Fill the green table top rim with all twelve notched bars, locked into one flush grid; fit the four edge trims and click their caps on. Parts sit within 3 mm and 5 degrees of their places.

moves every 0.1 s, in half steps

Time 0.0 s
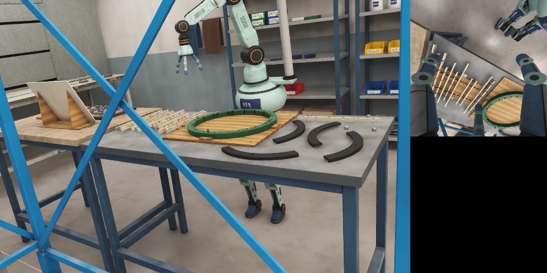C516 R469555783501600501583500444142t500418647i571541647m429541647e544459807

Rt500501500i499500500m501500500
R490506503t500512500i490494500m510494500
R476516505
R455530511t500510499i491495499m509495499
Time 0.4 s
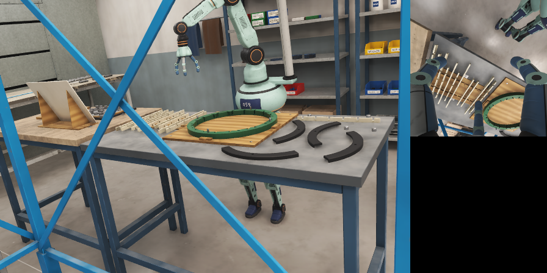C516 R465557784501600501583500444126t500429647i561535647m439535647e541460806

R433542514t500507499i491495499m509495499
R419552516t500506500i490495500m510495500
R415556519t500505500i490494500m510494500
R417554519t500506500i489494500m511494500
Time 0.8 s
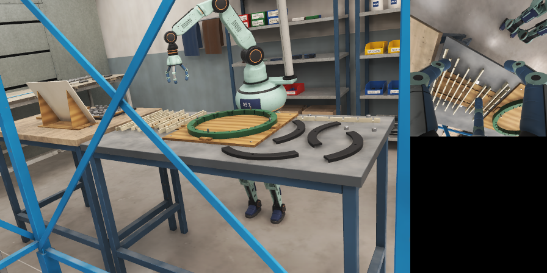C516 R447569788502600501583499444104t500437647i550529647m450529647e525467804

R419552516498500504500t500507500i490494500m510494500
R435542514t500508500i490494500m510494500
R455530511t500508500i490494500m510494500
R474516505t500509500i490494500m510494500
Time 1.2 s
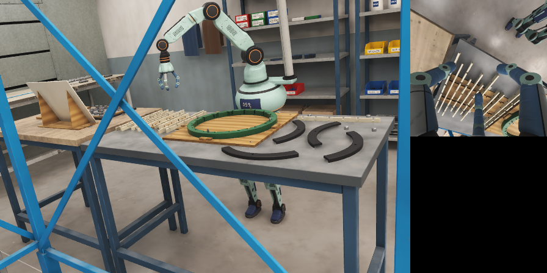C516 R435577790501600500583499444079t500446646i538522647m462522647e512476804

Rt500509500i490494500m510494500
Rt500511500i490494500m510494500
Rt500512500i490494500m510494500
Rt500512500i489494500m511494500
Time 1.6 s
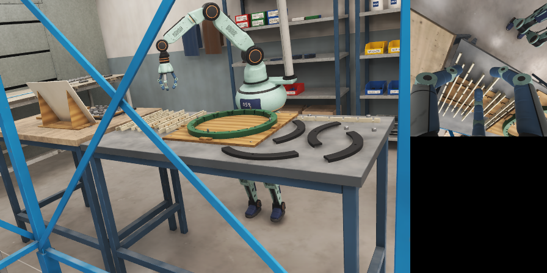C516 R434577790500600500583500444051t500460647i526515647m474515647e511477804

Rt500512500i489494500m511494500
Rt500512500i490494500m510494500
Rt500512500i495497500m505497500 B506503500
Rt500512500i496498500m504498500 B517508500
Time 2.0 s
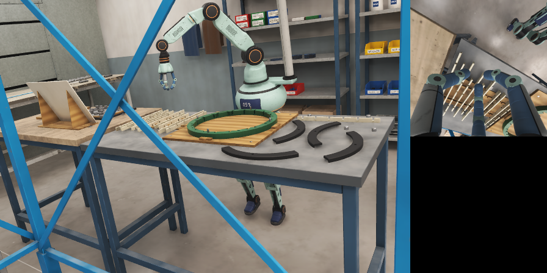C516 R434577790500600499583500444028t500473647i517510647m483510647e511477803

Rt500502499i495497498m505497498 B531514500
Rt500509496i485491492m515491492 B542519500
Rt500503499i497498498m503498498 B550523500
Rt500511497i491495495m509495495 B553524501
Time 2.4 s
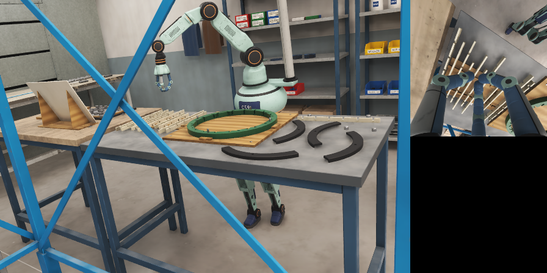C516 R430577767500600500583500444008t500483645i508504643m492504643e508477785

Rt500514494i486492491m514492491 B553524501
Rt500497502i504503503m495503503 B550523500
Rt500494504i509506505m491507505 B543520500
R500500502i509507505m491507505 B533515500
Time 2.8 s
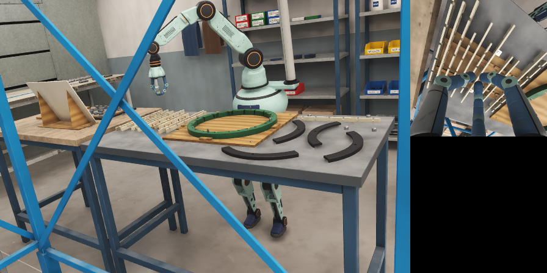C516 R427577744500600500583500444012t500484646i511506645m488507645e504477761

B520509500
B508504500
hold
hold
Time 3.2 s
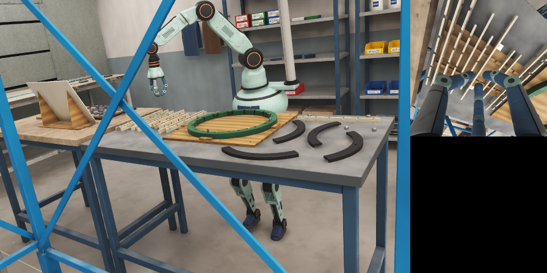C516 R426577741500600500583500444018t500483647i515509647m485509647e502477755

hold
hold
hold
hold
hold
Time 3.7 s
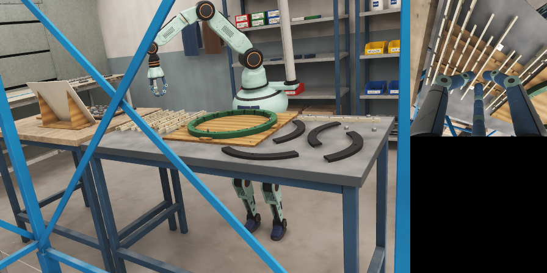C516 R426577741500600500583500444018t500483647i515509647m485509647e503477755

R480500503
R458500504
R430504510
R413512513
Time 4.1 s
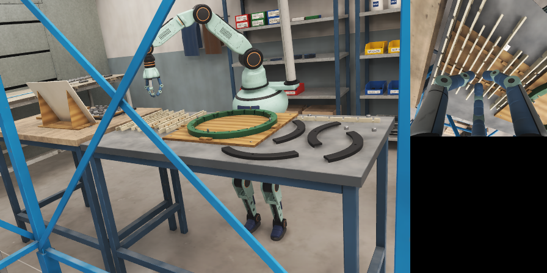C516 R420577742500600500583500444018t500483646i515509647m485509647e496482756

R420544510
R440576507
R464594504
R482594503
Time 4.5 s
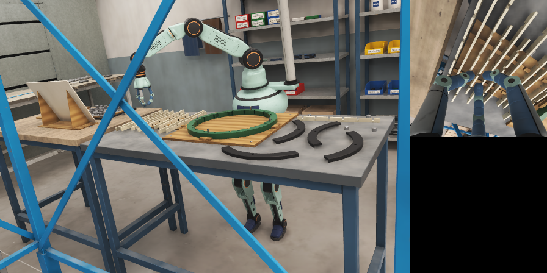C516 R404591744501600500583499444018t500483647i515509647m485509647e483498756

R494574500
R500548500
R502524500
hold
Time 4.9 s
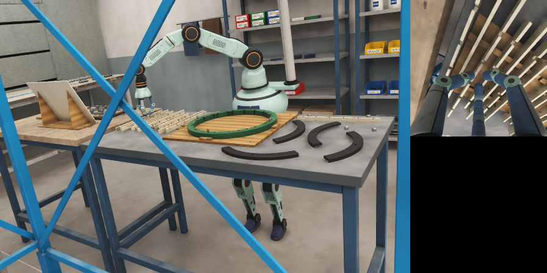C516 R403603744500600500583500444019t500483647i515509647m485509647e480503756

hold
hold
R500510500
R498520498
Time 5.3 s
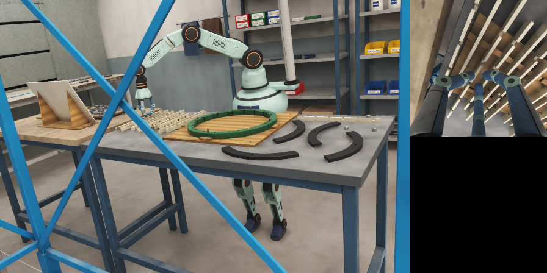C516 R403605744500600500583500444019t500483647i515509647m485509647e480503756

R498524498
R498524498
R500520500
R500514500
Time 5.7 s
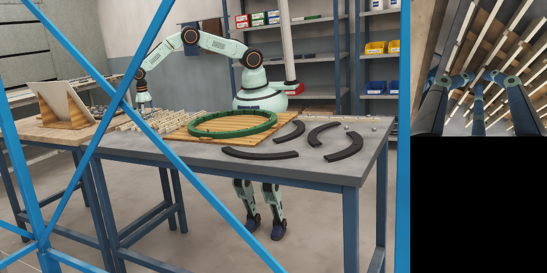C516 R402609744500600500583500444019t500483647i515509647m485509647e478506755

hold
R500502500
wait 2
Rt500505500i495497500m505497500
hold
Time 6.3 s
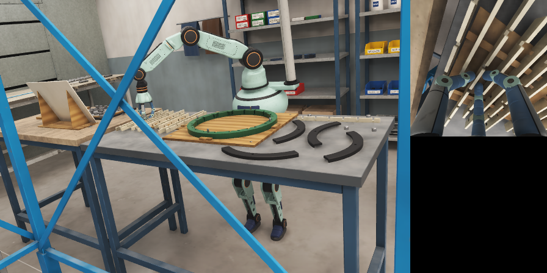C516 R402610744500600500583500444014t500485647i513508647m487508647e478507755

Rt500505500i495497500m505497500
Ri495497500m505497500
Rt500500499i499499499m505497499
Rt500500499m506496499
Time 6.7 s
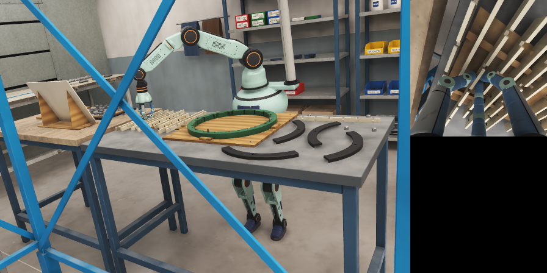C516 R402610744500600500583500444008t500486647i509506647m491506648e478507755

Rt500506497i493495496m506495496
Rt500518491i480488487m518488486
Rt500527484i470482476m528483474
Rt500529482i469481472m530482471
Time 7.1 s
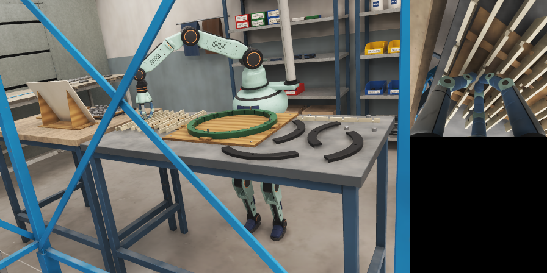C516 R402610744500600500583500444001t500488646i505504645m495504645e478507755

R500488500i470482472
R500470500t500527482
R508448494500502500500
R523428483500508500500
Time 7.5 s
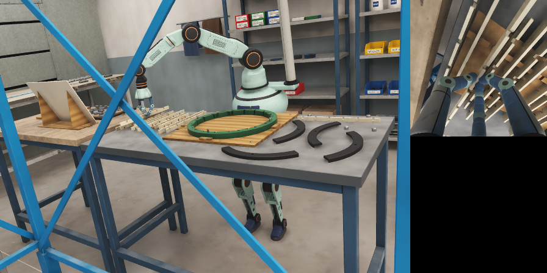C516 R404602743500600500582500443000t500489646i505505645m495504645e480503755

R542432466500516500500
R565454446500526498500
R579478436500532498500
R582492431500534498500
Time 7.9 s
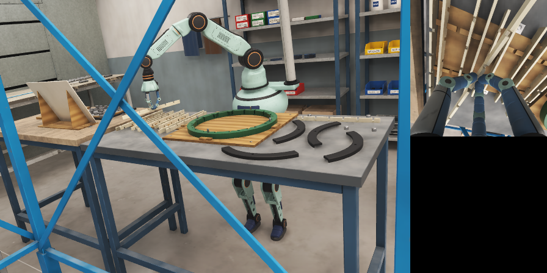C516 R418593731499600500569500427000t500489646i505505645m495504645e491490750

R584498433500534498500
R584498433500532498500
R582498431500532498500
R582500431500534498500
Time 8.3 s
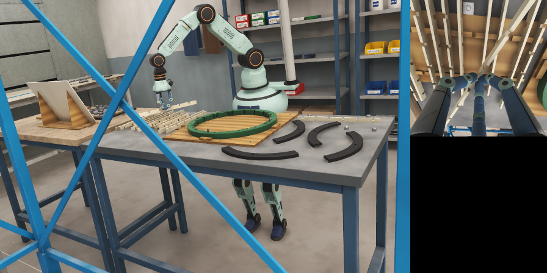C516 R437593716500600500548500412000t500489646i505505645m495504645e501482744

R584500433500534498500
R584498433498534500500
R584498433498534500500
R584498431500534498500
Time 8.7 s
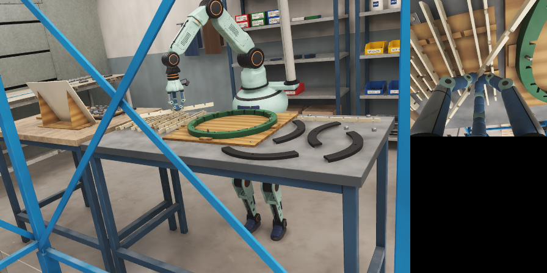C516 R453593703499600500527500404000t500489646i505505645m495504645e511476738

R582500431500532496500
R582500433498532498500
R584500433498534498500
R582498433500534498500
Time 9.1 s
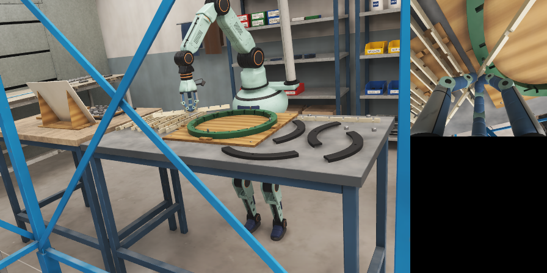C516 R474593686500600500498500400000t500489646i505505645m495504645e520474733

R582498431500534498500
R582500433498534498500
R582500433498532498500
R584500433498534498500
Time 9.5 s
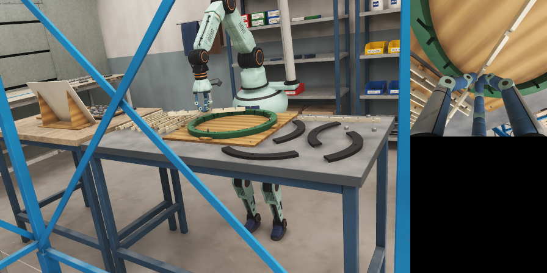C516 R492593672500600500473500404000t500489646i505505645m495504645e527474727

R584500431500534498500
R584500431500534498500
R581506435498532498500
R573516442498530498500
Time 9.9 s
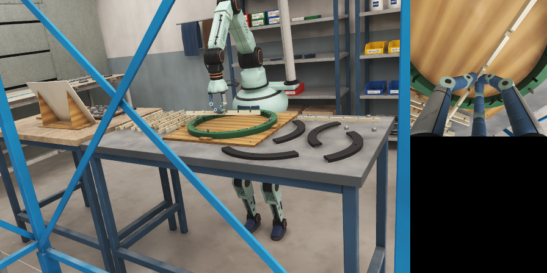C516 R510594657500600500450500413000t500489646i505505645m495504645e534476720

R554528457500522498500
R525536479
R506530496498502500500
hold
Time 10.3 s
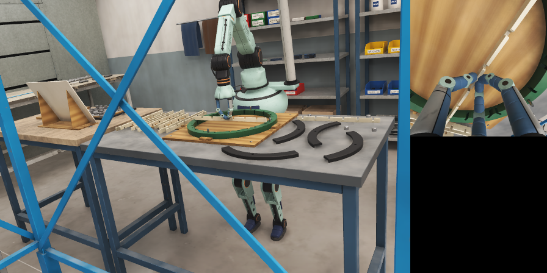C516 R516601653500600500444500417000t500489646i505505645m495504645e536480714

hold
hold
hold
R498498506504498500500
R499498510506498498500
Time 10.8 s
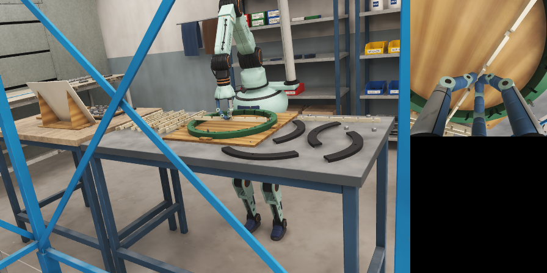C516 R515600654500600501444501417000t500489646i505505645m495504645e536480714

R498500506
R498504502502500500500
R500508502
R500508500
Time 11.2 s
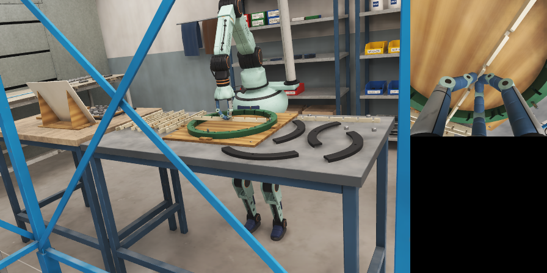C516 R515601655501600503445503417000t500489646i505505645m495504645e535481714

R500506500
hold
R500502500
R502504500
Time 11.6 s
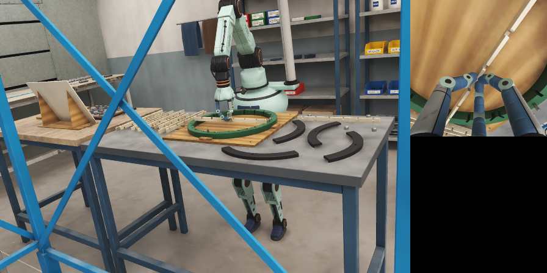C516 R515602655501600503445503417000t500489646i505505645m495504645e535481713

R500510500
R500518500
R500520500
R500518500
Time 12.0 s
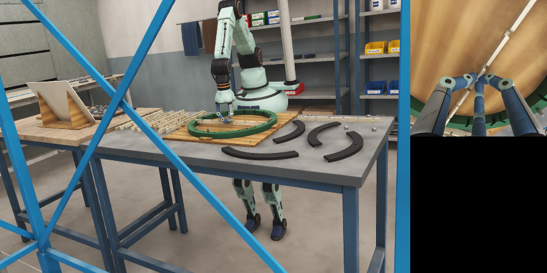C516 R515606654501600503445503417000t500489646i505505645m495504645e535483711

R500510500
hold
hold
R500504500t500514492i484490488m517489488
Rt500499500i499500500m501500500
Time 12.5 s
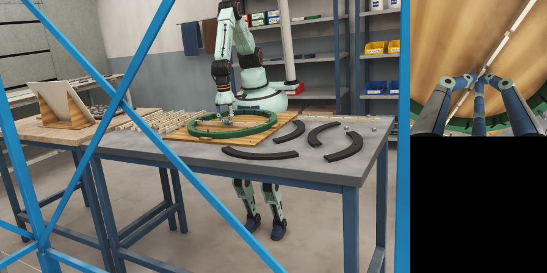C516 R515607654501600503445503417000t500489646i505505645m495504645e534484711

Rt500498500i502501500m498501500
Rt500496500i503502500m497502500
R500502502t500495500i506503500m494503500
Rt500494500i506502501m493503500
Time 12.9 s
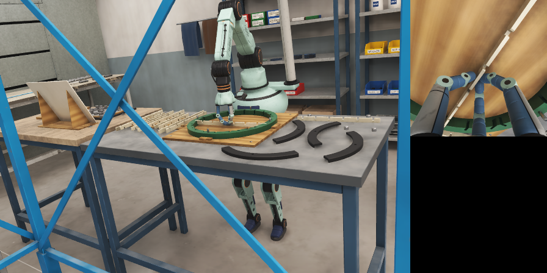C516 R515607654501600503445503417009t500484646i508507645m491507646e534484711

Rt500499500i506502501
hold
R500488498
R498470500i502500500
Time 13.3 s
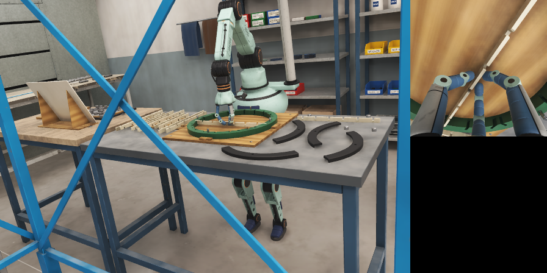C516 R515606654501600503445503417018t500483646i514509646m486509646e534483711

R487456511500494500500m499500500
R464446530500484500500
R441456547500476500500
R425476560500468500500
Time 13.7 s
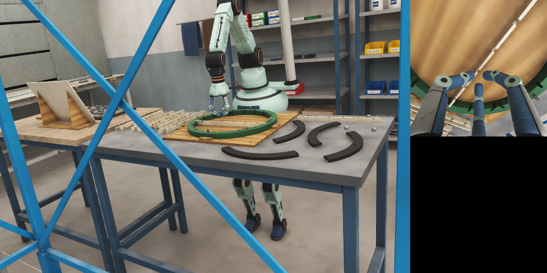C516 R508596661500600502454502411019t500483646i515509646m485509646e533477719

R419494565500466500500
R415498565500466500500
R416500569500464500500
R416500569500464502500
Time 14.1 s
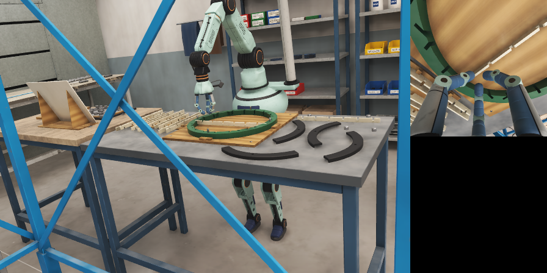C516 R490595675501600502479502402019t500483646i515509646m485509646e526475726

R416500567500466502500
R418500567500466500500
R418500567500464500500
R418500567502464502500
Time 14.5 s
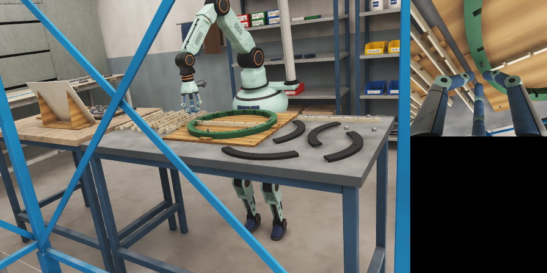C516 R474595688501600501502501400019t500483646i515509646m485509646e518475732

R416500567502464502500
R416502567500464502500
R418500567500466502500
R418500569500466502500
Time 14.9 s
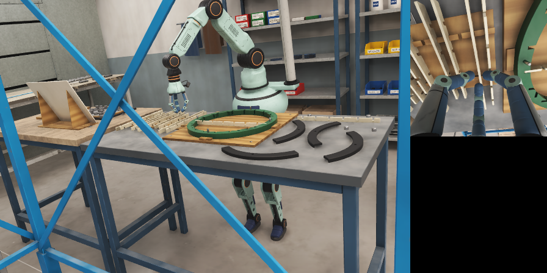C516 R455595703501600501530501404019t500483646i515509646m485509646e510478738

R418500567500464502500
R418502569500464502500
R418500567500466502500
R416500567502466502500
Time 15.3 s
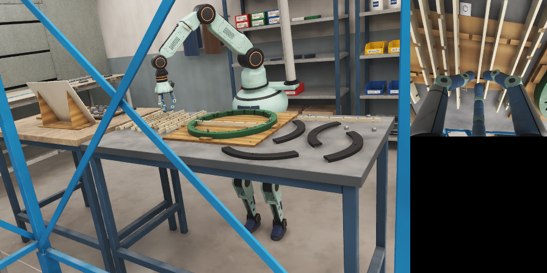C516 R435595720501600500557500418019t500483646i515509646m485509646e500483744

R416500567502464502500
R418502569500464502500
R421508564500468502500
R425518560500470502500
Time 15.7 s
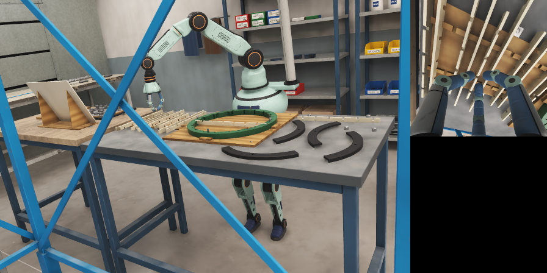C516 R416596734500600500576500435019t500483646i515509646m485509646e490491751

R444528545500476500500
R473536522500488500500
R492530506500496502500
hold
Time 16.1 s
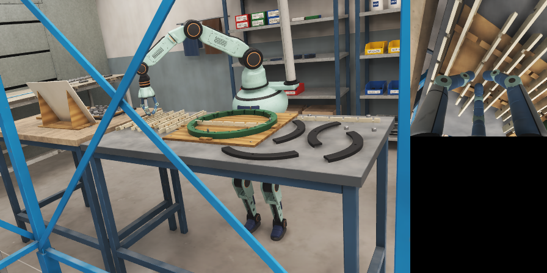C516 R409602740501600500583499444019t500483646i515509646m485509646e483499753

hold
hold
hold
R502510496
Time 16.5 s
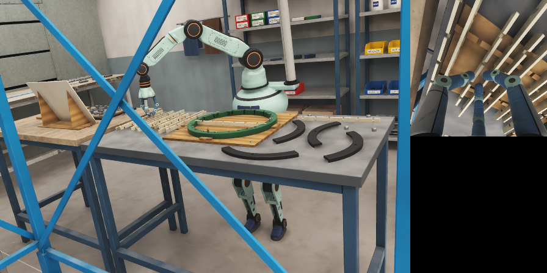C516 R409603740500600500583500444019t500483646i515509646m485509646e483498753

R502522494
R500526496
R500526498
R500522498
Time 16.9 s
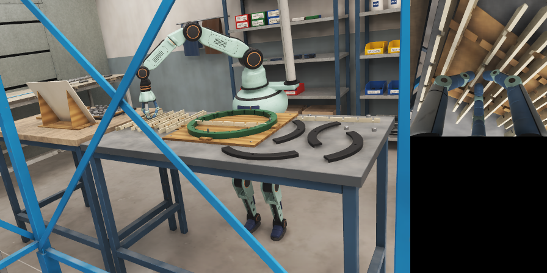C516 R409608740500600500583500444019t500483646i515509646m485509646e482501753

R500514500
R500506500
hold
hold
Rt500505500i496498500m503498500
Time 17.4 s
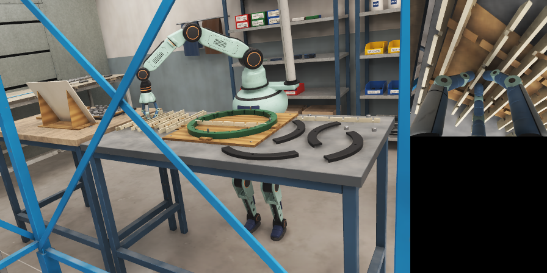C516 R409610740500600500583500444019t500483646i515509646m485509646e481502753

hold
Rt500505500m503498500
Rt500505500i496498500m504498500
Rt500499500i496497500m504498500
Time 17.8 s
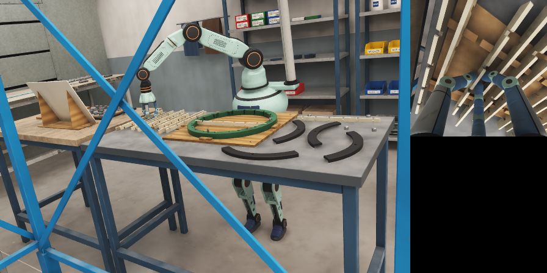C516 R409610740500600500583500444010t500488647i511507647m489507647e481502753

Ri496497500m504497500
Rt500499499i495497500m499499500
Ri495497500
Ri495496500
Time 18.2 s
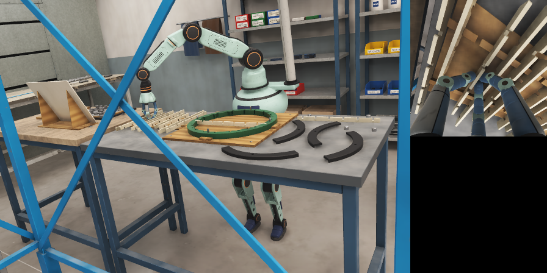C516 R409610740500600500583500444008t500485647i507505648m489506647e481502753

Rt500511495i488492491m514492492
Rt500521488i477485479m526485481
Rt500528482i470481469m533481472
R500490500i471482471m530483473
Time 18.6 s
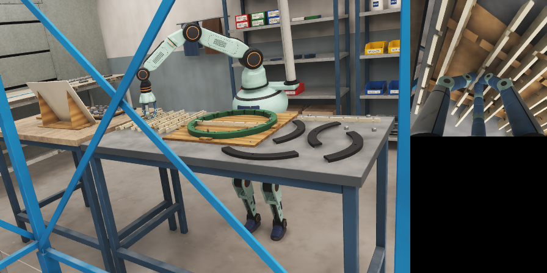C516 R409610740500600500583500444001t500487646i504503645m494504644e481502753

R500472500m529483474
R510450497500504500500
R524428491500508500500
R547430481500516500500
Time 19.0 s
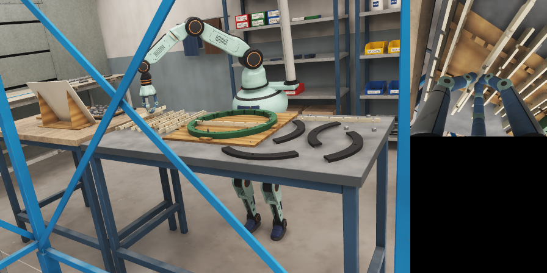C516 R411600739500600500581500442000t500488646i504504645m494504644e486495753

R575452472500526500500
R590476465500532498500
R596490465500532498500
R598498465500532498500
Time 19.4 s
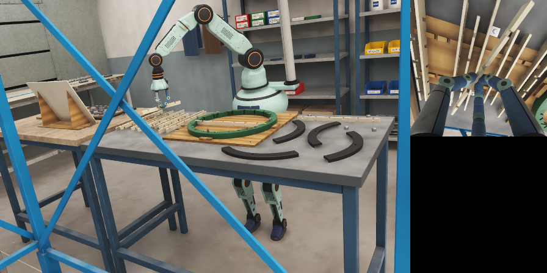C516 R430593732499600500567500426000t500488646i504504645m494504644e499481750

R600500462500534498500
R600500462500534498500
R598498463500534498500
R596498465500534498500
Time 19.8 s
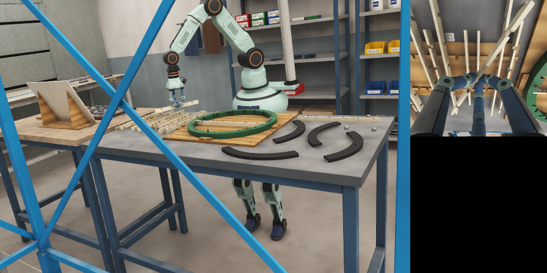C516 R454593723499600500542501409000t500488646i504504645m494504644e512473747

R598498465500534498500
R598500463498534498500
R598500463498534498500
R598500465500532498500
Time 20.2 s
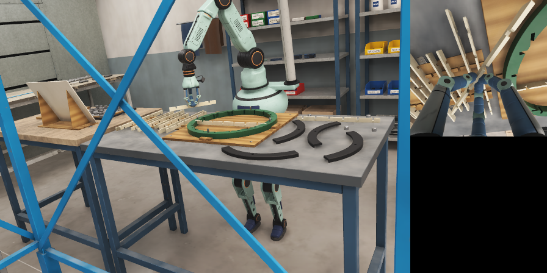C516 R476593715499600500518500402000t500488646i504504645m494504644e524467745

R598498463500532498500
R598498463498534498500
R598500463498534498500
R598500463500534496500
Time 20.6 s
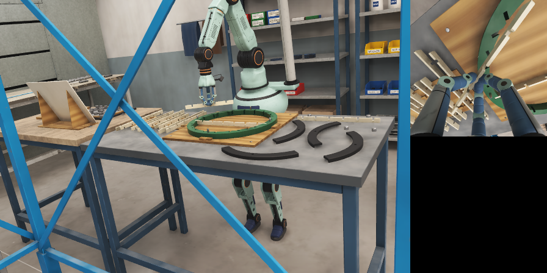C516 R498593707499600500492500400000t500488646i504504645m494504644e534463745

R598500463500534496500
R598498463498534498500
R600498462498534498500
R598500463500534498500
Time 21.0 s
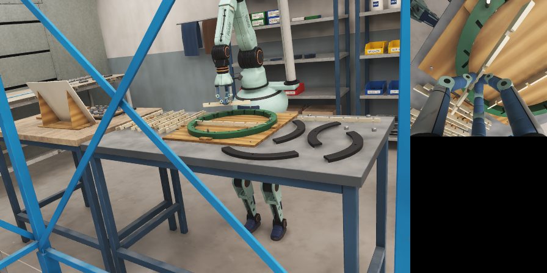C516 R519593699499600500466500406000t500488646i504504645m494504644e543461745

R598500461500534496500
R594508463498530496500
R586520467498528498500
R563530477500522498500
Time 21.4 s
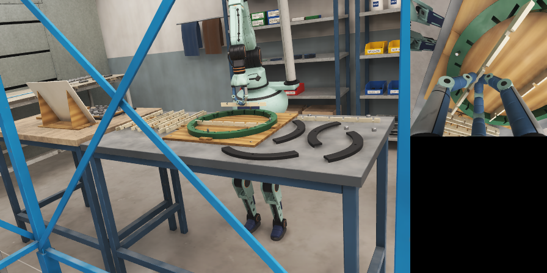C516 R538596692499600500446500416000t500488646i504504645m494504644e548461741

R531534488
R506528496
R500514500
R500502500
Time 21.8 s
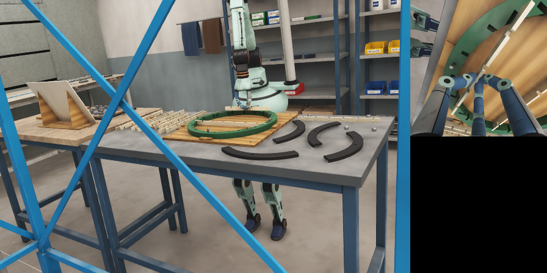C516 R541601691500600500444500417000t500488646i504504645m494504644e547464735

hold
hold
R496502500502498500500
R494506502506496502500
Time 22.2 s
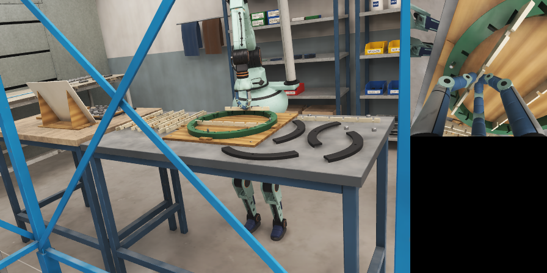C516 R540601691500600501445501417000t500488646i504504645m494504644e547464735

R496506502
R500506502
R500508502
R500508500
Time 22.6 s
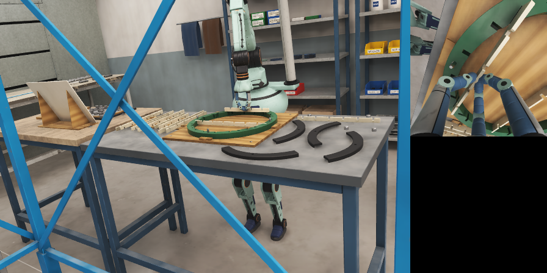C516 R540603692499600503446502416000t500488646i504504645m494504644e547465733

R498506498
hold
R500502500
R502504502
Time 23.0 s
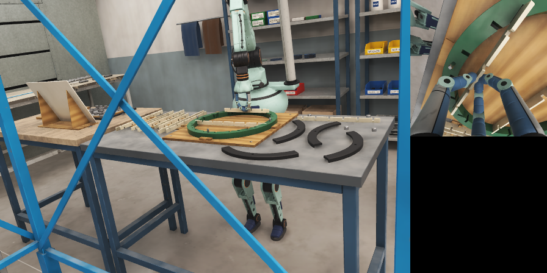C516 R540603692499600503446502416000t500488646i504504645m494504644e547465732

R502512502
R500518500
R498520500
R498518500
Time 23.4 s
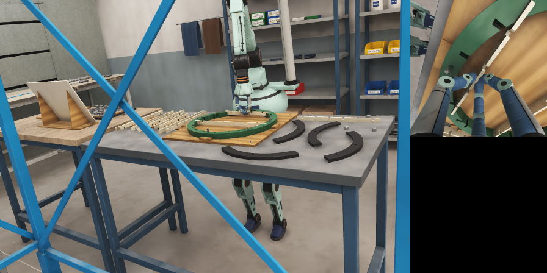C516 R540607692499600503446502416000t500488646i504504645m494504644e546467729

R500512500
hold
hold
Rt500514493i484490488m516490489
Rt500499500i499500500m501500500
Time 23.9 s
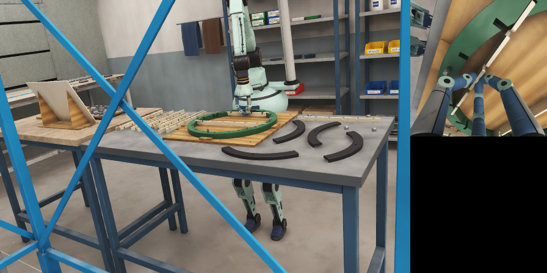C516 R540608692499600503446502416001t500488646i504504646m494504645e546468728

Rt500498500i502501500m498501500
Rt500496500i503502500m497502500
Ri503501499m497501499
Rt500498500
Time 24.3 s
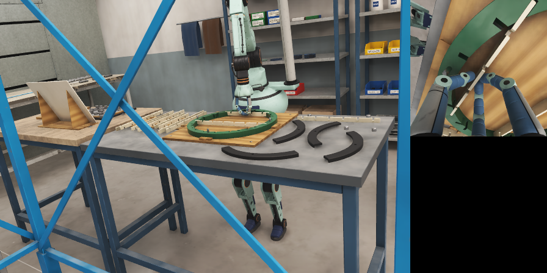C516 R540608692499600503446502416009t500483646i507506645m491506644e545468728

Rt500500499
Rt500502500
R500490500t500502500
R500472500
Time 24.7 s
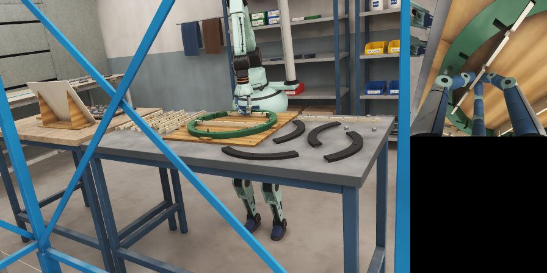C516 R540607692499600503446502416009t500485646i508506645m490506644e546467728

R514456491
R539444476i504502500m498501501
R562452461t500499501i505503501m497502502
R579474448500500498500t500498501i505502501m496502502
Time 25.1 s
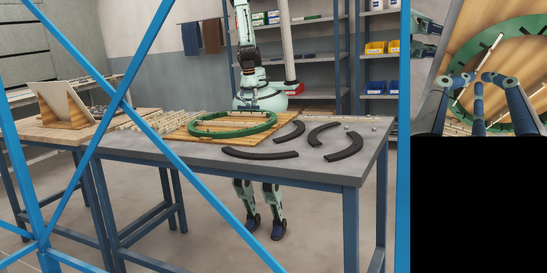C516 R550596686499600503446501416013t500485646i512508646m488507646e550463735

R587492441i504501501
R591500441
R591502443t500499500
R589502443498500498500
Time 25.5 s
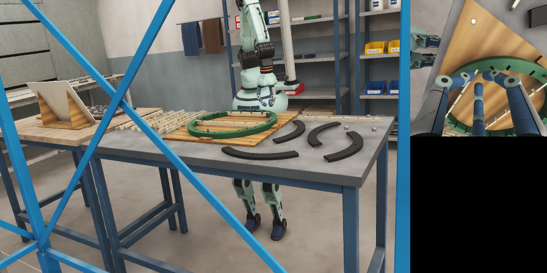C516 R569596673499600503445502416017t500483647i515508646m486508646e557467727

R589502443
R589502443
R589502443
R591502443498500498500
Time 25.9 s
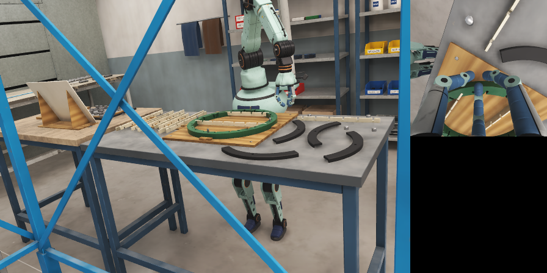C516 R589596660499600502445501416018t500483647i515508646m486508646e566473719

R589502443
R589502443
R589502443498500498500
R589500443
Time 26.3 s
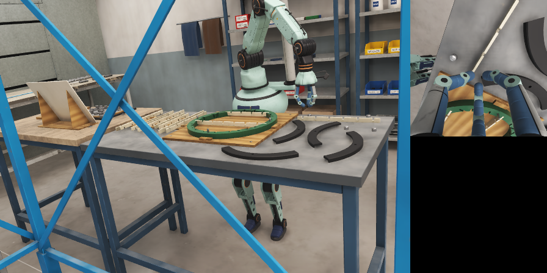C516 R609596647499600501445501416018t500483647i515508646m486508646e577481710

R587500443
R587502443498500498500
R585512445
R575526452498500498500
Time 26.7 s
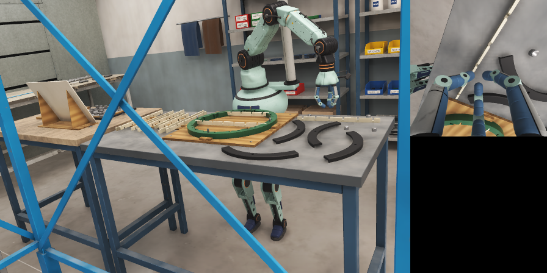C516 R628597635499600501445500416018t500483647i515508646m486508646e588494702

R554536465
R527538482
R508530496
hold
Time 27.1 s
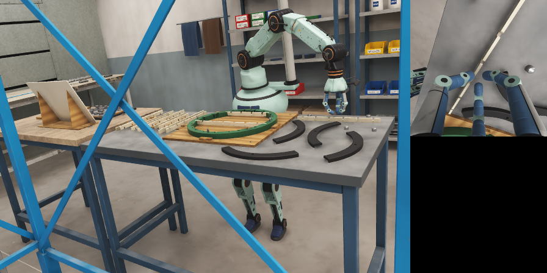C516 R633604632500600501445500416018t500483647i515508646m486508646e593503698

hold
R500500500
hold
R500506500
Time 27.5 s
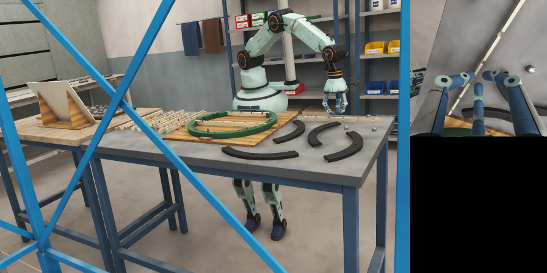C516 R633604632500600500445500416018t500483647i515508646m486508646e593503698

R498514504
R498522504
R498524504
R498522502
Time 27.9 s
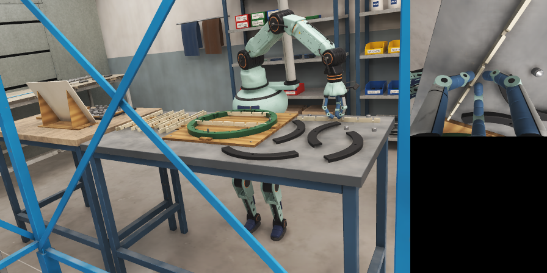C516 R633609632500600500445500416018t500483647i515508646m486508646e594505697

R500518500
R500512500
hold
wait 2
Rt500505500i496498500m504498500
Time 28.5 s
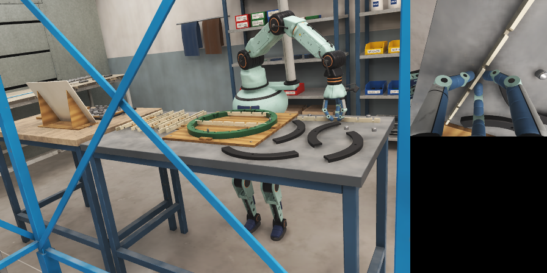C516 R633611632500600500445500416018t500483647i515508646m486508646e594506697

hold
Rt500505500i496498500m504498500
Rt500503500i496497500m504498500
Rt500500499i496497500m500499500
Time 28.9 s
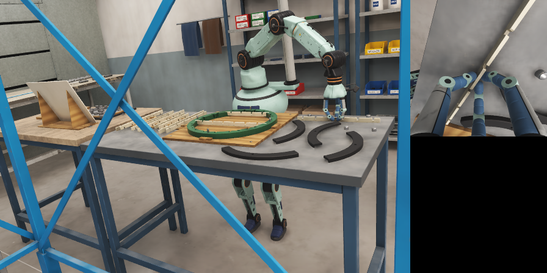C516 R633611632500600500445500416010t500487647i511507647m489507647e594506697

Ri495497500m499500500
Rt500500499i495497499
hold
Rt500511495i488492491m513492492
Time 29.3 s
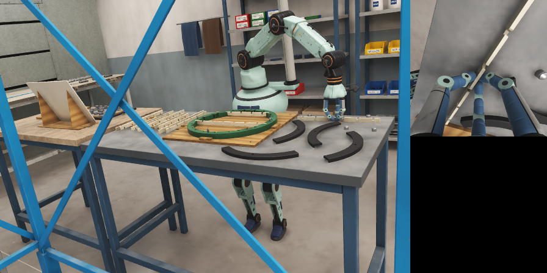C516 R633611632500600500445500416008t500485647i507505647m489507647e594506697

Rt500521488i477485481m526485482
Rt500528482i471481472m531482473
Ri471482472
R500488500t500526483
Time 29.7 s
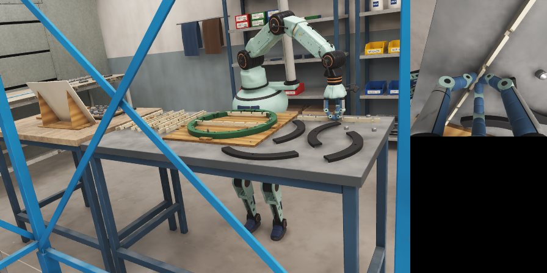C516 R633611632500600500445500416001t500488646i504504645m494504644e594506697

R500470500
R492446504
R475426511
R449428523
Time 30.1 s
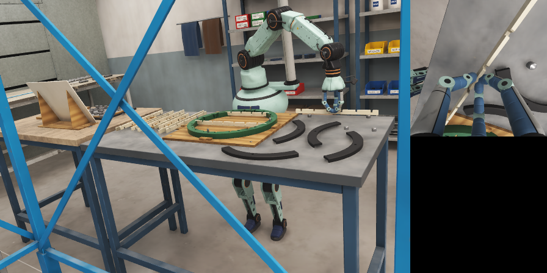C516 R630600634500600500445500416001t500488646i504504645m494504644e591498700

R424450534
R406474543
R400488546
R400496546
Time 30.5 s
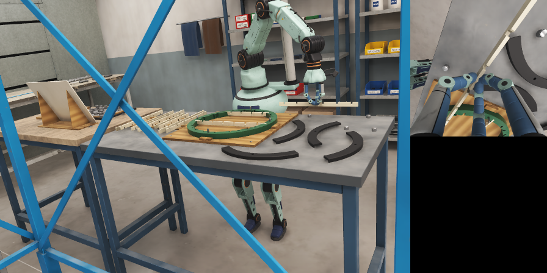C516 R612593642501600500445500416000t500488646i504504645m494504644e579484708

R400500546
R400500546500502502500
R400498546
R398498548
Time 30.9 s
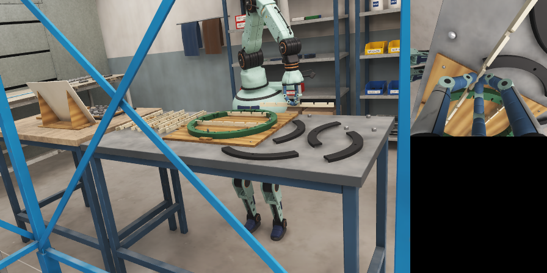C516 R590593652500600499445500417000t500488646i504504645m494504644e568475715

R400498546
R402498545
R400498546
R400500546
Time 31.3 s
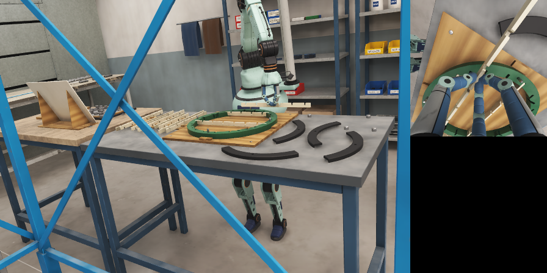C516 R568593663501600499445500417000t500488646i504504645m494504644e558469723

R400500546
R402498543
R400498546
R404506543
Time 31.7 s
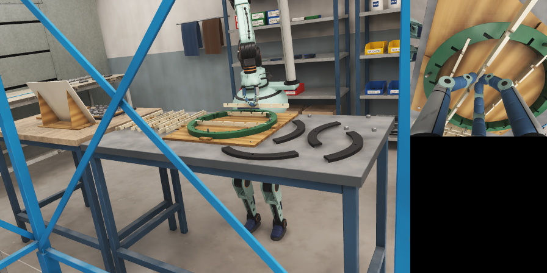C516 R546593673501600499445500417000t500488646i504504645m494504644e549466730

R410516541500502502500
R434526530
R467534514
R492530502
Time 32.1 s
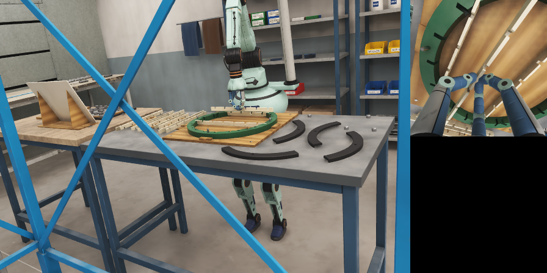C516 R532599679501600499444500417000t500488646i504504645m494504644e544467730

hold
hold
R500500500
hold
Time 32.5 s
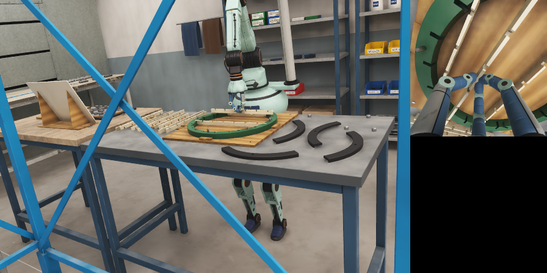C516 R532601679500600500444500417000t500488646i504504645m494504644e543468729

R500500500502498500500
R498502500504496498500
R498504500504496496500
R498506500
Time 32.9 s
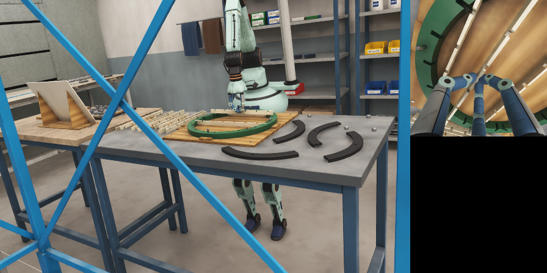C516 R532601679502600501446502416000t500488646i504504645m494504644e543468728

R500508500
R500508500
R500506500
R500504500
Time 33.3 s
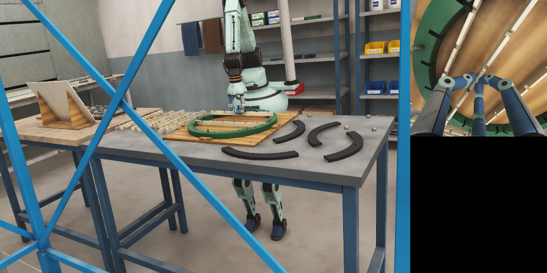C516 R532603679502600502446503416000t500488646i504504645m494504644e542469726

R500502500
R502502500
R502506502
R500514500
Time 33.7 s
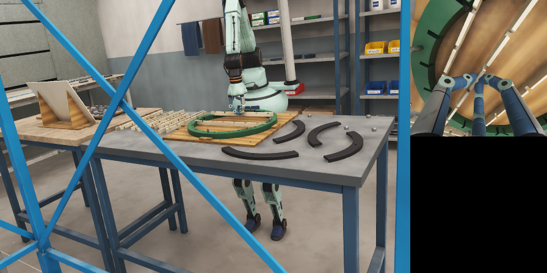C516 R532604680502600502446503416000t500488646i504504645m494504644e542470726

R498520500
R498522500
R500514500
R500506500
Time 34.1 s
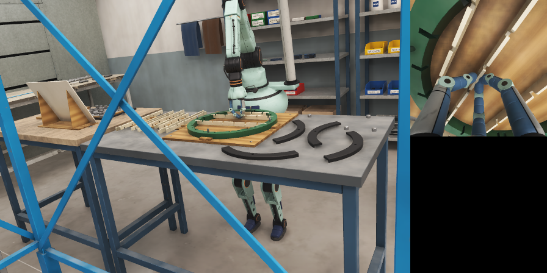C516 R532608679502600502446503416000t500489645i504504645m494504644e541472723

hold
hold
Rt500513493i484490488m516490489
Rt500501500i499500500m501500500
Rt500498500i502501500m498501500
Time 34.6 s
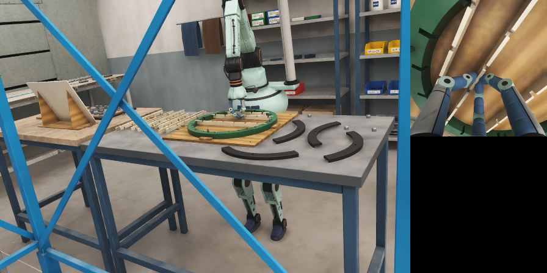C516 R532608679502600502446503416002t500488646i504505645m493505645e541472723

Rt500496500i503502500m497502500
Ri503501499m497501499
hold
Rt500501500
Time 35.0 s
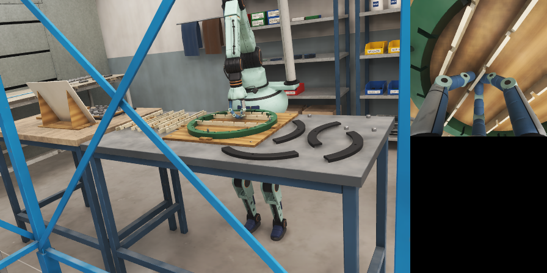C516 R532608679502600502446503416010t500484646i508507645m490507644e541472723

hold
R500490500
R500470500
R484454509500494500500
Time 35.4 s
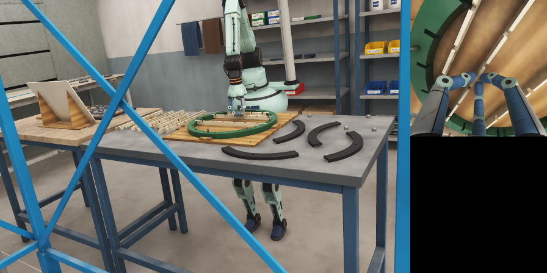C516 R532605679502600502446503416009t500485646i508507645m490507644e542470725

R455444521500482500500t500499500i504502501m499501501
R430454534500472500500i505502501m497501501
R414476541500466502500t500498501i505502502m496502502
R408492543500464502500i504501501
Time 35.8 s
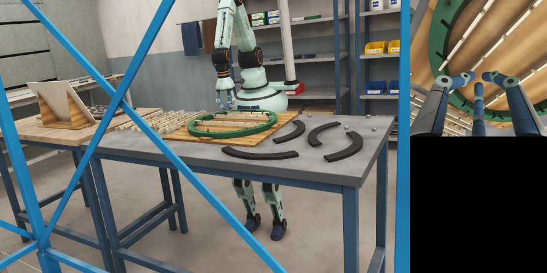C516 R518596686502600501463502407014t500484646i512509646m487508645e539466734

R404498545500462502500
R404502545500462502500
R404502545500462502500
R404502545500462502500
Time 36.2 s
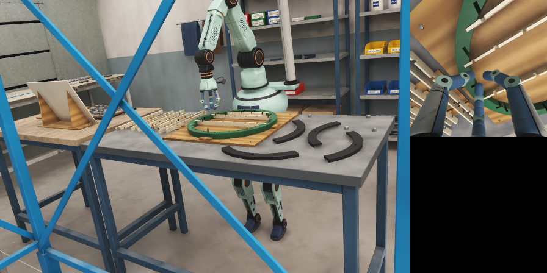C516 R495596697502600501494501400018t500483647i515509647m486509646e532467738

R404500547500462502500
R404502547500462502500
R404502545500462502500
R404502547502460502500
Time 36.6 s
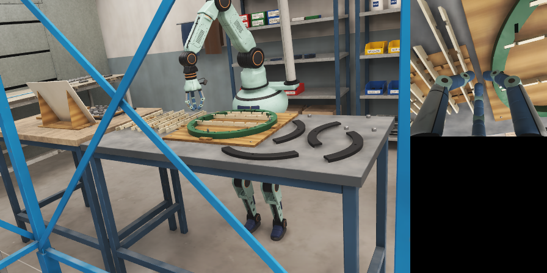C516 R474596707502600500523500403018t500483647i515509647m486509646e522469740

R404502547500462504500
R404502545500462504500
R404502545500462502500
R406502545500462502500
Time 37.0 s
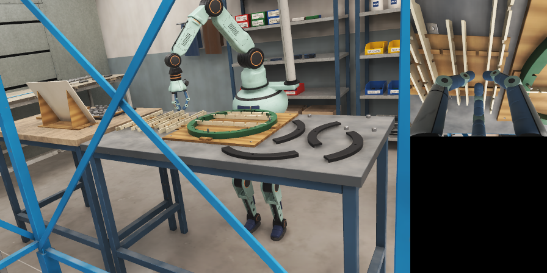C516 R456596716501600500547500412018t500483647i515509647m486509646e512474743

R406502545500462502500
R406500545502464502500
R406500545500464502500
R408508545500462502500
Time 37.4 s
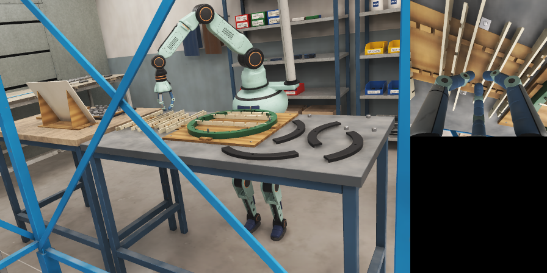C516 R432596727501600500573499432018t500483647i515509647m486509646e500481747

R414518543500464502500
R436526532500474502500
R467534516500488504500
R490530505500496504500
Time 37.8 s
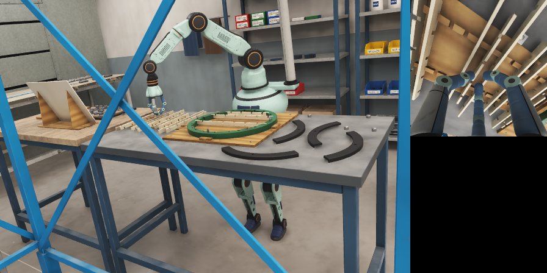C516 R421602733500600500583500444018t500483647i515509647m486509646e491490749

hold
R500504500500500500500
hold
hold
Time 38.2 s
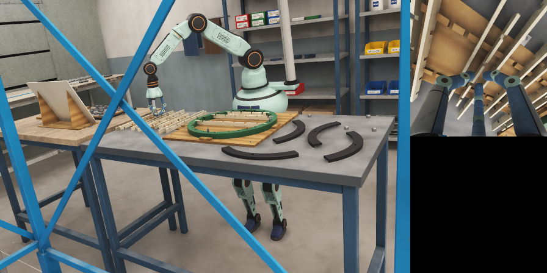C516 R421603733500600500583500444018t500483647i515509647m486509646e490491749

R502510496
R504520492
R504526492
R502526496
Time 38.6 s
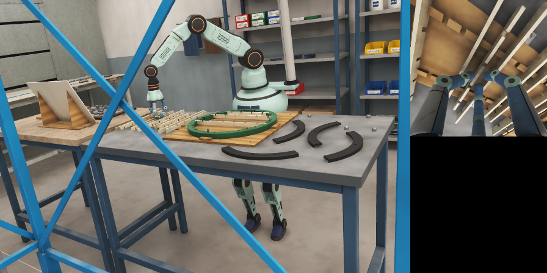C516 R421607731500600500583500444018t500483647i515509647m486509646e489493748

R502520498
R500514500
hold
hold
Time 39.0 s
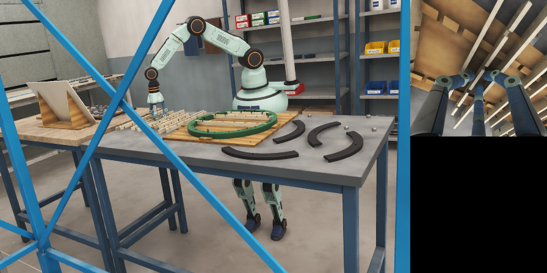C516 R421610731500600500583500444018t500483647i515509647m486509646e488495748

hold
Rt500506500i496497500m503498500
hold
Rt500506500i496497500m504498500
Rt500501499i495497500m504497500
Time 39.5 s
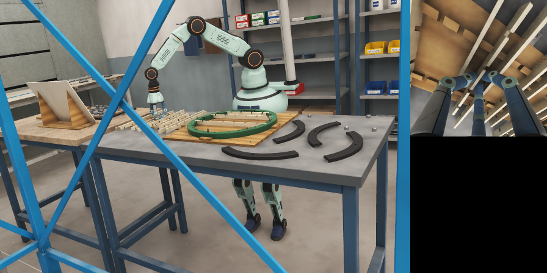C516 R421610732500600500583500444011t500487648i512507647m489507647e488495748

Ri495497500m504497500
Ri495496499m504497500
Ri494496499m499500499
Rt500507497i493495496m506496496
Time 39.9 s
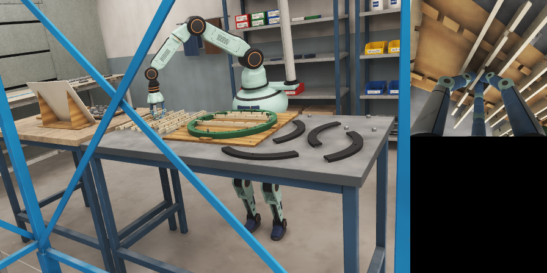C516 R421610731500600500583500444006t500486647i507505647m491506646e488495748

Rt500518490i481488486m519488486
Rt500527483i472482473m529482475
R500490500t500528481i470481470m530482472
R500472500t500527482m529483474
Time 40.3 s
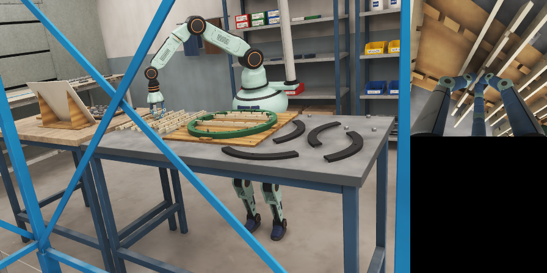C516 R421608731500600500583500444000t500488646i504504645m495504644e488494748

R506450492500504500500
R517428479500510500500
R532432458500518500500
R549456435500528500500
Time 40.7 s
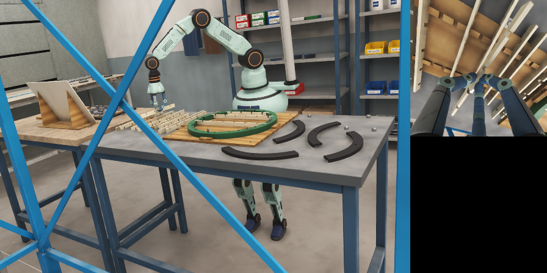C516 R425596727500600500579500438000t500488646i504504646m495504644e495486747

R558478421500534498500
R561492416500536498500
R561498416500536498500
R562500418500536498500
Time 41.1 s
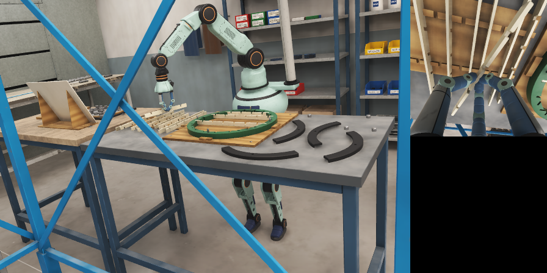C516 R440593707500600501556501417000t500488646i504504646m495504644e503482740

R562500418498536500500
R564500418498536500500
R564498418498538498500
R561500416498538498500
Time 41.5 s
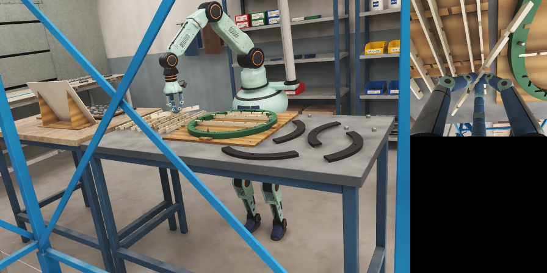C516 R454593689500600500531500405000t500488646i504504646m495504644e510481732

R561500416500536498500
R562500418500536498500
R563500416498536498500
R563500416498536498500
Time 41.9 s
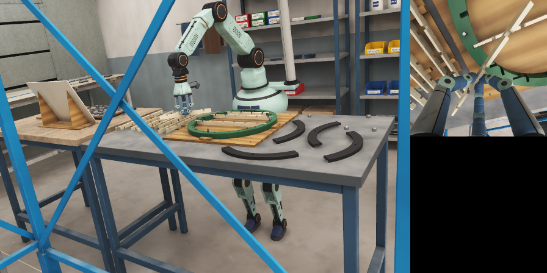C516 R468593670500600500504500400000t500488646i504504646m495504644e515482724

R562500418498536500500
R562500420500536500500
R564500418500536498500
R561500416498536498500
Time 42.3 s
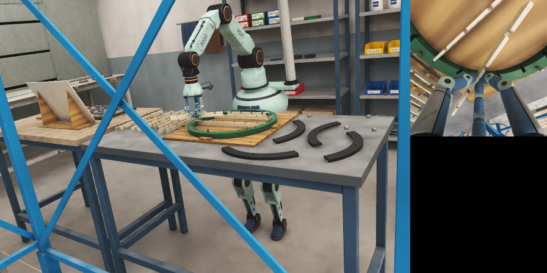C516 R481593652500600501476501403000t500488646i504504646m495504644e521486716

R563500416498538498500
R562500418498536500500
R560506423500534500500
R556516427500532498500
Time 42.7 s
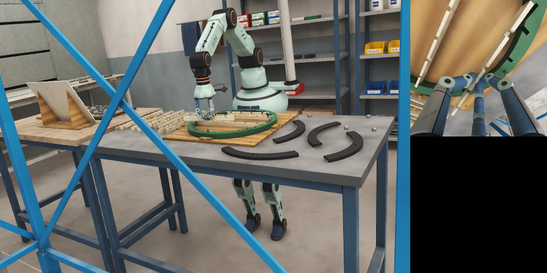C516 R493594637500600501454501411000t500488646i504504646m495504644e526493706

R539528448498524498500
R519534475498512500500
R504526494
R500512500
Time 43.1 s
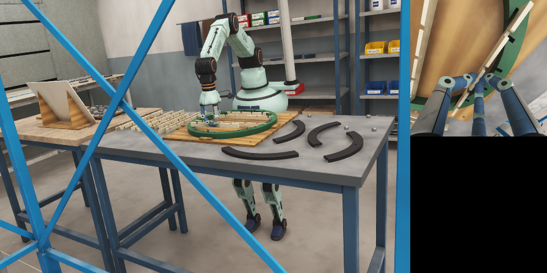C516 R499600629500600501444500417000t500488646i504504646m495504644e528499701

hold
hold
hold
R502502500502500500500
R502504500506500500500
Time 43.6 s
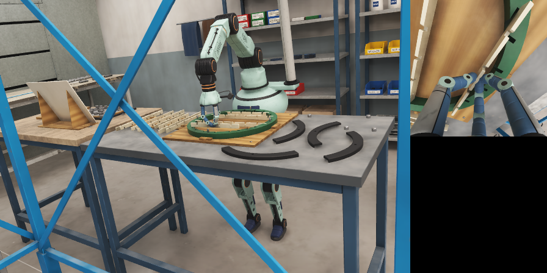C516 R499601629500600501444501417000t500488646i504504646m495504644e527499701

R502506500
R500506502
R500506500
R500508500
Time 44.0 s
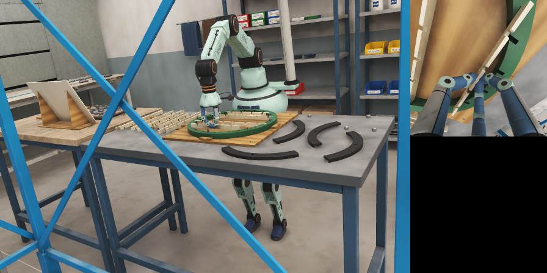C516 R499602629500600503444502417000t500488646i504504646m495504644e527501700

R500506500
R498504500
R500502500
R502504502
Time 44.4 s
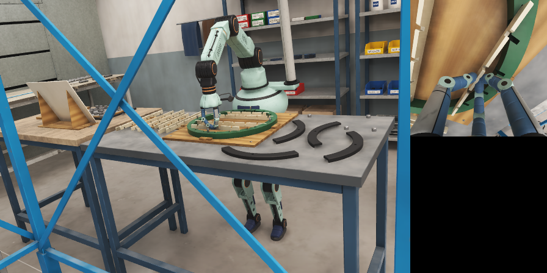C516 R499603629500600503444502417000t500488646i504504646m495504644e527501699

R502510502
R500518500
R500522500
R500520500
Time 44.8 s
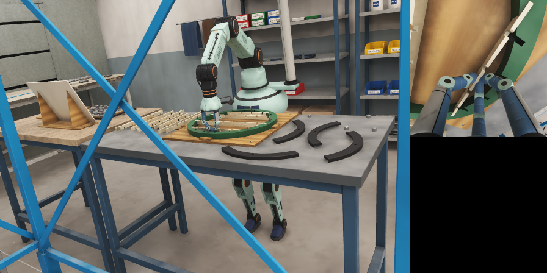C516 R499607629500600503444502417000t500489646i504504646m495504644e527503698

hold
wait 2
R500504500t500514493i484490488m516490489
Rt500501500i499500500m501500500
Rt500498500i502501500m498501500
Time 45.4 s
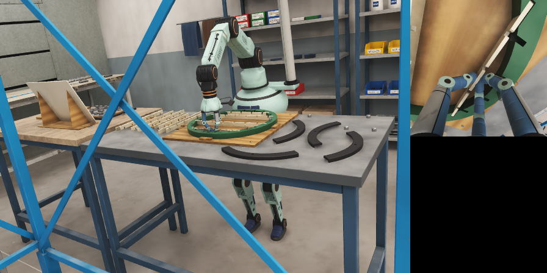C516 R499607629500600503444502417002t500488646i505505646m494505645e527503698

Rt500496500i503502500m497502500
Rt500496499i503501499m497501499
hold
Rt500500499
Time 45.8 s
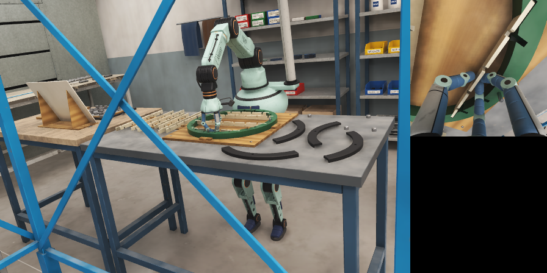C516 R499608629500600503444502417010t500483646i508507646m491507644e527504698

Rt500502500
R500488500
R500470500500498500500
R495454512500492500500t500499500i504502500m498501500
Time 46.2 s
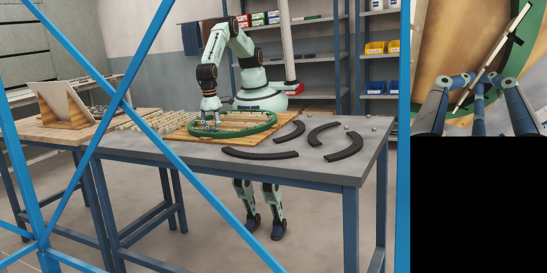C516 R499605629500600503444502417009t500485646i509507646m490507644e527502699

R484446533500480500500t500499501i505502501m497501502
R477454551500470500500t500498501m496501502
R473472560500464500500i503501501m496501502
R471488560500462500500
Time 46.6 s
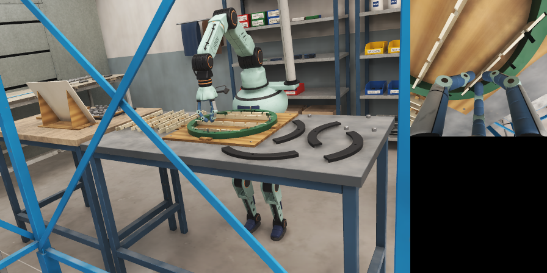C516 R495596638500600502459502409015t500484646i513509646m487508646e526492707

R471498560502464500500
R471500562502464500500i501500500
R471498562500462500500
R471498562500462498500
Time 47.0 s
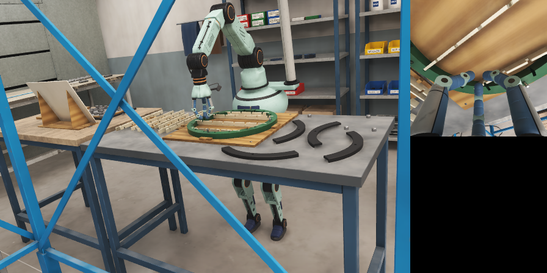C516 R488595653500600502491502400018t500483647i515509647m486508646e524485714

R471500562500462500500
R471500562500462500500
R471500562502462500500
R471500562502464500500
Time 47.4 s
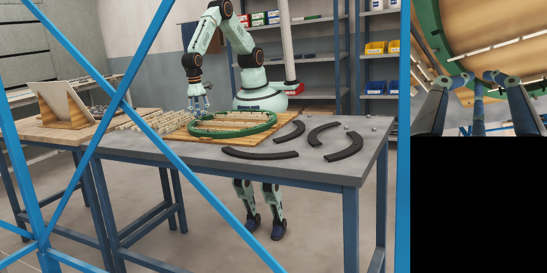C516 R483595665500600501516501401018t500483647i515509647m486508647e522480721

R471500562500464500500
R471500562500462500500
R471500564500462500500
R471500562500462500500
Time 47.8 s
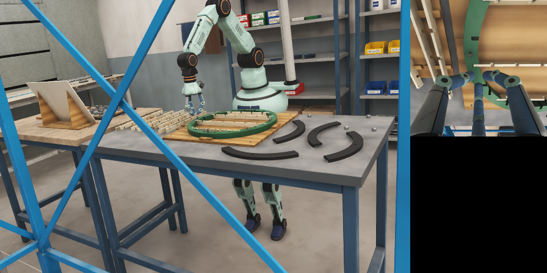C516 R476595678500600501543501410018t500483647i515509647m486508647e520477728

R471500562500462500500
R471498560500462502500
R471500562502462502500
R471506562502464500500
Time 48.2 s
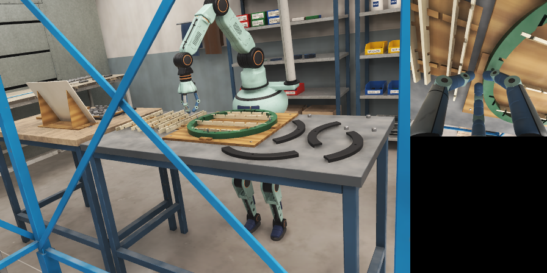C516 R469595693500600500570500429018t500483647i515509647m486508647e518474734

R473518558500466500500
R480530545500472502500
R489536525500484502500
R496530508
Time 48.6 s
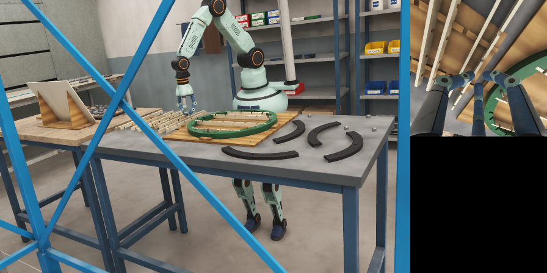C516 R465601703500600500583500444018t500483647i515509647m486508647e514476736

hold
hold
R500500500
hold
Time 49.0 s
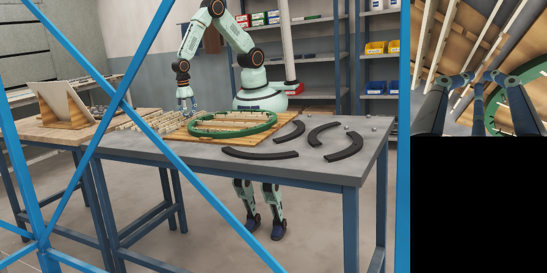C516 R465603703500600500583500444018t500483647i515509647m486508647e513476736

R500506498
R500516498
R500522498
R500524498
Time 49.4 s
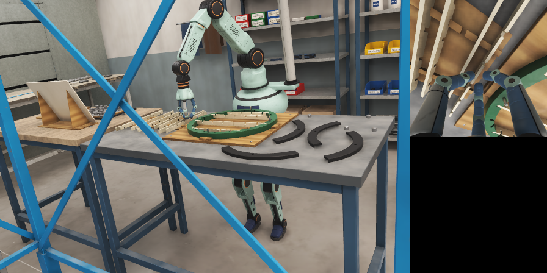C516 R465606703500600500583500444018t500483647i515509647m486508647e512478735

R500522498
R500518500
R500512500
hold
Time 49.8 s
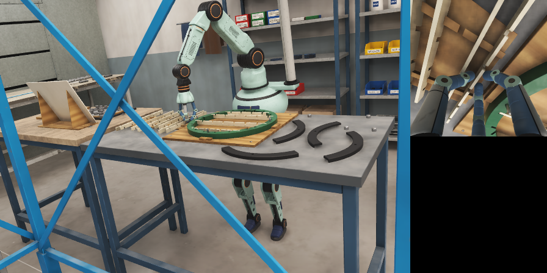C516 R465610703500600500583500444018t500483647i515509647m486508647e510480733

hold
hold
Rt500505500i496497500m504498500
hold
Rt500505500i496497500m504497500
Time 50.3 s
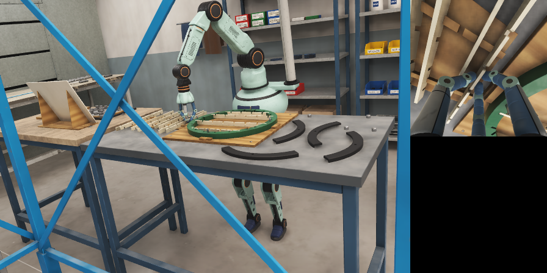C516 R465610703500600500583500444012t500486647i513507647m488507647e510480733

Rt500503500i495497500m504497500
Rt500500499i499500500m505497500
Rt500500499i500500499m505497499
Rm506496499
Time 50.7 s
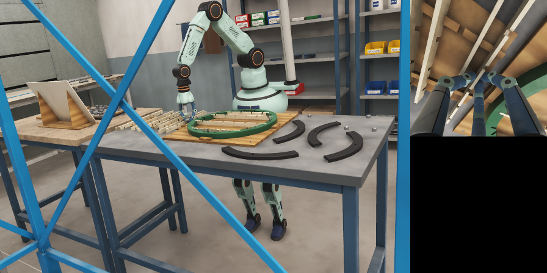C516 R465610703500600500583500444008t500486647i511507647m492506647e510480733

Rt500507497i493495496m507495495
Rt500517491i480488487m519488486
Rt500526484i470482476m528482474
R500490500t500528481i470482473m529481471
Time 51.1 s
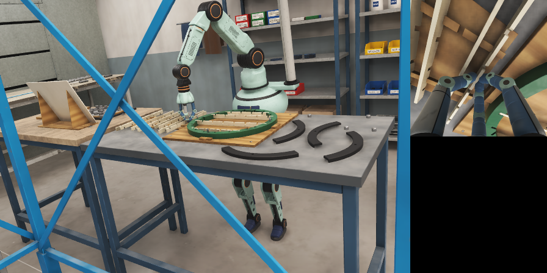C516 R465610703500600500583500444001t500488646i506504644m496504645e510480733

R500472500
R504450494500504498500t500527482m529482472
R511432483500512498500
R520434471500522500500
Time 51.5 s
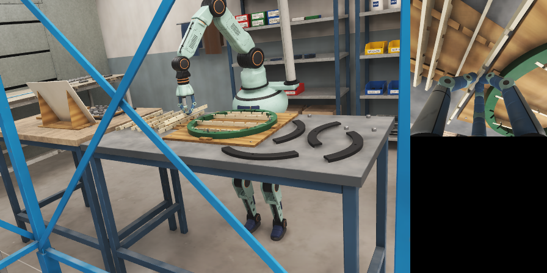C516 R466600701500600500580500441000t500488646i506504644m496504645e515475736

R528454458500530500500
R531474452500534500500
R533488450500536498500
R533494452500536498500
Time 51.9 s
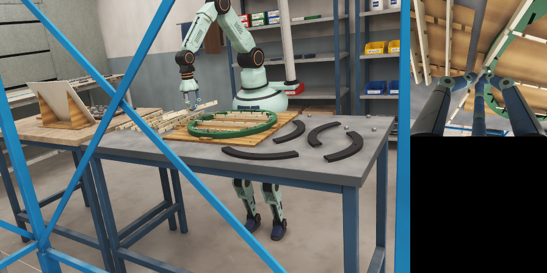C516 R474593690500600500560500420000t500488646i506504644m496504645e521473734

R533498452500536498500
R533500452500536500500
R533500450500536500500
R533500452498534498500
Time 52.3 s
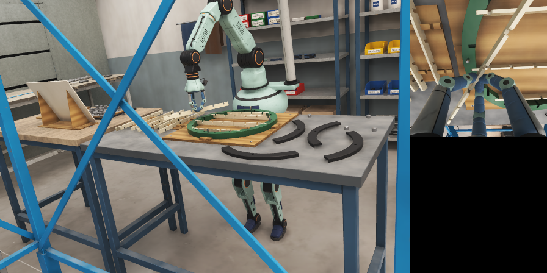C516 R481593679500600501537501407000t500488646i506504644m496504645e523474730

R533500452498534498500
R535500452500536500500
R533498452500536500500
R533500452498536498500
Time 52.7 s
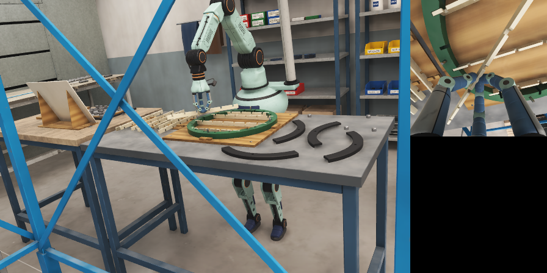C516 R488593669500600501510501401000t500488646i506504644m496504645e526476725

R533500452498536498500
R533500452500536500500
R533500452500536500500
R533500452498536500500
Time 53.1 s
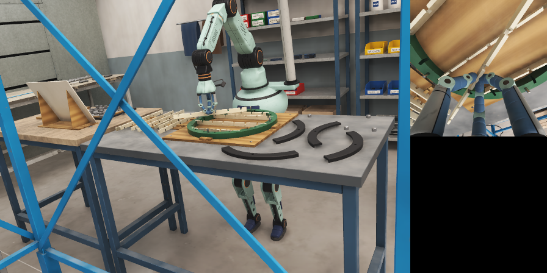C516 R496593658500600500482500402000t500488646i506504644m496504645e528479720

R533498452498534498500
R533500452500534498500
R533500452500536500500
R532508454500534500500
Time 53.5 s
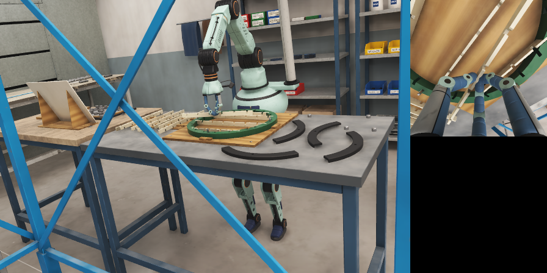C516 R503593647500600501457500410000t500488646i506504644m496504645e531482714

R530520458498532500500
R522530469498524500500
R511534483500512498500
R502528496
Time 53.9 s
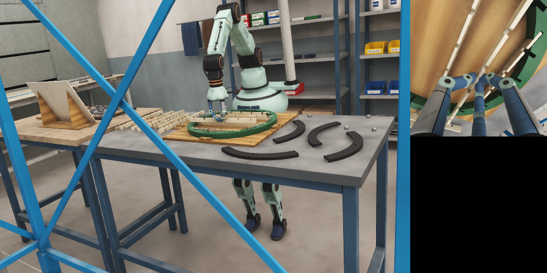C516 R507600642500600501444501417000t500488646i506504644m496504645e532487708

R500512500498500500500
hold
hold
hold
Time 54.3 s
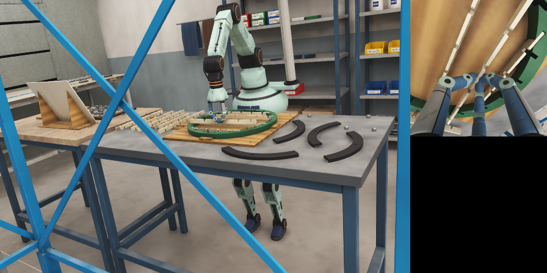C516 R507600642500600500444500417000t500488646i506504644m496504645e532488708

R500502500504502500500
R500504500506504502500
R500504500
R500504500
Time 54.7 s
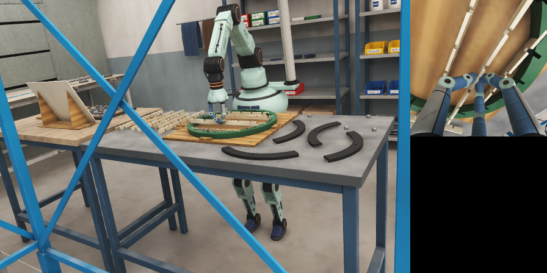C516 R507601642499600503442502418000t500488646i506504644m496504645e532489707

R500506502
R500508500
R498506500
R498504500
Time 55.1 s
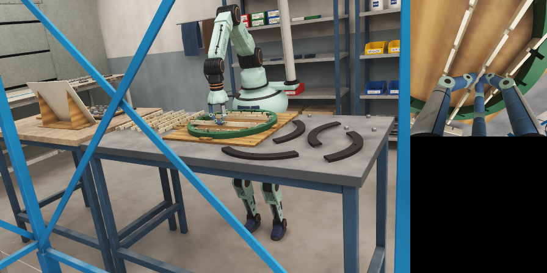C516 R507603642499600502443502418000t500488646i506504644m496504645e531490706

R500502500
R502504502
R502510502
R500518500
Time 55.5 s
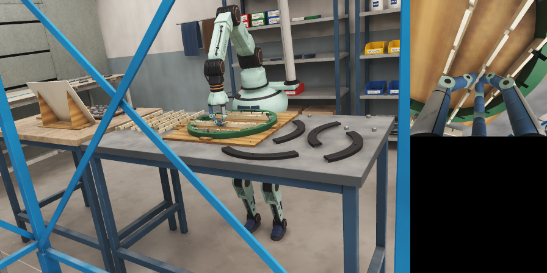C516 R507604642499600502443502418000t500489646i506504644m496504645e531490706

R500520500
R500518500
R500510500
hold
hold
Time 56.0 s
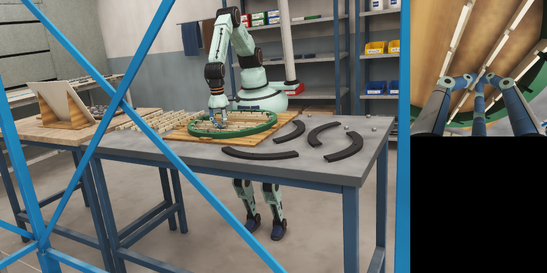C516 R507607642499600502443502418000t500489646i506504644m496504645e531492705

R500504500t500514493i484490489m516490488
Rt500501500i499500500m501500500
Rt500498500i502501500m498501500
Rt500496500i503502500m497502500
Rt500496499i503501499m497501499
R500500500
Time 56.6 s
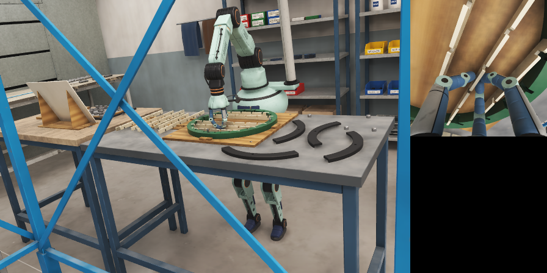C516 R507608642499600502443502418009t500484646i509507644m493507645e531492704

Rt500501500
hold
R500490500
R500470500
R489452513500496500500i501501501m497501501
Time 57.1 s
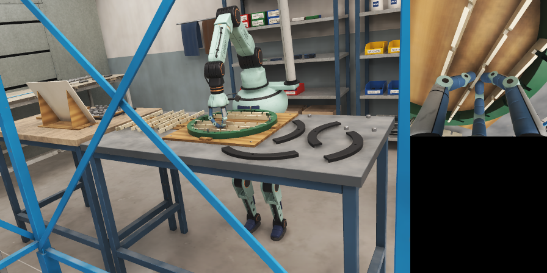C516 R507605642499600502443502418009t500485646i510507644m491507645e531491706

R468442532500488500500t500499500i502501501m496502501
R445452553500480498500t500498500i503501501m495502501
R430474568500472498500i503501501
R424492572502470500500i503501501m497500500
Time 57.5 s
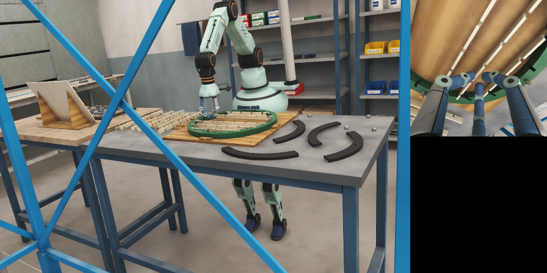C516 R496595653500600502455501411015t500484646i513508645m487509646e528483715

R424498574502470500500m498500500
R422498576500470500500t500499501
R422500576500470502500
R422500576500468502500
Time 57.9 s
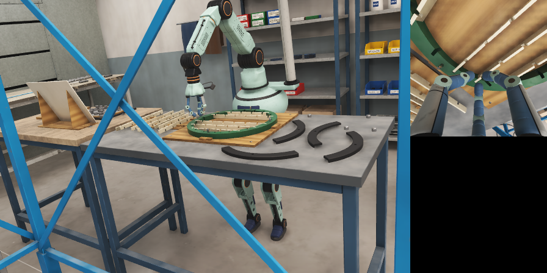C516 R479595669500600501477501403018t500483647i514509646m485509646e521480723

R422500576502468500500
R424500576502470500500
R422500576500470502500
R422500576500468502500
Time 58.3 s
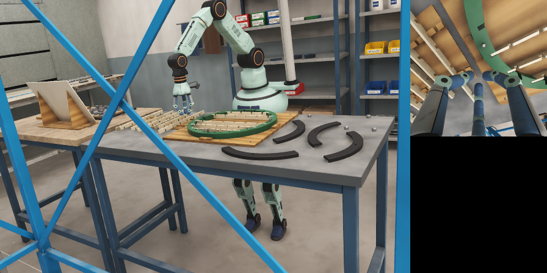C516 R462595686500600501500501400018t500482647i514509646m485509646e514479730

R422502576502468500500
R422500576502470500500
R422500576500470502500
R424500576500468502500
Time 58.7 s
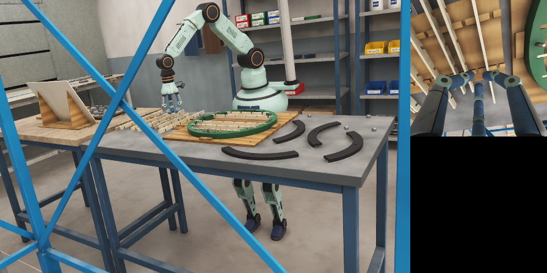C516 R445595703500600501524501403018t500482647i514509646m485509646e505482737

R424500574500468502500
R422500574502470500500
R424500576502470500500
R422502578500468502500
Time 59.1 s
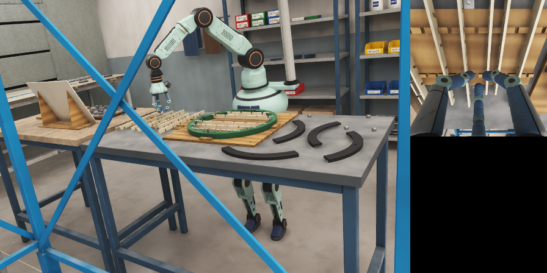C516 R430595718501600501544500410018t500482647i514509646m485509646e496486744

R422500576500468502500
R422500576500470502500
R422500576500470502500
R424502576500470502500
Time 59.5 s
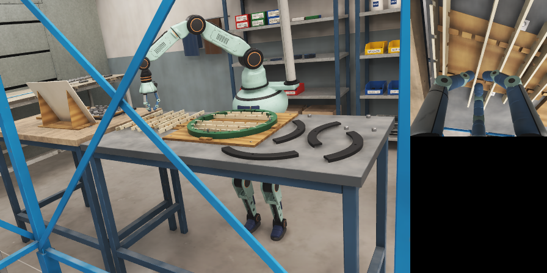C516 R411595737500600500566500425018t500482647i514509646m485509646e487494752

R424502576500470502500
R428510570500470502500
R433528564500474500500
R451540549502482500500
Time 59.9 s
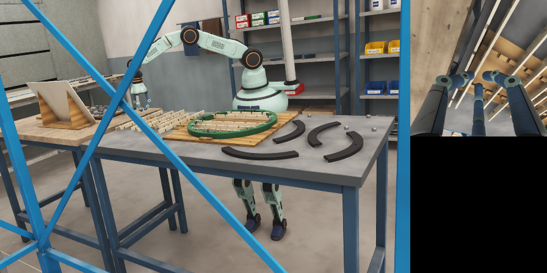C516 R395598752501600500581499441018t500482647i514509646m485509646e476508760

R477540523502490502500
R494530506
hold
hold
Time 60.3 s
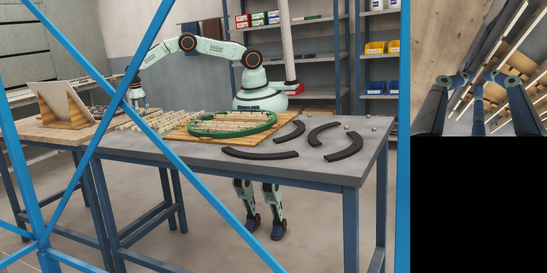C516 R392604755500600500584500445018t500482647i514509646m485509646e474514762

hold
R500510494
R499520490
R499526490
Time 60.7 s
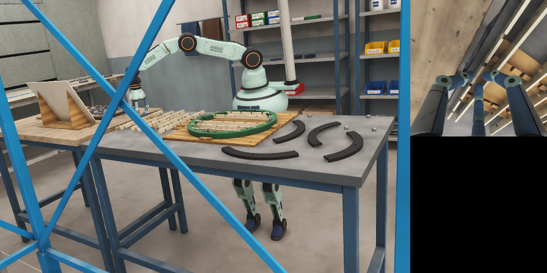C516 R392606754500600500584500445018t500482647i514509646m485509646e473515761

R500526494
R500520498
R500514500
hold
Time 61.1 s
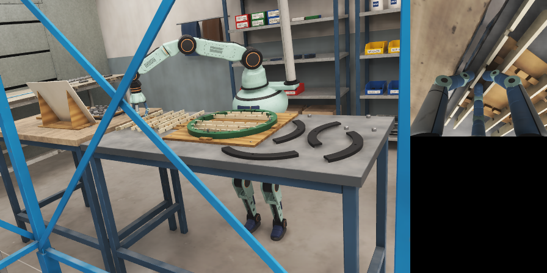C516 R392611754500600500584500445018t500482647i514508646m485508646e472518761

Ri500500501
R500502500m500501501
hold
Rt500506500i495498500m504499501
Ri495497500m504498500
Rt500506500i495497500m505497500
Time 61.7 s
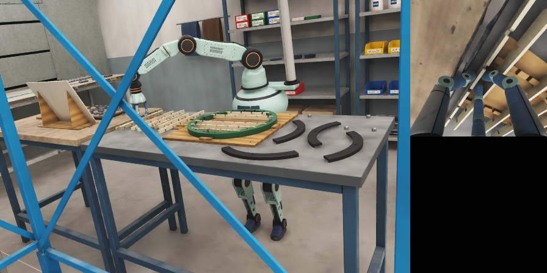C516 R392611754500600500583500445012t500486647i512507647m487507647e472518761

Rt500501500i495497500m505497500
R500502500t500501499i495497499m501499499
Ri494496499m500500499
Rt500503499i498498499m502498499
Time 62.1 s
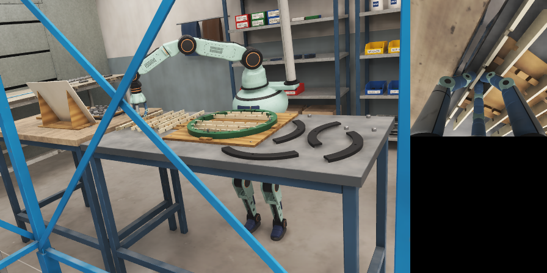C516 R392611754500600500584500445008t500486647i508505647m490506647e472518761

Rt500514494i486491491m515491492
Rt500524486i475485479m527484480
Rt500530480i469480470m531481472
R500498500m530481472
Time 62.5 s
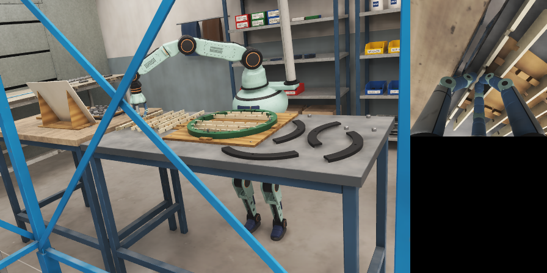C516 R392611754500600500584500445001t500489647i505505646m494505645e472518761

R500480500t500528481i470481471
R502456500498502500500
R510432493498504500500
R523418483500508500500
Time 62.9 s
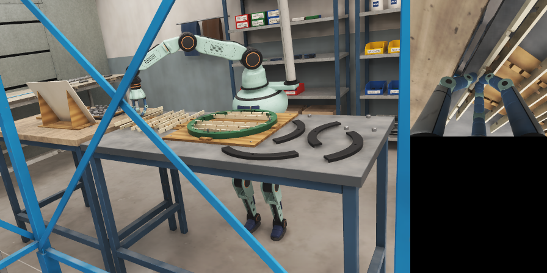C516 R393603753500600500583500444000t500489646i505505645m495505645e475512761

R552432465500518500500
R577460450500526498500
R589482441500530498500
R591494439500532498500
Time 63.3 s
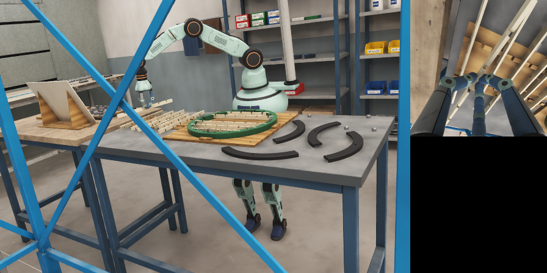C516 R405593745500600500574500432000t500489646i505505645m495505645e486495755

R591498439500532498500
R593498439500532498500
R591498441500530498500
R591498441500530498500
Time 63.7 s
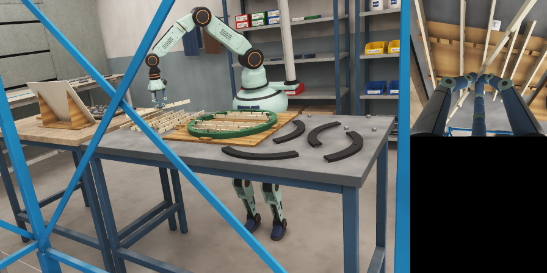C516 R428593730500600500553500415000t500489646i504505645m495505645e498483749

R591500441500532498500
R593500439500532498500
R591498439500530498500
R591498439498532498500
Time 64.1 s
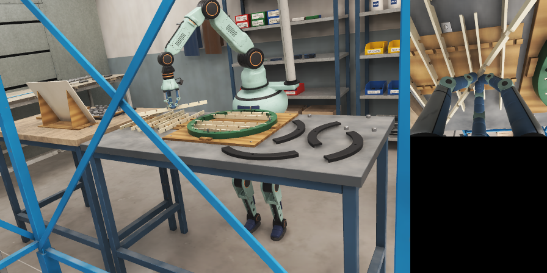C516 R448593717500600501531501405000t500489646i504505645m495505645e509475744

R591498441498532498500
R591500441500530498500
R591500439500530498500
R591498439498532498500
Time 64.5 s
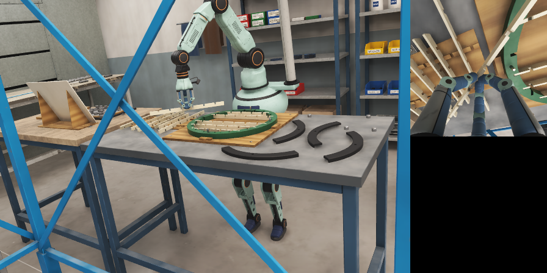C516 R468593704500600501507501400000t500489646i504505645m495505645e520471739

R591498441498532498500
R589500441500532498500
R591500439500532498500
R593498439498530498500
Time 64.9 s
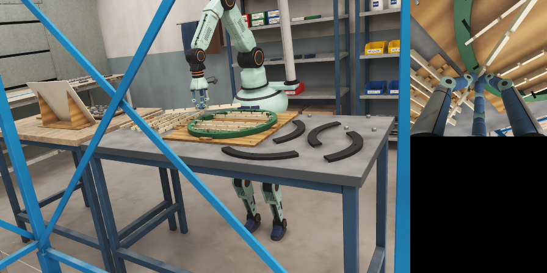C516 R486593692499600501486501401000t500489646i504505645m495505645e529469736

R591498441498530498500
R591500439500532498500
R591500439500532498500
R591502439498530498500
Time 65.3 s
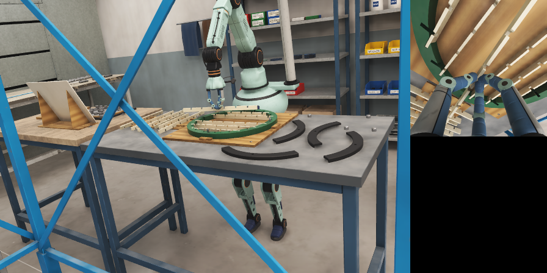C516 R508593677499600501460500408000t500489646i504505645m495505645e536468731

R585512443498528498500
R571522452500526498500
R542532470500516498500
R515536489
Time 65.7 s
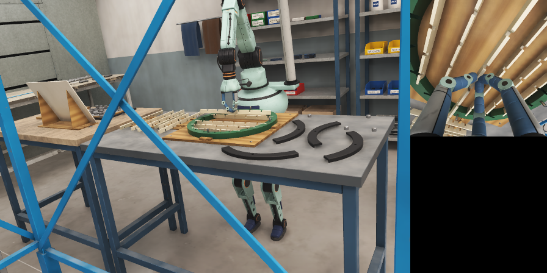C516 R523597667499600501444500417000t500489646i504505645m495505645e540472724

R502522498
hold
hold
R498500500502498498500
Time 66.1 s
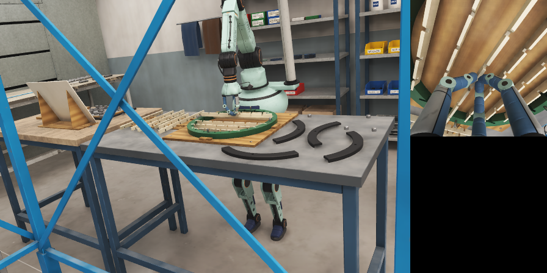C516 R524600667500600500444500417000t500489646i504505645m495505645e540473722

R496500500506498498500
R496502500504498500500
R498506500
R500508500
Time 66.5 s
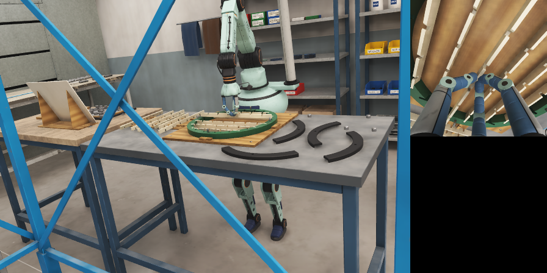C516 R523601667500600503445503416000t500489646i504505645m495505645e539474721

R500508500
R500506500
hold
R500502500
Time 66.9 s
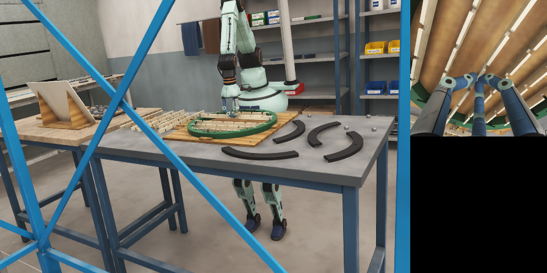C516 R523602667500600503445503416000t500489646i504505645m495505645e539474720

R502504502
R502510502
R500518500
R498520498
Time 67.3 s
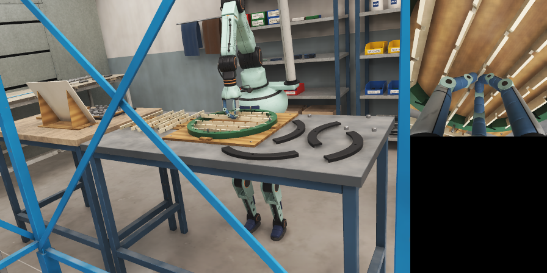C516 R523605667500600503445502416000t500489646i505505645m495505645e539476718

R498520500
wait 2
R500504500
hold
Rt500521487i477485480m523485481
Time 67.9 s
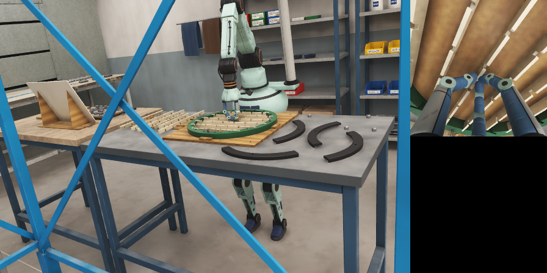C516 R523607667500600503445502416000t500489646i504505645m495505645e538477717

Rt500508497i491494495m509494495
Rt500499500i501500500m499500500
Rt500497500i502501500m497501500
Rt500495499i504502499m496502499
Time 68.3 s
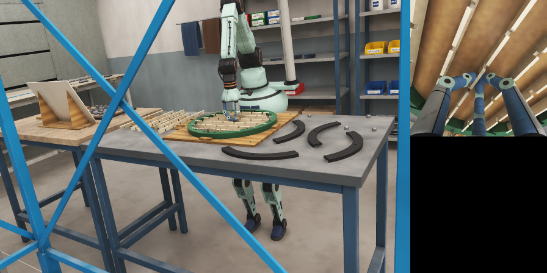C516 R523607667500600503445503416005t500486647i507506646m493506646e538477717

Rt500494499i507503500m494503500
Ri507503501m494502501
Rt500499500i506502501
R500496500m497501501
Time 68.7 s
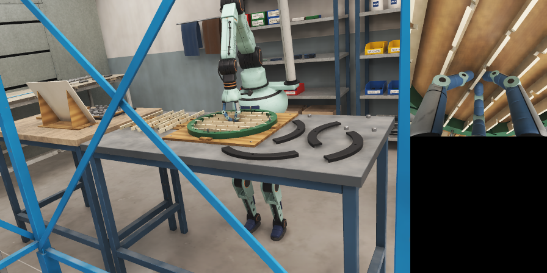C516 R523607667500600503445503416018t500481646i514509646m487508646e538477717

R500480500i502500500
R494462504500498500500
R473448518500490500500
R446448535500482500500
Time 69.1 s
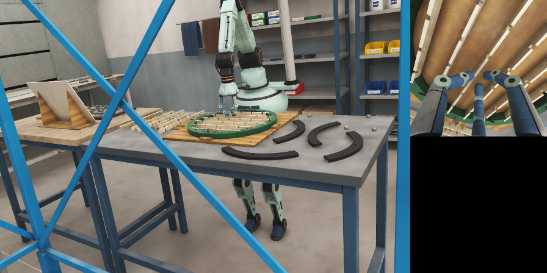C516 R519598670500600502450502414019t500482646i515509646m486509646e538473722

R425466548500474500500
R413488555500470500500
R407498559502468500500
R407500561502468500500
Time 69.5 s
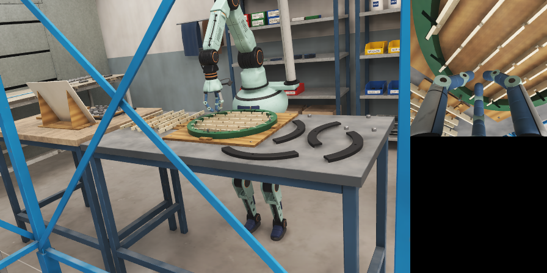C516 R500595682501600502471503404019t500482646i515509646m486509646e533470730

R409500559500468502500
R409500559500468502500
R407502559500468502500
R407502559500468502500
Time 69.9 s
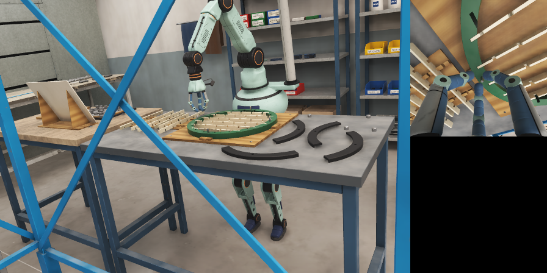C516 R480596695501600501495501400019t500482646i515509646m486509646e525471735

R407500559500468502500
R407500559502468502500
R407500559502468502500
R407500559500468500500
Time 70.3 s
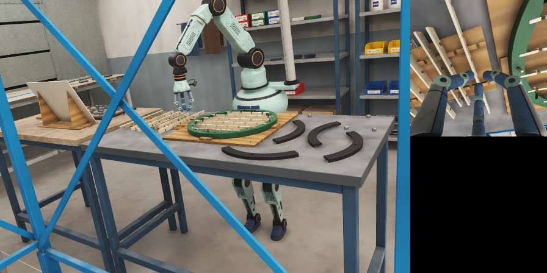C516 R460595708501600501519501402019t500482646i515509646m486509646e515474739

R407502559500468500500
R409502559500468502500
R409500559500468502500
R409500559500468502500
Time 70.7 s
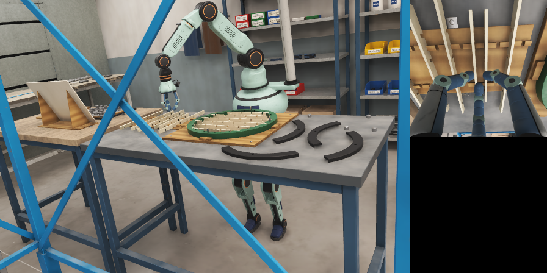C516 R440595721501600501543500410019t500482646i515509646m486509646e504479744

R409502559500468502500
R407502559500466502500
R409500559500468502500
R409500559500468502500
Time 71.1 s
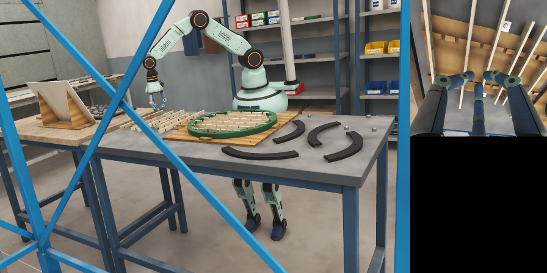C516 R419595734501600500564499423019t500482646i515509646m486509646e493488750

R409500559500468502500
R411504559500468502500
R413514557500470502500
R425524548500474502500
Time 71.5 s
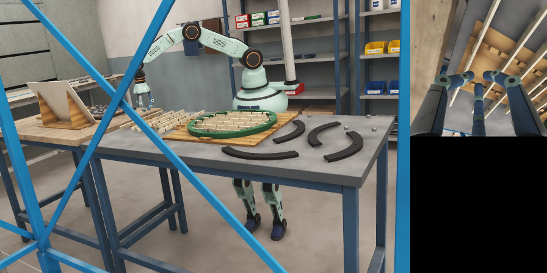C516 R400597747501600500580499440019t500482646i515509646m486509646e481501757

R454532529500484502500
R481534511
R496522502
hold
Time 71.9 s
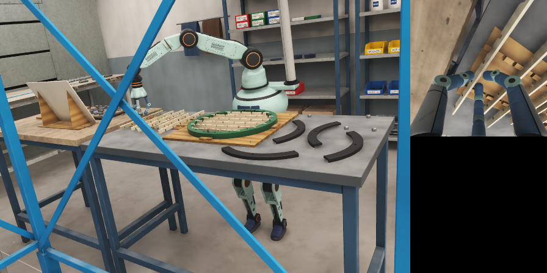C516 R396603750500600500583500444019t500482646i515509646m486509646e476510759

hold
hold
R504504494
R507506488
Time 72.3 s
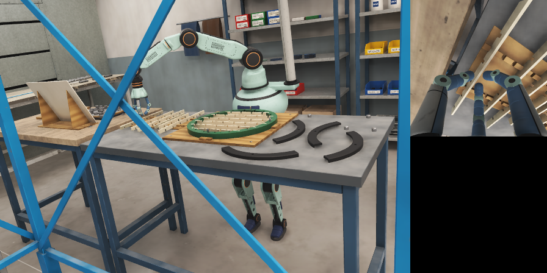C516 R396603749500600500583500444019t500482646i515509646m486509646e476509759

R505510488
R504516494
R504524498
R502524498
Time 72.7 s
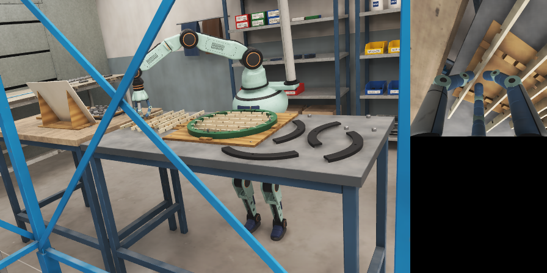C516 R397607747500600500583500444019t500482646i515509646m486509646e476510758

R500520498
R500514500
hold
hold
R500500500
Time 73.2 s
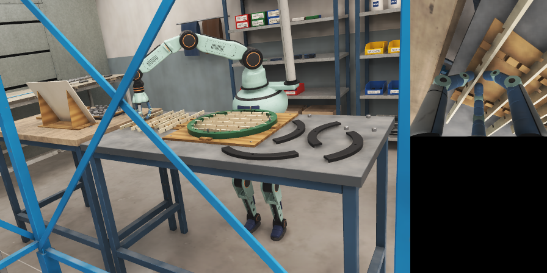C516 R397610747500600500583500444019t500482646i515509646m486509646e475512757

hold
Rt500504500i496498500m504497500
hold
Rt500504500i496497500
Rt500499500i496497500m504497500
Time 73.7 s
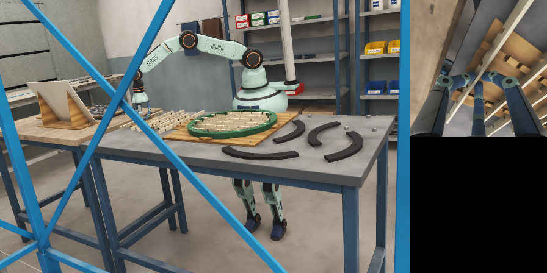C516 R397610747500600500583500444012t500484647i512507647m489506646e475512757

Ri496497500m504498500
Ri496498500m504498500
Ri495498500m505498500
Ri495498500m504497500
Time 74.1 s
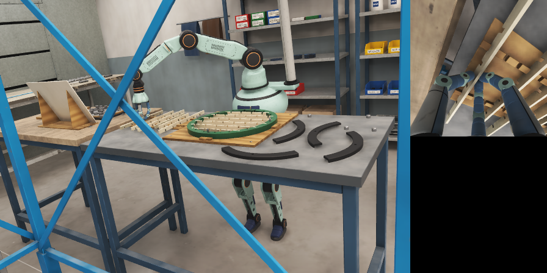C516 R397610747500600500583500444007t500483647i507504647m493504647e475512757

Rt500505498i494496496m506496496
Rt500516492i482489486m518489486
Rt500525485i472484473m529484473
Rt500527483i469484471m531483471
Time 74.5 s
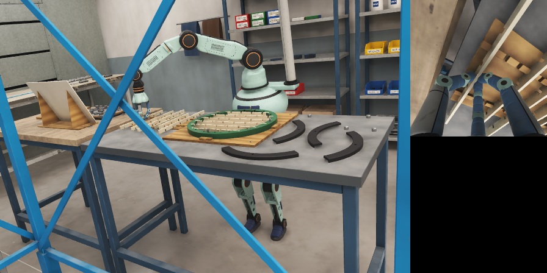C516 R397610747500600500583500444001t500485646i505501645m495501645e475512757

R500496498i470484472
R502480498
R504460498
R514438491
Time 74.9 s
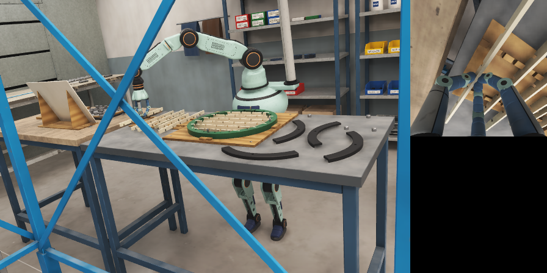C516 R397606747500600500583500444000t500486645i505502645m495502645e476509757

R529426480
R552440463
R573464448
R583484441
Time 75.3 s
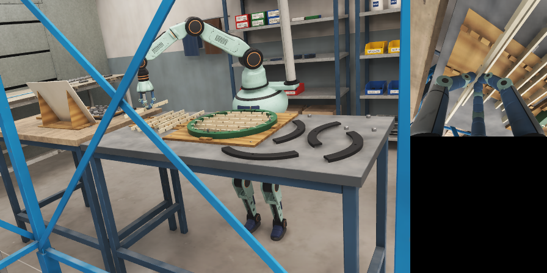C516 R408594740500600500583500444000t500486645i505502645m495502645e486495754

R585494439
R585498441
R587498439
R585498439
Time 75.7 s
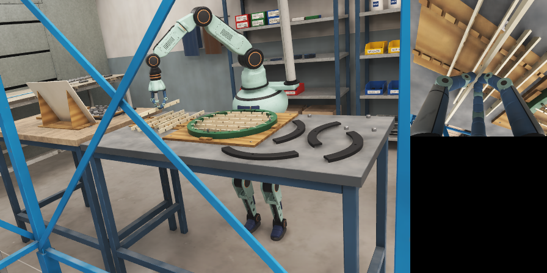C516 R429593725499600500583501444000t500486645i505502645m495502645e497484747

R585498439
R585500441
R585500441
R585498441
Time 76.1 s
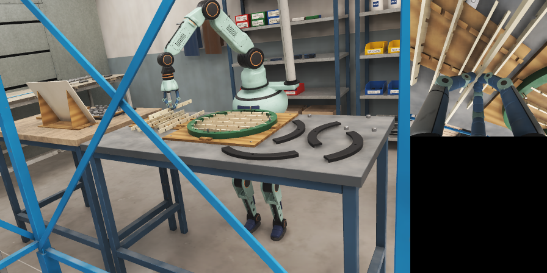C516 R448593712499600500583501444000t500486645i505502645m495502645e508477742

R587498439
R585498439
R585500441
R585500439
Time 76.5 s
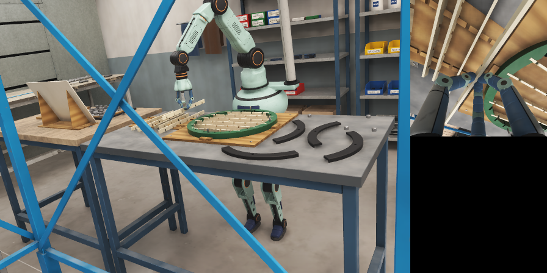C516 R467593698499600500583501444000t500486645i505502645m495502645e518473738

R585500439
R585498439
R587498439
R587500441
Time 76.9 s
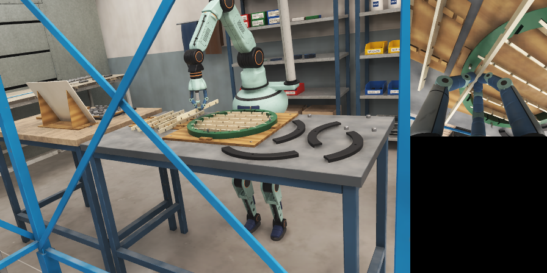C516 R486593685499600500583501444000t500486645i505502645m495502645e526471733

R585502441
R577512446
R566524454
R539532474
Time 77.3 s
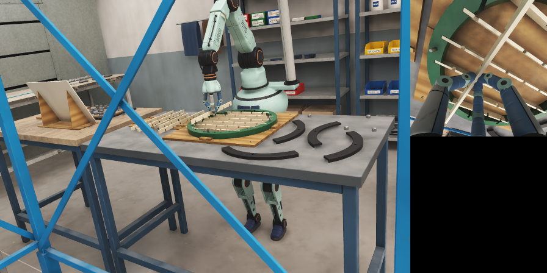C516 R502597674499600501583501444000t500486645i505502645m495502645e532472727

R512532491
R500520500
hold
R500500500
hold
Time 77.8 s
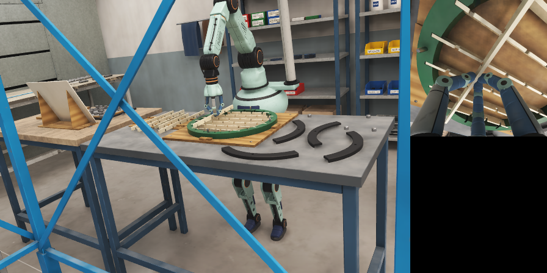C516 R502600674499600500583501444000t500486645i505502645m495502645e531474725

R500500500500498498500
R502504498498498498500
R504508496496500498500
R502510498496500498500
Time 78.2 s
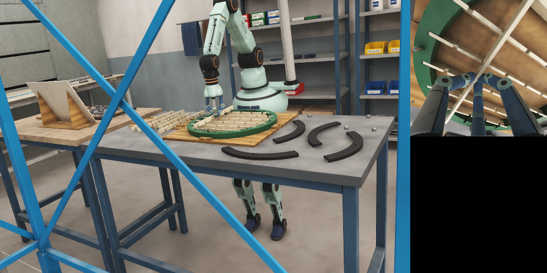C516 R503601673501600499583499444000t500486645i505502645m495502645e530474724

R500508500
R500506498
hold
R500502500
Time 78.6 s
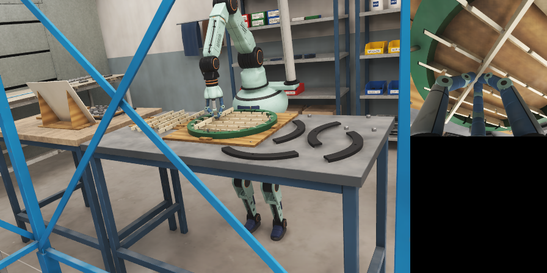C516 R503603673501600498583498444000t500486645i505502645m495502645e530475724

R500504504
R500510504
R500518500
R500522500
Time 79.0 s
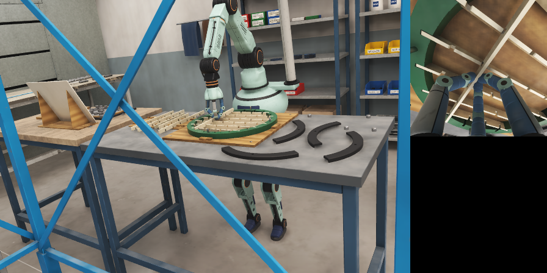C516 R503605673501600498583498444000t500486645i505502645m495502645e529476723

R500520500
R500510500
hold
hold
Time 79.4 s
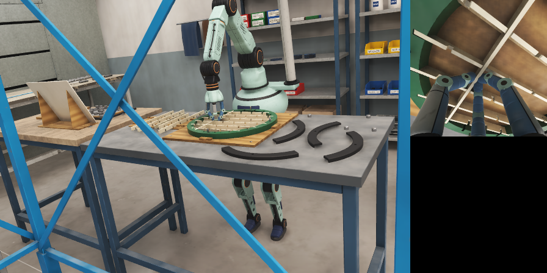C516 R503608673501600498583498444001t500485646i505502645m495502645e528477721

R500502500t500520489i476487481m524487480
Rt500507497i491495495m509495495
Rt500499500i501500500m499500500
Rt500497500i502501500m497501500
Rt500497499i503501499m497501499
Ri502501499
hold
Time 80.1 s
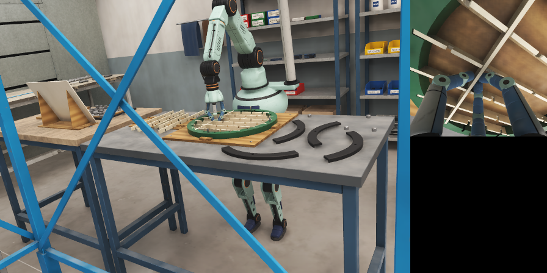C516 R503608673501600498583498444008t500482645i507504644m492504645e528477721

Rt500502500
R500496500t500504500i503501501
R500480500
R494462504i502500501
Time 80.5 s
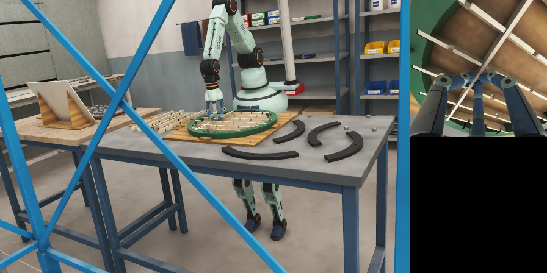C516 R502605673501600498583498444008t500485645i509505645m491504645e529477722

R473448520t500502500i500499500
R450444539t500500501i504503501m495504501
R429462554502500500500t500498501i505504501
R415486565502500502500m495504501
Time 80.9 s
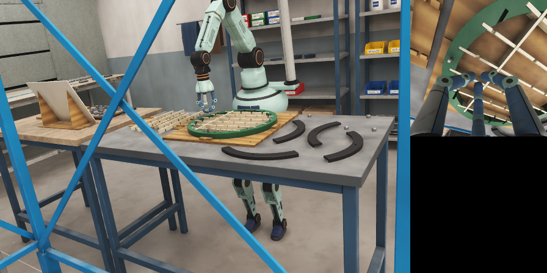C516 R490596683501600498583498444014t500485646i513507646m487507646e528471731

R411498565502500502500t500498501
R413500565
R414500567502500502500
R412504569
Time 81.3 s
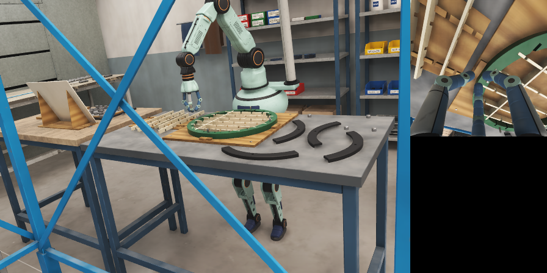C516 R471596698501600499583498444018t500483647i514508646m485508646e520472736

R417512563502500502500
R429524554504500502500
R456532532
R483534513
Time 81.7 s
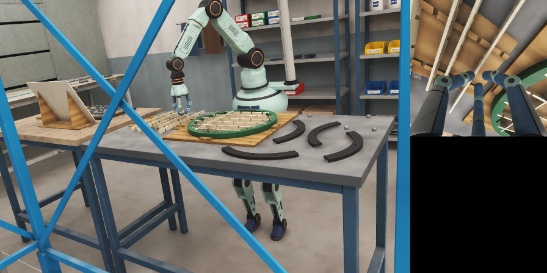C516 R458601707501600500583499444018t500483647i515508646m485508646e511477738

R498522502
R502508500
hold
R500500500
hold
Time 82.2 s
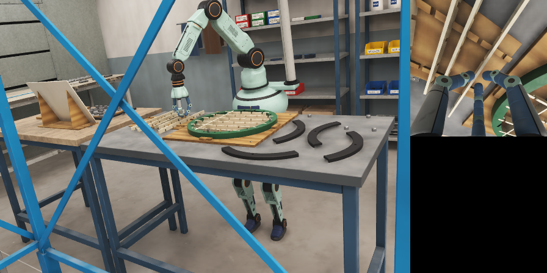C516 R458603707500600500583500445018t500483647i515508646m485508646e510478737

R502510498
R502520496
R502526496500502500500
R502526498
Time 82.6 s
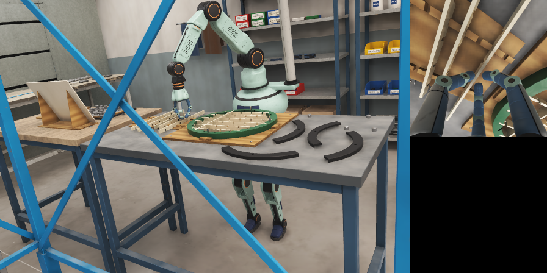C516 R459607707500600500583500444018t500483647i515508646m485508646e508480736

R502520500
R500514500
R500508500
hold
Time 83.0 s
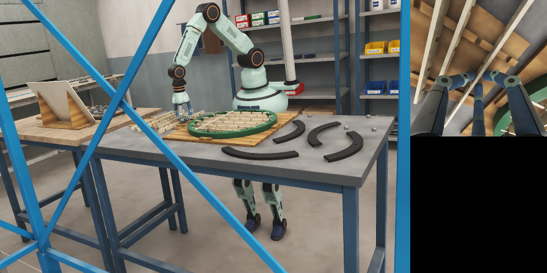C516 R459610707500600500583500444018t500483647i515508646m485508646e507482735

hold
Rt500506500i496498501m504498501
hold
Rt500506500i496498500m504498500
Rt500499499i494497499m505497499
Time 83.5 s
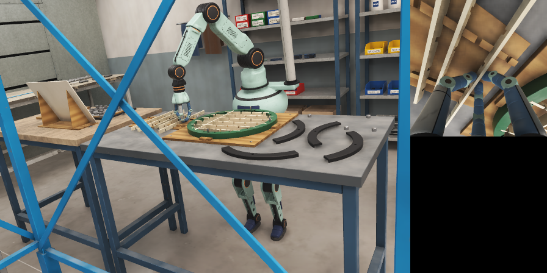C516 R459610707500600500583500444011t500487647i512507647m488507647e507482735

Rt500499499i499499499m506496499
hold
Rm505497500
Rt500505497i494496497m506496496
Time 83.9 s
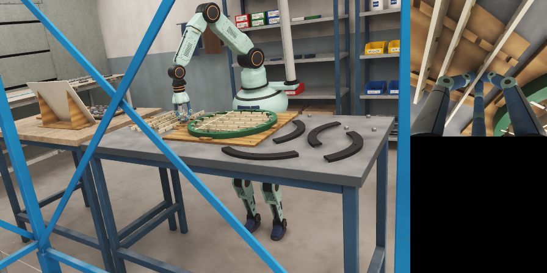C516 R459610707500600500583500444008t500485647i510506646m493505647e507482735

Rt500516492i481489488m518489487
Rt500525484i471483476m527483474
R500496500t500527483i470482473m530482471
R500482500
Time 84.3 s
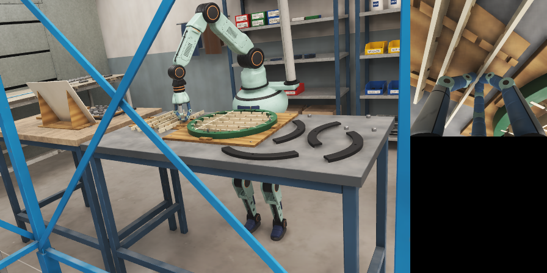C516 R459610707500600500583500444001t500488646i506504645m496504645e507482735

R502462500t500526483m529482472
R512440491
R527426478
R550440461
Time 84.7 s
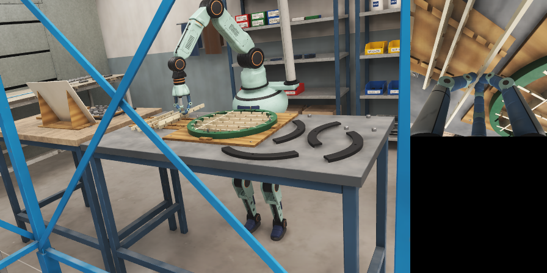C516 R460600705500600500583500444000t500488646i506504644m496504645e514475738

R571464448
R581484439
R583494437
R583500439
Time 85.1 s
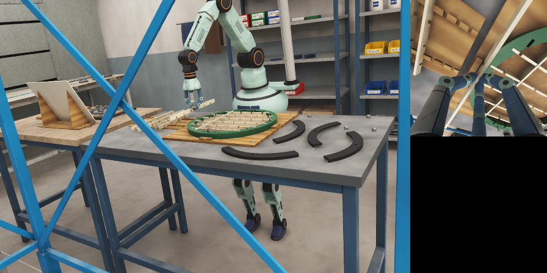C516 R478593692500600501583501444000t500488646i506504644m496504645e524471735

R583500437
R583498437
R583498439
R583500439
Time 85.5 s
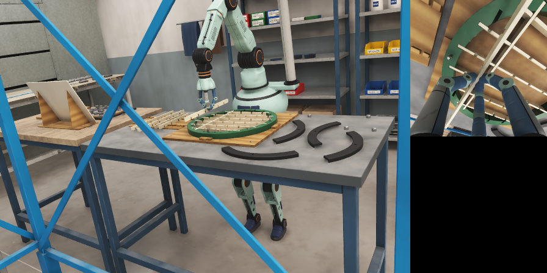C516 R497593679499600501583501444000t500488646i506504644m496504645e531470730

R581504439
R575514444
R563526452498500498500
R537532474
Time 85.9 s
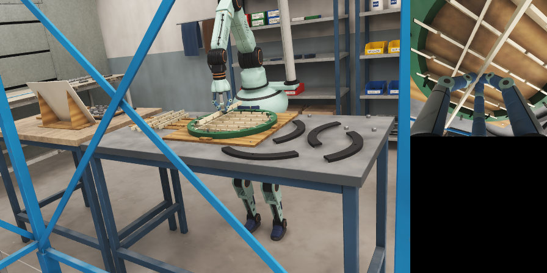C516 R513596666499600501583501444000t500488646i506504644m496504645e536473723

R512532491
R500520500
hold
hold
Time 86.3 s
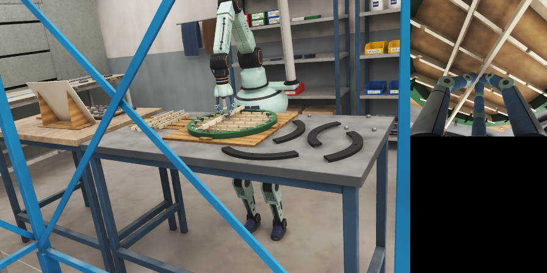C516 R514601665500600500583500444000t500488646i506504644m496504645e536475720

R500500500
hold
R502502500502502500500
R502504500502504502500
R502506500
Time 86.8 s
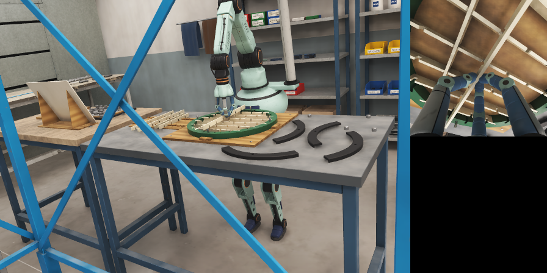C516 R515601665499600501582501442000t500488646i506504644m496504645e536475720

R500506502
R500506500
R500508500
R500506498
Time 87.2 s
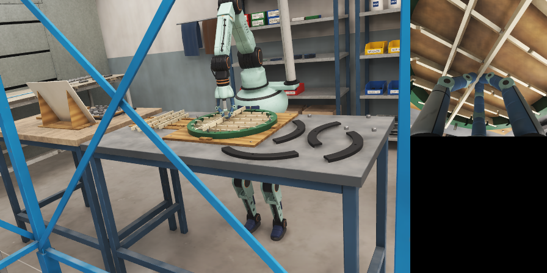C516 R515603665499600501582501442000t500488645i506504644m496504645e535476719

hold
R500500502
R500504504
R500510502
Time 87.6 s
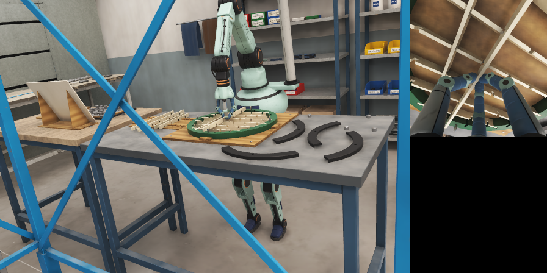C516 R515604665499600501582501442000t500488646i506504644m496504645e535476719

R500518500
R502520500
R502520500
R500512502
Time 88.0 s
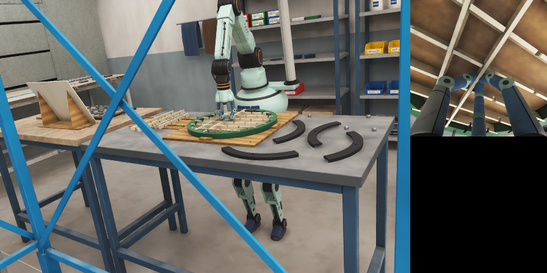C516 R515608665499600501582501442000t500488646i506504644m496504645e534479716

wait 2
Rt500520488i477486481m523485480
Rt500507497i492495495m509495495
Rt500499500i501500500m499500500
Rt500497500i503501500m498501500
R500504500t500496500i503502500m497502500
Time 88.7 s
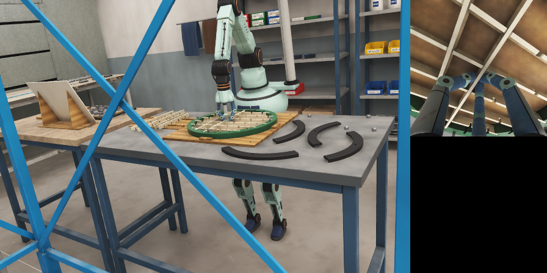C516 R515608665499600501582501442005t500486646i507505645m494505646e534479716

hold
Ri503501500
Rt500502500i504501501
R500498500i504502501m498500499
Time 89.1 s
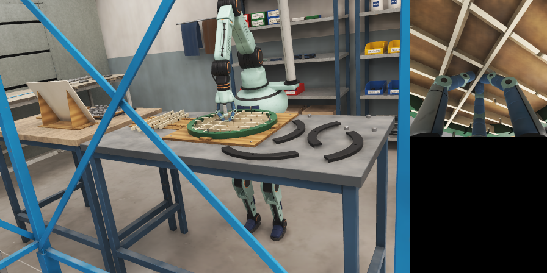C516 R515608665499600501582501442007t500484646i507506644m493506646e534479716

R500482502i505502502
R496462504m499500500
R473446520i501500500
R448444537t500499500i502501500m496502501
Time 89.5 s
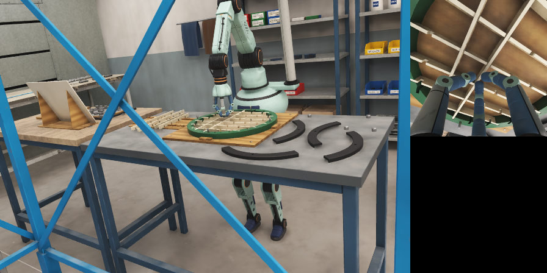C516 R511599668499600501582501442010t500486646i511507645m491507645e535475721

R427464552t500498500i502501501m495502501
R415486563i503501501m495502501
R411496565t500498501i502501501
R411500565500498500500
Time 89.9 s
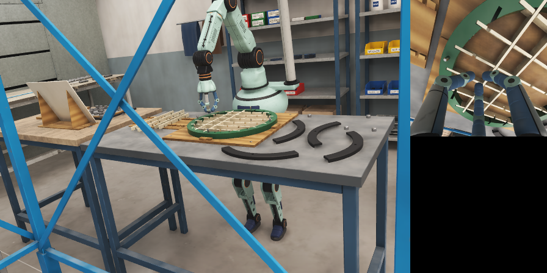C516 R492596682500600500582500442017t500483646i514508646m486509646e529471730

R410500567
R410500567m499500500
R409500565
R409502565502498502500
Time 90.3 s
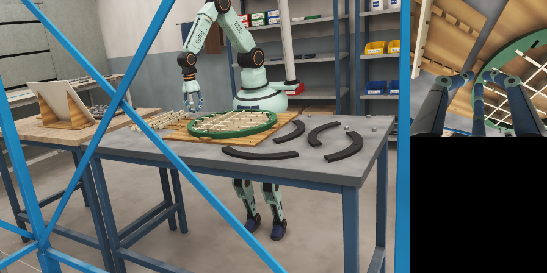C516 R473596696501600500582500443018t500483647i514509646m485509646e521472735

R409500565i501500501
R412500567
R411500565500500502500
R413502563
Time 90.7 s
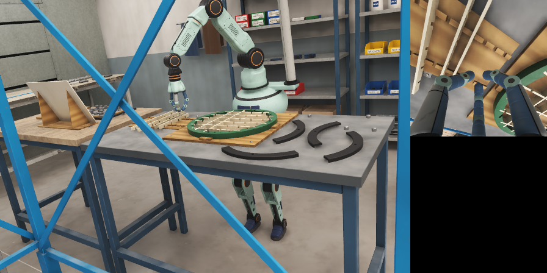C516 R453596711500600500583500444019t500483647i515509647m485509646e511476740

R417512561
R425524556
R454532535
R481536513
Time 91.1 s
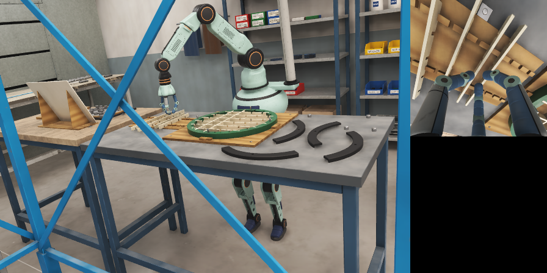C516 R440601720501600500583499444019t500483647i515509647m485509646e502482744

R496522502
hold
R502500500
hold
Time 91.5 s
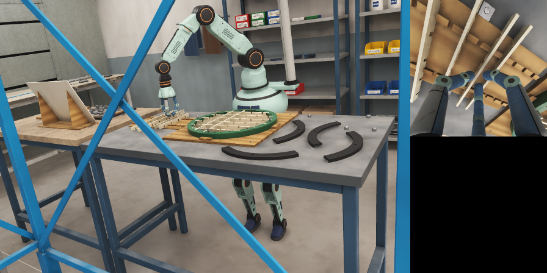C516 R440603721500600500583500444019t500483647i515509647m485509646e500483743

R500502498
R502510494
R504520492
R504526494
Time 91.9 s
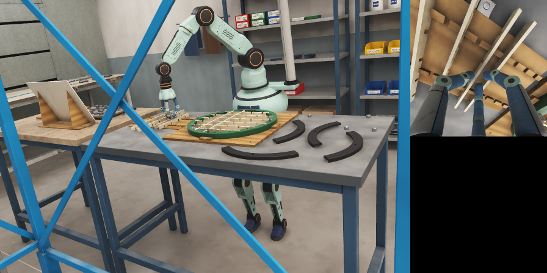C516 R440606719500600500583500444019t500483647i515509647m485509646e499484742

R502526496
R500520498
R500514498
R500508500
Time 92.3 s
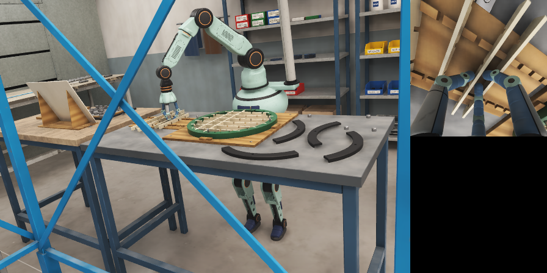C516 R440610719500600500583500444019t500483647i515509647m485509646e498487741

hold
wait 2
Rt500506500i495497500m504498501
Rm504498501
Rt500506500i494497500m504497500
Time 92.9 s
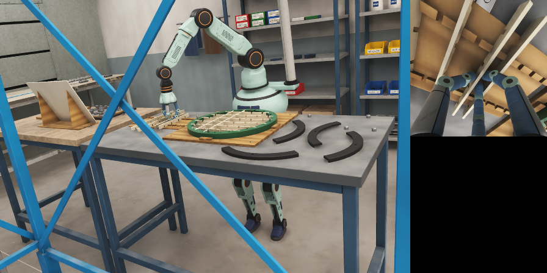C516 R440610719500600500583500444013t500486647i512507647m487508647e497487741

Rt500501499i494497499m506496499
Rt500500499i494496499m506496499
Ri499499499
Rm505497499
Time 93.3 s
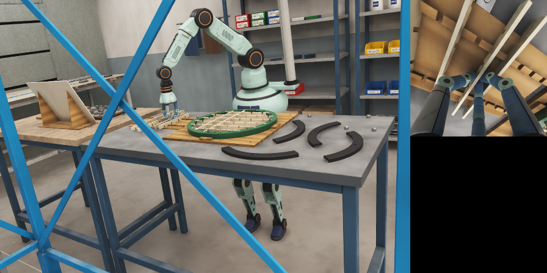C516 R440610719500600500583500444006t500485647i507505647m492505647e497487741

Rt500508496i492495495m507496495
Rt500518490i479487485m519488485
Rt500527483i469481473m529482473
R500490500t500528482i468481471m530482471
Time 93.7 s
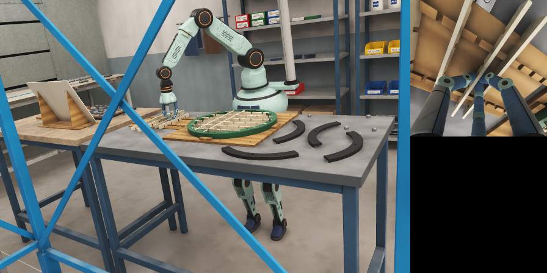C516 R440610719500600500583500444001t500487646i506504645m495504646e497487741

R500470500
R508448494
R521428483
R542432468
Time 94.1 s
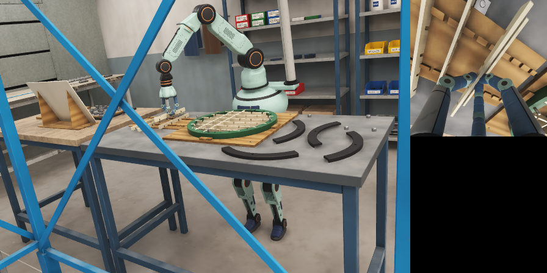C516 R441602718500600500583500444000t500488646i505504645m495504645e503481742

R567454450
R581476439
R585490435
R585498435
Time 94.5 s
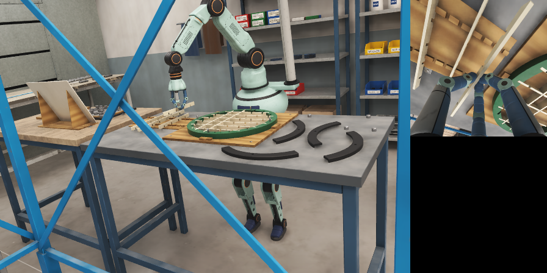C516 R459593705499600501583501444000t500488646i505504645m495504645e515474739

R585500435
R587500435
R587500435
R583506437
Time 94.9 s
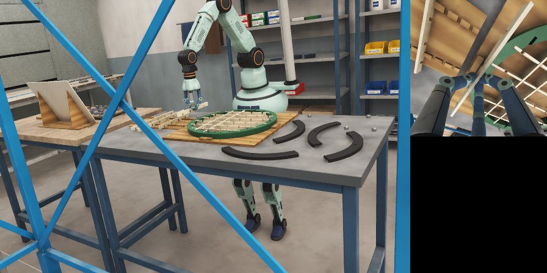C516 R478593691499600501583501444000t500488646i505504645m495504645e524471734

R575518444
R556530459
R527536480498500498500
R506530498
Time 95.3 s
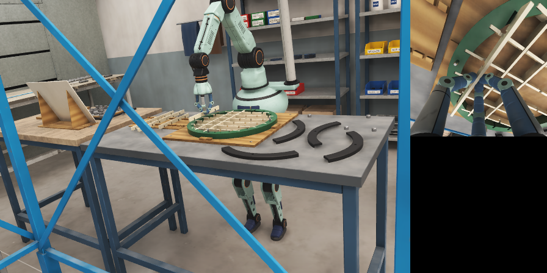C516 R489598682499600501583501444000t500488646i505504645m495504645e526473729

hold
hold
hold
hold
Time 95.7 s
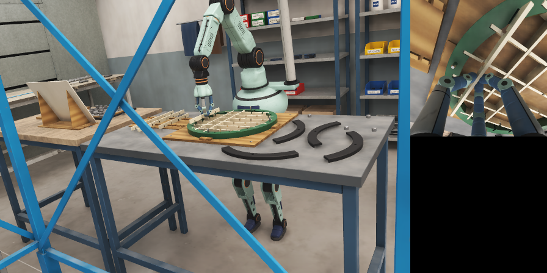C516 R490601682500600500583500444000t500488646i505504645m495504645e525474728

R500506498502498500500
R502510496504496500500
R502512496
R502510500
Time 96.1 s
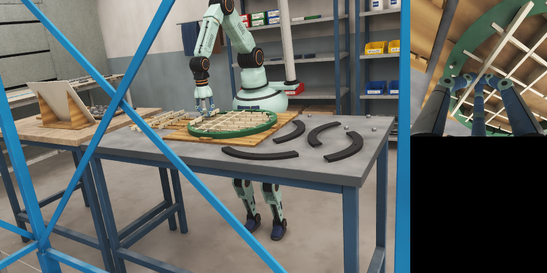C516 R490602682500600502584501445000t500488646i505504645m495504645e525475726

R500506500
hold
R500502500
R500504502
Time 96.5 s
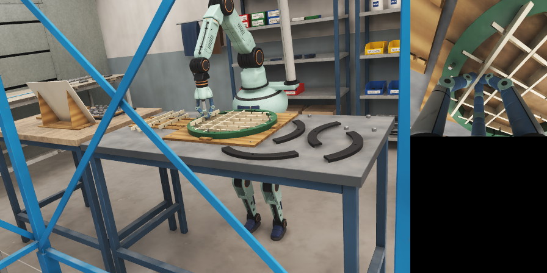C516 R490603682500600502584501445000t500488646i505504645m495504645e524476726

R500512502
R500518500
R500520500
R500518500
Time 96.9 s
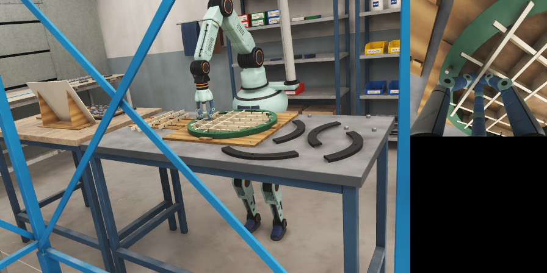C516 R490607682500600502584501445000t500488646i505504645m495504645e523478724

R500512500
hold
hold
Rt500514493i483490488m517490488
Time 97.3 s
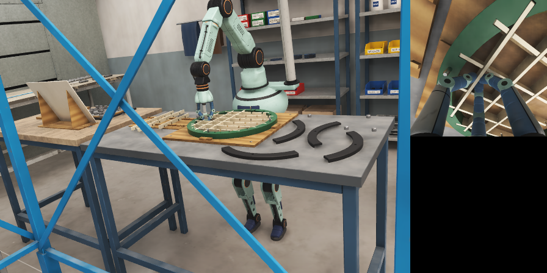C516 R490608682500600502584501445000t500488646i505504645m495504645e523478724

Rt500501500i499500500m501500500
Rt500498500i502501500m498501500
Rt500496500i503502500m497502500
Rt500495499i507503499m494503499
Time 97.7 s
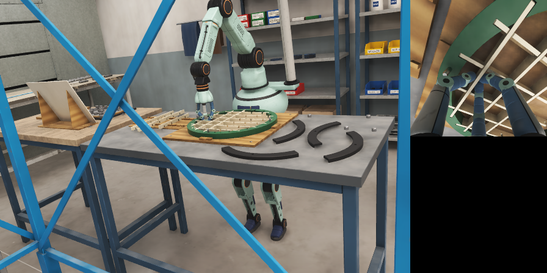C516 R490608682500600502584501445005t500486647i506505646m493505646e523478724

Rt500494499i510504500m492504500
Rt500498500i512504501m490504501
Rt500501501i513504503m488504503
R502494500i513504504m488504504
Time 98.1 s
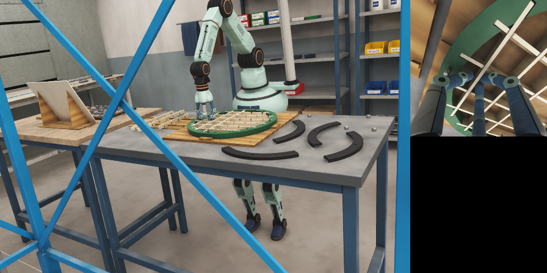C516 R490608682500600502584501445013t500481646i510507643m490507644e523478724

R500476500i512504505m488504504
R487456511i510503504
R462442530i502501502m499500501
R436450546i495498499m504498499
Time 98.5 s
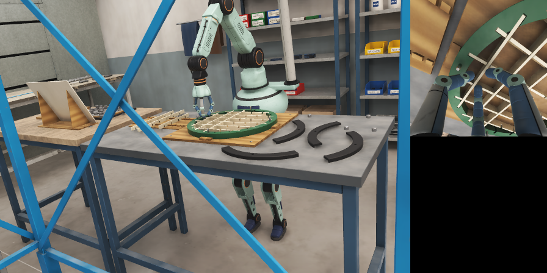C516 R486599685500600502584501445028t500482647i522511648m479511648e524474729

R417474557m506498499
R409492563i495498499
R411498565500500502500
R409500565
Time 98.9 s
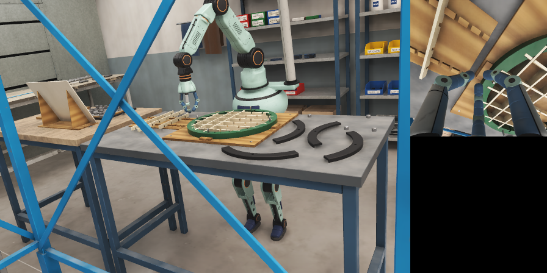C516 R467596698500600501584500445020t500482647i516509647m485509647e517474736

R410502567
R410500567
R411500565
R409500565500502500500
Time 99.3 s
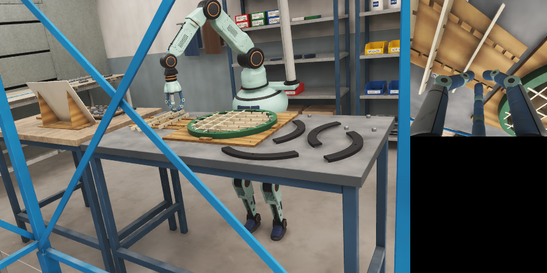C516 R447596712500600501584500445019t500482647i515509647m485509647e507478741

R411500565
R411502565500500502500
R411502565
R413506563
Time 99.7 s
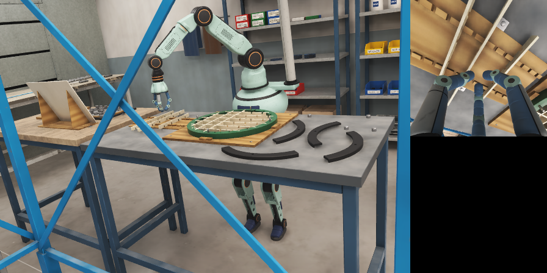C516 R430596725500600500583500445019t500482647i515509647m485509647e496485747

R417516561
R438528545
R469536524
R490530507
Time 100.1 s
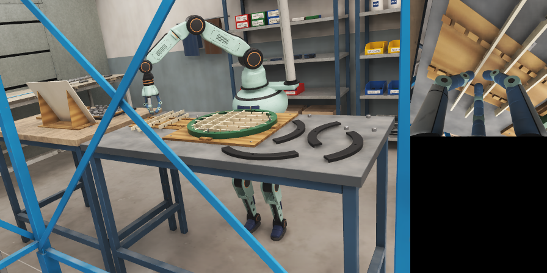C516 R415600736501600500583500445019t500482647i515509647m485509647e487494751

R498514500
hold
hold
R502510496500502500500
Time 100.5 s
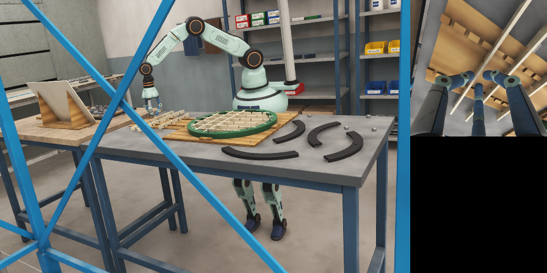C516 R414603737500600500583500445019t500482647i515509647m485509647e486495751

R504520492
R504526492
R502526496
R502520498
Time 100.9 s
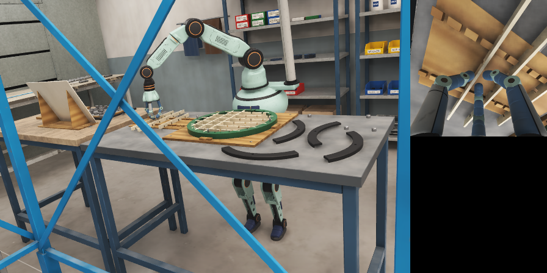C516 R415607735500600500583500444019t500482647i515509647m485509647e485497750

R500514500
R500508500
hold
hold
Rt500505500i495497500m504497500
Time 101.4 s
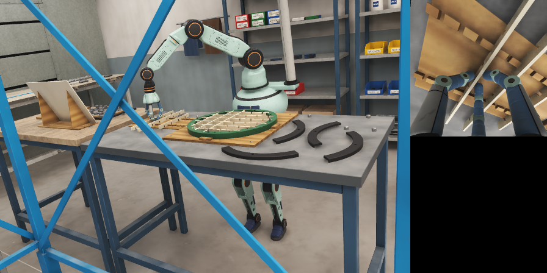C516 R415610735500600500583500444019t500482647i515509647m485509647e484498750

hold
Rt500506500i495497500m505497500
Rt500506500i494497500m505497500
Rt500500499i494497499m505497499
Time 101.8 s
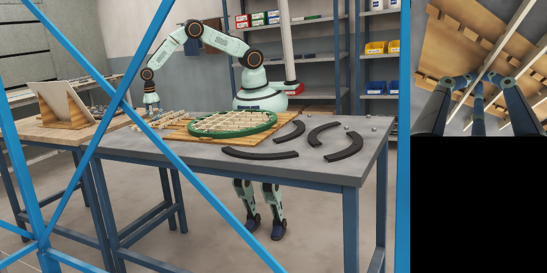C516 R415610735500600500583500444009t500487648i511506648m489507647e485498750

Rt500500499i494496499m506496499
Ri495496499m506496499
Rt500508497i494495496m506496497
Rt500519490i481488485m517489486
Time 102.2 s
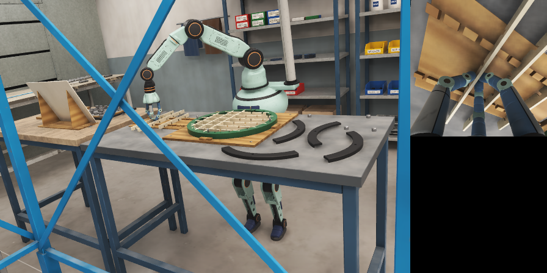C516 R415610735500600500583500444004t500486647i507504648m493505648e485498750

Rt500528483i471482473m528483474
R500496500t500530480i469481469m531481470
R500482500t500529481i469481470m530482471
R502462498t500528481
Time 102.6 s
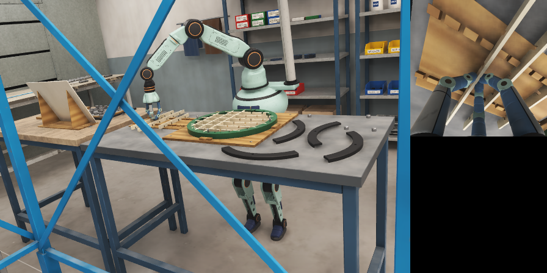C516 R415608735500600500583500444000t500488646i505504646m495504646e485497750

R513438489
R529426478
R552440463
R573466450
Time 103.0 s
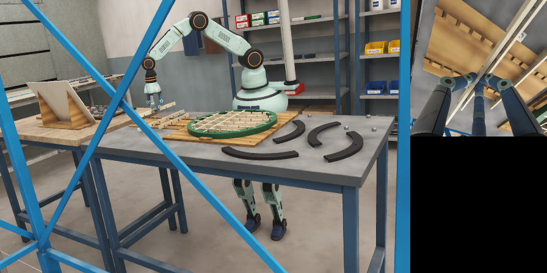C516 R421595730499600500583501444000t500489646i505504646m495504646e493488749

R583484441
R587494439
R587498439
R587500439498500498500
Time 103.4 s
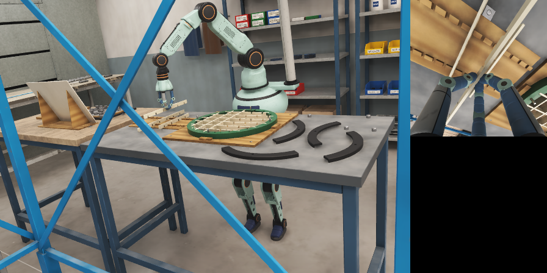C516 R438593719499600501583501444000t500489646i505504646m495504646e505479743

R585500441
R585498441
R585498441
R587500439
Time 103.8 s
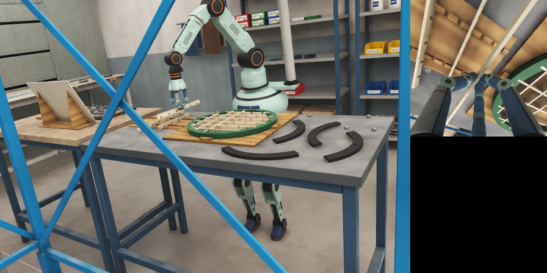C516 R459593704499600500583501444000t500489646i505504646m495504646e515474739

R585500439
R587498439
R587498439
R587500439
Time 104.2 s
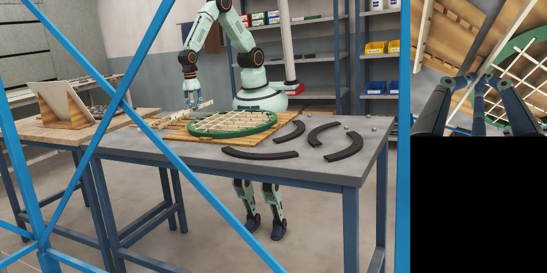C516 R478593691499600500583501444000t500489646i504504646m495504646e524471735

R585500441
R585500441
R587500439
R587498439
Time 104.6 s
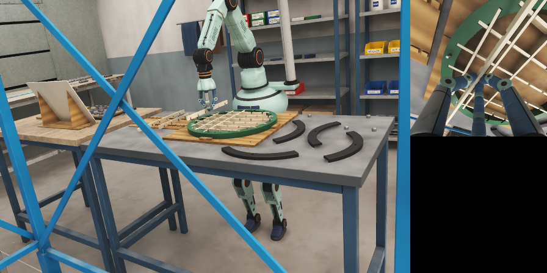C516 R495593680499600500583501444000t500489646i504504646m495504646e531471730

R585498441
R585500441
R587500441
R585500439
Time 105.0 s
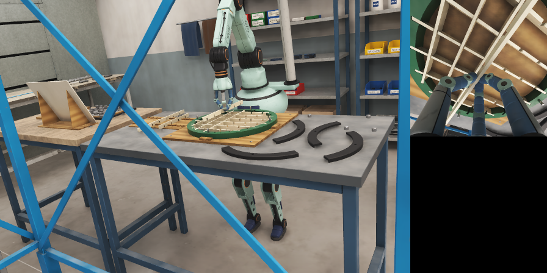C516 R516593665499600500583501444000t500489646i504504646m495504646e538472724

R585500439500500496500
R585502441
R577512446
R566524454
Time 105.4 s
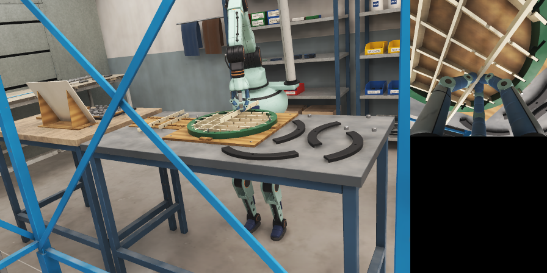C516 R534594652500600501583501444000t500489646i504504646m495504646e545476716

R539532474
R514534491
R500520500
hold
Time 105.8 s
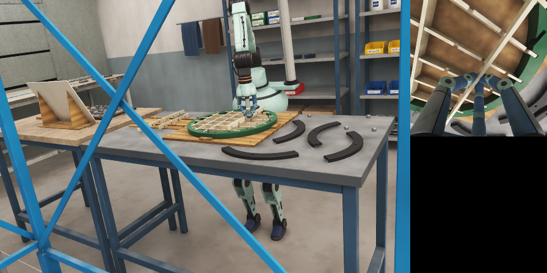C516 R540600648500600501583500444000t500489646i504504646m495504646e546479711

hold
R500500500
hold
R500504502500498502500
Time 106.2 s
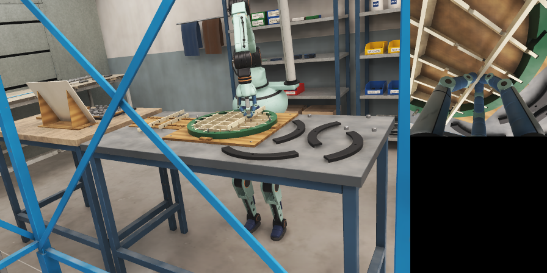C516 R539601648500600500583500444000t500489646i504504646m495504646e546479711

R500508502502496504500
R502510502
R502508500
R500506500
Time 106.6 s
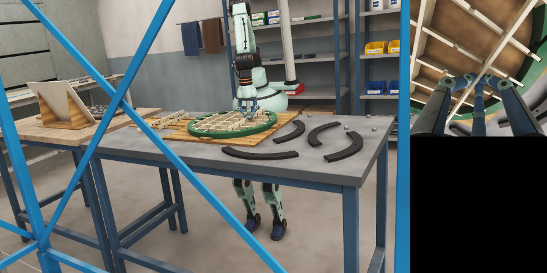C516 R540603649498600501584502446000t500489646i504504646m495504646e546480710

R500504498
R500502500
R500504504
R500510502
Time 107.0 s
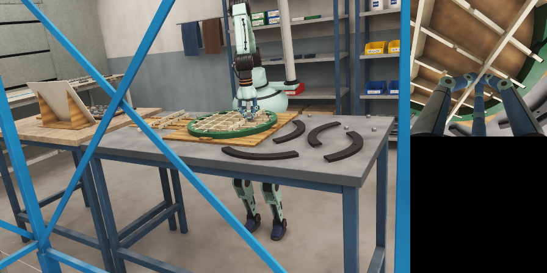C516 R540603649498600501584502446000t500489646i504504646m495504646e546481710

R500518500
R500520500
R500518500
R500510500
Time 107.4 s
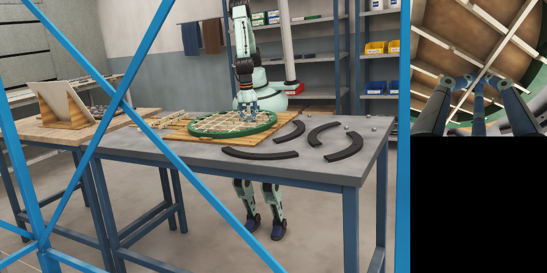C516 R539607649499600501584502446000t500489646i504504646m495504646e546483708

R500504500
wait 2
Rt500515492i483489487m517490488
Rt500501500i499500500m501500500
Rt500498500i502501500m498501500
Rt500496500i503502500m497502500
Rt500494499i508503499m494503499
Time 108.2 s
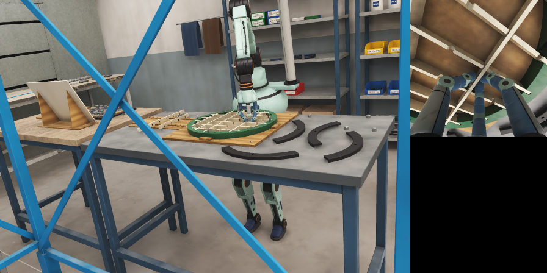C516 R539608649498600501584502446006t500486647i506506646m492506646e546483708

Rt500493499i509503500m494502500
Rt500497500i511504501m493503501
Rt500501500i512504502m492503502
R500494502i512503503m492502502
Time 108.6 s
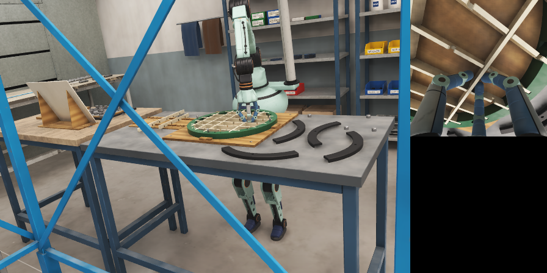C516 R539607649499600501584502446015t500480646i510508644m489508645e546483708

R500476502t500502500i511503503m492502502
R487456511i510502503
R463442526i502500501m501500500
R438452543i496499500
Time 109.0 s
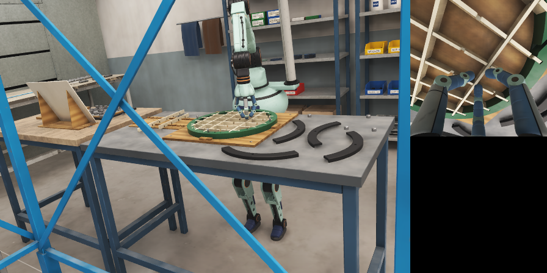C516 R536599652498600501584502446025t500483646i521510647m482510647e545478714

R423474554i494498499
R413490561m502499500
R411498563
R411500565
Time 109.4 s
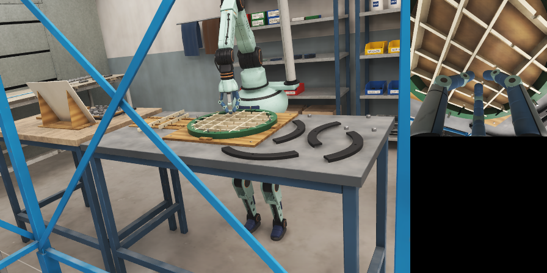C516 R518596665499600501584501446019t500483646i516509646m485509647e538473723

R411500565500502502500
R413500563
R413500563
R413500563
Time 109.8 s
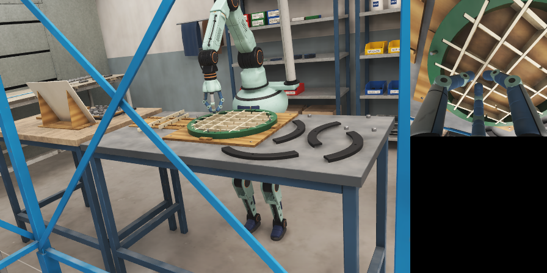C516 R498596679499600500583501445019t500483646i516508646m485509647e531471729

R411500563
R411500563
R411500563
R413500565
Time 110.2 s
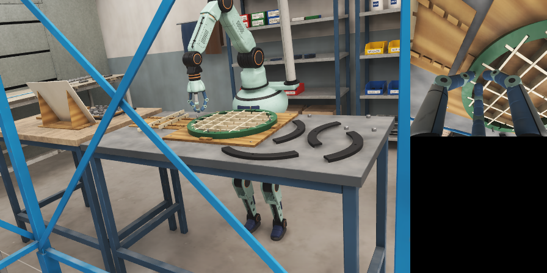C516 R481596691499600500583501445019t500483646i516508646m485509647e523472735

R413500563
R413500563
R411500563
R413500565500500500500
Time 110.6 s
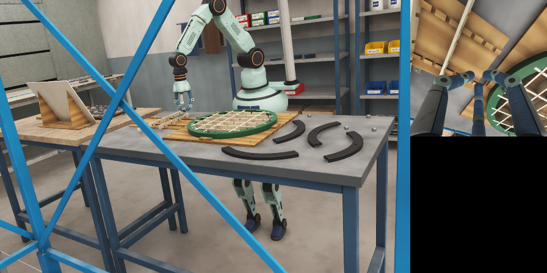C516 R460595707500600500583500445019t500483646i516508646m485509647e514474739

R413500565
R413502563
R411502563
R415508561
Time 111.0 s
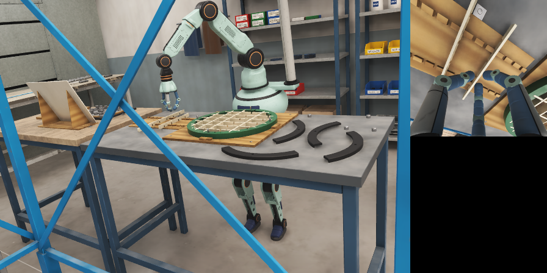C516 R440596721500600500583500445019t500483646i516508646m485509647e504479745

R423518556
R442528543500502502500
R471536522
R492530506
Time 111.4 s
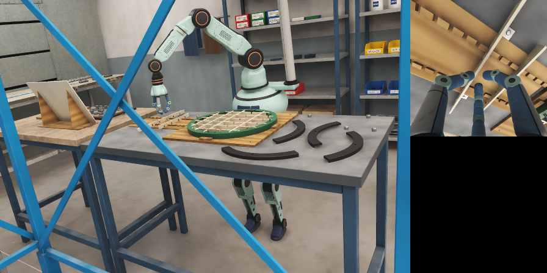C516 R428601730500600499583499444019t500483646i516508646m485509647e494487748

R500514500
hold
hold
hold
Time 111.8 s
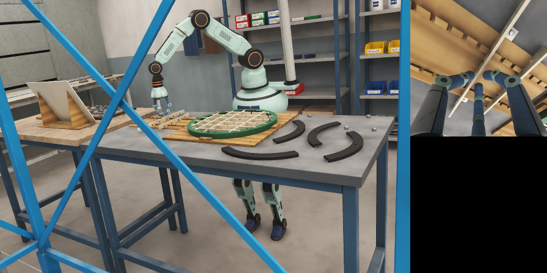C516 R428603730500600500583500444019t500483646i516508646m485509647e494487748

R500510496
R502520492
R502526492
R502526496
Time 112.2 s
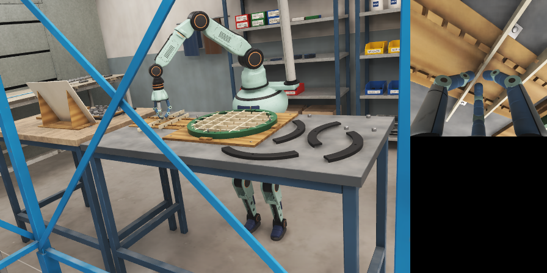C516 R428607729500600500583500444019t500483646i516508646m485509647e493489747

R502522498
R500514500
R500508500
hold
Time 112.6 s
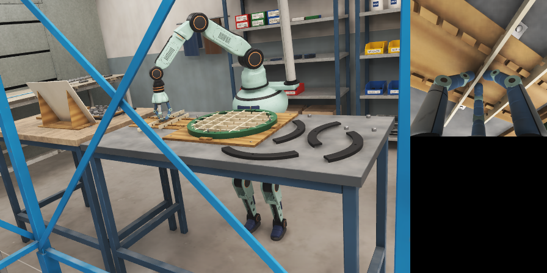C516 R428610729500600500583500444019t500483646i516508646m485509647e491491746

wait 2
Rt500504500i496498500m505497500
hold
Rt500504500i496498500
Rt500505500i496498500m505497499
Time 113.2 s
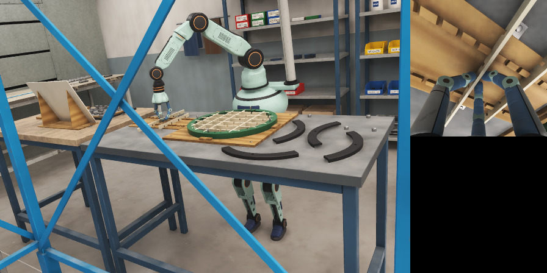C516 R428610729500600500583500444011t500486647i512507647m489506647e491491746

Rt500499500i496498500m505497499
Rt500499500i496497500m505497500
Ri495497500m505496500
Ri495497500m500499500
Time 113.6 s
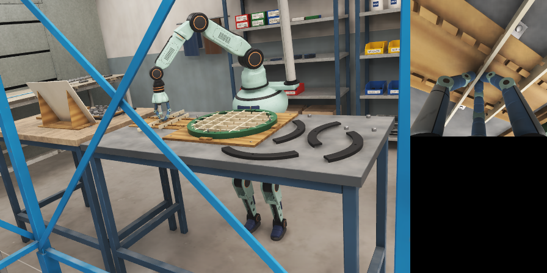C516 R428610728500600500583500444007t500485647i509505647m493505647e491491746

Rt500502499i498499499m502498499
Rt500512494i487492491m515491490
Rt500522487i476485479m527484478
Rt500528482i468481469m533480468
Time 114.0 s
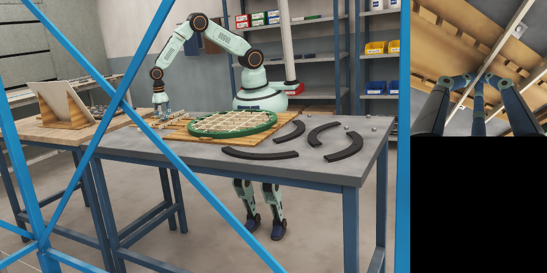C516 R428610728500600500583500444002t500486646i506504646m495504647e491491746

R500488500
R500470500i470482471
R508448494
R521426483
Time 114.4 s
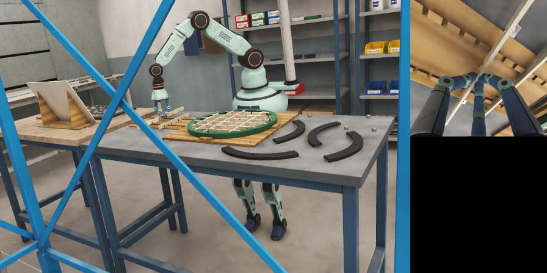C516 R428606728500600500583500444000t500487646i505503645m496503646e494487747

R544430468
R567454452
R581478439i470485473m531484471
R585492435
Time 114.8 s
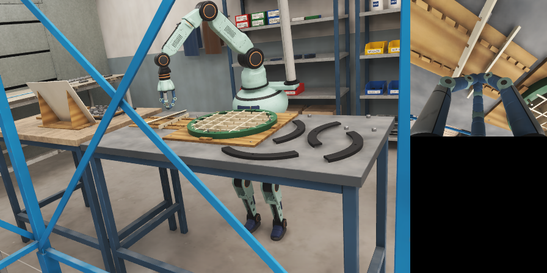C516 R442593718499600500583501444000t500492644i505501645m496501645e506478744

R589498437t500499503i498501502m501501501
R589500437
R589500437500500498500t500501502
R587500437t500505500
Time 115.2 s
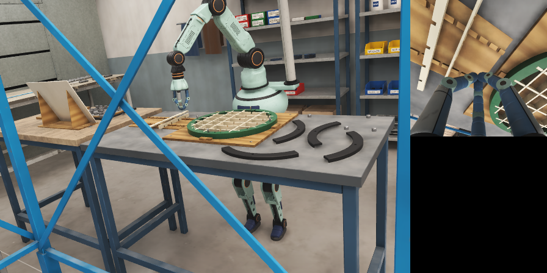C516 R462593704499600500583501444000t500490647i507503648m494503648e516473739

R587500437t500506500
R556500457t500505498i492497496m507496496
R519500485t500505497i492496496
Rt500504497i493496496m507496496
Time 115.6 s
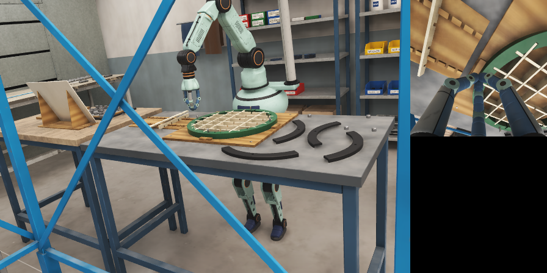C516 R474593695499600501583501444000t500492647i506503648m494504648e522471736

R498500500500500500500i493496496m507496496
R492500506t500503498i495497497m505497497
R479500517t500498499i501501498m499501498
R456500534t500492500i507504499m493504499
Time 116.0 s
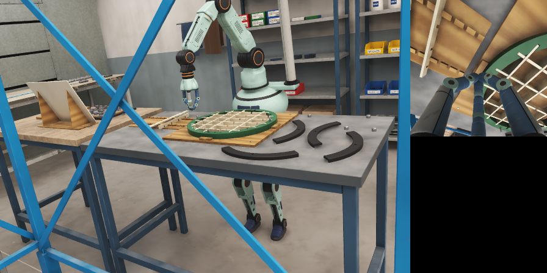C516 R472593697499600501583501444000t500491647i507503648m493504647e521471737

R435500550t500491500i508505499m492505499
R423502558
R417502561500500500500t500497500i504503500
R425516556m498501500
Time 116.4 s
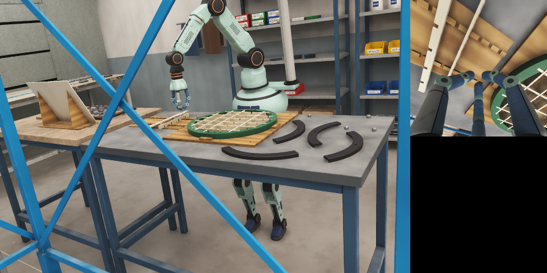C516 R456593709500600500583500444017t500482647i514508646m486508646e513474741

R435536550500500500500
R456546534
R481542515
R496526504
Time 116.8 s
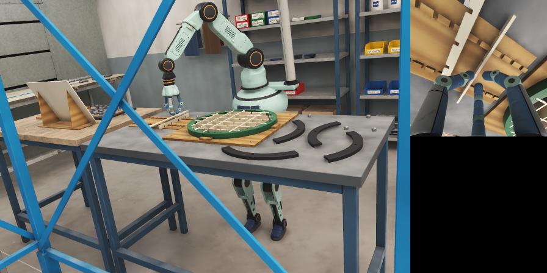C516 R446602716501600500583499444018t500482647i515509646m485508646e504480742

R500510500
hold
hold
R502502500
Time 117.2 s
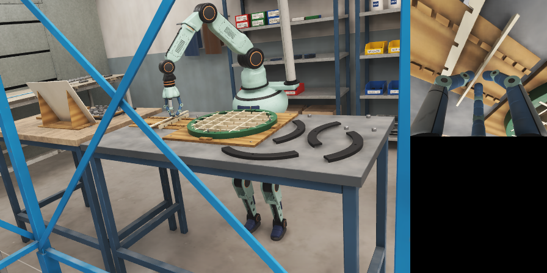C516 R446603716500600500583500444019t500482647i515509646m485508646e503481741

R504510496
R504520492
R502526492
R500526494
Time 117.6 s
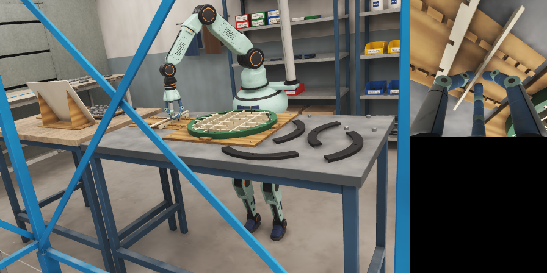C516 R446607715500600500583500444019t500482647i515509646m485508646e502483740

R500522498
R502514500
R502508500
hold
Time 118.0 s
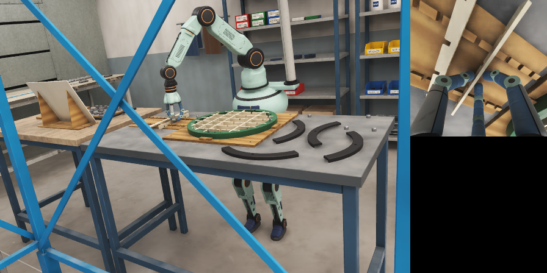C516 R447610715500600500583500444019t500482647i515509646m485508646e501485739

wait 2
Rt500506500i496498500m504498500
hold
Rt500506500i496497500m504498500
Rt500501499i496497500m504498500
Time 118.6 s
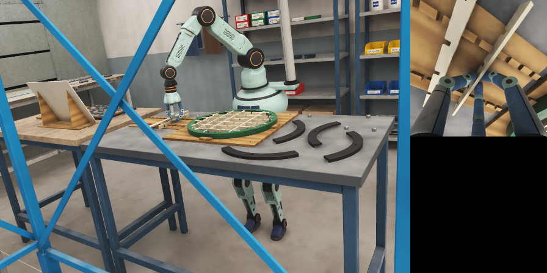C516 R446610715500600500583500444011t500487647i512507647m488507647e501485739

Rt500500499i496497500m504497500
Ri495497500m504497500
Ri495497500m505497500
Ri495497499m505497499
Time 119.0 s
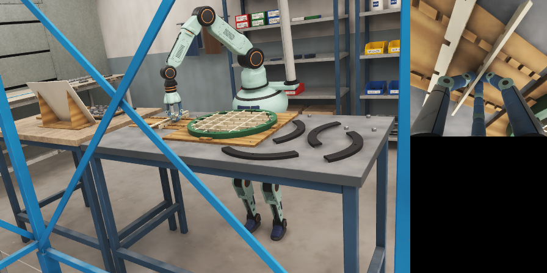C516 R447610715500600500583500444007t500485647i508505647m492505647e501485739

Rt500507497i493495495m507495495
Rt500518491i480488485m519488485
Rt500527483i470483472m529483473
Rt500528481i469482469m531482470
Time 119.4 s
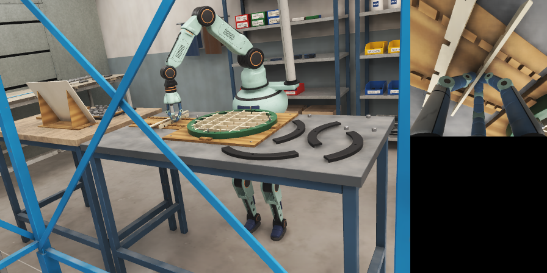C516 R447610715500600500583500444002t500487647i505503646m494503646e501485739

R500490500i469482470
R500472500t500527482m530482471
R506448494
R519428485
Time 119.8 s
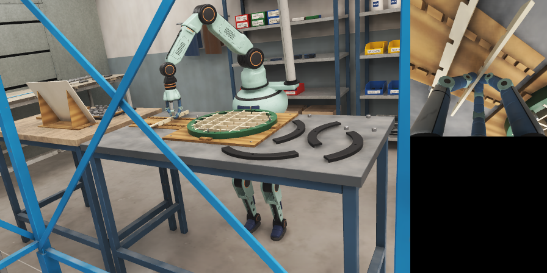C516 R447604714500600500583500444000t500488646i505504646m495504645e504481740

R541430472
R564452454
R579474444
R585490439
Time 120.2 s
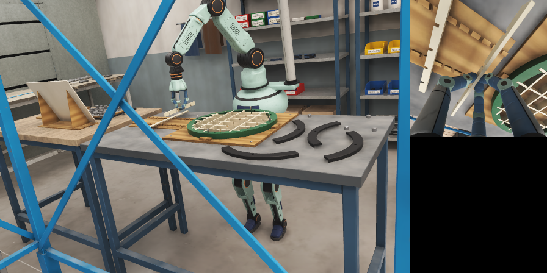C516 R457594707499600500583501444000t500488646i505504646m495504645e515474740

R587496439
R587500439
R587500439
R585500439
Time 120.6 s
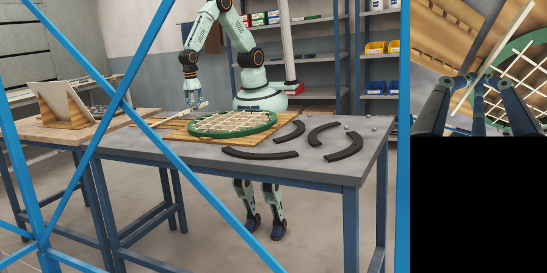C516 R479593692499600501583501444000t500488646i505504646m495504645e524471735

R587500439
R587500439
R587500439
R585500439
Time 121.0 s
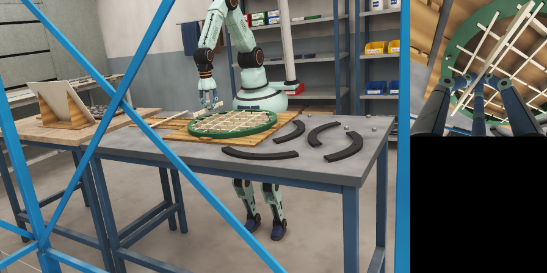C516 R495593680499600501583501444000t500488646i505504646m495504645e532470731

R585500439498500496500
R587500439
R587500439
R587500439
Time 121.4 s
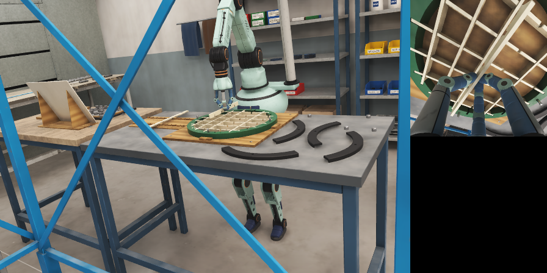C516 R514593667500600500583500444000t500488646i505504646m495504645e538471725

R587500439
R587500439
R587500439
R587500439
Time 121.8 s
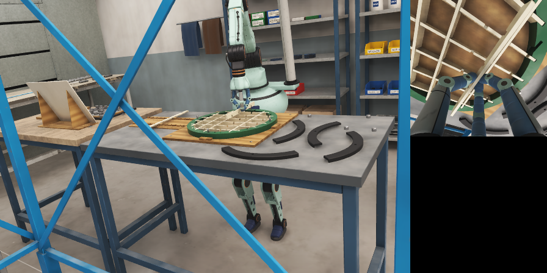C516 R536593652499600500583500444000t500488646i505504646m495504645e545475717

R581506443
R573520448
R554530463
R525534483
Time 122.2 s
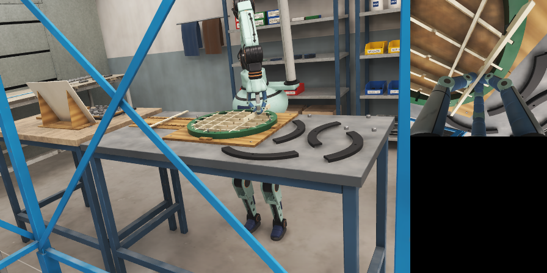C516 R551597641499600500583501444000t500488646i505504646m495504645e552481709

R506528496
hold
hold
hold
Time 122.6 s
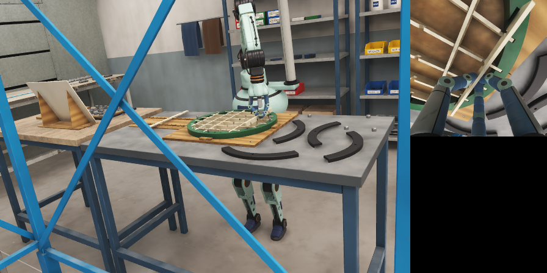C516 R552600640500600500583500444000t500488646i505504646m495504645e552483707

R498506502500498500500
R498512504500496500500
R500512502
R500510500
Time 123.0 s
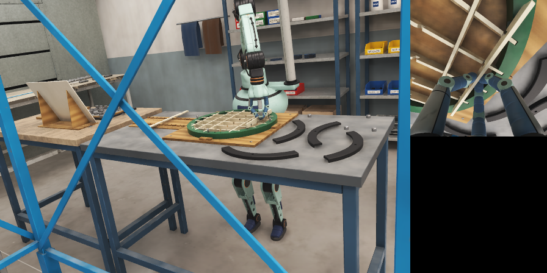C516 R552602641500600500584500445000t500488646i505504646m495504645e552483707

hold
R500502500
R500502502
R500504502
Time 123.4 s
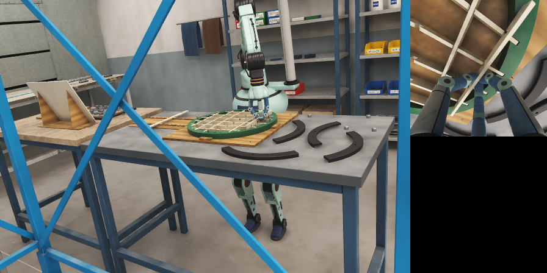C516 R552603641500600500584500445000t500488646i505504646m495504645e552484706

R500510502
R500518500
R500522500t500526483
R500522502
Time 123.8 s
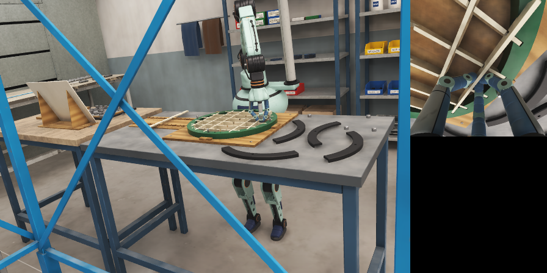C516 R552606641500600500584500445000t500488646i504504645m495504645e552485705

R500512502
R500504502
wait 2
Rt500514493i483489488m517490488
Rt500501500i499500500m501500500
Rt500498500i502501500m498501500
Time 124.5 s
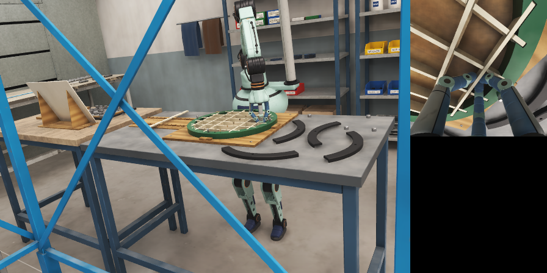C516 R552608641500600499584500445003t500487646i505505646m493505646e552486704

Rt500496500i503502500m497501500
Rt500494499i509503499m494503499
Rt500494500i511504500m494503500
Rt500499500i513504501m494503500
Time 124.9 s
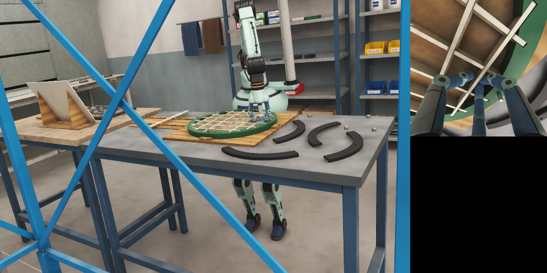C516 R552608641500600500584500445010t500481646i506506643m490507645e551486704

Ri515504503m493502502
R500494502i515504504m493502502
R502476500i514504505m494502502
R502458500t500500501i513503505m496501501
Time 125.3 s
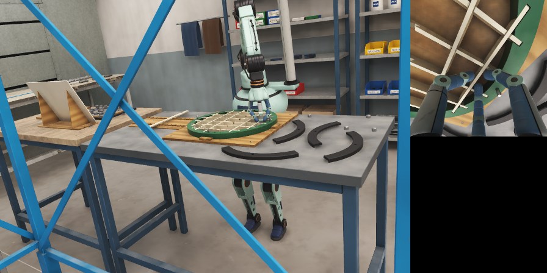C516 R552604641500600500584500445024t500482646i520510647m483510647e552485705

R500446500i505501503m501500500
R500456500i496499500
R500480500i492498499
Ri493498498m501499500
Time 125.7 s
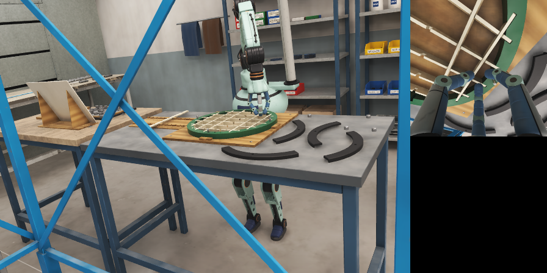C516 R552597641500600499584500445023t500482647i519510648m484509647e552481709

R500500500
hold
Rt500497501i502501501m498502501
Rt500482505i515509505m484509505
Rt500460505i535521505m464521505
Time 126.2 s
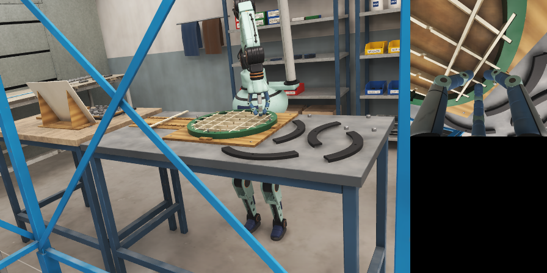C516 R552597641500600500584500445029t500477649i519511648m481511649e552481709

Rt500448500i547527500m452527500
Rt500455495i541524495m459524495
hold
Rt500488496i511506496
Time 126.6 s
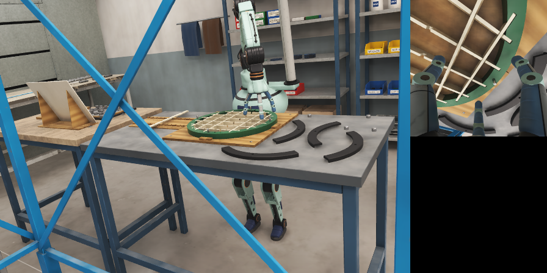C516 R552597641500600500584500445140t500422648i567539648m432539648e552481709

hold
hold
hold
R492496504500506500500t500504501i497498500m503498500
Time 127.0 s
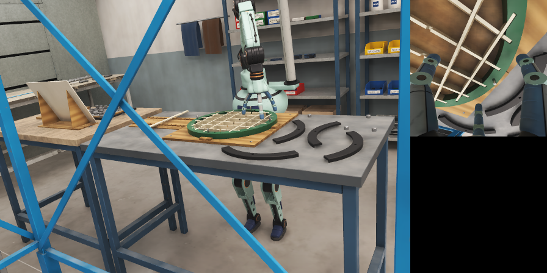C516 R552597641500600500584500445142t500417646i571541647m429541647e552481709

R481492513500514500500t500514501i490494500m510494500
R469494524500524500500i490494500
R460498530500530500500t500510499i491495499m508495499
R452500533500534500500t500505499i491495499m508495499
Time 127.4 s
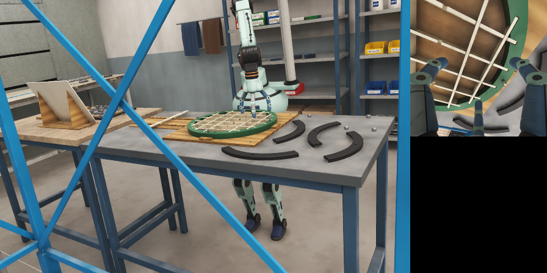C516 R546596646500600499574500432122t500431647i560534647m440535647e549478712

R450500535500536500500t500505500i490494500m509495500
R452498535500536500500t500505500i489494500m510494500
R452500535500536500500t500506500i489494500m510494500
R452500535502538500500t500507500i490494500m510494500
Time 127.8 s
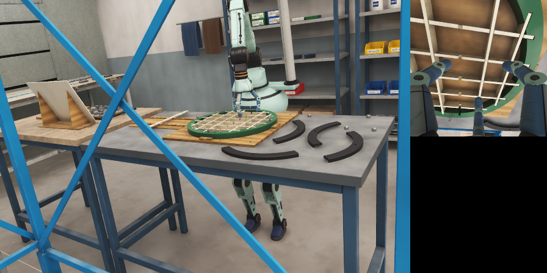C516 R535596653500600499552499415100t500438647i547527647m451528647e545475717

R452500535502538500500t500508500i489494498m510494500
R450500535500536500500t500509500i490494494m510494497
R452500535500536500500t500509500i490494491m510494493
R452500537500536500500t500509500i490494488m510494489
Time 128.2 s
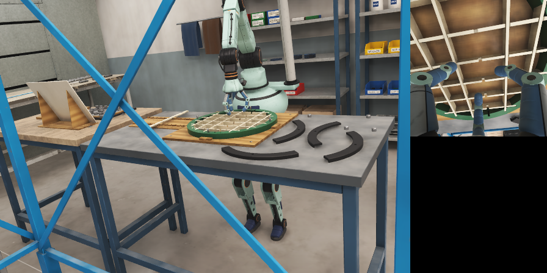C516 R525596660500600499529499404076t500447647i535521643m462522645e540473721

R452500535500536502500t500511496i496498494m510495489
R450498535500538502500t500512492i496498495m504498494
R450500535502536500500t500512489m503499496
R450500535502536500500t500511492m502499499
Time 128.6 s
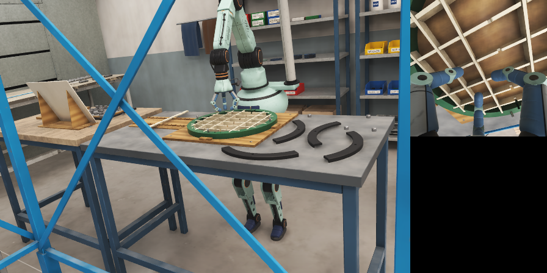C516 R515596668500600499501499400053t500461641i528516634m472516634e536472725

R452500535500536500500t500511498i490494495m511494494
R452500537500538500500t500499500i500499500m500500499
R452500537500536500500t500499497i502501501
R452500535500536500500t500498496m495503502
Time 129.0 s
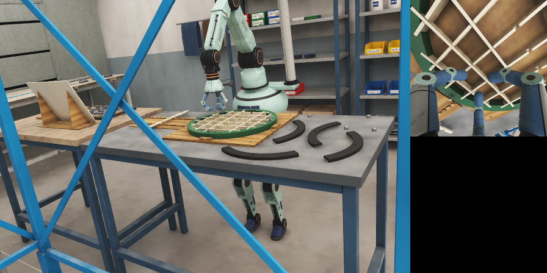C516 R503596677500600499470499405043t500468636i525514632m476514631e532471729

R450500535500536500500
R450500535502536500500
R452500535502536502500
R452500535500538502500
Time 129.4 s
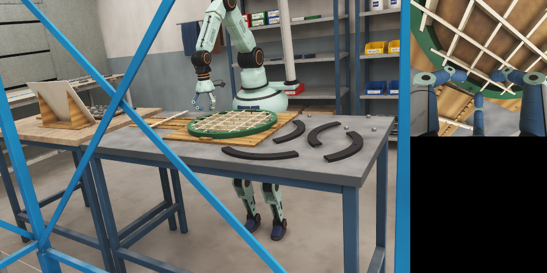C516 R492596685500600500445500417046t500469633i527515633m473515632e528471732

R452500535500538500500
R452500535500536500500
R450500535500536500500
R450500535500536500500
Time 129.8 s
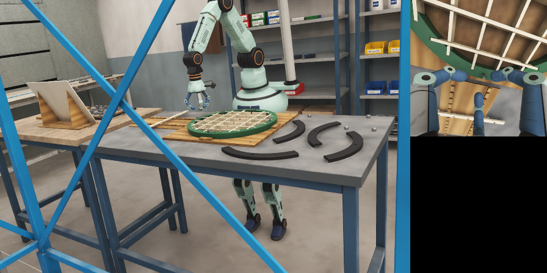C516 R482596691500600499426500433046t500469633i527516633m473516632e524471735

R452500537500536500500
R452500537502536502500
R452500535502536502500
R452500535500536500500
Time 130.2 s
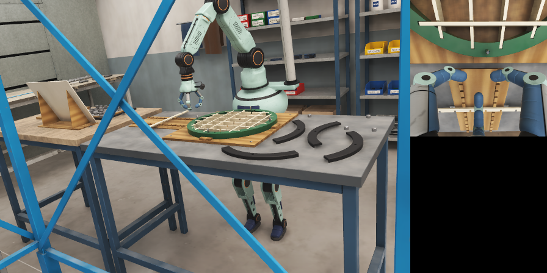C516 R470596700500600500409500459046t500469633i527516633m473516632e519472737

R452500535500536500500
R452500535500536500500
R452500537500538500500
R452500535500536502500
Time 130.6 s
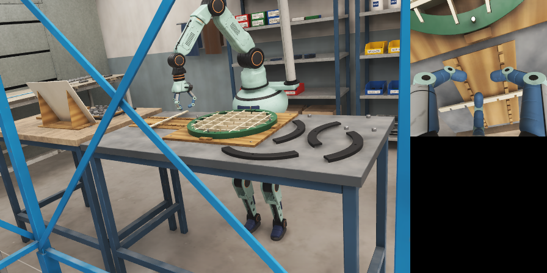C516 R459596708501600499401500487046t500469633i527516633m473516632e514474740

R450500535500536502500
R450500535500536500500
R452502537500538500500
R452500537500538500500
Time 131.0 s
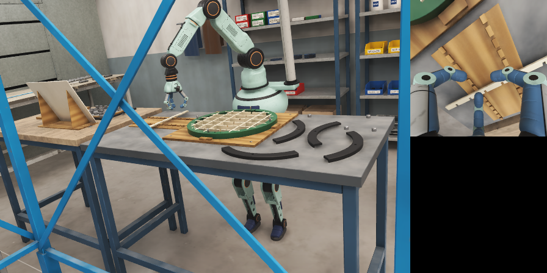C516 R449596716500600499401500515046t500469633i527516633m473516632e508477743

R452500535500536500500
R452506535502536500500
R452514535502536500500
R454530533500534502500
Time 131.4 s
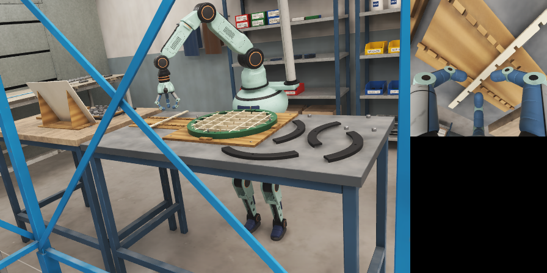C516 R438597723501600500409501542046t500469633i527516633m473516632e501481746

R462546530500530502500
R475546519500518500500
R490538507500506502500
R498522502500502502500
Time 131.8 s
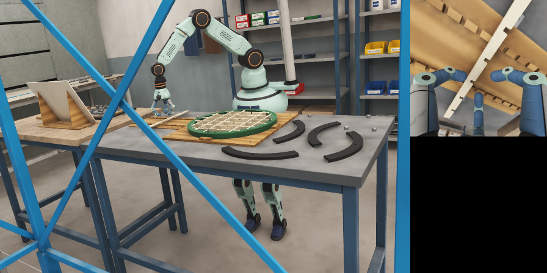C516 R432606728500600500416500555046t500469633i527516633m473516632e495487746

hold
R500500500
hold
R500502498
R498510496
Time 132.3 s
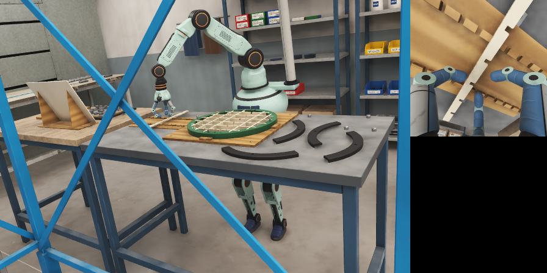C516 R432607728500600500417500555046t500469633i527516633m473516632e494488746

R498520494
R498524494
R500524496
R500520498
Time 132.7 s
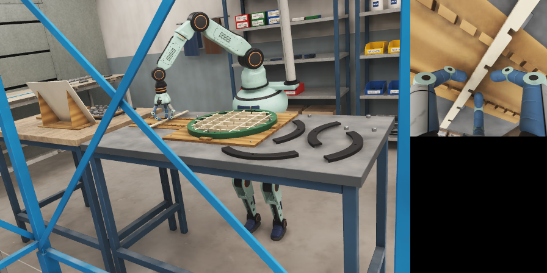C516 R432612726500600500417500555046t500469633i527516633m473516632e492491745

R500514498
R500508500
R500502500
hold
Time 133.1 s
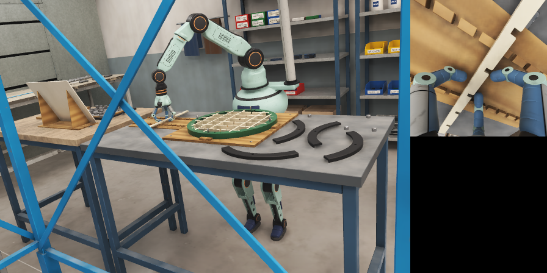C516 R431614726500600500417500555046t500469633i527516633m473516632e491492744

hold
Rt500504500i496498500m504498500
hold
Rt500504500i496497500m504498500
Rt500505500i496497500m504497500
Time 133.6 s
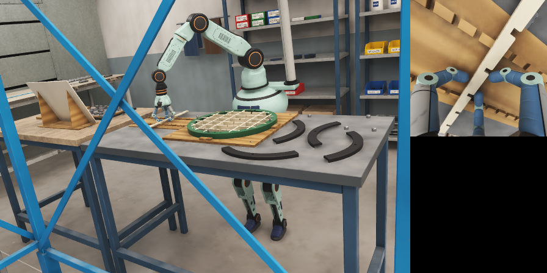C516 R431614726500600500417500555038t500473633i524514633m477514632e491492744

Rt500505500i496497500m504497500
Ri495498500m504498500
Rt500503500i495498500m504498500
Rt500498500i495498500m504498500
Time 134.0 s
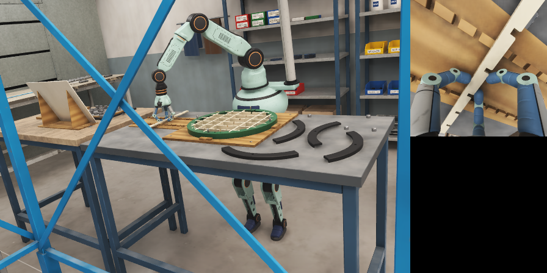C516 R431614726500600500417500555029t500477633i519511633m481511632e491492744

Ri496497500m504497500
Ri495497500m499500500
Ri495497500
Ri495497500
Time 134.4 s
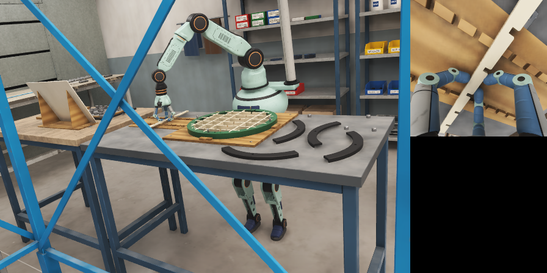C516 R431614726500600500417500555026t500475633i514509633m482510633e491492744

Rt500502500i499498499m501499500
Rt500506497i497497496m506497497
Rt500509496i494495494m509495495
Rt500509496i492494493m510494494
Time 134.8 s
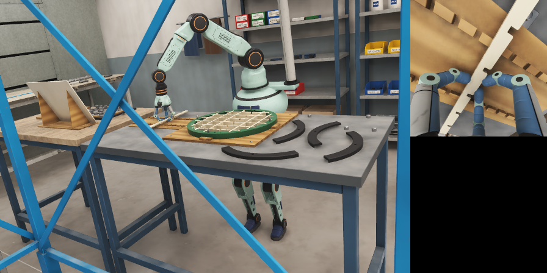C516 R431614726500600500417500555020t500477632i511508632m486509631e491492744

Rt500508496m506495496
Rt500509496i494493496m504495498
R500496500i495493496m504496498
R500492500
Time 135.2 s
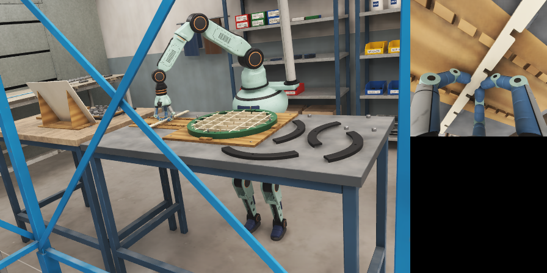C516 R431614726500600500417500555015t500477633i507508630m490508629e491492744

R500486500
R500482500
R500480500
R500478500
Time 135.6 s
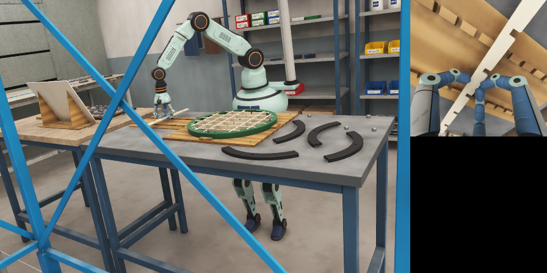C516 R431611726500600500417500555014t500477633i507508630m492508629e493490745

R500476500t500510494i497493497m501496498
R500476500
R500478500
R500480500
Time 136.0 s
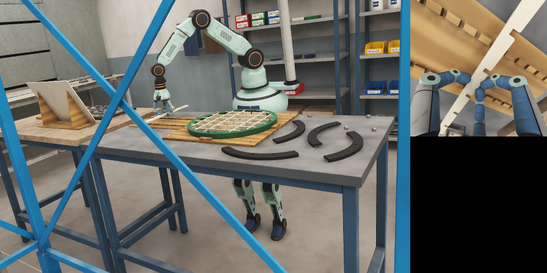C516 R432606726500600500417500555014t500477633i507508630m491508629e495487746

R500486500
R500494500
R500498500
hold
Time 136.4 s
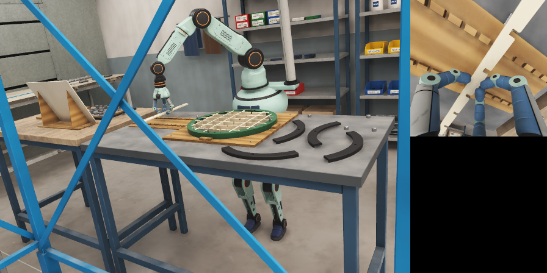C516 R432604726500600500417500555014t500477633i507508630m491508629e496486746

Rm501495499
R500494500
R500484500
R500472500
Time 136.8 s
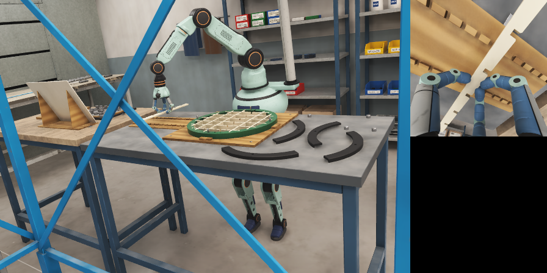C516 R432603726500600500417500555014t500477633i507508630m491507629e496485746

R502460498i498492497
R512458491
R529468478500500498500
R542480470
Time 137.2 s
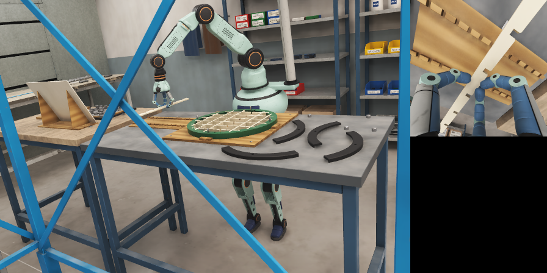C516 R435594724500600500417500555014t500477633i507508630m491507629e501481746

R546492465498500498500
R550498465498500496500
R548498465498500496500
R548500463
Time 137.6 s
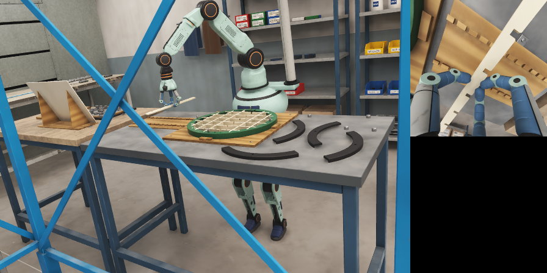C516 R445593716502600499417502555014t500477633i507508630m491507629e507477744

R548500463498500498500
R550500465498500496500
R550498465i499492497m500495498
R548498465498500498500
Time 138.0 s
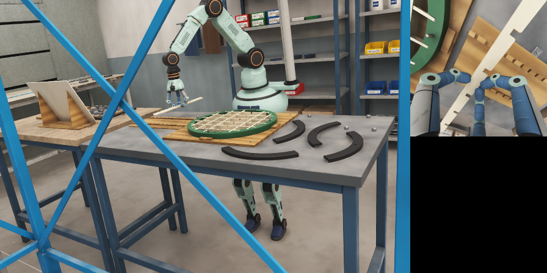C516 R456593708503600498417504555014t500477633i507508630m491507629e512475741

R548500465496500498500
R548498463496500496500
R550498463
R550500465
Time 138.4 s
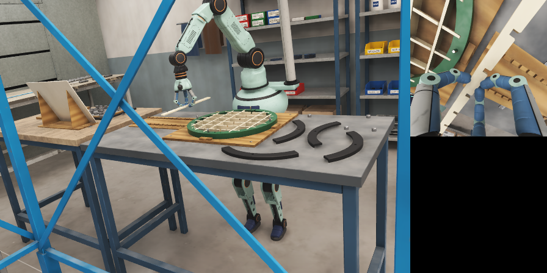C516 R467593700504600496417506555014t500477633i507507630m491507629e517473739

R548500465498500498500
R548498465498500496500
R550500465498500496500
R548500463
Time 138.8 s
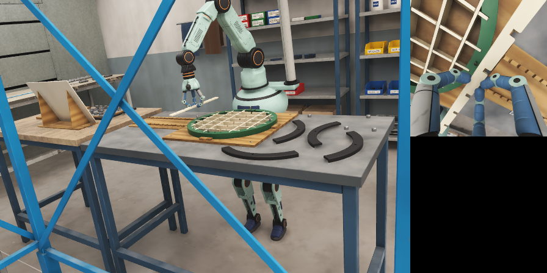C516 R478593693506600495417508555014t500477633i507507630m491507629e522471737

R548498463498498498500
R550498465496498496500
R550500465
R548500465498500496500t500510493i500491497m499495499
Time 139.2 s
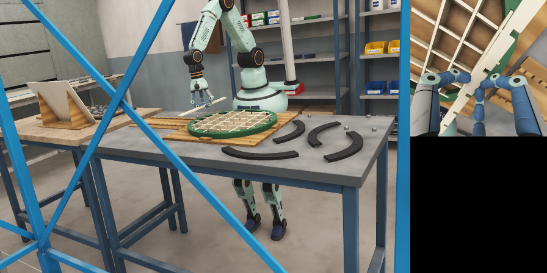C516 R488593686507600493417510554014t500477633i507507630m491507629e526470734

R548500465
R550500463498500498500
R550498463498500498500
R548498465498500496500
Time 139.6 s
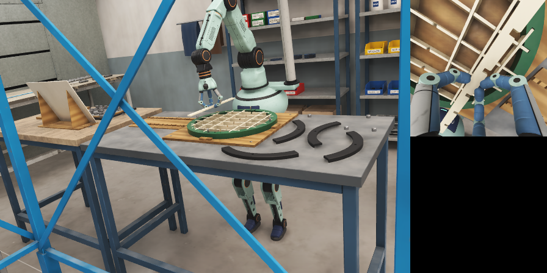C516 R500593677509599492417511554014t500477633i507507630m490507629e530470732

R548500465496500496500
R548500465
R550498465498500498500
R550500465498500496500
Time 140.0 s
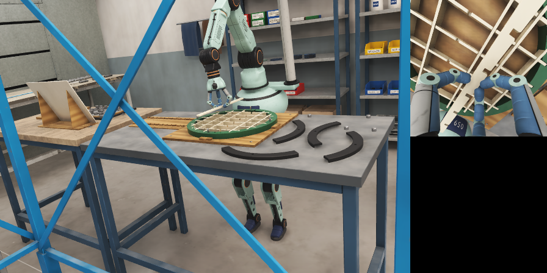C516 R511593669510599491417514554014t500476633i507507630m490507629e534470729

R548500465
R546502465498498498500
R546508465496498498500
R539520472
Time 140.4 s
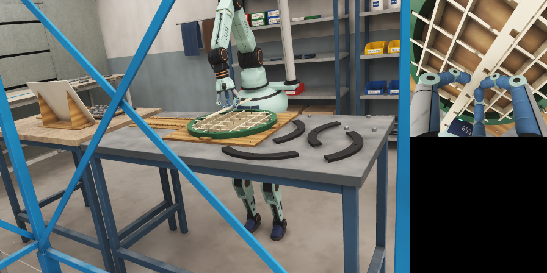C516 R521594661512599489417516553014t500476633i507507630m490507629e537472725

R525530483
R512530491500500498500
R504524498
R502514500
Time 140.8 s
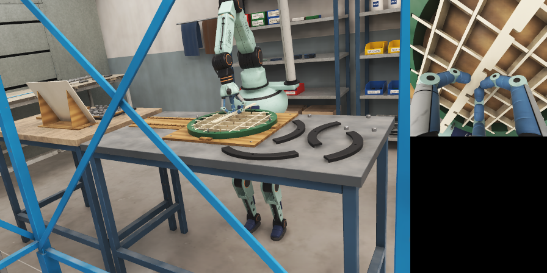C516 R525600659513599489417516553014t500476633i507507630m490507629e537475720

R500506500
hold
hold
Rt500511493i500492498m499495500
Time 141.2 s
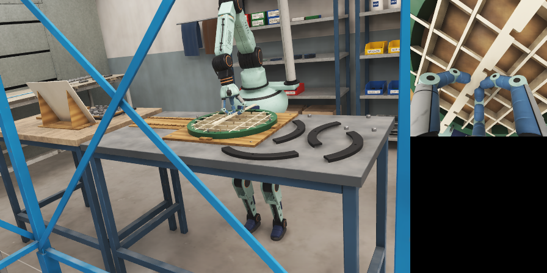C516 R525601659513599489417517553014t500476633i507507630m490507629e536475720

R502500500502500500500
R502502500506500502500
R500508498508500502500
R500516498504500502500
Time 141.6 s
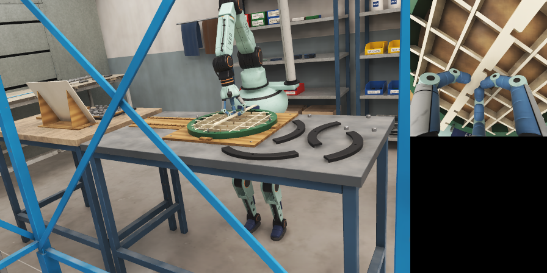C516 R525602659512599493417514554015t500477633i508507631m490507630e536476718

R500522500
R500522502
R500520500
R500514500
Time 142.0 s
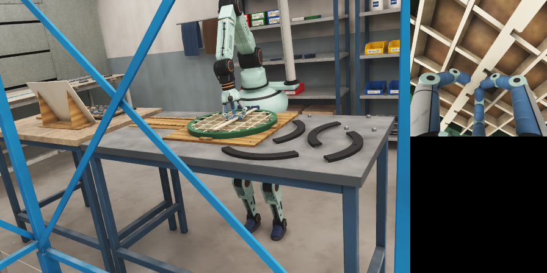C516 R525608658511599493417513554015t500477633i508507631m490507630e536479716

R500510500
R500506500
R500504500
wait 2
Rt500506497i500497499m500497499
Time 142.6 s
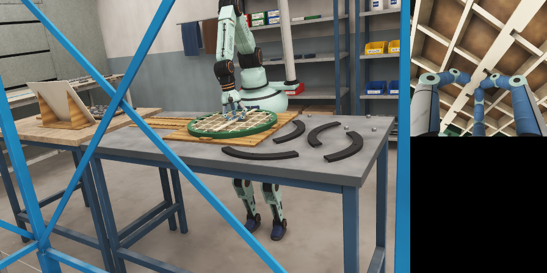C516 R525608659511599493417513554014t500477633i508507631m490507630e535479715

Rt500501500i500500501m499500500
Rt500498500i502501500m498501500
Rt500496499i504502500m496502500
Rt500492499i516508501m488507502
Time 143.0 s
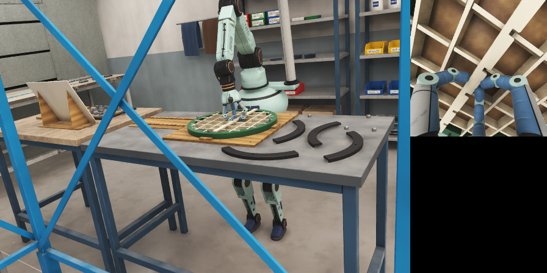C516 R525608658511599493417513554018t500473634i508508630m490507629e535479715

Rt500490501i521510502m482509503
Rt500495500i522510502m481510503
Rt500502499i518507501m483508503
Ri514505502m486507504
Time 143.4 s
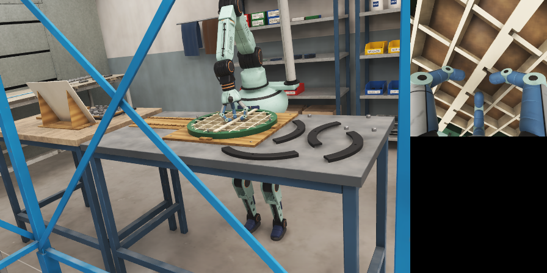C516 R525608658511599493417513554044t500466633i524515630m477514629e535479715

Ri513505504m486506505
Ri510504504m488505505
Ri507503504m490505505
Ri505502505m491504506
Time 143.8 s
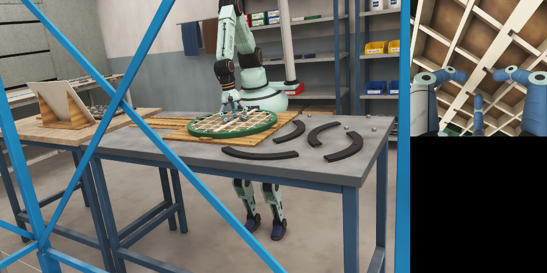C516 R525607658511599493417513554051t500469632i532517630m471516630e536479715

R500508502i504502505
R500508502i502502505m493504506
R500508502i502502505m494504506
R502506502i501501504m495503505
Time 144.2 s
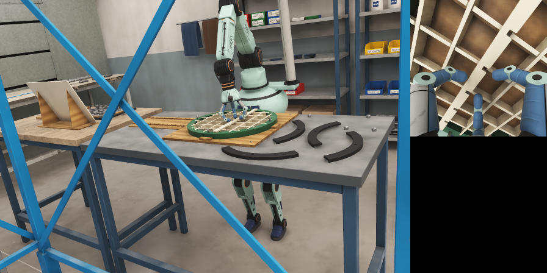C516 R525607658511599493417513554050t500470632i530517633m470516632e536479716

R502506502i501501504m496503505
R500506502i500501503m497503504
R500504502i500500502
R502504502i499500501m498503502
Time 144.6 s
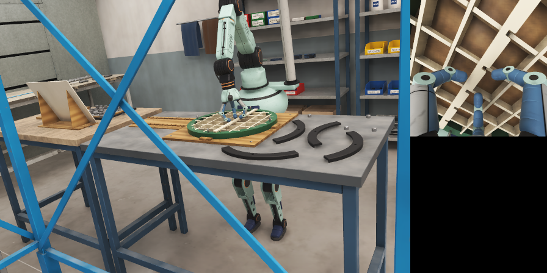C516 R525606658511599493417513554049t500470632i529516635m471516635e536478716

Rm498502502
Ri498500499m499502501
hold
R500504500i498499499m500501501
Ri498499498
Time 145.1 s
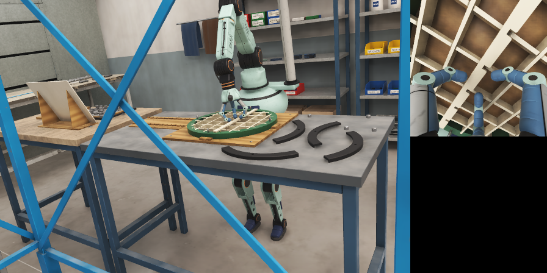C516 R525606659511599493417513554047t500470632i527516634m472516634e536479716

Rm500501500
R500492500
R500476500500500502500m501500500
R502470500504500508500m501499499
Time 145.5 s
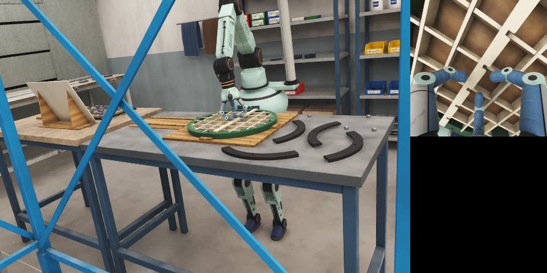C516 R525604658511599493417513554046t500469632i526515633m472517634e536477717

R504474500513500517500m502498498
R504482500517500523500
R502490498520500527500
R502498500520502529500
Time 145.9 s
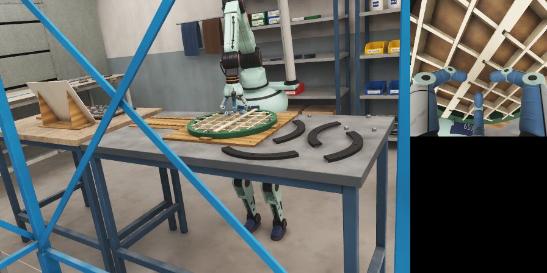C516 R525600659494600505416493554045t500469632i526515633m474515633e541477716

R502502500518502529500
R502502500518500529500
R502502500518500527500
R502502500515500521500
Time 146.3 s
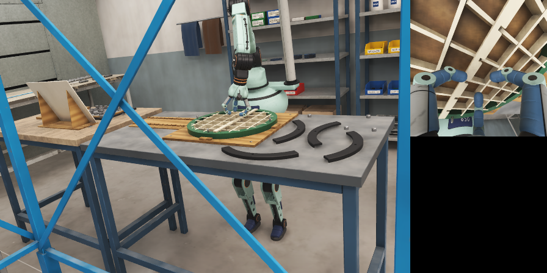C516 R524600659473595518421468552045t500469632i526515633m474515632e547481710

R502502500511500515500
R500500500505502510500
hold
hold
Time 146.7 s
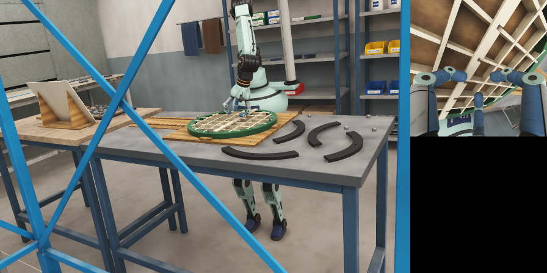C516 R524599659466591522424460551045t500469632i526515633m474515632e548483708

hold
hold
R500514500502500502500
R500526500502502502500
R500528498
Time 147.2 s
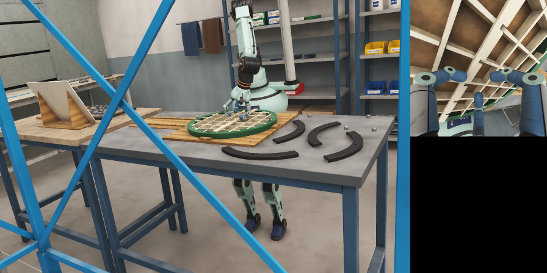C516 R524602659465591523425458551045t500469632i526515633m474515632e549485706

R498524500
R496520502
R496516504
R494512504
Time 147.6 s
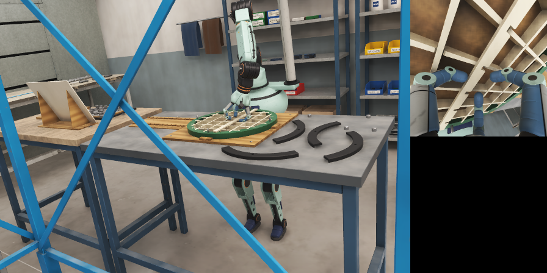C516 R523606659466591523425458552044t500470632i526515633m474515632e548487704

R490510507
R490506507t500499501
R492502506
R494496504
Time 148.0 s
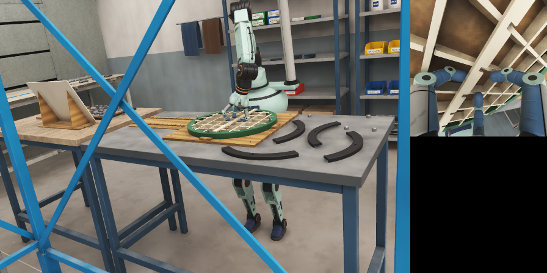C516 R521608661466591523425459552045t500469633i526515633m474515632e547487704

R498492502
R500492500
R502492498t500501499
R502490498
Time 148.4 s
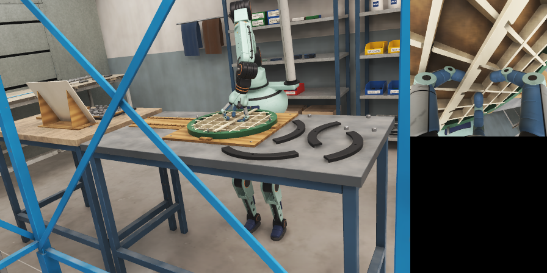C516 R521606661466591523425458552045t500469633i526515633m474515632e547486705

R500490500
R498492500
R498492502
R498492502
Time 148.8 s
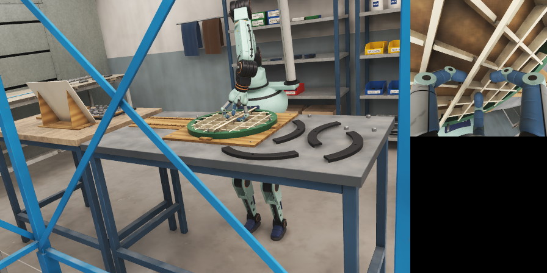C516 R521605661466591523425458552044t500470633i526515633m474515632e547485706

R496494502
R496494502
R496494502
R496496502
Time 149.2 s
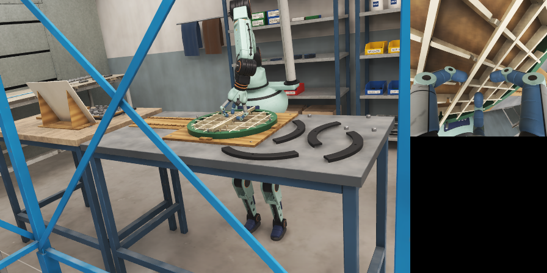C516 R520603662466591523425458552044t500470632i526515633m474515632e547484707

R496496502
hold
R498498502
R498498502
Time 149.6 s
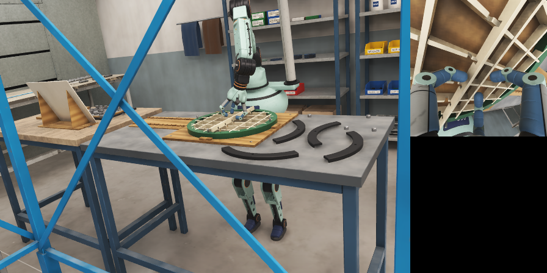C516 R520602662466591523425458552044t500470632i526515633m474515632e546483707

R498498502
hold
R500500500
R504498498
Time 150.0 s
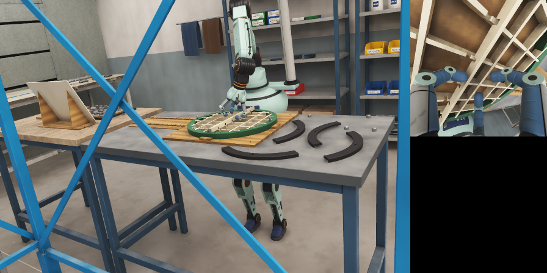C516 R519602662466591523425458552044t500470632i526515633m474515632e546483708

R506494496
R506490496494500492500
R502488496489500487500
R500486498489500483500
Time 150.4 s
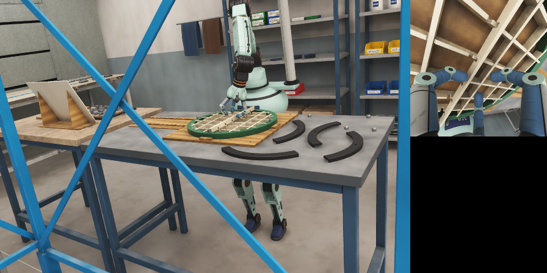C516 R521601661469593521424463553044t500470632i526515633m474515632e546481710

R500488498487500481500
R500488500485500479500
R500488502483500475500
R500488500480500473500
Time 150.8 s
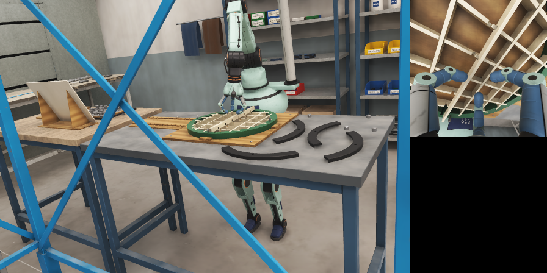C516 R521598661486599509419484556044t500470632i526515633m474515632e542476716

R498490498483500475500
R498492498489500485500
R500498500496500494500
hold
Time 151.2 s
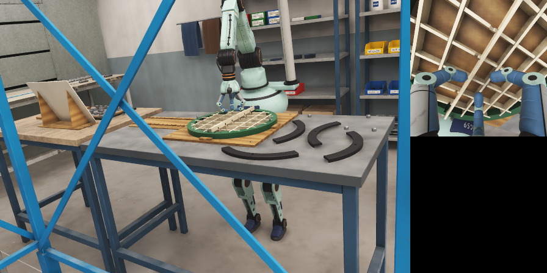C516 R522597661498600500417498556044t500470632i526515633m474515632e540474720

R500500500
Ri501500500
Rt500494506i506503506m495503506
Rt500481513i519511514m481511514
Rt500464515i530517515m470517515
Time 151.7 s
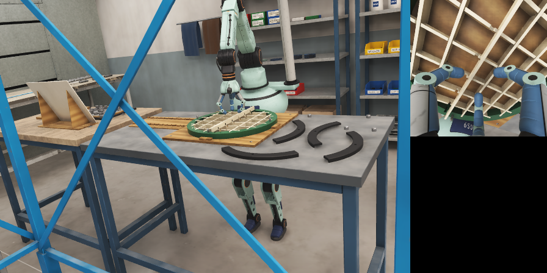C516 R522597661499600500417499556071t500458642i538522643m462522643e540474720

Rt500456508i534520508m466520508
Rt500471502
Rt500483498i516509498m484509498
hold
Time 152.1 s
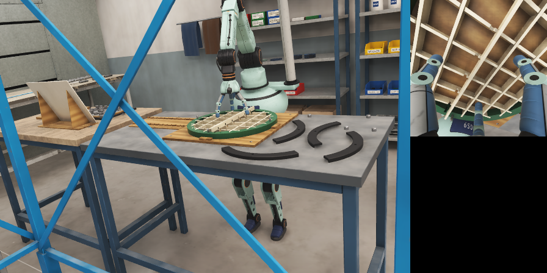C516 R522597661499600500417499556142t500420647i568540647m432539647e540474720

hold
hold
R502494498t500506500i495497500m505497500
R504490498500500498500t500513500i490494500m510494500
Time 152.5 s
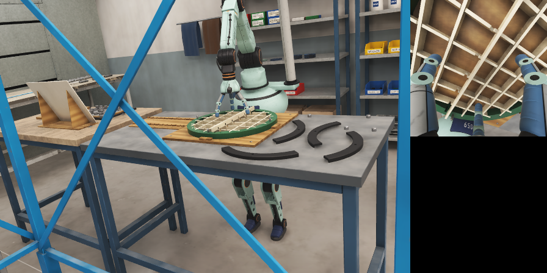C516 R522596660499600500418499557142t500419647i569540647m431540647e540474720

R506492498500500496500i490494500m510494500
R506498498500500496500t500509499i491495499m509495499
R504500498t500506500i491495500m509495500
Rt500505500i491495500m510495500
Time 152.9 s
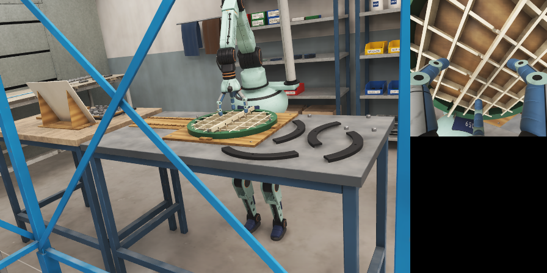C516 R523595660501600500417501556113t500434647i555532647m445532647e540474721

Rt500506500i490494500m510494500
Rt500507500i490494500m510494500
Rt500508500i490494500m510494500
Rt500508500i490494500m510494500
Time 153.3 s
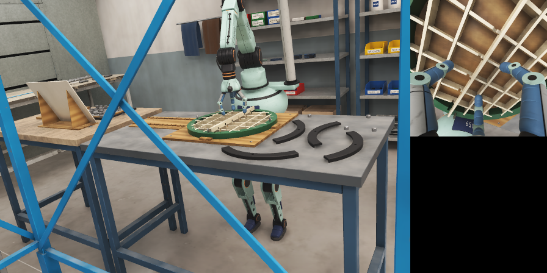C516 R523595660501600500417501556089t500443647i543525647m457525647e540474721

Rt500508500i490494500m510494500
Rt500508500i490494500m510494500
Rt500508500i489494500m511494500
Rt500511500i489494500m511494500
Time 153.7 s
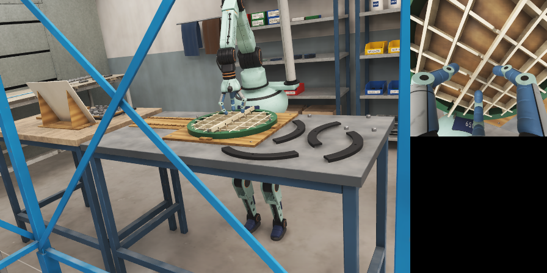C516 R523595660501600500417501556063t500453647i531518647m469518647e540474721

Rt500512500i489494500m511494500
Rt500512500i489494500m511494500
Rt500512500i489493500m511494500
Rt500513500i495497500m505497500
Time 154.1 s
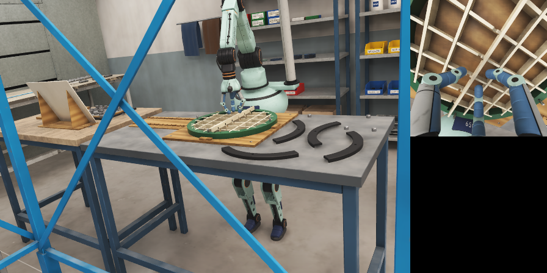C516 R523595660501600500417501556034t500468647i519511647m482511647e540474721

Rt500513500i495497500m505497500
Rt500512500
Rt500507497i488493495m511493495
Rt500504499i499499499m501499499
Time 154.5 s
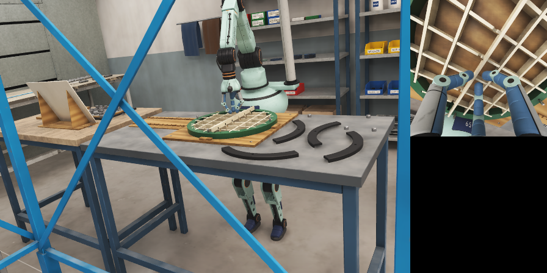C516 R523595660501600500417501556014t500482645i511507645m489506645e540474721

Rt500502500
hold
hold
R500502500m499501501
R500510500
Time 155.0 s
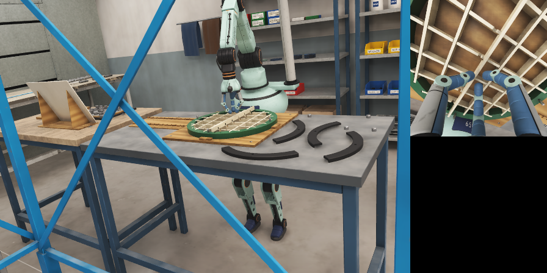C516 R523595660501600500417501556018t500483646i515508646m485508646e540474721

R500520500
R500524500500500502500
R500524502
R500520502
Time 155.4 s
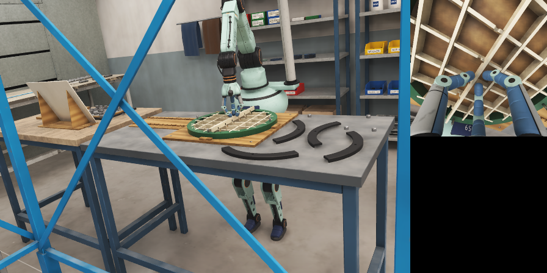C516 R523599660500600500418500557018t500483646i515508646m485509647e539476718

R500516500
hold
hold
hold
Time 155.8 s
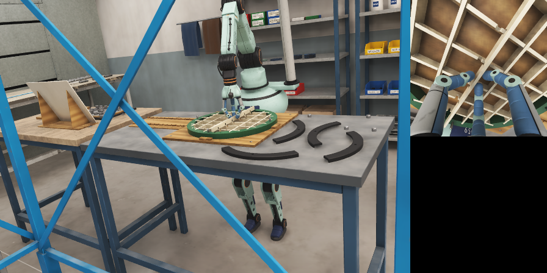C516 R523602660500600500417500556018t500483646i515508646m485509647e539477717

hold
Rt500504501i496498501m505497500
hold
Rt500505500i496498500m505497500
Rt500506499i494497499m505497499
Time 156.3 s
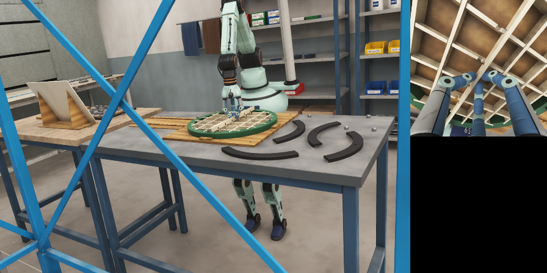C516 R523602660500600500417500556011t500486647i512507647m489507647e539476717

Rt500501499m501499499
Ri495497499
Ri495496499
hold
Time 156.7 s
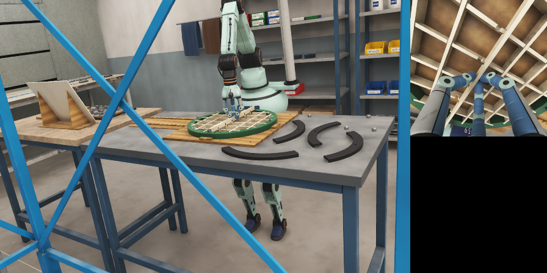C516 R523602660500600500417500556007t500486647i507505647m490506646e539477717

Rt500506497i495496496m505497497
Rt500517491i483489486m518489488
Rt500526484i473483475m528484477
Rt500528482i471482472m529483474
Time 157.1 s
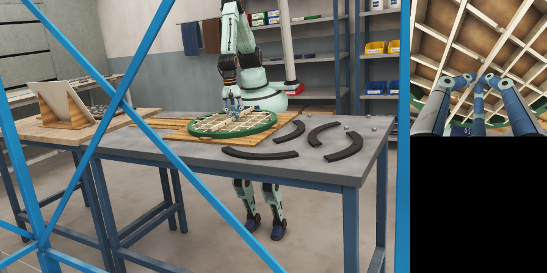C516 R523602660500600500417500556001t500488646i504504645m494504644e539477717

R500490500
R500472500
R504468496
R511478489
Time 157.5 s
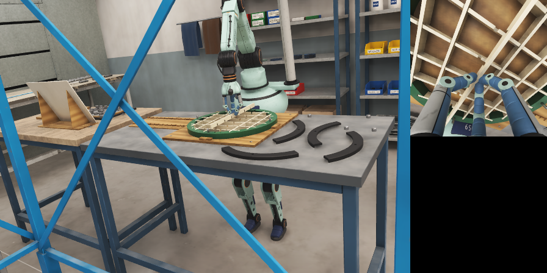C516 R524598660500600500417500556001t500489646i504505645m494505644e540475719

R513496487500498500500
R508518494
R502524500
R500514502
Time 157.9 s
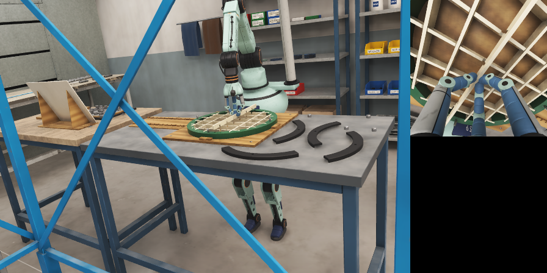C516 R525600658500600500417500556001t500489646i504505645m494505644e540476717

hold
hold
hold
R500500498500498498500
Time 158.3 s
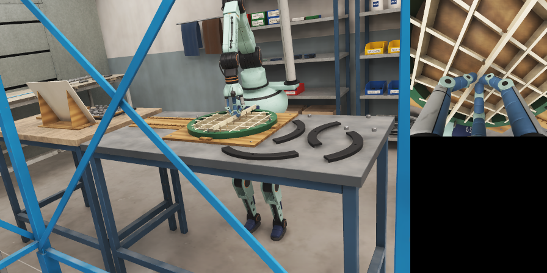C516 R525600658500600500417500556001t500489646i504505645m494505644e540476717

R500502498500498496500
R498504500500498496500
R498506500
R500508500
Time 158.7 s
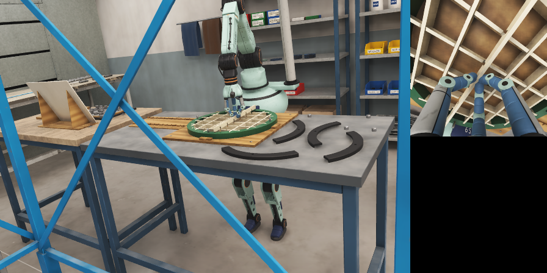C516 R525602658502600500416502555001t500489646i504505645m494505644e539477717

R502508500
R500506502
R498504504
R500502500
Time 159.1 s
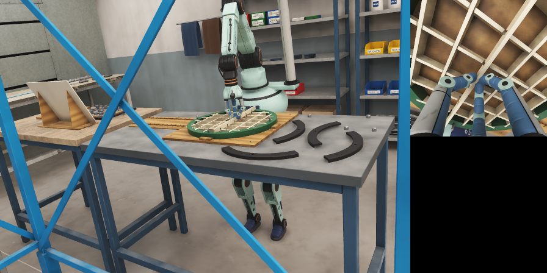C516 R525603658502600500416502555001t500489646i504505645m494505644e539477716

R502502494
R502504496
R500506502
hold
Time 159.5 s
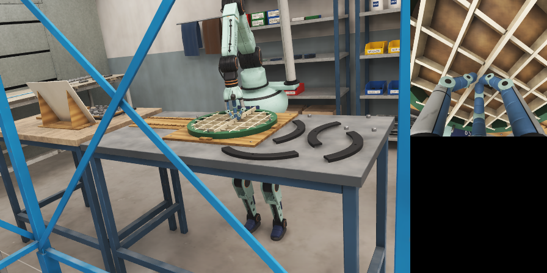C516 R525604658502600500416502555001t500489646i504505645m494505644e539478715

hold
hold
R500506500
R500514500
R500516500
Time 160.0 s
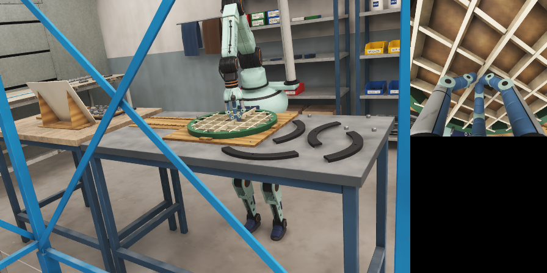C516 R525605658502600500416502555001t500489646i504505645m494505644e539479714

R500516500
R500510500
hold
hold
Rt500514492i484489488m515490489
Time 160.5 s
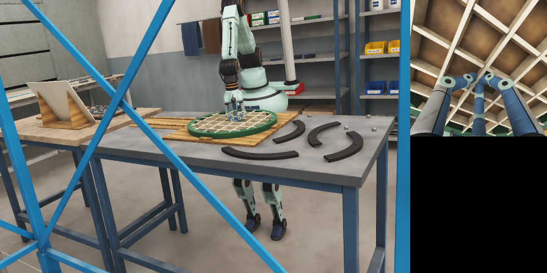C516 R525608658502600500416502555001t500489646i504505645m494505644e538480713

Rt500501500i499500500m501500500
Rt500498500i502501500m498501500
Rt500496500i503502500m497502500
Rt500496499i503501499m497501499
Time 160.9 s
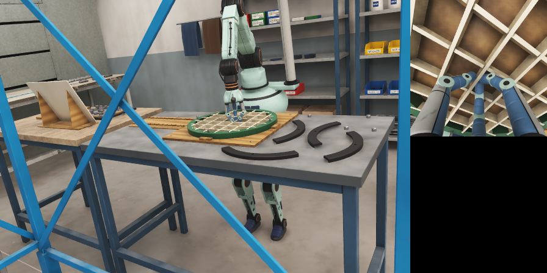C516 R525608658502600500416502555007t500486646i506507645m492507645e538480713

R500502500
Rt500500499i502501500m498501500
Rt500501500
R500490500m497501501
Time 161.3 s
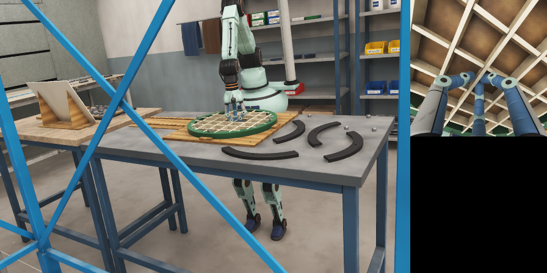C516 R525608658502600500416502555009t500484645i508507645m492507643e538480713

R500472500
R500448500t500500501i504501501m497501502
R500426500t500499501i505501501m497501502
R500428500500500502500i505501501
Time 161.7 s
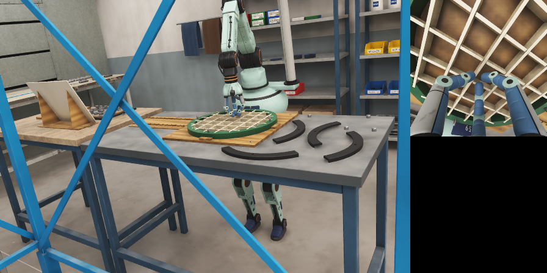C516 R525599658502600500416502555013t500484646i510508645m488508645e540475719

R500450500500500504500t500499500m498500501
R500474498t500499500i502500501m498500501
R500490498
hold
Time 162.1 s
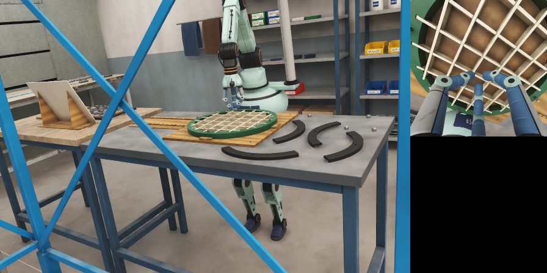C516 R525590658500600499416501555018t500483646i515509647m486508647e542472723

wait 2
B500501500
B500503500
B501507500
B502511500
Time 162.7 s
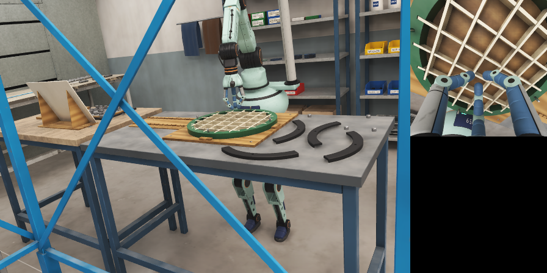C516 R526590658500600499416501555018t500483647i515509647m485508647e543472722

B502514500
B502518500
B503521500
B504524500
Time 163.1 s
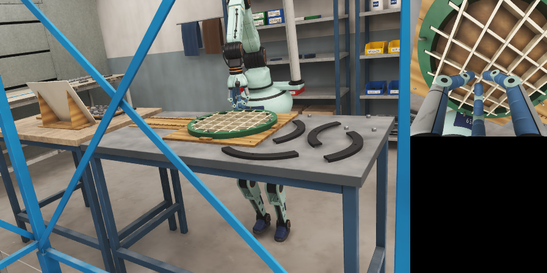C516 R532590652500600499416501555018t500483647i515509647m485508647e548472717

B504526500
B504529500
B504531500
B505534500
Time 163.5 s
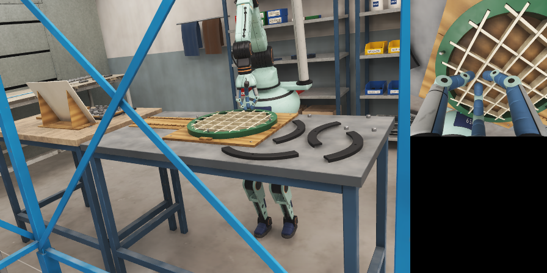C516 R541590644500600499416501555018t500483647i515509647m485508647e558472708

B505535499
B505536499
B505537500
B506538500
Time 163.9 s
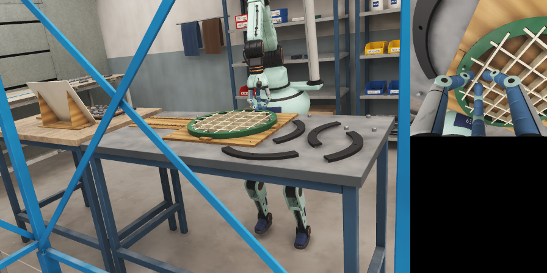C516 R553590633500600499416501555018t500483647i515509647m485508647e570472697

B506539500
B505539500
B505538500
B505537500
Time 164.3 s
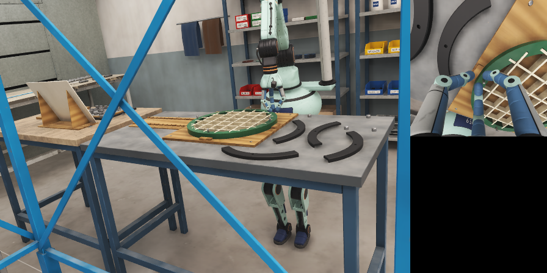C516 R566590621500600500416501555018t500483647i515509647m485508647e582472686

B505536500
B505535500
B505533500
B505531500
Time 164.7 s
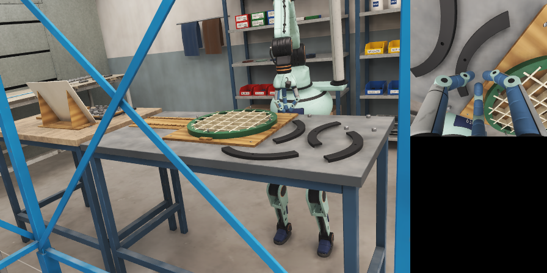C516 R578590611500600500416501555018t500483647i515509647m485508647e594472675

B504529500
B504526500
B503523500
B503520500
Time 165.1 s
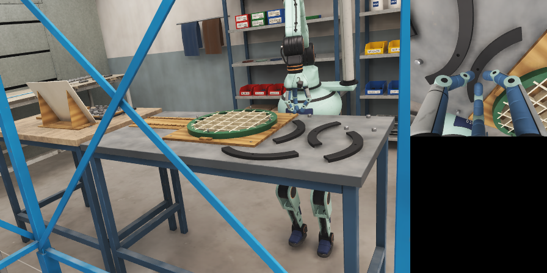C516 R585590603500600500416500555018t500483647i515509647m485508647e603472667

B502517500
B502514500
B502510499
B501506499
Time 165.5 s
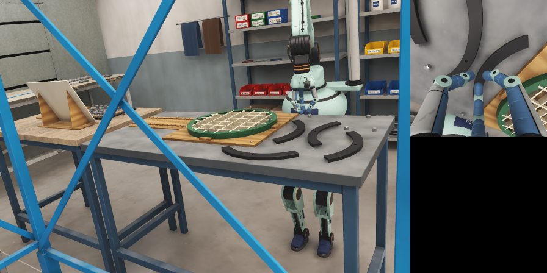C516 R591590598500600500416500555018t500483647i515509647m485508647e607472663

hold
hold
R518502501t500497500i503502500m497502500
R534512498500502500500t500485500i513507500m487508500
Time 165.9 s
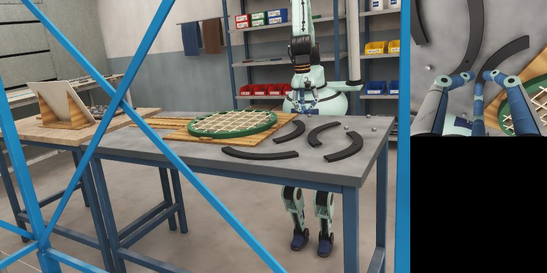C516 R592590598500600500416501555019t500482646i515509647m485508647e608472663

R534544498t500480500i517510500m482510500
R520572499
R510568499m492505500
R502546500
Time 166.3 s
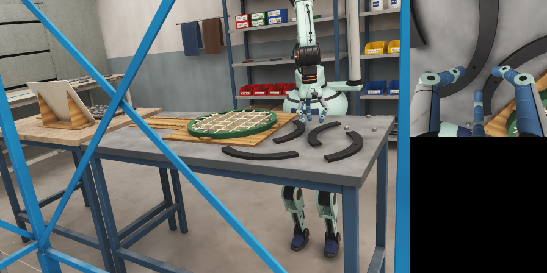C516 R598602598500600500417500556057t500463647i531518647m468518647e609476656

R500522500
hold
hold
hold
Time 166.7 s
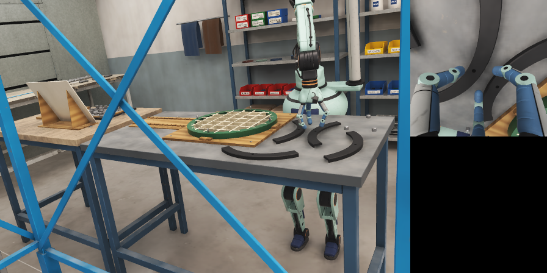C516 R598605598500600500417501556059t500463647i532519647m468519647e608478654

R502510502
R502522502
R502528500
R500528500
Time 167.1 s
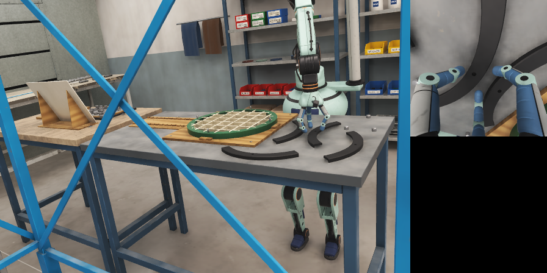C516 R598610598500600500417501556059t500463647i532519647m468519647e608480652

R500522500
R500514502
R500508500
hold
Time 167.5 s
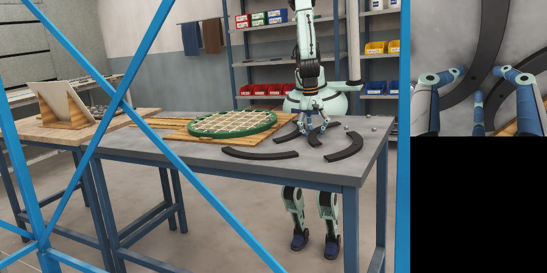C516 R598612598500600500417501556059t500463647i532519647m468519647e607482650

R500500500
hold
Rt500505500i495497500m505497500
hold
Rt500505500i495497500m505497500
Rt500505500i495497500m505497500
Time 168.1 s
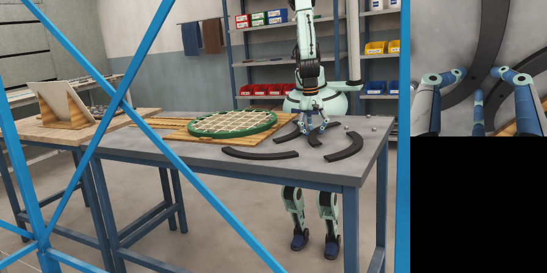C516 R598612598500600500417501556049t500467646i528516647m472516647e607482650

Rt500505500i495497500m505497500
Rt500499500i495497500m505497500
Rt500501499i499499499m501499499
Rt500507498i494495497m506496497
Rt500513496i489493495m511493495
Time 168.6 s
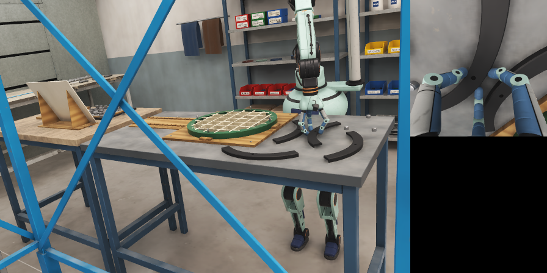C516 R598612598500600500417501556041t500469646i523514646m477514646e607482650

Rt500516495i485490493m515490493
R500496500i487490494m512490494
R500482500t500516494i492490495m508490495
R498462502t500515495i497490497m503490497
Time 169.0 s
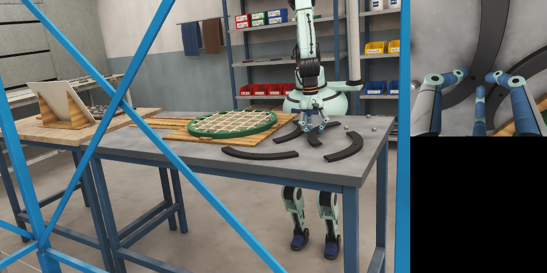C516 R598611598500600500417501556030t500470647i515513644m485513643e607481651

R490436507i498489498m502490498
R477420517i499489498m501489498
R454430537
R431454552
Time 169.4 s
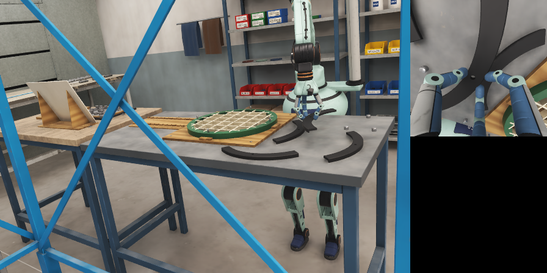C516 R592596602500600499417501556031t500469647i516512644m484512644e607472662

R419478561i499489497m501489498
R415492563500502498500
R415498565t500517494i500488498m500488498
R415498565
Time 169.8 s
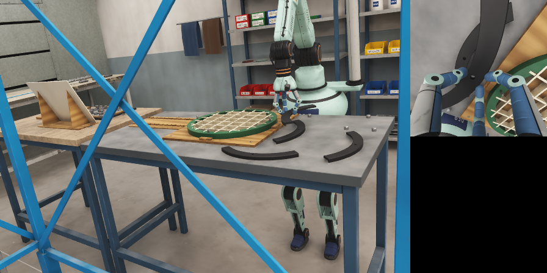C516 R577593614502600499417502556031t500469647i516512644m484512644e601469670

R415500565i501488498m499488498
R415500565
R415500565
R415500565
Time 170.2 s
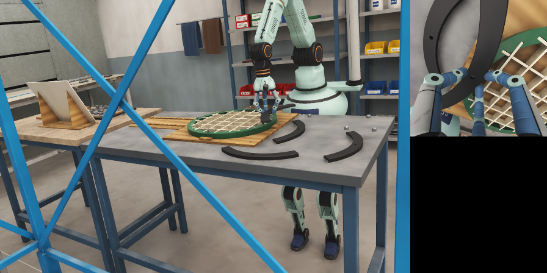C516 R556593630502600498417503556031t500468647i516511645m484511645e595468676

R413500565
R415500565500500500500
R415500565
R415500565
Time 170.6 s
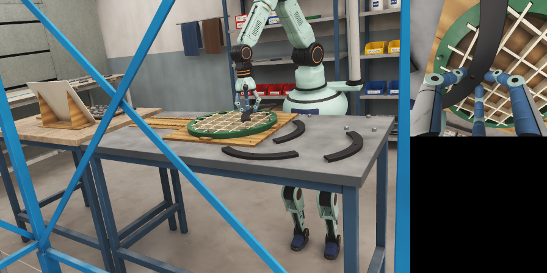C516 R537593645503600498417504556031t500468647i516511645m484511645e586470681

R415500565
R415498563
R417500565
R415500565500500500500
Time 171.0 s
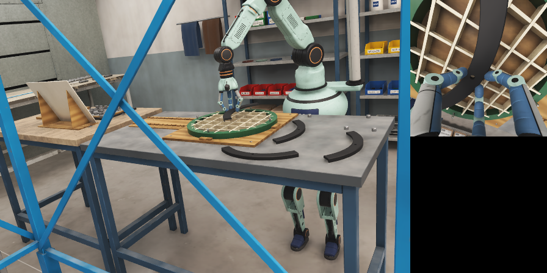C516 R519593659503600498417504556031t500468647i516511645m484511645e577474685

R415500565
R415500565
R417500563
R415500565500500500500
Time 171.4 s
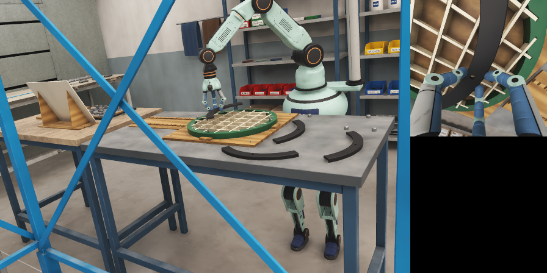C516 R500593673504600497417505556031t500468647i516511645m484511645e566480691

R417502565
R417502565
R421504560
R429508554500500500500
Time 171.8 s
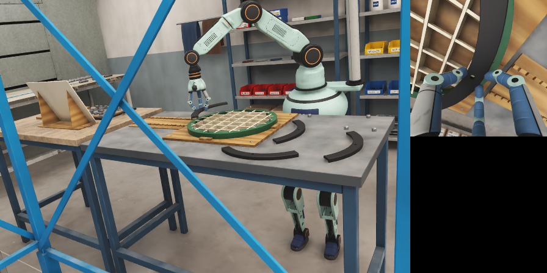C516 R482594687505600497417505556031t500468647i516511645m484511645e555490698

R454520535
R483530513
R498520500
R502506498
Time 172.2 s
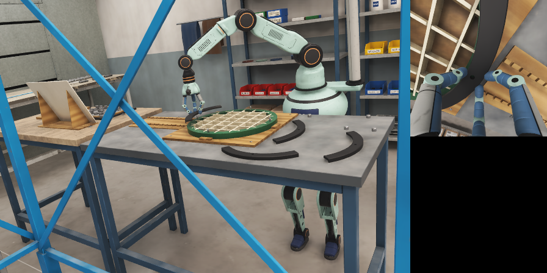C516 R476598692505600497417506556031t500468647i516511645m484511645e549496700

hold
hold
R500500496
R498502492500498498500
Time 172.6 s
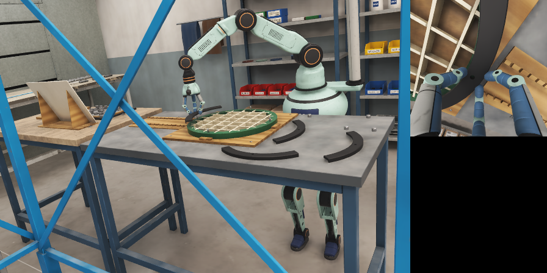C516 R476598691505600497417505556031t500468647i516511645m484511645e549496700

R498504492
R500506496
R500508500
R500510500
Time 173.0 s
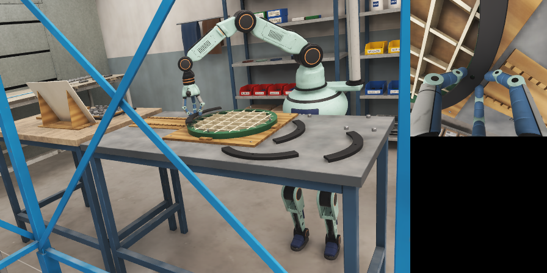C516 R475600690506600497417506555031t500468647i516511645m484511645e549498699

R500510500
R500512500
R500512502
R500510500
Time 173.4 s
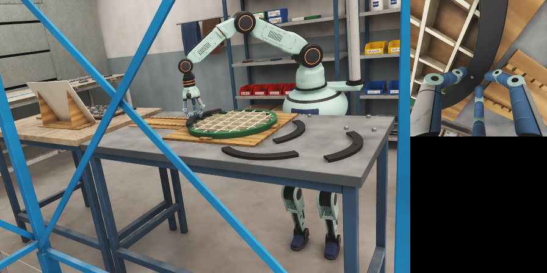C516 R475602690505600497417506555031t500468647i516511645m484511645e548499699

R500508500
R500504500500498500500
R500500500500500500500
R500500500500504500500
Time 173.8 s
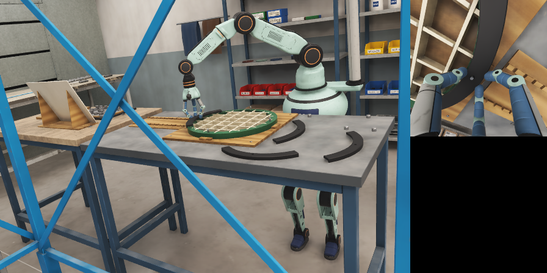C516 R475604690505600497417506555031t500468647i516511645m484511645e547500699

hold
R500502500500498500500
hold
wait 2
R500500500t500510497i500496499m500496499
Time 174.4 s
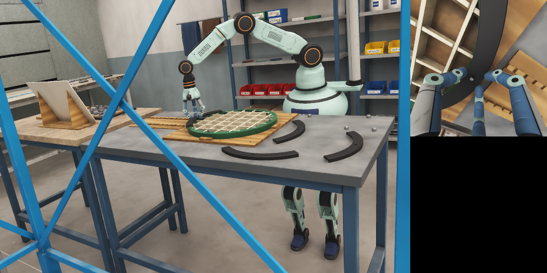C516 R475604690505600497417506555031t500468647i516511645m484511645e547500699

Rt500499500i499500500m501500500
Rt500498500i502501500m498501500
Rt500496500i504502500m496502500
Rt500492499i514506501m486507501
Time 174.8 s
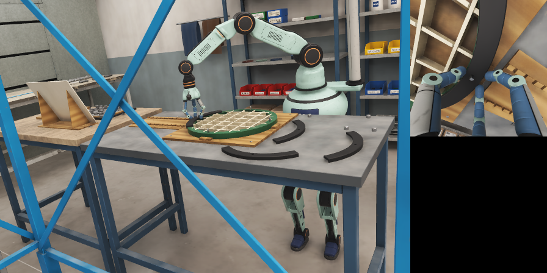C516 R475604690505600497417506555036t500465648i518512645m483512645e547500699

Ri515507501m485507501
Rt500498499i511505501m488505501
Rt500503500i506502501m494502501
R500490500i502501501
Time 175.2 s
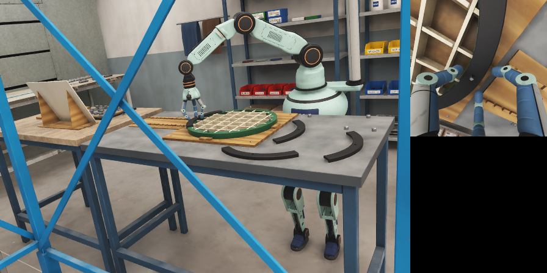C516 R475604690505600497417506555059t500459647i531518646m469518646e547500699

R500470500
R511460489500494500500
R534462466498480500500
R551472447498470500500
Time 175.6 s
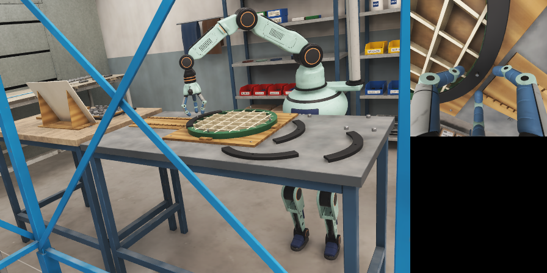C516 R479597687505600497413506549059t500462647i532519647m468519646e551494698

R557488441500466502500
R561498439500462502500
R563500438498462500500
R561500441498464500500
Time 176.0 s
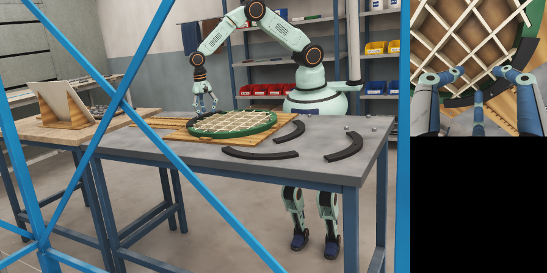C516 R492595674505600498403505524059t500462647i532519647m468519646e560486691

R561500439498464500500
R561498437498462500500
R561500437498462500500
R561500439498464502500
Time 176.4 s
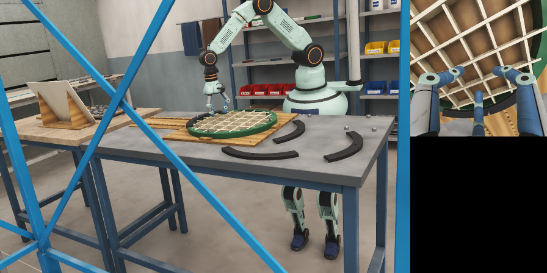C516 R505595660504600498400504495059t500462647i532519647m468519646e568481685

R561500441498464502500
R563500438500462500500
R561498437500462500500
R561500439498464500500
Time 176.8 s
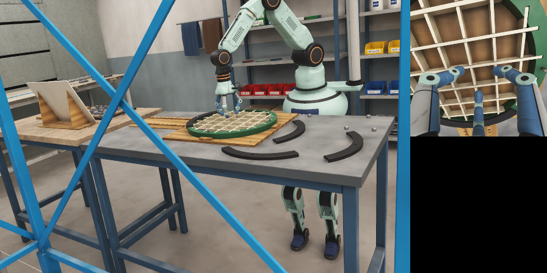C516 R519595647503600499406503467059t500462647i532519647m468519646e575478679

R563500438498464500500
R561500439498464500500
R561500439498464500500
R561498439498464500500
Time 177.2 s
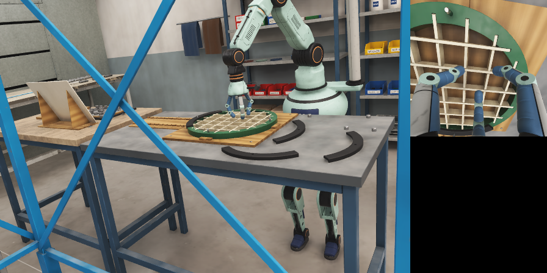C516 R532595633503600498418502443059t500462647i532519647m468519646e582476674

R561500439500462500500
R561500439500462500500
R563500436498462500500
R561500439498464500500
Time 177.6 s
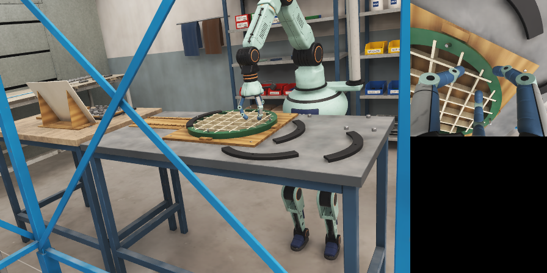C516 R544595621503600499436501424059t500462647i532519647m468519646e588476668

R561500439498464500500
R561500439498464500500
R561500439498464502500
R563500438500462502500
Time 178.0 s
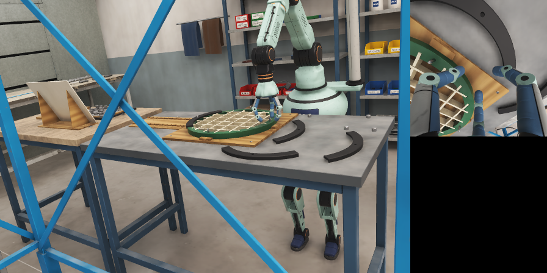C516 R558595608502600499459500409059t500462647i532519647m468519646e593477663

R563500438500462500500
R561502439498462500500
R561500439498464500500
R563500438500464500500
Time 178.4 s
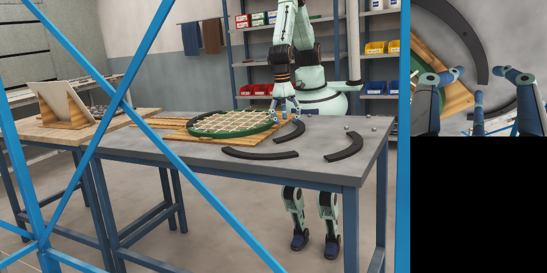C516 R573595592501600499490500400059t500462647i532519647m468519646e599480656

R561502439500464500500
R561502439498462500500
R561500439498464500500
R561500439500464500500
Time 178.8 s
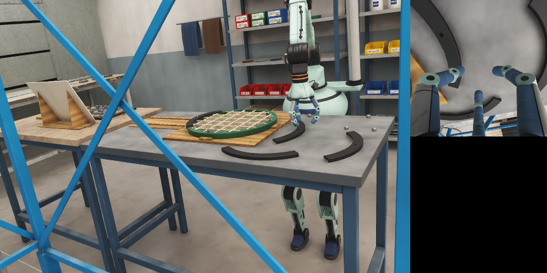C516 R585595580501600500515500401059t500462647i532519647m468519646e604485648

R561500439500464500500
R561502439498462500500
R561502441498462500500
R563500438500464500500
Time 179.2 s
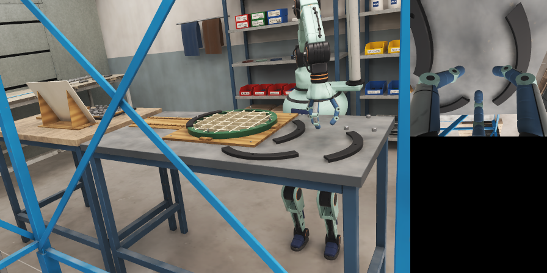C516 R598595567501600500543500410059t500462647i532519647m468519646e610492640

R563500438500464500500
R561502439498462500500
R561502439498462500500
R559512441500464500500
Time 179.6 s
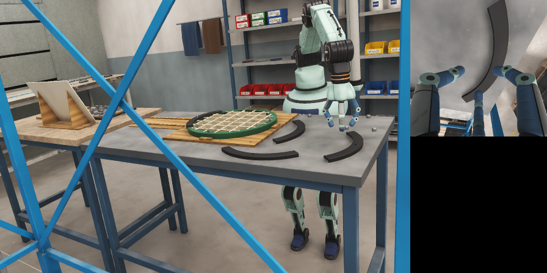C516 R613595552500600501569500428059t500462647i532519647m468519646e617502632

R555530445500468502500
R540540460498476500500
R521542481498488500500
R506530494
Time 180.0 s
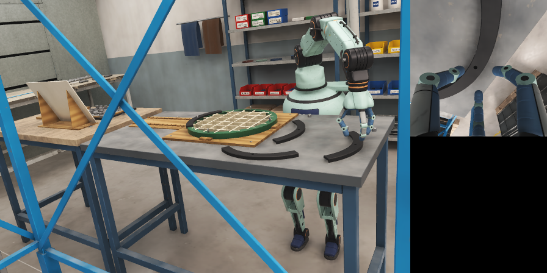C516 R622603543499600501581501441059t500462647i532519647m468519646e622516626

hold
R498502500
hold
hold
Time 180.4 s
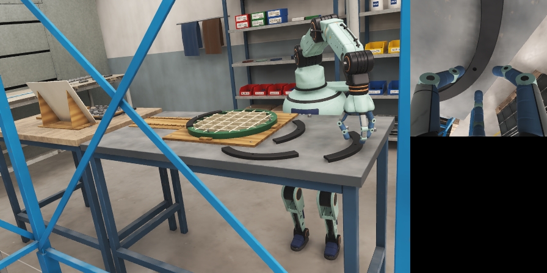C516 R622605543499600500581501441059t500462647i532519647m468519646e622516625

R500512502
R502522506
R502528506
R502528504
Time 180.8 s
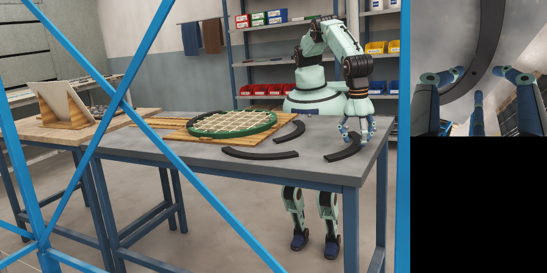C516 R622608544499600500581501441059t500462647i532519647m468519646e622517625

R500522500
R500516500
hold
hold
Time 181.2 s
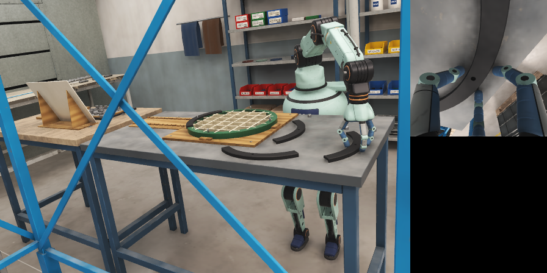C516 R623612544499600500581501441059t500462647i532519647m468519646e622519624

hold
Rt500506500i496497500m504498500
hold
Rt500506500i496497500m504498500
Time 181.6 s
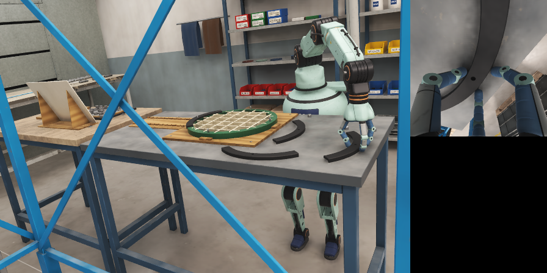C516 R623612544499600500581501441051t500467647i529517647m471517646e622519624

Rt500506500i496498500m504497500
Rt500506500i496498500m504497500
Rt500500499i496498500m504498500
Rt500502499i499499500m501499500
Rt500508497i494495497m507496497
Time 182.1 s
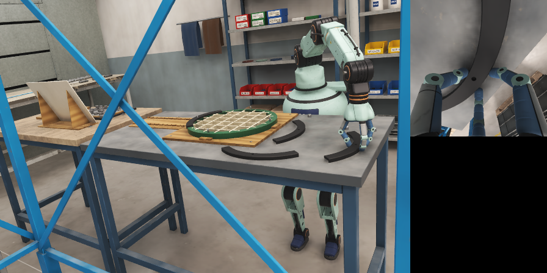C516 R623612544499600500581501441044t500470647i525515647m474515647e622519624

Rt500514496i488492495m512492495
Rt500516494i485490493m515490493
R500490500t500515495i487490494m511490495
R500472500t500516494i492490496
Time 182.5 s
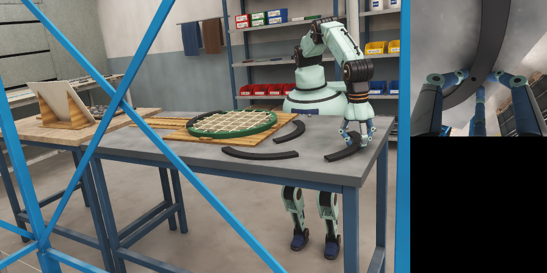C516 R623611544499600500581501441033t500471647i517514644m483514644e622518625

R496448506t500515495i496489498m503490498
R489426515i498489498m503489498
R476424535
R459442560t500516494i498488497m503488497
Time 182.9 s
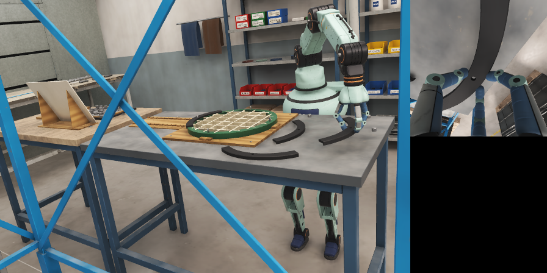C516 R619596549499600500581500441033t500471647i518513645m482514645e620507630

R448466577502498500500
R443484585502498502500i498489497m502488497
R443494587
R441498587i499489497m501488497
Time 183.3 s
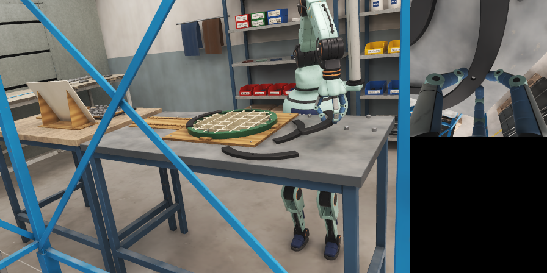C516 R608593566499600500581501442033t500470647i518513644m482513644e614489642

R441498587504498502500
R441498587i500489497m500489497
R443500585502500502500i501489498
R443500587502500502500
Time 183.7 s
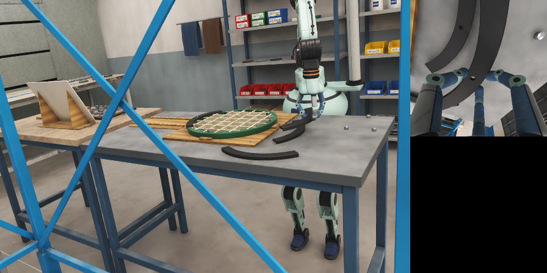C516 R595594585498600501582502443034t500470647i518512644m481512644e609479653

R443498587
R441498587502498502500
R443498585
R443498585502500504500
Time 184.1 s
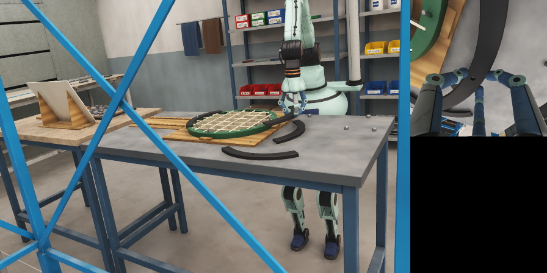C516 R580593607498600501582503443034t500470647i518512644m481512644e604472663

R441498587
R441498587504498502500
R443502585t500518493m499489498
R446506579502500502500
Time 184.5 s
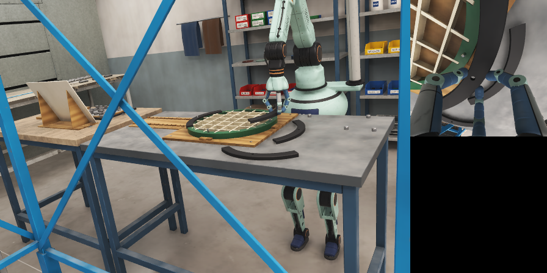C516 R569594624497600502583504444034t500470647i518512644m481512644e601468673

R459514558
R480526529502500502500
R496526508
R500512500
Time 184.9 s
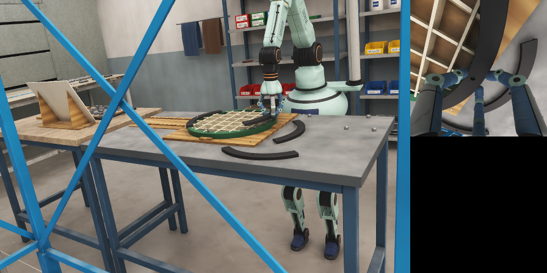C516 R564598632496600503583505444034t500470647i518512644m481512644e598468674

R500502500
hold
hold
R502504502502498502500
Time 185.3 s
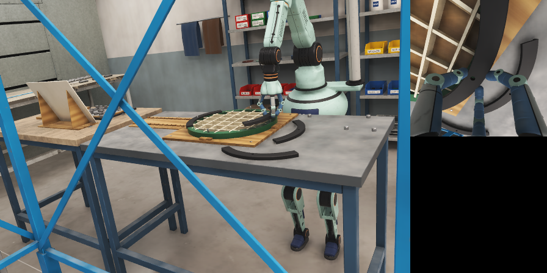C516 R564599632496600503583505444034t500470647i518512644m481512644e598468674

R502508504504498504500
R502510502
R500512500
R500512500
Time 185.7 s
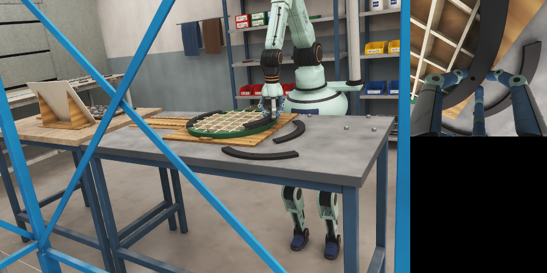C516 R564601632494600505583507445034t500470647i518512644m481512644e597470672

R500512500
R502512500
R500510500
R500506502500498500500
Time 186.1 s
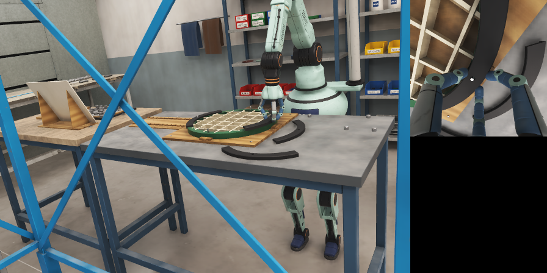C516 R564604632494600505583507445034t500470647i518512644m481512644e596471670

hold
R500500500500502500500
R500500500500504500500
R500502500
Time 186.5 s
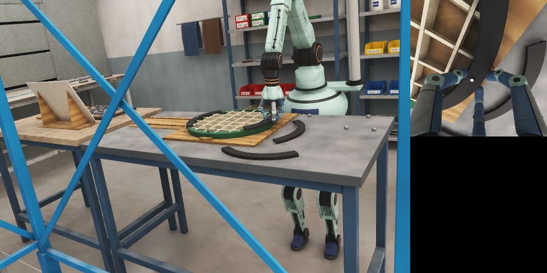C516 R564604632495600505583507444034t500470647i518512644m481512644e596471670

R500502500500498500500
hold
R500500502
hold
R500500500
Rt500514495i499496499m500492499
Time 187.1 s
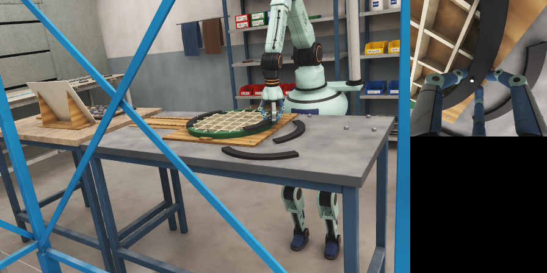C516 R564604632495600505583507445034t500470647i518512644m481512644e596471670

Rt500505499i500497500m500497500
Rt500499500i501500500m499501500
Rt500497500i504501500m497501500
Rt500495499i505502500m495502500
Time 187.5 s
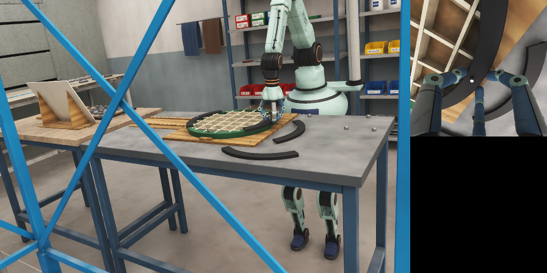C516 R564604632495600505583507445039t500467648i519514644m479514644e596471670

Rt500492499i513505501m488505501
Rt500495500i512505502m490505502
Rt500498500
R500498500t500501500
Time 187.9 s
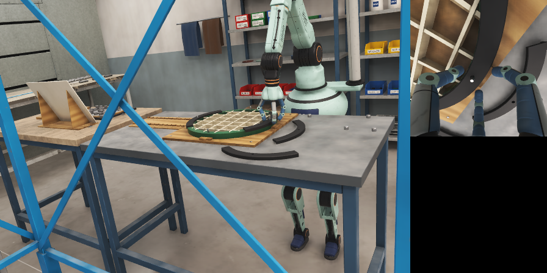C516 R564604632495600505583507445058t500461647i531519646m469518646e596471670

R500484500m498500500
R504470498
R519462481498500498500m499500500
R538462462498498498500
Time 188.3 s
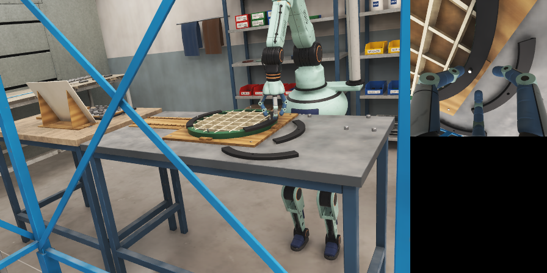C516 R567598629495600504583506445059t500462647i532519646m468518646e599469673

R553476445498496496500
R562492434498494496500
R568502430498494496500
R566508432496496494500
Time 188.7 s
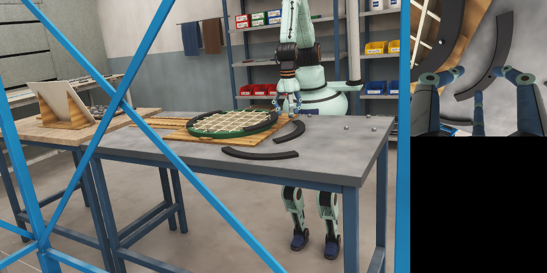C516 R581596615497600502586504448059t500462647i532519646m468518646e604469669

R557524443496496494500
R544540456496496496500
R525544475
R510536491
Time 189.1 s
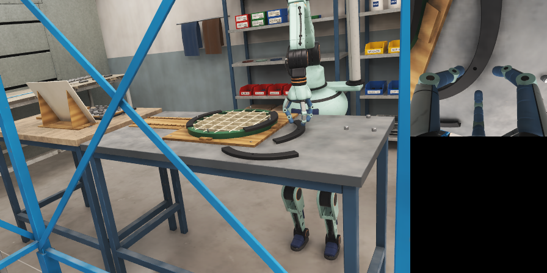C516 R589604607499600501587501450059t500462647i532519646m468518646e605474660

R500518500
hold
hold
R500500500
R500502500
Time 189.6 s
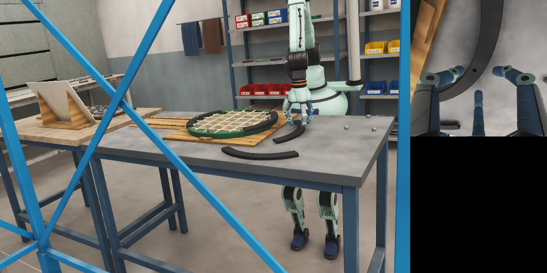C516 R589605607499600500587501450059t500462647i532519646m468518646e605475659

R500512500
R502522502
R502526500
R500526500
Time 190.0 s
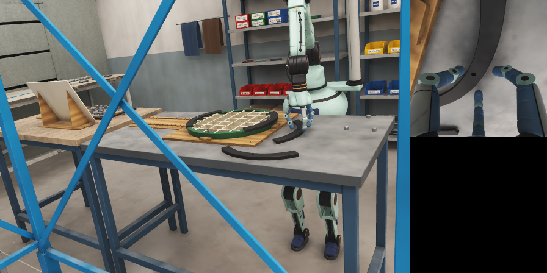C516 R589609607499600500587501450059t500462647i532519646m468518646e604477657

R500522500
R500516500
hold
hold
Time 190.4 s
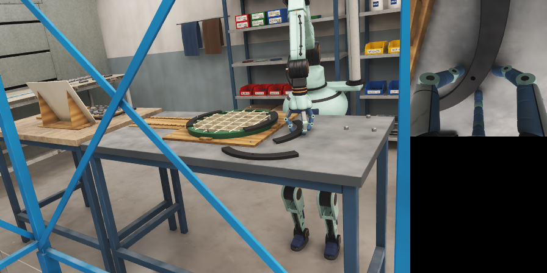C516 R589613607499600500587501450059t500462647i532519646m468518646e603479655

hold
Rt500506499i497497500m504498500
hold
Rt500505500i496498500m504498500
Rt500504500i496498500m504498500
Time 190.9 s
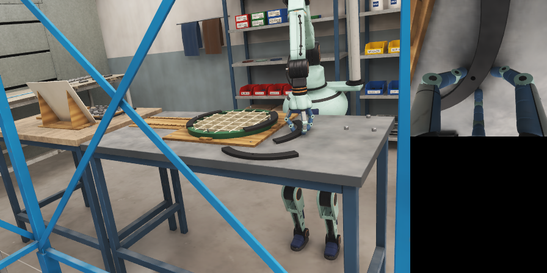C516 R589613607499600500587501450050t500467646i529517646m472516646e603479655

Rt500504500i496498500m504498500
Rt500499500i496498500m504498500
Ri496498500m504498500
Ri496498500m499500500
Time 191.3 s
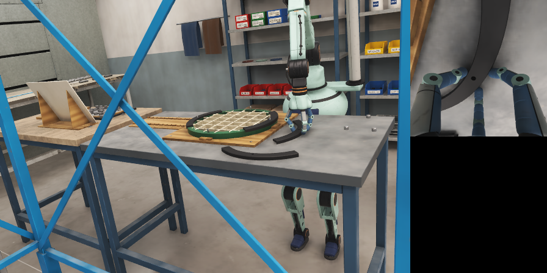C516 R589613607499600500587501450044t500467647i524515646m476514646e603479655

Ri496497500m499500500
Ri496497500
Ri500499500
Rt500506499i495497498m507496498
Rt500511497i489493495m513493495
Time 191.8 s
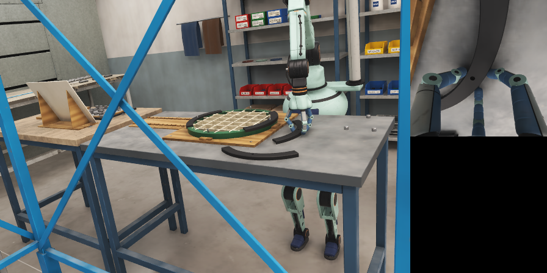C516 R589613607499600500587501450042t500467647i522513646m476514646e603479655

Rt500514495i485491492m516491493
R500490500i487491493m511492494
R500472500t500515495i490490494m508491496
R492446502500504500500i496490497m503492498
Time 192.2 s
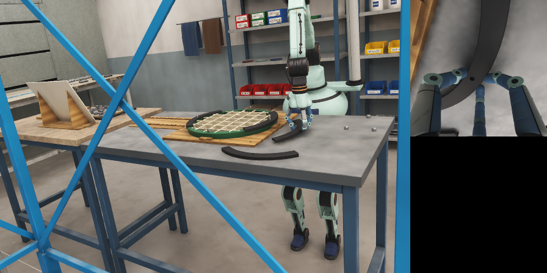C516 R589610607499600500587501450029t500469646i512512643m486512642e604478656

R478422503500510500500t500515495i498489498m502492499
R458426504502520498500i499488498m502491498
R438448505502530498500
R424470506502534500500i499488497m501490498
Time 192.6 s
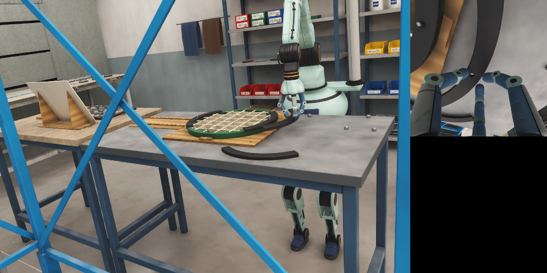C516 R580595608500600500578500438018t500477644i512505642m486507642e603472665

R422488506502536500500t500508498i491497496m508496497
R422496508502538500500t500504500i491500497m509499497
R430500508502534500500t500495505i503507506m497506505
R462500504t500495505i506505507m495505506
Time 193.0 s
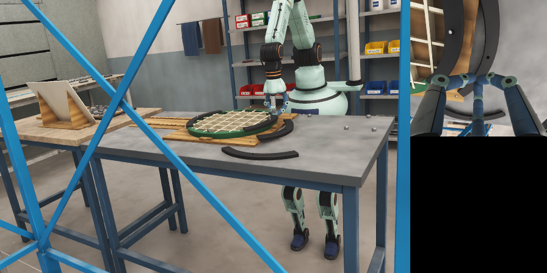C516 R564594610501600502559501419006t500484643i507503641m492504641e596474665

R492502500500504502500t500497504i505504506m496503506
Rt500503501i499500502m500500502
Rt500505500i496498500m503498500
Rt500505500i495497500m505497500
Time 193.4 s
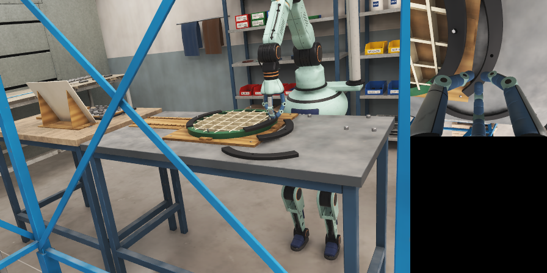C516 R563594610500600502557501418014t500482647i511506647m488507647e596474665

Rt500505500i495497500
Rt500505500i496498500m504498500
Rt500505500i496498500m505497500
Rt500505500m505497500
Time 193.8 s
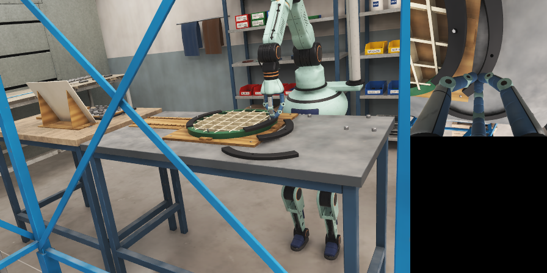C516 R563594610500600502557501418002t500489647i506503647m492504647e596474665

R502500500500498500500t500492500i511506499m491505499
R508500502500494502500t500484499i521512499m480512499
R518500501502488504500t500478499i525515499m475515499
R528500500504480506500t500480500m481511500
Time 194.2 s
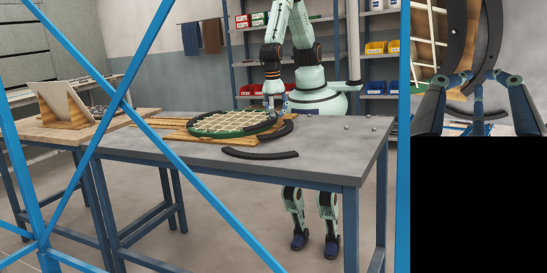C516 R564594610499600502561503421035t500475646i522513647m478513647e597474665

R536502502504474508500
R540504502506472508500
R540514504506472508500
R534536502506476508500t500499500
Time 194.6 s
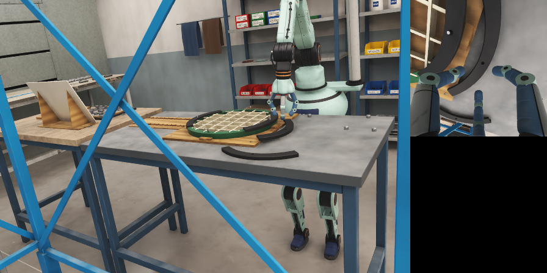C516 R572595611492600505576510435058t500463647i532519646m468519647e602472664

R524550503504482506500
R512544501
R504530502502498500500
hold
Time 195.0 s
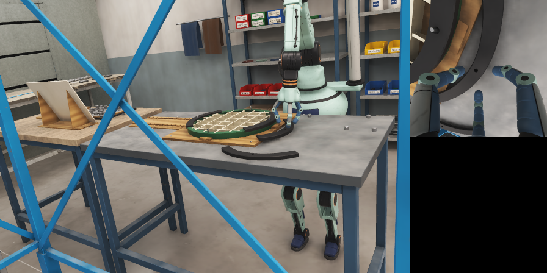C516 R576604611489599507580513442059t500462647i532519646m467519647e602476659

hold
hold
R500500500
R500504498
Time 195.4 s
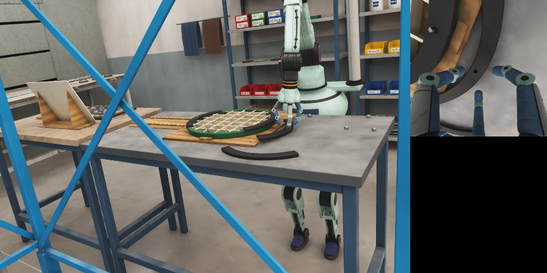C516 R576605611489599507580513442059t500462647i532519646m467519647e602476659

R500516498500500502500
R500524498500500504500
R500528500
R500526500500498502500
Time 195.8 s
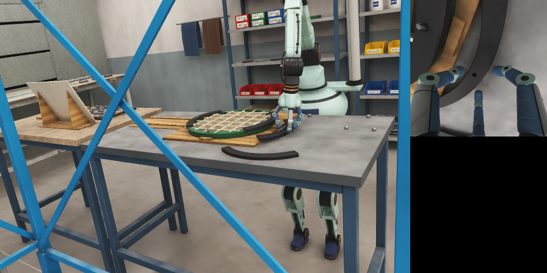C516 R575610611487599508580515442059t500462647i532519646m467519647e601479656

R500522500
R502514500500500500500
R500506500
hold
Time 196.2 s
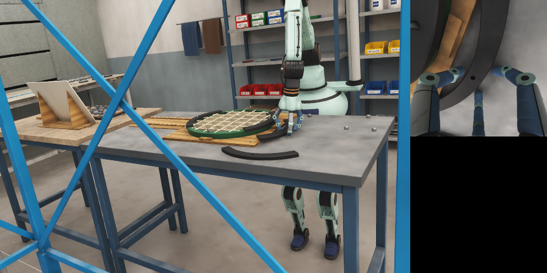C516 R576612611487599508580515443059t500462647i532518646m467519647e600480654

hold
R500502500t500505500i497498501m504498500
R500500500
Rt500505500i496498501m504498500
Rt500505500i496498500m504497500
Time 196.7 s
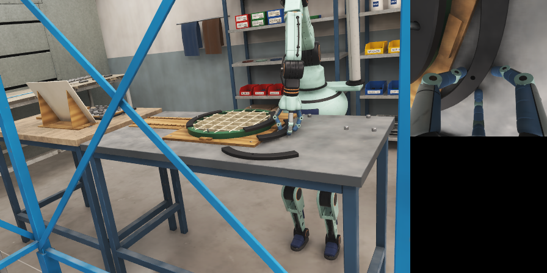C516 R576612611487599508580515443051t500467647i530517647m471517647e600480654

Rt500505500i495498500m504497500
Rt500505500i495498500m504498500
Rt500499500i495498500m505498500
Rt500504499i497498499m504498499
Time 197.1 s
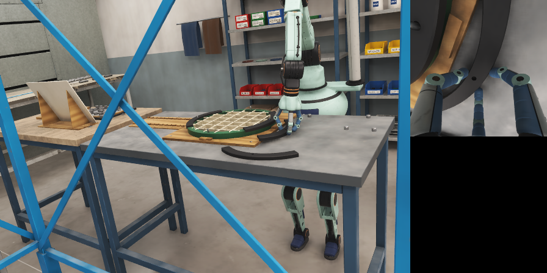C516 R576612611487599508580515443044t500470647i526515647m475515647e600480654

Rt500509496i491494496m509494496
R500498500t500515495i487491494m513491494
R500482500t500515495i487491494m513490494
R498462500t500516495i490490495m510489495
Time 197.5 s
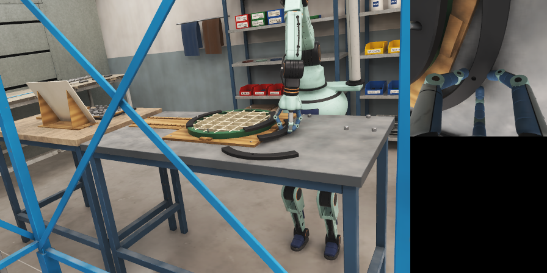C516 R576611611487599508580515443034t500471646i518514644m482514644e601479655

R490436501500504500500i495490497m505489496
R480420501498510500500t500515494i498490498m503489497
R460434502498522500500i498489498
R440460505496532498500m502488497
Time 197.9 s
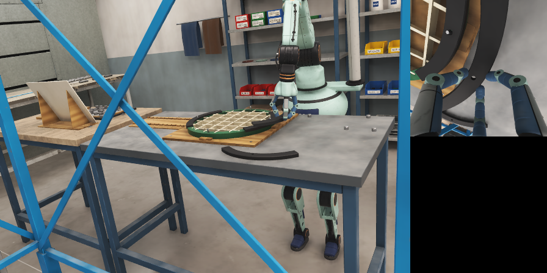C516 R571596611487599507575515436033t500470647i518513644m483513644e602473663

R428482504496534498500
R428492504496534500500t500516494i499490497m501488497
R430498506496536500500
R432500506496536500500t500517494i500489498m501488498
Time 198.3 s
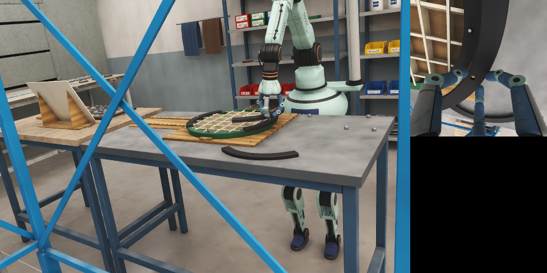C516 R556594612491599507555511417033t500469647i517512644m483512644e595475664

R430500506496534500500
R430500506496536498500i501489499m500488498
R430500506496536498500
R430500504498536500500
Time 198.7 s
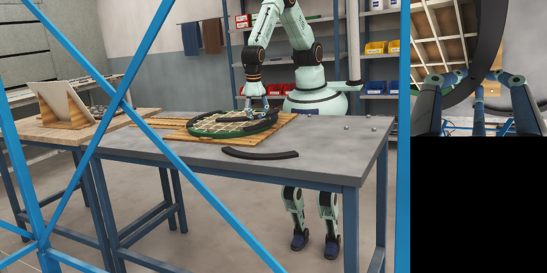C516 R542594613494600506534508406033t500469647i518512645m482512645e587479664

R432500506498534500500
R432500506496534500500
R430500506498536500500
R430500506498536498500
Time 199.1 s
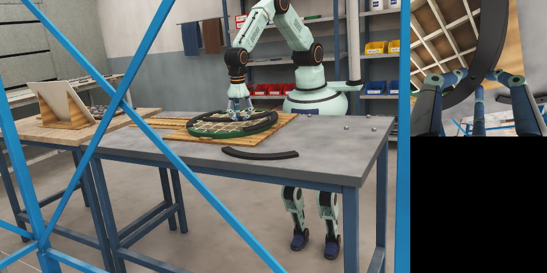C516 R525594615496600506504506400033t500469647i518512645m482512645e579485663

R430500504498536498500
R430500504498534500500
R432500506498534500500
R432500506498536498500
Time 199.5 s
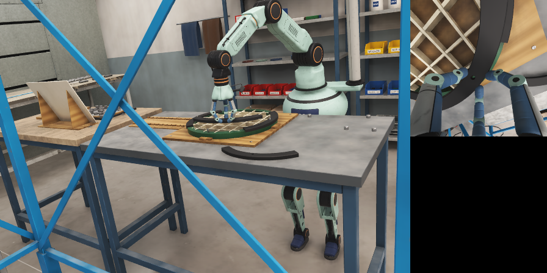C516 R510594616499600505477505403033t500469647i518512645m482512645e570493663

R430500506500536498500
R430500506500534498500
R434502506500534500500
R440506505500530500500
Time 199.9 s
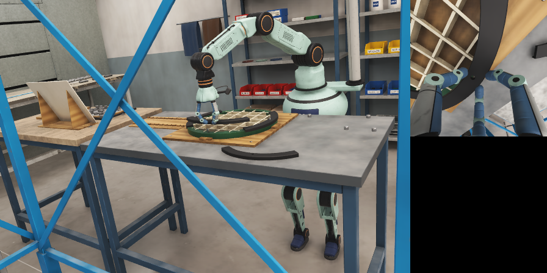C516 R495594617502600505452505412033t500469647i518512645m482512645e560505663

R462518502498520500500t500518493
R484528501
R496520500500502500500
hold
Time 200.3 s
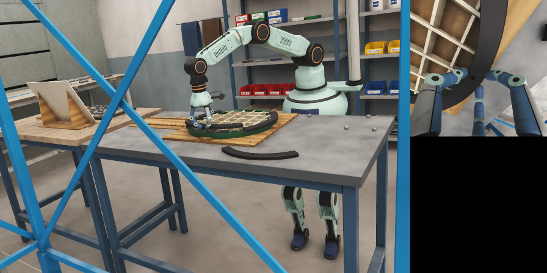C516 R490598617503600504444505417033t500469647i518512645m482512645e556512663

hold
hold
R504504498
R504508498502500498500
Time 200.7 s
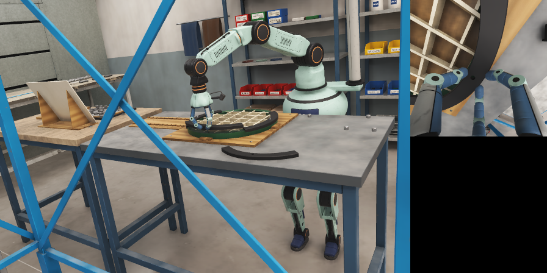C516 R490598617503600504444505417033t500469647i518512645m482512645e556512662

R502510498
R502512500
R500512500
R500512500
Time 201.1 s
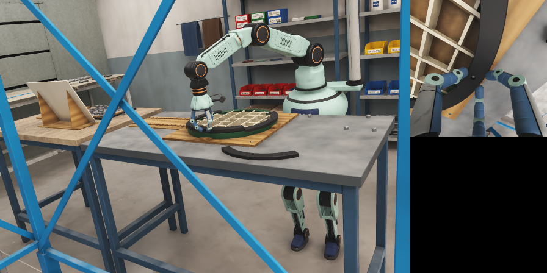C516 R490601617504600505444506417033t500469647i518512645m482512645e556514662

R500512500
R500510500
R500506500500498500500
hold
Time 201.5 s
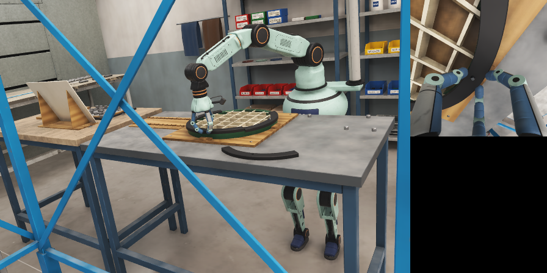C516 R490603617504600505445506417033t500469647i518512645m482512645e555515662

R500502500500502500500
R500502500500504500500
R500502500
R500502500500498500500
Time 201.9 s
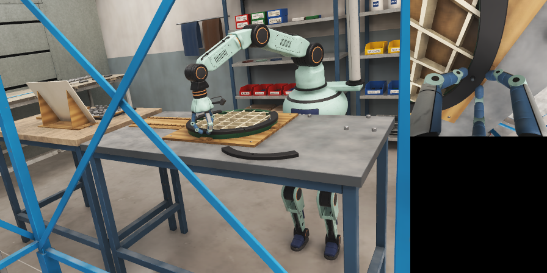C516 R490604617504600505444506418033t500469647i518512645m482512645e555515662

hold
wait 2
Rt500510497i500496499m501496499
Rt500501500i499500500m501500500
Rt500498500i502501500m498501500
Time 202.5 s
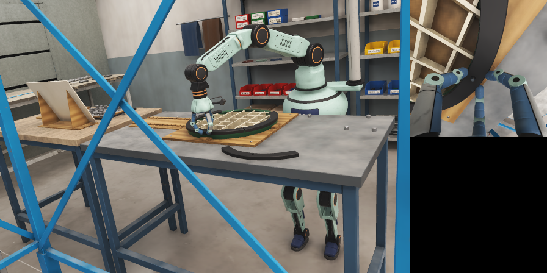C516 R490604617504600505444506417034t500469647i518513645m483513645e555516662

Rt500496500i504501500m496501500
Rt500491499i513505501m487505501
Ri514506501m486506501
Rt500498499i510505501m490504501
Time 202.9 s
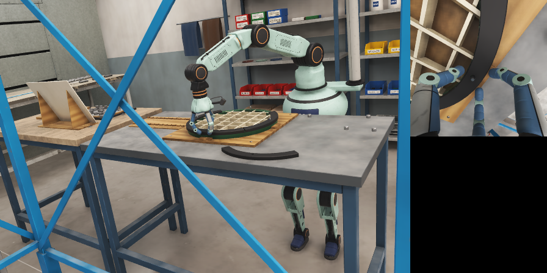C516 R490604617504600505444506417053t500460647i528517646m473517646e555516662

Rt500502500
R500496500
R500486500
R500474500
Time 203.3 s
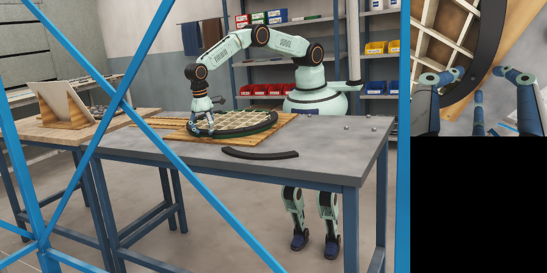C516 R490602617504600505444506417058t500462647i532519646m468518646e556515662

R500468500
R500474500
R500488500
hold
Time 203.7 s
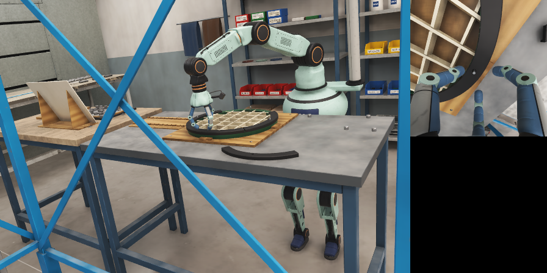C516 R491597617504600505444506417058t500462647i532519646m468518646e556513662

hold
R505490490498496500500t500505500i497497501m504498501
R513482477496490500500
R524486457494482502500t500505500i496497500m504498500
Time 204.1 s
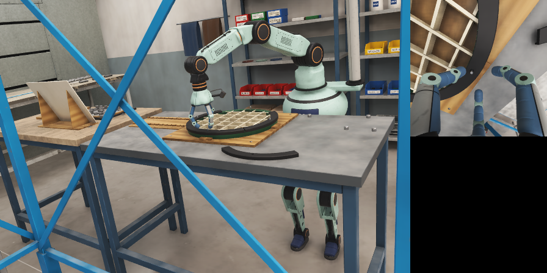C516 R492595614504600504447505415053t500466647i530517647m471517647e557512662

R533494438490472505500t500505500i495497500m505497500
R538498428490468507500t500505500i495497500m505497500
R540500428490468509500t500505500i495498500m505497500
R540500426488468509500t500505500i495498500m505497500
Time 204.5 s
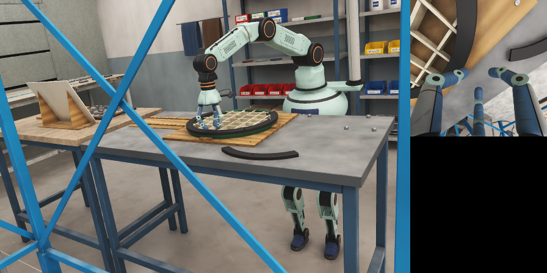C516 R498595602500600498465498406042t500471647i526514647m475514647e563509657

R540500426488468507500t500505500i495497500m505497500
R540500426490468509500t500505500i495497500m505497500
R540500426491466511500t500505500i495497500m505497500
R540498426491466511500t500505500i495497500m505497500
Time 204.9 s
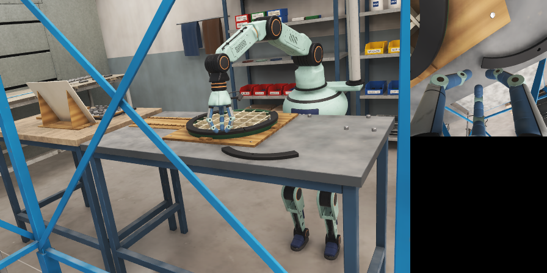C516 R507595585495599490490489401029t500477647i520512647m481511647e568509651

R540498426491468511500t500505500i495497500m505497500
R540500426491468511500t500505500i495497500m505497500
R540502426493468512500t500505500i495497500m505497500
R540502426493468512500t500505500i495497500m505497500
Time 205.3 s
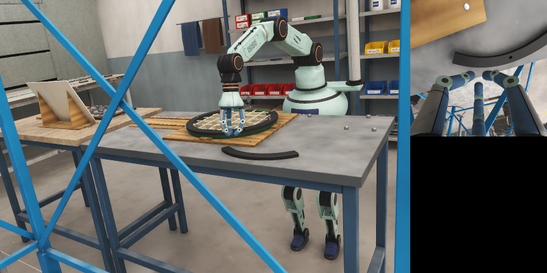C516 R517595566490598481519483403015t500484647i514508647m487508647e574512645

R540500426493468512500t500505500i495497500m505497500
R538502426493468514500t500503499i496498498m504497498
R538508426493470514500t500510495i486492492m514492492
R536528432493472514500t500504498i494497497m506497497
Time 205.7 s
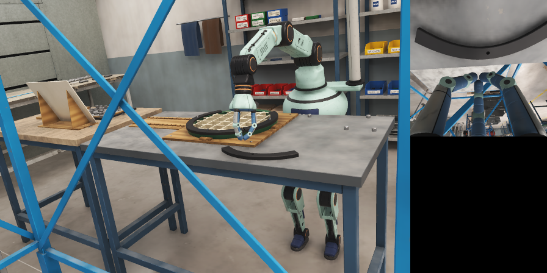C516 R525595550486595473543482412001t500490645i507504645m494503645e579518639

R531546444495476512500t500508496i490494494m510494494
R516546469496486506500t500502500i497499499m503499499
R505536490t500501500i498499499m502499499
R500520498
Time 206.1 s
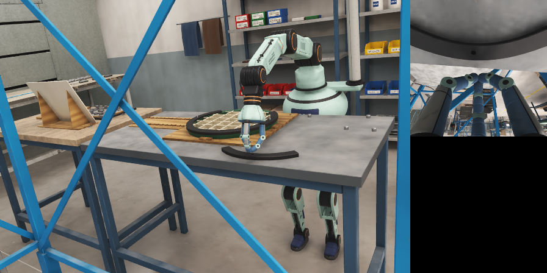C516 R530604542484594469554483418000t500491646i507503645m494503645e581525635

Rt500500501i501501501m498502501
hold
Ri501501501
R498502502
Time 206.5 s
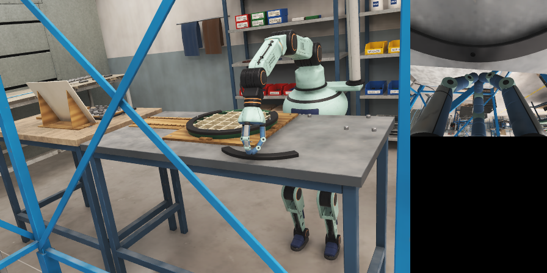C516 R530605541484594469554482418002t500491647i508504646m492505646e581526635

R498510502
R500518500
R500524500
R500524500500500502500
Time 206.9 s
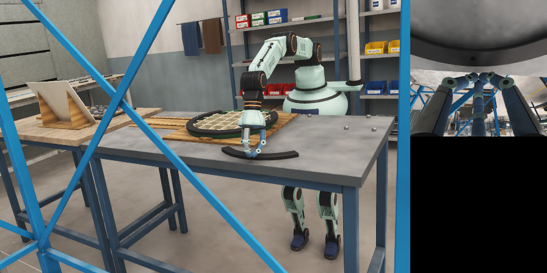C516 R530609542484594469554482418002t500491647i508504646m492505646e580528634

R500518500
R502512500
R502506506
R505502510
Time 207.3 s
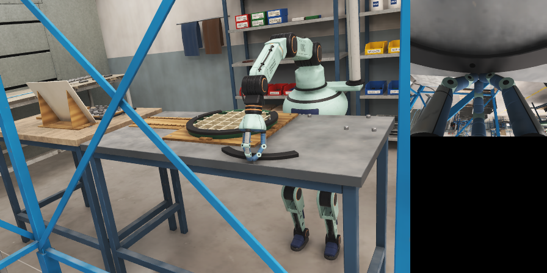C516 R530612542483594469554483418002t500491647i508505646m492505646e580528634

R507500512502500498500
R511502511506500496500
R515502513510500495500
R521500517512500493500
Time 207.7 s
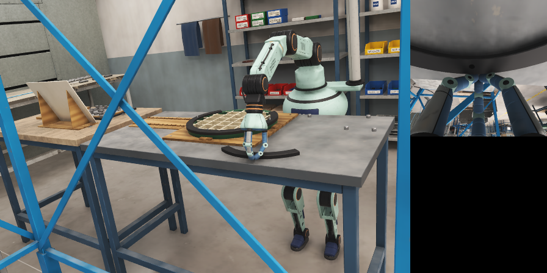C516 R531612544485595472554484417002t500491647i507505646m492505647e581526634

R525500523514500493500i502500501
R529500526516500491500t500499500i501500500
R531500526518500491500
R529502526518500491500
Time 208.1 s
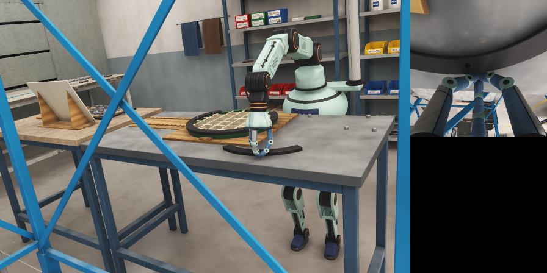C516 R538612550491598483553491416003t500491647i509505647m492505647e582524634

R525502525516500491500
R523500521514500491500
R517500515512500493500
R511500509508500496500
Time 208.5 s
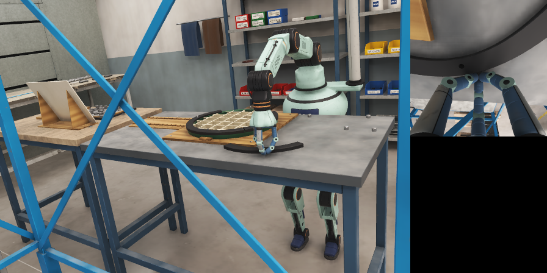C516 R543612555497600494553496415003t500491647i509505646m492505647e583525633

R504494502
R498484496
R498474496
R500470502
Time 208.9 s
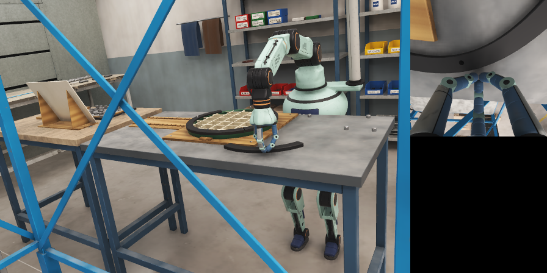C516 R544609555497600495552497415003t500490647i509505646m492505647e583525633

R502480502
R500494500
hold
R500500500
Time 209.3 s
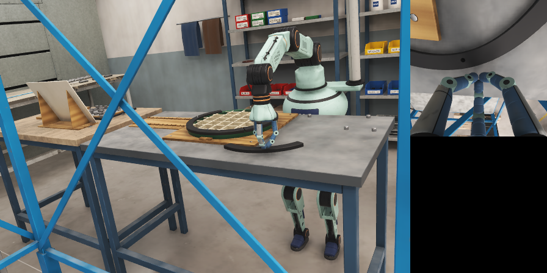C516 R544606555497600495552497415003t500490647i509505646m492505647e584523634

hold
R500498500t500494500i505503500m494503500
R498494502500504500500t500482500i515509500m484509500
R498492504502512500500t500475500i523514500m476513500
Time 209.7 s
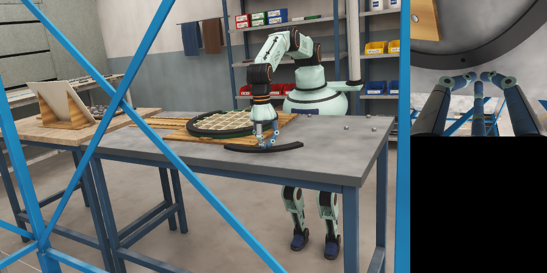C516 R544606556497600495551497414015t500484647i513507646m487508646e584523634

R496494506502520498500t500479500
R496498508502528498500i512507500m488507500
R495500510502532498500
R495500510500534498500
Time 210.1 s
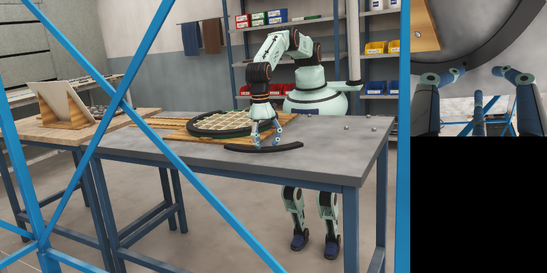C516 R543605557498600497537498407057t500463647i531518646m468518647e583522634

R495500510500534498500
R495500512502532498500
R495502512502534498500
R495500510502534498500
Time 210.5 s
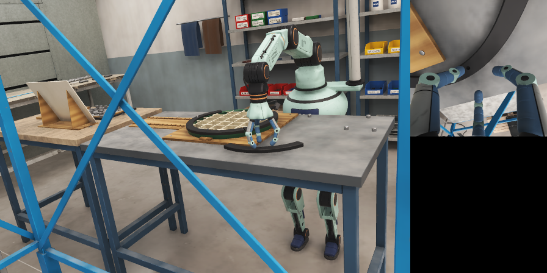C516 R542605560498600498511498401059t500463647i532519646m467519647e582521635

R495500510502534498500
R495500510502534498500
R495500510502532498500
R496500508502528498500
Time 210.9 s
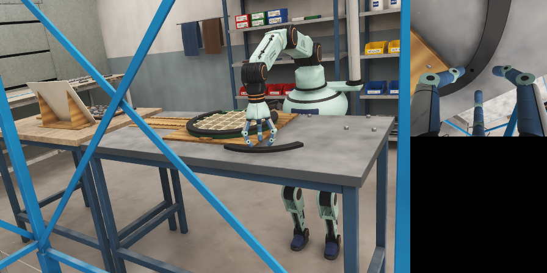C516 R541605562499600500482500402059t500463647i532519646m467519647e581520636

R496500506502522498500
R498500504502514500500
R498500502500506500500
hold
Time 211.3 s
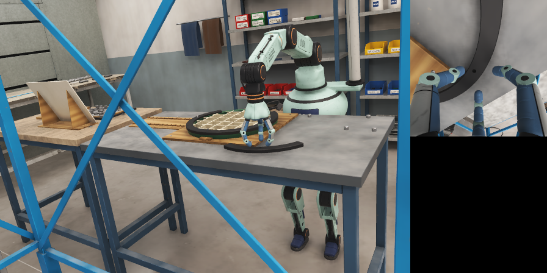C516 R540605563500600501471500404059t500463647i532519646m467519647e581520636

hold
hold
R502510500
R500522500
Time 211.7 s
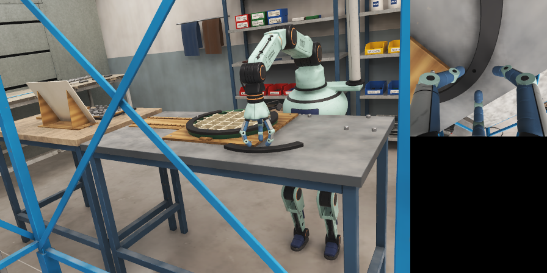C516 R540606563500600500471500404059t500463647i532519646m467519647e581521636

R500528500
R500528500
R500522500
R500514500
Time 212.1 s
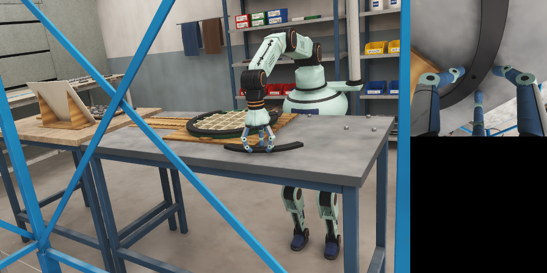C516 R540611563500600501471501404059t500463647i532519646m467519647e581523635

R500508500
hold
hold
hold
Rt500505500i496498500m504498500
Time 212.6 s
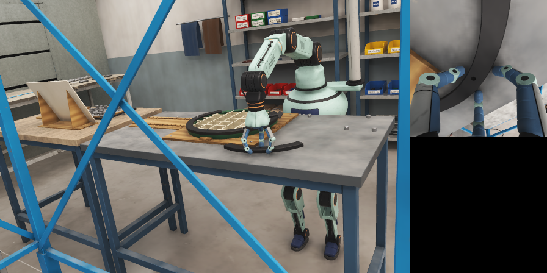C516 R540612563500600500471500404059t500463647i532519646m467519647e580524635

hold
Rt500505500i496497500m504498500
Rt500505500i496497500m504498500
Rt500505500i496498500m504498500
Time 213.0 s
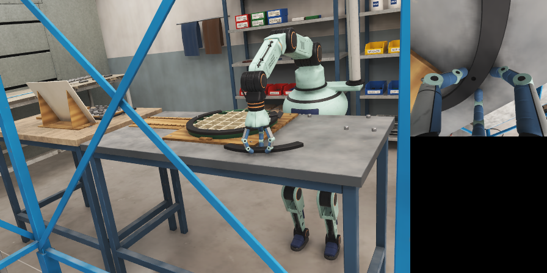C516 R540612563500600500471500404047t500469647i527516646m472516647e580524635

Rt500501500i496498500m504497500
Ri501500500m504497500
Rt500504499i498498499m503498499
Rt500510497i491494497m508495497
Rt500515495i485491494m513492494
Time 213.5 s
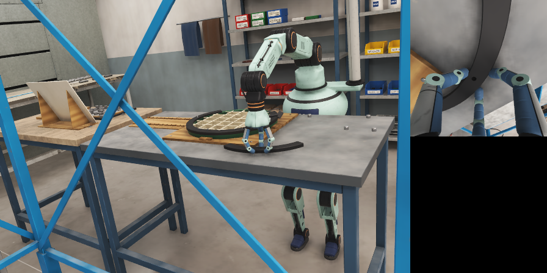C516 R540612563500600500471500404040t500471647i523515646m477515646e580524635

R500490500t500515494i485490493m514490493
R500470500t500516494i488490494m512490494
R500446508500506500500i494490497m506490497
R501424520500514500500i498489498m503490498
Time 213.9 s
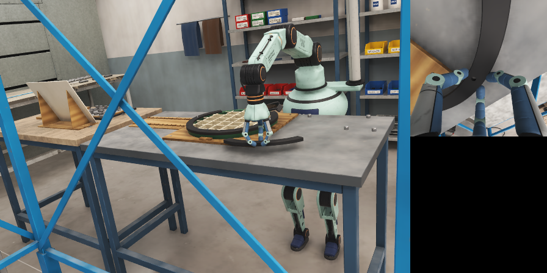C516 R540606564500600500469500405032t500471647i516514644m484514644e581520636

R502426534500524500500m502489498
R503448546500532500500i498488497m502488497
R505470552500536500500
R505482554500538500500
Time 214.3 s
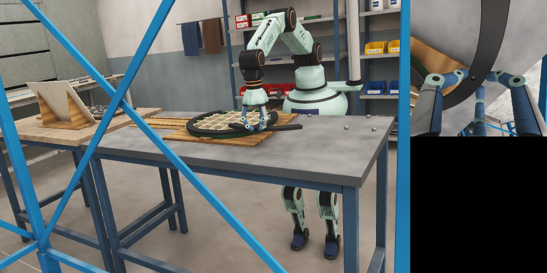C516 R541594573499600499449499414032t500471647i517513644m483513644e583503644

R503490554502538500500i499488497m501488497
R503494554502538498500
R503498554500538498500
R503498556500538500500i500488498m500488498
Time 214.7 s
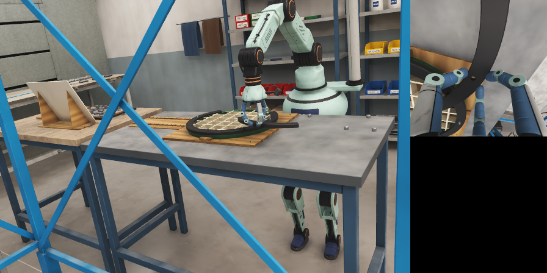C516 R542593587499600499424499435032t500470647i517513644m483513644e584493651

R503498556500538500500
R505498554500536500500
R503498554500538500500
R503498554500538498500
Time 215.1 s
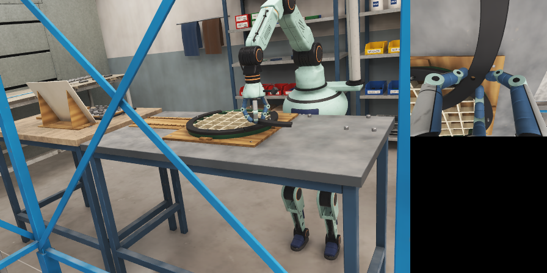C516 R542593599499600499408499460033t500470647i517512644m483512644e586485658

R503500554500538498500
R503500554500538500500
R503498554500536500500
R505498556500536500500
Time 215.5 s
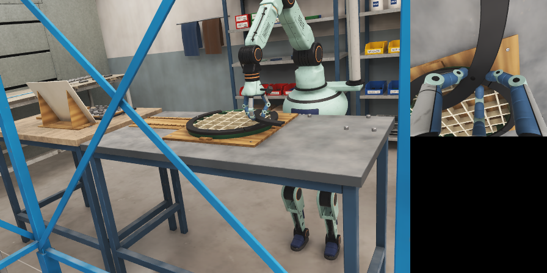C516 R543593611499600498401499488033t500470647i517512644m483512644e587479664

R503498556500538498500
R503498554500538498500
R503500554500538500500
R505500554500538500500
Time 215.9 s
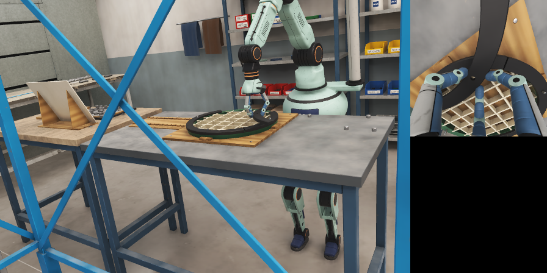C516 R544593623498600498401499517033t500470647i517512644m483512644e589474670

R505498554500538498500
R503498554500536498500t500519493i501488498m499488498
R503500556500536500500
R503500554500538500500
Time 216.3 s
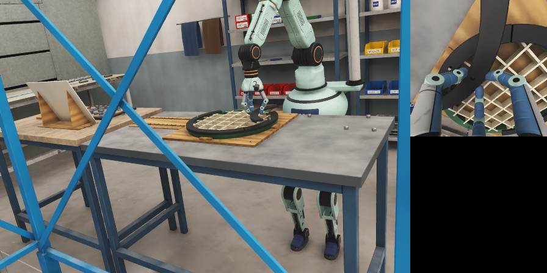C516 R545593633499600498409500541033t500470647i517512644m482512645e591470677

R503498554500538498500
R503498554500538498500
R503500556500538500500
R503498554500538500500
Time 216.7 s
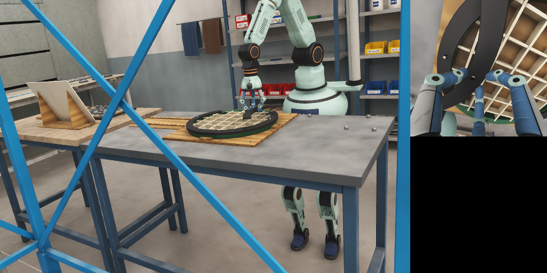C516 R546593647498600498427500568033t500470647i517512644m482512645e593467682

R505498554500536498500
R503498554500538500500
R503500554500538500500
R505500556498538498500
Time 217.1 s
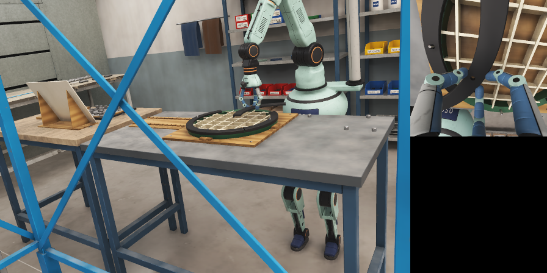C516 R546593659498600497450502586033t500470647i517512644m482512645e595464688

R505500556498538498500
R503498556500538500500
R503498554500536500500
R503500554500538498500
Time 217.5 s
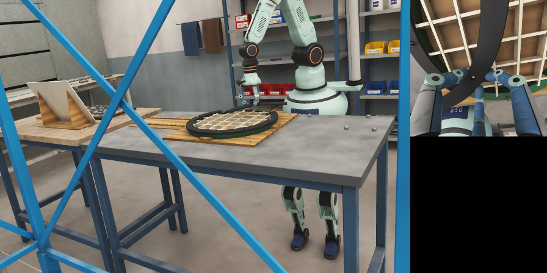C516 R547593671498600496477503597033t500470647i517512644m482512645e597462693

R503500554500538498500
R503500556500538500500
R505498556500538500500
R505498554500536498500
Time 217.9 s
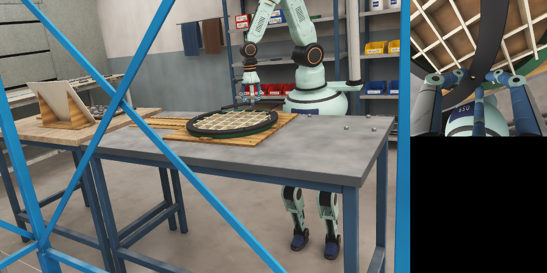C516 R548593683498600496506504600033t500470647i517512644m482512645e599460697

R503500554498536498500
R503500556500538500500
R503500554500538500500
R505500556500538498500
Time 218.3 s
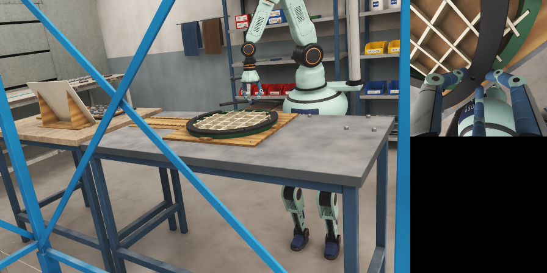C516 R549593695497600495534505594033t500470647i517512644m482512645e600459700

R503502556500538498500
R503508552500536498500
R504518540500528500500
R501530522500514500500
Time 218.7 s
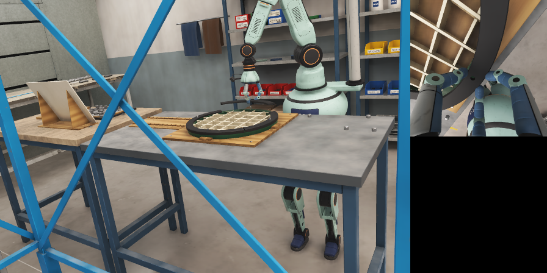C516 R550596705497600495555506583033t500470647i517512644m482512645e598460703

R500528508
R500514502
hold
hold
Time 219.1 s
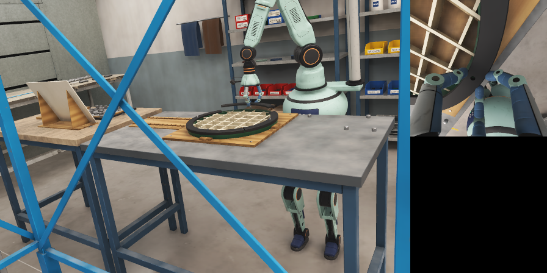C516 R550599705498600495556505583033t500470647i517512644m482512645e593461703

hold
R498504496
R498508494
R498510496500500498500
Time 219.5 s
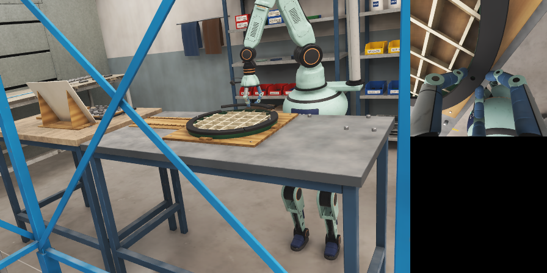C516 R549600704498600495556505583033t500470647i517512644m482512645e592462703

R500510500
R500512500
R502512500
R502512500
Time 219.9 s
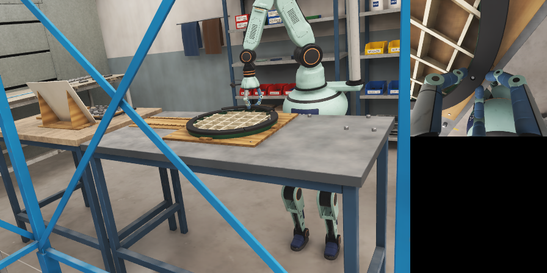C516 R549603704498600495556505583033t500470647i517512644m482512645e589463703

R500510502
R500506500500498500500
R500502500
hold
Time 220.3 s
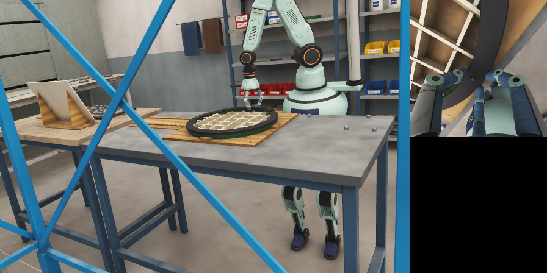C516 R549604705498600495555505583033t500469647i517512644m482512645e588464703

R500500500498504500500
R500502500
R500502500500500500500
R500502500
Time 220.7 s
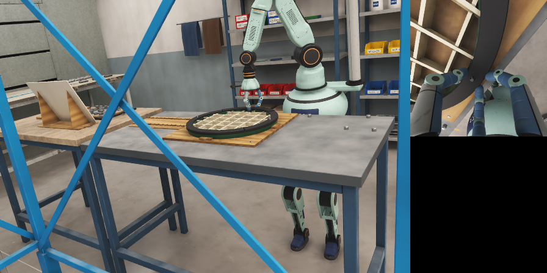C516 R549605705498600495556505583033t500469647i517512644m482512645e587464703

R500500500500498500500
hold
hold
Rt500515495i498495499m502495499
Rt500505499i500497500m500497500
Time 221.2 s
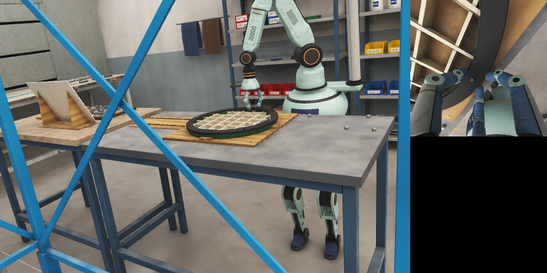C516 R549605705499600495555505583033t500470647i517512645m482512645e587464703

Rt500499500i501500500m499500500
Rt500497500i503501500m497501500
R500500500t500495499i505502500m495502500
Rt500492499i514506501m486506501
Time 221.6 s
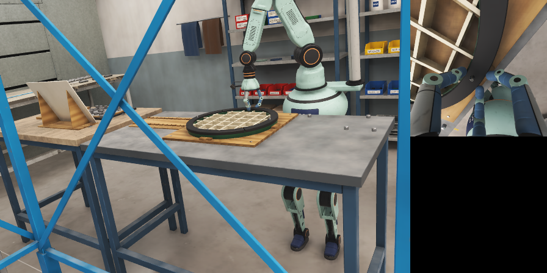C516 R549605705499600495555505583039t500466647i519514645m480514645e587464703

Rt500494499
Rt500499500i509504501
Ri504501501m496501501
R500490500i502500501
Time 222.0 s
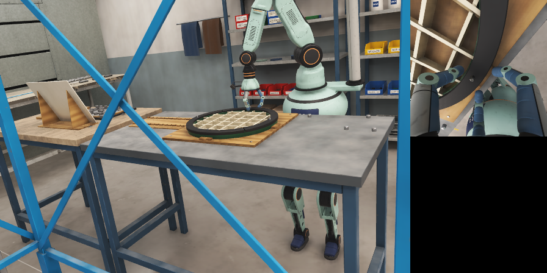C516 R549605705498600495555505583058t500462647i531519646m469519646e587464703

R500480500
R500472500
R500470500
R500480498
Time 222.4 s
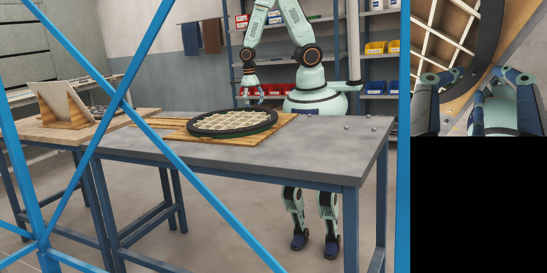C516 R549599705498600495555505583059t500462647i532519647m468519647e593461703

hold
hold
hold
R505490486500496500500t500507500i495497500m505497500
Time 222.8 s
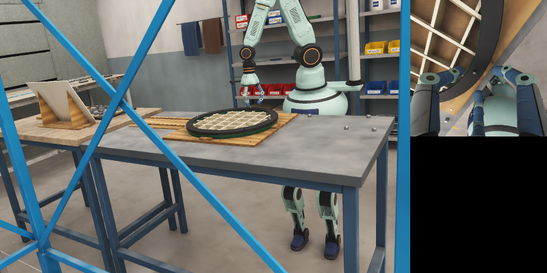C516 R549598704499600495555505583059t500462647i532519647m468519647e594461703

R512482467500490502500t500513500i490494500m510494500
R525486441500482502500t500513500i490494500m510494500
R535496416500476500500t500503499i496498499m504498499
R543500402502472500500t500512496i485491494m515491494
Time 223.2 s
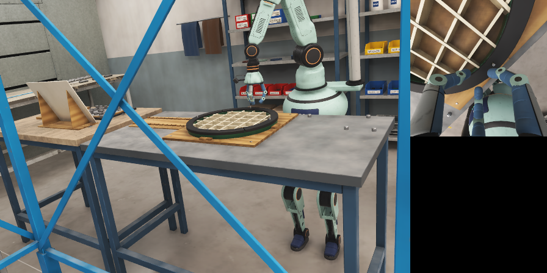C516 R553596695498600495547505588037t500475647i524514647m476514647e600459700

R547500399500470500500t500505498i495497498m505497498
R551500401500470500500t500514495i485491493m515491493
R555500401500470500500t500496502i504502503m496502503
R559500403498470498500t500503499i496498499m504498499
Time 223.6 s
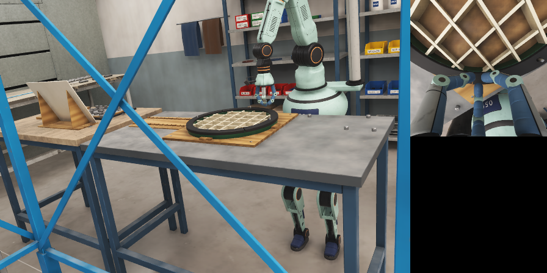C516 R565596671498600498523503597013t500484643i512507642m488507642e605459694

R563500406498470498500t500493504i508505505m492505505
R567500412498470498500t500496502
R573500414498470498500
R578500420500470498500
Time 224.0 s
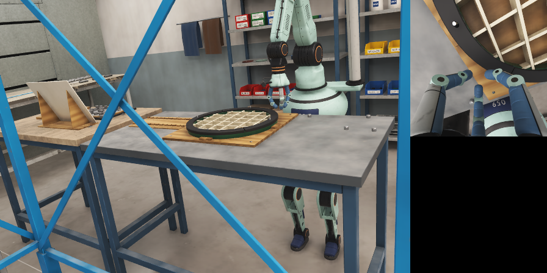C516 R580596652498600497501503600028t500478646i519511647m481511647e608460689

R584500423500470498500
R588500429500470498500
R593500435500470498500
R595502445500472498500
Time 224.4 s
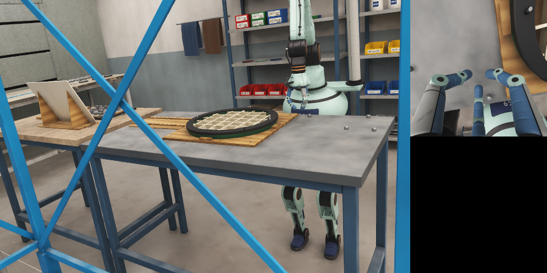C516 R596596638498600498481501598030t500478647i520512647m480511647e613461683

R600502452500472498500
R604502460500470498500
R608500468500468496500
R609500478500470496500
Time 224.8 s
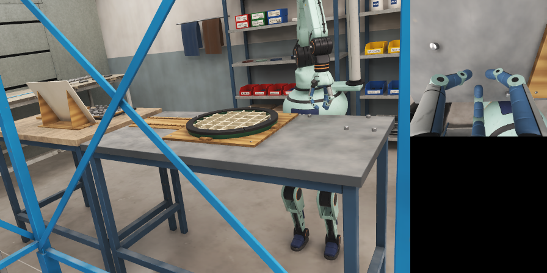C516 R621596627499600499457500590030t500478647i520512647m480511647e619462677

R609502486500470498500
R612502494502470498500
R612502502502470498500
R611502510502470496500
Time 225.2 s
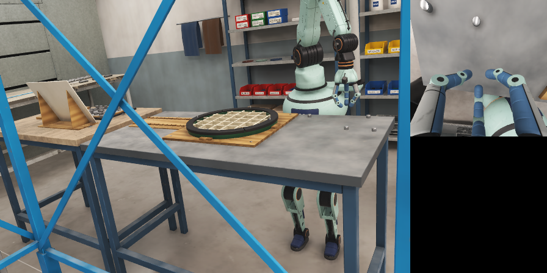C516 R641596625498600499440500580030t500478647i520512647m480511647e627463674

R609506516502470496500
R597522519502474498500
R581540518500478498500
R549546511500486496500
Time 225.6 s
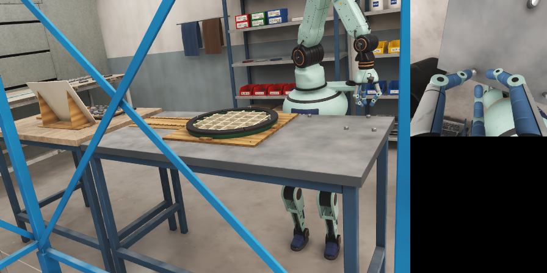C516 R665600629499600500423499564030t500478647i520512647m480511647e638466669

R518542505
R502524504
R500508502
R500502500500500500500
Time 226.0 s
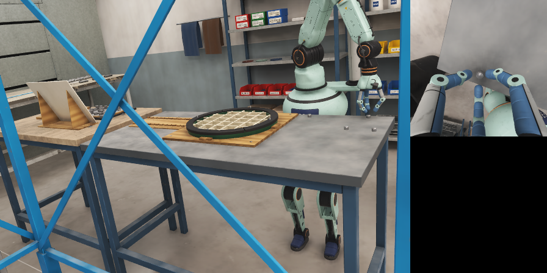C516 R668606630500600500422500562030t500478647i520512647m480511647e641469665

R500500500
hold
R500502502
R498510506
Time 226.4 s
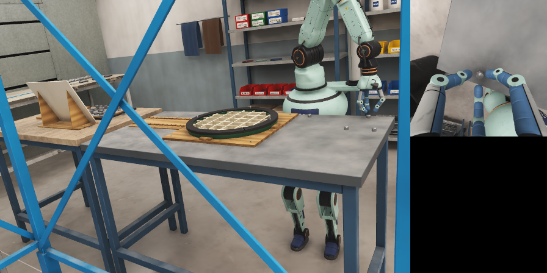C516 R668606630500600500422500562030t500478647i520512647m480511647e641469665

R497518510
R496522508
R498522504
R500520502
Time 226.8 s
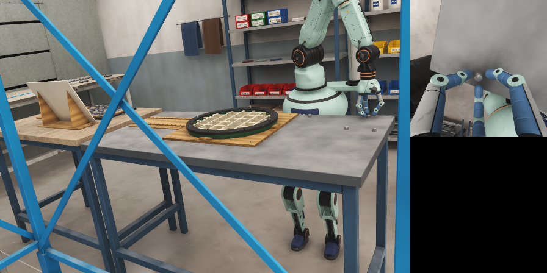C516 R667611631500600500422500562030t500478647i520512647m480511647e642471663

R500514502
R500506500
hold
hold
Rt500505500i495497500m505497500
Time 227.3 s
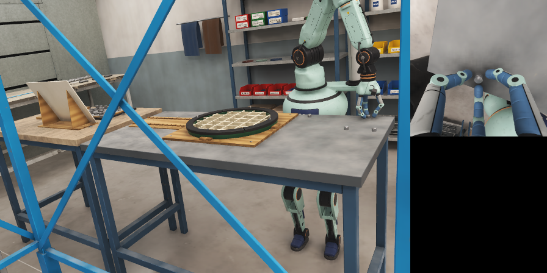C516 R667612631500600500422500562030t500478647i520512647m480511647e643472661

hold
Rt500505500i495497500m505497500
Rt500505500i495497500m505497500
Rt500505500i495497500m505497500
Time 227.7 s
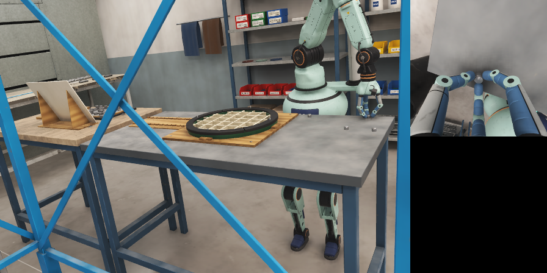C516 R667612631500600500422500562016t500484647i514508647m486508647e643472661

Rt500505500i495497499m505497499
Rt500503498i494497497m505497497
Rt500510495i487492492m513492492
Rt500516491i479488486m520488486
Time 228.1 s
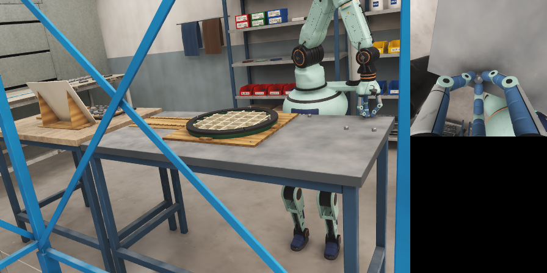C516 R667612631500600500422500562013t500485647i512507647m488507647e643472661

Rt500517490i479488485m522488485
R500498500i479488486m521488486
R500484500i480489487m520488487
R498464500t500516491
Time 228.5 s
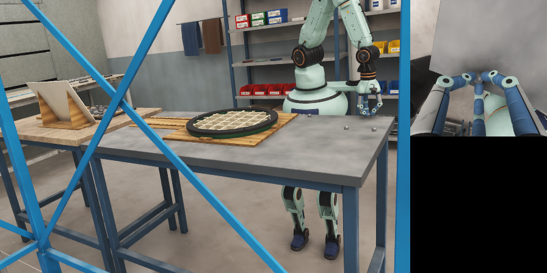C516 R667610631500600500422500562011t500486646i512507646m489507646e642471662

R486438501m520487487
R468424500
R440436499
R416456499
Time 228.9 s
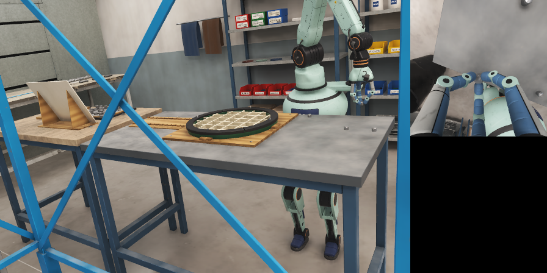C516 R658596632501600500422501562011t500486646i512507646m488507646e633464674

R402478499
R396492502
R396498500
R396500500
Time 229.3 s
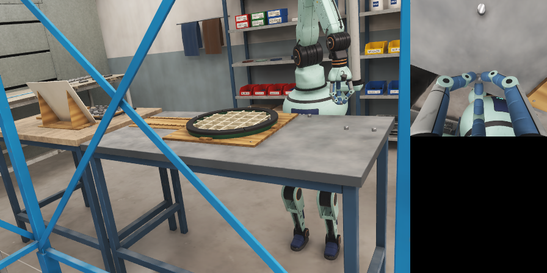C516 R635594632501600500422501562011t500486646i512507646m488507646e624461680

R394502500
R394500502
R394500502500500504500m519486486
R396502502
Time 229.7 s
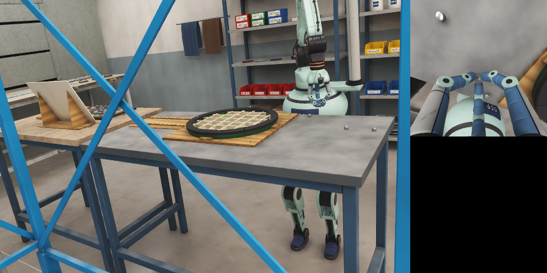C516 R615594632502600500422501563011t500486646i512507646m488507646e617460682

R394502500
R394502500
R394502500
R394500500
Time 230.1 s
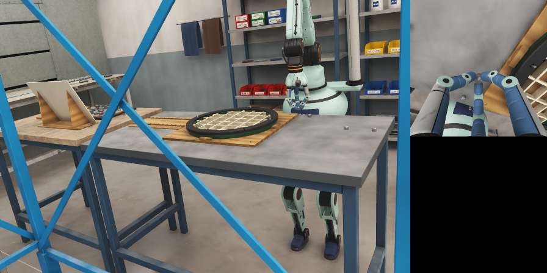C516 R593594632502600500422501563011t500486646i511507646m488507646e610462681

R394502502
R396502500
R398502500500500504500
R406504501
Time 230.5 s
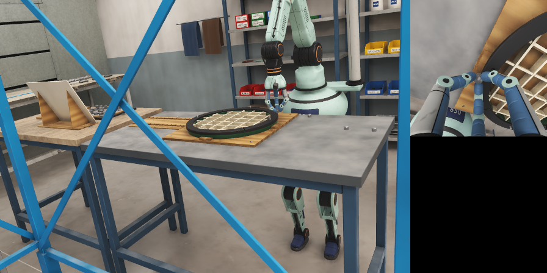C516 R570594633501600500422501563011t500486646i511507646m488507646e602465678

R438512501
R468520500
R488514499
hold
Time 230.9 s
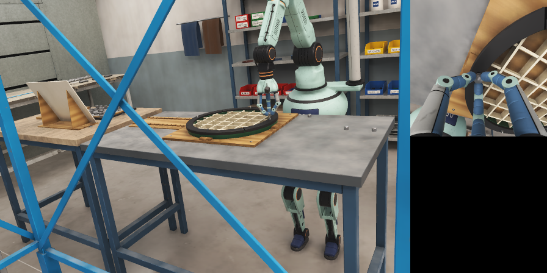C516 R561596633500600500422500562011t500486646i511507646m488507646e596468676

hold
R502504504
R504506506502500500500t500517491i481488488m519487487
R502508504
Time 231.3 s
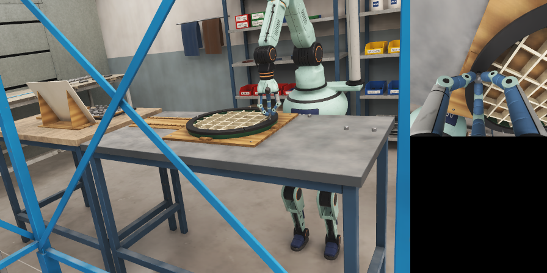C516 R562597634500600501422500563011t500486646i512507646m488507646e596468676

R500508502
R500510500
R500510500
R500510500
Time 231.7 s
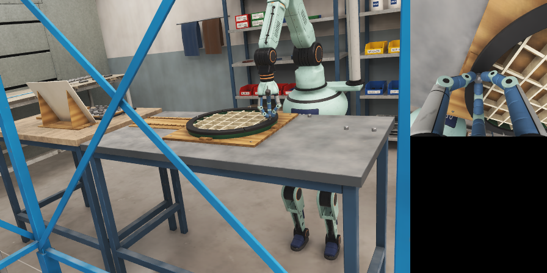C516 R562599634500600501422500562011t500486646i512506646m488507646e596469675

R500510500
R500510502
R500508502
hold
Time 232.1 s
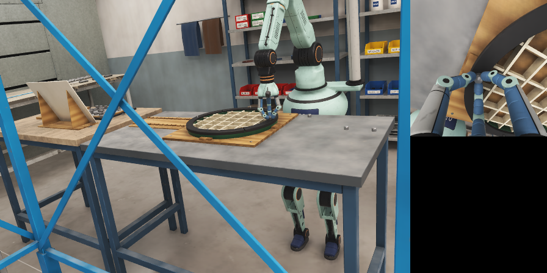C516 R562601634500600501422500562011t500486646i512506646m488507646e595470674

hold
R502508502
R502514502
R502516502i481488487m518486487
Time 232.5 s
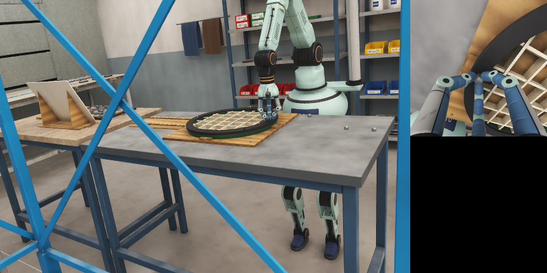C516 R561602634500600501422500562011t500486646i512507646m489507645e594470673

R502518502
Rm517485488
Rt500516492i479488487m520488487
R502510502
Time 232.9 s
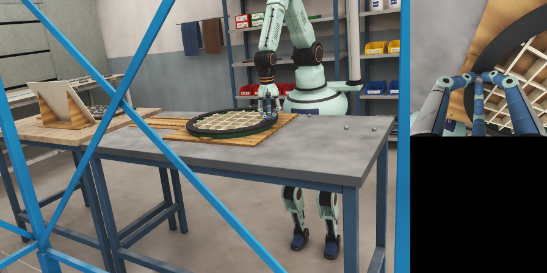C516 R561602634500600500422500562011t500486646i512507646m489507645e594470673

R502502500
R502498500
R502494500
R502492500
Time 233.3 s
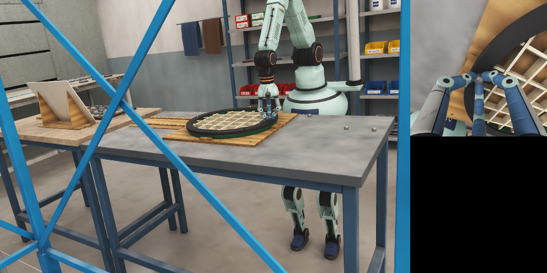C516 R562602634500600501422500563011t500486646i512507647m489508646e594470673

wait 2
Rt500512494i483490490m515490491
Rt500504498i494496497m505496497
Rt500499500i501500500m499500500
Rt500497500i503501500m497501500
Rt500495500i504502500m496502500
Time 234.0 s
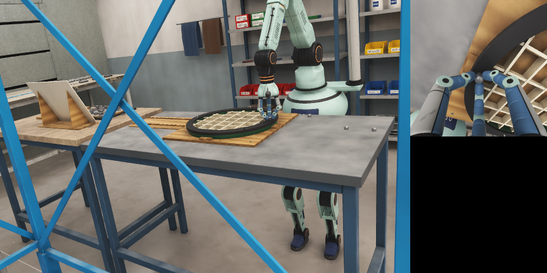C516 R562601634500600501422500563016t500484646i515509648m487509646e595470674

Rt500492500i506504499m493503500
Rt500494500i505503499
Ri503502499
R500498500i501500500
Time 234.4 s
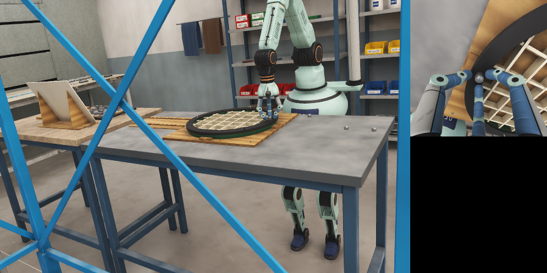C516 R562601634500600501422500562029t500477646i520512646m481512646e595469674

R502482500
R510468495
R541476482
R572490464
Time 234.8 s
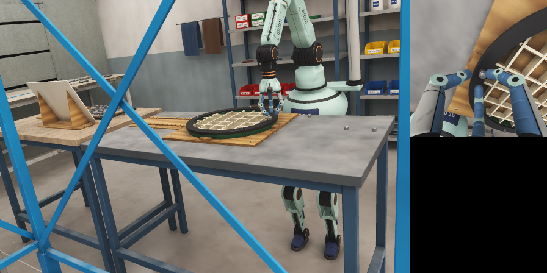C516 R564596633500600501422499563030t500477646i520512647m480512646e599467676

R592498455
R598500453
R598500455
R596500455498500498500
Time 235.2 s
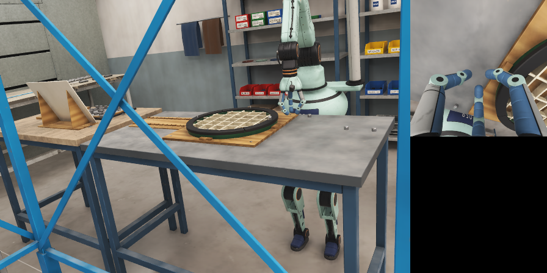C516 R584596623499600501422498562030t500477646i520511647m480512646e607466672

R596500453
R596500453
R596500455
R596502455
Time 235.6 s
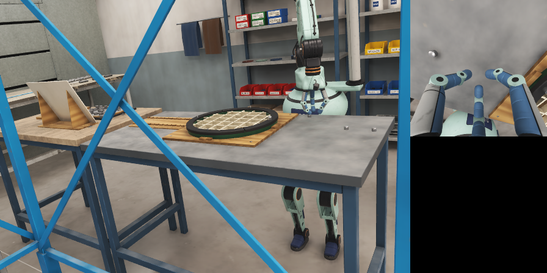C516 R607596612499600501422499563030t500477646i520511647m480512646e614468668

R598502453
R594506455
R584524459
R568542468
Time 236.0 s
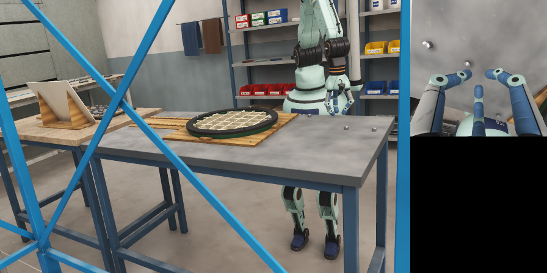C516 R625597603499600501422499562030t500477646i520511647m480512646e622472660

R539546482
R514538493
R502522500
hold
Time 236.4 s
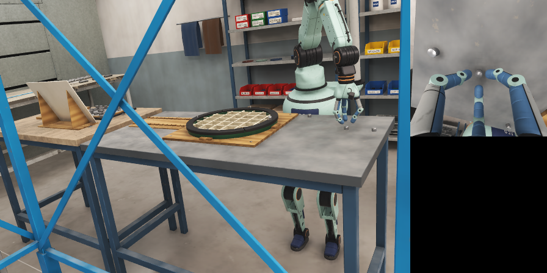C516 R633606600499600501422499563030t500477646i520511647m480512646e624476653

R500502500
hold
R500502500
R500508504
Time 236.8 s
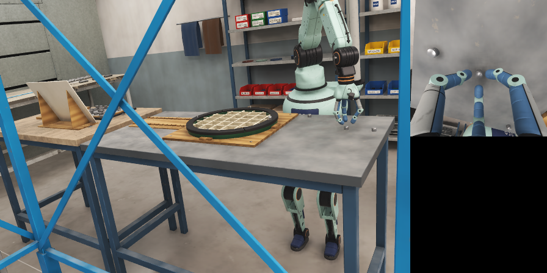C516 R633606600500600500422499563030t500477646i520511647m480512646e624476653

R498518508
R498522506
R500522502
R500520502
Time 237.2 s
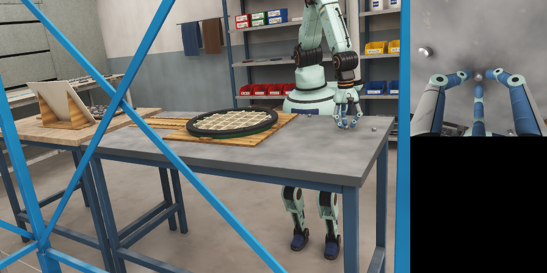C516 R632610601500600500422499563030t500477646i520511647m480512646e624478651

R500514502
R500506500
hold
hold
Rt500504500i496498500m504497500
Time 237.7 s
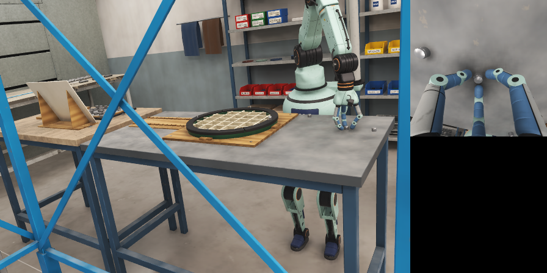C516 R632612601500600500422499562030t500477646i520511647m480512646e624479650

hold
Rt500504500i495497500m504497500
Rt500504500i495497500m504497500
Rt500504500i495497500m504498500
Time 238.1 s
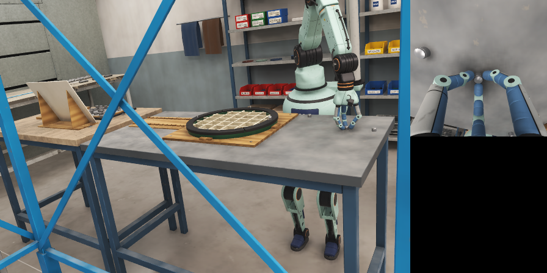C516 R632612601500600500422499563019t500482646i515509647m485509647e624479650

Rt500504500i495497500m504498500
Rt500505500i497498500m505498500
Rt500503498i495497497m505497497
Rt500509495i486492491m513492492
Rt500515491i479488485m520488486
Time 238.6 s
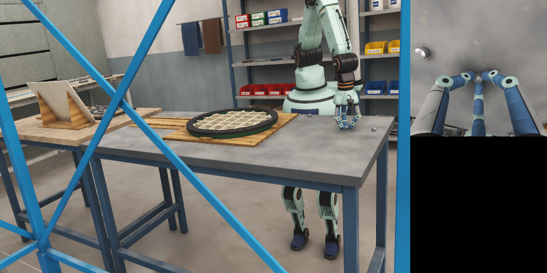C516 R632612601500600500422499563013t500484646i512507647m488507646e624479650

R500498500t500512494i485491490m514492491
R500482500i486492491
R498462500i486491492m513493492
R486438501
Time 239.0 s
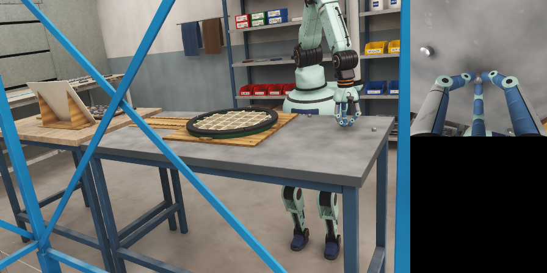C516 R632608601500600500422500563012t500485646i511507646m488506646e624477653

R468426504
R438436507t500512494i485491491m514492492
R414458511t500514493i483489489m515490491
R401478513500500500500t500512494i485491491m513491492
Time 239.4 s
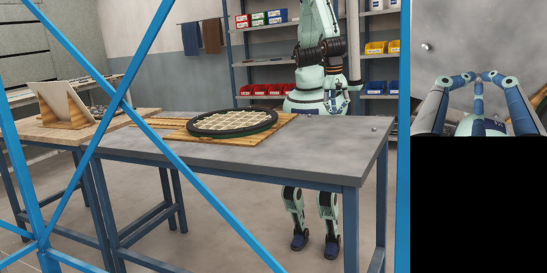C516 R620595602500600500422500563012t500485646i512507646m489507645e618470662

R399490514t500514493i483489489m515490491
R397498514t500512494i485491491m513492492
R397500514t500514493i483490489m515491491
R397500514t500516492i481488487m517489489
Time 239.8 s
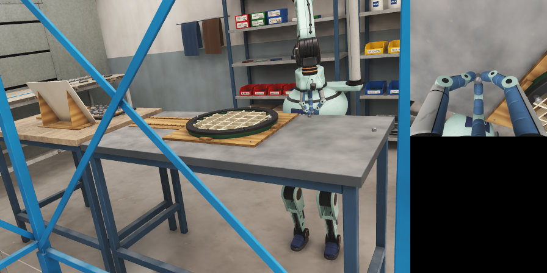C516 R597594606501600500422501563012t500485646i512507646m489506645e610470665

R395500514t500514493i483489489m515490491
R397502514t500515492i481488488m517489489
R397500514t500516491i480488487m518489488
R397500514
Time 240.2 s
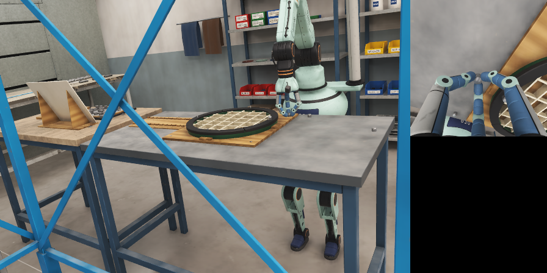C516 R574594609501600500422501562011t500485646i511506646m488506645e601472666

R399500514i481488487
R397500514t500514493i484489490m515491491
R395500514t500515492i482488488m517489489
R397500514t500514493i484489490m515490491
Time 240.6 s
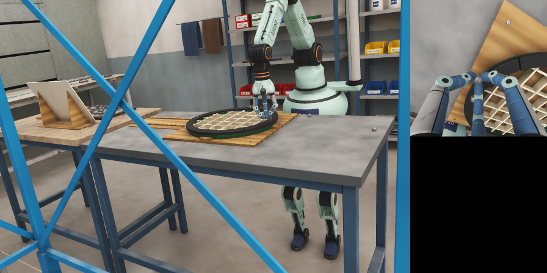C516 R551594612501600500422501562011t500485646i511507646m488506646e591476665

R399502514t500512494i486490491m513492492
R397502514t500514493i484489490m515491491
R397500514t500512494i486490491m513492492
R399500514t500513493i485490490m514491491
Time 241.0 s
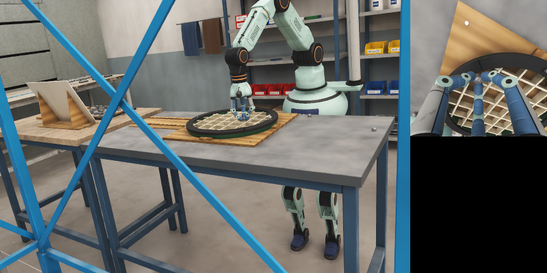C516 R531594614501600500422501563011t500485646i511506646m488506646e579483665

R399500514t500515492i483488488m516490490
R397500514t500517491i481487487m518489488
R397502514
R401502513
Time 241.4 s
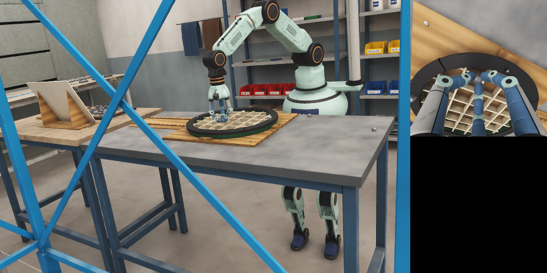C516 R506594618501600500422501563011t500485646i511506646m489506645e567494665

R411502513
R438510507
R470518504
R490514501
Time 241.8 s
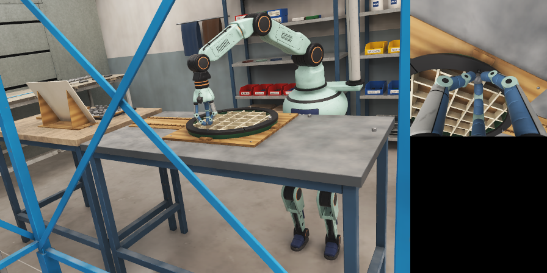C516 R492596620501600500422501563011t500485646i511506646m489506645e559504665

hold
R500500500500500502500
hold
R500502500
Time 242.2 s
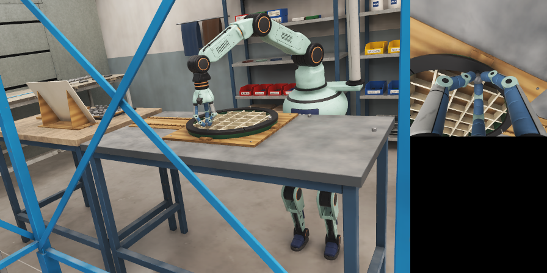C516 R492596620500600500422500563011t500485646i511506646m489506645e559504665

R500506498m517488489
R502512498502500500500
R502512498
R500512498
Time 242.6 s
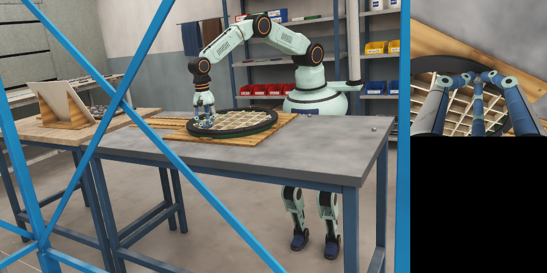C516 R492598619500600501422500563011t500485646i511506646m489506645e559506665

R498510500
R500508502
R500508502
R500508500
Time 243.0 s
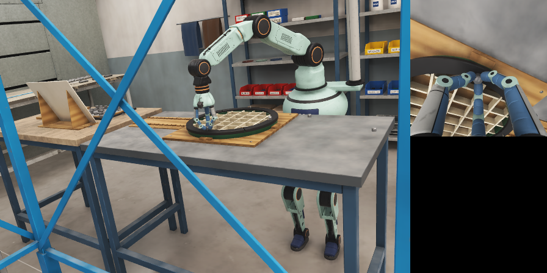C516 R492600619500600501422500563011t500485646i511506646m489506645e558506664

hold
hold
hold
R500506500
R500512500
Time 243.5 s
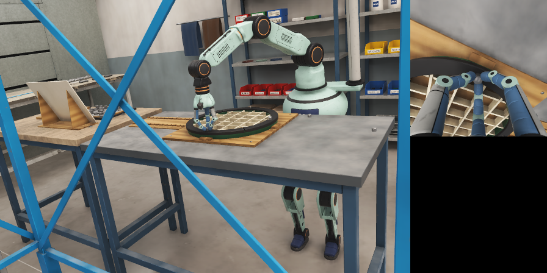C516 R492601619500600501422500563011t500485646i511506646m489506645e558507664

R500514500
R500516500
R500516500
hold
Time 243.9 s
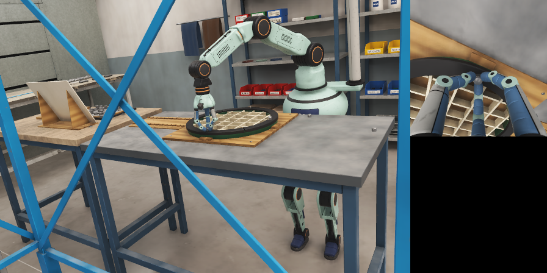C516 R492602619500600500422500563011t500485646i511506646m488506646e558507664

R500510500
R500502500
R500498500
R500494500
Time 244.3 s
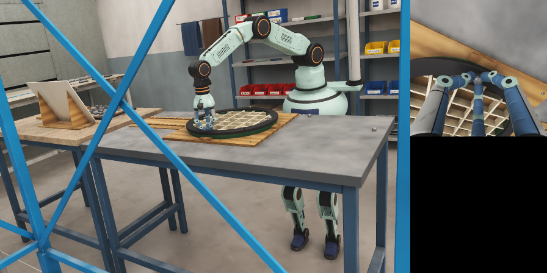C516 R492601619500600501422500563011t500485646i511506646m488506646e558507664

R500492500
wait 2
Rt500509496i491493495m509494495
Rt500501500i499500500m501500500
Rt500498500i502501500m498501500
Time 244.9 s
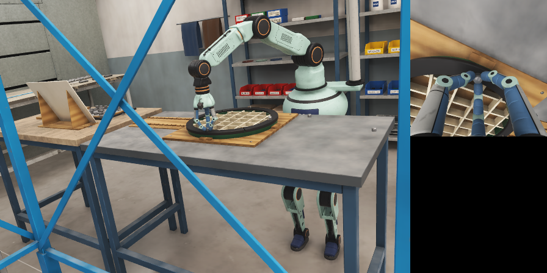C516 R492601619500600501422500563014t500483647i512507647m487507647e558507664

Rt500496499i503502499m497502499
Rt500494499i507504499m494504499
R500502500t500494500i507504500m494504500
Rt500497501i505503501
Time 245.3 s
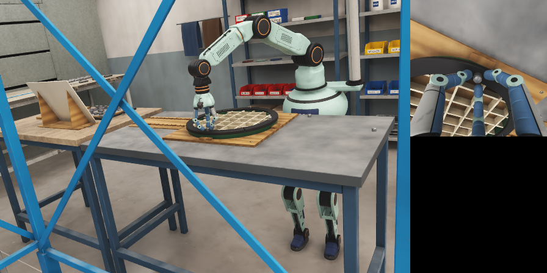C516 R492600619500600501422500563028t500477646i518510646m481510646e558506664

hold
R500494500
R500484500
R500470500
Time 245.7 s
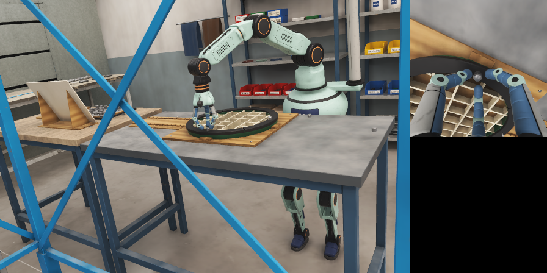C516 R492598619500600501422500563030t500477647i520511647m480511646e558506664

R500456500
R500456500
R500470502498500500500
R500484500
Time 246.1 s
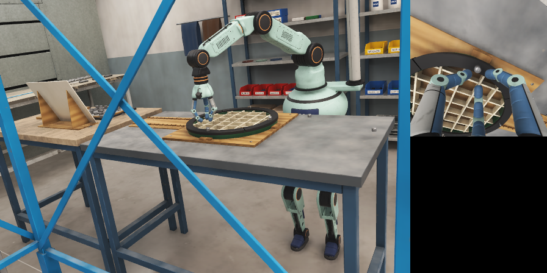C516 R492590619500600500422500563030t500477647i520511647m480511646e560502666

R500494500
hold
R500500500
hold
B498498500
B493493500
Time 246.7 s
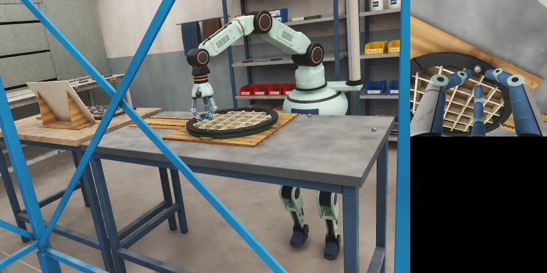C516 R492590620500600500422500563030t500477647i520511647m480511646e560502666

B489489501
B490491501
B493495500
B493494500
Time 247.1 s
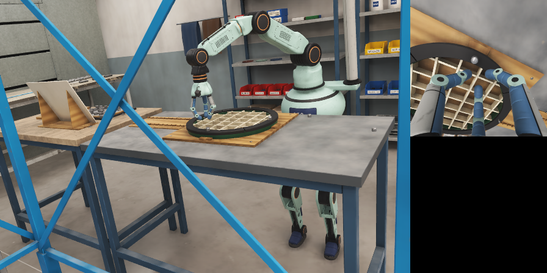C516 R491590626500600500422500563030t500477647i520511647m480511646e559502672

B490491500
R498500504 B490490500
B494494500
B494494501
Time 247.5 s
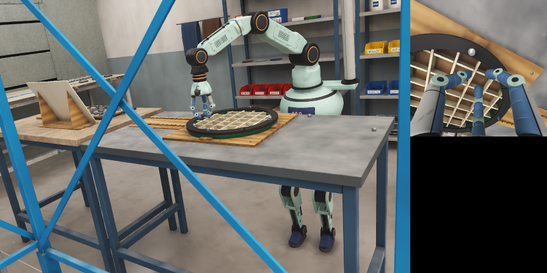C516 R490590631500600500422500563030t500477647i520511647m480511646e559502677

B490492501
B489490500
B493493500
B494494500
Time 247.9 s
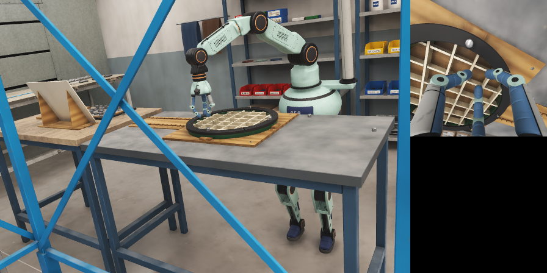C516 R490589635500600500422500562030t500477647i520511647m480511646e558502682

B491492501
B489490501
B492493501
B494495500
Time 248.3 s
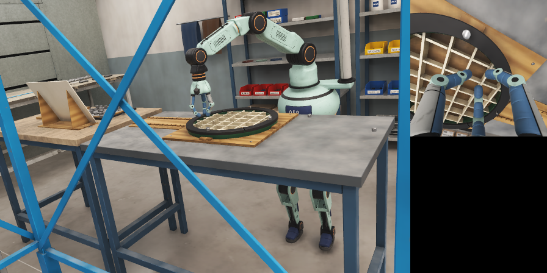C516 R489590640500600500422500562030t500477647i520511647m480511646e557502687

B492493500
B489490500
B491492501
B494494501
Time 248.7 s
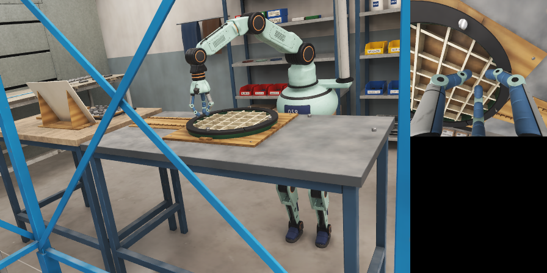C516 R488590645500600500422500562030t500477647i520511647m480511646e557502692

B492493500
B489491500
B490491500
hold
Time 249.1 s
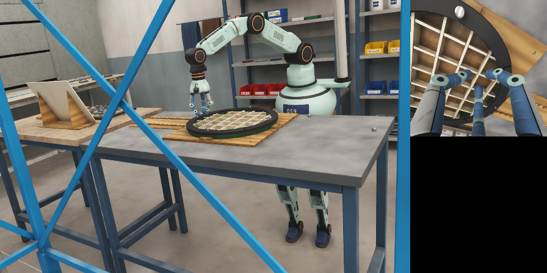C516 R488590650500600500422500562030t500477647i520511647m480511646e556502697

hold
hold
hold
hold
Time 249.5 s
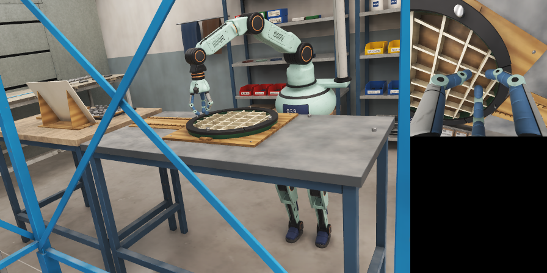C516 R488590649500600500422500562030t500477647i520511647m480511646e556502697

hold
hold
R520500491
R541500484
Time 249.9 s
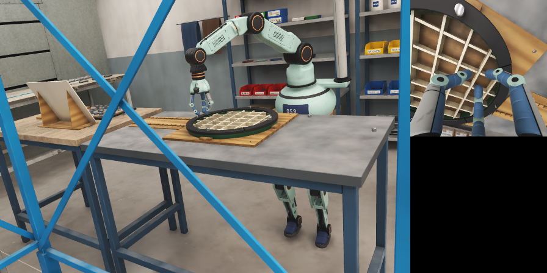C516 R489590649500600500422500562030t500477647i520511647m480511646e557501697

R565498474
R586498465
R598498461
R600500460
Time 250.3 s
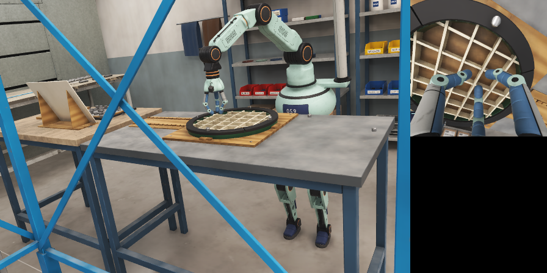C516 R507590642499600500422500562030t500477647i520511647m480511646e567492694

R600500460
R600500460
R602498458
R602500458
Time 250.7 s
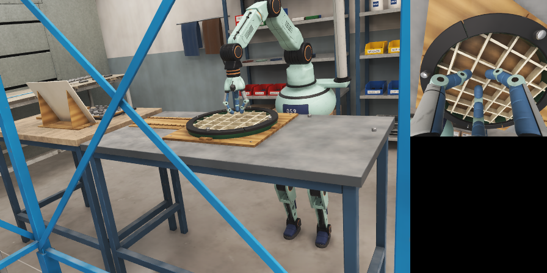C516 R529590633499600500422499562030t500477647i520511647m480511646e578485691

R600500460
R600500460
R602500460
R602500458500500498500
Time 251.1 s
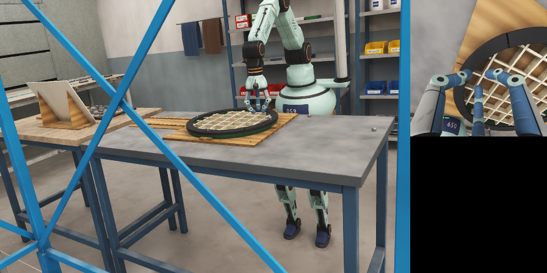C516 R549590626499600500422499562030t500477647i520511647m480511646e588481688

R600500458
R602500460
R600500460
R602500458
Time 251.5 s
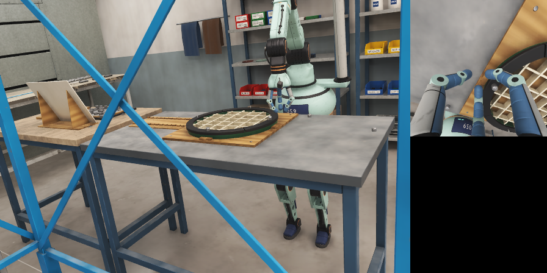C516 R571590617499600500422499562030t500477647i520511647m480511646e597481684

R600500460
R600500460
R600500460
R602500458
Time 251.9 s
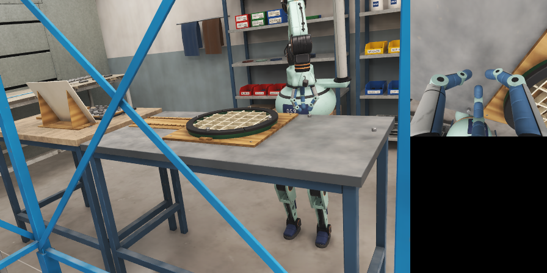C516 R596590606499600500422499562030t500477647i520511647m480511646e607482680

R602500460500500498500
R600502460
R600500460
R602500458
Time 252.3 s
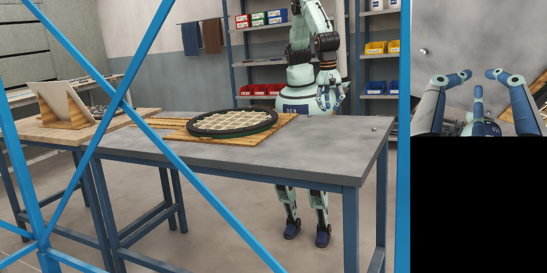C516 R618590598499600500422499562030t500477647i520511647m480511646e616487674

R600502460
R602504460
R600510460
R594524461
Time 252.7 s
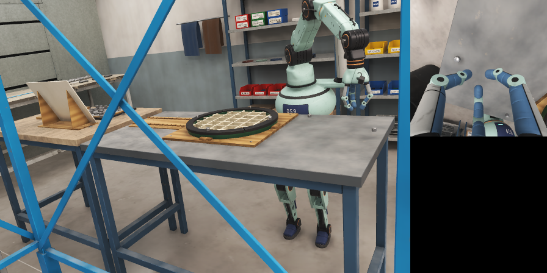C516 R641591589499600500422499562030t500477647i520511647m480511646e627495667

R576548468
R557566477
R529562488
R510546497
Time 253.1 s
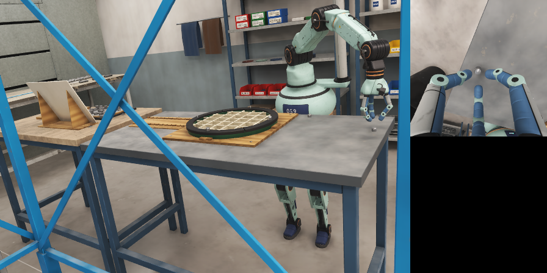C516 R653601584499600501422499562030t500477647i520511647m480511646e635508661

R500522500498500498500
R500506500
R500500500
hold
R500502502
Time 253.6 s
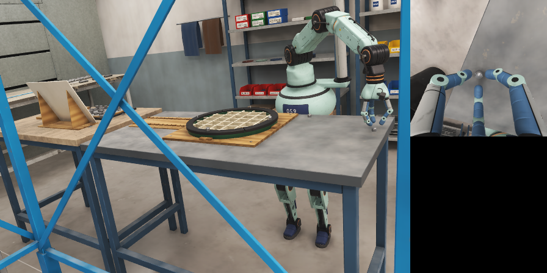C516 R654605583500600500422500562030t500477647i520511647m480511646e634509661

R500510506
R500518508
R500522506
R498524506
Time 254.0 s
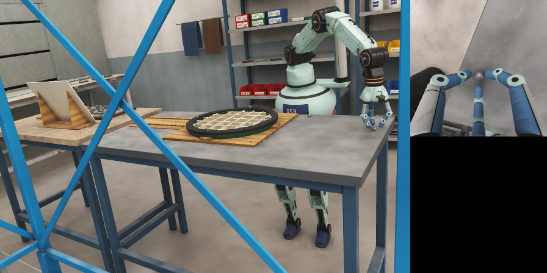C516 R654609585500600500422500562030t500477647i520511647m480511646e635509660

R498520504
R500512500
R500506500
R500502500
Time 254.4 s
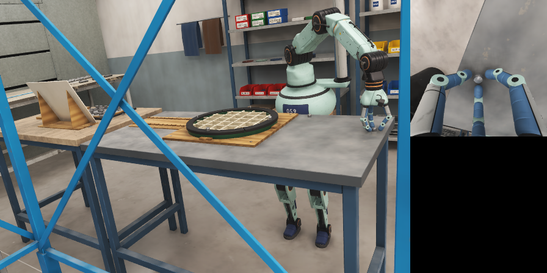C516 R654612585500600500422500562030t500477647i520511647m480511646e635510660

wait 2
Rt500506500i496498500m504498500
hold
Rt500506500i495498500m504498500
Rt500506500i495497500m504498500
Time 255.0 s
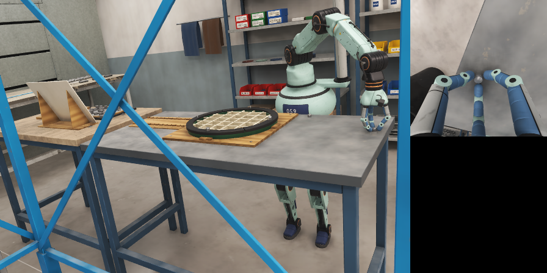C516 R654612585500600500422500562021t500483647i516509647m483510646e635510660

Rt500506500i496497500m504498500
Rt500506500i495497500m504498500
Rt500502499i498499499m501499499
Rt500507496i490494494m509495495
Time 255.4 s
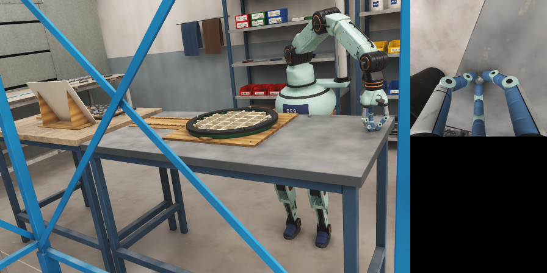C516 R654612585500600500422500562015t500487648i514508648m485509647e635510660

Rt500514491i482489488m517490489
Rt500517490i478487485m521488486
R500498500i479488486
R500482500
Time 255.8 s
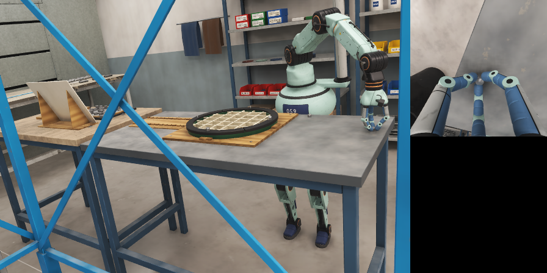C516 R654612585500600500422500562011t500489646i512507646m486508645e635510660

R498460502
R491436511
R477422525
R457434548
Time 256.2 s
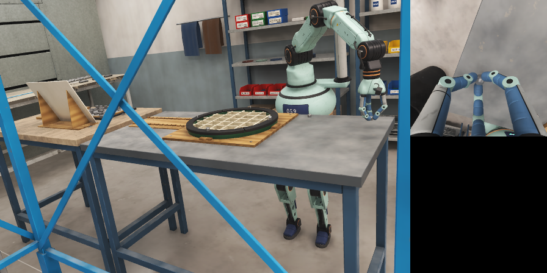C516 R651599588500600499422500562011t500489646i512507646m486507645e632500665

R440458567
R430478576
R428490578m521490488
R428498578
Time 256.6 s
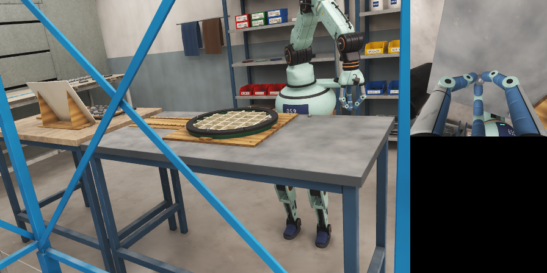C516 R637593604500600499422501562011t500489646i512507646m486507645e624484676

R428500580
R428498580
R428498580
R428500578
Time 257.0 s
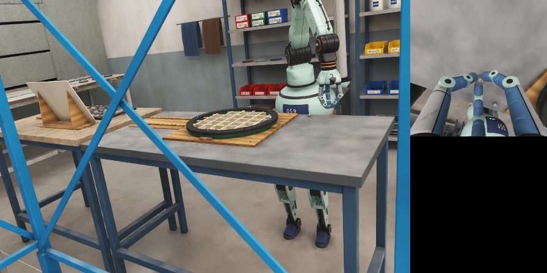C516 R623593619500600499422501562011t500489646i512507646m487507645e616474687

R428500578
R428498580
R428498580
R428500578502500502500
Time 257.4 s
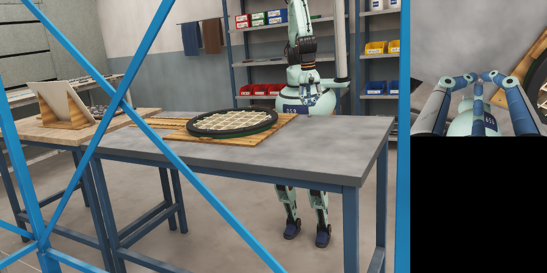C516 R605593639501600499422501562011t500489646i512507646m487507645e610468699

R428500578
R428500578m521491488
R428500578
R428500578
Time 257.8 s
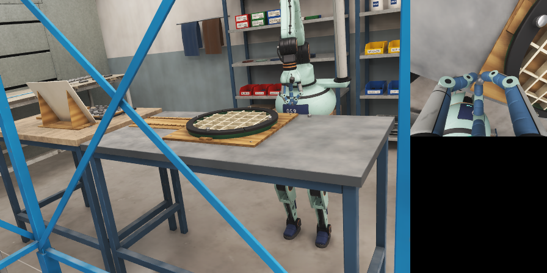C516 R589593657501600499422501562011t500489646i512507646m487508645e606463709

R428498580
R426498580
R426500580
R426500580
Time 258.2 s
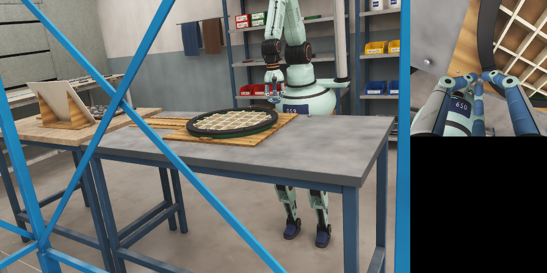C516 R576593672501600499422501562011t500489646i512507646m487508645e602461717

R426500578502500504500
R426500578
R426500578
R428500576t500514492i478489486
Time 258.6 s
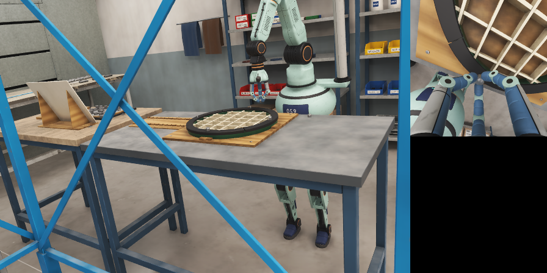C516 R558593692501600499421501562011t500489646i512507646m487508645e599460722

R436504570
R456514546
R479524521
R492518506
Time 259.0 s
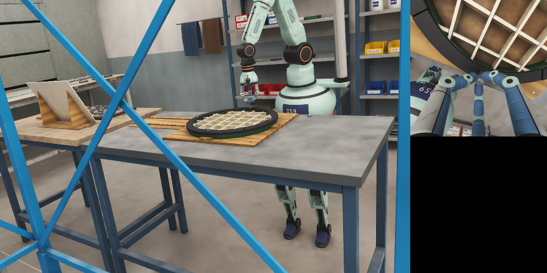C516 R549595702500600499422501562011t500489646i512507646m487508645e593462723

hold
hold
R500506498502500500500
R500514496
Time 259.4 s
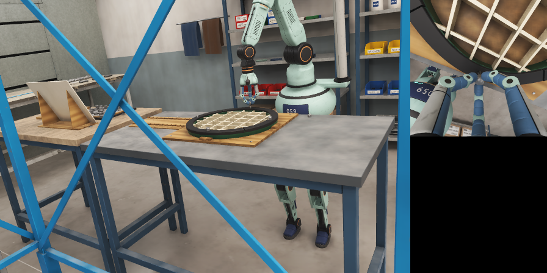C516 R548597702500600500421500562011t500489646i512507646m487508645e591463722

R500514496502500500500
R502510498
R500508500
R500510500
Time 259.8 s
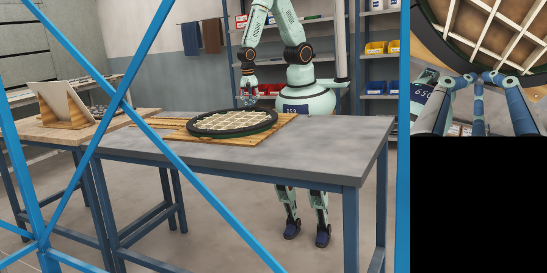C516 R548600702500600501421499562011t500489646i512507646m487508645e589464721

R500510500
R500508500
hold
hold
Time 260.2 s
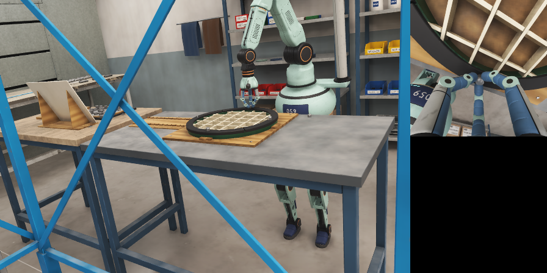C516 R548602702500600501421499562011t500489646i512507646m487508645e588464720

hold
R500506500
R500512500
R500514500
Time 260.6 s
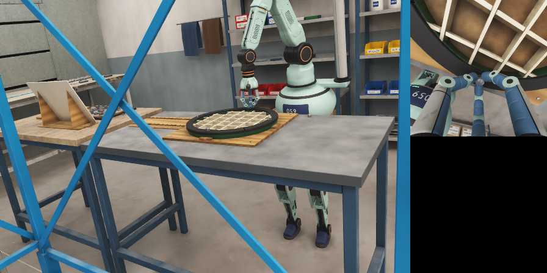C516 R548602702500600501421499562011t500489645i512508646m487508646e587465720

R500516500
Rt500515492i480488487m520488488
hold
R502510500
R500504500
R500498500
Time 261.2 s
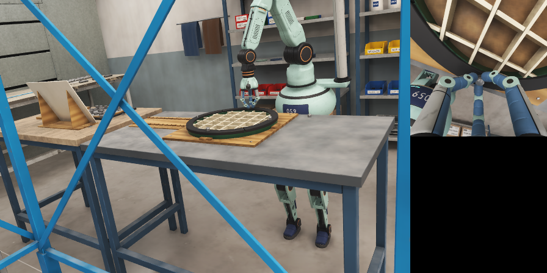C516 R548602702500600501421499562011t500489645i512507646m486507645e588465720

R500494500
R500494500
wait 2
Rt500508496i489494494m511494494
Rt500499500i499500500m501500500
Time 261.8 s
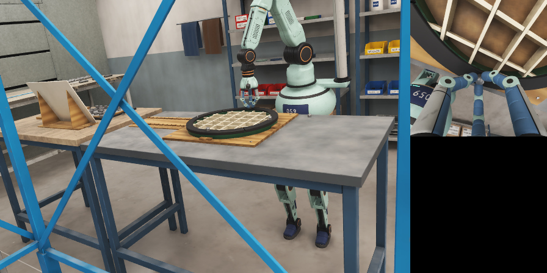C516 R548602702500600501421499562011t500489646i513507646m486508646e588465720

Rt500498500i502501500m498501500
Rt500496500i503502500m497502500
Rt500491500i506503499m494503499
Rt500491501i506503500m494503500
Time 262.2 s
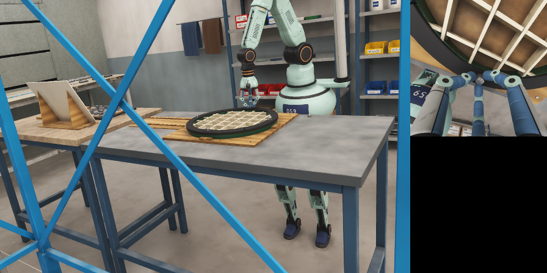C516 R548601702500600501421499562020t500484646i516509646m483510646e588464720

Ri504502500m497501500
hold
R502490500t500499500
R502474498
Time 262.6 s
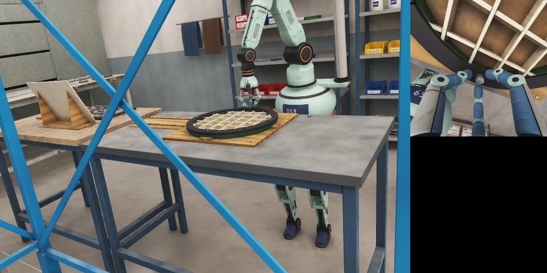C516 R548600702500600501421499562030t500478647i520511646m480511646e589464721

R521470489
R554482469
R578494454
R587498447
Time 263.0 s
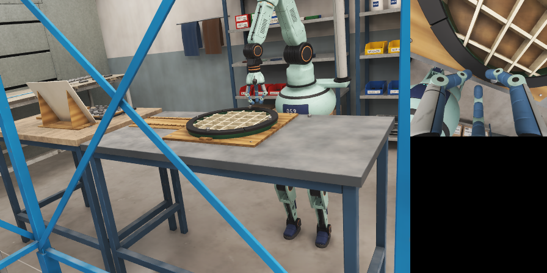C516 R556596697500600502422499562030t500477647i520511646m480511646e597461722

R589498447498500498500
R591500447
R591500447
R591500447498500498500
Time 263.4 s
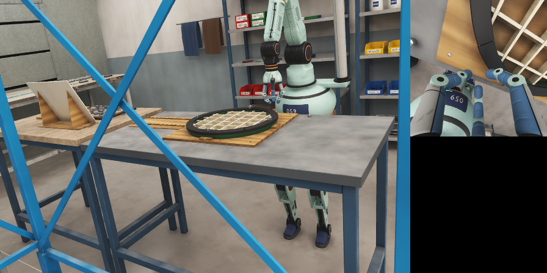C516 R578596685499600502422498562030t500477647i520511646m480511646e605459720

R591500447
R593502447
R591502447
R591502447498500496500
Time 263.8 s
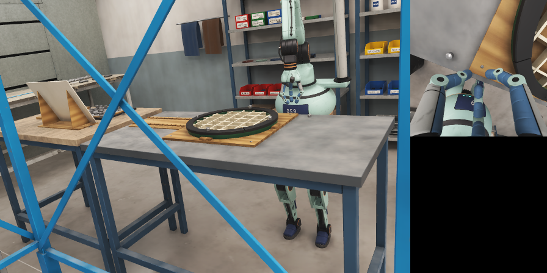C516 R597596673499600501422498562030t500477647i520511646m480511646e610460717

R583516451
R572538460
R550548471
R525542485
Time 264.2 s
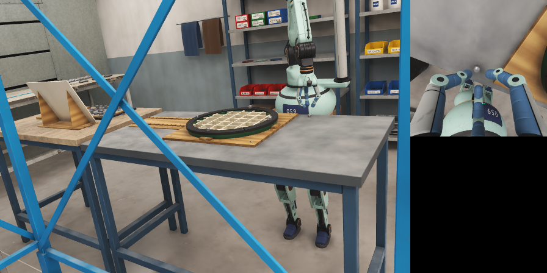C516 R611601665499600501421499562030t500477647i520511646m480511646e613464706

R508530496
hold
hold
hold
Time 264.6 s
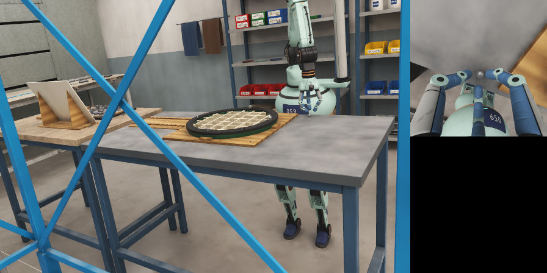C516 R613606664500600500421500562030t500477647i520511646m480511646e612466702

R498510504
R496520508
R496524508
R498524506
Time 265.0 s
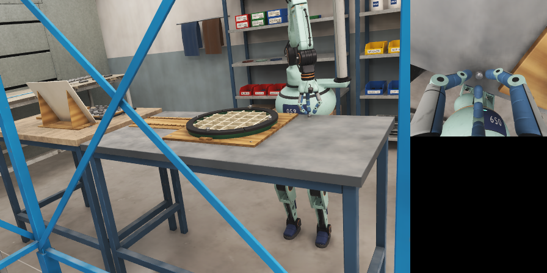C516 R613610665500600500421500562030t500477647i520511646m480511646e612467699

R498518502
R500512500
R500506500
R500502500
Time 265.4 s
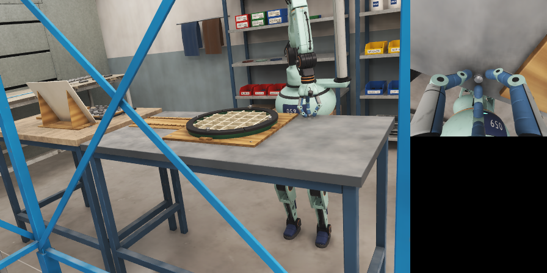C516 R613613666500600500421500562030t500477647i520511646m480511646e611469696

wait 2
Rt500505500i496498500m504498500
hold
Rt500505500i496498500
Rt500505500i496498500m504498500
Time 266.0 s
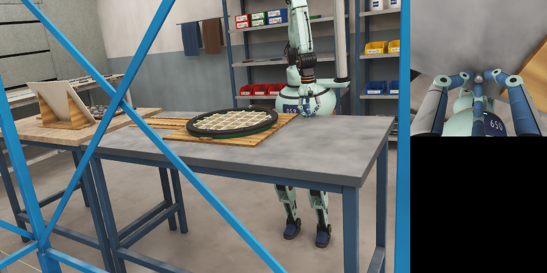C516 R613613666500600500421500562023t500482647i517510647m483509646e611469696

Rt500505500i496498500m504498500
Rt500505500i496498500
Ri496497500m504498500
Rt500504498i495497498m504498498
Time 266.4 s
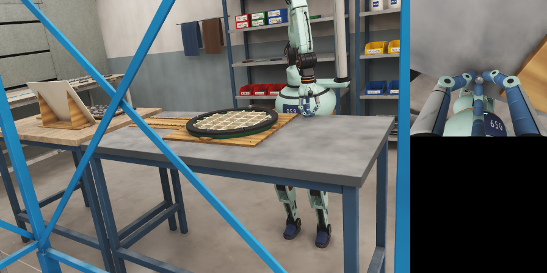C516 R613613666500600500421500562015t500486647i514508647m486508647e611469696

Rt500510494i487492492m513493493
Rt500516491i480488486m520489487
R500490500t500517490i479488485m521488486
R500472500t500516491i480488486
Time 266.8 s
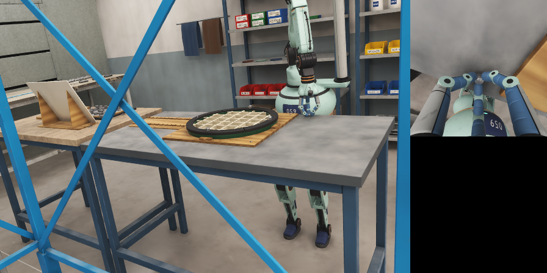C516 R613612666500600500421500562012t500488646i512508646m487507646e611468697

R490448501i481488487m520489487
R474426503
R448428509m521490487
R421448514
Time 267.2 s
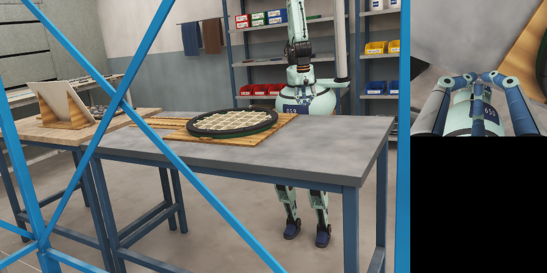C516 R607598667500600500421500562011t500488646i512507646m486507646e611461712

R403472515
R395488516
R391498518
R391500520500500504500
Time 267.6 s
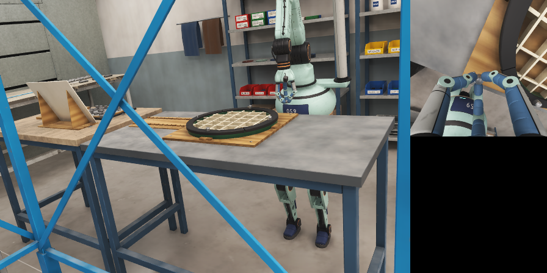C516 R588594670501600500421501562011t500488646i512507646m487507646e605461716

R391502520
R391502520
R391502520
R391502520
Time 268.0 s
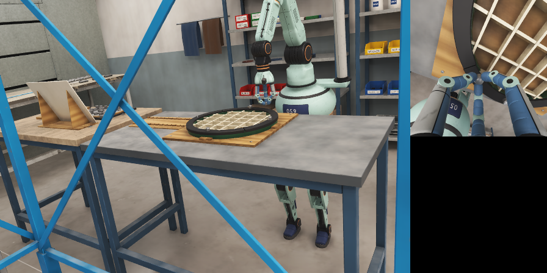C516 R564594674501600499422501562011t500488646i512507646m487507646e597463715

R391504520
R393504520
R391502518
R391502518
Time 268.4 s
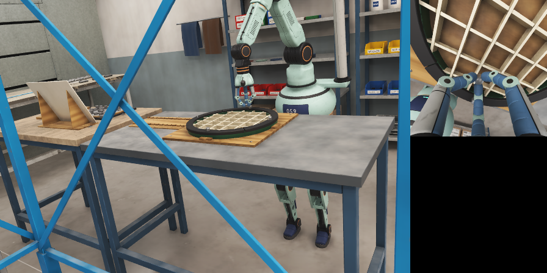C516 R538594678501600499421501562011t500488646i512507646m487507646e585468713

R391502520
R391502520
R395502520
R395502518
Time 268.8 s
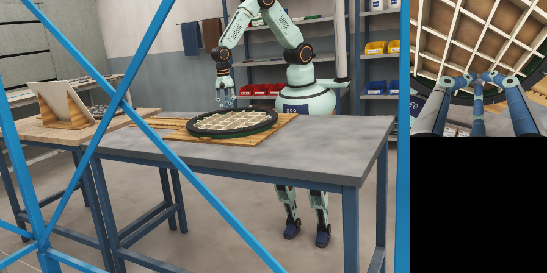C516 R514594683501600499422501562011t500488646i512507646m487507646e573475713

R393502518
R393502520
R395502520t500515492i481489488m521489486
R399502518
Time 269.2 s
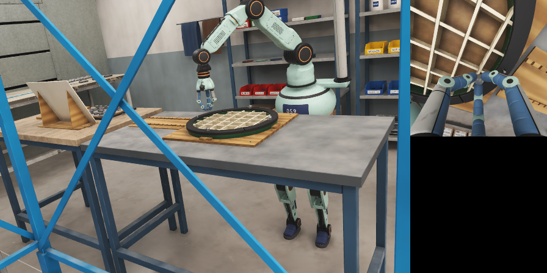C516 R491594687501600500422501562011t500488646i512507646m487507646e559486714

R421506514
R452516509
R480516503
R494508500
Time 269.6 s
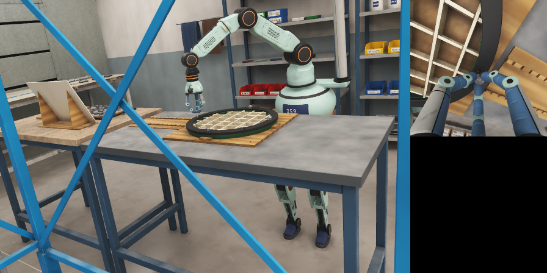C516 R479596689501600500422501562011t500488646i512507646m487507646e551495714

hold
R500500500500500502500
hold
hold
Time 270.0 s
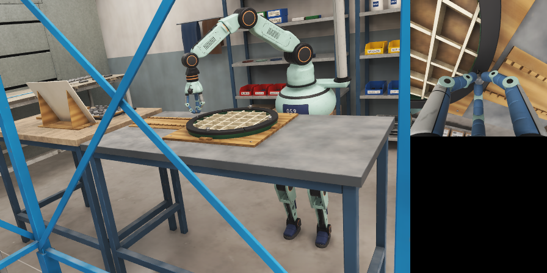C516 R478596689500600500422500562011t500488646i512507646m487507646e551494714

R502506496502500500500
R502512494
R500514494502500498500
R500512498
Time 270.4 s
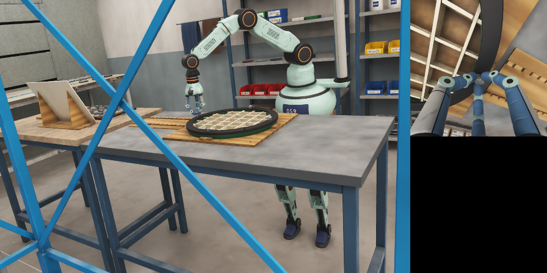C516 R479598688500600501422500562011t500488646i512507646m487507646e551496713

R500510502
R500508502
R500508500
R500508500
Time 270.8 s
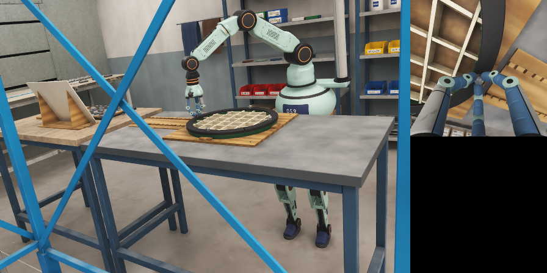C516 R479600688501600501422500562011t500488646i512507646m487507646e550497713

hold
hold
R500500500
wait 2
R500506500
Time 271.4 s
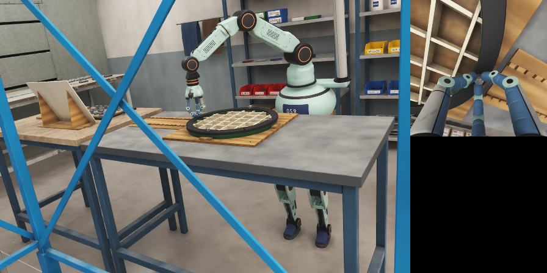C516 R479601688501600501422500562011t500488646i512507646m487507646e550497713

R500512500
R500514500
R500518500
hold
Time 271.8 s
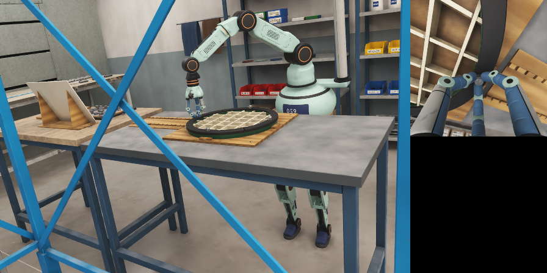C516 R479602688500600501422500562011t500488646i512507645m487507645e549498713

Rt499515492i482491489
R500508502
R500502500
R500496500
R500492500
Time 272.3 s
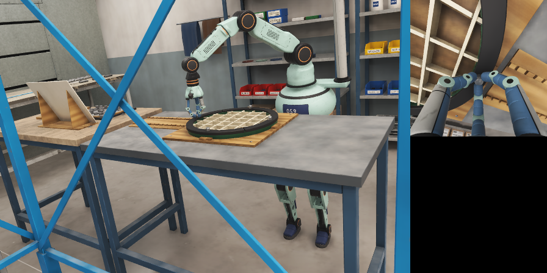C516 R479602688501600501422500562011t500488646i512507645m487507645e550498713

hold
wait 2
Rt499508496i490495495m512494494
Rt500501500i499500500m501500500
Rt500498500i502501500m498501500
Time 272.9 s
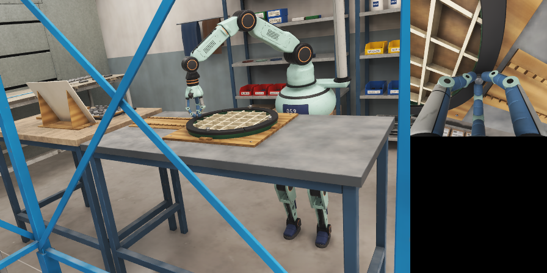C516 R479601688501600501422500562014t500486647i513508646m485507646e550497713

Rt500496500i503502500m497502500
Rt500492499i506503499m495504499
Rt500492500i506503500m494504500
Ri504502501m497502501
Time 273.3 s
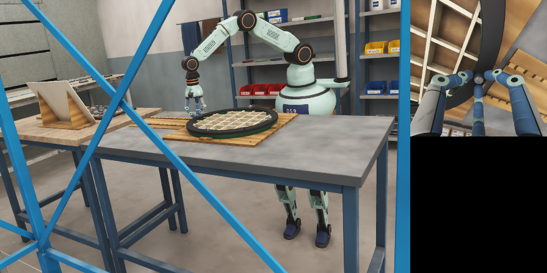C516 R478601688501600501422500562026t500479646i517510645m481511646e550497713

Ri502501501
R502494500
R500484500
R500476500
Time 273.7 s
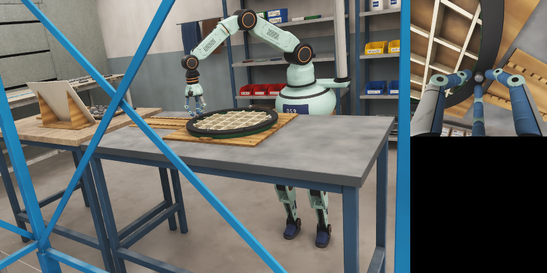C516 R479598688501600501422500562030t500477647i519511646m480511647e550496713

R500470502
R500474500
R500488500
hold
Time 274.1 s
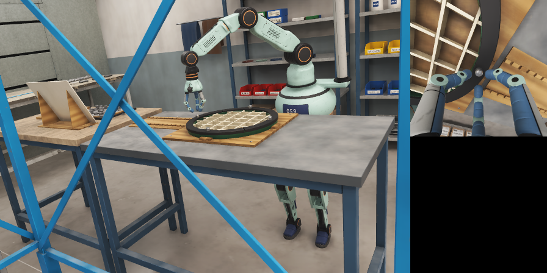C516 R479594688501600501422500562030t500477647i519511646m480511647e552494714

hold
R504476502t500488500i511506500m490506500
R512452505t500476500i521512500m480512500
R533434512t500467500i530517500m471517500
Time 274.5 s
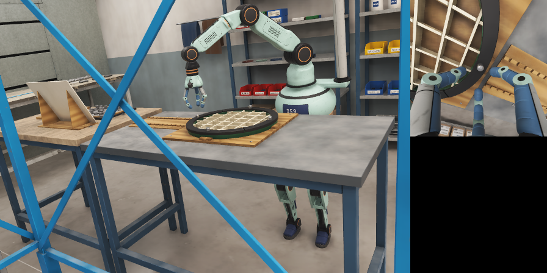C516 R480589689500600501422500562050t500466647i528516647m472516647e554491715

R553430521t500464500i533519500m467519500
R570434528500500500500t500464499i534520499m466520499
R580446532t500476500
R588454533
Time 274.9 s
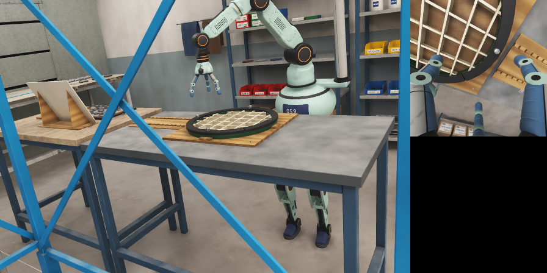C516 R494575694500600501422499562140t500422647i567539647m433539647e568476719

R590462533500500498500t500496499
R590468535i501500500
R592472537500500498500
R590478535
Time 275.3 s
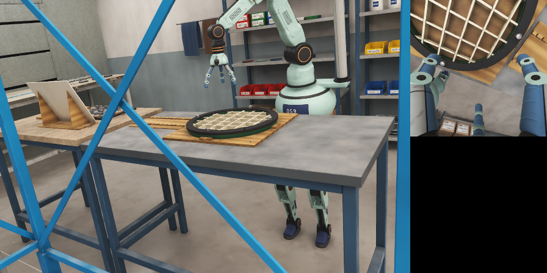C516 R516567703499600500422499562142t500418646i571541646m429541647e586464726

R584482531
R563486525
R541492516
R520498507
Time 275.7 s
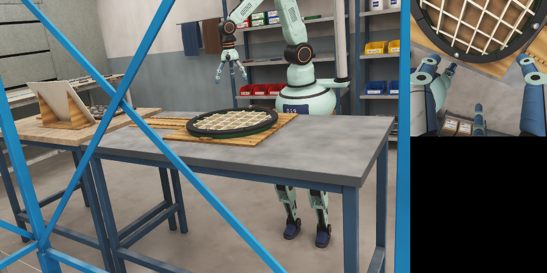C516 R529565708500600500422500562142t500418646i571541646m429541647e599459730

hold
hold
R500500500500500500500
hold
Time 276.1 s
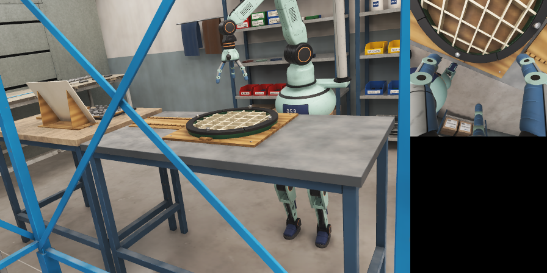C516 R529565708500600500422500562142t500418646i571541646m429541647e600458730

hold
hold
hold
hold
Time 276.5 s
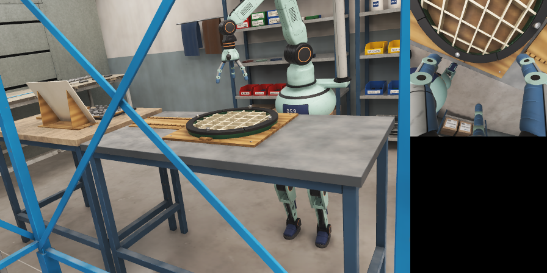C516 R529565708500600500422500562142t500418646i571541646m429541647e600458730

hold
hold
hold
hold
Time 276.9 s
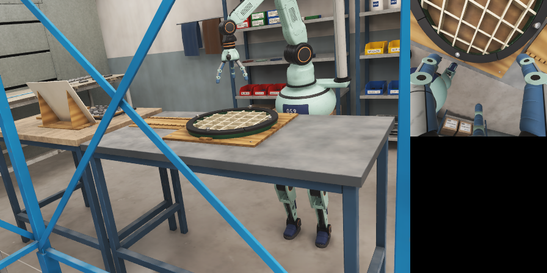C516 R529565708500600500422500562142t500418646i571541646m429541647e600458730

done
